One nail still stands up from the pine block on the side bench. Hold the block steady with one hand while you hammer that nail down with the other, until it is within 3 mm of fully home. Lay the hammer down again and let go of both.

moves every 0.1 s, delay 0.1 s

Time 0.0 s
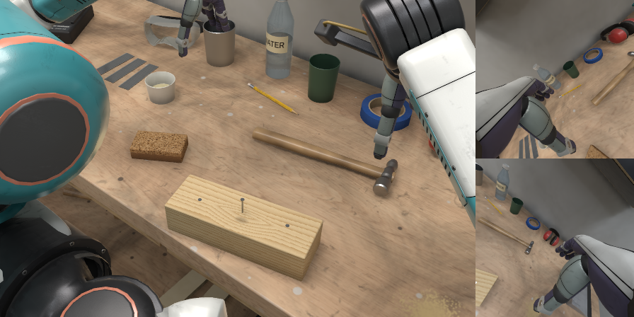C542 R553604382500600500562500578093t515490622i521603619m504605623r487605619l472601598e559596294 L485618467500600500438500421093t515510622i521397619m504395623r487394619l472398598e396609453

hold
Rt500498500i500502499
Rt500491498i500510495m500506497r500503499
Rt500482493i500520488m500512493r500507496l499506496
Rt500478486i500523483m500519487r500522486l498513490
Rt499482486i500517484m500518485r500520485l497519482
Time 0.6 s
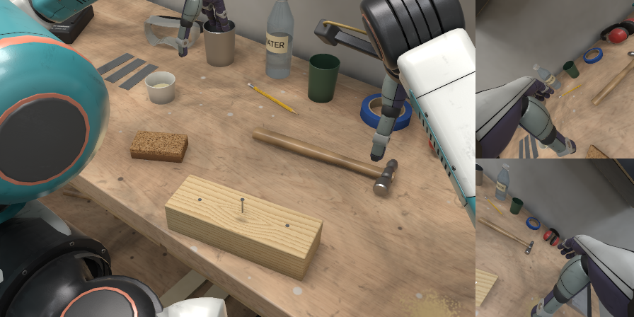C542 R553604382500600500562500578093t515477618i521618612m504613618r487610617l471605596e559596294 L485618467500600500438500421093t515510622i521397619m504395623r487394619l472398598e396609453

Rt499490489r500516487l497517482
Rt500495494m500509492r500506494
Rr500505495
Rl500501498
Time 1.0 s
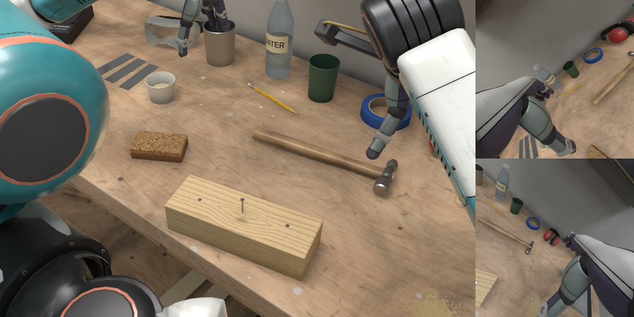C542 R553604382500600500562500578093t514463605i521630599m504630604r487630603l468623577e559596294 L485618467500600500438500421093t515510622i521397619m504395623r487394619l472398598e396609453

L506504498t500496500i500503501m500504500r500504500l500502501
L515512496499499499500t500493500i500506502m500507500r500507500l500505503
L524520494498497497500t500490500i500509503m500510500r500510500l500507504
Rl500500501 L530524493498496497500t500489500i500510503m500511500r500511500l500506503
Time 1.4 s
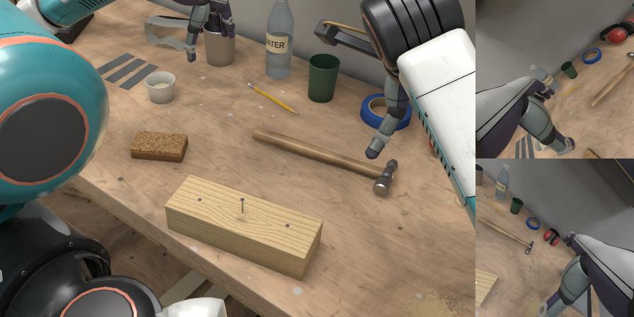C542 R553604382500600500562500578093t515463605i521630599m504632603r487632600l468624576e559596294 L489622466501600499439500421089t515505622i521401620m504400623r488400620l472402600e398610453

R499499499 L534527492498497497500t500489500i500511502m500511500r500511500l501507503
Rl501500500 L536529492498497496500t500489500i500511501m500511500r500511500l501508503
Rl500500499 L536530491498496496500t500490500m500511500r500511500l501509503
L535529491498496496500t500493500i500506500m500505500r500504500l500508503
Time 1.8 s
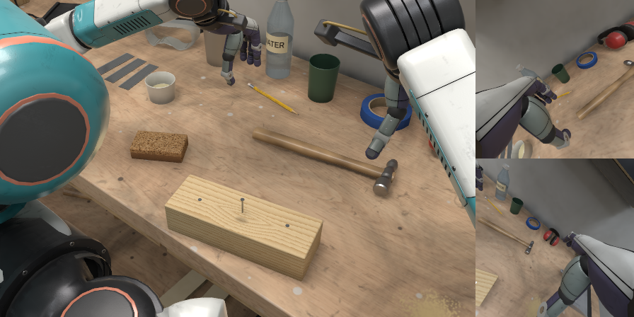C542 R553604382500600500562500578093t515463605i521630599m504632603r487632600l468624577e559596294 L505634463506600495443500418062t515492622i521414623m504414623r488414620l472411604e409617451

L536529491498496496500i500502500m500501500r500504500l500503501
L536529491499497496500t500494499i500509500m500503499l500503501e526512491
L536529491499497497500t500505500i500502500m500502500r500501500l500501500
L535529492498497497500t500503500i500501500m500502500r500501500l500502500
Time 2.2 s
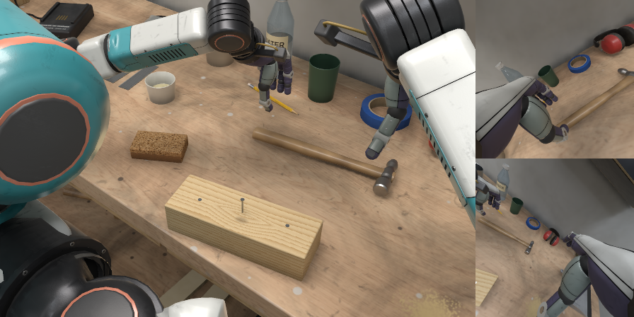C542 R553604382500600500562500578093t515463605i521630599m504632603r487632600l468624576e559596294 L521647459512599493448500415049t515484622i521421623m504419623r488419620l472417606e421623448

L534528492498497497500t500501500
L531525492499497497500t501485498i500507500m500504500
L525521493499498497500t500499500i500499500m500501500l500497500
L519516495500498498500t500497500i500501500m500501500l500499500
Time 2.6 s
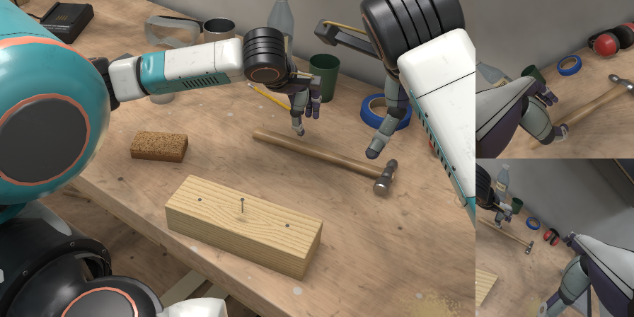C542 R553604382500600500562500578093t515463605i521630599m504632603r487632600l468624576e559596294 L536659455516598491452499412043t516481621i521424623m504421623r488419620l472418606e433629441

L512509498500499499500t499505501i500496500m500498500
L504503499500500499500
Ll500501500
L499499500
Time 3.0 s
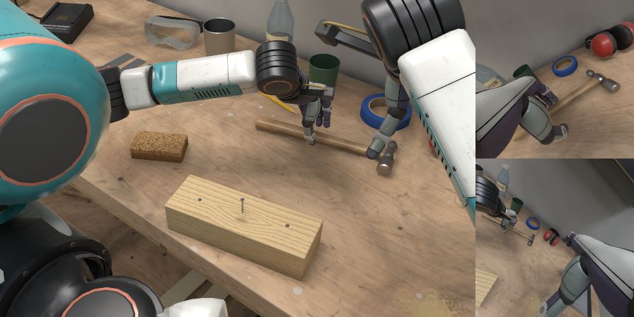C542 R553604382500600500562500578093t515463605i521630599m504632603r487632600l468624576e559596294 L540663454517598491453500412049t515484622i521421623m504420623r488419620l472417606e438631438

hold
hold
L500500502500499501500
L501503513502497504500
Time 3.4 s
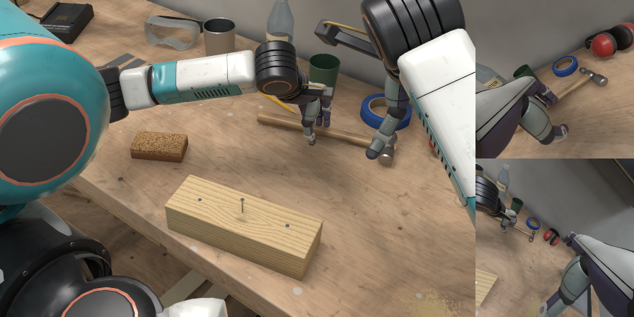C542 R553604382500600500562500578093t515463605i521630599m504632603r487632600l468624576e559596294 L540663454517598491453500412049t515485622i521420623m504420623r488419620l472418606e438631438

L503506525503496507500
L504508534504494509500
L504509537505493510500
L502512528505495508500
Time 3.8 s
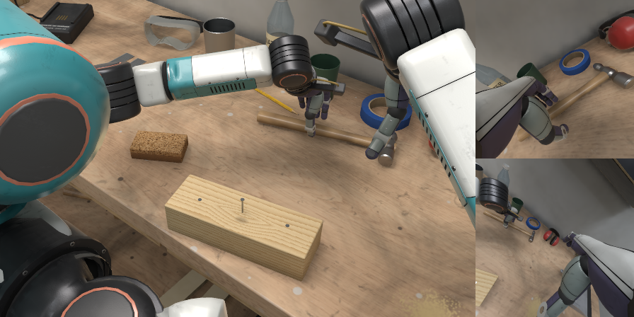C542 R553604382500600500562500578093t515463605i521630599m504632603r487632600l468624576e559596294 L541666467506600496460499408049t515485622i521420623m504420623r488419620l472418606e444627436

L501515517503497505500
L500519509
L500520503501499500500e503505496
L500521500
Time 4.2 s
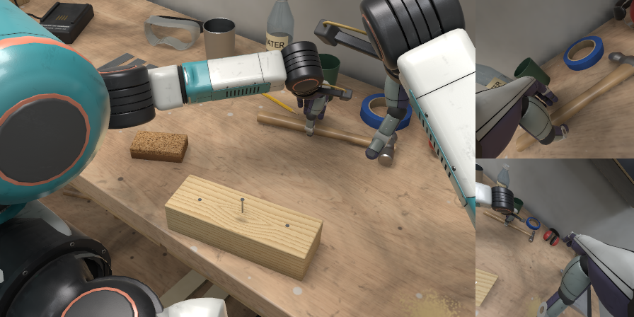C542 R553604382500600500562500578093t515463605i521630599m504632603r487632600l468624576e559596294 L541674474500600499464499407049t515485622i521420623m504420623r488419620l472418606e452626430

L500518499
L499515499t501498500i500502500m500502500r500502500l500512502
L499515500t501496500i500505500m500505500r500505500l500515502
Li500505500m500505500l500513501
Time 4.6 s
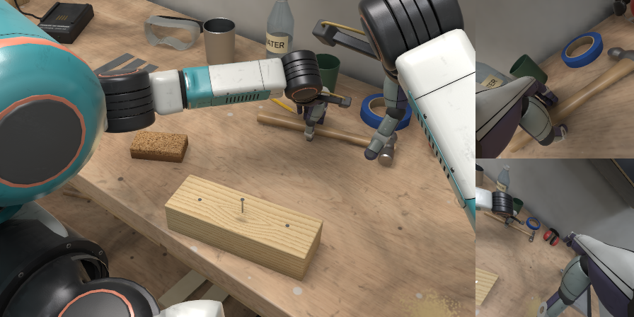C542 R552604381500600500562500578093t515463605i521630599m504632603r487632600l468624576e559596293 L542677473501600500464500407049t514484621i521421623m504419623r488420620l472424607e452627429

Li500505500r500505500
Li500505500r500506500l500503500
Li500505500r500506500l500505500
Lt501495500i500505500r500506500
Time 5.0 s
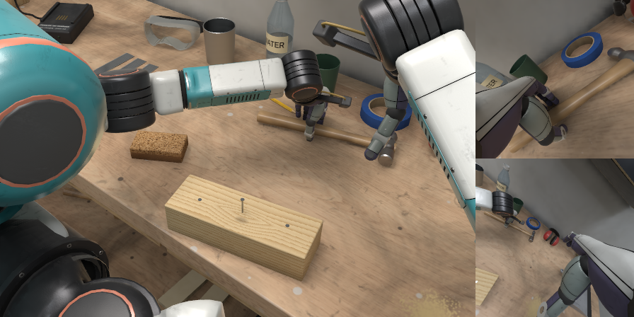C542 R553604381500600500562500578093t515463605i521630599m504632603r487632600l468624576e559596293 L542677473501600500464500407045t514484622i521428623m504420623r488427620l472434608e452626429

Li500505500m500505500r500506500l500505500
Li500505500r500506500l500505500
Lt502494500i500505500m500502500r500506500l500505500
Li500505499m501500500r500506500l501500500
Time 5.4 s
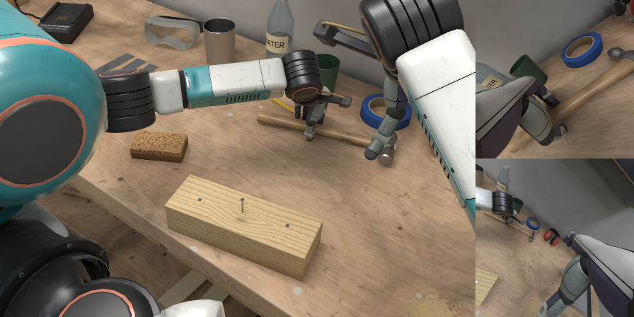C542 R553604381500600500562500578093t515463605i521630599m504632603r487632600l468624576e559596294 L542676473501600500464500407042t513484622i521434623m504420623r488435620l472440608e452626429

Lt502493500i500505499r500506500
Li500504499r500506500
Li500501500r500501499
Lt501493500
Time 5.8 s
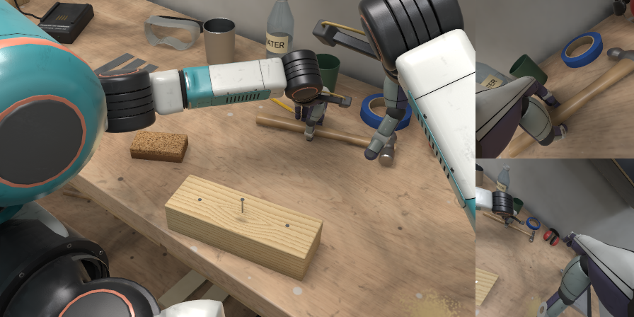C542 R553604381500600500562500578093t515463605i521630599m504632603r487632600l468624576e559596294 L542677473500600499464500407039t514484622i521440622m504419623r488441620l473439608e452626429

hold
Lt501492500i500501500r500499500
hold
hold
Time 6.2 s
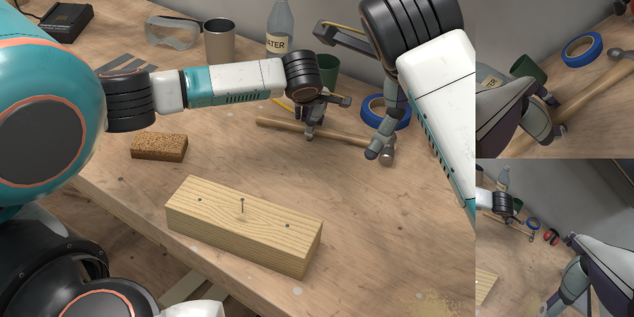C542 R553604381500600500562500578093t515463605i521630599m504632603r487632600l468624576e559596294 L542677473500600499464500407039t514483622i521440622m504419623r488440619l473439608e452626429

Li500502499
Lt501497500i500504499m500500501
Li500501500
Lt502492499i500498500m500501500r500494500l500492500
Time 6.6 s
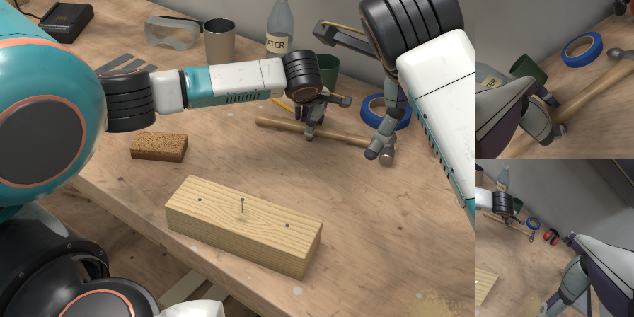C542 R553604381500600500562500578093t515463605i521630599m504632603r487632600l468624576e559596294 L542677473500600499464500407038t514483622i521441622m504420623r488439619l473439608e452626429

Lt502487499i500499500m500502500
L497515499500500501500t503483497i500503499m500504499r500496500l500494500
L489511492500500504500
L480507483499499507500r500501500l499494500
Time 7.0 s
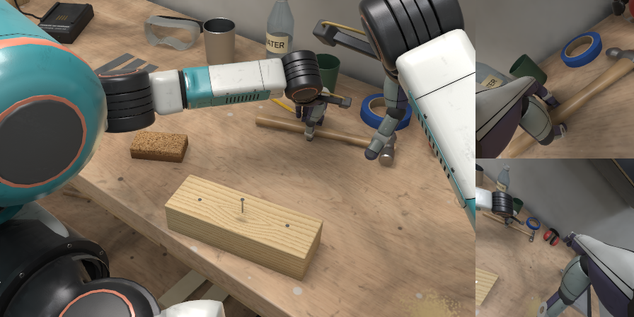C542 R553604381500600500562500578093t515463605i521630599m504632603r487632600l468624576e559596294 L541677472500600499464499407035t514480621i521440622m504419622r488434619l473432608e452627429

L471501475497499509500t499491499l500495500
L465496470494499511500i499511498m500502500e479502514
R499499500 L469492472490499511500r500501500l500498500
L476490476486498511500i499515497r500501500l500498500
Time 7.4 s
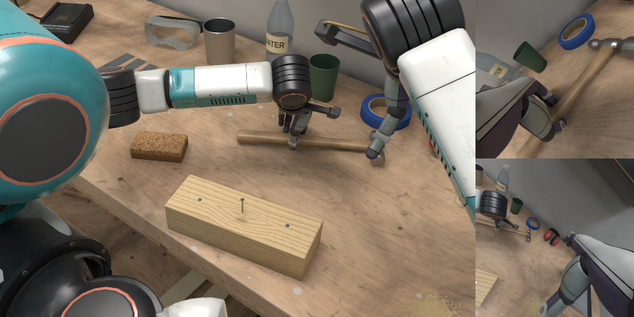C542 R553604382500600500562500578093t515463605i521630599m504632603r487632600l468624576e559596294 L529675462487599494466490407031t517475622i522434623m504424622r488435619l473427608e444629435

L482491480484497510500t497491498i499512498
L486493484484496509500
L490494488484495509500
L493495490484494508500
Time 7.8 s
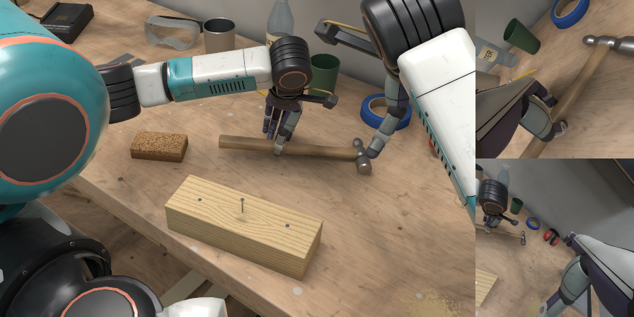C542 R553604382500600500562500578093t515463605i521630599m504632603r487632600l468624576e559596294 L521672453475592470475464410032t517478622i521437623m504424622r488436619l473425608e444627435

L495496491484494507500t497488497r500501500e513489494
L495497492485494507500e513485494
L496498491485492507500e513485492
L497500489486491506500e513490492
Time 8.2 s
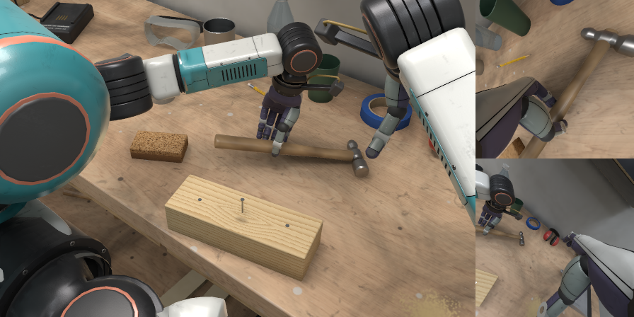C542 R553604382500600500562500578093t515463605i521630599m504632603r487632600l468624576e559596294 L519670448469579447489442420030t517477622i521439622m504424622r488436619l473425608e450623432

L498500489486491505500e513494490
L498501489486491505500e514495488
L498500491487492506500e519490482
L499500493488494505500e525486474
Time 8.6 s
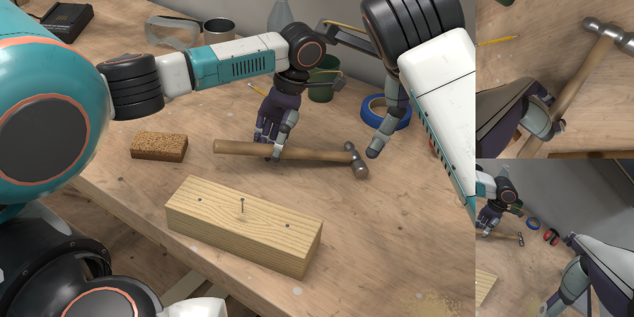C542 R553604382500600500562500578093t515463605i521630599m504632603r487632600l468624576e559596294 L518670443472562427506425434027t515475622i521440622m504424622r488437619l473425608e456619428

L499498496492496503500t498490498i500508498m500503501r500501500e524485473
L498498498496498502500e518487478
L498499499
hold
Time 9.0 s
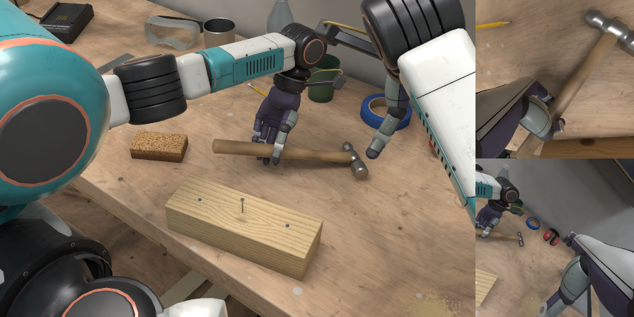C542 R553604382500600500562500578093t515463605i521630599m504632603r487632600l468624576e559596294 L518670440474553419513419443024t514473622i521441622m504427623r488437619l473425608e466613418

hold
hold
Lt500487496i499510497m500501499r500502500e505494493
Lt502474489i499517494m500506498r500503499l500501500e505495492
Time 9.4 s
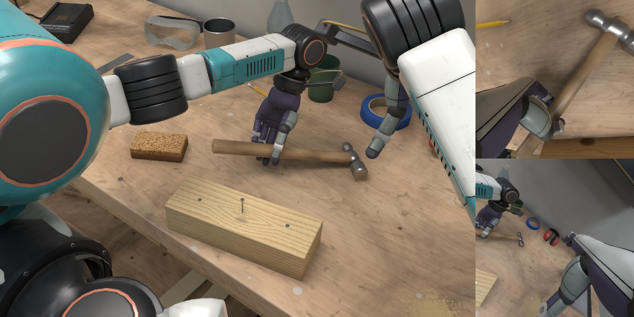C542 R553604382500600500562500578093t515463605i521630599m504632603r487632600l468624576e559597294 L518670441474553419513419443023t514473622i521442622m504427623r488438619l473425608e467613417

Lt505461479i498525489m500510496r500506498l500502500e501498497
L500499501501500499500t504470483e501499500
Lt504476488i498521489m500510498l500503500
Lt505480490i498521488l500504500
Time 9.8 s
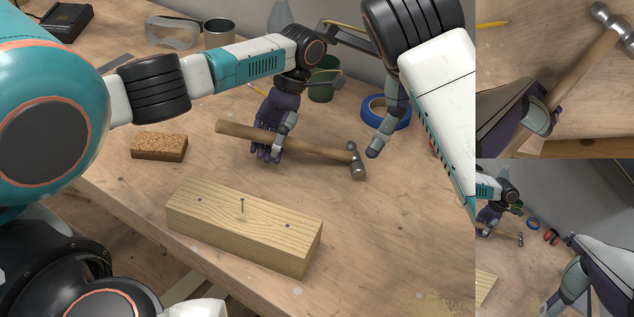C542 R553604382500600500562500578093t515463605i521630599m504632603r487632600l468624576e559597294 L518670441474553419513419443000t512452614i521451619m504437619r488443617l473427608e468612415

Lt507482492i498521488m500507499
L500500500t508483492m501507498l500503500
L502500500500500498500m501508498l500503500e485514520
L501498500500501496500t508482490i498515490e467527536
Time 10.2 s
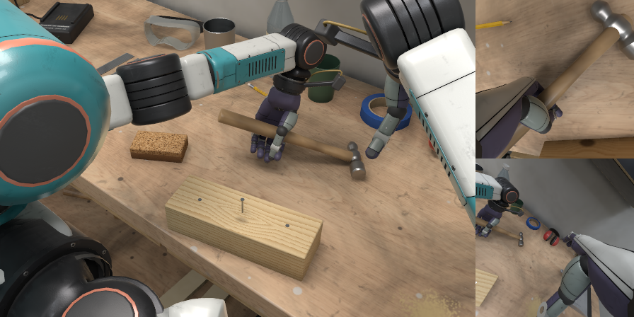C542 R553604382500600500562500578093t515463605i521630599m504632603r487632600l468624576e559597294 L518670441475553419512419443000t511447614i520459616m504440620r488444617l473431608e468612415

L498498501500501495500t509478485i498514491m500509497l500503500e469522530
L499497500500500494500t510477484
L502496498501501491500m500510496
L502496499500502486500l500502500e471513522
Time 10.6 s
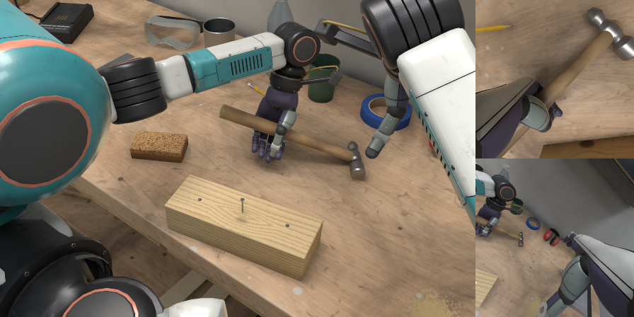C542 R553604382500600500562500578093t515463605i521630599m504632603r487632600l468624576e559597294 L519669441478556420504419442000t511446614i520459616m504439621r488444617l473435608e457621428

L501496501500502483500m501511496e467510523
L501496500500502482500l500502500e468511520
L503495499500502482500
L503495499500502481500t509477484l500501500
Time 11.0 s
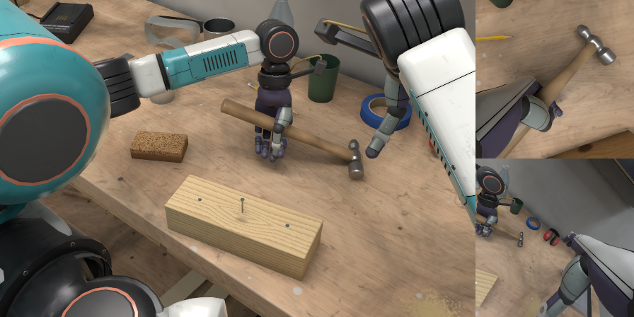C542 R553604382500600500562500578093t515463605i521630599m504632603r487632600l468624576e559596294 L520668441490560421483420442000t512446614i520458616m504440622r488444617l473437608e443626437

L503494499501503481500l500501500
L502494500501502481500i498515490l500502500
L503494500500502480500
L502495500500502481500
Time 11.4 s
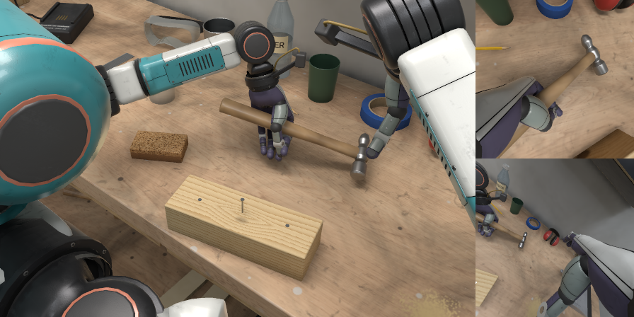C542 R553604382500600500562500578093t515463605i521630599m504632603r487632600l468624576e559597294 L522666441504562421460429442000t512446614i520458616m504440622r488444617l473438608e432633440

L502495500501502481500l500502500
L502495500501502480500i498515491
L502495500500502480500
L502494501500502480500l500502500
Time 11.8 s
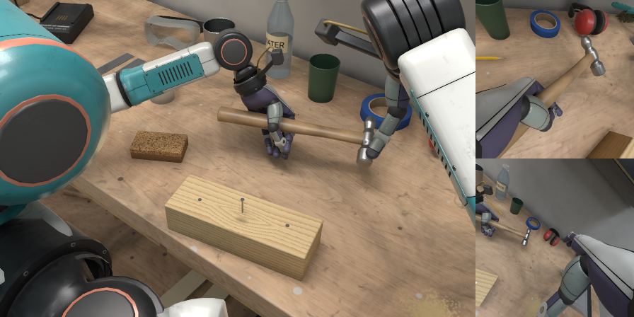C542 R553604382500600500562500578093t515463605i521630599m504632603r487632600l468624576e559597294 L523665441518560422441443443000t512446614i520457617m504440622r488444617l473440608e423640441

L497491499503503481500
L490487496506503483500i498517489l501502500
L479480491509504486500l501503500
L468475488513504490500
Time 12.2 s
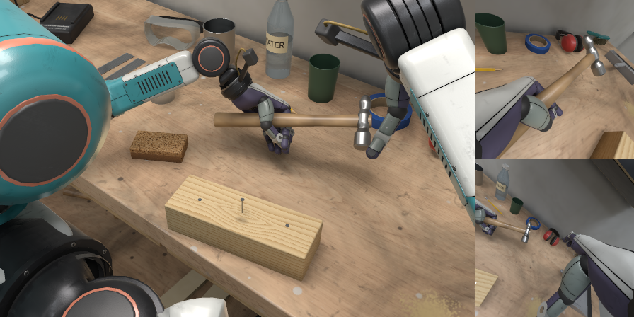C542 R553604382500600500562500578093t515463605i521630599m504632603r487632600l468624576e559597294 L521661440529559424426463443000t512446614i520458616m504440622r488444617l473442608e414647440

L462471486516504493500i498515490
Ri500499501m500499501r500498501l500499501 L460470485517504495500i498515491l500501500
R495507500500499500500t500503502i500496504m500495504r500495505l501497505 L459470484517504496500l500501500
R489516502501497501500t500507505i500493507m500492507r500492507l502494508 L459470485516504496500l500501500
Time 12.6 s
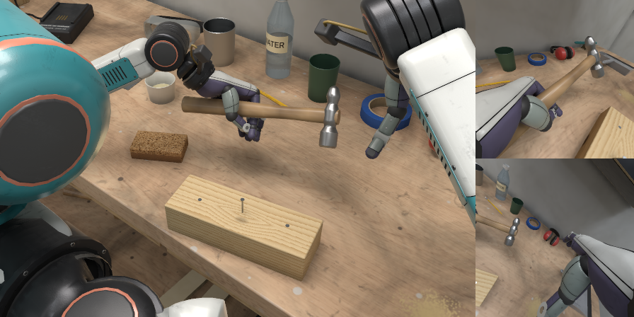C542 R553604382500600500562500578093t515463605i521630599m504632603r487631600l468624577e559597294 L505649434530574440421485441000t511446614i520457617m504440622r488444617l473445607e397645443

R483525504502495502500t500509508i500490509m500490509r500490509l503493509 L460470485516504495500i498517489l500502500
R479532506502494503500t500512509i500489509m500489509r500491507l503491509 L460470485516504495500
R477536507502494503500t501510507i500498501m500499500r500495504l501496504 L462472485515504496500
R476537507502493503500t500500499i500499500m500499500 L465474487514504496500i498515490l501502500
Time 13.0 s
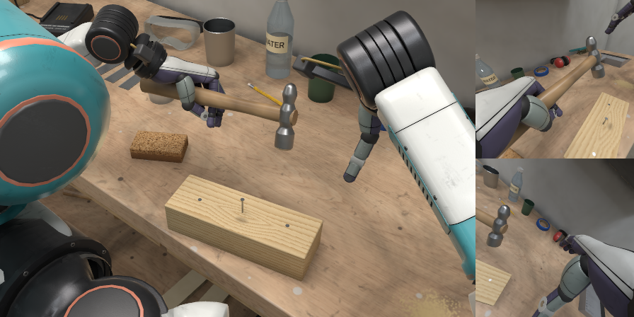C542 R545617385497600502556500583093t515474614i521618610m504620614r487620610l471615588e559601292 L487637428532585459417504444000t511446614i520459616m504440622r488444617l472447607e380638445

R475537506502493503500t500499500i500498502m500497502r500497502l500500501 L471478489512503497500
R475538506502493504500t500501500m500496503l500498502 L478483492508502497500i498514491
R476538507502493504500i500496503m500497503 L487489496504501498500l501501500
R476538507502494503500t500510504i500495502m500498501
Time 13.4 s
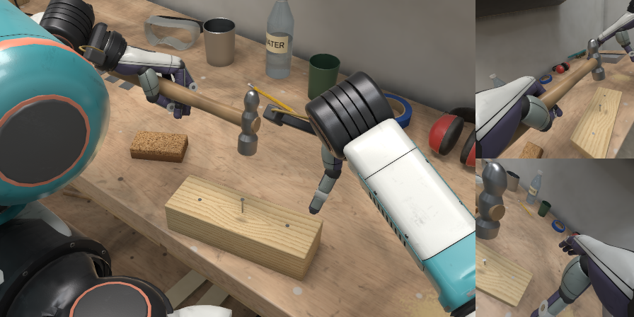C542 R534634388491600504546501589093t515476616i521617611m504618615r487617612l471613590e559607291 L475629424534590473415517449000t511446614i520459616m504440622r488444617l472449606e369631444

R477535507502495502500t500499500i500499501m500501500l500501499e500512504 L500498500
R480531506501495502500t500499499i500501500m500501500r500501500l500501500 Lt509477484l500501500
R483525505501496502500t500497498i500501499m500500501r500501500 L499498500498500498500
R487520503501497502500m500499501r500499500l500499501
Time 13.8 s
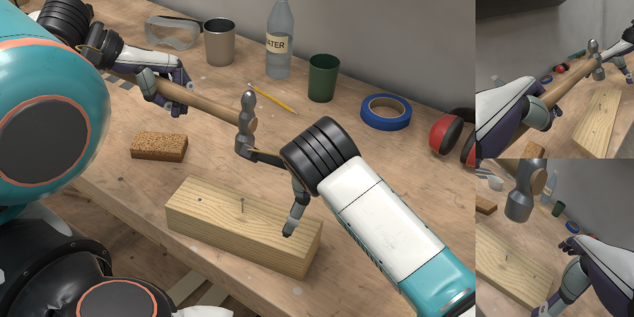C542 R524649391487599505539500592093t515478616i521615612m504618615r487618612l471613589e559613292 L475629424533590474415517450000t511446614i520458616m504440622r488444617l472450606e368630444

R492511502r500499500 Ll501501500
R497503500
Ri500500501 Ll501501500
L500498499
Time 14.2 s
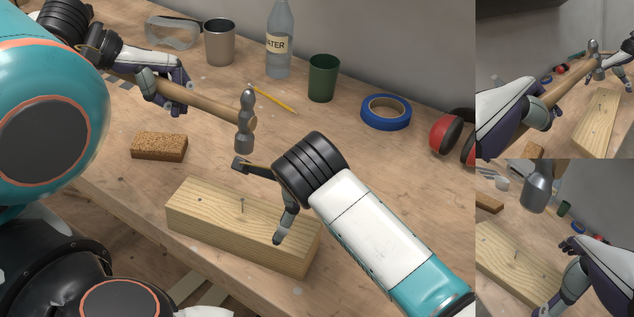C542 R521653392486599506537500593093t515478616i521615611m504617616r487617612l471612590e559617294 L475629424534590473415517449000t511446614i520458616m504440622r488444617l473451606e367630444

hold
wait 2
L500497499499500498500
hold
hold
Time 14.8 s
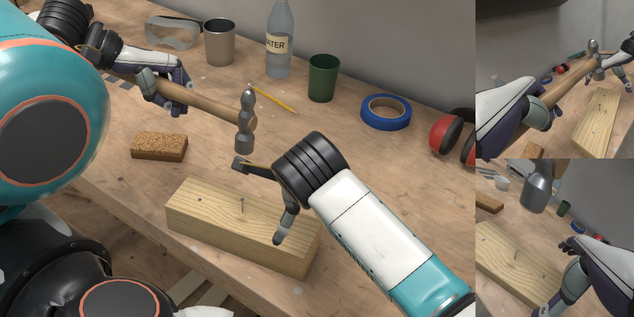C542 R521653392486599506537500593093t515478616i521615612m504617616r487617612l471612590e559616294 L475629424534590473415517449000t511446614i520458616m504440622r488444617l473451606e367630444

R501512500i500499501m500498501l500499501 L501509498500501499500
R503525501t500504502i500496502m500496502r500497502l500497503 L503519497500502500500
R502530500t501509503i500495502m500496501r500497503 L505525496501503501500
R501529500t500501500i500498501m500499501r500501500l500499501 L506525496501503500500
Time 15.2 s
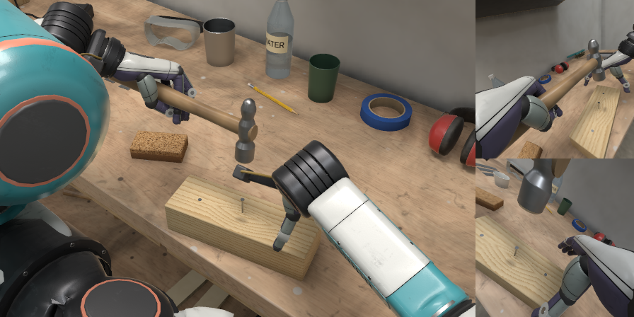C542 R522658392486599505537500593093t515479616i521614613m504615617r488616613l471611591e558619293 L476633423533590473415517451000t511446614i520458616m504440622r488444617l473451606e367632443

R500526499t500501501r500499501l500499501 L504522496501502500500
R499521500t500510503i500495502m500497501 L502516496500502500500
R499512500t500498499i500500501m500499500 L501508497500501499500
Rt500506502i500498501m500498501r500496502l500497502
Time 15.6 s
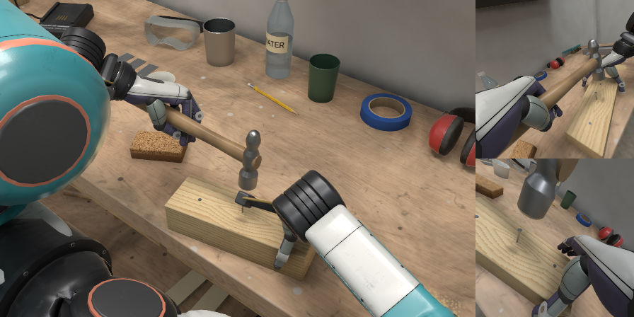C542 R522670392486599505537500593093t515482618i521610615m504613618r488614614l471609593e557624292 L478643422530592474412516455000t511446614i520458616m504440622r488444617l473451606e367637441

Rt501499500i500503499m500501500r500499500l501500500
Rt500499500i500498501m500500501r500497501l500499500
Ri500496502m500497502r500495503l500497502
Ri500495503m500495503r500497502l500495503
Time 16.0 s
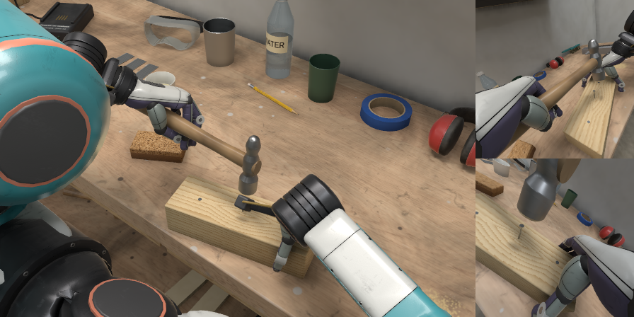C542 R522671392486599505537500593093t516482618i521610615m504612619r488612615l472608594e557624292 L478644422530592475412517455000t511446614i520458616m504440622r488444617l473451606e367637441

Ri500496503m500495503r500497502l500496503
Ri500496502m500495502r500495502l500496503 L500498500
Ri500495502m500495502
Ri500499500m500495501r500496501l500497502
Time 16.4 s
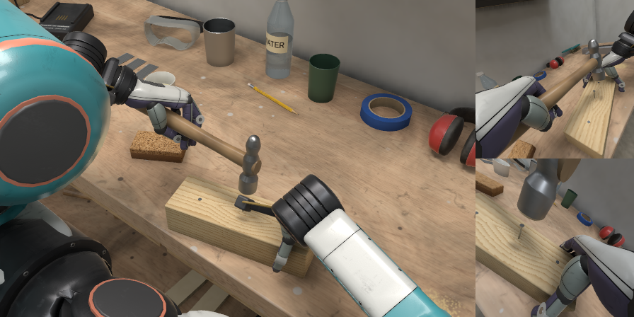C542 R522671392486599505537500593093t516481617i521605618m504607622r488607618l472603598e557624292 L478644422530592475412517455000t511446614i520458616m504440622r488444617l473451606e367637441

Ri500501500r500496500l500497502
Rm500495500r500495500l500497502
R500500499r500495500l500497502
Rm500495500r500495500l501500500
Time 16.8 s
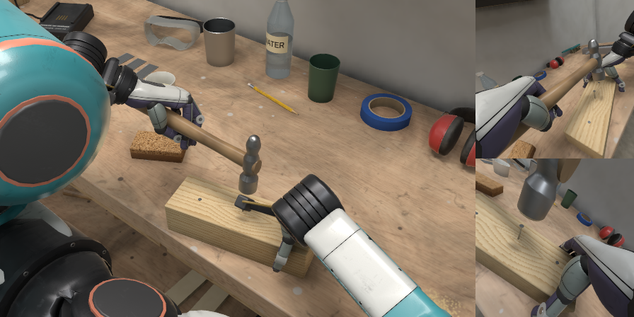C542 R522671392486599506537500593093t516481617i521605618m504601623r488601619l471599600e557624292 L478644422530592475412517455000t511446614i520458616m504440622r488444617l473451606e367637441

Rm500495500r500496500
Rm500495500r500496500
Rm500495500r500496500
Rm500495500r500496500
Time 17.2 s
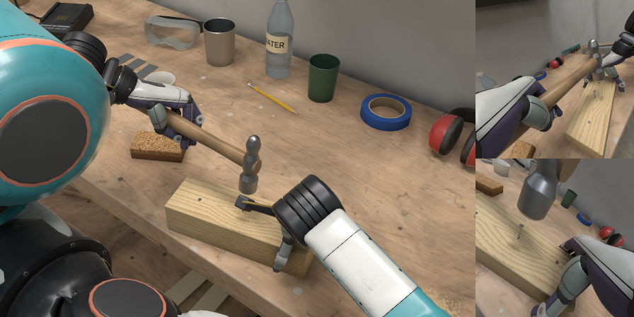C542 R522671392486599506537500593093t516481617i521605618m504595623r488595620l472599600e557624292 L478644422530592475412517455000t511446614i520458616m504440622r488444617l473451606e367637441

Rm500495500r500496500
Rt499501500i500498501m500501500r499500500
Rt499518505i500490503m500496500r500502500l500499500
Rt500536506i500481505m500491500l500498501
Rt502548503i499475505m500484499l500499500
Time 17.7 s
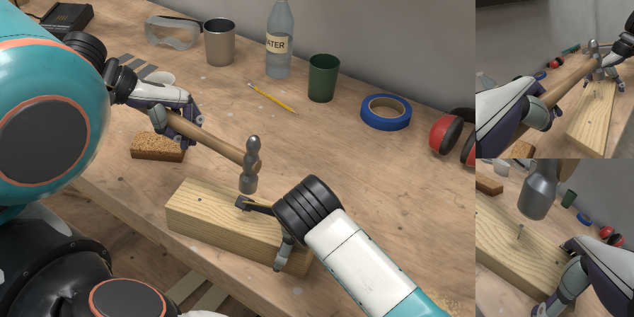C542 R522671392486599506537500593093t516483618i521604619m504592623r487592620l472599600e557624292 L478644422530592475412517455000t511446614i520458616m504440622r488444617l473451606e367637441

Rt503541501i499475504m500482498l500504498
Ri498471505m500481498l500503498
Rt503536500i498472505l500503498
Ri499475504
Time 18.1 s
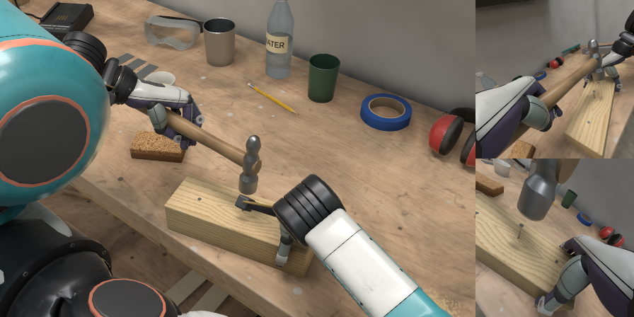C542 R522671392486599505537500593089t515494621i522603619m504592623r488594620l472601599e557624292 L478644422530592475412517455000t511446614i520458616m504440622r488444617l473451606e367637441

hold
L502491502499500496500
L513452512503500479500
L522425522508499466500
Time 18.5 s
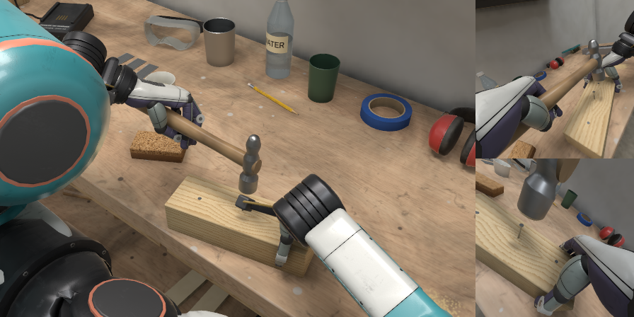C542 R522671392486599505537500593089t516494621i522604619m504592623r488594620l472601598e557624292 L478643422532592475413518455000t511446614i520459616m504440622r488444617l473451606e367637441

L511482522515500485500
L497549515517500509500
Rt502535499i498474504l500501500 L498512502502500501500
L505450492487501485500t509476483i498513492l500501500
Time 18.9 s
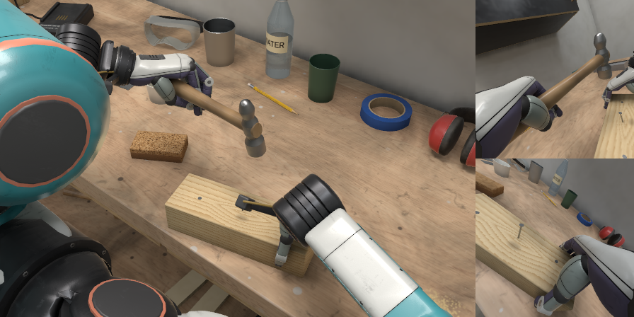C542 R522671392486599505537500593089t516494621i522604619m504592623r488594620l472601598e557624292 L483637431548587493417542463000t511447615i520459616m504440622r488444617l473451606e365638440

Ri498472504 L501485497496500496500t510475483
Ri499473504m500480498l500498501 L493557508511499515500
L492555508510499514500t509478484i498514491m501512495
L496516502
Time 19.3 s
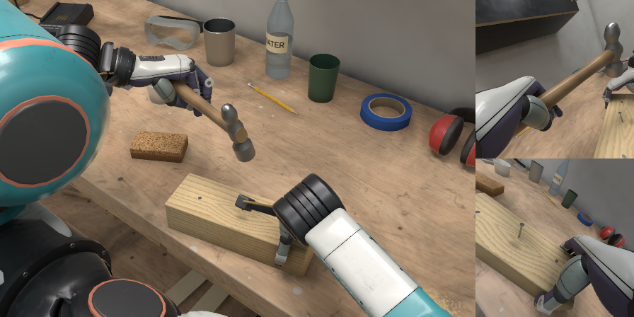C542 R522671392486599505537501593087t517495622i521601620m504593623r488594619l472602598e557624292 L483638432548588494417542463000t511446615i520459616m504439622r488444617l473452606e365639439

Rt501533499i499474504l500501499 L500494499t510475482
Li498512492
Lt510475483
hold
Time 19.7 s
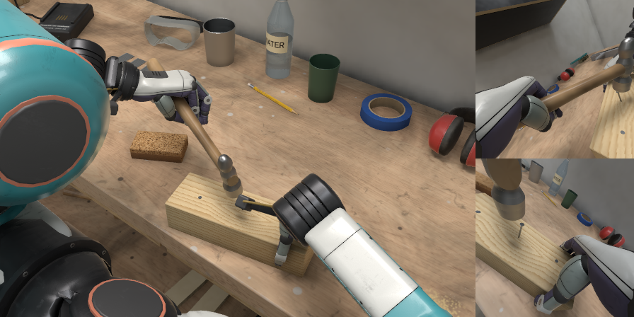C542 R522671392486599505537500593088t517495622i521602619m504593623r488594619l472601598e557624292 L482642432544590498416540464000t511447615i520460615m505441622r488444617l472452606e365639439

L499498499497500500500
L499498498495497501500
Rt499532499i499473504l500501500 L499498497492494502500
L499497496490492502500
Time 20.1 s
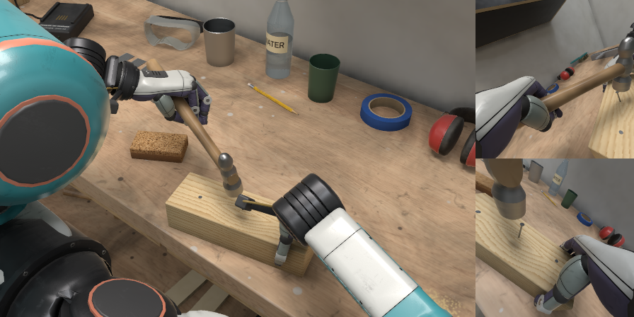C542 R522671392486599505537500593088t517495622i521602619m504593623r488594619l472602598e557624292 L482642432543590496416538461000t511447615i520460615m505440622r488444617l472452606e365639439

L498496495488490503500
Ri499474504l500498501 L498496495488490504500t509476483
L499497495489490503500
L499498496491492502500
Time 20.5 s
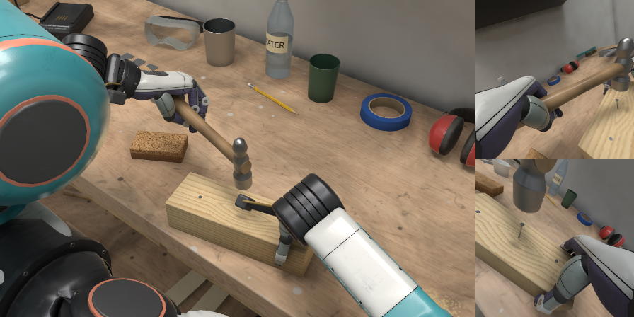C542 R522671392486599505537500593087t517495622i521602619m504593623r488594619l472602598e557624292 L481641430539591488421527445000t511447615i520460615m505440622r488444617l472452606e370640441

L500493496492495500500
Rt498532499m501480498l500502499 L504468492488498493500
L507456490486500489500
L499517503503500504500
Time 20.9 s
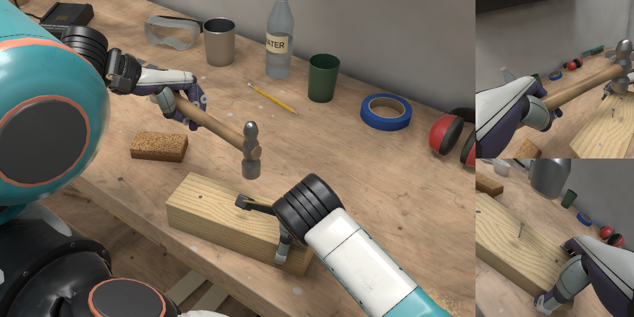C542 R522671392486599505537500593088t517495622i521602619m504593623r488594619l471601598e557624292 L482636427542588479426520435000t511447615i520460615m505440622r488444617l472452606e375640442

Rt497531499l500499501 L489593517523499522500
L492558510514499514500
L504453491488500488500e504488506
Ri500473504l500498501 L509419485480501480500t509477484
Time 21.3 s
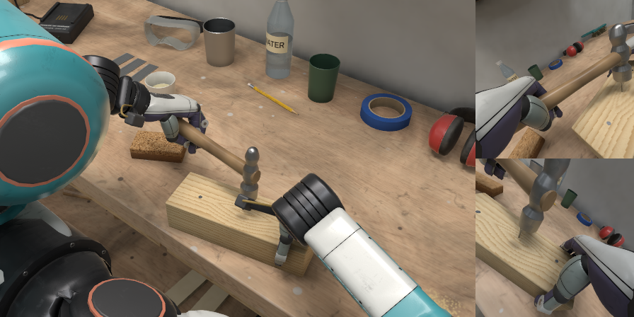C542 R522671392486599505538501593088t516495622i521602619m504593623r488594619l471602598e557624292 L480652430529595492424518437000t511446615i520460615m505439623r488444617l473452606e374644440

L499500499500501500500t509476483i498513492
L489589516521499522500
Rt498532499m500479498l500501499 L491560511514500514500t510477483
L499480497495501495500
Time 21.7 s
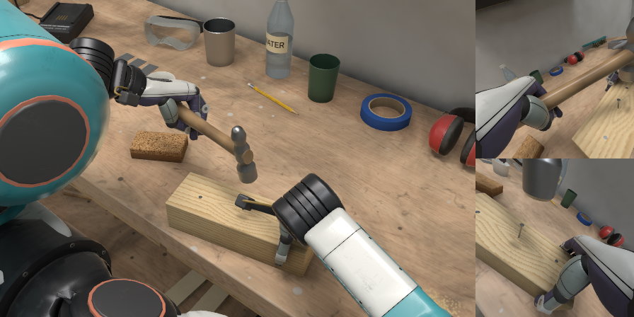C542 R522671392486599505538501593087t516495622i522602619m505593623r488594619l471600599e557624292 L480652430529595492424518437000t511446615i520461615m505439623r488444617l473452606e374644440

L501460494490500491500
Rl500502499 L501480497
hold
hold
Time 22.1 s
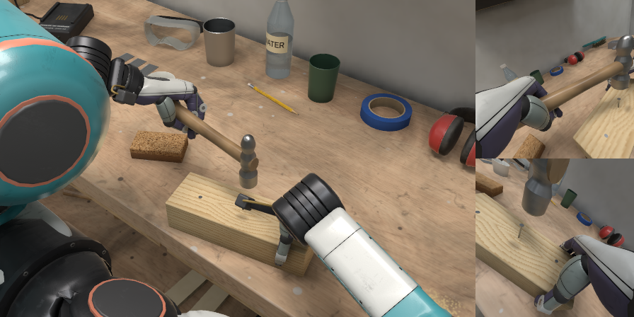C542 R522671392486599505538501593087t516495622i522602619m504593623r488594619l471601598e557624292 L480644429534593486425518436000t511446615i520460615m505440623r488444617l473452606e374642441

hold
L500498500
L502485496496500496500
L507453488488501488500
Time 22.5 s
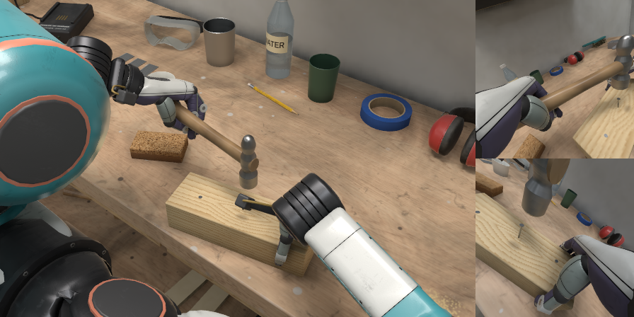C542 R522671392486599505538501593087t516495622i522602619m504593623r488594619l471602598e557624292 L480645429534593486425518436000t511446615i520460615m505440623r488444617l473452606e374642441

L506460489490502491500
L496536504509500510500
L488595517523499523500
L495529505506500506500e494504496
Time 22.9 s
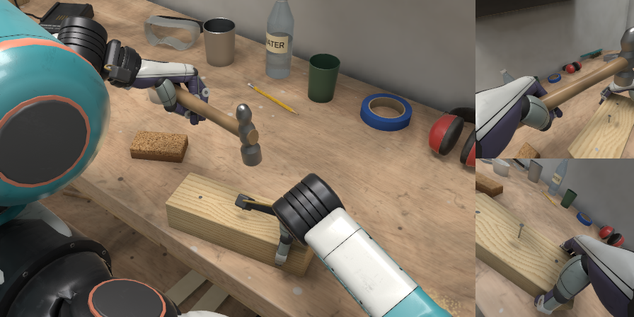C542 R522671392486599505538500593087t516495622i522602619m504593623r488594619l471602598e557624292 L482641427536592484425518437000t511446615i520461615m505439623r488444617l473452606e377641442

L508426486480501481500e506482510
L506436488484501485500e506485508
L494533505509500508500t510475482e496505494
L489585515520499520500t510477483e491519488
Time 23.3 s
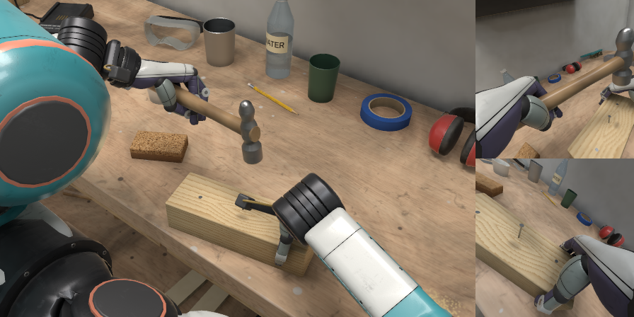C542 R523671392486599505538500593087t516495622i522602619m504593623r488594619l471602598e557624292 L482634426541589479425519436000t511445615i520461615m505439623r488444617l473452606e377639443

L498509501501500501500e499501498
L510415485478500479500
L506447491487500488500t511474482i499510494
L492554509513499513500
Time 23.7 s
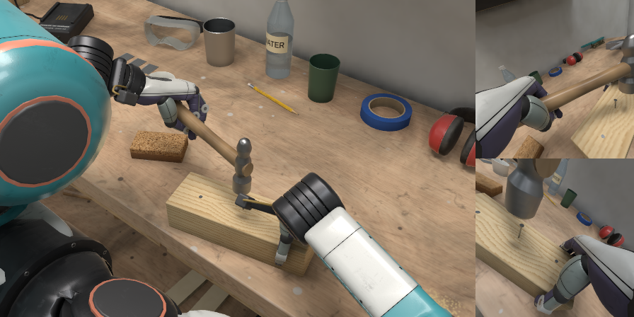C542 R523671392486599505538501593087t516495622i522602619m504593623r488594619l471602598e557624292 L482637427539590481425519436000t510447615i520462614m505440622r488444617l472452606e376640443

L488586516520499520500t510477483i499511492
L495517503504500504500
L502462494491500492500
L502467495492500493500i499510493
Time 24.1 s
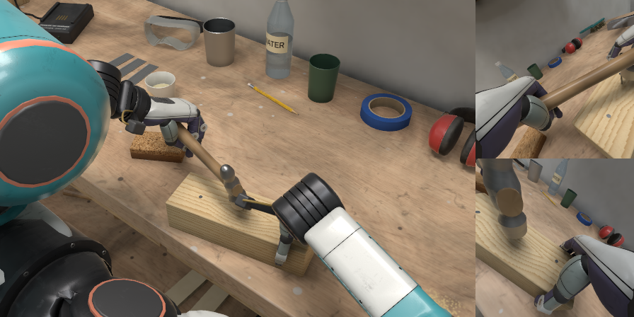C542 R523671392486599505538501593087t516495622i522602619m504593623r488594619l471602598e557624292 L479653430527596494423517439000t511445615i520462614m505439623r488444617l472451606e374644440

hold
hold
L500497499
L502484496495501495500
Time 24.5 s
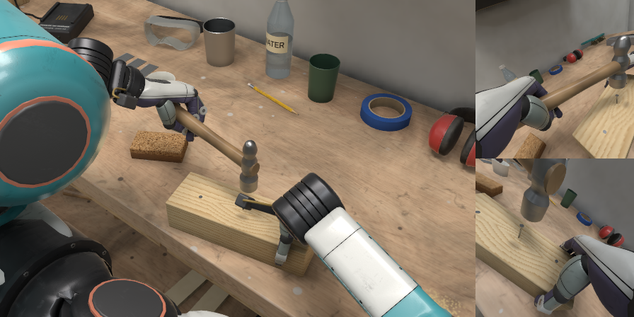C542 R523671392486599505538501593087t516495622i522602619m504593623r488594619l471602598e557624292 L480645429532594488424518438000t511445615i520461614m505439623r488444617l473452606e375642442

L508452489485502487500
L507458490487502489500i498511493
L497534506507500508500
L488594517522499522500e488517487
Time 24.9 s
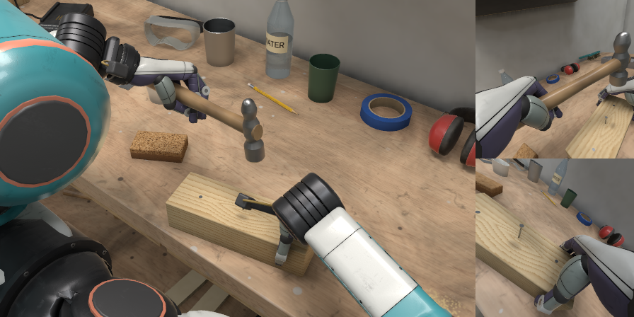C542 R523671392486599505538501593087t517495622i522602619m504593623r488594619l471602598e557624292 L483632425541588476425518437000t511445614i520462614m505439623r488444617l473452606e377639443

L495530505506500506500e494503495
Ri499471504 L509426486481501481500e508484508
L506436488484501485500
L494534506508500508500
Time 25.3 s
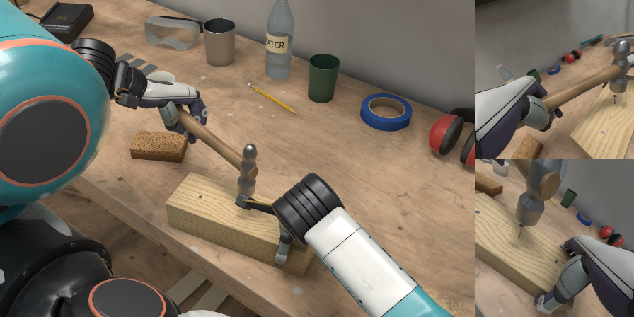C542 R523671392486599505538501593087t516495622i521602619m504593623r488594619l471602598e557624292 L482639427537591480424518437000t510446615i520462614m505439623r488444617l473452606e376641442

L488586515520499520500
L498509500501500502500t510478484
L511415485478500479500t511476483i499509494e510482511
L506448491487500487500t511475482
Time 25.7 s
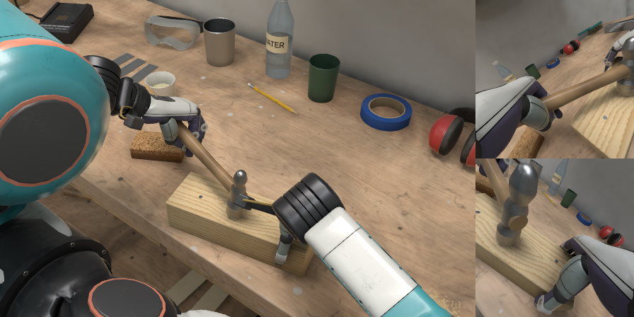C542 R523671392486599505538501593088t516495622i521602619m504593623r488594619l471602598e557624292 L480650429529595488422516439000t510447615i520462614m505440623r488444617l472452606e374643441

L492554510513499513500
L489576514518499518500t510478484
L501485496496500496500
L511412483477501479500
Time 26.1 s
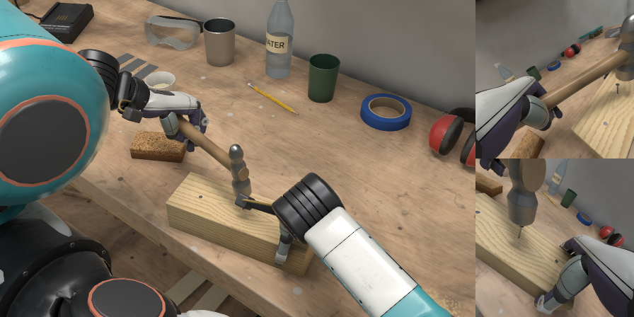C542 R523671392486599505538501593088t516495622i521602619m504593623r488594619l471602598e557624292 L480654430526596492422516440000t510444614i520462614m505438623r488444617l472452606e374643440

L504468494492500493500t511476482i499511493
L490572513518499518500t510477483
Ri499471504m501480499 L491564511515500515500
L504463492490501490500t510478484e502490505
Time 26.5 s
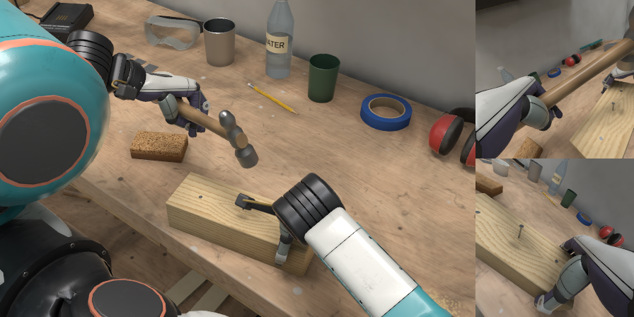C542 R523671392486599505538501593088t516495622i521602619m504593623r488594619l471602598e557624292 L481649429529595489423516439000t510444614i520462614m505438623r488444617l472452606e375643441

L510414484478501479500e509481511
L500488497497500498500t511476483e501496502
L489585516520499521500e492517489
L490566512515499515500e492513490
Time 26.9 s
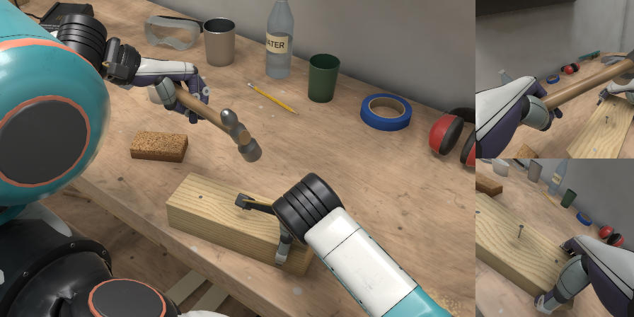C542 R523671392486599505538500593088t516495622i521602619m505593624r488594619l471602598e557624292 L482638426537591481424518438000t510445614i520462614m505438623r488444617l473452606e376640443

L498485498496500496500
L502458494490500491500t510478484
L502477496494500495500
hold
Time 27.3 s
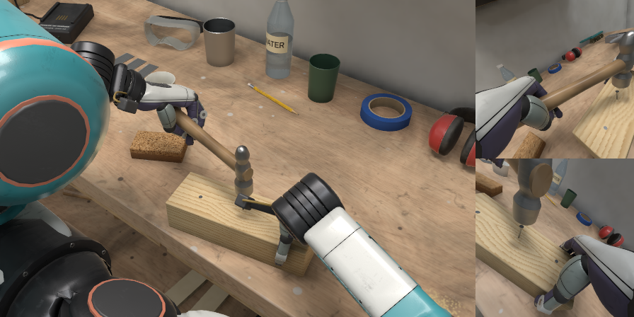C542 R523671392486599505538501593087t516495622i521602619m505593624r488594619l471602598e557624292 L480646429531594487423517439000t510445614i520462614m505438623r488444617l473452606e374641442

hold
L507466493490500490500
L512448489486500486500
L502511502503499502500
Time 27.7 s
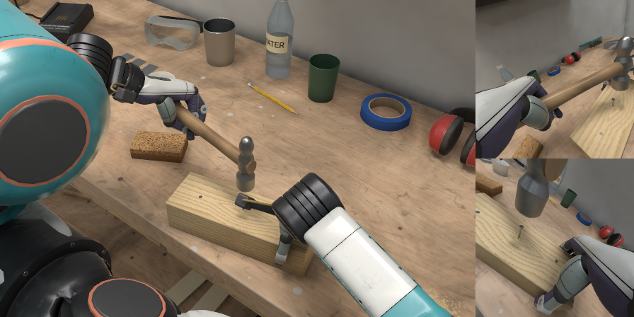C542 R523671392486599505538501593087t516495622i521602619m505593624r488594619l471602598e557624292 L482640427536591481424517438000t510445614i520462614m505439623r488444617l473452606e375640442

L488592518523498522500
L491550509511499512500
L507442487484501485500e506487507
L509430486483501483500
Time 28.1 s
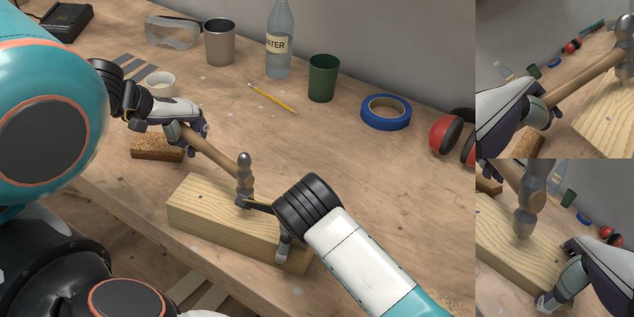C542 R523671392486599505538501593087t516495622i521602620m505593624r488594619l471602598e557624292 L480654430527596492423516438000t510444614i520462614m505438623r488444617l473452606e375644440

L496524504507500506500t511476483
Rt499533499i499470504m500480498 L487584516520499520500t510478484
L497511501502500503500l500498500
L511418484480501481500l501500500e511482512
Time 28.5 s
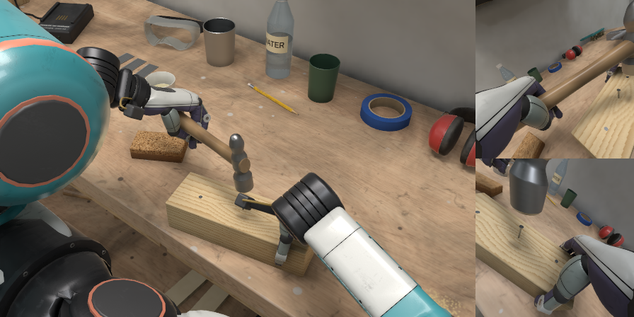C542 R523671392486599505538501593088t516495622i521602619m505593624r488594619l471602598e557624292 L480654430526596494423517439000t510444614i520462614m505438623r488444617l473452606e375644440

L505460492490500491500
L490566512516500516500
L490565512515500515500
L504463492490501491500
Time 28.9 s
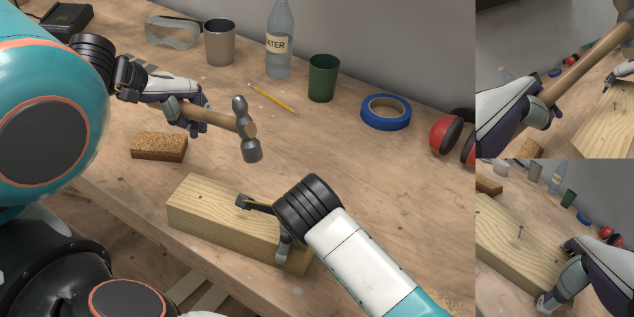C542 R522671392486599505538500593088t517495622i521603619m504593624r488594619l471602598e557624292 L481650429528596492423517439000t510444614i520462614m505438623r488444617l473452606e376643441

L510420484479500481500
L499500500500499500500
L488585516521499521500
L495530505506500507500e493505496
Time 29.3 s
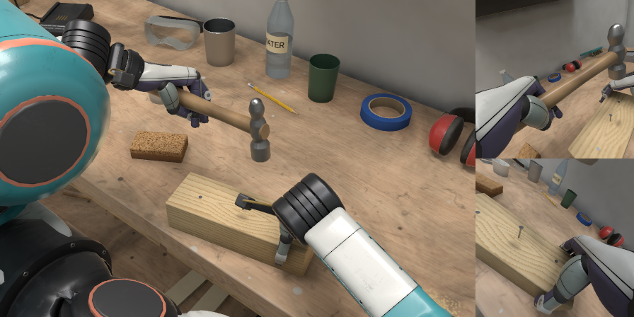C542 R523671392486599505538500593088t517495622i521603619m504593624r488594619l471602598e557624292 L482641428535593485424518437000t510444614i520462614m505438623r488444617l473452606e377641442

L510426485480501481500e506484510
L506444488486501487500e505487508
L492547508512500512500e492509494
L487588517521499521500e488519488
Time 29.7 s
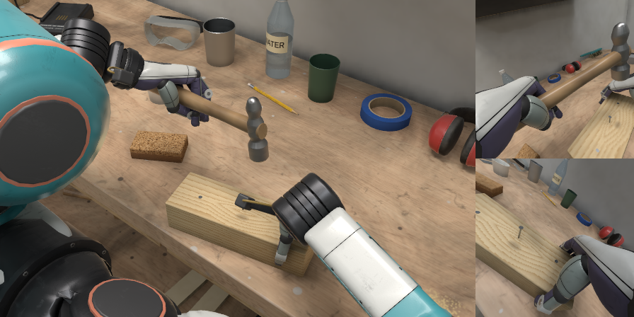C542 R523670392486599505538500593088t517495622i521603619m504593624r488594619l471602598e557624292 L483636426539590481425519437000t510444614i520462614m505438623r488444617l473452606e378640443

L494521505504500505500
L502464494491500492500
L502468495492500493500l500501500
hold
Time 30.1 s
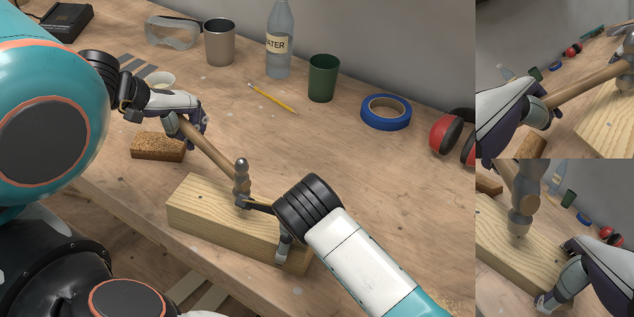C542 R522670392486599505538500593088t517495622i521603619m504593624r488594619l471602598e557624292 L480649429529595491423517438000t510444614i520462614m505438623r488444617l473452606e375642441

hold
L500499500499500499500
L503486496495501495500
L508454489486501486500
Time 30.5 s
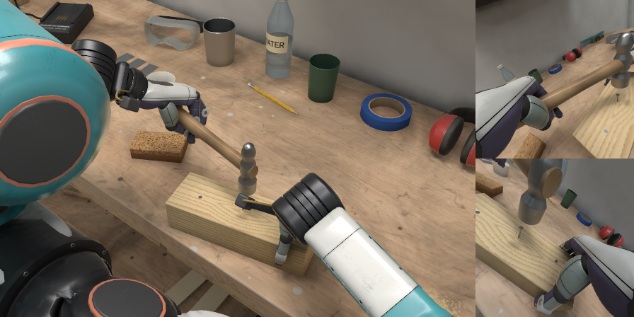C542 R522670392486599505538500593088t517495622i521603619m504593624r488594619l471602598e557624292 L481647429530595489423517438000t510444614i520462614m505438623r488444617l473452606e375641442

L506462490488501488500
L495539507508500508500
L487593518522499522500
L496520503504500504500
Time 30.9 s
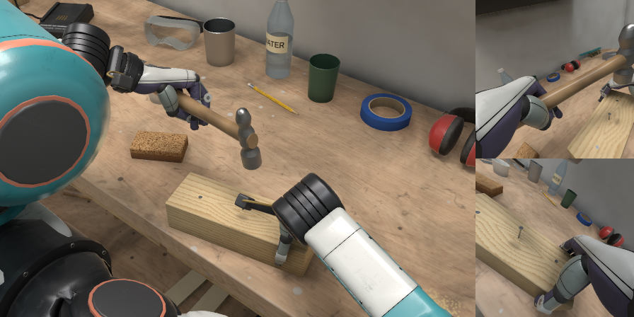C542 R522670392486599505538500593088t517495622i521603619m504593624r488594619l471602598e557624292 L482644428535592484424518438000t510443614i520462614m505438623r488444617l473452606e375642442

L511419483479501480500e508483511
L505452490488501489500e504487507
L491556511514500514500e492509493
L489570514516499517500e491514490
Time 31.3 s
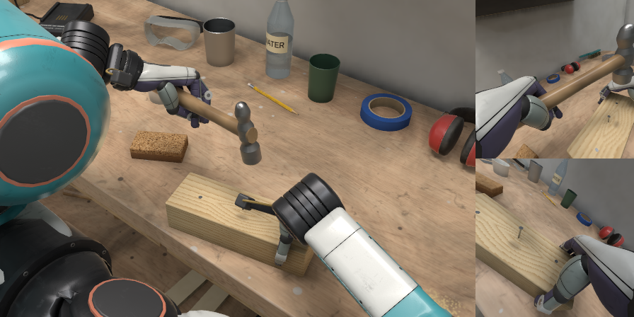C542 R523670392486599505538500593088t517495622i521603619m504593624r488594619l471602598e557624292 L483638426539590480424519438000t510443613i520463614m505437623r488444617l473452606e376640443

L503473494492500493500e501495503
L511417483479501480500e509484511
L501489497497500497500e501497501
L488582516520499520500e491517489
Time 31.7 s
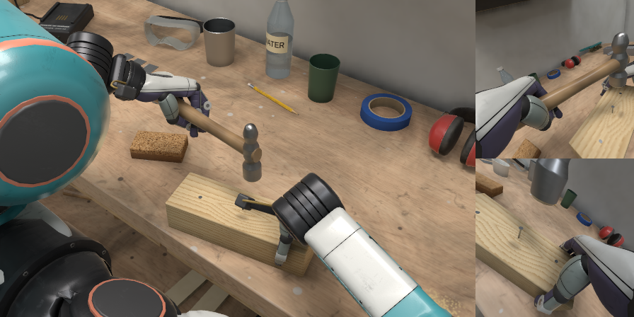C542 R522670392486599505538500593088t517495622i521603619m504593624r488594619l471602598e557624292 L483637426540589479424519438000t510444614i520462614m505438623r488444617l473452606e376640443

L493539507508500509500e494508494
L509432486482501483500e506487508
L508436487485501485500
L494535506509500509500
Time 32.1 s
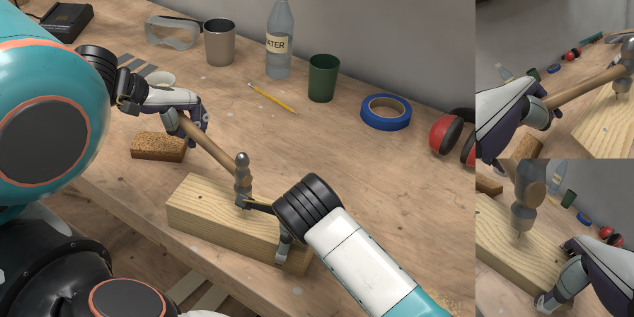C542 R522670392486599505538500593088t516495622i521603619m504593624r488594619l471602598e557624292 L482642427537591482424518438000t510444614i520462614m505438623r488444617l473452606e375641442

L488581516519499519500
L499498499498500499500
L511416482478501480500
L504469494493500493500i499509494
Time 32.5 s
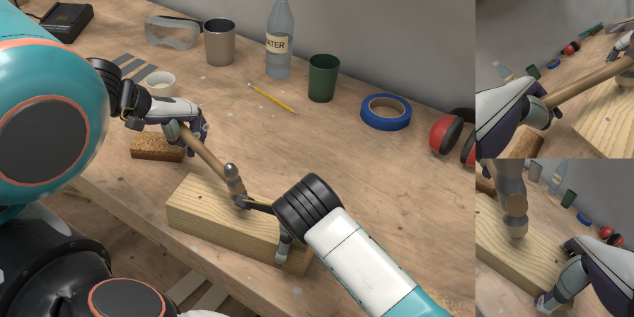C542 R522670392486599505538500593088t516495622i521603619m504593624r488594619l471602598e557624292 L481651429530595488423517439000t509445614i520463614m505438623r488444617l473452606e374643440

L489574515518499518500e491512491
L491557511513500513500e491509493
L506452489487501488500e504490506
L510424484481501482500e509486509
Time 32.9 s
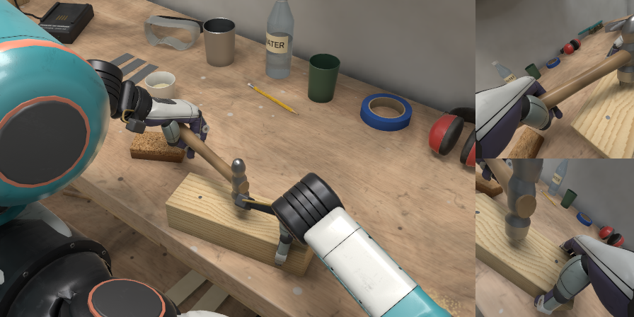C542 R522670392486599505538501593088t516495622i521603619m504593624r488594619l471602598e557624292 L480655430527596492422517440000t510443613i520463614m505437624r488444617l473452606e373644440

L497511502503500503500e498501498
L487584517520499520500e490516488
L496520503503500504500e497504496
L511421483479501480500e510486509
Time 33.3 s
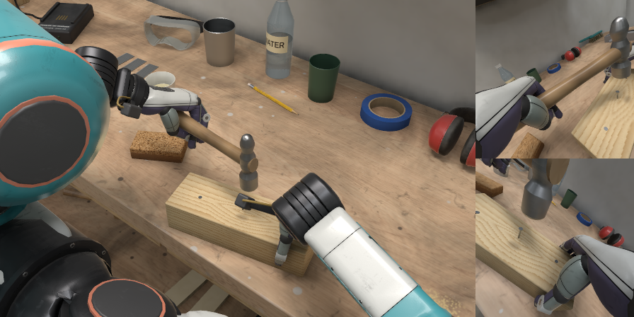C542 R522670392486599505538501593088t516495622i521603619m504593624r488594619l471602598e557624292 L480655430526596493422517440000t510443613i520462614m505437624r488444617l473452606e374644440

L506453490488500489500e506489507
L491558512514499515500e493509493
L486584517520499520500
L495512503503501503500
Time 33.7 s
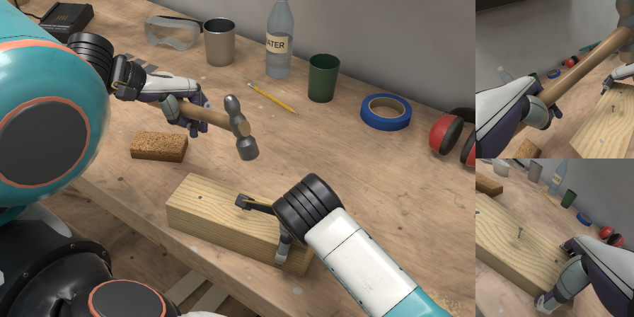C542 R522670392486599505538500593088t516495622i521603619m504593624r488594619l471602598e557624292 L481650429530595489423517439000t510442613i520463614m505437624r488444617l473452606e375643441

L502463494491501492500
L503471495492500493500
L501490497t510480485i499511493
hold
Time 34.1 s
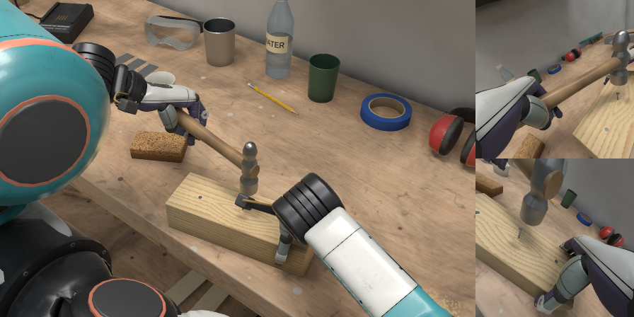C542 R522670392486599505538500593088t516495622i521603619m504593624r488594619l471602598e557624292 L480648429532594487423518439000t510443613i520462614m505437624r488444617l473452606e373642441

hold
hold
L502466489488495490500
L502448481481491485500
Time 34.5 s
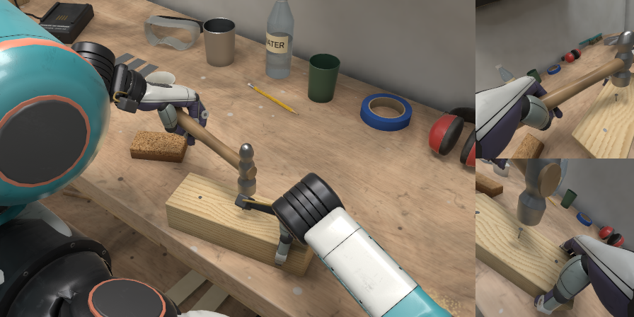C542 R522670392486599505538500593088t516495622i521603619m504593624r488594619l471602598e557624292 L480648429532594487423518439000t510443613i520462614m505437624r488444617l473452606e373642441

L494509496499493501500
L485591518521496522500
L490558512513499514500e491511491
L506453489488501488500e505488507
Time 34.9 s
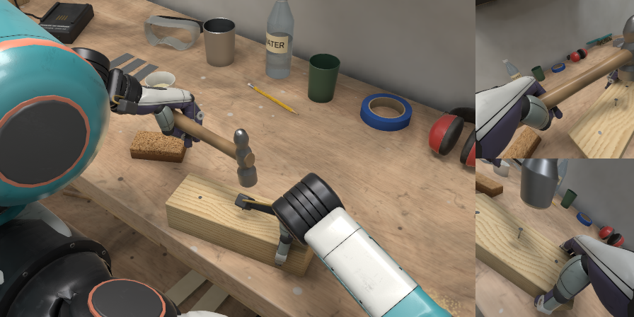C542 R522670392486599505538500593088t516495622i521603619m504593624r488594619l471602598e557624292 L478655428529595492429516432000t510443613i520463614m505437624r488444617l473452606e373645439

L511419483480501480500e511482512
L500500500500500500500e500499500
L487586518521499521500e489518487
L493539507509500509500e493508493
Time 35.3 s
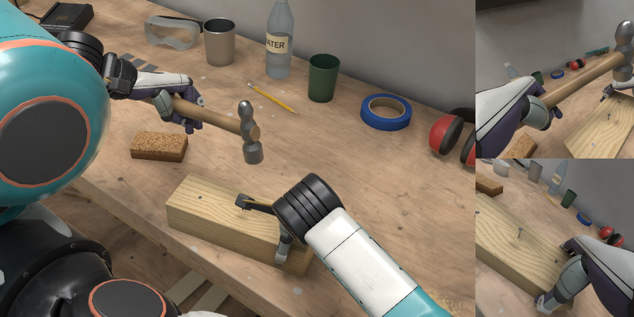C542 R522670392486599505538500593088t516495622i521603619m504593624r488594619l471602598e557624292 L480643426538591484430517431000t510443613i520463614m505437624r488444617l473452606e375642441

L509436486483501483500e506487508
L509431485482501483500
L495523504505500506500
L486591519522499522500
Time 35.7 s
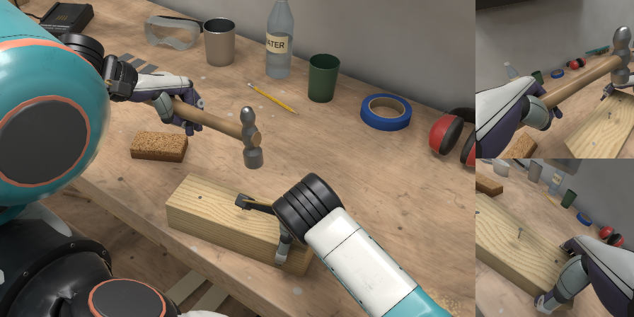C542 R522670392486599505538500593088t517495622i521603619m505593624r488594619l471602598e557624292 L481638424542588480430517430000t510443613i520463614m505437624r488444617l473452606e375641442

L491544510511500511500
L501472495493500494500
L503463493491500492500e502488507
L502485497496500496500e501494503
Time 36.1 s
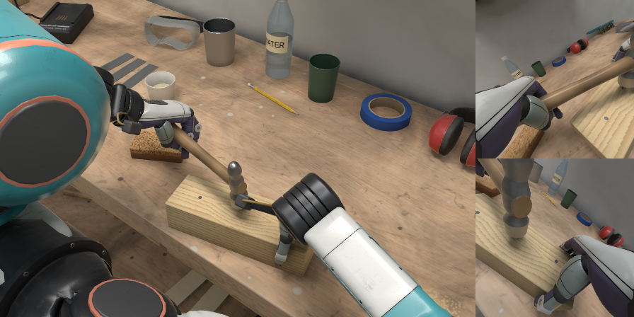C542 R522670392486599505538500593088t516495622i521603619m504593624r488594619l471602598e557624292 L477653428531595491429517432000t510443613i520463614m505437624r488444617l473452606e372644439

Le499499499
hold
L502492499497501498500
L513461494491506491500
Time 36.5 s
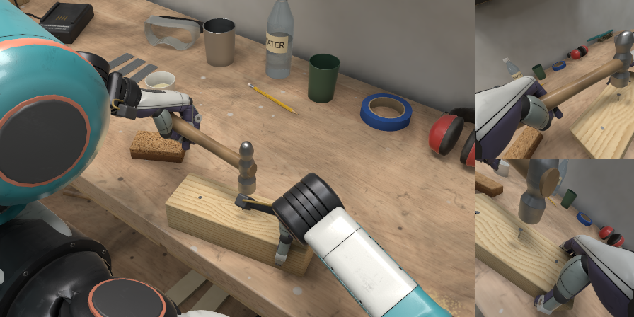C542 R522670392486599505538500593088t516495622i521603619m505593624r488594619l471602598e557624292 L478649428533594489429517431000t510443613i520463614m505437624r488444617l473452606e373643440

L521442492489510488500
L507507505505507504500
L489589521523502523500
L491550511511500512500t510481486e493508494
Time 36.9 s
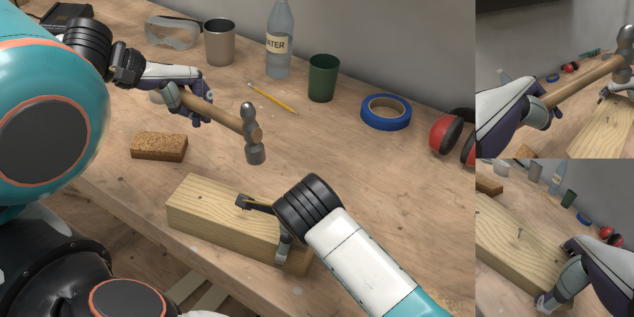C542 R523670392486599505538500593088t517495622i522603619m505593624r488594619l471602598e557624292 L483640427535592482423517438000t510442613i520463614m505437624r488444617l473452606e378641443

L507443487484500485500e505487507
L509430485483501483500
L496523504506500506500t511479485
L487584517520499520500t510481486i499509494
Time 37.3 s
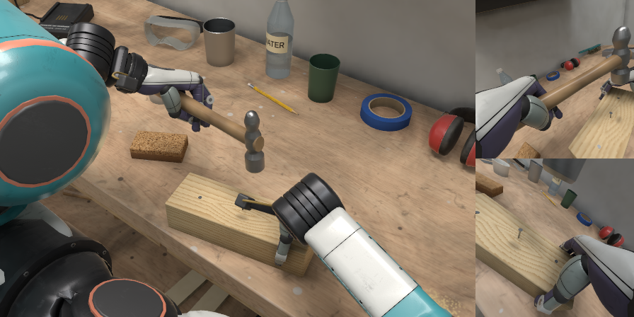C542 R522670392486599505538500593088t517495622i521603619m505593624r488594619l471602598e557624292 L484637426537591480423518438000t510442613i520463614m505437624r488444617l473452606e378640444

L497511501502500503500l500498501
L511419483479501481500l500499500e510483510
L505460492491500491500l500501500e504490506
L489566513517499516500l500501500e491512492
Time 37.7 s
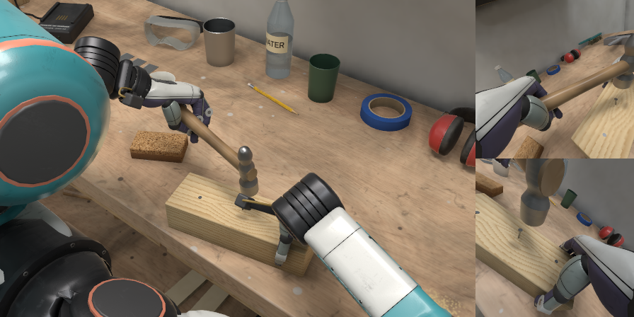C542 R522670392486599505538500593088t516495622i521603619m505593624r488594619l471602598e557624292 L484639427535592481423517438000t510443613i520463614m505438623r488444617l473451606e378640443

L487579516518499519500
L496502501500500501500
L503460493490500491500
L503472496493500493500
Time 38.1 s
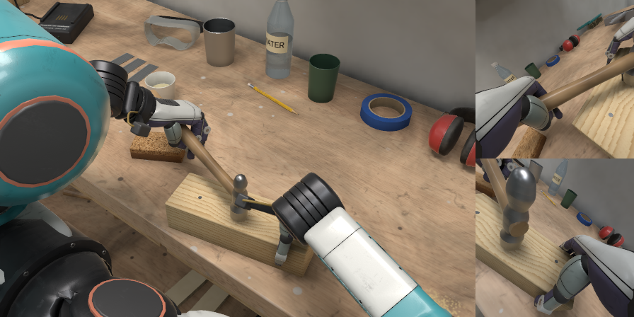C542 R522670392486599505538500593088t516495622i521603619m504593624r488594619l471602598e557624292 L480655430523597494421515441000t509444613i520464613m505438623r488444617l472451606e376643441

hold
L500498499
L500498499498500499500
hold
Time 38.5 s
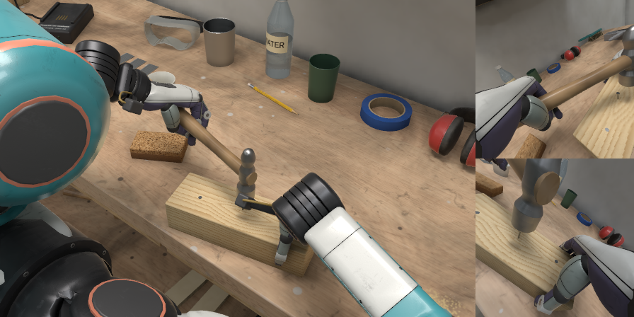C542 R522670392486599505538501593088t516495622i521603619m504593624r488594619l471602598e557624292 L481648429528595489422516440000t510443613i520463614m505437624r488444617l472452606e376641442

L500498500498500498500
hold
L500498500498500499500
hold
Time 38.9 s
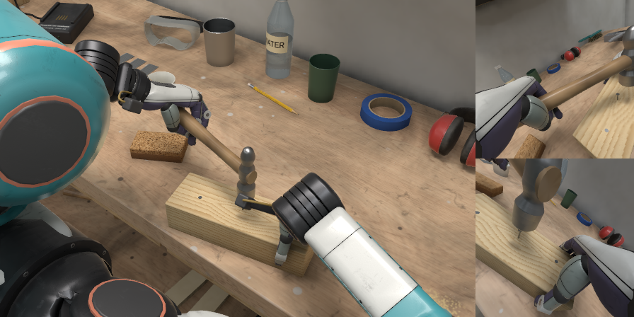C542 R522670392486599505538501593088t516495622i521603619m504593624r488594619l471602598e557624292 L481648429529595489422516440000t510443613i520463614m505437624r488444617l472452606e376641442

hold
L501471492486495488500
L500456488478490481500
L492515502496492498500
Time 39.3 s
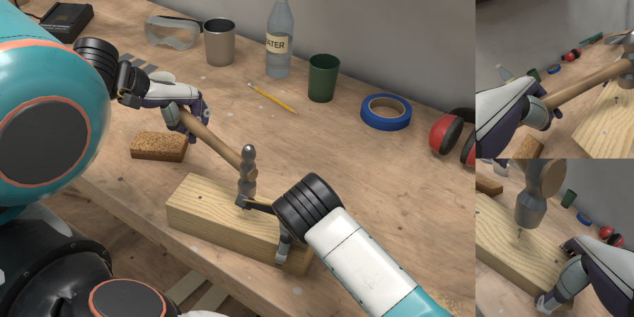C542 R522670392486599505538501593088t516495622i521603619m504593624r488594619l471602598e557624292 L482643428535592482425516436000t510443613i520463614m505438623r488444617l472452606e375641442

L484592520520496520500
L490558512513499513500t510481487e491510490
L506454489488501488500e505487507
Re500497499 L512420482480501481500e512483512
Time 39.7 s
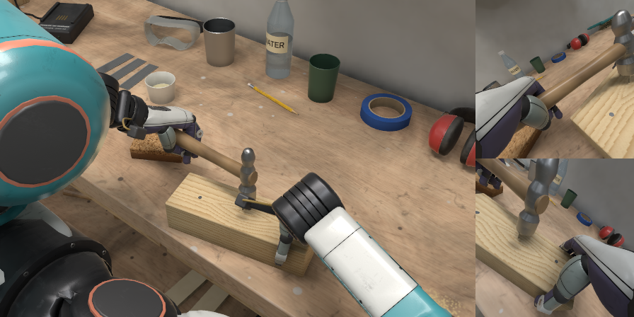C542 R522670392486599505538501593088t516495622i521603619m504593624r488594619l471602598e557624292 L478659431529595492429516432000t510442612i520463614m505437624r488444617l472452606e370646438

L499500499500501500500t511480485e501498499
L486586519521499521500t510481487e490517487
L493540508509500509500e495508493
L510436486483501484500e507488508
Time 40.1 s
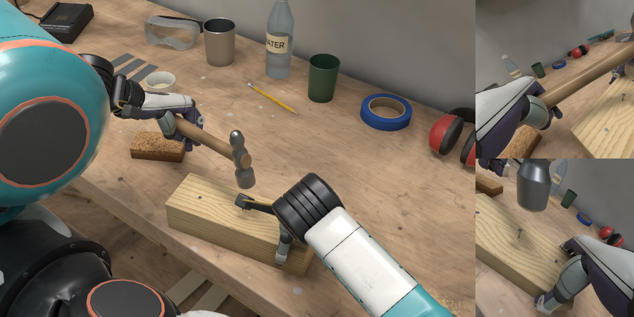C542 R522670392486599505538501593088t516495622i521603619m504593624r488594619l471602598e557623292 L478658431529595492429515431000t510442612i520463614m505437624r488444617l472452606e371645438

L510431485482500483500e509486509
L495522504506500505500t511480485e497502496
L484591519522499522500e490518486
L490545510510500511500m500516493e493509492
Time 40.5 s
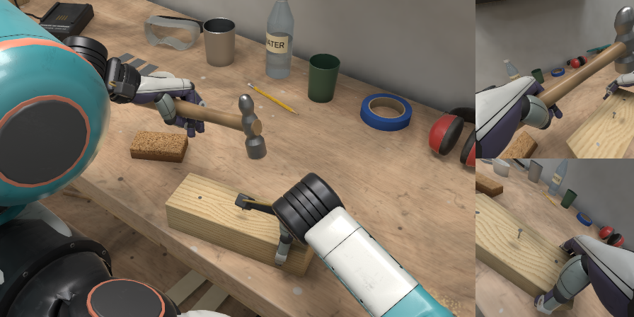C542 R522670392486599505538500593088t516495622i521603619m505593624r488594619l471602598e557623292 L480648429537592484430516430000t510441613i520462614m505436624r488444617l473452606e372643440

L501474495493501494500t510482487e499491503
L503464493492500492500
L502485497496500496500t511481486
hold
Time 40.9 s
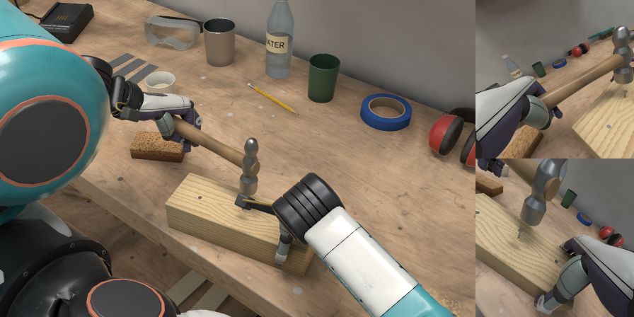C542 R522670392486599505538501593088t516495622i521603619m504593624r488594619l471602598e557623292 L478652430534593487430516431000t510442613i520463614m505437624r488444617l472452606e370643439

hold
hold
hold
L500499500
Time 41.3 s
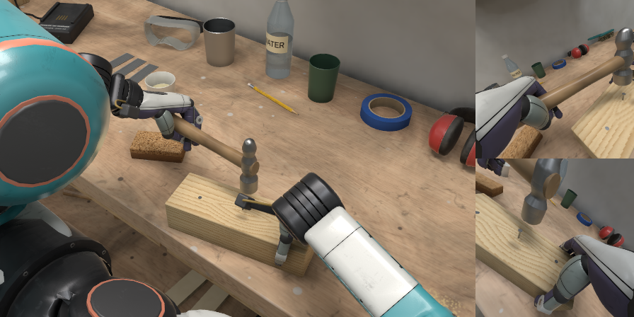C542 R522670392486599505538500593088t516495622i521603619m504593624r488594619l471602598e557623292 L478652430534593486429515431000t510442613i520462614m505437624r488444617l472452606e370643439

hold
L500499500
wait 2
L508454489495503493500
L514426481493506490500
L504493494507504505500
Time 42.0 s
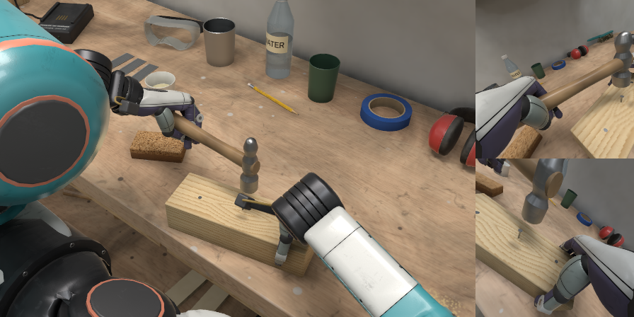C542 R522670392486599505538501593088t516495622i521602619m504593624r488594619l471602598e557623292 L480645428536592484429516432000t510442613i520462614m505437624r488444617l472452606e373642441

L488586516524500524500
L490558512514500514500
L506453490487501488500e503487507
L511419483479501480500
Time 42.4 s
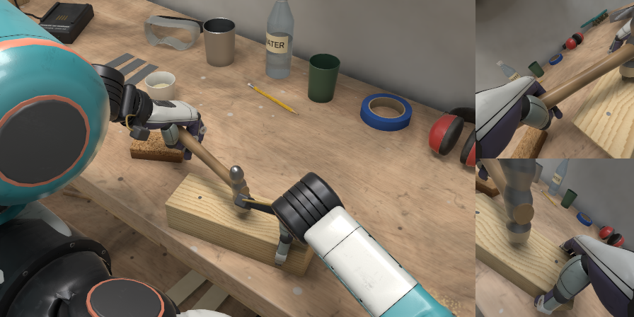C542 R522670392486599505538501593088t516495622i521602619m505593624r488594619l471602598e557623292 L479656430522598499424516437000t510442612i520463614m505437624r488444617l472451606e377644441

L499500499500500500500
L487586518521499521500
L494539508508500509500
L509436486482500483500e506485508
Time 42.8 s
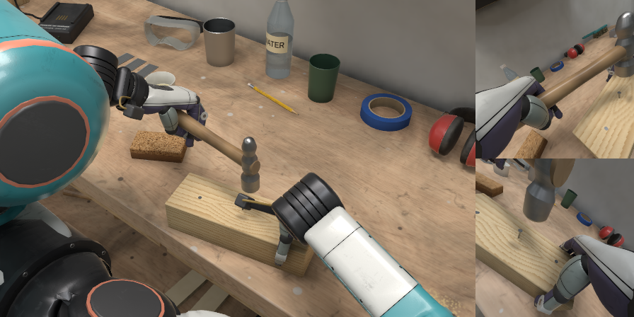C542 R522670392486599505538501593088t516495622i521603619m505593624r488594619l471602598e557623292 L479655430522598499424516437000t510441612i520463614m505437624r488444617l473452606e377643442

L509430485482500483500
L496522504506500506500
L487587518521499521500
L496520503504500504500l500498500
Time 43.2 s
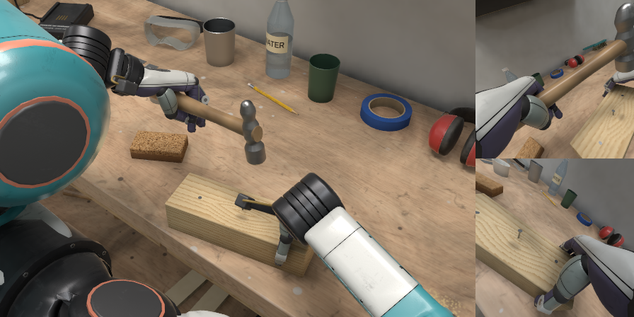C542 R522670392486599505538500593088t516495622i521603619m505593624r488594619l471602598e557623292 L481644428530595491425517436000t510441612i520463614m505436624r488444617l473452606e378640443

L511422483479501480500l501500500e509482510
L507444488486501487500
L492544508511500511500
L487582516519499519500
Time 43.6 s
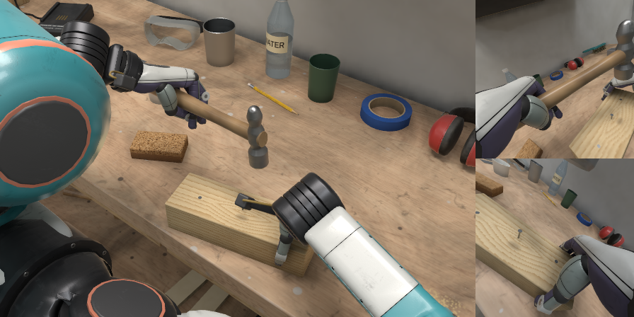C542 R522670392486599505537500593088t517495622i521603619m505593624r488594619l471602598e557623292 L482637426536592485426518435000t510441612i520463614m505437624r488444617l473451606e379639444

L499497499498500499500t510482487
L513414482478501479500e513480511
L506459492490500490500t511479485
L490563512515499516500t510480486i499511493
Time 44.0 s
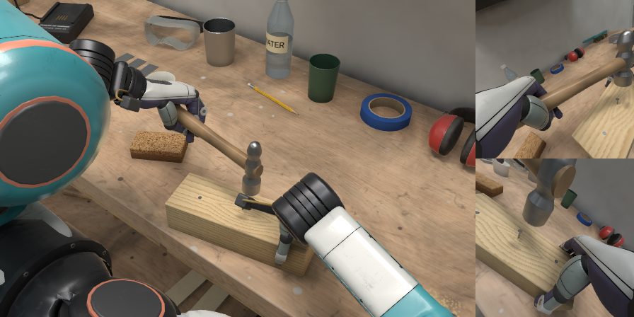C542 R522670392486599505537501593088t516495622i521602619m505593624r488594619l471602598e557623292 L482639426535592485426518435000t510443613i520462614m505437624r488444617l473452606e379640444

L488572514516499517500i499510494
L503475494493501493500
L513412482478501478500
L502478495495500495500t511479485e503492503
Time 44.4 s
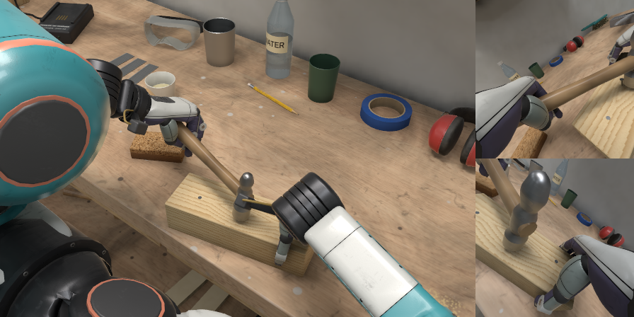C542 R522670392486599505537501593088t516495622i521602619m505593624r488594619l471602598e557623292 L480649428527596493425516436000t510443613i520462615m505438624r488444617l473452606e377642442

L488579516519499520500t510480486e490515490
L491556511512500513500e492512492
L506453490487501488500e504489506
L511417483479500479500e510481510
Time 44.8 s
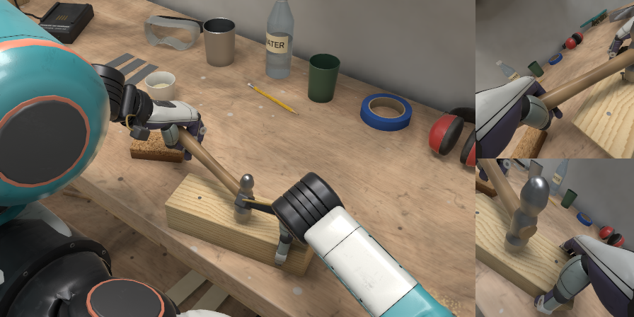C542 R522670392486599505537501593088t516495622i521602619m505593624r488594619l471602598e557623292 L479656430521598499424515437000t510442613i520463614m505437624r488444617l473452606e377643441

L499499499499500499500
L487588517521499521500
L490559512514500514500
L500480497495500495500
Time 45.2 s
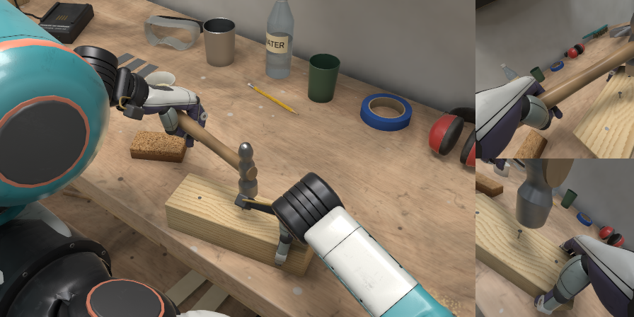C542 R522670392486599505538501593088t516495622i521603619m505593624r488594619l471602598e557623292 L479655430522598499424516437000t510442613i520463614m505437624r488444617l473452606e377643441

L503460493490500491500
L502479496i499509494
L500496499
hold
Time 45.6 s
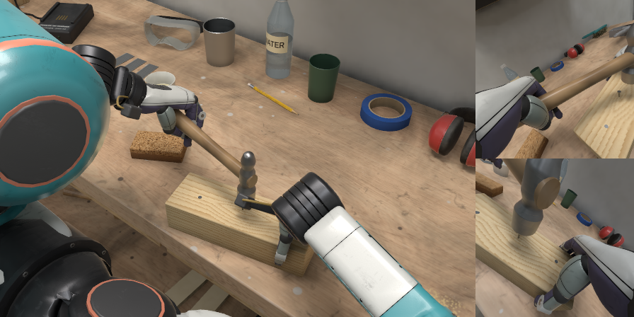C542 R522670392486599505538501593088t517495622i521602619m504593624r488594619l471602598e557623292 L479648428527596493424517437000t510442613i520463614m505437624r488444617l473452606e377641442

L500496499498500498500
L503468495492498492500e504490505
L504438491486495486500e513483509
L498485500498496497500e503494502
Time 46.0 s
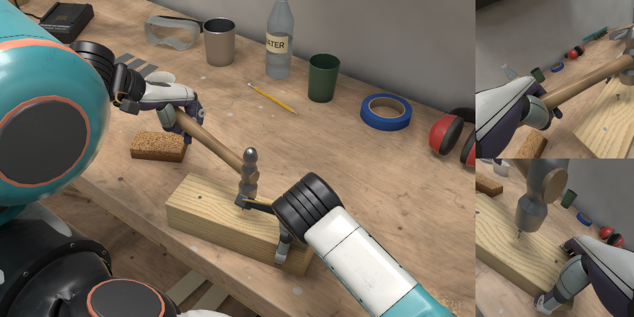C542 R522670392486599505538501593088t517495622i521602619m504593624r488594619l471602598e557623292 L480643428531595490426517435000t510442613i520463614m505437624r488444617l473452606e378640443

L489569515517498517500e489515490
L487585517520499520500e490520487
L499498499499500499500e500498499
L512415483478501479500e511480511
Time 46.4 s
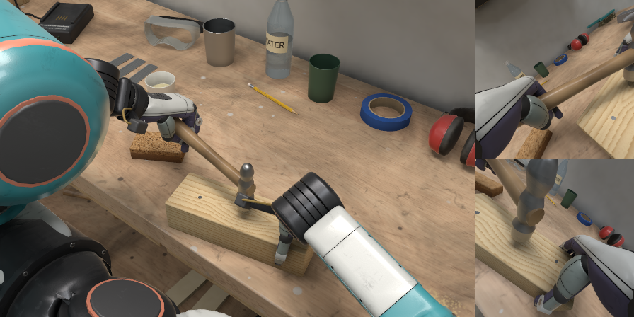C542 R522670392486599505538501593088t517495622i521602619m504593624r488594619l471602598e557623292 L477656432519598504427517434000t510441612i520463614m505436624r488444617l473452606e376642442

L507445489486501487500
L494540507510500510500
L487589517521499521500
L496517502504500504500
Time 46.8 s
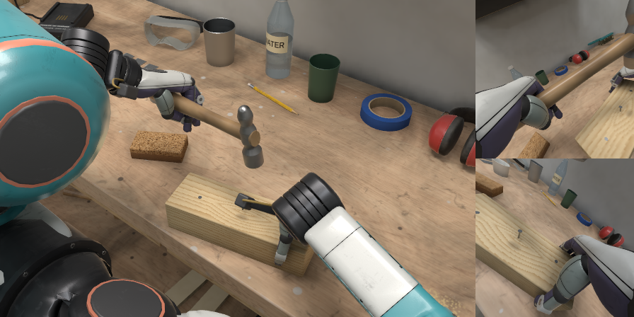C542 R522670392486599505538501593088t517495622i521602619m504593624r488594619l471602598e557623292 L479646430527596496428518433000t510441612i520463614m505436624r488444617l473452606e378640443

L510424485481500481500e509480511
L509429486482500483500l500501500
L497518503504500504500
L487590518522499521500
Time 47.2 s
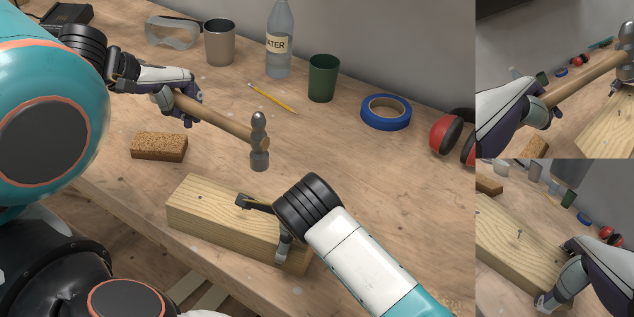C542 R522670392486599505538500593088t517495622i521602619m505593624r488594619l471602598e557623292 L480636427535593488430518431000t510441612i520463614m505437624r488444617l473452606e379637445

L491552510513500512500
L500474495494501494500
L503457493490501491500e503485506
L502480497495500496500e502491504
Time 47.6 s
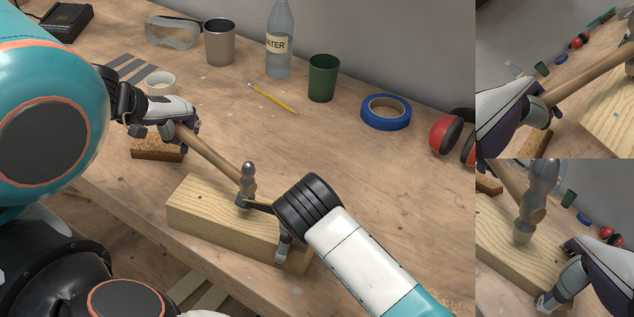C542 R522670392486599505538500593088t517495622i521602619m504593624r488594619l471602598e557623292 L477651431523597501427518434000t510442612i520463614m505437624r488444617l473452606e376642442

hold
L500498499
L500496499498500498500
L503469494490501491500
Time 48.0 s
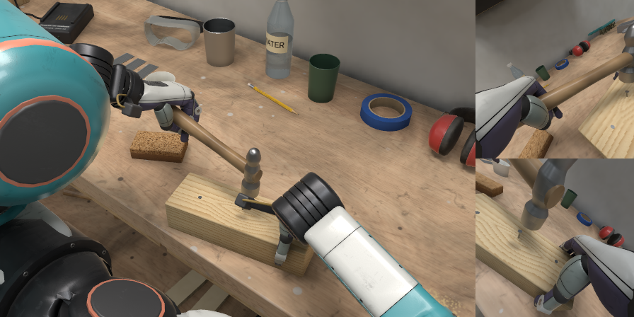C542 R522670392486599505538501593088t517495622i521602619m504593624r488594619l471602598e557623292 L477647430526597498428518433000t510442612i520463614m505437624r488444617l473452606e377639443

L506441489483502484500
L500488498496502496500
L491571513516500517500
L488585515520499520500
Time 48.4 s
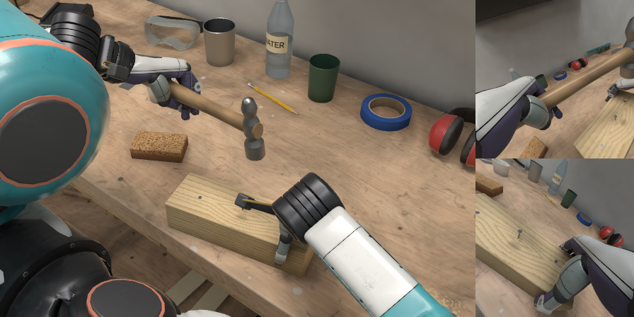C542 R522670392486599505538500593088t517495622i521602619m505593624r488594619l471602598e557623292 L479636428534593488428518433000t510441612i520463614m505436624r488444617l473452606e377637444

L499498499499500499500e498498500
L511414484478501479500e509477512
L507444489486500487500e507485508
L494541506509500510500e495509494
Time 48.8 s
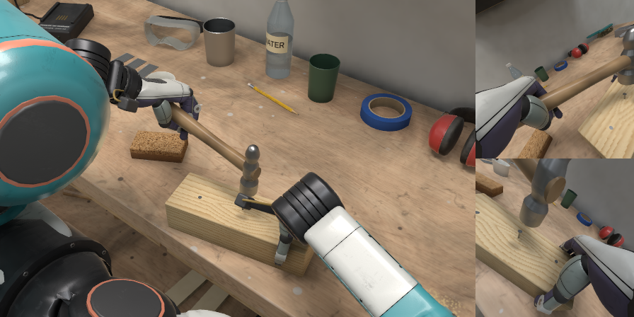C542 R522670392486599505538501593088t517495622i521602619m504593624r488594619l471602598e557623292 L479639429533594489428518433000t510442613i520462614m505437624r488444617l473452606e377638444

L487590517521499521500e490523486
L496518504504500504500e497504496
L510423487481500480500e506481510
L509427487482500482500e509482509
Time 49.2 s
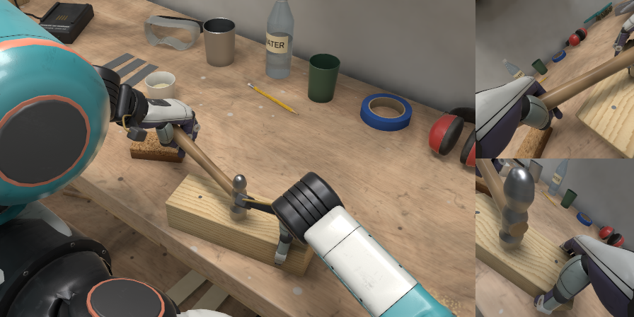C542 R522670392486599505538501593088t517495622i521602619m504593624r488594619l471602598e557623292 L476653431521598500425516435000t509443613i520464613m505437624r488444617l473452606e375641442

L497519502504499504500e498504496
L488590516521499521500e490523486
L493537506508500509500e496509494
L507438488484500485500e506484509
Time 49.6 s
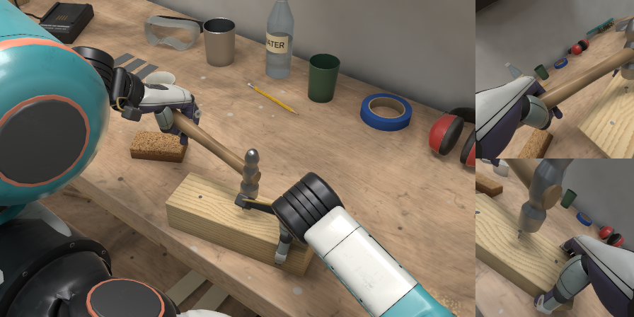C542 R522670392486599505538501593088t517495622i521602619m504593624r488594619l471602598e557623292 L476655432520598503426517435000t510441612i520463614m505436624r488444617l473452606e375642442

L510417484479501480500e509479511
L500498498500501499500t511480486e499499499
L488586516521499520500e491522486
L489568512e492517489
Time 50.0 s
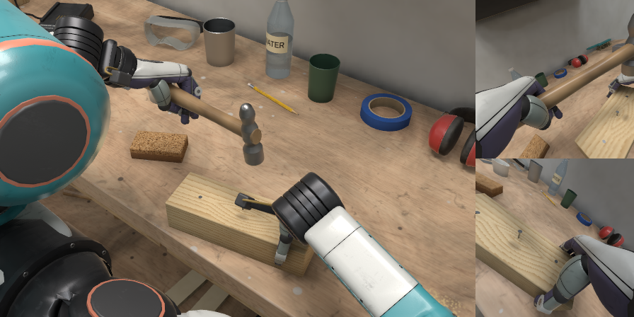C542 R522670392486599505538500593088t517495622i521602619m504593624r488594619l471602598e557623292 L478640429531595491428517433000t510441612i520463614m505436624r488444617l473452606e377638444

Rt497533499i500469504m500481498 L498488499497500497500e497494501
L503457494490500491500
L502475495494500494500
hold
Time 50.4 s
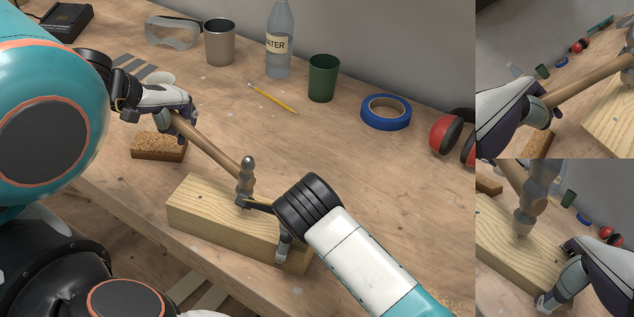C542 R522670392486599505538501593088t517495622i522602620m504593624r488594619l471602598e557623292 L476648431525597498427517434000t510442612i520463614m505437624r488444617l473452606e375639443

hold
L501493499497500498500
L507463492488501490500
L510446487483501485500
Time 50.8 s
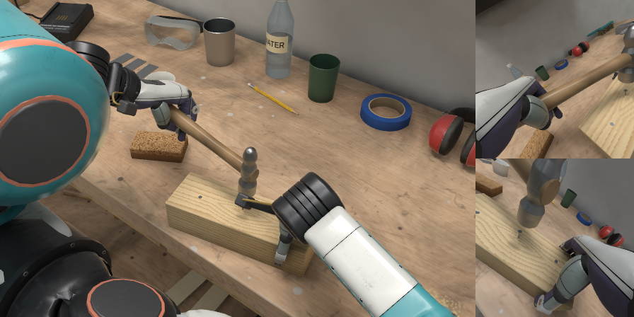C542 R522670392486599505538501593088t517495622i522602620m504593624r488594619l471602598e557623292 L476646430526596496427517434000t510442612i520463614m505437624r488444617l473452606e375639443

L501504499499500500500
L489583516520499519500
L489572513517499517500t510482487
L501478495494500494500e500492503
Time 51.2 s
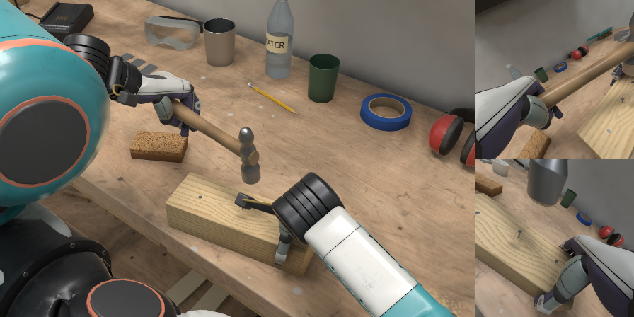C542 R522670392486599505538501593088t517495622i522602620m504593624r488594619l471602598e557623292 L477650431524597498427517434000t510441612i520463614m505436624r488444617l473452606e375641442

L512410482477501478500e510476513
L505461492490500490500t511480486e503489505
L491559511514500514500
L487583516519500520500
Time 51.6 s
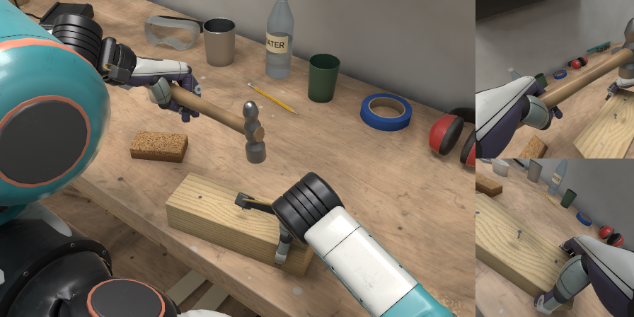C542 R522670392486599505538501593088t517495622i522602620m504593624r488594619l471602598e557623292 L479636428534593487428517432000t510441612i520463614m505436624r488444617l473452606e377637444

L499498499499500499500
L512414483478500479500
L507444489486500486500
L494540507510500510500i499511493e494507495
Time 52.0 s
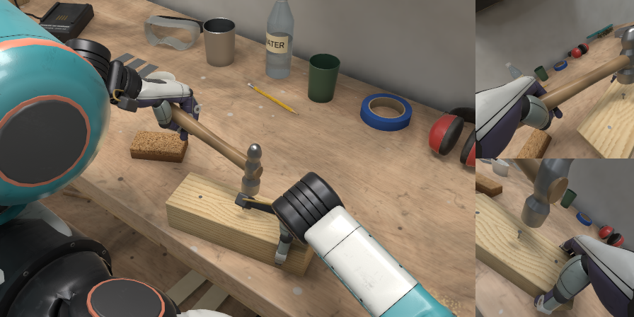C542 R523670392486599505538501592088t517495622i522602620m504593624r488594619l471602598e557623292 L479639428533594488428517432000t510442613i520462614m505437624r488444617l473452606e377638444

L487589516521499521500t510482487e490520487
L496518503504500504500i499509494e497503497
L510423486481500481500e508481510
L509427486482500482500t511480486e508483509
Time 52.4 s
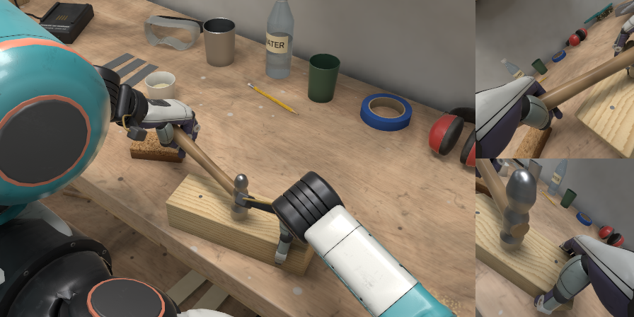C542 R523670392486599505538501592087t517495622i522602620m504593624r488594619l471602598e557623292 L476654431521598500426516435000t509443613i520464613m505437624r488444617l473452606e375641442

L496519503504500504500e495504496
L487590517521499521500e489523486
L494536506508499508500e496509494
L508438487484500485500e506484509
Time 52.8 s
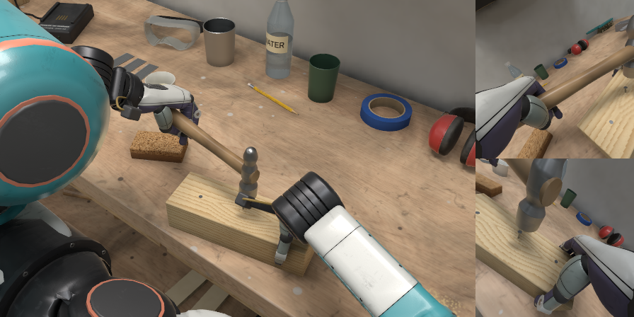C542 R523670392486599505538501592087t517495622i522602620m504593624r488594619l471602598e557623292 L476655432520598502426516435000t510441612i520463614m505436624r488444617l473452606e375642442

L510418483479501480500
L499499499499501499500
L488586516521499521500
L492555510513500513500
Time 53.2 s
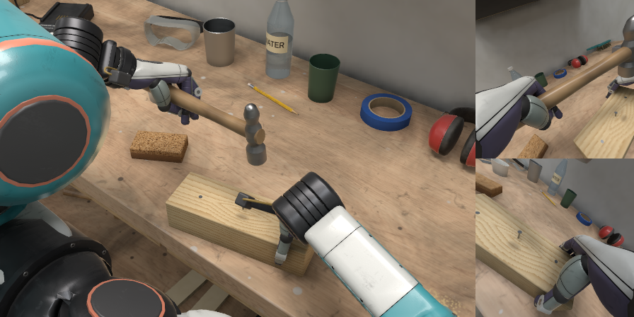C542 R523670392486599505538501592087t517495622i522602620m504593624r488594619l471602598e557623292 L478640429532594490428517433000t510441612i520463614m505436624r488444617l473452606e376638444

L505456491488501489500e503488505
L511412483477500479500e511477513
L503480495495500495500t511480486e503494503
L490575513518500518500e491518489
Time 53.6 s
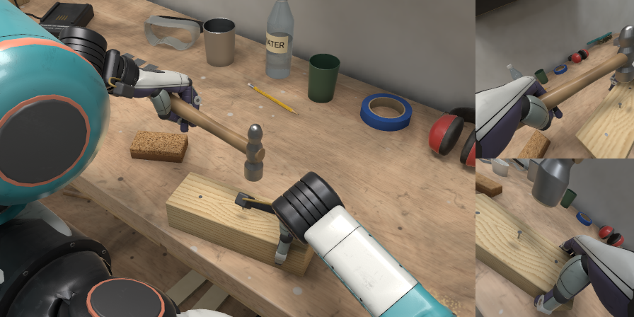C542 R523670392486599505538501592087t517495622i522601620m504593624r488594619l471602598e557623292 L479635428535593486429517432000t510442612i520463614m505437624r488444617l473452606e377637444

L487580515519499518500t510482487e490519487
L495505502501500501500
L502459494490500491500
L503470495493500493500
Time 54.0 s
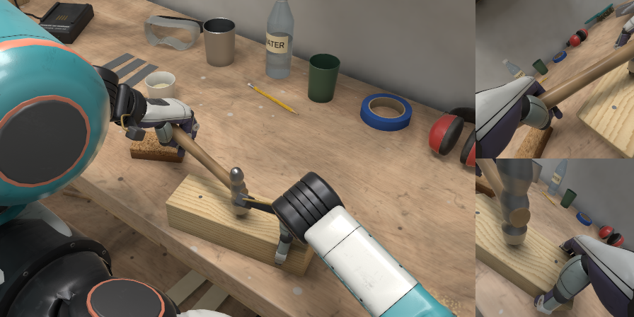C542 R523670392486599505538501592087t517495622i522601620m504593624r488594619l471602598e557623292 L475654432521598501426516435000t510441612i520463614m505436624r488444617l473451606e374641442

L502490497
hold
hold
L506463491489500490500
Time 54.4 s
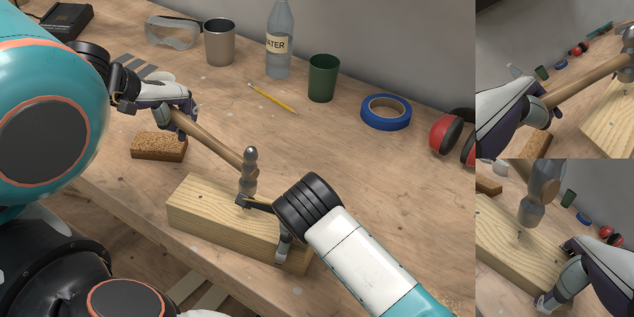C542 R523670392486599505538501592087t517495622i522601620m504593624r488594619l471602598e557623292 L476647430526596496427517434000t510442612i520463614m505437624r488444617l473452606e375639443

L510443486482501484500
L502502499499501499500
L489584516520499520500
L489572513517499517500
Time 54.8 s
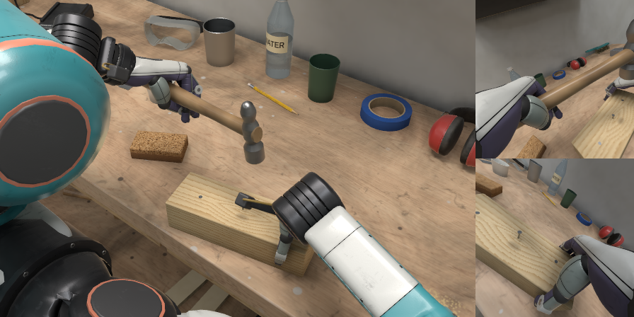C542 R523670392486599505538501592087t517495622i522601620m504593624r488594619l471602598e557623292 L479638428533593488428517433000t510441612i520463614m505436624r488444617l473452606e377638444

L502477495494500494500e500492503
L512410482477501478500e510476513
L505461492490500490500t511480486
L491560511514499514500
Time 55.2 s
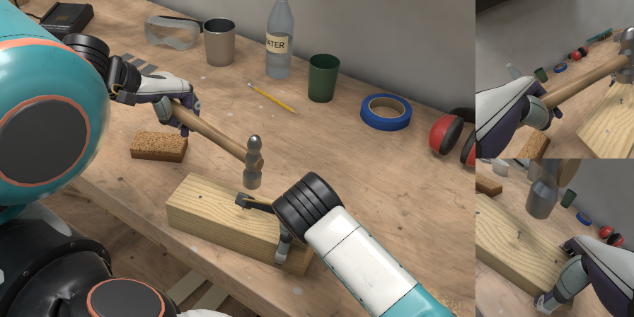C542 R523670392486599505538501592087t517495622i522601620m504593624r488594619l471602598e557623292 L479637428535593487428517433000t510442612i520462614m505437624r488444617l473452606e377637444

L487583516519499520500t510482487
L499498499499500499500
L512412484478500478500e509478512
L507442489485500486500t511479485e505484508
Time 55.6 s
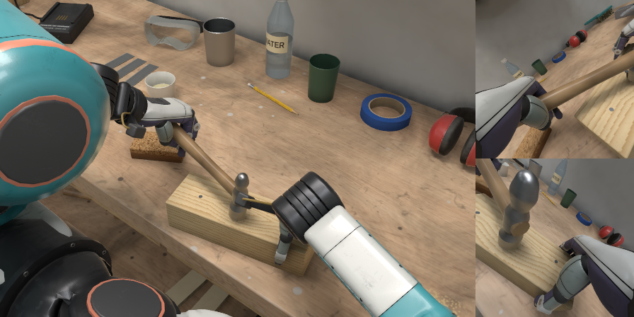C542 R523670392486599505538501592087t517495622i522601620m504593624r488594619l471602598e557623292 L476652430523597498426516435000t509444613i520464613m505438624r488444617l472452606e375641442

L493540507509500510500t511480486e494509493
L487589517521499521500t510482487e491522486
L497517503504500503500e497503497
L510424485481500481500e508481510
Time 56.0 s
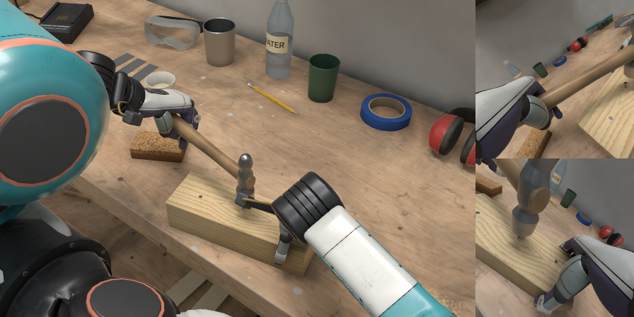C542 R522670392486599505538501592087t517495622i522601620m504593624r488594619l471602598e557623292 L476656432519598501426515435000t510441612i520463613m505436624r488444617l473452606e375642441

L509429486482501483500
L497518502504501504500i499510493
L487590517521499521500i499509494
L494537506508499509500
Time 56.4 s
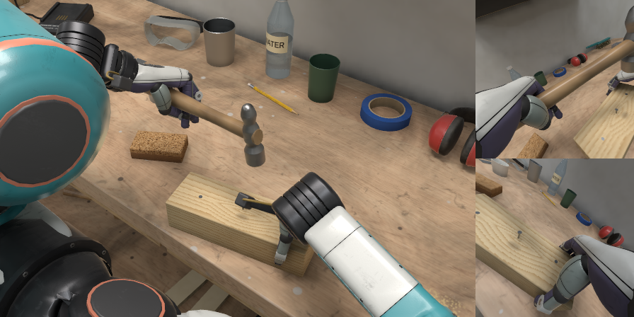C542 R523670392486599505538501592087t517495622i522601620m504593624r488594619l471602598e557623292 L478643429530595491427516433000t510441612i520463613m505436624r488444617l473452606e376639443

L508438487484500485500e507483509
L511417484480501480500
L499498499500500499500
L488584516520499520500
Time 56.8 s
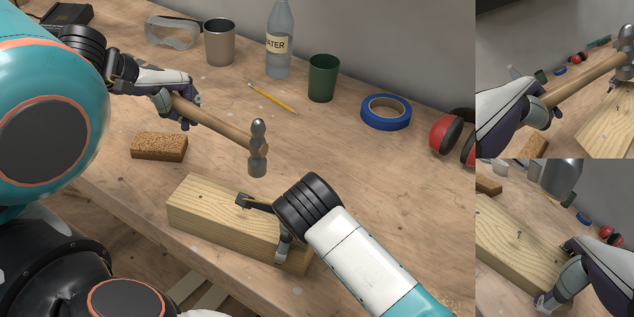C542 R523670392486599505538501592087t517495622i522601620m504593624r488594619l471602598e557623292 L479636427535592485428517432000t510442612i520463614m505437624r488444617l473452606e377637444

L492554510512500513500
L505456491489500489500e503488506
L511411482478500478500e510478512
L503479495494501494500t511480486e501494502
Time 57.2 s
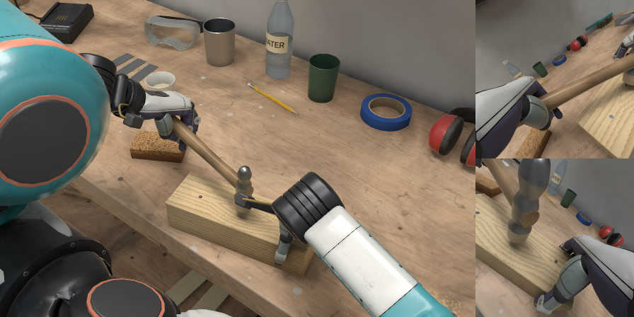C542 R523670392486599505538501592087t517495622i522601620m504593624r488594619l471602598e557623292 L477647430526596494427516433000t510443613i520463614m505437624r488444617l473452606e375640443

L490574514517500518500e491517490
L489571514517499517500t510482487e492518490
L501477495494500494500e500494502
L512409483477501478500e510478512
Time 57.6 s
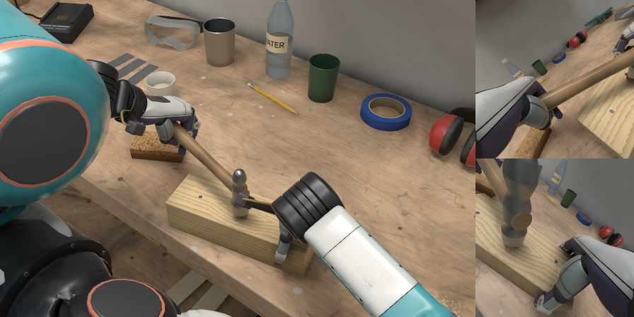C542 R522670392486599505538501592087t517495622i522601620m504593624r488594620l471602598e557623292 L476656432519598502426516435000t510441612i520463613m505436624r488444617l473452606e375642441

L506460492490500490500t511480486e506490505
L492559510514499514500e493514491
L487583515519499519500t510482487
L498498499499500499500
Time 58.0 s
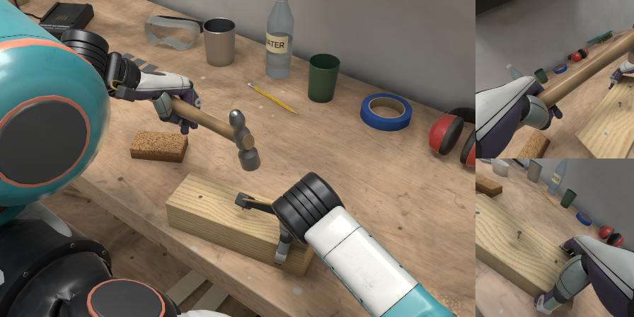C542 R522670392486599505538501592087t517495622i522601620m504593624r488594619l471602598e557623292 L477648430526597495427516434000t510441612i520463614m505436624r488444617l473452606e376640443

L512412484478501478500
L508442489485500485500t511479485i499508495
L493540507509499510500t511480486
L486592518522499522500i499509494e490520487
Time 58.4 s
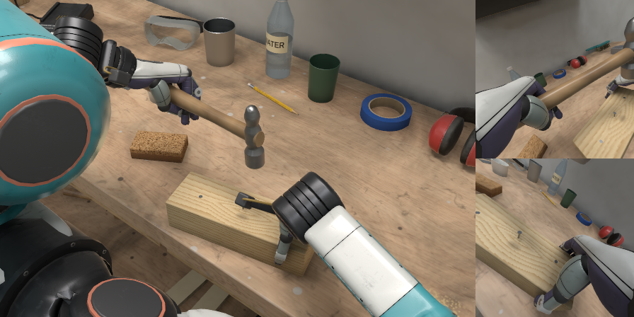C542 R523670392486599505538501592087t517495622i522601620m504593624r488594620l471602598e557623292 L479636427535593486428517433000t510441612i520463614m505437624r488444617l473452606e377638444

L493536507509500509500t510482488i499510493e495506495
L502466495492500492500t510482487e499489505
L503459494490500490500i499509494e500488505
L502481497t511480486i499508495e500494502
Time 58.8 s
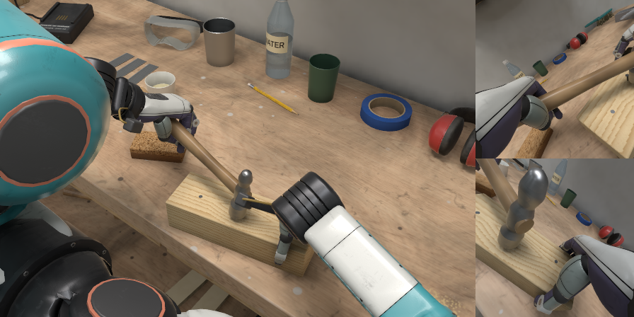C542 R523670392486599505538501592087t517495622i522601620m504593624r488594620l471602598e557623292 L476651431523597498426516434000t509442613i520464613m505437624r488444617l473452606e374640442

Lt511481487
Li499510493
hold
L499498499
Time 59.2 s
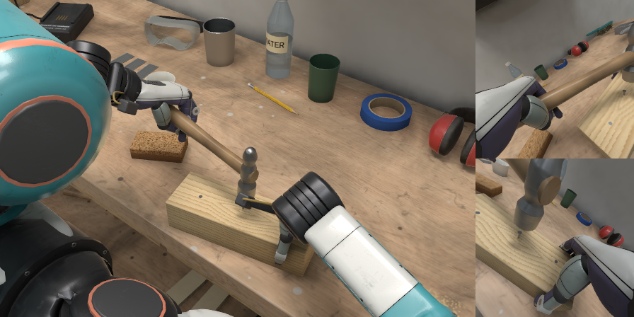C542 R523670392486599505538501592087t517495622i522601620m504593624r488594620l471602598e558623292 L476647430526596495427516434000t510442613i520463614m505437624r488444617l473452606e375639443

R499502499 L502480496494500494500i499509494
L509450492486500486500
L506474498492500492500
L493550512512499511500
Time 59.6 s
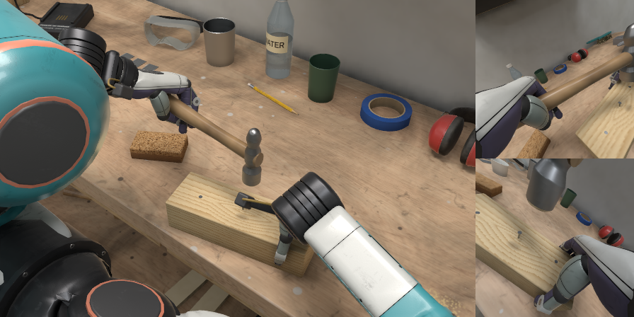C542 R522670392486599505538501592087t517495622i522601620m504593624r488594620l471602598e557623292 L478637428534593487428517433000t510442613i520463614m505437624r488444617l473452606e376637444

L486596519523499522500
L495528505506500506500e497505495
L509432486482501483500e505481509
L509423484481501482500e509480510
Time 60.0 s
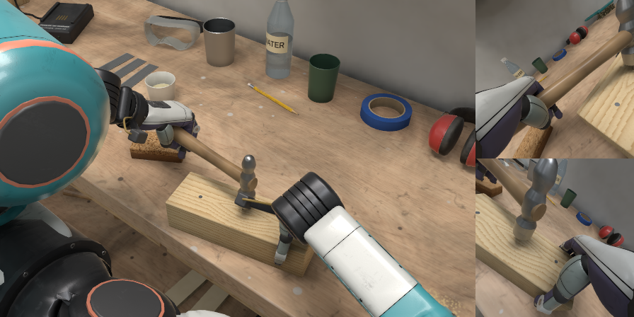C542 R522670392486599505538501592087t517495622i522601620m504593624r488594620l471602598e557623292 L476656433521598501426517434000t510441612i520463614m505436624r488444617l473452606e373642441

L498509500502500502500t511480486e499502498
L487590517521499521500t510482487e492522486
L492547509511500511500e495512492
L506447489487501487500e504487507
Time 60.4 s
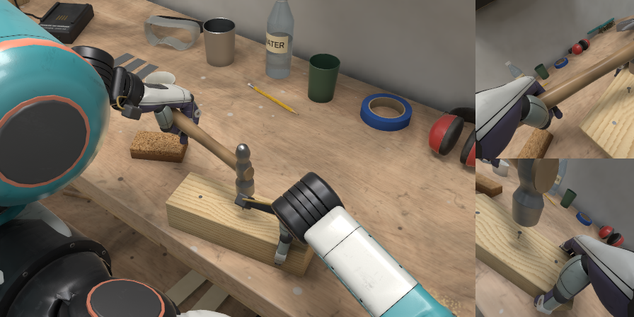C542 R522670392486599505538501592087t517495622i522601620m504593624r488594620l471602598e557623292 L476656433520598502426516434000t510441612i520463614m505436624r488444617l473452606e374642441

L511414483478501479500e510478511
L501489497497500497500t511480485e500497501
L489581516519499519500t510481487e493519488
L490564511
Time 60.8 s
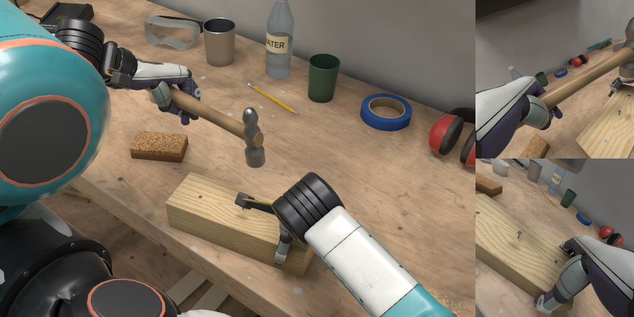C542 R523670392486599505538501592087t517495622i522601620m504593624r488594620l471602598e557623292 L478641430531594491428517433000t510441612i520463614m505436624r488444617l473452606e375638444

L503467492491500491500
L512409483477501478500
L504470494493501493500t511480485
L491567512516499516500
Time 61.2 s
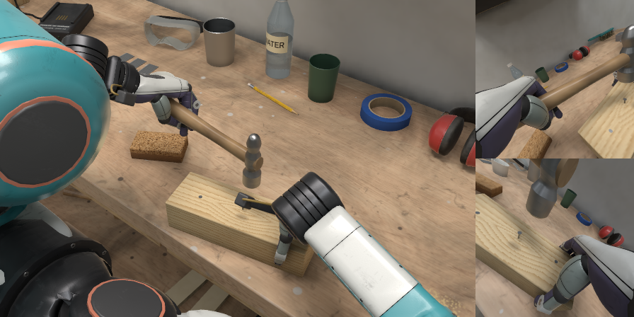C542 R522670392486599505538501592087t517495622i522601620m504593624r488594620l471602598e557623292 L478638429534593488428517432000t510442613i520462614m505437624r488444617l473452606e375638444

L489578514518499518500t510482487
L501488497496500497500e499494502
L512411483477501479500e509475513
L506452491488500489500t511481486e505487507
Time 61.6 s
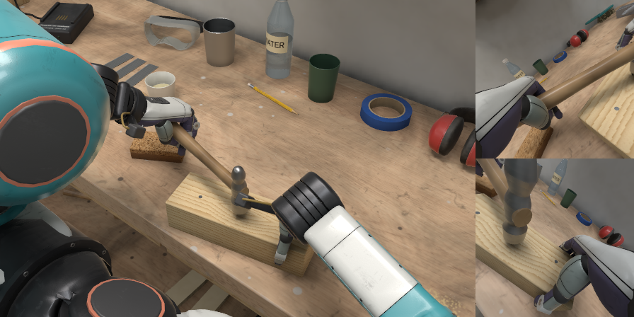C542 R522670392486599505538501592087t517495622i522601620m504593624r488594620l471602598e557623292 L476652432523597498426517434000t509442613i520463614m505437624r488444617l473452606e374641442

L492550509512499512500e494512493
L486587516521499520500e491522486
L497508501501500501500e497502497
L511418484479501480500e508480511
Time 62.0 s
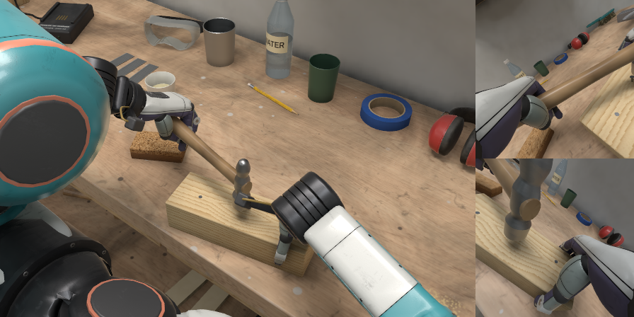C542 R522670392486599505538501592087t517495622i522601620m504593624r488594620l471602598e557623292 L475658434518598504426516435000t510441612i520463614m505436624r488444617l473452606e373642441

L508436487e507484509
L495529504507500507500e497506495
L487590517522499522500t510482487e492523487
L495527505506500506500e497506495
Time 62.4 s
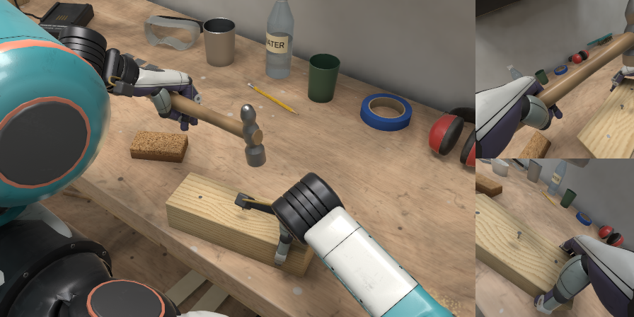C542 R522670392486599505538501592087t517495622i522601620m504593624r488594620l471602598e557623292 L477646431528596494427517434000t510441612i520463614m505436624r488444617l473452606e375639443

L508431487482500483500e504483509
L509423485481500481500e507481510
L499508501502500501500t511480486e498501498
L488589517521499521500e493523486
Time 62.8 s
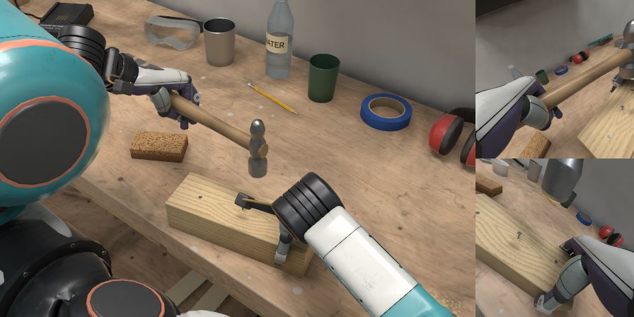C542 R522670392486599505538501592087t517495622i522601620m504593624r488594620l471602598e557623292 L478637429534593488428518432000t510442612i520463614m505437624r488444617l473452606e375637444

L490559511514500514500t510482487e494515490
L499477496495501495500e497492503
R500502499 L503453492489501489500e500485506
L502476497e501492503
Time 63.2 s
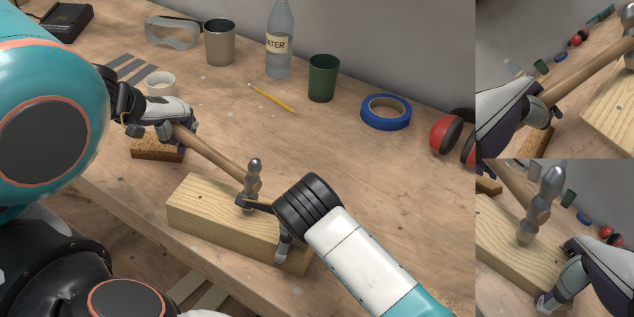C542 R522670392486599505538501592087t517495622i522601620m504593624r488594620l471602598e557623292 L475653433522598500426517434000t510441612i520463614m505437624r488444617l473452606e373641441

R499502499 L501494499497500498500e500498500
hold
L501497499498500498500
L502474495492501492500
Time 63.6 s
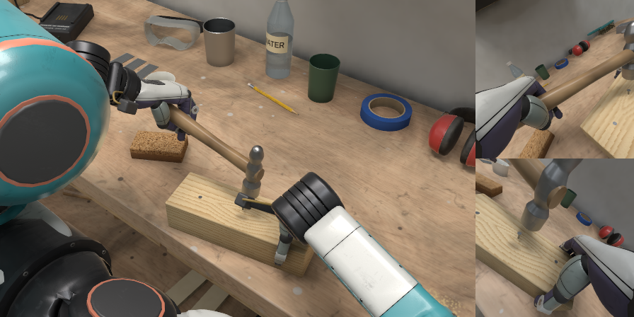C542 R522670392486599505538501592087t517495622i522601620m504593624r488594620l471602598e557623292 L476647432526597496427517434000t510442612i520463614m505437624r488444617l473452606e373639442

L504445489485503484500
L499484497495502494500
L490564513515500515500
L487590516521499521500
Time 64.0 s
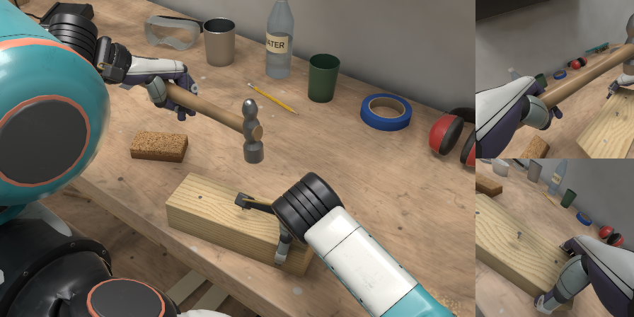C542 R522670392486599505538501592087t517495622i522601620m504593624r488594620l471602598e557623292 L477637429535593487427518434000t510441612i520463614m505436624r488444617l473452606e373636443

R500502499 L498509500502500501500e499500498
L511419485479500480500e506478512
L507436488484500485500
L495529504507500507500
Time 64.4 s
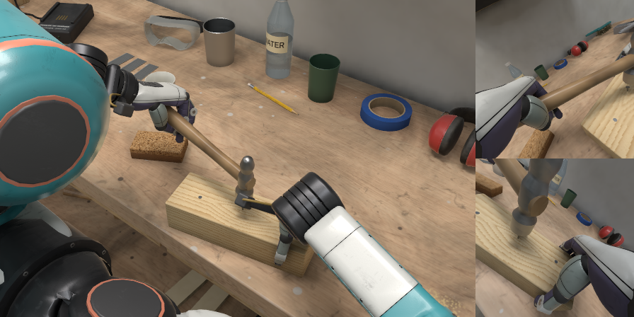C542 R522670392486599505538501593087t517495622i522601620m504593624r488594620l471602598e557623292 L476642431532594490427518434000t510442613i520462614m505437624r488444617l473452606e372637443

L488591516521499522500
L496528505506500506500
L509431487483501483500e503481509
L509422485481501482500e507478511
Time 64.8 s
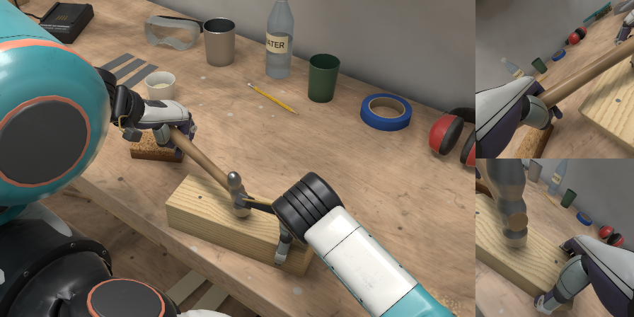C542 R522670392486599505538501593087t517495622i522601620m504593624r488594620l471602598e557623292 L474656433521598501425517436000t510441612i520463614m505436624r488444617l473451606e370641440

L499508500502500502500e500501499
L488588516521499521500e494523487
L493546508510500510500e496511492
L506447490486501486500e501486506
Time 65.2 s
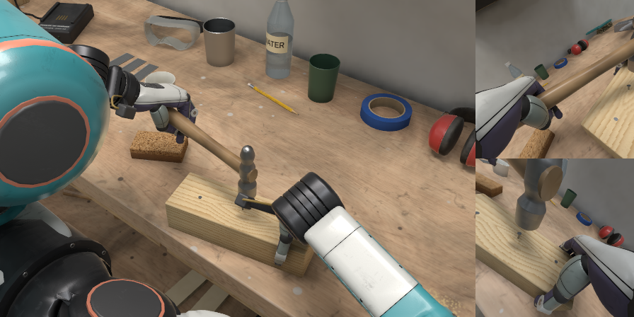C542 R522670392486599505538501592087t517495622i522601620m504593624r488594620l471602598e557623292 L474656434520598502425517436000t510441612i520463614m505436624r488444617l473452606e371641441

L510414484478501479500e507478511
L501489497497500497500t511480486e502495501
L489580515519499519500e496519488
L491563511t510482487e496517490
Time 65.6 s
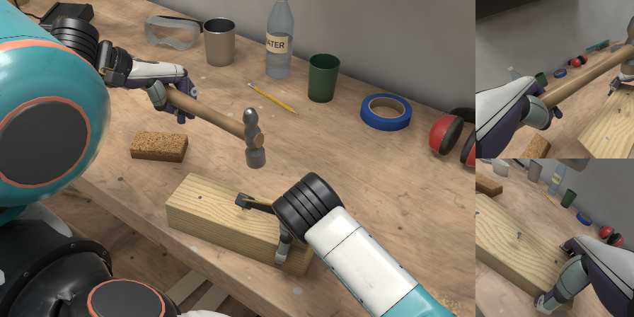C542 R522670392486599505538501593087t517495622i522601620m504593624r488594620l471602598e557623292 L476641430532594490427518435000t510441612i520463614m505437624r488444617l473452606e372637443

L503467493492500492500e502492503
L511410484477500478500e507478511
L504471495492500492500t511480486e502492503
L491567512516500516500e495516490
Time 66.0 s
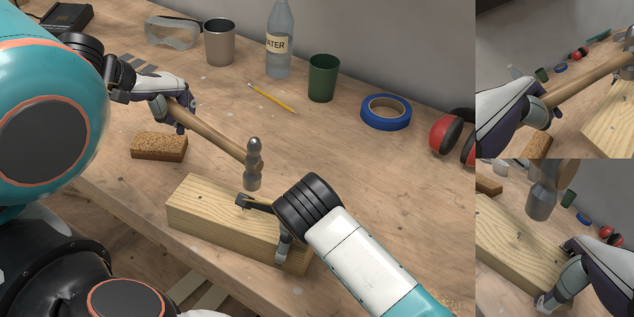C542 R522670392486599505538501593087t517495622i522601620m504593624r488594620l471602598e557623292 L477638430535593487427518434000t510442612i520462614m505437624r488444617l473452606e372637443

Ri498470503m501481498 L489577513518499518500t510482487e495520489
L501488497497500497500e500496502
L512411484478501478500e507478511
L506451492488500488500t511479485i499508495e503488506
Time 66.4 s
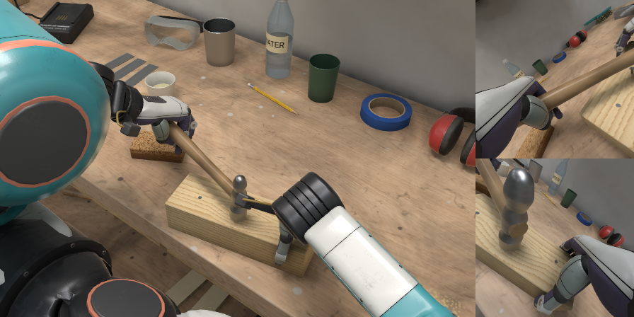C542 R522670392486599505538501593087t517495622i521600620m505593624r488594620l471602598e557623292 L475652432523597498425517436000t509444613i520464613m505438624r488444617l473452606e371640441

L492550509511499512500e495512492
L488587516520499520500t510482488i499509494e494523486
Ri499473503m501480498 L498507500501500501500t510482487i499510493e498501498
L511418484479501480500e506479511
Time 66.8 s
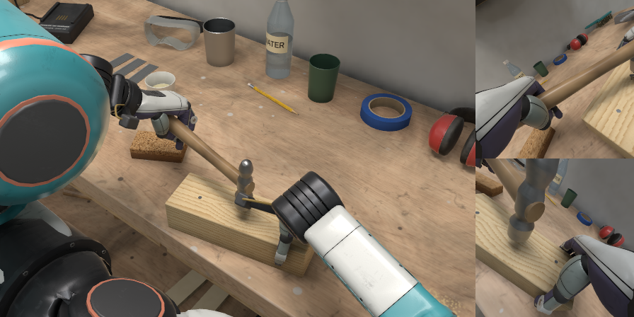C542 R522670392486599505538501593086t516495622i521599620m505593624r488594620l471602598e557623292 L474658434519598503425516437000t510441612i520463614m505437624r488444617l473452606e371641440

L508436488484500485500i499509494
L495529504507500507500
L488590516521499521500
R500502500501499500500 L496527504506500506500
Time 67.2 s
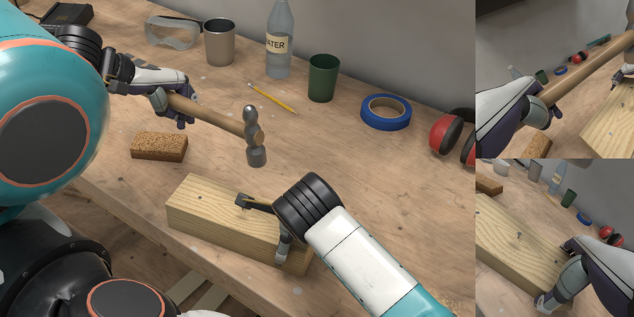C542 R522670392486599505538501593087t517495622i521600620m505593624r488594620l471602598e557623292 L476646431528596494426517435000t510441612i520463614m505436624r488444617l473452606e372638442

L509431486483501483500e503481510
L509422486481501481500
L498508501502500502500t511480486
L488588517521499521500
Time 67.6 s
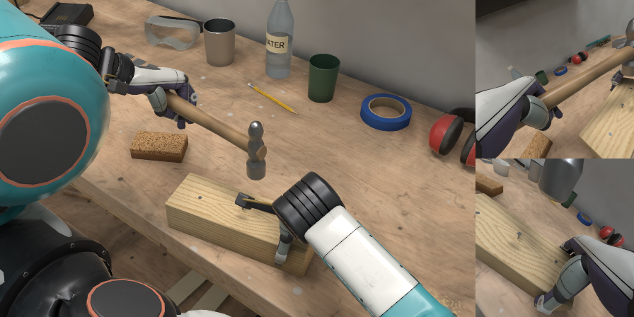C542 R522670392486599505538501593087t517495622i521600620m505593624r488594620l471602598e557623292 L477637430535593487427518434000t510442612i520463614m505437624r488444617l473452606e372636443

L491558511514500514500
L500478497494500495500t510482487
L503454493489500489500
L502476496494500494500
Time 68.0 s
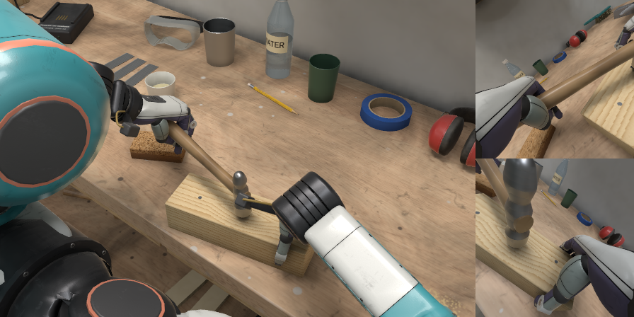C542 R522670392486599505538501593087t517495622i521600620m505593624r488594620l471602598e557623292 L474653433522598499425517436000t510442612i520463614m505437624r488444617l473452606e370640441

hold
hold
L503463496490499491500e499488505
L504442492484499485500e500483506
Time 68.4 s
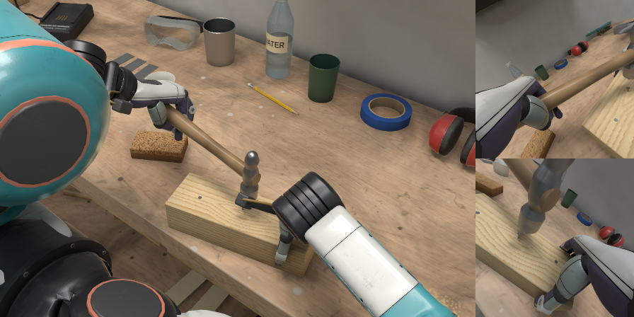C542 R522670392486599505537501593087t517495622i521600620m505593624r488594620l471602598e557623292 L475648432526596496426517435000t510442612i520463614m505437624r488444617l473452606e371639442

L498500501499499499500t511480486e497498498
L491581514518499519500e495522489
L491578512518499518500t510482487e497523489
L501488497497500496500e498496501
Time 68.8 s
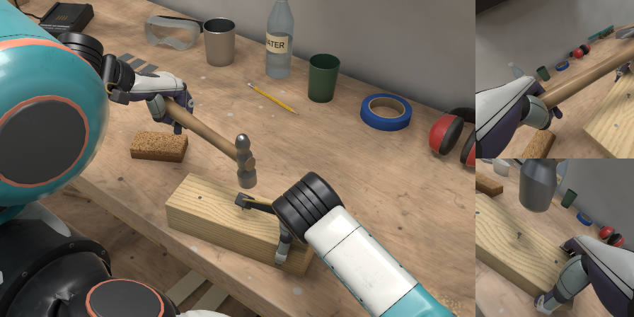C542 R522670392486599505538501593087t516495622i521600620m505593624r488594620l471602598e557623292 L474651434523597498426516435000t510442612i520463614m505437624r488444617l473452606e370639441

L509411485477501478500e503475510
L505445491486501487500e502485506
L495539505509500509500t510480486e497509494
L490594515522499521500t510482487e496527486
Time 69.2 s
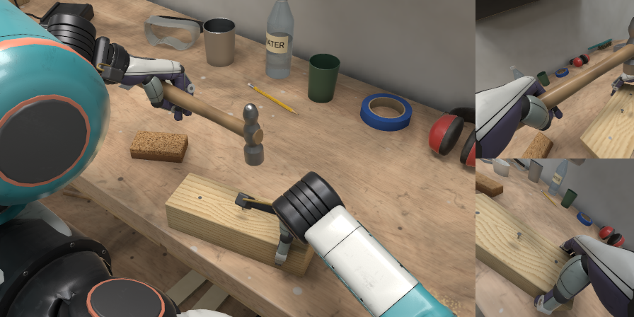C542 R522670392486599505537501593087t517495622i521600620m505593624r488594620l471602598e557623292 L476636431534593487428518433000t510441612i520463614m505437624r488444617l473452606e371635443

L497528504506500506500e499508496
L507433489483500483500e500481508
L507416487479500480500e502477510
Ri500472503m500481498 L499497499499500499500t511479486e500499499
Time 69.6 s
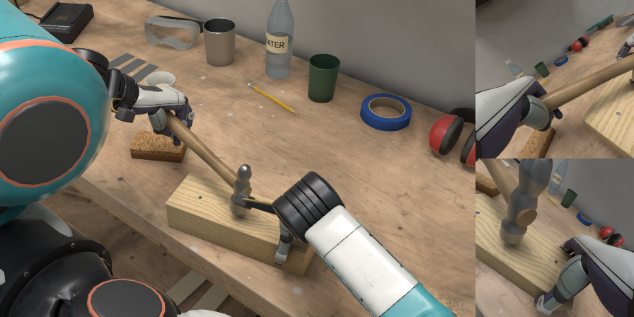C542 R523670392486599505538501593087t517495622i521600620m505593624r488594620l471602598e557623292 L475645432529596493427517434000t510443613i520463614m505438624r488444617l472452606e370637442

L492583513520499520500t510481487e499523489
L494562509514499514500
L503467494491500491500
L508408485477501478500
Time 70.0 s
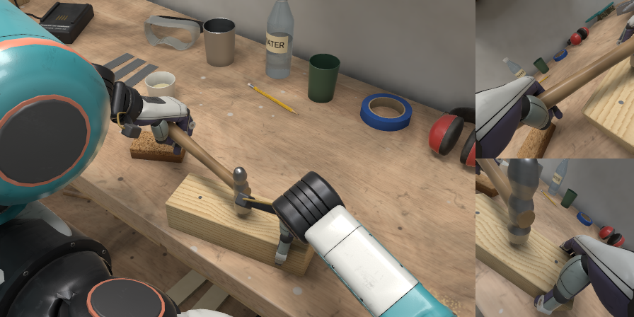C542 R523670392486599505538501593086t517495622i521599620m504593624r488594620l471602598e557623292 L473657435519598503426517435000t510441612i520463614m505436624r488444617l473452606e370641440

L503461493490501491500t511480486
L494557508513500514500
L491588514521499520500
L498508501502500501500e498501498
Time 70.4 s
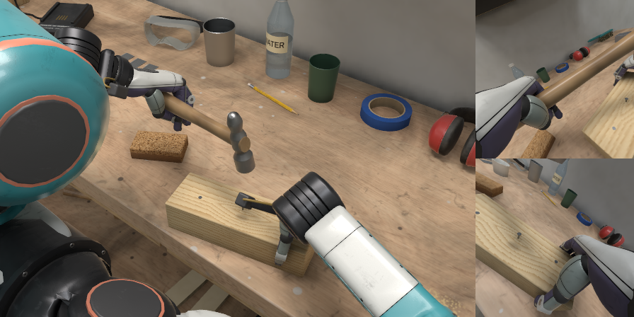C542 R522670392486599505538501593086t516495622i521599620m504593624r488594620l471602598e557623292 L474648433525597496426517434000t510441612i520463614m505436624r488444617l473452606e370638442

L508420487479500480500e502476510
L507428488482500483500e503479510
L498518502504500504500e499504497
R499502499 L490591515521499521500e498525487
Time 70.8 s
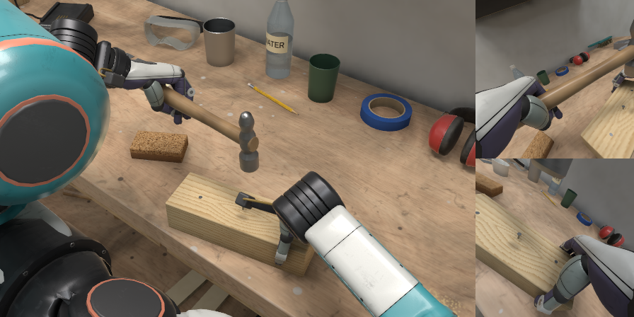C542 R523670392486599505538501593086t517495622i521599620m504593624r488594620l471602598e557623292 L476636431535593487428518433000t510442612i520463614m505437624r488444617l473452606e371635443

L494545506510499510500e499513493
L505448490487500487500e501485506
L509409485478501478500e503475511
L502479496495501495500e500494503
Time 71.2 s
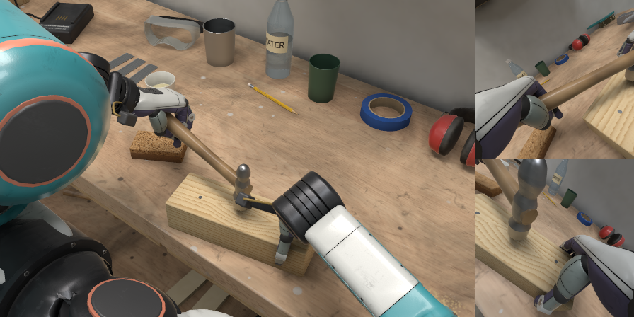C542 R523670392486599505538501593086t517495622i521599620m504593624r488594620l471602598e557623292 L474647433526596495427517434000t509443613i520463614m505437624r488444617l473452606e370638442

L492572511517500517500e497519490
L491577511517499518500e497523489
L500488497496500497500e499496501
L509412486478500478500e503476510
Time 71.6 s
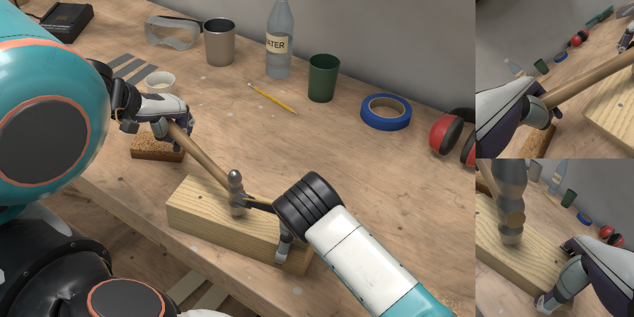C542 R522670392486599505538501593086t516495622i521599620m504593624r488594620l471602598e557623292 L473658434518598503425516436000t510441612i520463613m505436624r488444617l473451606e370641440

L506444491486500486500e503485506
L495539505509500509500e498510494
L490593515522499522500e497526488
L496528504506500506500e499507495
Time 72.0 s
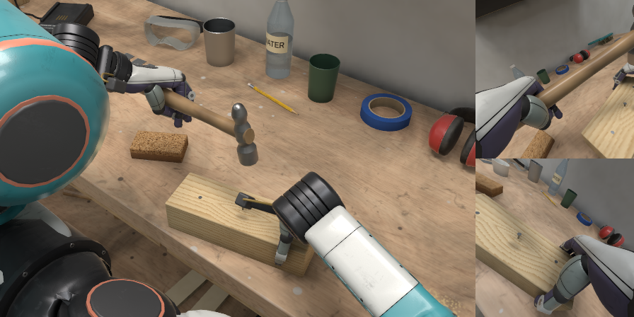C542 R522670392486599505538501593086t516495622i521599620m504593624r488594620l471602598e557623292 L475646432528596494427517434000t510441612i520463614m505436624r488444617l473452606e370637442

L507433489483500483500e500481508
L507417487479500481500
L500497499499500500500
L491584513520500520500
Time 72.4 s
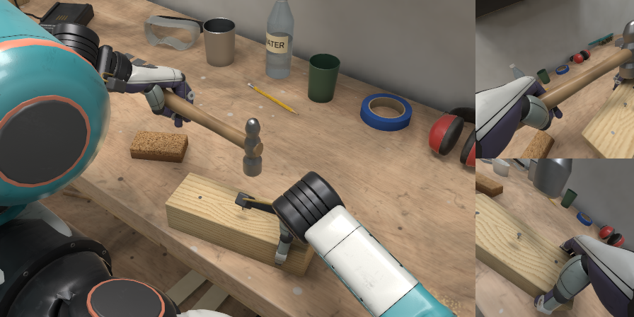C542 R522670392486599505538501593086t516495622i521599620m504593624r488594620l471602598e557623292 L476636431535593487428517433000t510442612i520462614m505437624r488444617l473452606e371635443

L493563508515500514500
L502467494492500491500
L509407485476501477500e501474511
L504461494490500490500e500487505
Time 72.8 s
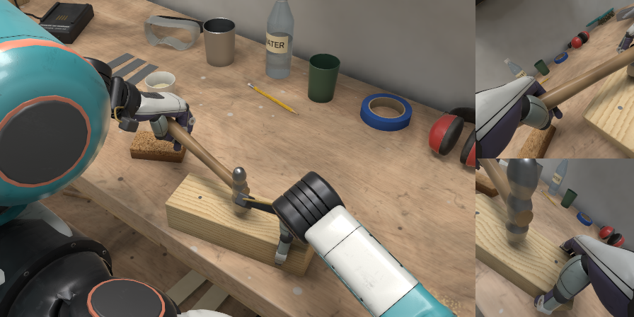C542 R522670392486599505538501593086t517495622i521599620m504593624r488594620l471602598e557623292 L474650433525597497426517434000t509443613i520463614m505437624r488444617l473452606e370639441

L493557509513499514500e497515492
L489591514521499522500e498526487
L495524504506500506500e497505496
L502457494490501490500e495485505
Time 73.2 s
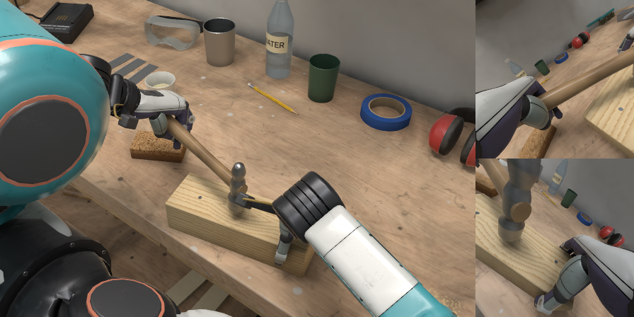C542 R522670392486599505538501593086t516495622i521599620m504593624r488594620l471602598e557623292 L473658435517598504425516435000t510441612i520463614m505436624r488444617l473452606e370641440

L502457495490500490500e498486505
Le499495502
L500497499
hold
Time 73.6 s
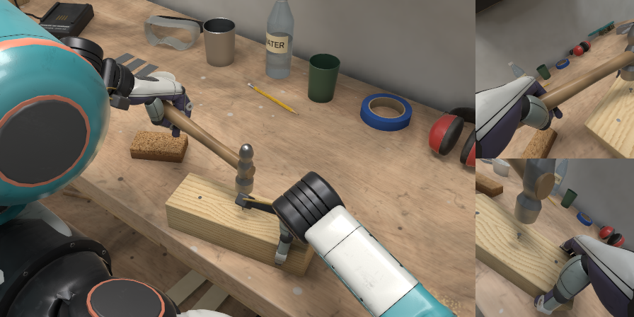C542 R522670392486599505538501593086t516495622i521599620m504593624r488594620l471602598e557623292 L473647433526596495427517434000t510442612i520463614m505437624r488444617l473452606e369637442

L500497499498500498500
hold
L504479494493501493500
L511449485485501486500
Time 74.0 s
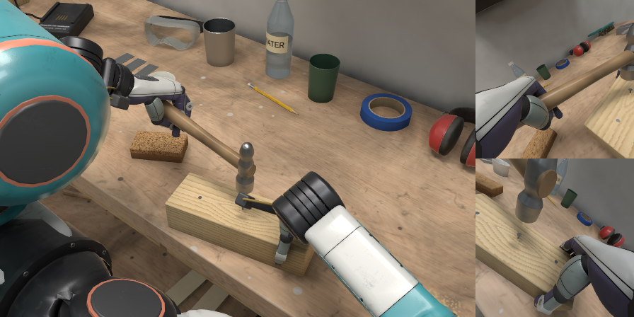C542 R522670392486599505538501593086t516495622i521599620m504593624r488594620l471602598e557623292 L473646433527596495427517434000t510442612i520463614m505437624r488444617l473452606e369637442

L507480490493501494500
L496556506512500513500
L489597515522499523500
L496528504506500506500e499506496
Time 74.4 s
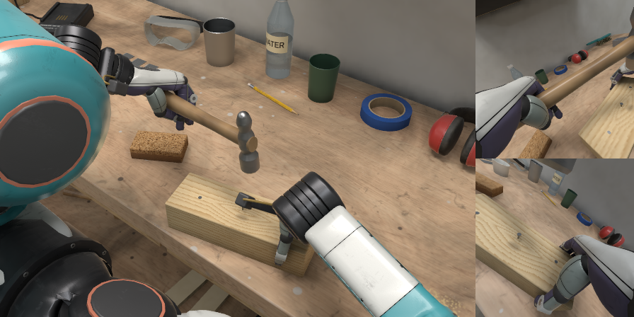C542 R522670392486599505538501593086t516495622i521599620m504593624r488594620l471602598e557623292 L475646431527596493426516434000t510441612i520463614m505436624r488444617l473452606e372638442

L507433488483500483500e501479509
L507417486480500480500e503477510
L499498499499500499500e499499499
L491584514520500520500e497523488
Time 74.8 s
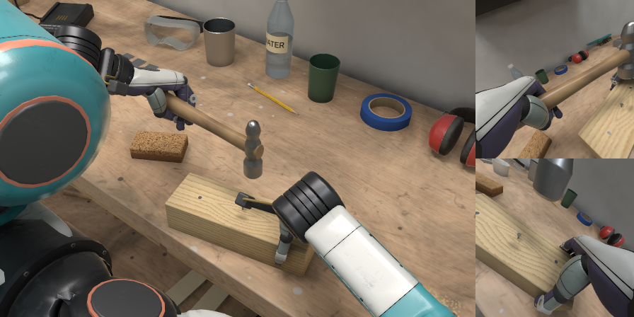C542 R522670392486599505538501593086t516495622i521599620m504593624r488594620l471602598e557623292 L477637429535593486428517433000t510442612i520462614m505437624r488444617l473452606e372636444

L492563510515500515500e498518490
L503467494491500491500e500489503
L509408485477500478500
L504461493490500491500
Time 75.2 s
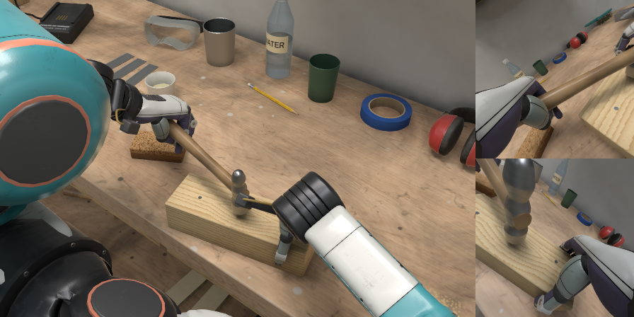C542 R522670392486599505538501593086t516495622i521599620m504593624r488594620l471602598e557623292 L475650432525597496426516435000t509443613i520463614m505437624r488444617l473452606e371639442

L493557508513500514500
L490588514521500520500
L498508501502500501500
L509420487480500481500e502477511
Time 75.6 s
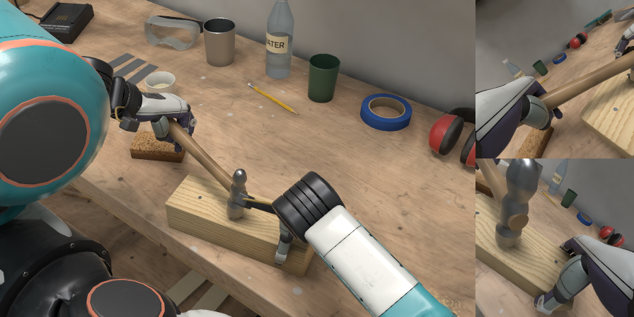C542 R522670392486599505538501593086t516495622i521599620m504593624r488594620l471602598e557623292 L474658433518598503425516436000t510442612i520463613m505437624r488444617l473452606e371642440

L507429488482500483500
L497519502504500504500
L490591515521499521500
L494545506510499510500
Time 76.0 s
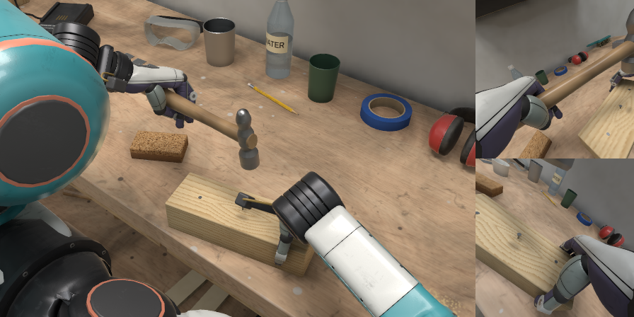C542 R522670392486599505538501593086t516495622i521599620m504593624r488594620l471602598e557623292 L476644431529595492427517434000t510441612i520463614m505436624r488444617l473452606e372637442

L505448490487500487500e501484507
L509409485478501479500e505474513
L502479496494501495500e501493502
L492572511517500517500e496519490
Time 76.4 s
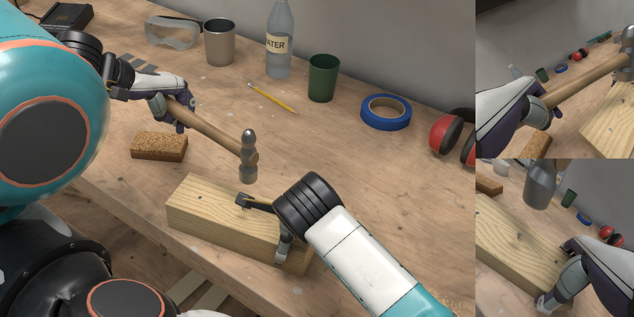C542 R522670392486599505538501593086t516495622i521599620m504593624r488594620l471602598e557623292 L476637429534593487428517433000t510442612i520462614m505437624r488444617l473452606e372636444

L491577512518499518500e497522489
L501488497496500496500e499496500
L510411486477500478500e503476511
L505444491486500487500
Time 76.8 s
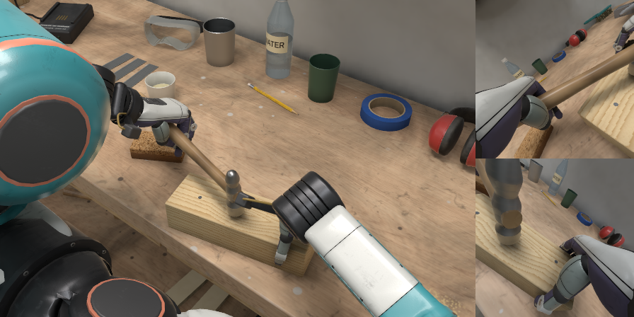C542 R522670392486599505538501593086t516495622i521599620m504593624r488594620l471602598e557623292 L475653432523597498425516435000t510442613i520463613m505437624r488444617l473451606e371640441

L495539505509500509500
L489592514522499522500
L496527504507500506500
L508432489483500483500e501480509
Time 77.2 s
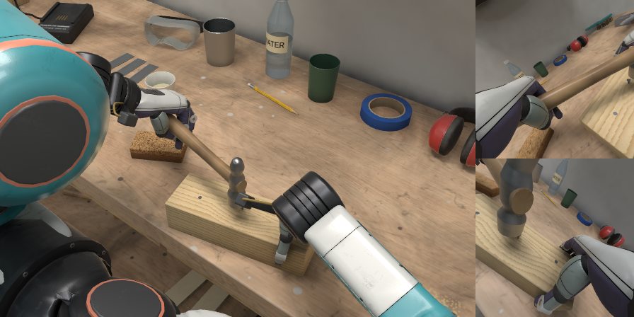C542 R522670392486599505538501593086t516495622i521599620m504593624r488594620l471602598e557623292 L473658433518598503425515436000t510442612i520463613m505437624r488444617l473452606e371642441

L508417486479500480500e503476511
L500498499499500499500e500498499
L491584514520499520500e498523488
L492562509515500515500e499518491
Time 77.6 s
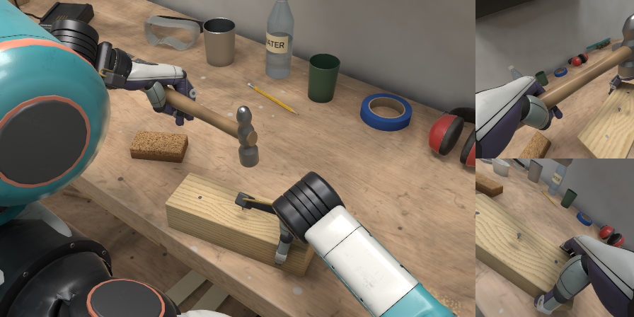C542 R522670392486599505538501593086t516495622i521599620m504593624r488594620l471602598e557623292 L476642430531595490427517434000t510441612i520463614m505436624r488444617l473452606e372637443

L503467493491500491500e501491503
L510407484476501477500e504475511
L504461493490501490500e501489504
L493557509514500514500e498514492
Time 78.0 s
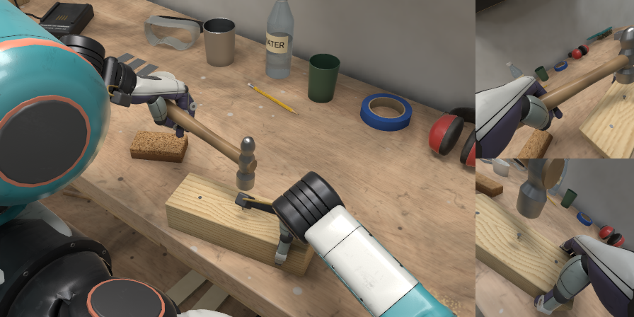C542 R522670392486599505538501593086t516495622i521599620m504593624r488594620l471602598e557623292 L477638429534593487428517433000t510442612i520463614m505437624r488444617l473452606e372636443

L490587514521499521500e498524489
L498507500501500501500e499501498
L509420486479500480500e502478510
L507429488482500483500
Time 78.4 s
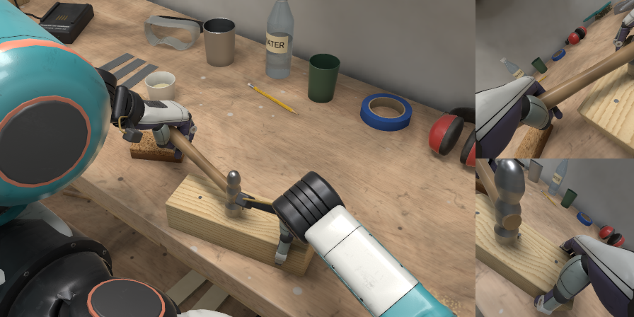C542 R522670392486599505538501593086t516495622i521599620m504593624r488594620l471602598e557623292 L474655432521598500425516436000t510442613i520463613m505437624r488444617l473452606e371640441

L497518502504500504500
L490590515522499521500
L494545506511500510500
L506447490486500487500e501484507
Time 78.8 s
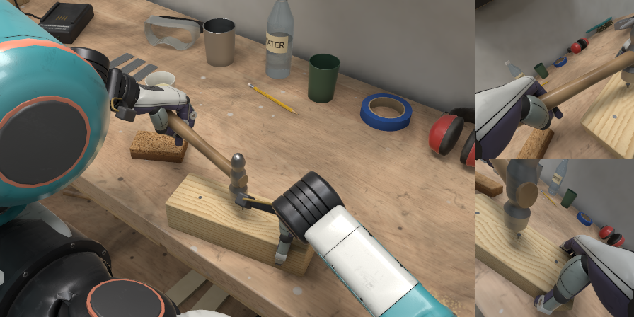C542 R522670392486599505538501593086t516495622i521599620m504593624r488594620l471602598e557623292 L474657433519598502425516436000t510441612i520463613m505436624r488444617l473452606e371641441

L510408485477500479500e505474513
L502478496495500495500
L492572511517500517500
L490582513519500519500
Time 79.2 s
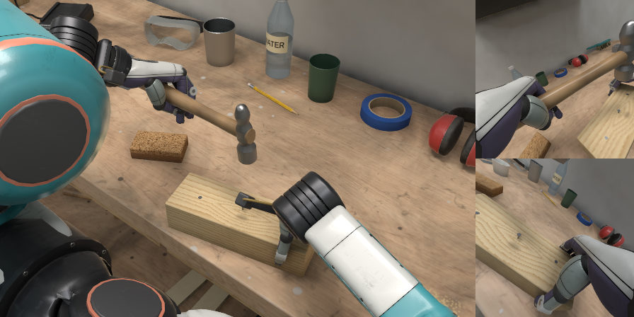C542 R522670392486599505538501593086t516495622i521599620m504593624r488594620l471602598e557623292 L476640430532594489427517433000t510441612i520463614m505436624r488444617l473452606e372636443

L497506502501500501500
L502452494488500489500
L502462494491500491500
L501487497
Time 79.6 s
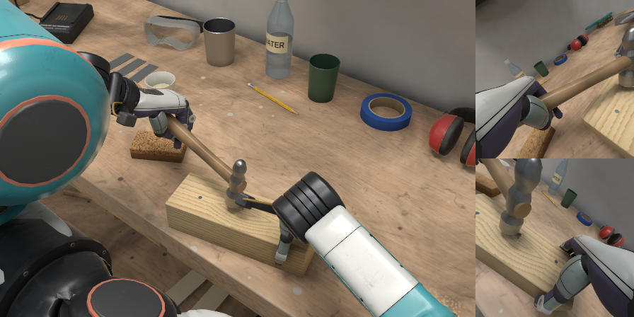C542 R522670392486599505538501593086t516495622i521599620m504593624r488594620l471602598e557623292 L474650432525597496426516435000t510442612i520463614m505437624r488444617l473452606e370639441

hold
hold
L511469488490499491500e512495506
L519453480485499486500
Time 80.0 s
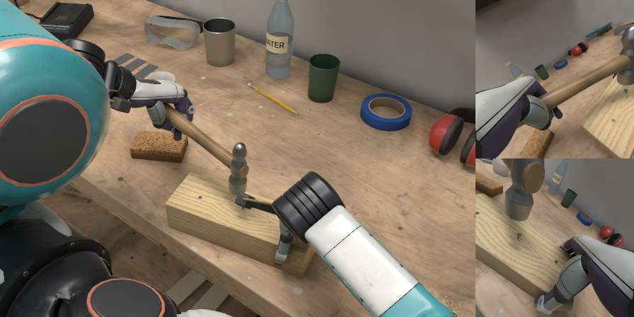C542 R522670392486599505538501593086t516495622i521599620m504593624r488594620l471602598e557623292 L474647431527596494426517435000t510442612i520463614m505437624r488444617l473452606e371638442

L509510494501499501500
L492587514521498520500
L490572513517499517500
L502477495494500494500e500494503
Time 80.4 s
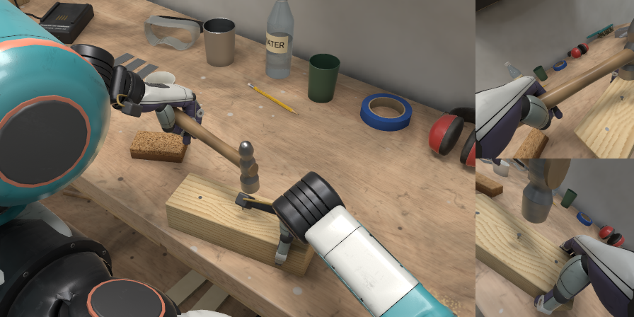C542 R522670392486599505538501593086t516495622i521599620m504593624r488594620l471602598e557623292 L478654430523597499427516434000t510441612i520463614m505436624r488444617l473452606e376642442

L511410483477501478500e508476512
L503462492490501491500e502489505
L491559510514500514500e493513491
L489584515520499519500e492522487
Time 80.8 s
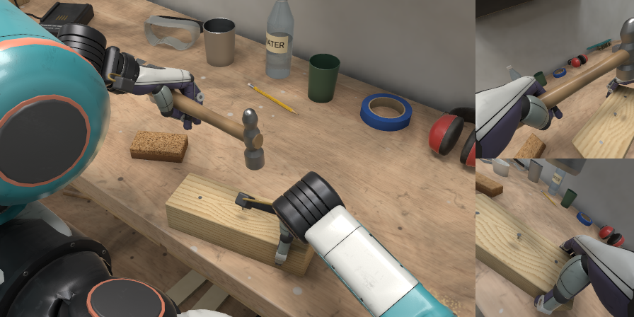C542 R522670392486599505538501593086t516495622i521599620m504593624r488594620l471602598e557623292 L479640427533594488428517432000t510441612i520463613m505436624r488444617l473452606e378638444

L499498499499500499500e499499500
L510414484478501479500e507478511
L506445490486500487500e505485507
L494540506510500510500e496509494
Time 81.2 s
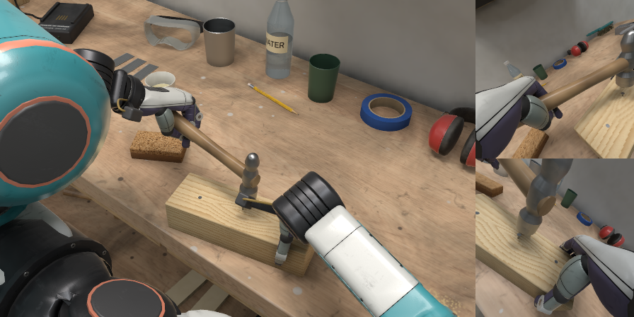C542 R522670392486599505538501593086t516495622i521599620m504593624r488594620l471602598e557623292 L479642428532594489429517432000t510442613i520462614m505437624r488444617l473452606e377639443

L488590516521499521500e493524486
L496518503503500503500e497504496
L509425486481501481500e504481510
L508428487483501483500e507482509
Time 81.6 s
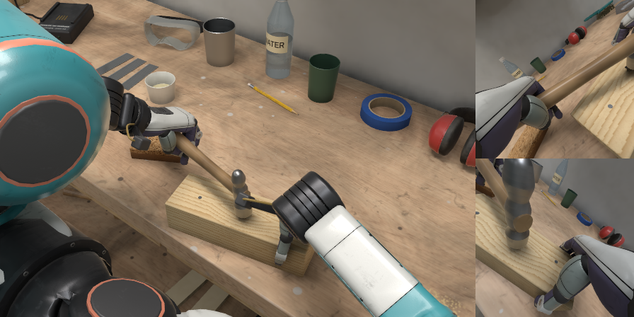C542 R522670392486599505538501593086t516495622i521599620m504593624r488594620l471602598e557623292 L477657430522598500427516434000t510441612i520463614m505436624r488444617l473452606e375643441

L497518502505500505500e499504497
L488590516521499522500e494523487
L494537506508500508500e496509494
L507438488484501484500e503484507
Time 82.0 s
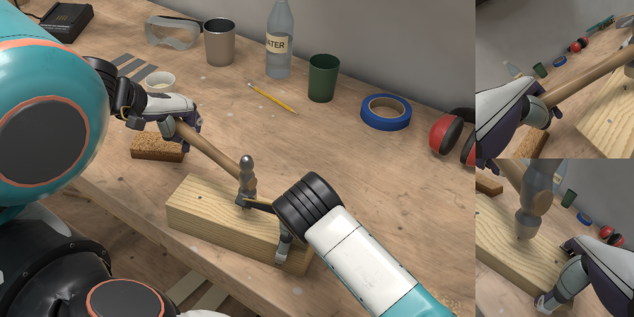C542 R522670392486599505538501593086t516495622i521599620m504593624r488594620l471602598e557623292 L477658431519598502427516434000t510441612i520463614m505436624r488444617l473452606e376643441

L510417485479501480500e507479511
L500498499500500499500e500498500
L488585516521499521500e494522487
L490563511515500515500e495517489
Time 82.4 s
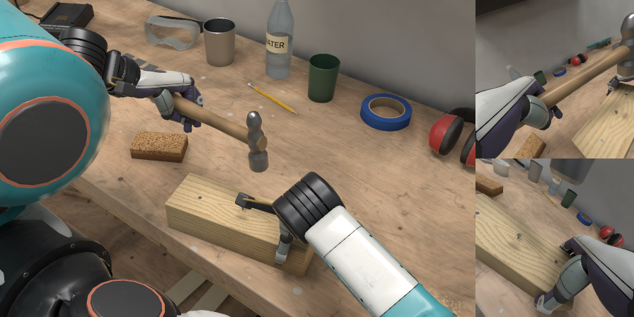C542 R522670392486599505538501593086t516495622i521599620m504593624r488594620l471602598e557623292 L479644428531595491428517432000t510441612i520463614m505436624r488444617l473452606e377639443

L499480497495500495500e497492502
L503449492488500488500e499484507
L502471495e501491504
hold
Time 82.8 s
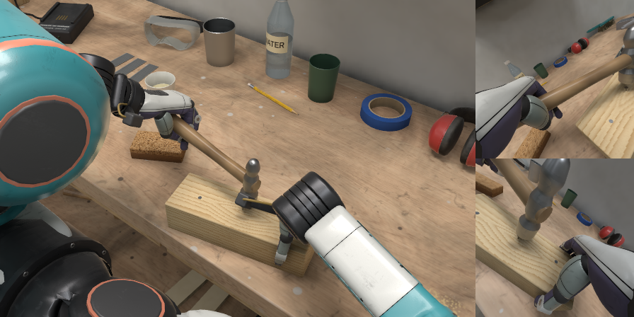C542 R522670392486599505538501593086t516495622i521599620m504593624r488594620l471602598e557623292 L477649429527596496428517433000t510442612i520463614m505437624r488444617l473452606e375640442

hold
L500494499497500497500
L501470496491501491500
L501458495488501489500
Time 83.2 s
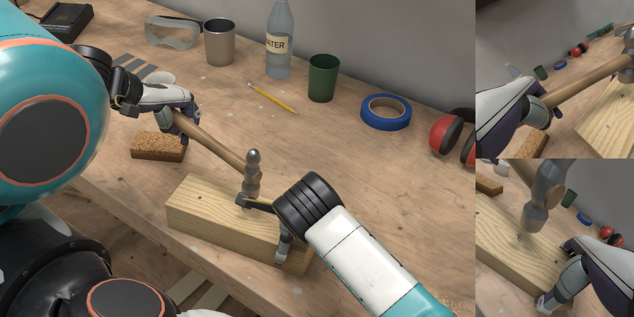C542 R522670392486599505538501593086t516495622i521599620m504593624r488594620l471602598e557623292 L478647429528596494428517433000t510442612i520463614m505437624r488444617l473452606e375639443

L495513504502500503500
L488586516520499521500
L490573512517499517500
L502478495494500494500e500493503
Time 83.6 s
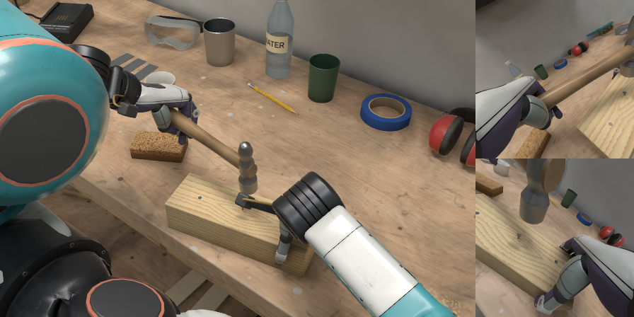C542 R522670392486599505538501593086t516495622i521599620m504593624r488594620l471602598e557623292 L475655431521598500427516434000t510441612i520463614m505436624r488444617l473452606e374641441

L511410483477501478500e506473513
L504462493491501491500
L492558510514500514500
L489583514519499520500
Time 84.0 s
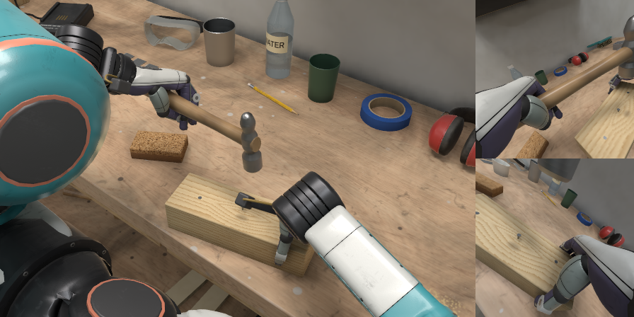C542 R522670392486599505538501593086t516495622i521599620m504593624r488594620l471602598e557623292 L478641428532594489428517433000t510441612i520463614m505436624r488444617l473452606e374637443

L499498499499500499500
L511414484478501479500e504476512
L506444489486500487500
L494539506510500509500
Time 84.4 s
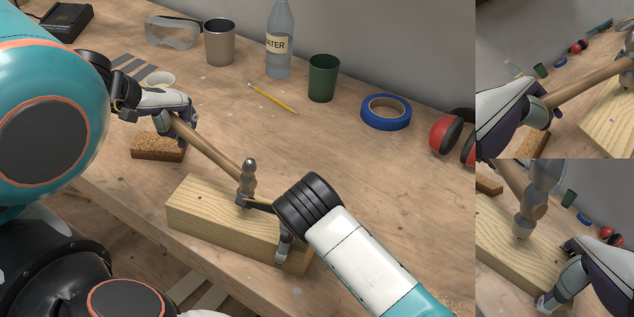C542 R522670392486599505538501593086t516495622i521599620m504593624r488594620l471602598e557623292 L477644429530595490428516433000t510442613i520462614m505437624r488444617l473452606e374638443

L488589515521499521500
L497517503504500504500e500504497
L510424486481501482500e505478511
L508429487482501483500e504480510
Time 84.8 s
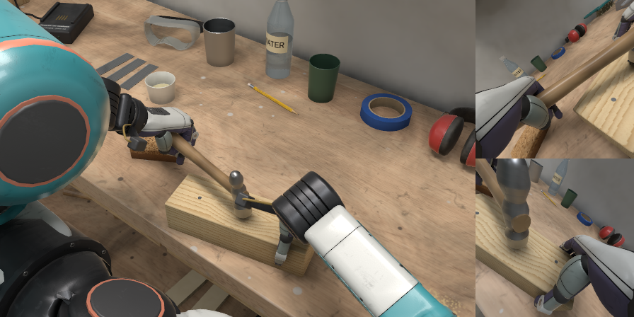C542 R522670392486599505538501593086t516495622i521599620m504593624r488594620l471602598e557623292 L475658432520598501426516434000t510441612i520463614m505436624r488444617l473452606e373642441

L497518502504500504500e499503497
L488590516522499521500e497524486
L495536506509500508500e499509494
L507439488484501485500e504483507
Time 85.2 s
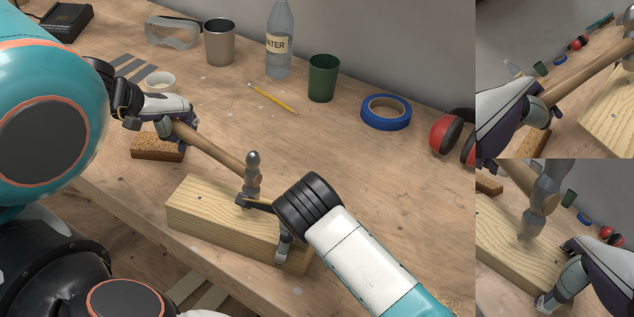C542 R522670392486599505538501593086t516495622i521599620m505593624r488594620l471602598e557623292 L475659432518598504426516435000t510441612i520463614m505436624r488444617l473452606e373642441

L509417485479501480500e504478510
L500499499500500499500e500499499
L489586515521499521500e496523488
L492556509513500513500
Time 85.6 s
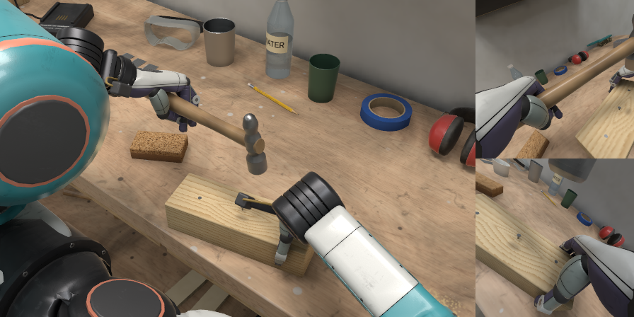C542 R522670392486599505538501593086t516495622i521599620m505593624r488594620l471602598e557623292 L477645429529595492428517433000t510441612i520463614m505436624r488444617l473452606e374638443

L504457492488501489500
L510411484477501478500
L502480496495500495500t511479485
Rt499533499i500474503m500480498 L491575513518499518500t510481487
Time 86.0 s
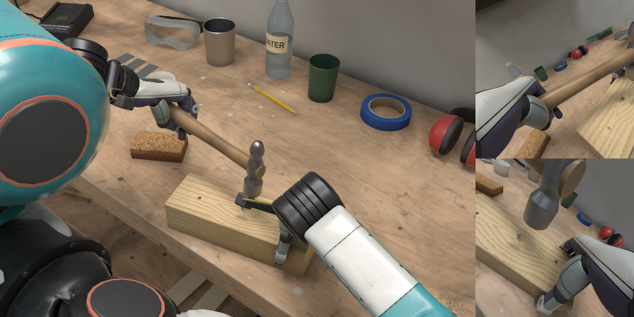C542 R522670392486599505538501593086t516495622i521599620m505593624r488594620l471602598e557623292 L478640428533594488428517433000t510442612i520463614m505437624r488444617l473452606e374638443

L491572512516499517500e496519490
L502477495494500494500e500491504
L511409484477501478500e506475512
L504462492490501491500t511480486e502489505
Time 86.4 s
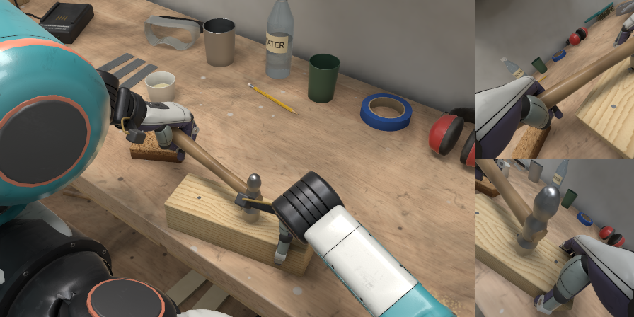C542 R522670392486599505537501593086t517495622i522599620m505593624r488594620l471602598e557623292 L476653431523597498427516434000t510442613i520462614m505437624r488444617l473452606e373641442

L492558509514499514500e496515492
L488586515520499520500t510482487e495524487
L496512503502500502500e496502496
L504449492487501487500e498482506
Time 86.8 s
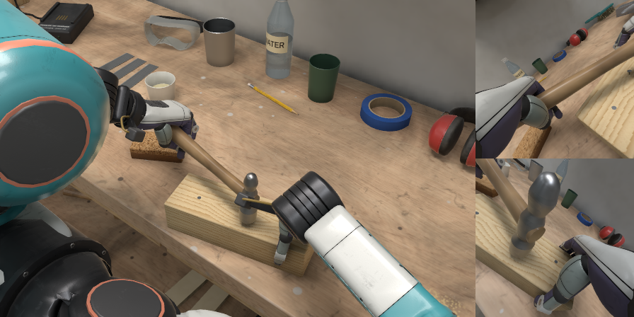C542 R522670392486599505537501593086t517495622i522599620m505593624r488594620l471602598e557623292 L474661432516599505426515435000t510441612i520463614m505436624r488444617l473452606e373643441

L503455493490501490500e501486505
L502482496t511481486e501495502
L500498498498500498500
L500498500
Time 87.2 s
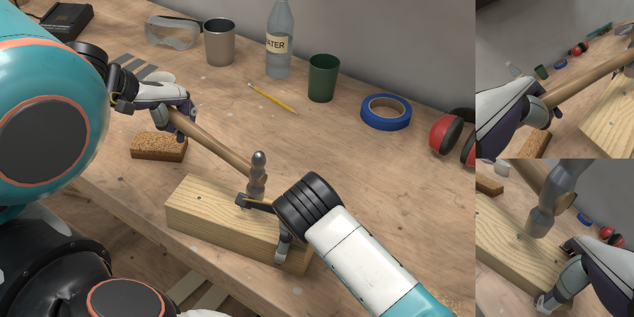C542 R522670392486599505537501593086t517495622i522599620m505593624r488594620l471602598e557623292 L476647430526596494427516434000t510442613i520462614m505437624r488444617l473452606e373638442

hold
hold
L498469501491502491500
L494453503486504486500
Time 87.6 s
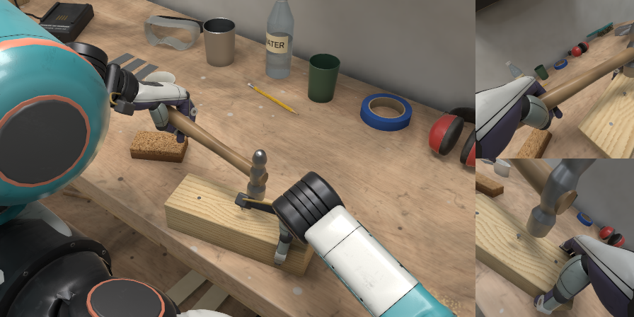C542 R522670392486599505537501593086t517495622i522599620m505593624r488594620l471602598e557623292 L476647430527596494427517434000t510442612i520462614m505437624r488444617l473452606e373638442

L490508510501503500500
L488583517520500519500
L492578512518499518500t510482487
L501488497496500497500
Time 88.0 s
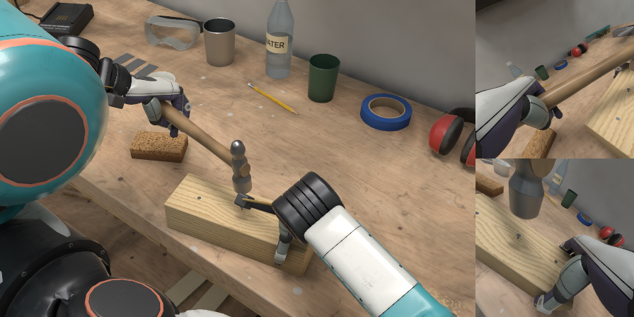C542 R522670392486599505537501593086t517495622i522599620m505593624r488594620l471602598e557623292 L472654435523597498424516437000t510442612i520463614m505437624r488444617l473452606e366638440

L509412486477501479500e501472511
L506446491486500487500
L495539505509499509500
L489594514522499522500
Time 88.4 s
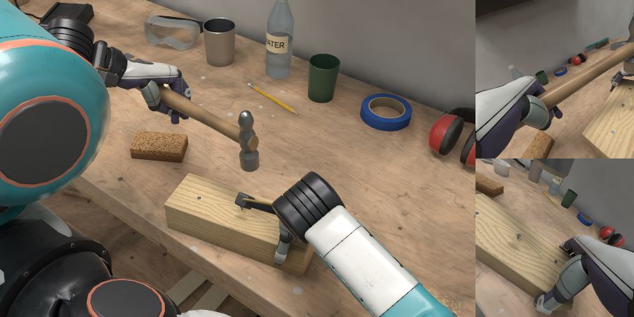C542 R522670392486599505537501593086t517495622i522599620m505593624r488594620l471602598e557623292 L474639432534593487426518435000t510441612i520463614m505437624r488444617l473452606e366634442

L494537506509500509500
L502459494490500490500
L503449493488500488500
L502476496t511480486
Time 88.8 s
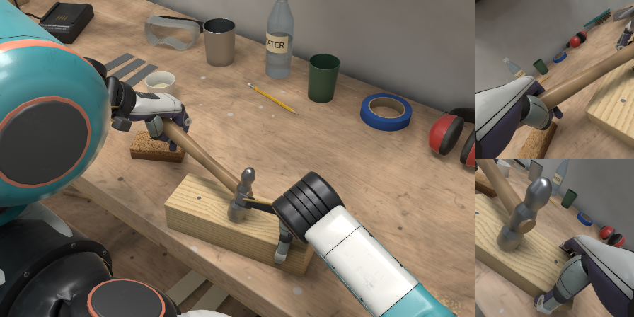C542 R522670392486599505537501593086t517495622i522599620m505593624r488594620l471602598e557623292 L471653435524597497424516437000t510443613i520463614m505437624r488444617l473452606e365638440

hold
hold
L506469497491499491500e503490503
L510452496486498486500
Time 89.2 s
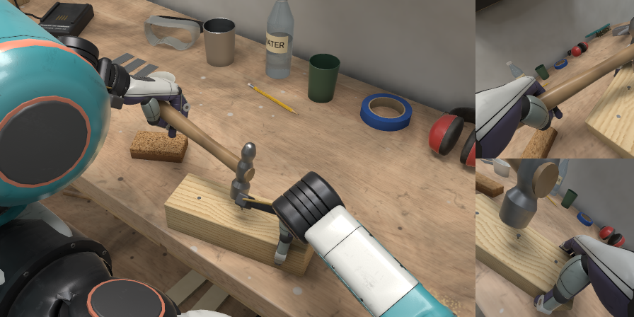C542 R522670392486599505537501593086t517495622i522599620m505593624r488594620l471602598e557623292 L472647434527596493425517436000t510442612i520463614m505437624r488444617l473452606e365636441

L503507505501498500500
L492583515520499519500
L491579512518499518500t510482487
L501489496496500497500
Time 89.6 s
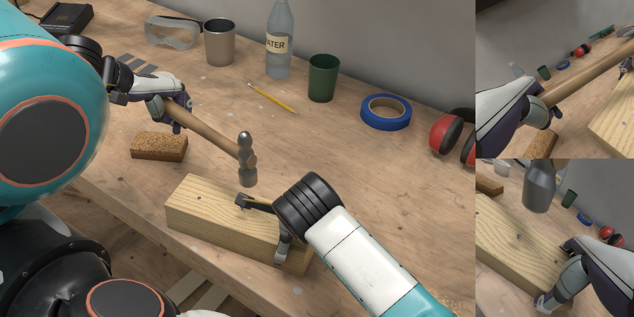C542 R522670392486599505537501593086t517495622i522599620m505593624r488594620l471602598e557623292 L473653437524597499426518435000t510441612i520463614m505436624r488444617l473452606e366638440

L509412485478501479500e501473511
L505445490487501487500e500481507
L494540506509500509500e498508494
L489594515521499521500e500527487
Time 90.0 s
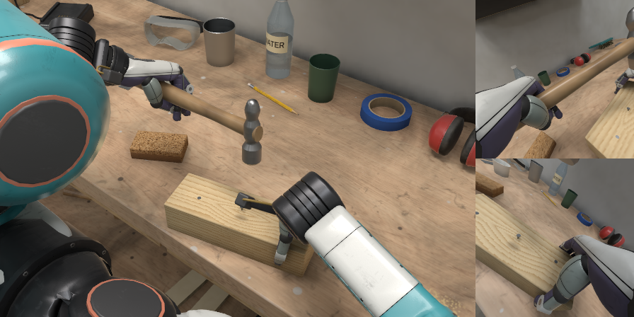C542 R522670392486599505537501593086t517495622i522599620m505593624r488594620l471602598e557623292 L475638433535593488428519434000t510441612i520463613m505436624r488444617l473452606e367634442

L496528503506500506500e500509495
L507435489483501484500e500480507
L508419487480501481500e501477509
L500498499500500499500t511480486e500500499
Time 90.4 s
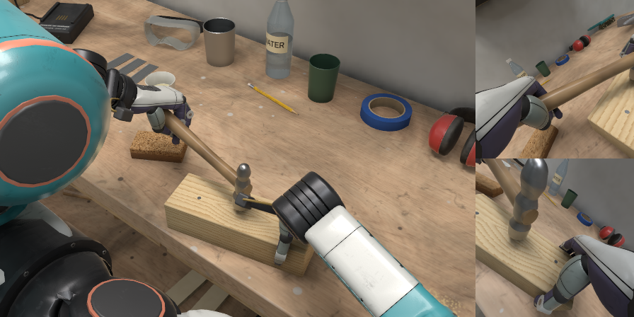C542 R522670392486599505537501593086t517495622i522599620m505593624r488594620l471602598e557623292 L473647435529596493427517434000t510443613i520462614m505437624r488444617l472452606e366636441

L490584513520499519500e500523489
L491572511516500516500t510482487e500519490
L498491500497501498500e497494500
L501452494489500489500e495483504
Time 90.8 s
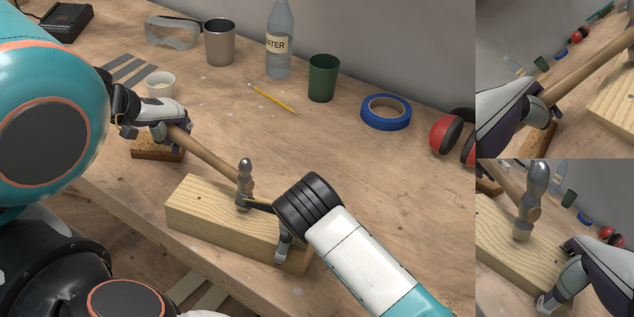C542 R522670392486599505537501593086t517495622i522599620m505593624r488594620l471602598e557623292 L472661438518598505425517436000t510441612i520463614m505436624r488444617l473452606e366640439

L501470495493500493500e498491502
L501491498497501497500e499495500
hold
hold
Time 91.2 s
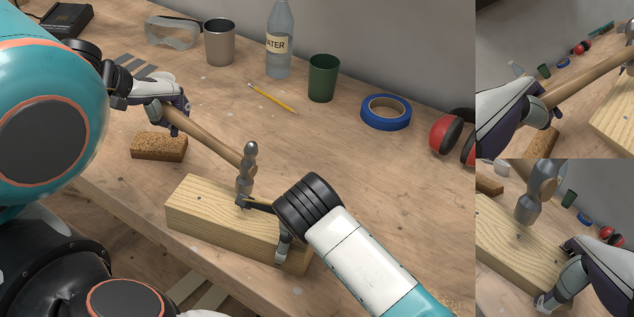C542 R522670392486599505537501593086t517495622i522599620m505593624r488594620l471602598e557623292 L472649436527596495426518435000t510442612i520463614m505437624r488444617l473452606e365636441

L505466489490501490500
L509448481485503485500
L502504493500502499500t511480486
L491582512518500519500t510481487
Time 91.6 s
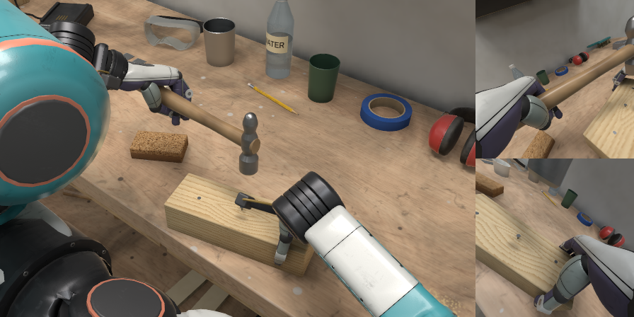C542 R522670392486599505537501593086t517495622i522599620m505593624r488594620l471602598e557623292 L475637431537592485427519435000t510442612i520463614m505437624r488444617l473452606e367634442

L490579513518499518500t510482487
L501487498496500496500
L510411485477501478500e501473511
L506445490486500487500e502482507
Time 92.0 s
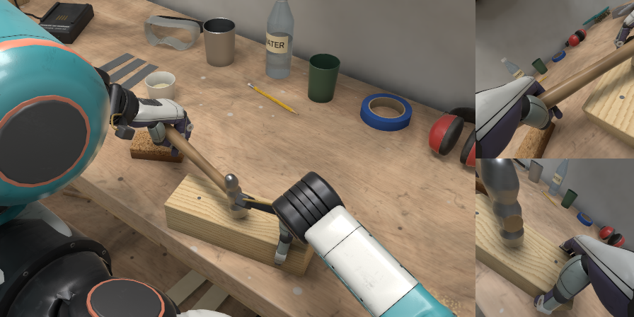C542 R522670392486599505537501593086t517495622i522599620m505593624r488594620l471602598e557623292 L473654434524597498424518437000t510442612i520463614m505437624r488444617l473452606e366639439

L495538506509499509500e501508495
L489593516522499522500e501527488
L493540507509500509500e499510494
L501462495491501491500e496485503
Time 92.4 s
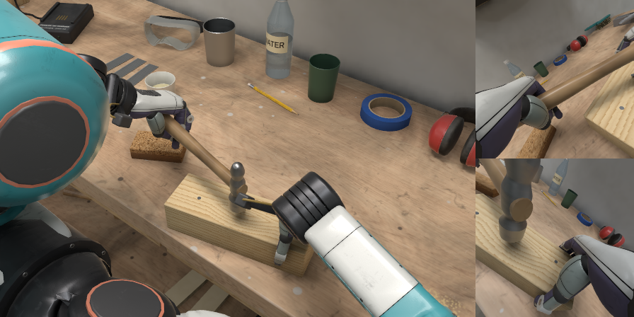C542 R522670392486599505537501593086t517495622i522599620m505593624r488594620l471602598e557623292 L472660436519598503424517438000t510441612i520463613m505436624r488444617l473452606e366640439

L502452494489500489500e498482505
L502478497t511480486e500492502
hold
hold
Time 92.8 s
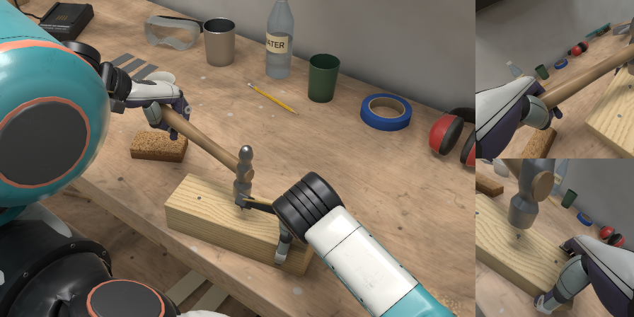C542 R522670392486599505537501593086t517495622i522599620m505593624r488594620l471602598e557623292 L472649434527596494425518436000t510442612i520463614m505437624r488444617l473452606e365636441

L505465493490500490500
L509445489486500486500
L502502499501500500500
L492582513519499519500
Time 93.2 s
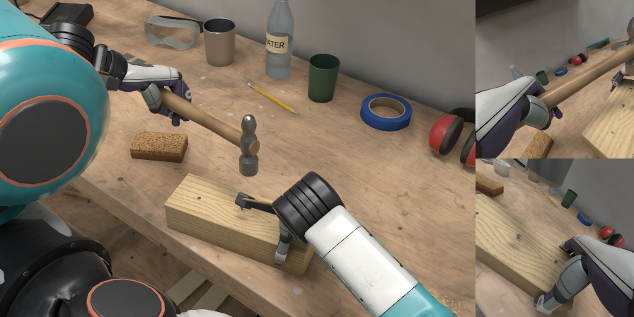C542 R522670392486599505537501593086t517495622i522599620m505593624r488594620l471602598e557623292 L475636431537592486427519435000t510441612i520463614m505437624r488444617l473452606e367633442

L491579512518499518500t510482487
L501488497496500497500e500496501
L509412485477501479500e499473511
L504446491486501487500e500482506
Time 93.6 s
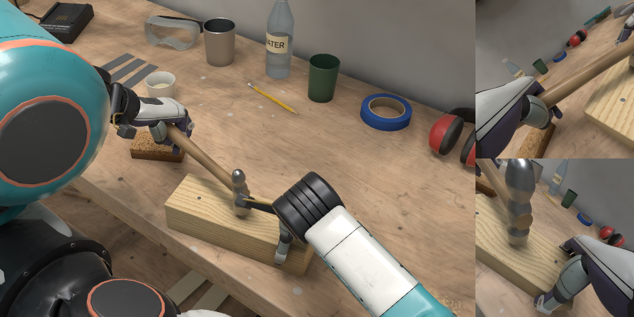C542 R522670392486599505537501593086t517495622i522599620m505593624r488594620l471602598e557623292 L473654434524597499425518437000t510442613i520463614m505436624r488444617l473452606e367639440

L495539506509500509500e499510494
Ri498473503 L490593515522499521500e501527487
L496527503506500506500e500507496
L507433489483500484500e500480508
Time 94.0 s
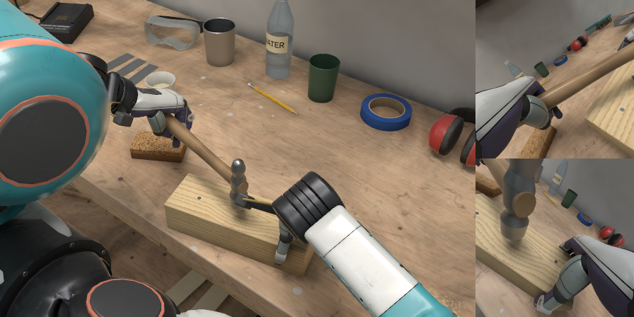C542 R522670392486599505537501593086t517495622i522599620m505593624r488594620l471602598e557623292 L472659435519598503424517438000t510441612i520463613m505436624r488444617l473452606e367640440

L508417487480500480500e501477509
L500498499499500499500t511480485e500499499
L491584514519499520500t510482487e502524489
L493562509514500514500e501518491
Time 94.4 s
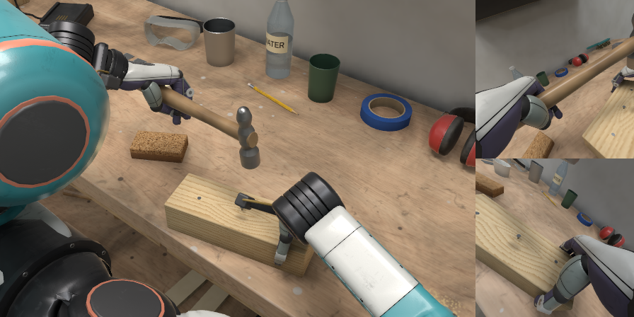C542 R522670392486599505537501593087t517495622i521600620m504593624r488594620l471602598e557623292 L474643432532594491426519435000t510441612i520463614m505436624r488444617l473452606e367635442

L502467494492501491500e498489503
L509408485477500478500e501472511
L504462493490500491500t511480486
L494557509514500514500
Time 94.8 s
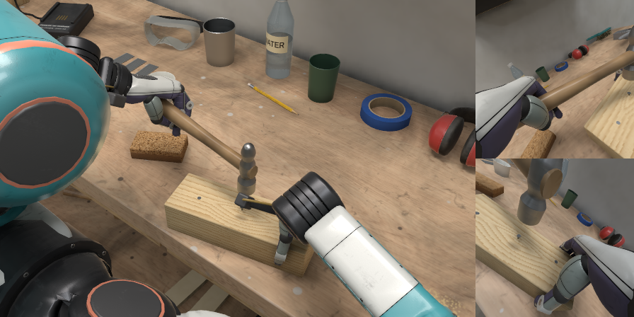C542 R522670392486599505537501593087t517495622i521600620m504593624r488594620l471602598e557623292 L475640432535593488427519435000t510442613i520462614m505437624r488444617l473452606e367634442

L490587514521499520500
L499508500501500501500
L509421486479500481500
L507429489482500484500
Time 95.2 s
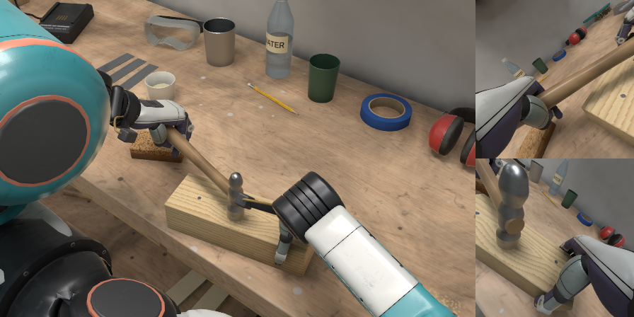C542 R522670392486599505537501593087t517495622i521600620m504593624r488594620l471602598e557623292 L473656435523597501424518437000t510442612i520463613m505437624r488444617l473452606e367639440

L497518503504500504500
L490592515522499521500e498525488
L492555508513500513500e499513493
L500472496493501493500e495487503
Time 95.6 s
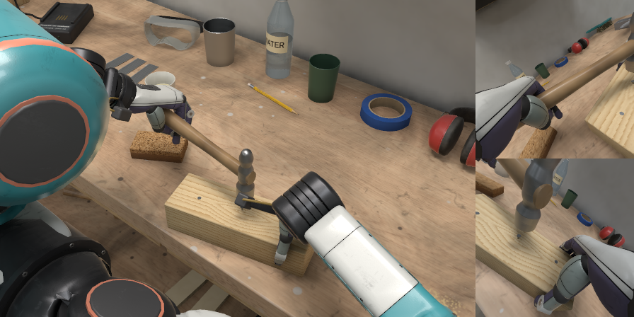C542 R522670392486599505537501593087t516495622i521600620m504593624r488594620l471602598e557623292 L472658435520598503424517437000t510441612i520463614m505436624r488444617l473452606e367640440

L502449493488501488500e495481505
L501475497e499491502
L501494499e500497500
hold
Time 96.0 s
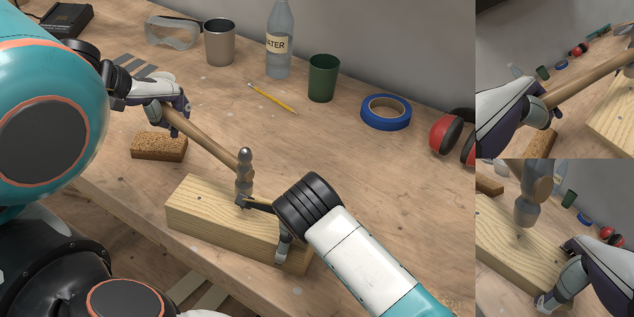C542 R522670392486599505537501593087t517495622i521600620m504593624r488594620l471602598e557623292 L473647434528596495425518436000t510442612i520463614m505437624r488444617l473452606e366636441

L500498499498500498500
L504476494492500492500
L508449488485500486500
Rt498533499i500472503m501481498 L504487494495500495500
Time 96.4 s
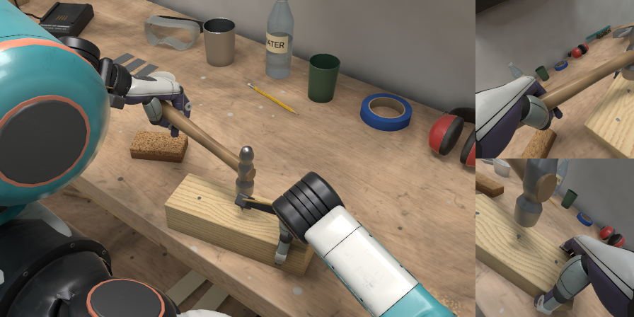C542 R522670392486599505537501593087t517495622i521600620m504593624r488594620l471602598e557623292 L474644433531595492426519436000t510442612i520463614m505437624r488444617l473452606e366635441

L494564509514499514500
L489594515522499522500
L497518502504500504500e500503498
L508427488481500482500e500476509
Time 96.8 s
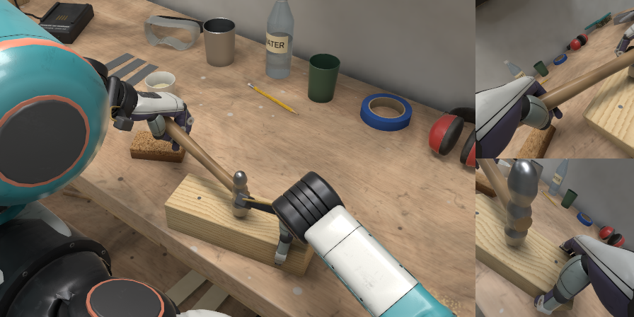C542 R522670392486599505537501593086t517495622i522599620m505593624r488594620l471602598e557623292 L472659435520598504424518437000t510441612i520463613m505436624r488444617l473452606e367641439

L507423488481500482500e500478509
L499507500501500501500e500501498
L490588514520499521500e502526488
L493555508513500513500e502516492
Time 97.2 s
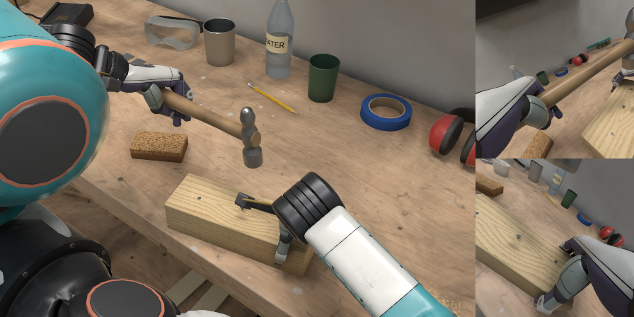C542 R522670392486599505537501593086t517495622i522599620m505593624r488594620l471602598e557623292 L474644432531595492427519435000t510441612i520463614m505436624r488444617l473452606e367635442

L504458492489501489500e498486504
L509408485477501478500e500473511
L503470495492500492500e501490503
L492565510515499515500e499517491
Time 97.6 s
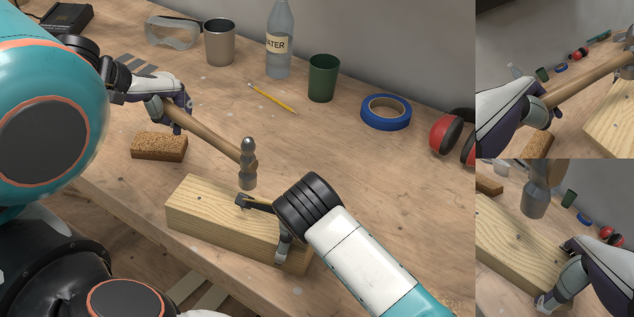C542 R522670392486599505537501593086t517495622i522599620m505593624r488594620l471602598e557623292 L475639431535593487427519434000t510442612i520462614m505437624r488444617l473452606e367634442

L489587514521499520500t510482487e501526487
L496514503503501503500e498502497
L502453494488501489500e496482505
L502459495490500491500e498486504
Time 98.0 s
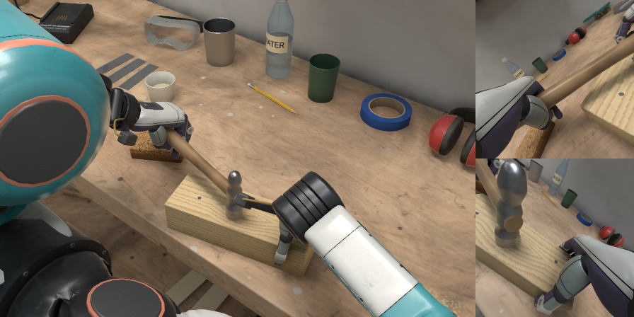C542 R522670392486599505537501593086t517495622i522599620m505593624r488594620l471602598e557623292 L472658435522598502424518437000t510441612i520463613m505436624r488444617l473452606e366639440

L501484497e500495501
Le499499499
hold
L502490498496500496500
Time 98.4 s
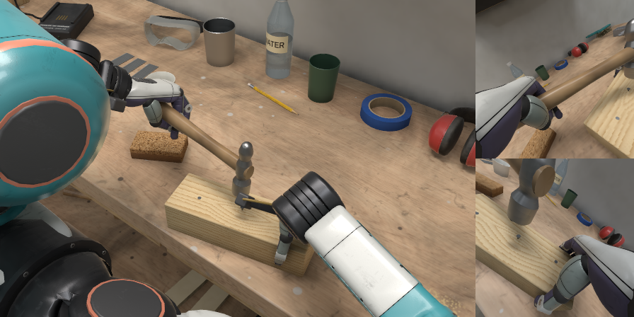C542 R522670392486599505537501593086t517495622i522599620m505593624r488594620l471602598e557623292 L473647433528596494425518436000t510442612i520463613m505437624r488444617l473452606e366636441

L509463491490500490500
L511461489490500490500
L501524502506499506500
L490592516522499522500
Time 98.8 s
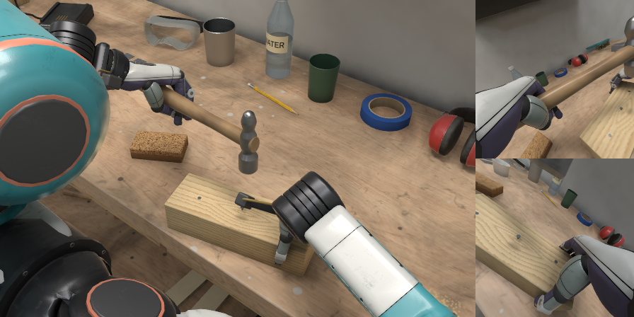C542 R522670392486599505537501593086t517495622i522599620m505593624r488594620l471602598e557623292 L476636430536592487427519434000t510441612i520463613m505437624r488444617l473452606e370634443

L492563510515500514500
L503468493492500491500e499487504
L510408484477501478500
L503463493490501491500
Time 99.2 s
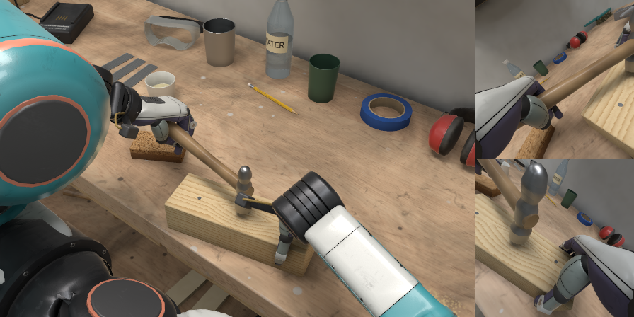C542 R522670392486599505537501593086t517495622i522599620m505593624r488594620l471602598e557623292 L474652433525597499425519436000t509442613i520463614m505437624r488444617l473452606e369638441

L493557509513499513500
L489587515520499521500
L498508501501500502500
L509421486480500481500e503476510
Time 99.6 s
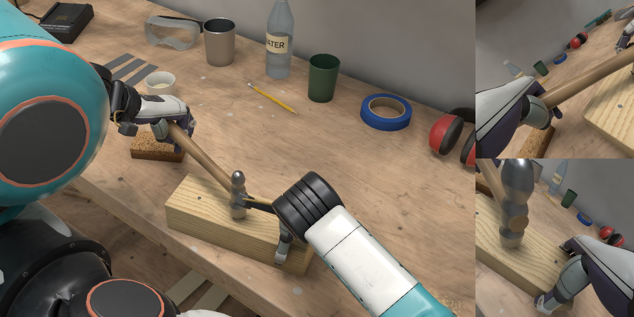C542 R522670392486599505537501593086t517495622i522599620m505593624r488594620l471602598e557623292 L473660435518598506424518437000t510441612i520463613m505436624r488444617l473451606e369641440

L508430487483501484500e504478510
L498517502504500504500e500503498
L489591516521499521500e499526487
L492555509513500512500e498515491
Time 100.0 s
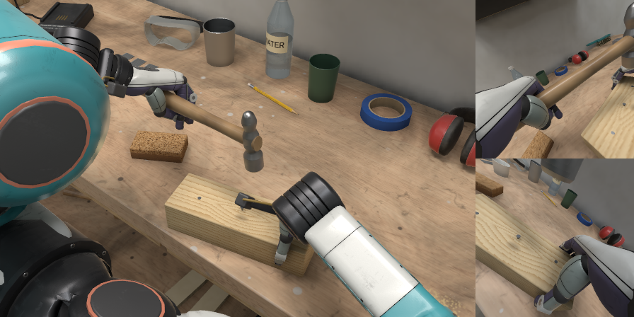C542 R522670392486599505537501593086t517495622i522599620m505593624r488594620l471602598e557623292 L475646432529596495426519435000t510441612i520463614m505436624r488444617l473452606e370636442

L500472495493501493500e496488502
L502448492488500489500
L501474496493500494500
hold
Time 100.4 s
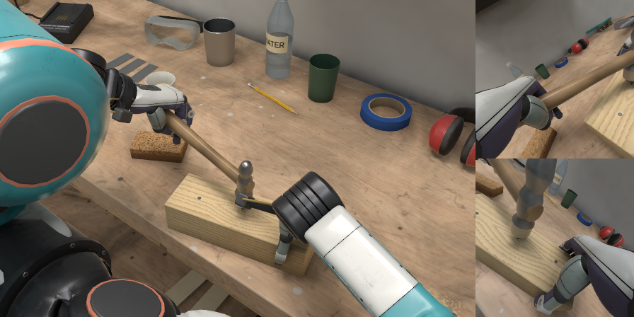C542 R522670392486599505537501593086t516495622i522599620m505593624r488594620l471602598e557623292 L474649433526596498426519436000t510442612i520463614m505437624r488444617l473452606e368637442

hold
L504469494490500491500
L506452489484500487500
L499508499499499501500
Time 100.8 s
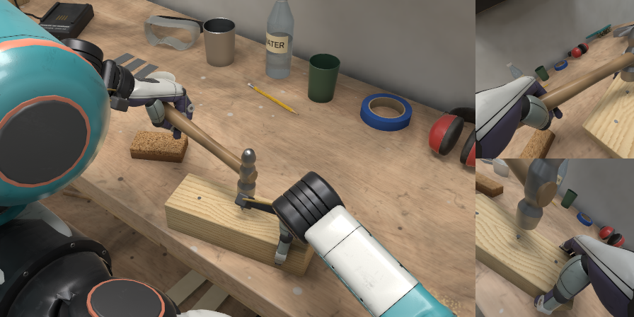C542 R522670392486599505537501593086t517495622i522599620m505593624r488594620l471602598e557623292 L475643431531595491426518435000t510442612i520463614m505437624r488444617l473452606e369635442

L491583513519498519500
Rt499533499i499473503m499480498 L490578512518499518500
L500488497496500497500e498495501
L510413485478501479500e501473511
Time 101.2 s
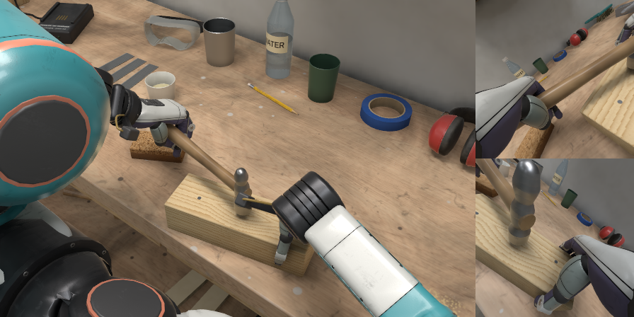C542 R522670392486599505537501593086t517495622i522599620m505593624r488594620l471602598e557623292 L473660434518598504425517436000t510441612i520463613m505436624r488444617l473452606e369641440

L506446490487501487500e501483507
L495539506509500509500e498510495
L488593516521499521500e499527486
L496527504506500506500e499508495
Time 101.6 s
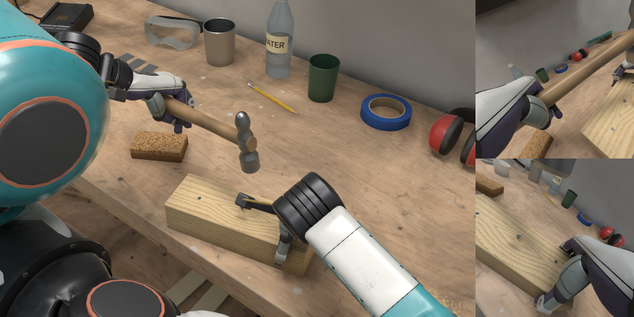C542 R522670392486599505537501593086t517495622i521599620m504593624r488594620l471602598e557623292 L474649432527596495426517435000t510441612i520463613m505436624r488444617l473452606e369637442

L507434488483501484500e500480507
L509418486480500481500e502477511
L500498499500500499500t511480486e501498500
L490583514520499519500e500523488
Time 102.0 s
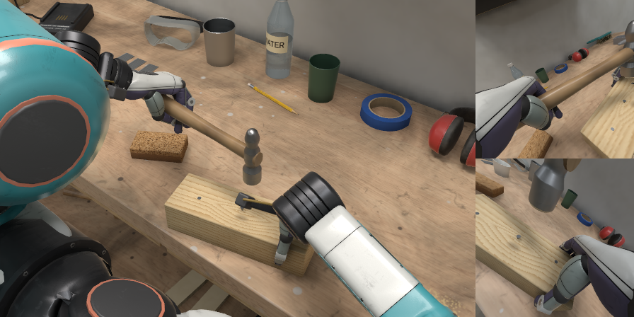C542 R522670392486599505537501593086t517495622i521599620m504593624r488594620l471602598e557623292 L475639430534593488428518433000t510441612i520463614m505437624r488444617l473452606e369634443

L492562509514500514500t510482487
L503467493491501492500
L510408484477501478500
L504462493491500491500
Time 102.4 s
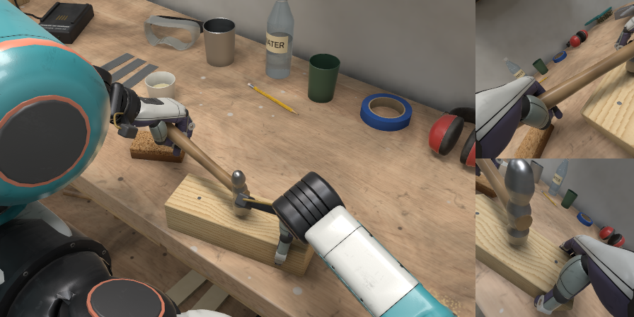C542 R522670392486599505537501593086t517495622i521599620m504593624r488594620l471602598e557623292 L474652433525597497426517435000t509442613i520463614m505437624r488444617l473452606e368638441

L493557509514499514500
L490588515520499520500
L498508501501500501500e498501498
L509420486480501481500e500475511
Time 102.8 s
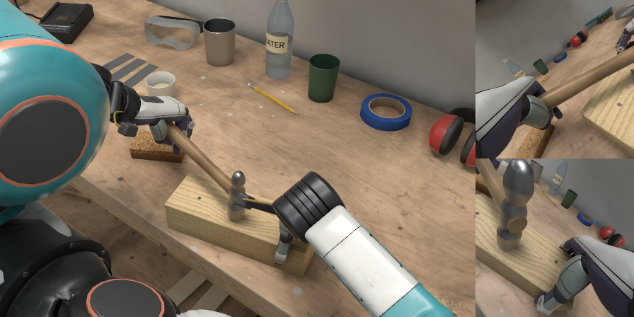C542 R522670392486599505537501593086t517495622i521599620m504593624r488594620l471602598e557623292 L472661434518598504425517436000t510441612i520463613m505436624r488444617l473452606e369641440

L507429488483500484500e502478510
L497518502504500504500e499503497
L489591516521499521500e499526487
R500503499 L494546507510500510500e500513493
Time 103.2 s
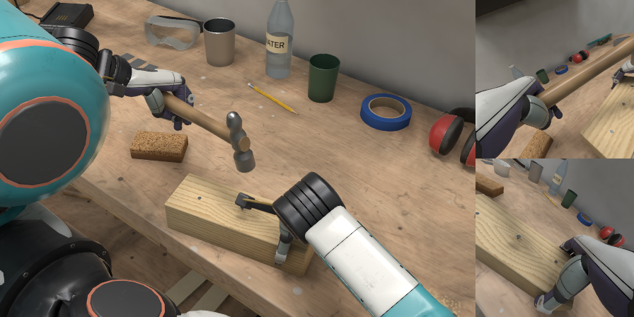C542 R522670392486599505537501593086t517495622i521600620m504593624r488594620l471602598e557623292 L474646432529596493427518434000t510441612i520463613m505436624r488444617l473452606e369636442

L506449490487500487500e500485506
L510409485478500479500e503475511
L502479496495500495500t511480486e501494502
L491571512517499517500e499521490
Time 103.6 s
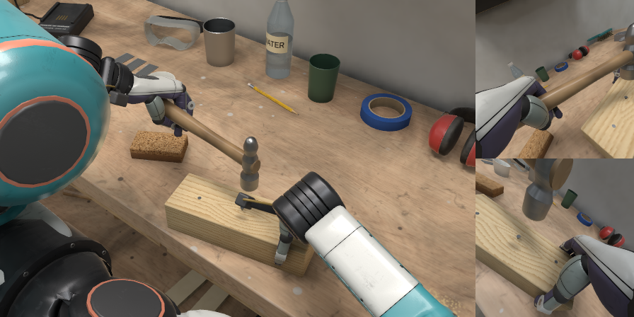C542 R522670392486599505537501593086t517495622i521599620m504593624r488594620l471602598e557623292 L475640430534593488428518433000t510442612i520462614m505437624r488444617l473452606e369635443

L490581513519500519500e499524489
L497502501500500500500e497498498
L503449494487500488500e495483505
L503460494490500491500e498486505
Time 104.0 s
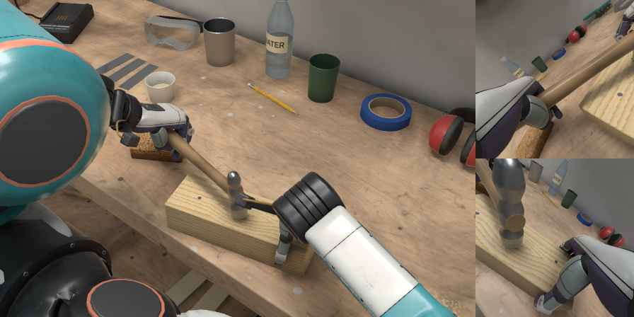C542 R522670392486599505537501593086t517495622i521600620m504593624r488594620l471602598e557623292 L473657434521598501425517436000t510441612i520463614m505436624r488444617l473451606e368639440

L502485497
hold
Rt498533499m501481498
L502487497496500496500
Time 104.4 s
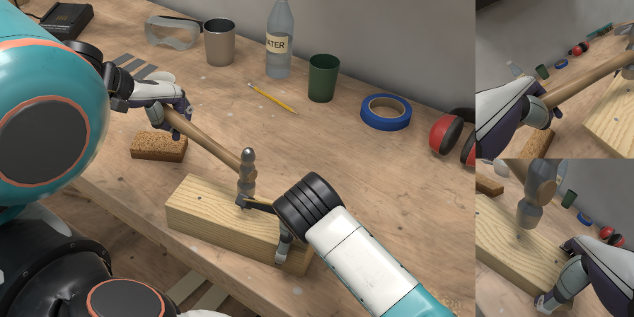C542 R522670392486599505537501593086t517495622i521599620m504593624r488594620l471602598e557623292 L473648432527596494426517435000t510442612i520462614m505437624r488444617l473452606e368636442

L506461492488501489500
L506468493490501491500
L497534506507499508500
L490596517523498523500
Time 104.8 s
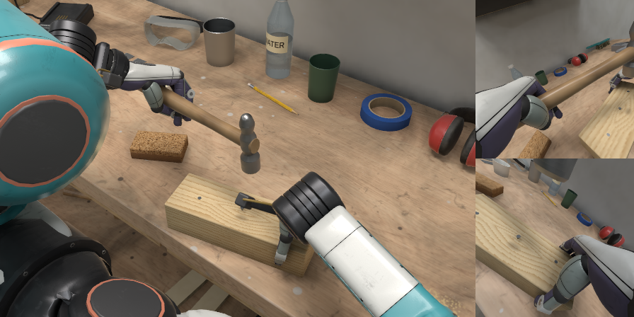C542 R522670392486599505537501593087t517495622i521600620m505593624r488594620l471602598e557623292 L476637430535592486427517434000t510441612i520463614m505436624r488444617l473452606e369634443

L493555509513500512500
L504457491489501489500e497485505
L509408484477501478500e500472511
L504470494492501492500e500490503
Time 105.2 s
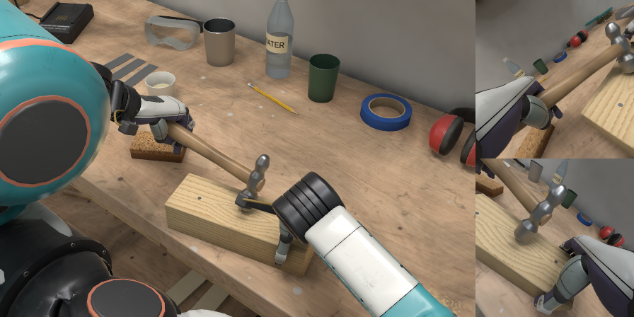C542 R522670392486599505537501593087t517495622i522599620m505593624r488594620l471602598e557623292 L474652433524597496426516435000t510443613i520462614m505437624r488444617l473452606e369638441

L492565511515499515500e499518491
L490584514519499519500e501525488
L499499499499500499500e499498499
L509416485479501479500e499475509
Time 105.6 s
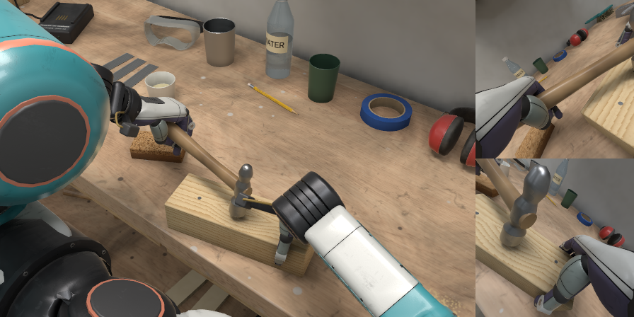C542 R522670392486599505537501593087t517495622i522599620m505593624r488594620l471602598e557623292 L473661435517598504425516436000t510441612i520463614m505436624r488444617l473452606e369640440

L506437489485501485500
L496528504507500507500
L489593516522499522500
L495537506508500508500
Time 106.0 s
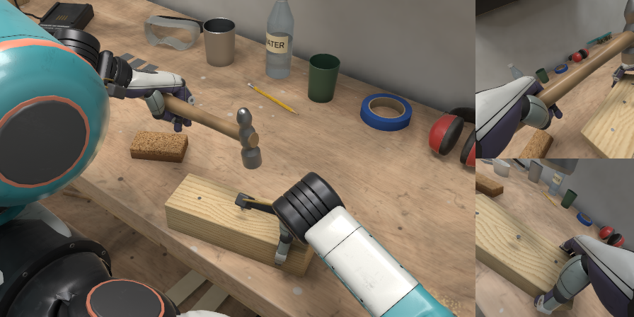C542 R522670392486599505537501593087t517495622i522600620m505593624r488594620l471602598e557623292 L474648432527596494426517435000t510441612i520463614m505436624r488444617l473452606e369636442

L506441489485500486500e499481508
L509413485478500480500e504473511
L502489497497500497500e501496501
L491578514519499518500e501522489
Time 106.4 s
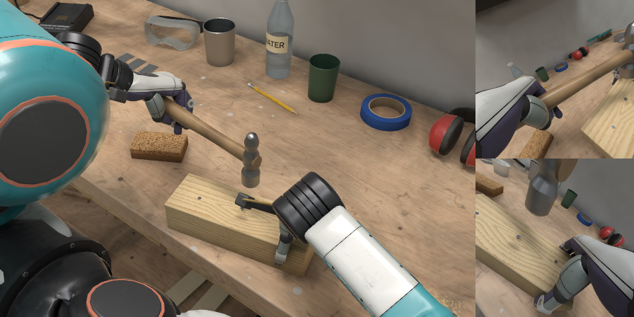C542 R522670392486599505537501593087t517495622i522599620m505593624r488594620l471602598e557623292 L475639430534593487427517433000t510442612i520462614m505437624r488444617l473452606e369634443

L491570512516500516500e500520490
L502478496494501494500e499492502
L510409484477500478500e501474511
L504454492488500489500e501487505
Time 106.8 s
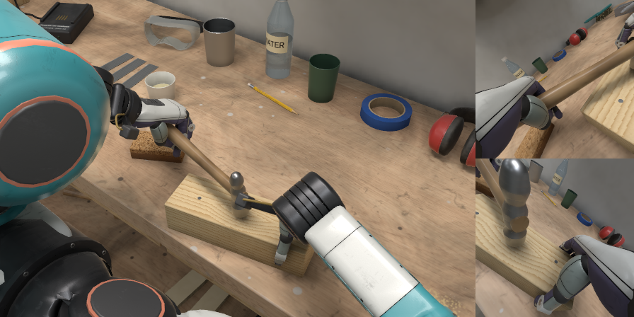C542 R522670392486599505537501593087t517495622i522599620m505593624r488594620l471602598e557623292 L474654433523597498425516436000t510442612i520463614m505437624r488444617l473452606e368638441

L494548507512500512500e499513494
L489591515522499522500e501527488
L497518502504500504500e499505497
L508427487481500482500e498479508
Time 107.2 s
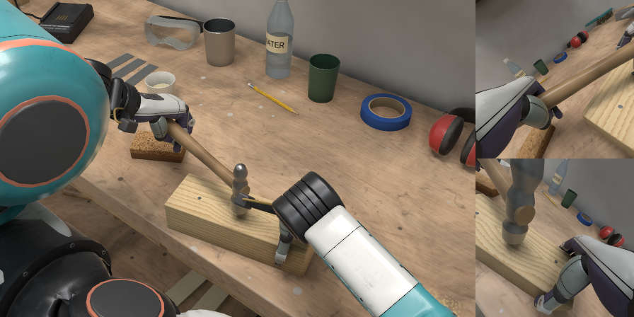C542 R522670392486599505537501593087t517495622i522599620m505593624r488594620l471602598e557623292 L472660435517598504425516436000t510441612i520463614m505436624r488444617l473452606e369640440

L508423487480500482500e501478509
L499507501502500501500e500501498
L490588515521499520500e500526488
L492561510514500514500
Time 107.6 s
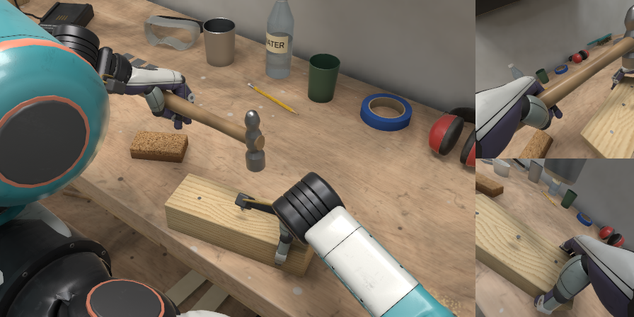C542 R522670392486599505537501593087t517495622i522600620m505593624r488594620l471602598e557623292 L474645432529596493427517434000t510441612i520463614m505436624r488444617l473452606e369636442

L500476497494501495500
L503446492487501488500
L501470495493500493500
L501492498497500497500
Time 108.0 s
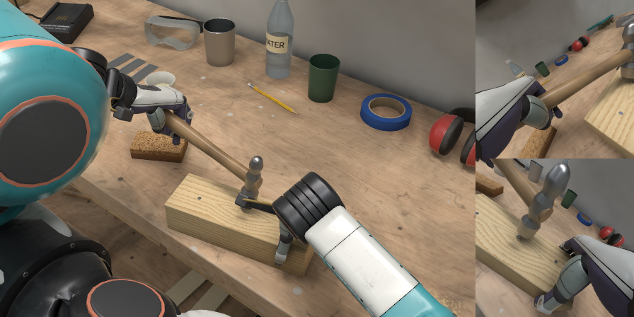C542 R522670392486599505537501593087t517495622i522599620m505593624r488594620l471602598e557623292 L473649433525597495426516435000t510441612i520462614m505436624r488444617l473452606e368636442

hold
hold
L500498500
L500491499497501496500
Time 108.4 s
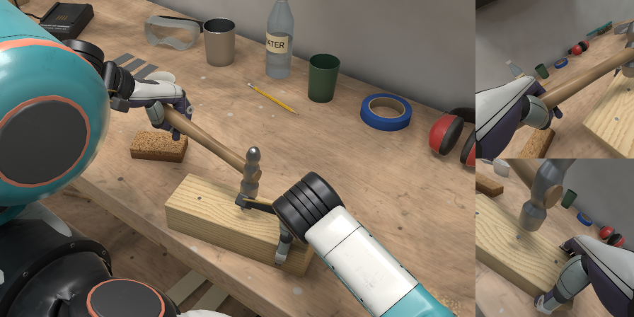C542 R522670392486599505537501593087t517495622i522599620m505593624r488594620l471602598e557623292 L473648432526596494426516435000t510442612i520462614m505436624r488444617l473452606e368636442

L503466495490502490500
L504460494488503488500
L498519504504502503500
L490588516521500520500
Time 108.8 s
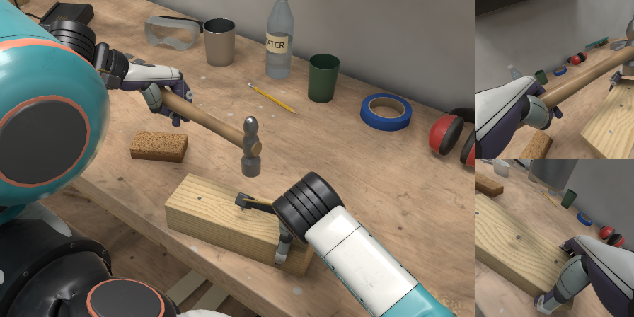C542 R522670392486599505537501593087t517495622i522599620m505593624r488594620l471602598e557623292 L475637431535592485426518435000t510441612i520463614m505436624r488444617l473452606e367633443

L492571511517500516500e502519492
L502477495494500494500e500490503
L510409485477500478500e500474509
L504454492488500489500e500485504
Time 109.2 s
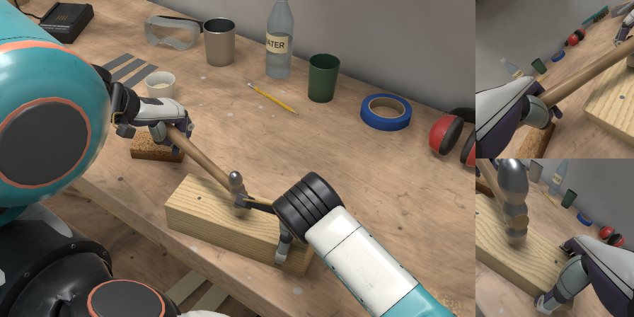C542 R522670392486599505537501593087t517495622i522599620m505593624r488594620l471602598e557623292 L473654434523597497424517438000t510442612i520463614m505437624r488444617l473452606e366637441

L494549507511500511500e500511494
L490591515521499521500e503529488
L497518502504500504500e501505497
L508427487481501482500e498476508
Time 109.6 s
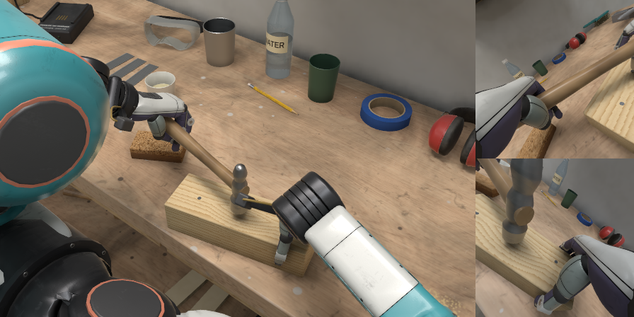C542 R522670392486599505537501593087t517495622i522599620m505593624r488594620l471602598e557623292 L472661436518598503423516438000t510441612i520463614m505436624r488444617l473452606e367639440

L508423487481501482500
L499507501502500502500
L490588515521499521500
L493554508512500512500
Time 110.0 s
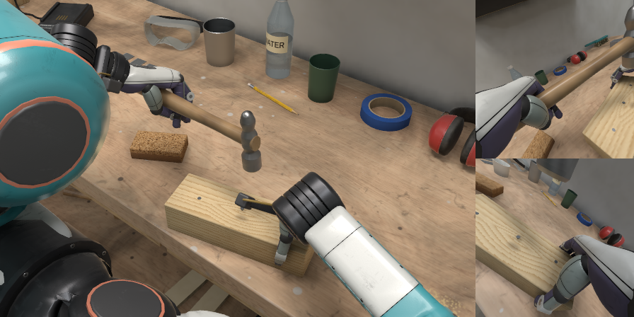C542 R522670392486599505537501593087t517495622i522600620m505593624r488594620l471602598e557623292 L474645433529595492425517437000t510441612i520463614m505436624r488444617l473452606e366634442

L504457491489500489500
L510407484477501478500e500471510
L504471495492501493500i499509494
L492565511515499515500
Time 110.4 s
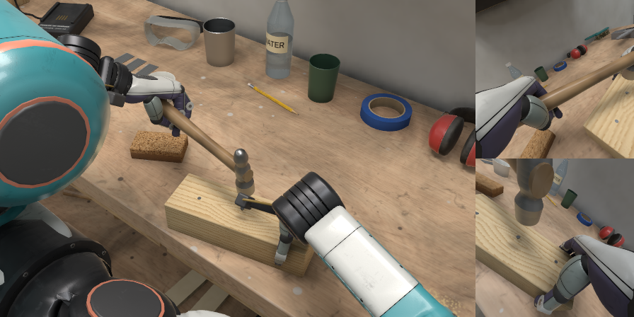C542 R522670392486599505537501593087t517495622i522599620m505593624r488594620l471602598e557623292 L475640432533593487425518436000t510442612i520462614m505437624r488444617l473452606e366633442

L490583513519499519500
L500497499499500499500
L510415486478500480500i499509494e500473510
L506437489484500485500
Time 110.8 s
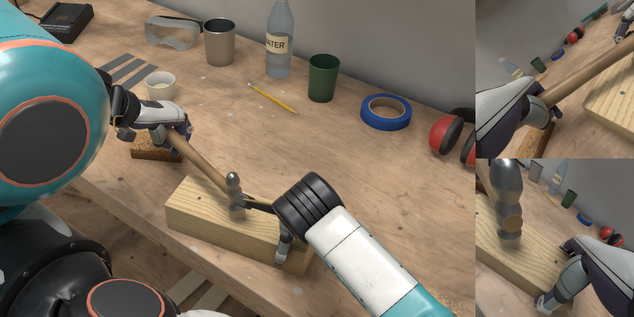C542 R522670392486599505537501593087t517495622i522599620m505593624r488594620l471602598e557623292 L472656435522598499423517438000t510441612i520463614m505436624r488444617l473452606e366638440

L496528503507500506500
L490592515522499522500
L496536505508500509500
L507441489485501485500
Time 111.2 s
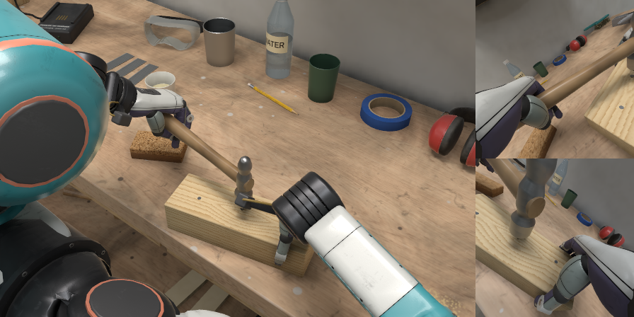C542 R522670392486599505537501593087t516495622i522599620m505593624r488594620l471602598e557623292 L472660436518598503423516438000t510441612i520462614m505436624r488444617l473452606e367639440

L509413485478501479500e500472510
L502488497497500497500e502493502
L491577513519499518500e503521491
L490575512517499517500e503523490
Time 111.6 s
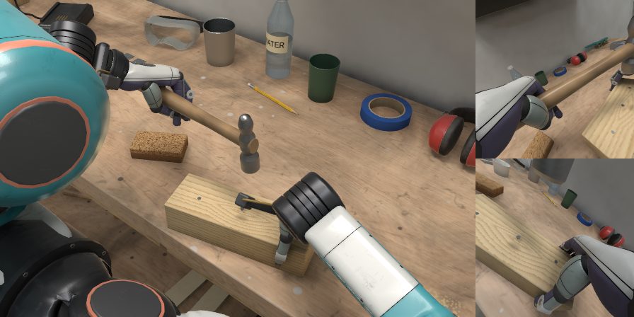C542 R522670392486599505537501593087t517495622i522600620m505593624r488594620l471602598e557623292 L474643432531595490425518436000t510441612i520462614m505436624r488444617l473452606e366634442

L498495500498500499500e498497499
L503448494488500489500e495481505
L501464495492500492500
L501489498
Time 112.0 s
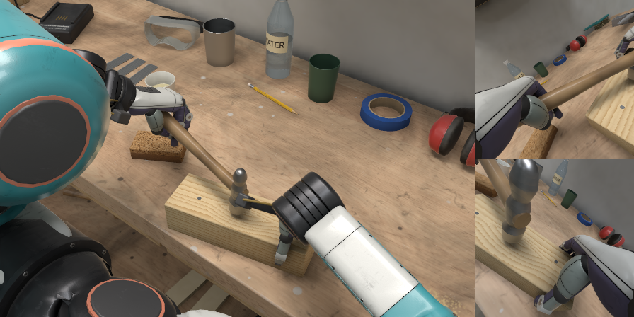C542 R522670392486599505537501593087t517495622i522599620m505593624r488594620l471602598e557623292 L472650434525597496424517437000t510442612i520462614m505437624r488444617l473452606e365635441

hold
L501498500498500499500
hold
L500498500498500498500
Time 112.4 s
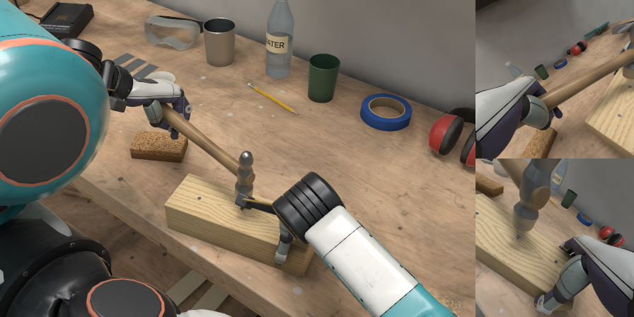C542 R522670392486599505537501593087t517495622i522599620m505593624r488594620l471602598e557623292 L473648434526596494424517437000t510442612i520462614m505437624r488444617l473452606e366635441

hold
hold
L505473492488500489500
L507461488481499483500
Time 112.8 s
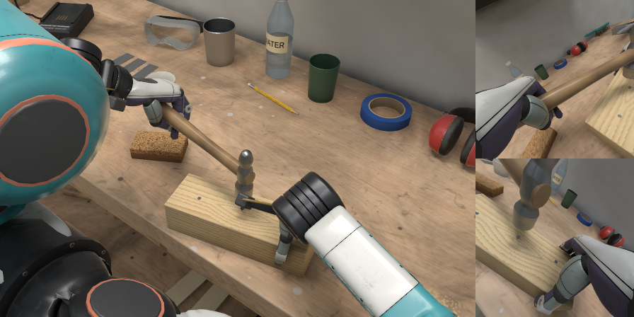C542 R522670392486599505537501593087t517495622i522599620m505593624r488594620l471602598e557623292 L473648434527596494424517437000t510442612i520462614m505437624r488444617l473452606e365635441

L499515501497498498500
L489588517519498519500
L490573513517500517500
L502477494494501494500
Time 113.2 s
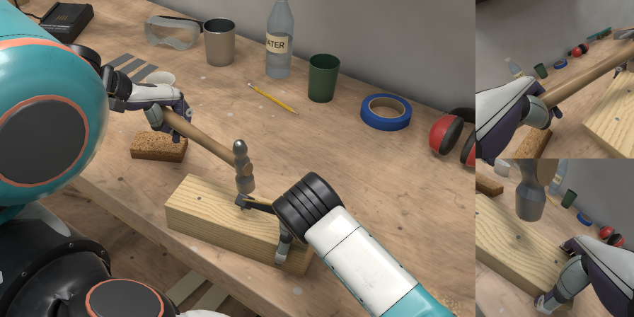C542 R522670392486599505537501593087t516495622i522599620m505593624r488594620l471602598e557623292 L472657435526596495426516435000t510441612i520463614m505436624r488444617l473452606e363638439

L511410482477501478500e500473511
L504462492490500491500e501486505
L492559511514499514500e501514493
L488583516519499519500
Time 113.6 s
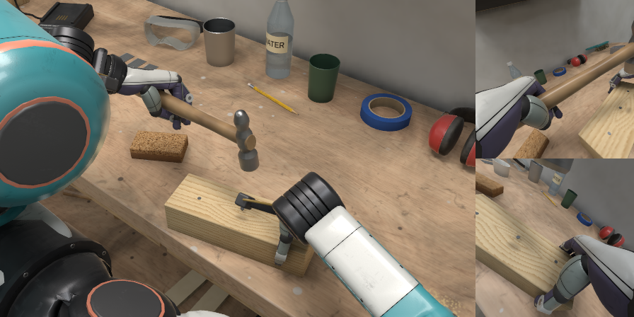C542 R522670392486599505537501593087t517495622i522600620m505593624r488594620l471602598e557623292 L474643431536592484427517434000t510441612i520463614m505436624r488444617l473452606e363634441

L499498499499501499500
L512414483478501479500
L507444489486500487500
L494539507510499510500
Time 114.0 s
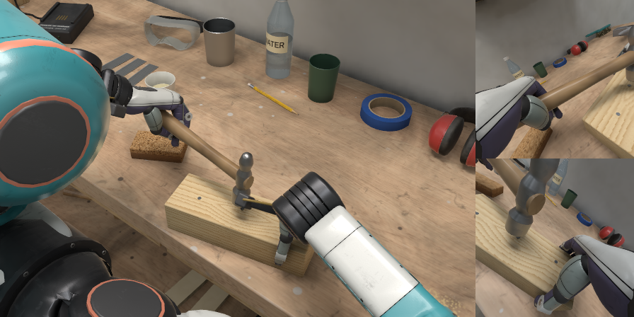C542 R522670392486599505537501593087t516495622i522599620m505593624r488594620l471602598e557623292 L474646432535592485427517434000t510443613i520463614m505437624r488444617l472452606e363635440

L488589517521499521500
L497518502503500503500e500502497
L510425485481501481500e499476508
L508429486483501484500e501479508
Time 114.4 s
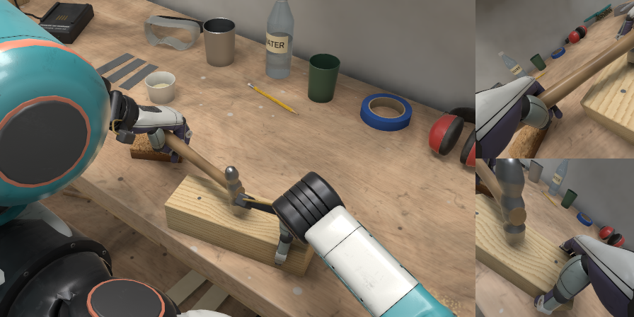C542 R522670392486599505537501593086t516495622i522599620m505593624r488594620l471602598e557623292 L472660435525597496425516436000t510441612i520463614m505436624r488444617l473452606e363639438

L497519503504500505500e501504498
L488590518521499521500e502525489
L494537506508500508500e501510494
L507440487485501485500e499482506
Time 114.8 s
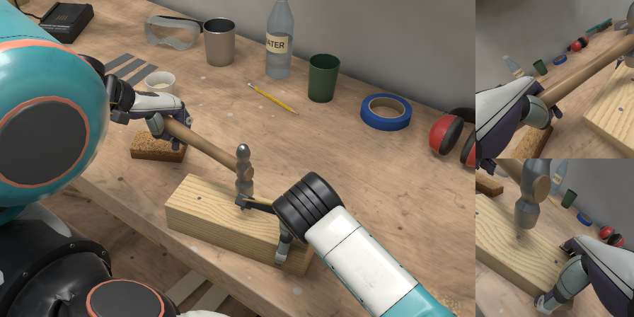C542 R522670392486599505537501593087t516495622i522599620m505593624r488594620l471602598e557623292 L471661436522597498425516436000t510441612i520462614m505436624r488444617l473452606e363639438

L510419484480501480500e501477509
L501499499499500499500e501500499
L488586517520499521500e502523489
L491556510513500513500e501514492
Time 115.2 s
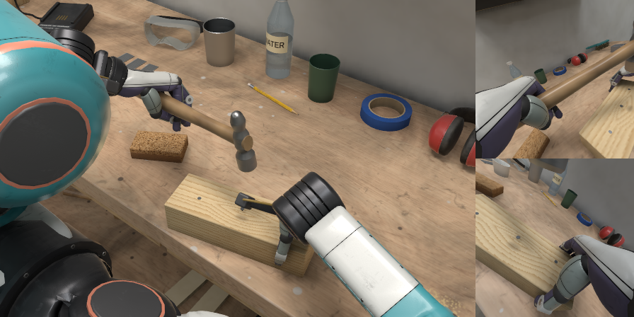C542 R522670392486599505537501593086t517495622i522599620m505593624r488594620l471602598e557623292 L474647432534593487427517434000t510441612i520463614m505436624r488444617l473452606e363635440

L505458491489501489500e499487504
L511413483478500479500e501477509
L503481495495500495500e502494502
L490575514518499518500e501520491
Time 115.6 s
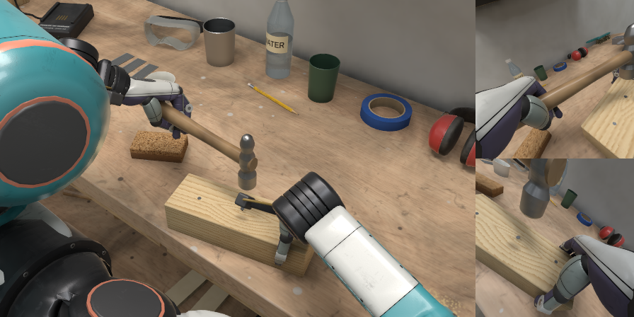C542 R522670392486599505537501593086t516495622i522599620m505593624r488594620l471602598e557623292 L474642431537591483427517434000t510442613i520462614m505437624r488444617l473452606e363634441

L490571514517499517500
L502478495494501494500
L512411482477501478500
L505461492490500491500
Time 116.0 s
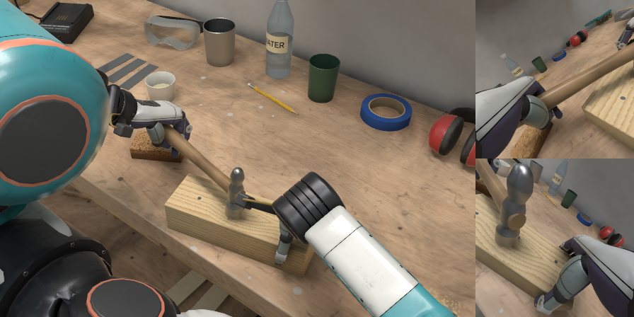C542 R522670392486599505537501593086t517495622i522599620m505593624r488594620l471602598e557623292 L472656434527596493425516436000t510443613i520463614m505437624r488444617l473452606e363637439

L491558511514499514500
L487587517520499520500
L496515503503500503500e498500498
L504452492488500489500e496481506
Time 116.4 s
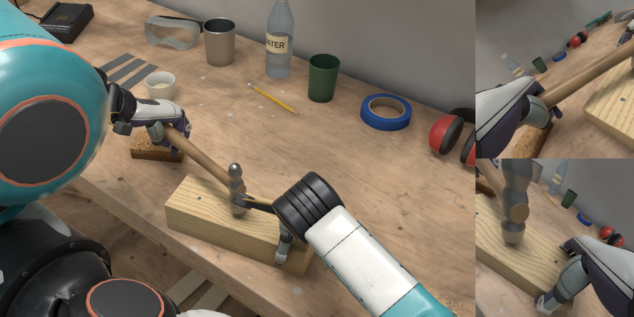C542 R522670392486599505537501593086t516495622i522599620m505593624r488594620l471602598e557623292 L471663436521598500425516436000t510441612i520463614m505436624r488444617l473452606e363640438

L503457493490500491500e498485505
Le500494502
hold
L501498500
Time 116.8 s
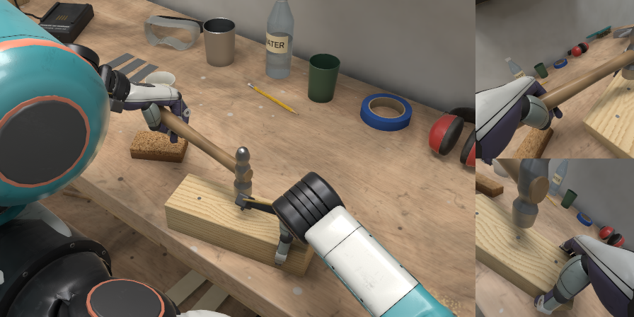C542 R522670392486599505537501593087t516495622i522599620m505593624r488594620l471602598e557623292 L472650433530595490426516435000t510442613i520462614m505437624r488444617l473452606e362635440

L500498499498501498500
L500497499
L505478494493500493500
L512453487486500487500
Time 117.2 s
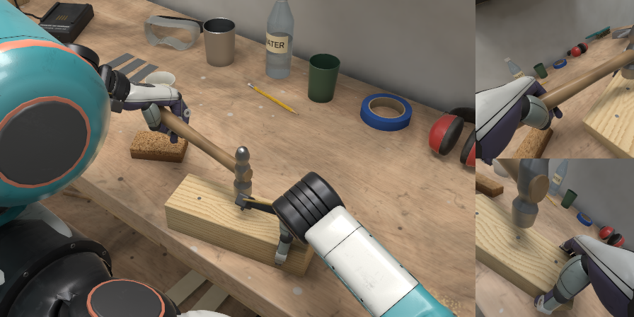C542 R522670392486599505537501593086t516495622i522599620m505593624r488594620l471602598e557623292 L472650433530595489426517435000t510442613i520462614m505437624r488444617l473452606e362635440

L505492495496500497500
L492567513516499516500
L487590517521499521500
L498508500501500502500e500502498
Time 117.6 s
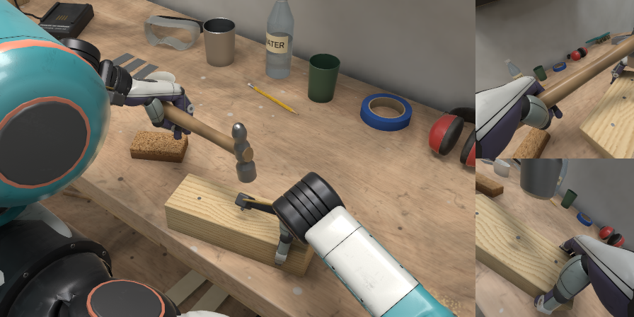C542 R522670392486599505537501593087t516495622i522599620m505593624r488594620l471602598e557623292 L473653433528596492426516435000t510441612i520463614m505436624r488444617l473452606e364637440

L511419484479501480500e500475509
L508437488485500485500e501482507
L495529505507500507500e500506496
L487590517521499521500e501524489
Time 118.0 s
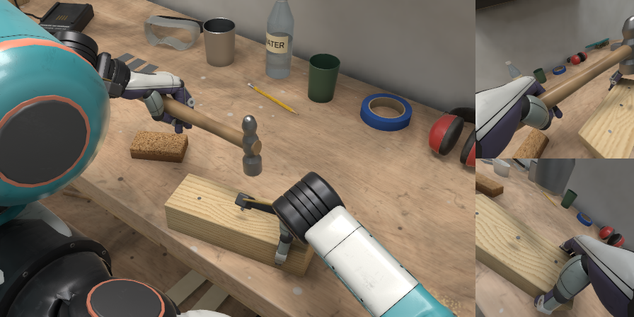C542 R522670392486599505537501593086t517495622i522600620m505593624r488594620l471602598e557623292 L475643431536592484427517434000t510441612i520462614m505436624r488444617l473452606e365635441

L495527505506500506500e500506496
L509432486483501483500e499480507
L509423485481501482500
L498508501502500502500
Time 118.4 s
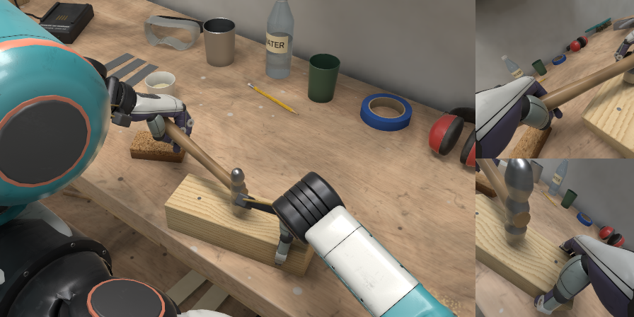C542 R522670392486599505537501593087t516495622i522599620m505593624r488594620l471602598e557623292 L474650432531594488426516435000t510443613i520462614m505437624r488444617l473452606e364636440

L487587518521499521500
Rt499533499 L493546508510500510500
L507448489487501487500e499485505
L511414483479501480500e502475510
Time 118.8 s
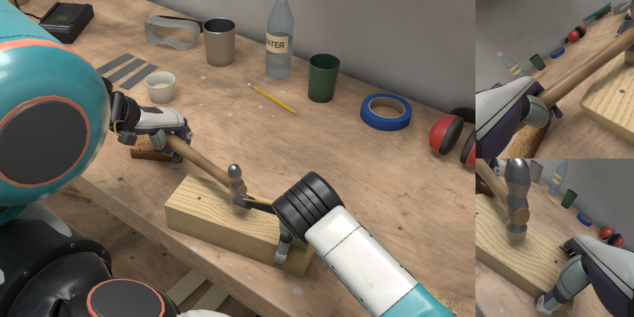C542 R522670392486599505537501593086t516495622i522599620m505593624r488594620l471602598e557623292 L472662435522597497425515436000t510441612i520462614m505436624r488444617l473452606e364640438

L502489497497500497500e501496501
L489581516519499519500e501521490
L490564512515499514500e501517492
L503467492491500491500e499489503
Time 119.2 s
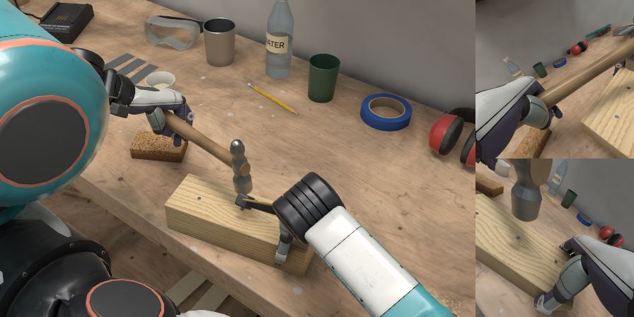C542 R522670392486599505537501593086t517495622i522599620m505593624r488594620l471602598e557623292 L473659434524597496425515436000t510441612i520462614m505436624r488444617l473452606e364639439

L512410482477501479500e501476510
L504471494493501493500e502491502
L490567513517499516500e500518491
L488577515518499518500e501521490
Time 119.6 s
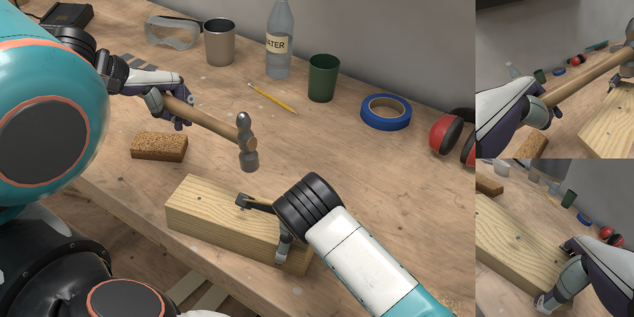C542 R522670392486599505537501593086t517495622i522600620m505593624r488594620l471602598e557623292 L475644431535593485427517434000t510441612i520462614m505436624r488444617l473452606e364634441

L501488497496500497500e499496501
L512412483478501479500e501476510
L506453490489500489500e501487506
L493550509512499512500e500513494
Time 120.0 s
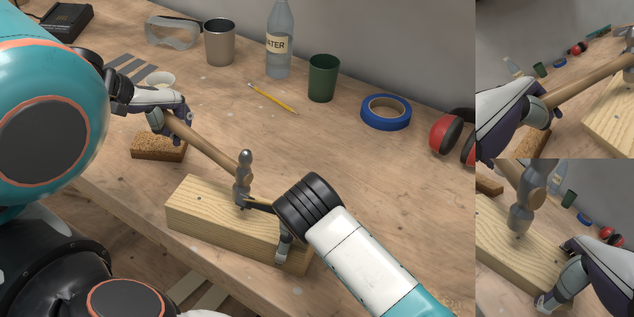C542 R522670392486599505537501593086t517495622i522599620m505593624r488594620l471602598e557623292 L475645431535593485427517434000t510442613i520462614m505437624r488444617l473452606e364635441

L488586517520499520500e500525489
L498508501501501501500e498502497
L511419483479501480500e499479508
L508436487484500485500e501483507
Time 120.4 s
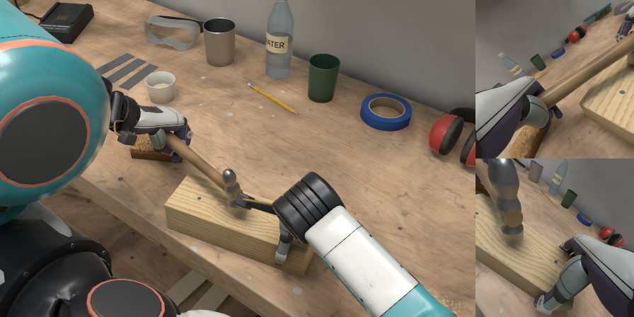C542 R522670392486599505537501593086t517495622i522599620m505593624r488594620l471602598e557623292 L472659434524597496425516436000t510441612i520462614m505436624r488444617l473452606e364639439

L496528505507500507500e500506497
L487591518522499522500e500525489
L492540508509500509500e498509494
L502461493490501490500e494485503
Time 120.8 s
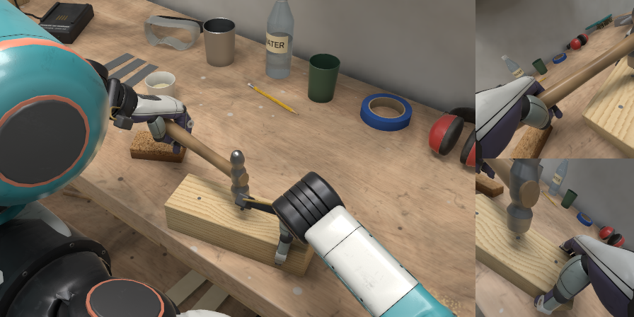C542 R522670392486599505537501593086t517495622i522599620m505593624r488594620l471602598e557623292 L472663435520598499425515436000t510441612i520462614m505436624r488444617l473452606e365640439

L504450492489500489500e497483506
L502478496495500495500
hold
hold
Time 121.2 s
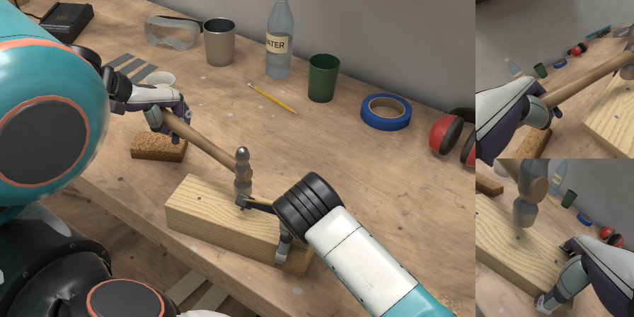C542 R522670392486599505537501593086t517495622i522599620m505593624r488594620l471602598e557623292 L473651433530595490426516435000t510442613i520462614m505437624r488444617l473452606e363635440

L508470491491500492500
L513455485486501487500
L503511498501500501500
L488586517520499520500
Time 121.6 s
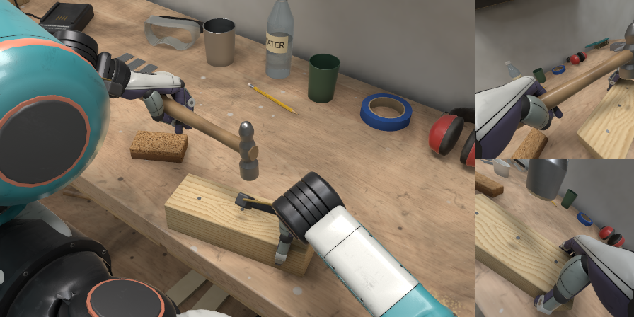C542 R522670392486599505537501593086t517495622i522599620m505593624r488594620l471602598e557623292 L476640429538591481427517434000t510442612i520462614m505437624r488444617l473452606e366634442

L489572514517499517500
L503477494494500494500e499492503
L513410481477501478500e501474511
L504462492490500491500e501488504
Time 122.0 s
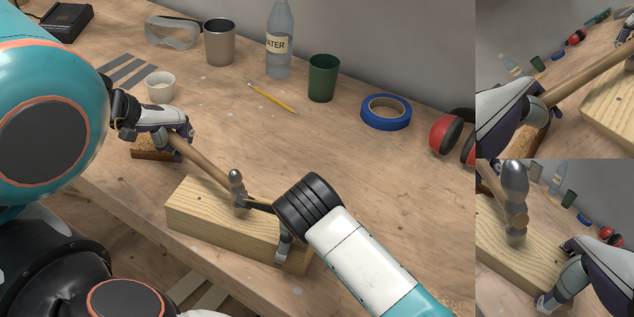C542 R522670392486599505537501593086t517495622i522599620m505593624r488594620l471602598e557623292 L474656433526596493425516435000t510442613i520462614m505437624r488444617l473452606e366639440

L490558512514499514500e499514492
L487582517520499519500e499522489
L500498499499501499500e499500499
L513415482478501479500e501477510
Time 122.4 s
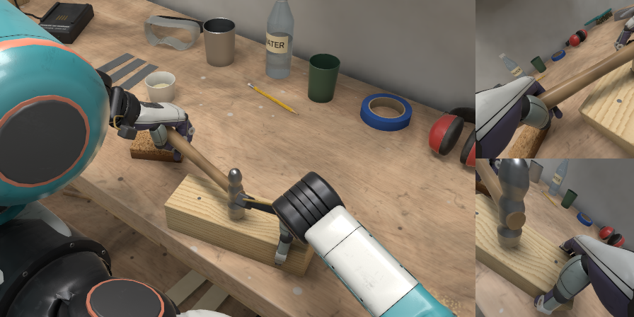C542 R522670392486599505537501593086t517495622i522599620m505593624r488594620l471602598e557623292 L472664434520598500425515436000t510441612i520463614m505436624r488444617l473452606e366640439

L507445488486500487500
L493539507510500510500
L486588518521499521500
L497517503503500504500
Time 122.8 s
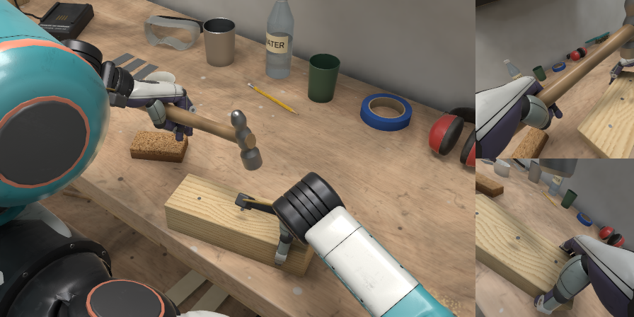C542 R522670392486599505537501593086t517495622i522599620m505593624r488594620l471602598e557623292 L474653432528596491426516435000t510441612i520462614m505436624r488444617l473452606e366637440

L511426484481501482500e500479509
L510430485483501483500e501479509
L497518503505500504500e499504497
L486589519521499521500e500524488
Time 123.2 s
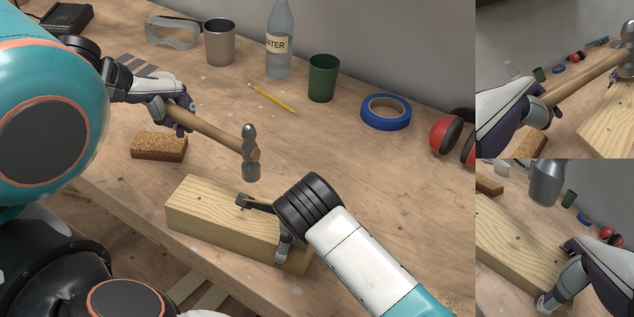C542 R522670392486599505537501593086t517495622i522599620m505593624r488594620l471602598e557623292 L476643429536592484427517434000t510441612i520462614m505436624r488444617l473452606e366635441

L494537507508500508500e499510494
L508440487484501485500e499483506
L511418483480500481500e502478510
L500498499500500500500e501499501
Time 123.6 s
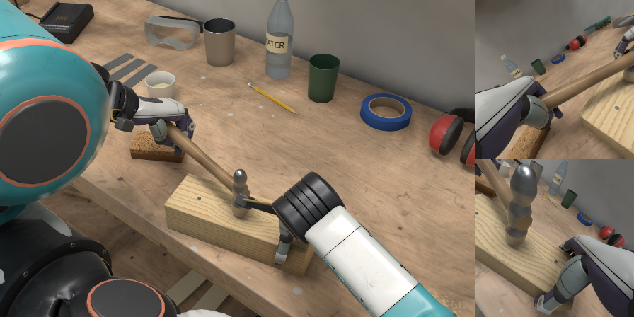C542 R522670392486599505537501593086t517495622i522599620m505593624r488594620l471602598e557623292 L474652432529595489426516435000t510443613i520462614m505437624r488444617l473452606e365637440

L487585518520499520500e500523488
L491556511513500512500e499515491
L506457490489501489500e499487505
L513411482477501479500e502476511
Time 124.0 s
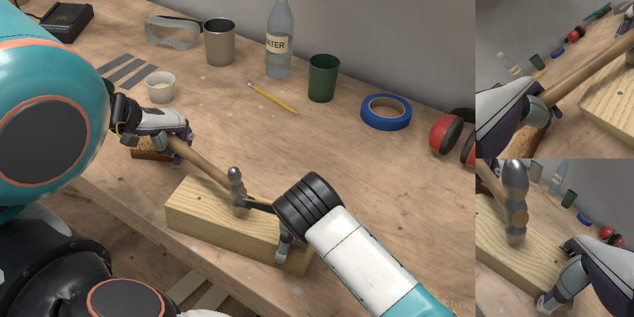C542 R522670392486599505537501593086t517495622i522599620m505593624r488594620l471602598e557623292 L472663434521598499425515436000t510441612i520462614m505436624r488444617l473452606e365640439

L503480496495500495500e501494502
L488574515518499518500e498520490
L489571514516499517500e499520491
L503478495494500494500e499493502
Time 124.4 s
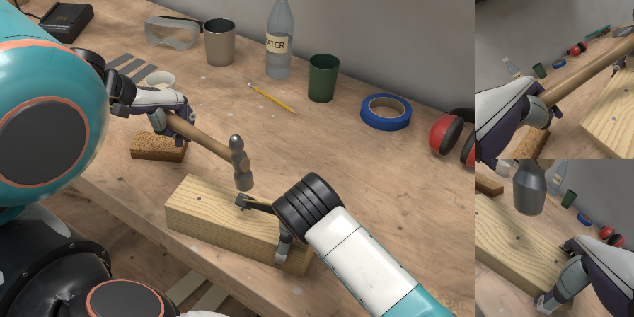C542 R522670392486599505537501593086t517495622i522599620m505593624r488594620l471602598e557623292 L473658433524597495425515435000t510441612i520462614m505436624r488444617l473452606e366639440

L513410482477501478500e501476510
L505462491490501491500e500490504
L491558511514499514500e499515493
L486585518521499520500e499524488
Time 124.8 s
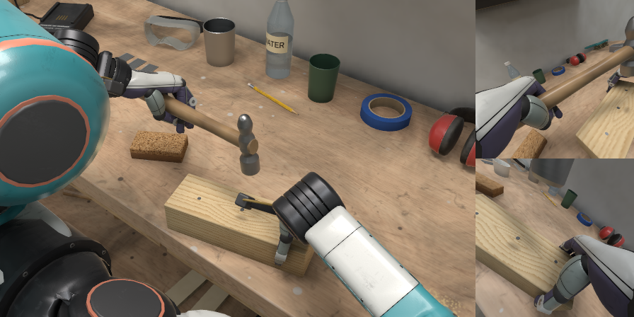C542 R522670392486599505537501593086t517495622i522599620m505593624r488594620l471602598e557623292 L476644430534593484426516434000t510441612i520462614m505436624r488444617l473452606e366635441

L495513504503500503500e497501497
L505451491488500488500e496484505
L505456492489500490500e499486505
Le500494502
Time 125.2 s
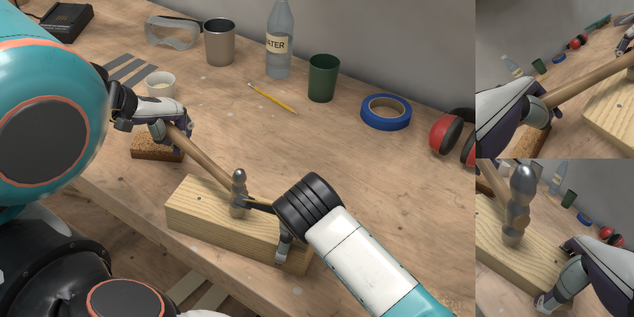C542 R522670392486599505537501593086t517495622i522599620m505593624r488594620l471602598e557623292 L473655433527596493426516435000t510442613i520462614m505437624r488444617l473452606e365637440

hold
L500498500
L502490497497500496500
L507465491490500489500
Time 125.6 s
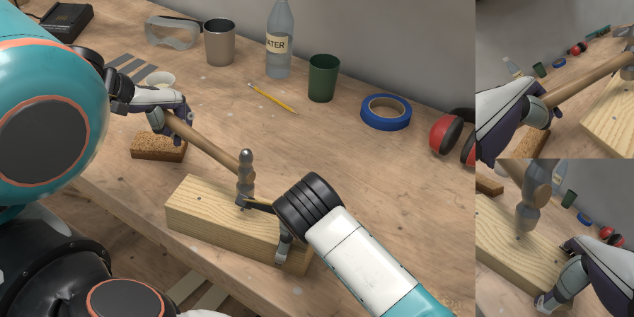C542 R522670392486599505537501593086t517495622i522599620m505593624r488594620l471602598e557623292 L474651432529595489426515435000t510442613i520462614m505437624r488444617l473452606e365636440

L507465491489500490500
L497528505505500506500
L486594520523499522500
L490556511513499513500
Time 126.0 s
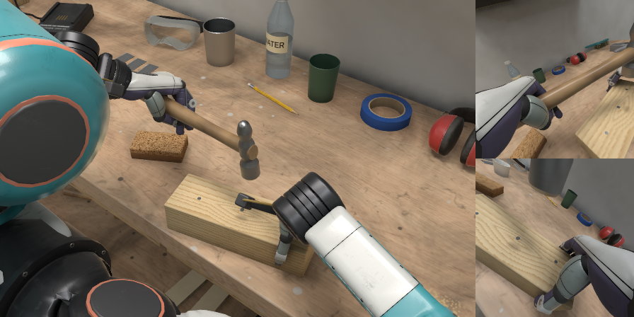C542 R522670392486599505537501593086t517495622i522599620m505593624r488594620l471602598e557623292 L475648431533594487427516434000t510441612i520462614m505437624r488444617l473452606e366636441

L506457490488501489500e500486505
L513412481477501479500e502475512
L502481495495500495500e501493502
L488574515518499518500e499519490
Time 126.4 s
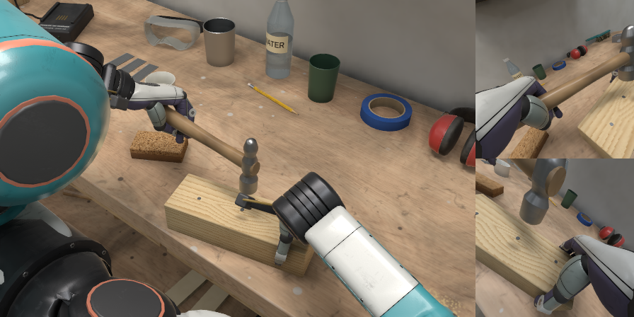C542 R522670392486599505537501593086t517495622i522599620m505593624r488594620l471602598e557623292 L476643430536592483427516433000t510442613i520462614m505437624r488444617l473452606e366635441

L488571514517500516500e499519490
L502478495494501494500e499493501
L513411481477501478500e503476510
L505463492490500491500e502488504
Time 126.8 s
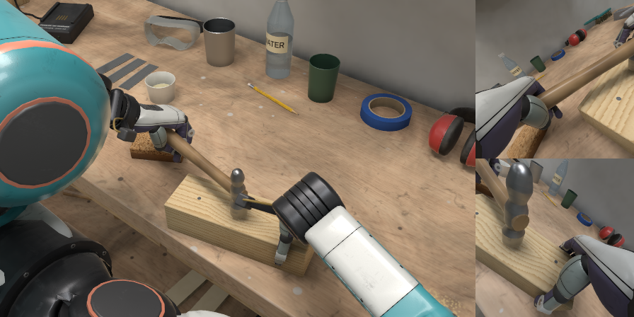C542 R522670392486599505537501593086t517495622i522599620m505593624r488594620l471602598e557623292 L474656433526596493426516435000t510442613i520462614m505437624r488444617l473452606e365638440

L491559512514499514500e500514492
L487582517520499519500e499523488
L499498498499500499500
L513415482478501479500
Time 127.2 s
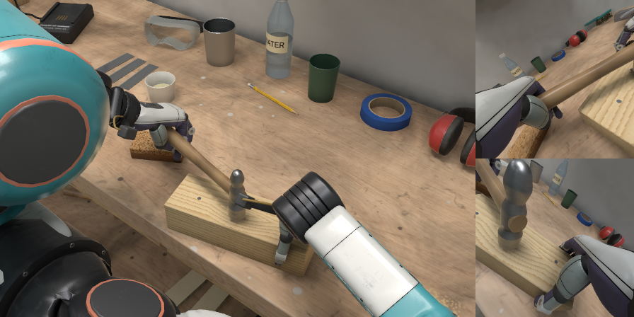C542 R522670392486599505537501593086t517495622i522599620m505593624r488594620l471602598e557623292 L472664434521598500425515436000t510441612i520462614m505436624r488444617l473452606e365640439

L508445489486501487500
L493539508509500510500
L485590519521498522500e500522489
L494530506507500507500e499505496
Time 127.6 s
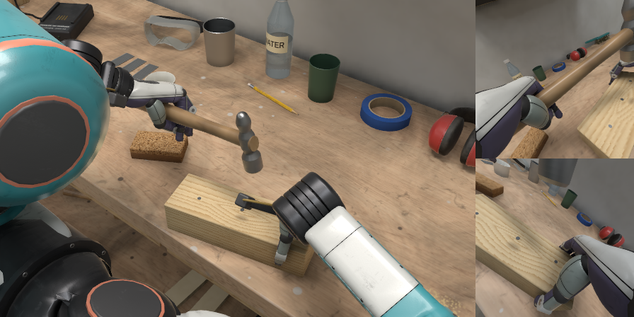C542 R522670392486599505537501593086t517495622i522599620m505593624r488594620l471602598e557623292 L474653432528595491426516435000t510441612i520462614m505436624r488444617l473452606e365638440

L504456491489501489500e497483505
L504452491489500489500e498485505
L502480496495500495500e500495501
Le499499499
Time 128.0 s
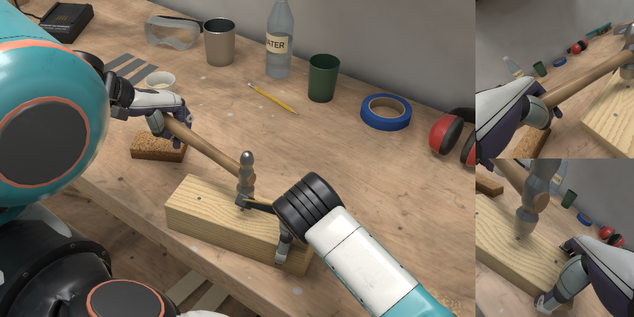C542 R522670392486599505537501593086t517495622i522599620m505593624r488594620l471602598e557623292 L473651432529595490426516434000t510442612i520462614m505437624r488444617l473452606e365636440

hold
Rt500526500i499480503m500485499 L501497501
Rt499509501i500493502m500495500 L503487506
Rt500499500i500501500m500501500 L506477513498499499500
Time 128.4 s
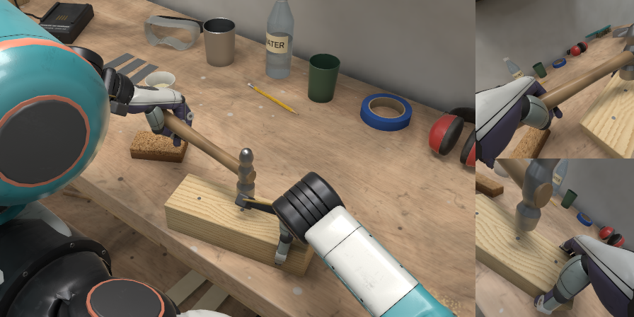C542 R522670392486599505537501593087t517495622i522600620m505593624r488594620l471602598e557623292 L474651432530595489426516434000t510442612i520462614m505437624r488444617l473452606e365636440

Rr500501500l500501499 L510476520496497502500
Rt500499500i500497500r500502500l500502499 L514480524493495506500
Ri500499500m500501500r500502500 L518484526492492509500
R500500499t499498500i500501498m500503500r500504500l500503498 L521489526491491511500
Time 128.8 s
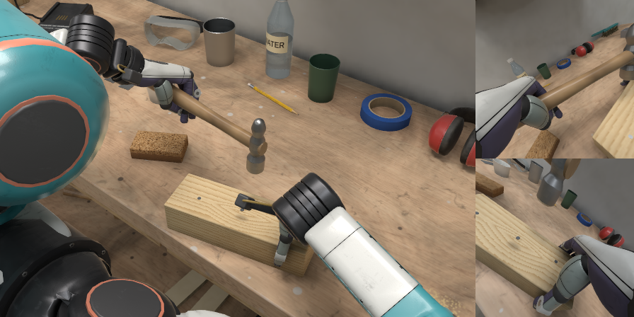C542 R522670392486599505537500593093t517492622i522605619m505595624r488595620l471603597e557623292 L478642440525596486428509431000t510442612i520462614m505437624r488444617l473452606e374633445

R500487500t499494499i500506496m500509500r500509500l500506495 L524493523490490511500
R501472500t498489496i499512492m500518495r500512497l500508493 L526495520490490511500
R506460498t499489494i499514491m499518493r500515494l500509493 L528497515490490511500
R513456495t498490495i500513491m499512493r500514492l499509492 L532500509491490511500e551484501
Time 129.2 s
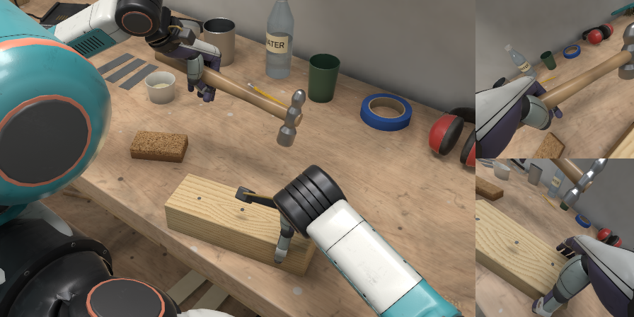C542 R523665392486599505537500593093t516486620i522610615m505604623r488604619l471609592e558621292 L488639450509597476440486421000t510442612i520462614m505437624r488444617l473452606e396629450

R526463490t497492496i500510493m500509493l498508491 L537504502491490512500i499511493e550478499
R539474485t500494497i500505496r500508495 L539507496491490511500e548472497
R545481482t500497499i500501499m500504497l499502497 L541508493491490511500e548468493
R546484482t501498499i500499501l501500500 L541509493491490511500e553474486
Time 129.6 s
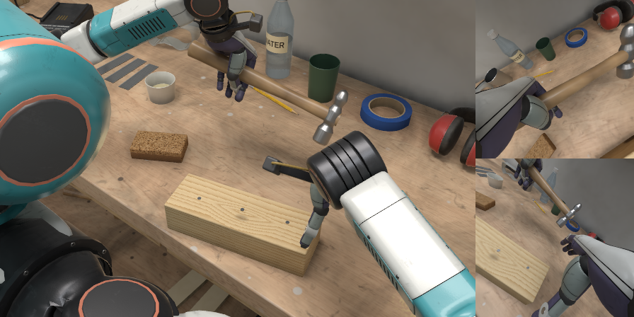C542 R534649388486599505537500593093t514475615i521624605m504619614r488618611l469620583e557613284 L503641451494593463458463417000t510442612i520461615m505437624r488444617l473452606e418619449

R545486483i500498502l501499502 L539511494491490510500e553483480
R541488484i500497503l501498502 L535515494490490509500e550488476
R532489488l501498503 L524519495488491508500e539491478
R523492491i500497502l501498502 L514524497486492506500
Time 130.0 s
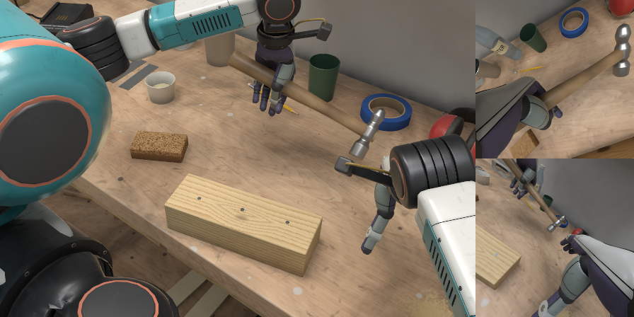C542 R554643380486599505537500593093t515473614i521622607m504621613r488621609l470619583e554609273 L520647447483584448480445419000t510442613i520461615m505437624r488444617l473452606e442610440

R511496495l501498502 L506527501485494504500
Rl501498502 L501528501486495503500
L499527500489496502500
L500528500493497501500t510482487
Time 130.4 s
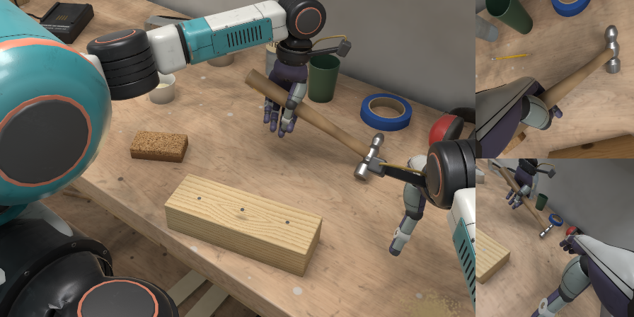C542 R560641378486599506537500593093t515474614i521619609m504621613r488621609l471616586e553608271 L524658446480568429494427432000t510442612i520461614m505437624r488444617l473452606e455611431

R500500500 L501527501496498501500
L501523501499499502500t508486491i499508495m499512495
L500513500500499501500t503495497i500503498m500504498
Lt500501500i500499500m501500500
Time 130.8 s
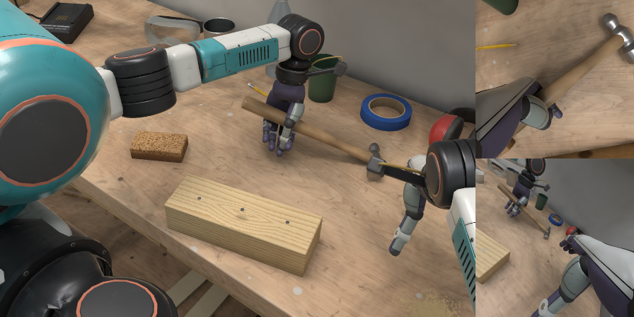C542 R560641378486599505537500593093t515474614i521619609m504621613r488621609l471616587e553608272 L523669446481561423499422438000t510441612i520462614m505436624r488444617l473452606e464613421

L500500502m501499500r500499500l500499500
Lt501501501i500499501r500498500
Lt501501501m500499500l500498501
Lt501503501i500497502m500497500r500496500l500496501
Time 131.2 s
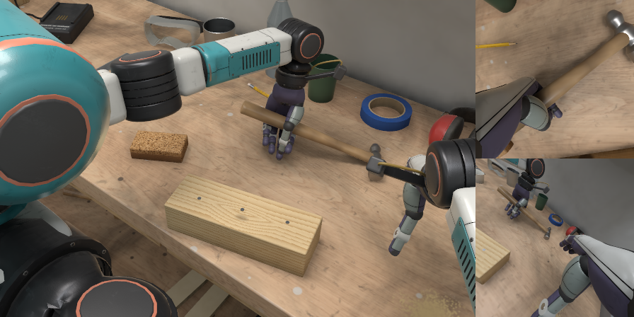C542 R560641378486599505537500593093t515474614i521619609m504621613r488621609l471616587e553608272 L524670446481561423499422438000t509442612i520461615m505435624r488443617l473452606e465613420

Lt503513504i501489504m500495499r500492501l499492502
Lt506522508i501479507m499497499r500492502l499489502
Lt506523508i502474507m499500499l500488501
Lt505516507i503475505m499503500l500492500
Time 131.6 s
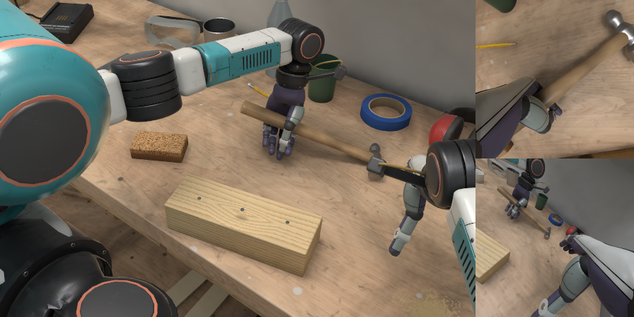C542 R560641378486599505537500593093t515474614i521619609m504621613r488621609l471616587e553608272 L524670446481561423499422438000t509451615i520452619m505430624r488436618l472444607e465613420

Lt502506503i502483502m500504500l500495500
Lr500501500l500498500
Lt501500500i500498500m500503499r500502500
Li499507500m500503500
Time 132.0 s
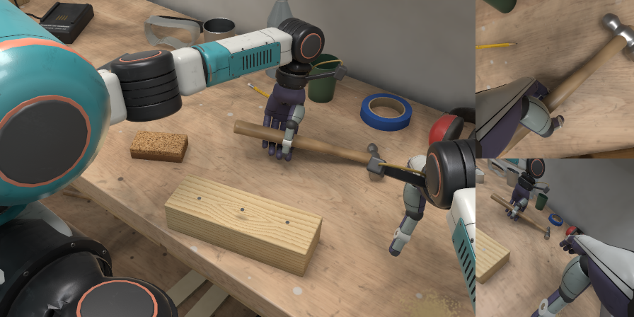C542 R560641378486599505537500593093t515474614i521619609m504621613r488621609l471616587e553608272 L524670446481561423499422438022t514467622i523426624m504434623r488434619l472435608e465613420

Li498511499r500503500
Li498510499m500502500r500503500
L500500500501500500500i499509499r500502500e496501505
L500501501504501499500i499508499
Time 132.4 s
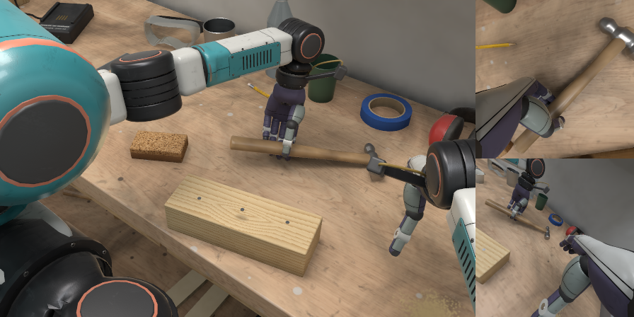C542 R560641378486599505537500593093t515474614i521619609m504621613r488621609l471616587e553608272 L524670446481561423499422438020t515469622i521432624m504437623r488436619l472435608e465613420

L499502501507503498500i500508499
L498503501511504498500t500495499
L498504501515504497500i500507499
L498505501516505496500t500494498
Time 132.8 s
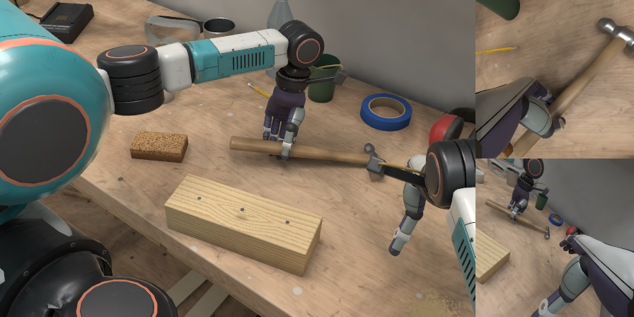C542 R560641378486599505537500593093t515474614i521619609m504621613r488621609l471616587e553608272 L524672447480570431495429430019t515471623i521436623m504437623r488437619l472435608e456616429

L498506501516506496500t500493498
L499506501517506495500t500493498e483497514
L500504501517506494500t500493498e483497512
L500503503516506493500t499491498e485499511
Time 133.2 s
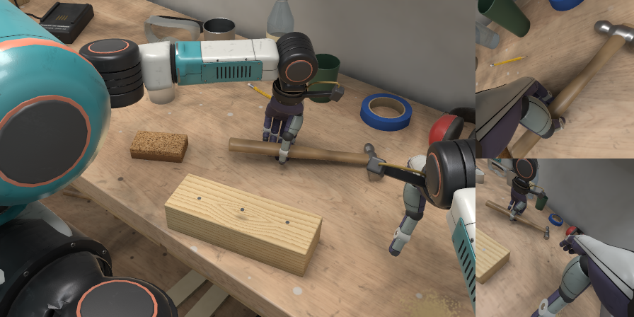C542 R560641378486599505537500593093t515474614i521619609m504621613r488621609l471616587e553608272 L523675448480586453485450415017t516471623i521440622m504438623r488437619l472435608e446617437

L501503505516505492500i500501500
L502503506516505492500t499494498i500495501m499494501r500496500l500496500
L502503506515506492500t499498498i500489501m499488501r500493500l500493500
L501504506515506492500t499503498i500482500m499485500r500490500l500490499
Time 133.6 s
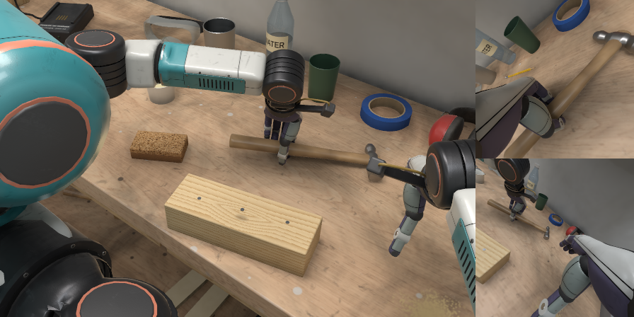C542 R560641378486599505537500593093t515474614i521619609m504621613r488621609l471616587e553608272 L524676451488597477473475407014t515470622i521441622m504439622r488436619l472434608e440616441

L501505506514505492500t499510499i500479499m500480500r500489500l500490499
L501505506511504494500t499515499i500476498m500478499r500489500l500489498
L501504505509503496500t500516500i500478498m500479499r500490500l500491498
L500503503506502497500t500510501i500489500m500483500l500494499
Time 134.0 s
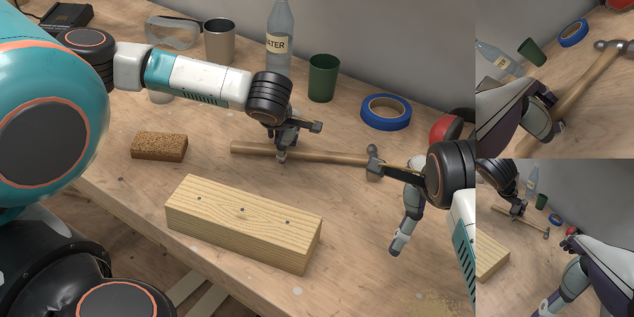C542 R560641378486599505537500593093t515474614i521619609m504621613r488621609l471616587e553608272 L525677453499600499464498407042t514478621i521421622m504422621r488424619l472422607e435617444

Lt501508502i500501502m500500501l500498500
L499495500i500507502m500508502
L500482499t500508502m500510501l500499500
L499466497t500503500i500504500l500499500e498480503
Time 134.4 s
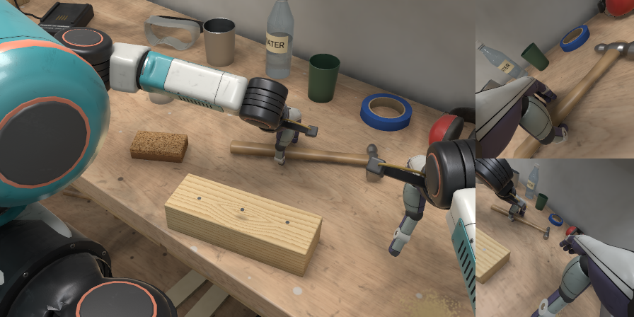C542 R560641378486599505537500593093t515474614i521619609m504621613r488621609l471616587e553608272 L525676454501600503462504407059t515487622i521414623m504411622r488417619l472416606e434617444

L496456495t500499500e496474504
L492455490t500497500e494476504
L488460485e492480504
L487468483e493484503
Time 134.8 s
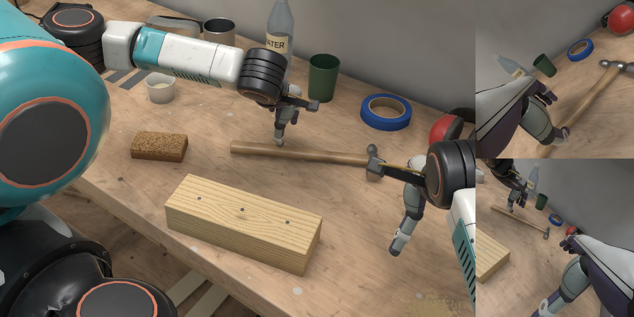C542 R560641378486599505537500593093t515474614i521619609m504621613r488621609l471616587e553608272 L523659452502600504462504407056t515489622i521418623m504417623r488417619l472416606e432608446

L488476485
L493486491
L497495497
hold
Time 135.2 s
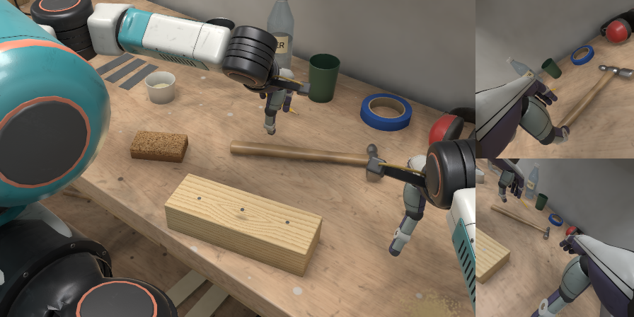C542 R560641378486599505537500593093t515474614i521619609m504621613r488621609l471616587e553608272 L519648446502600504463504407055t515488622i521418623m504417623r488417619l472416606e429602447

hold
hold
hold
hold
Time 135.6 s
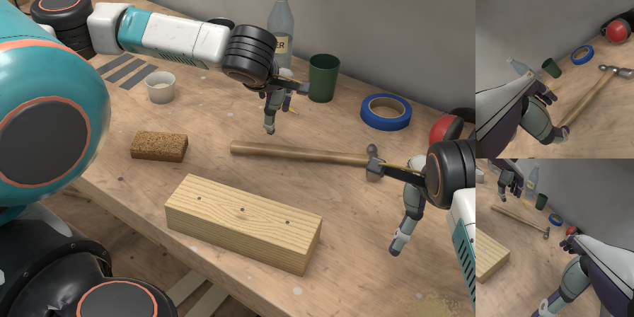C542 R560641378486599505537500593093t515474614i521619609m504621613r488621609l471616587e553608272 L519648446501600504463504407055t515488622i521418623m504417623r488417619l472416606e429602447

hold
hold
hold
hold
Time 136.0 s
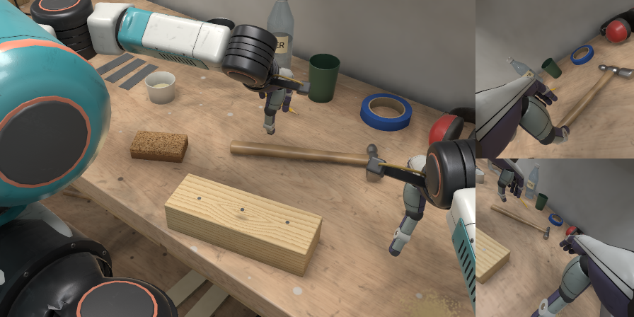C542 R560641378486599505537500593093t515474614i521619609m504621613r488621609l471616587e553608272 L519648446501600504463504407055t515488622i521418623m504417623r488417619l472416606e429602447

done
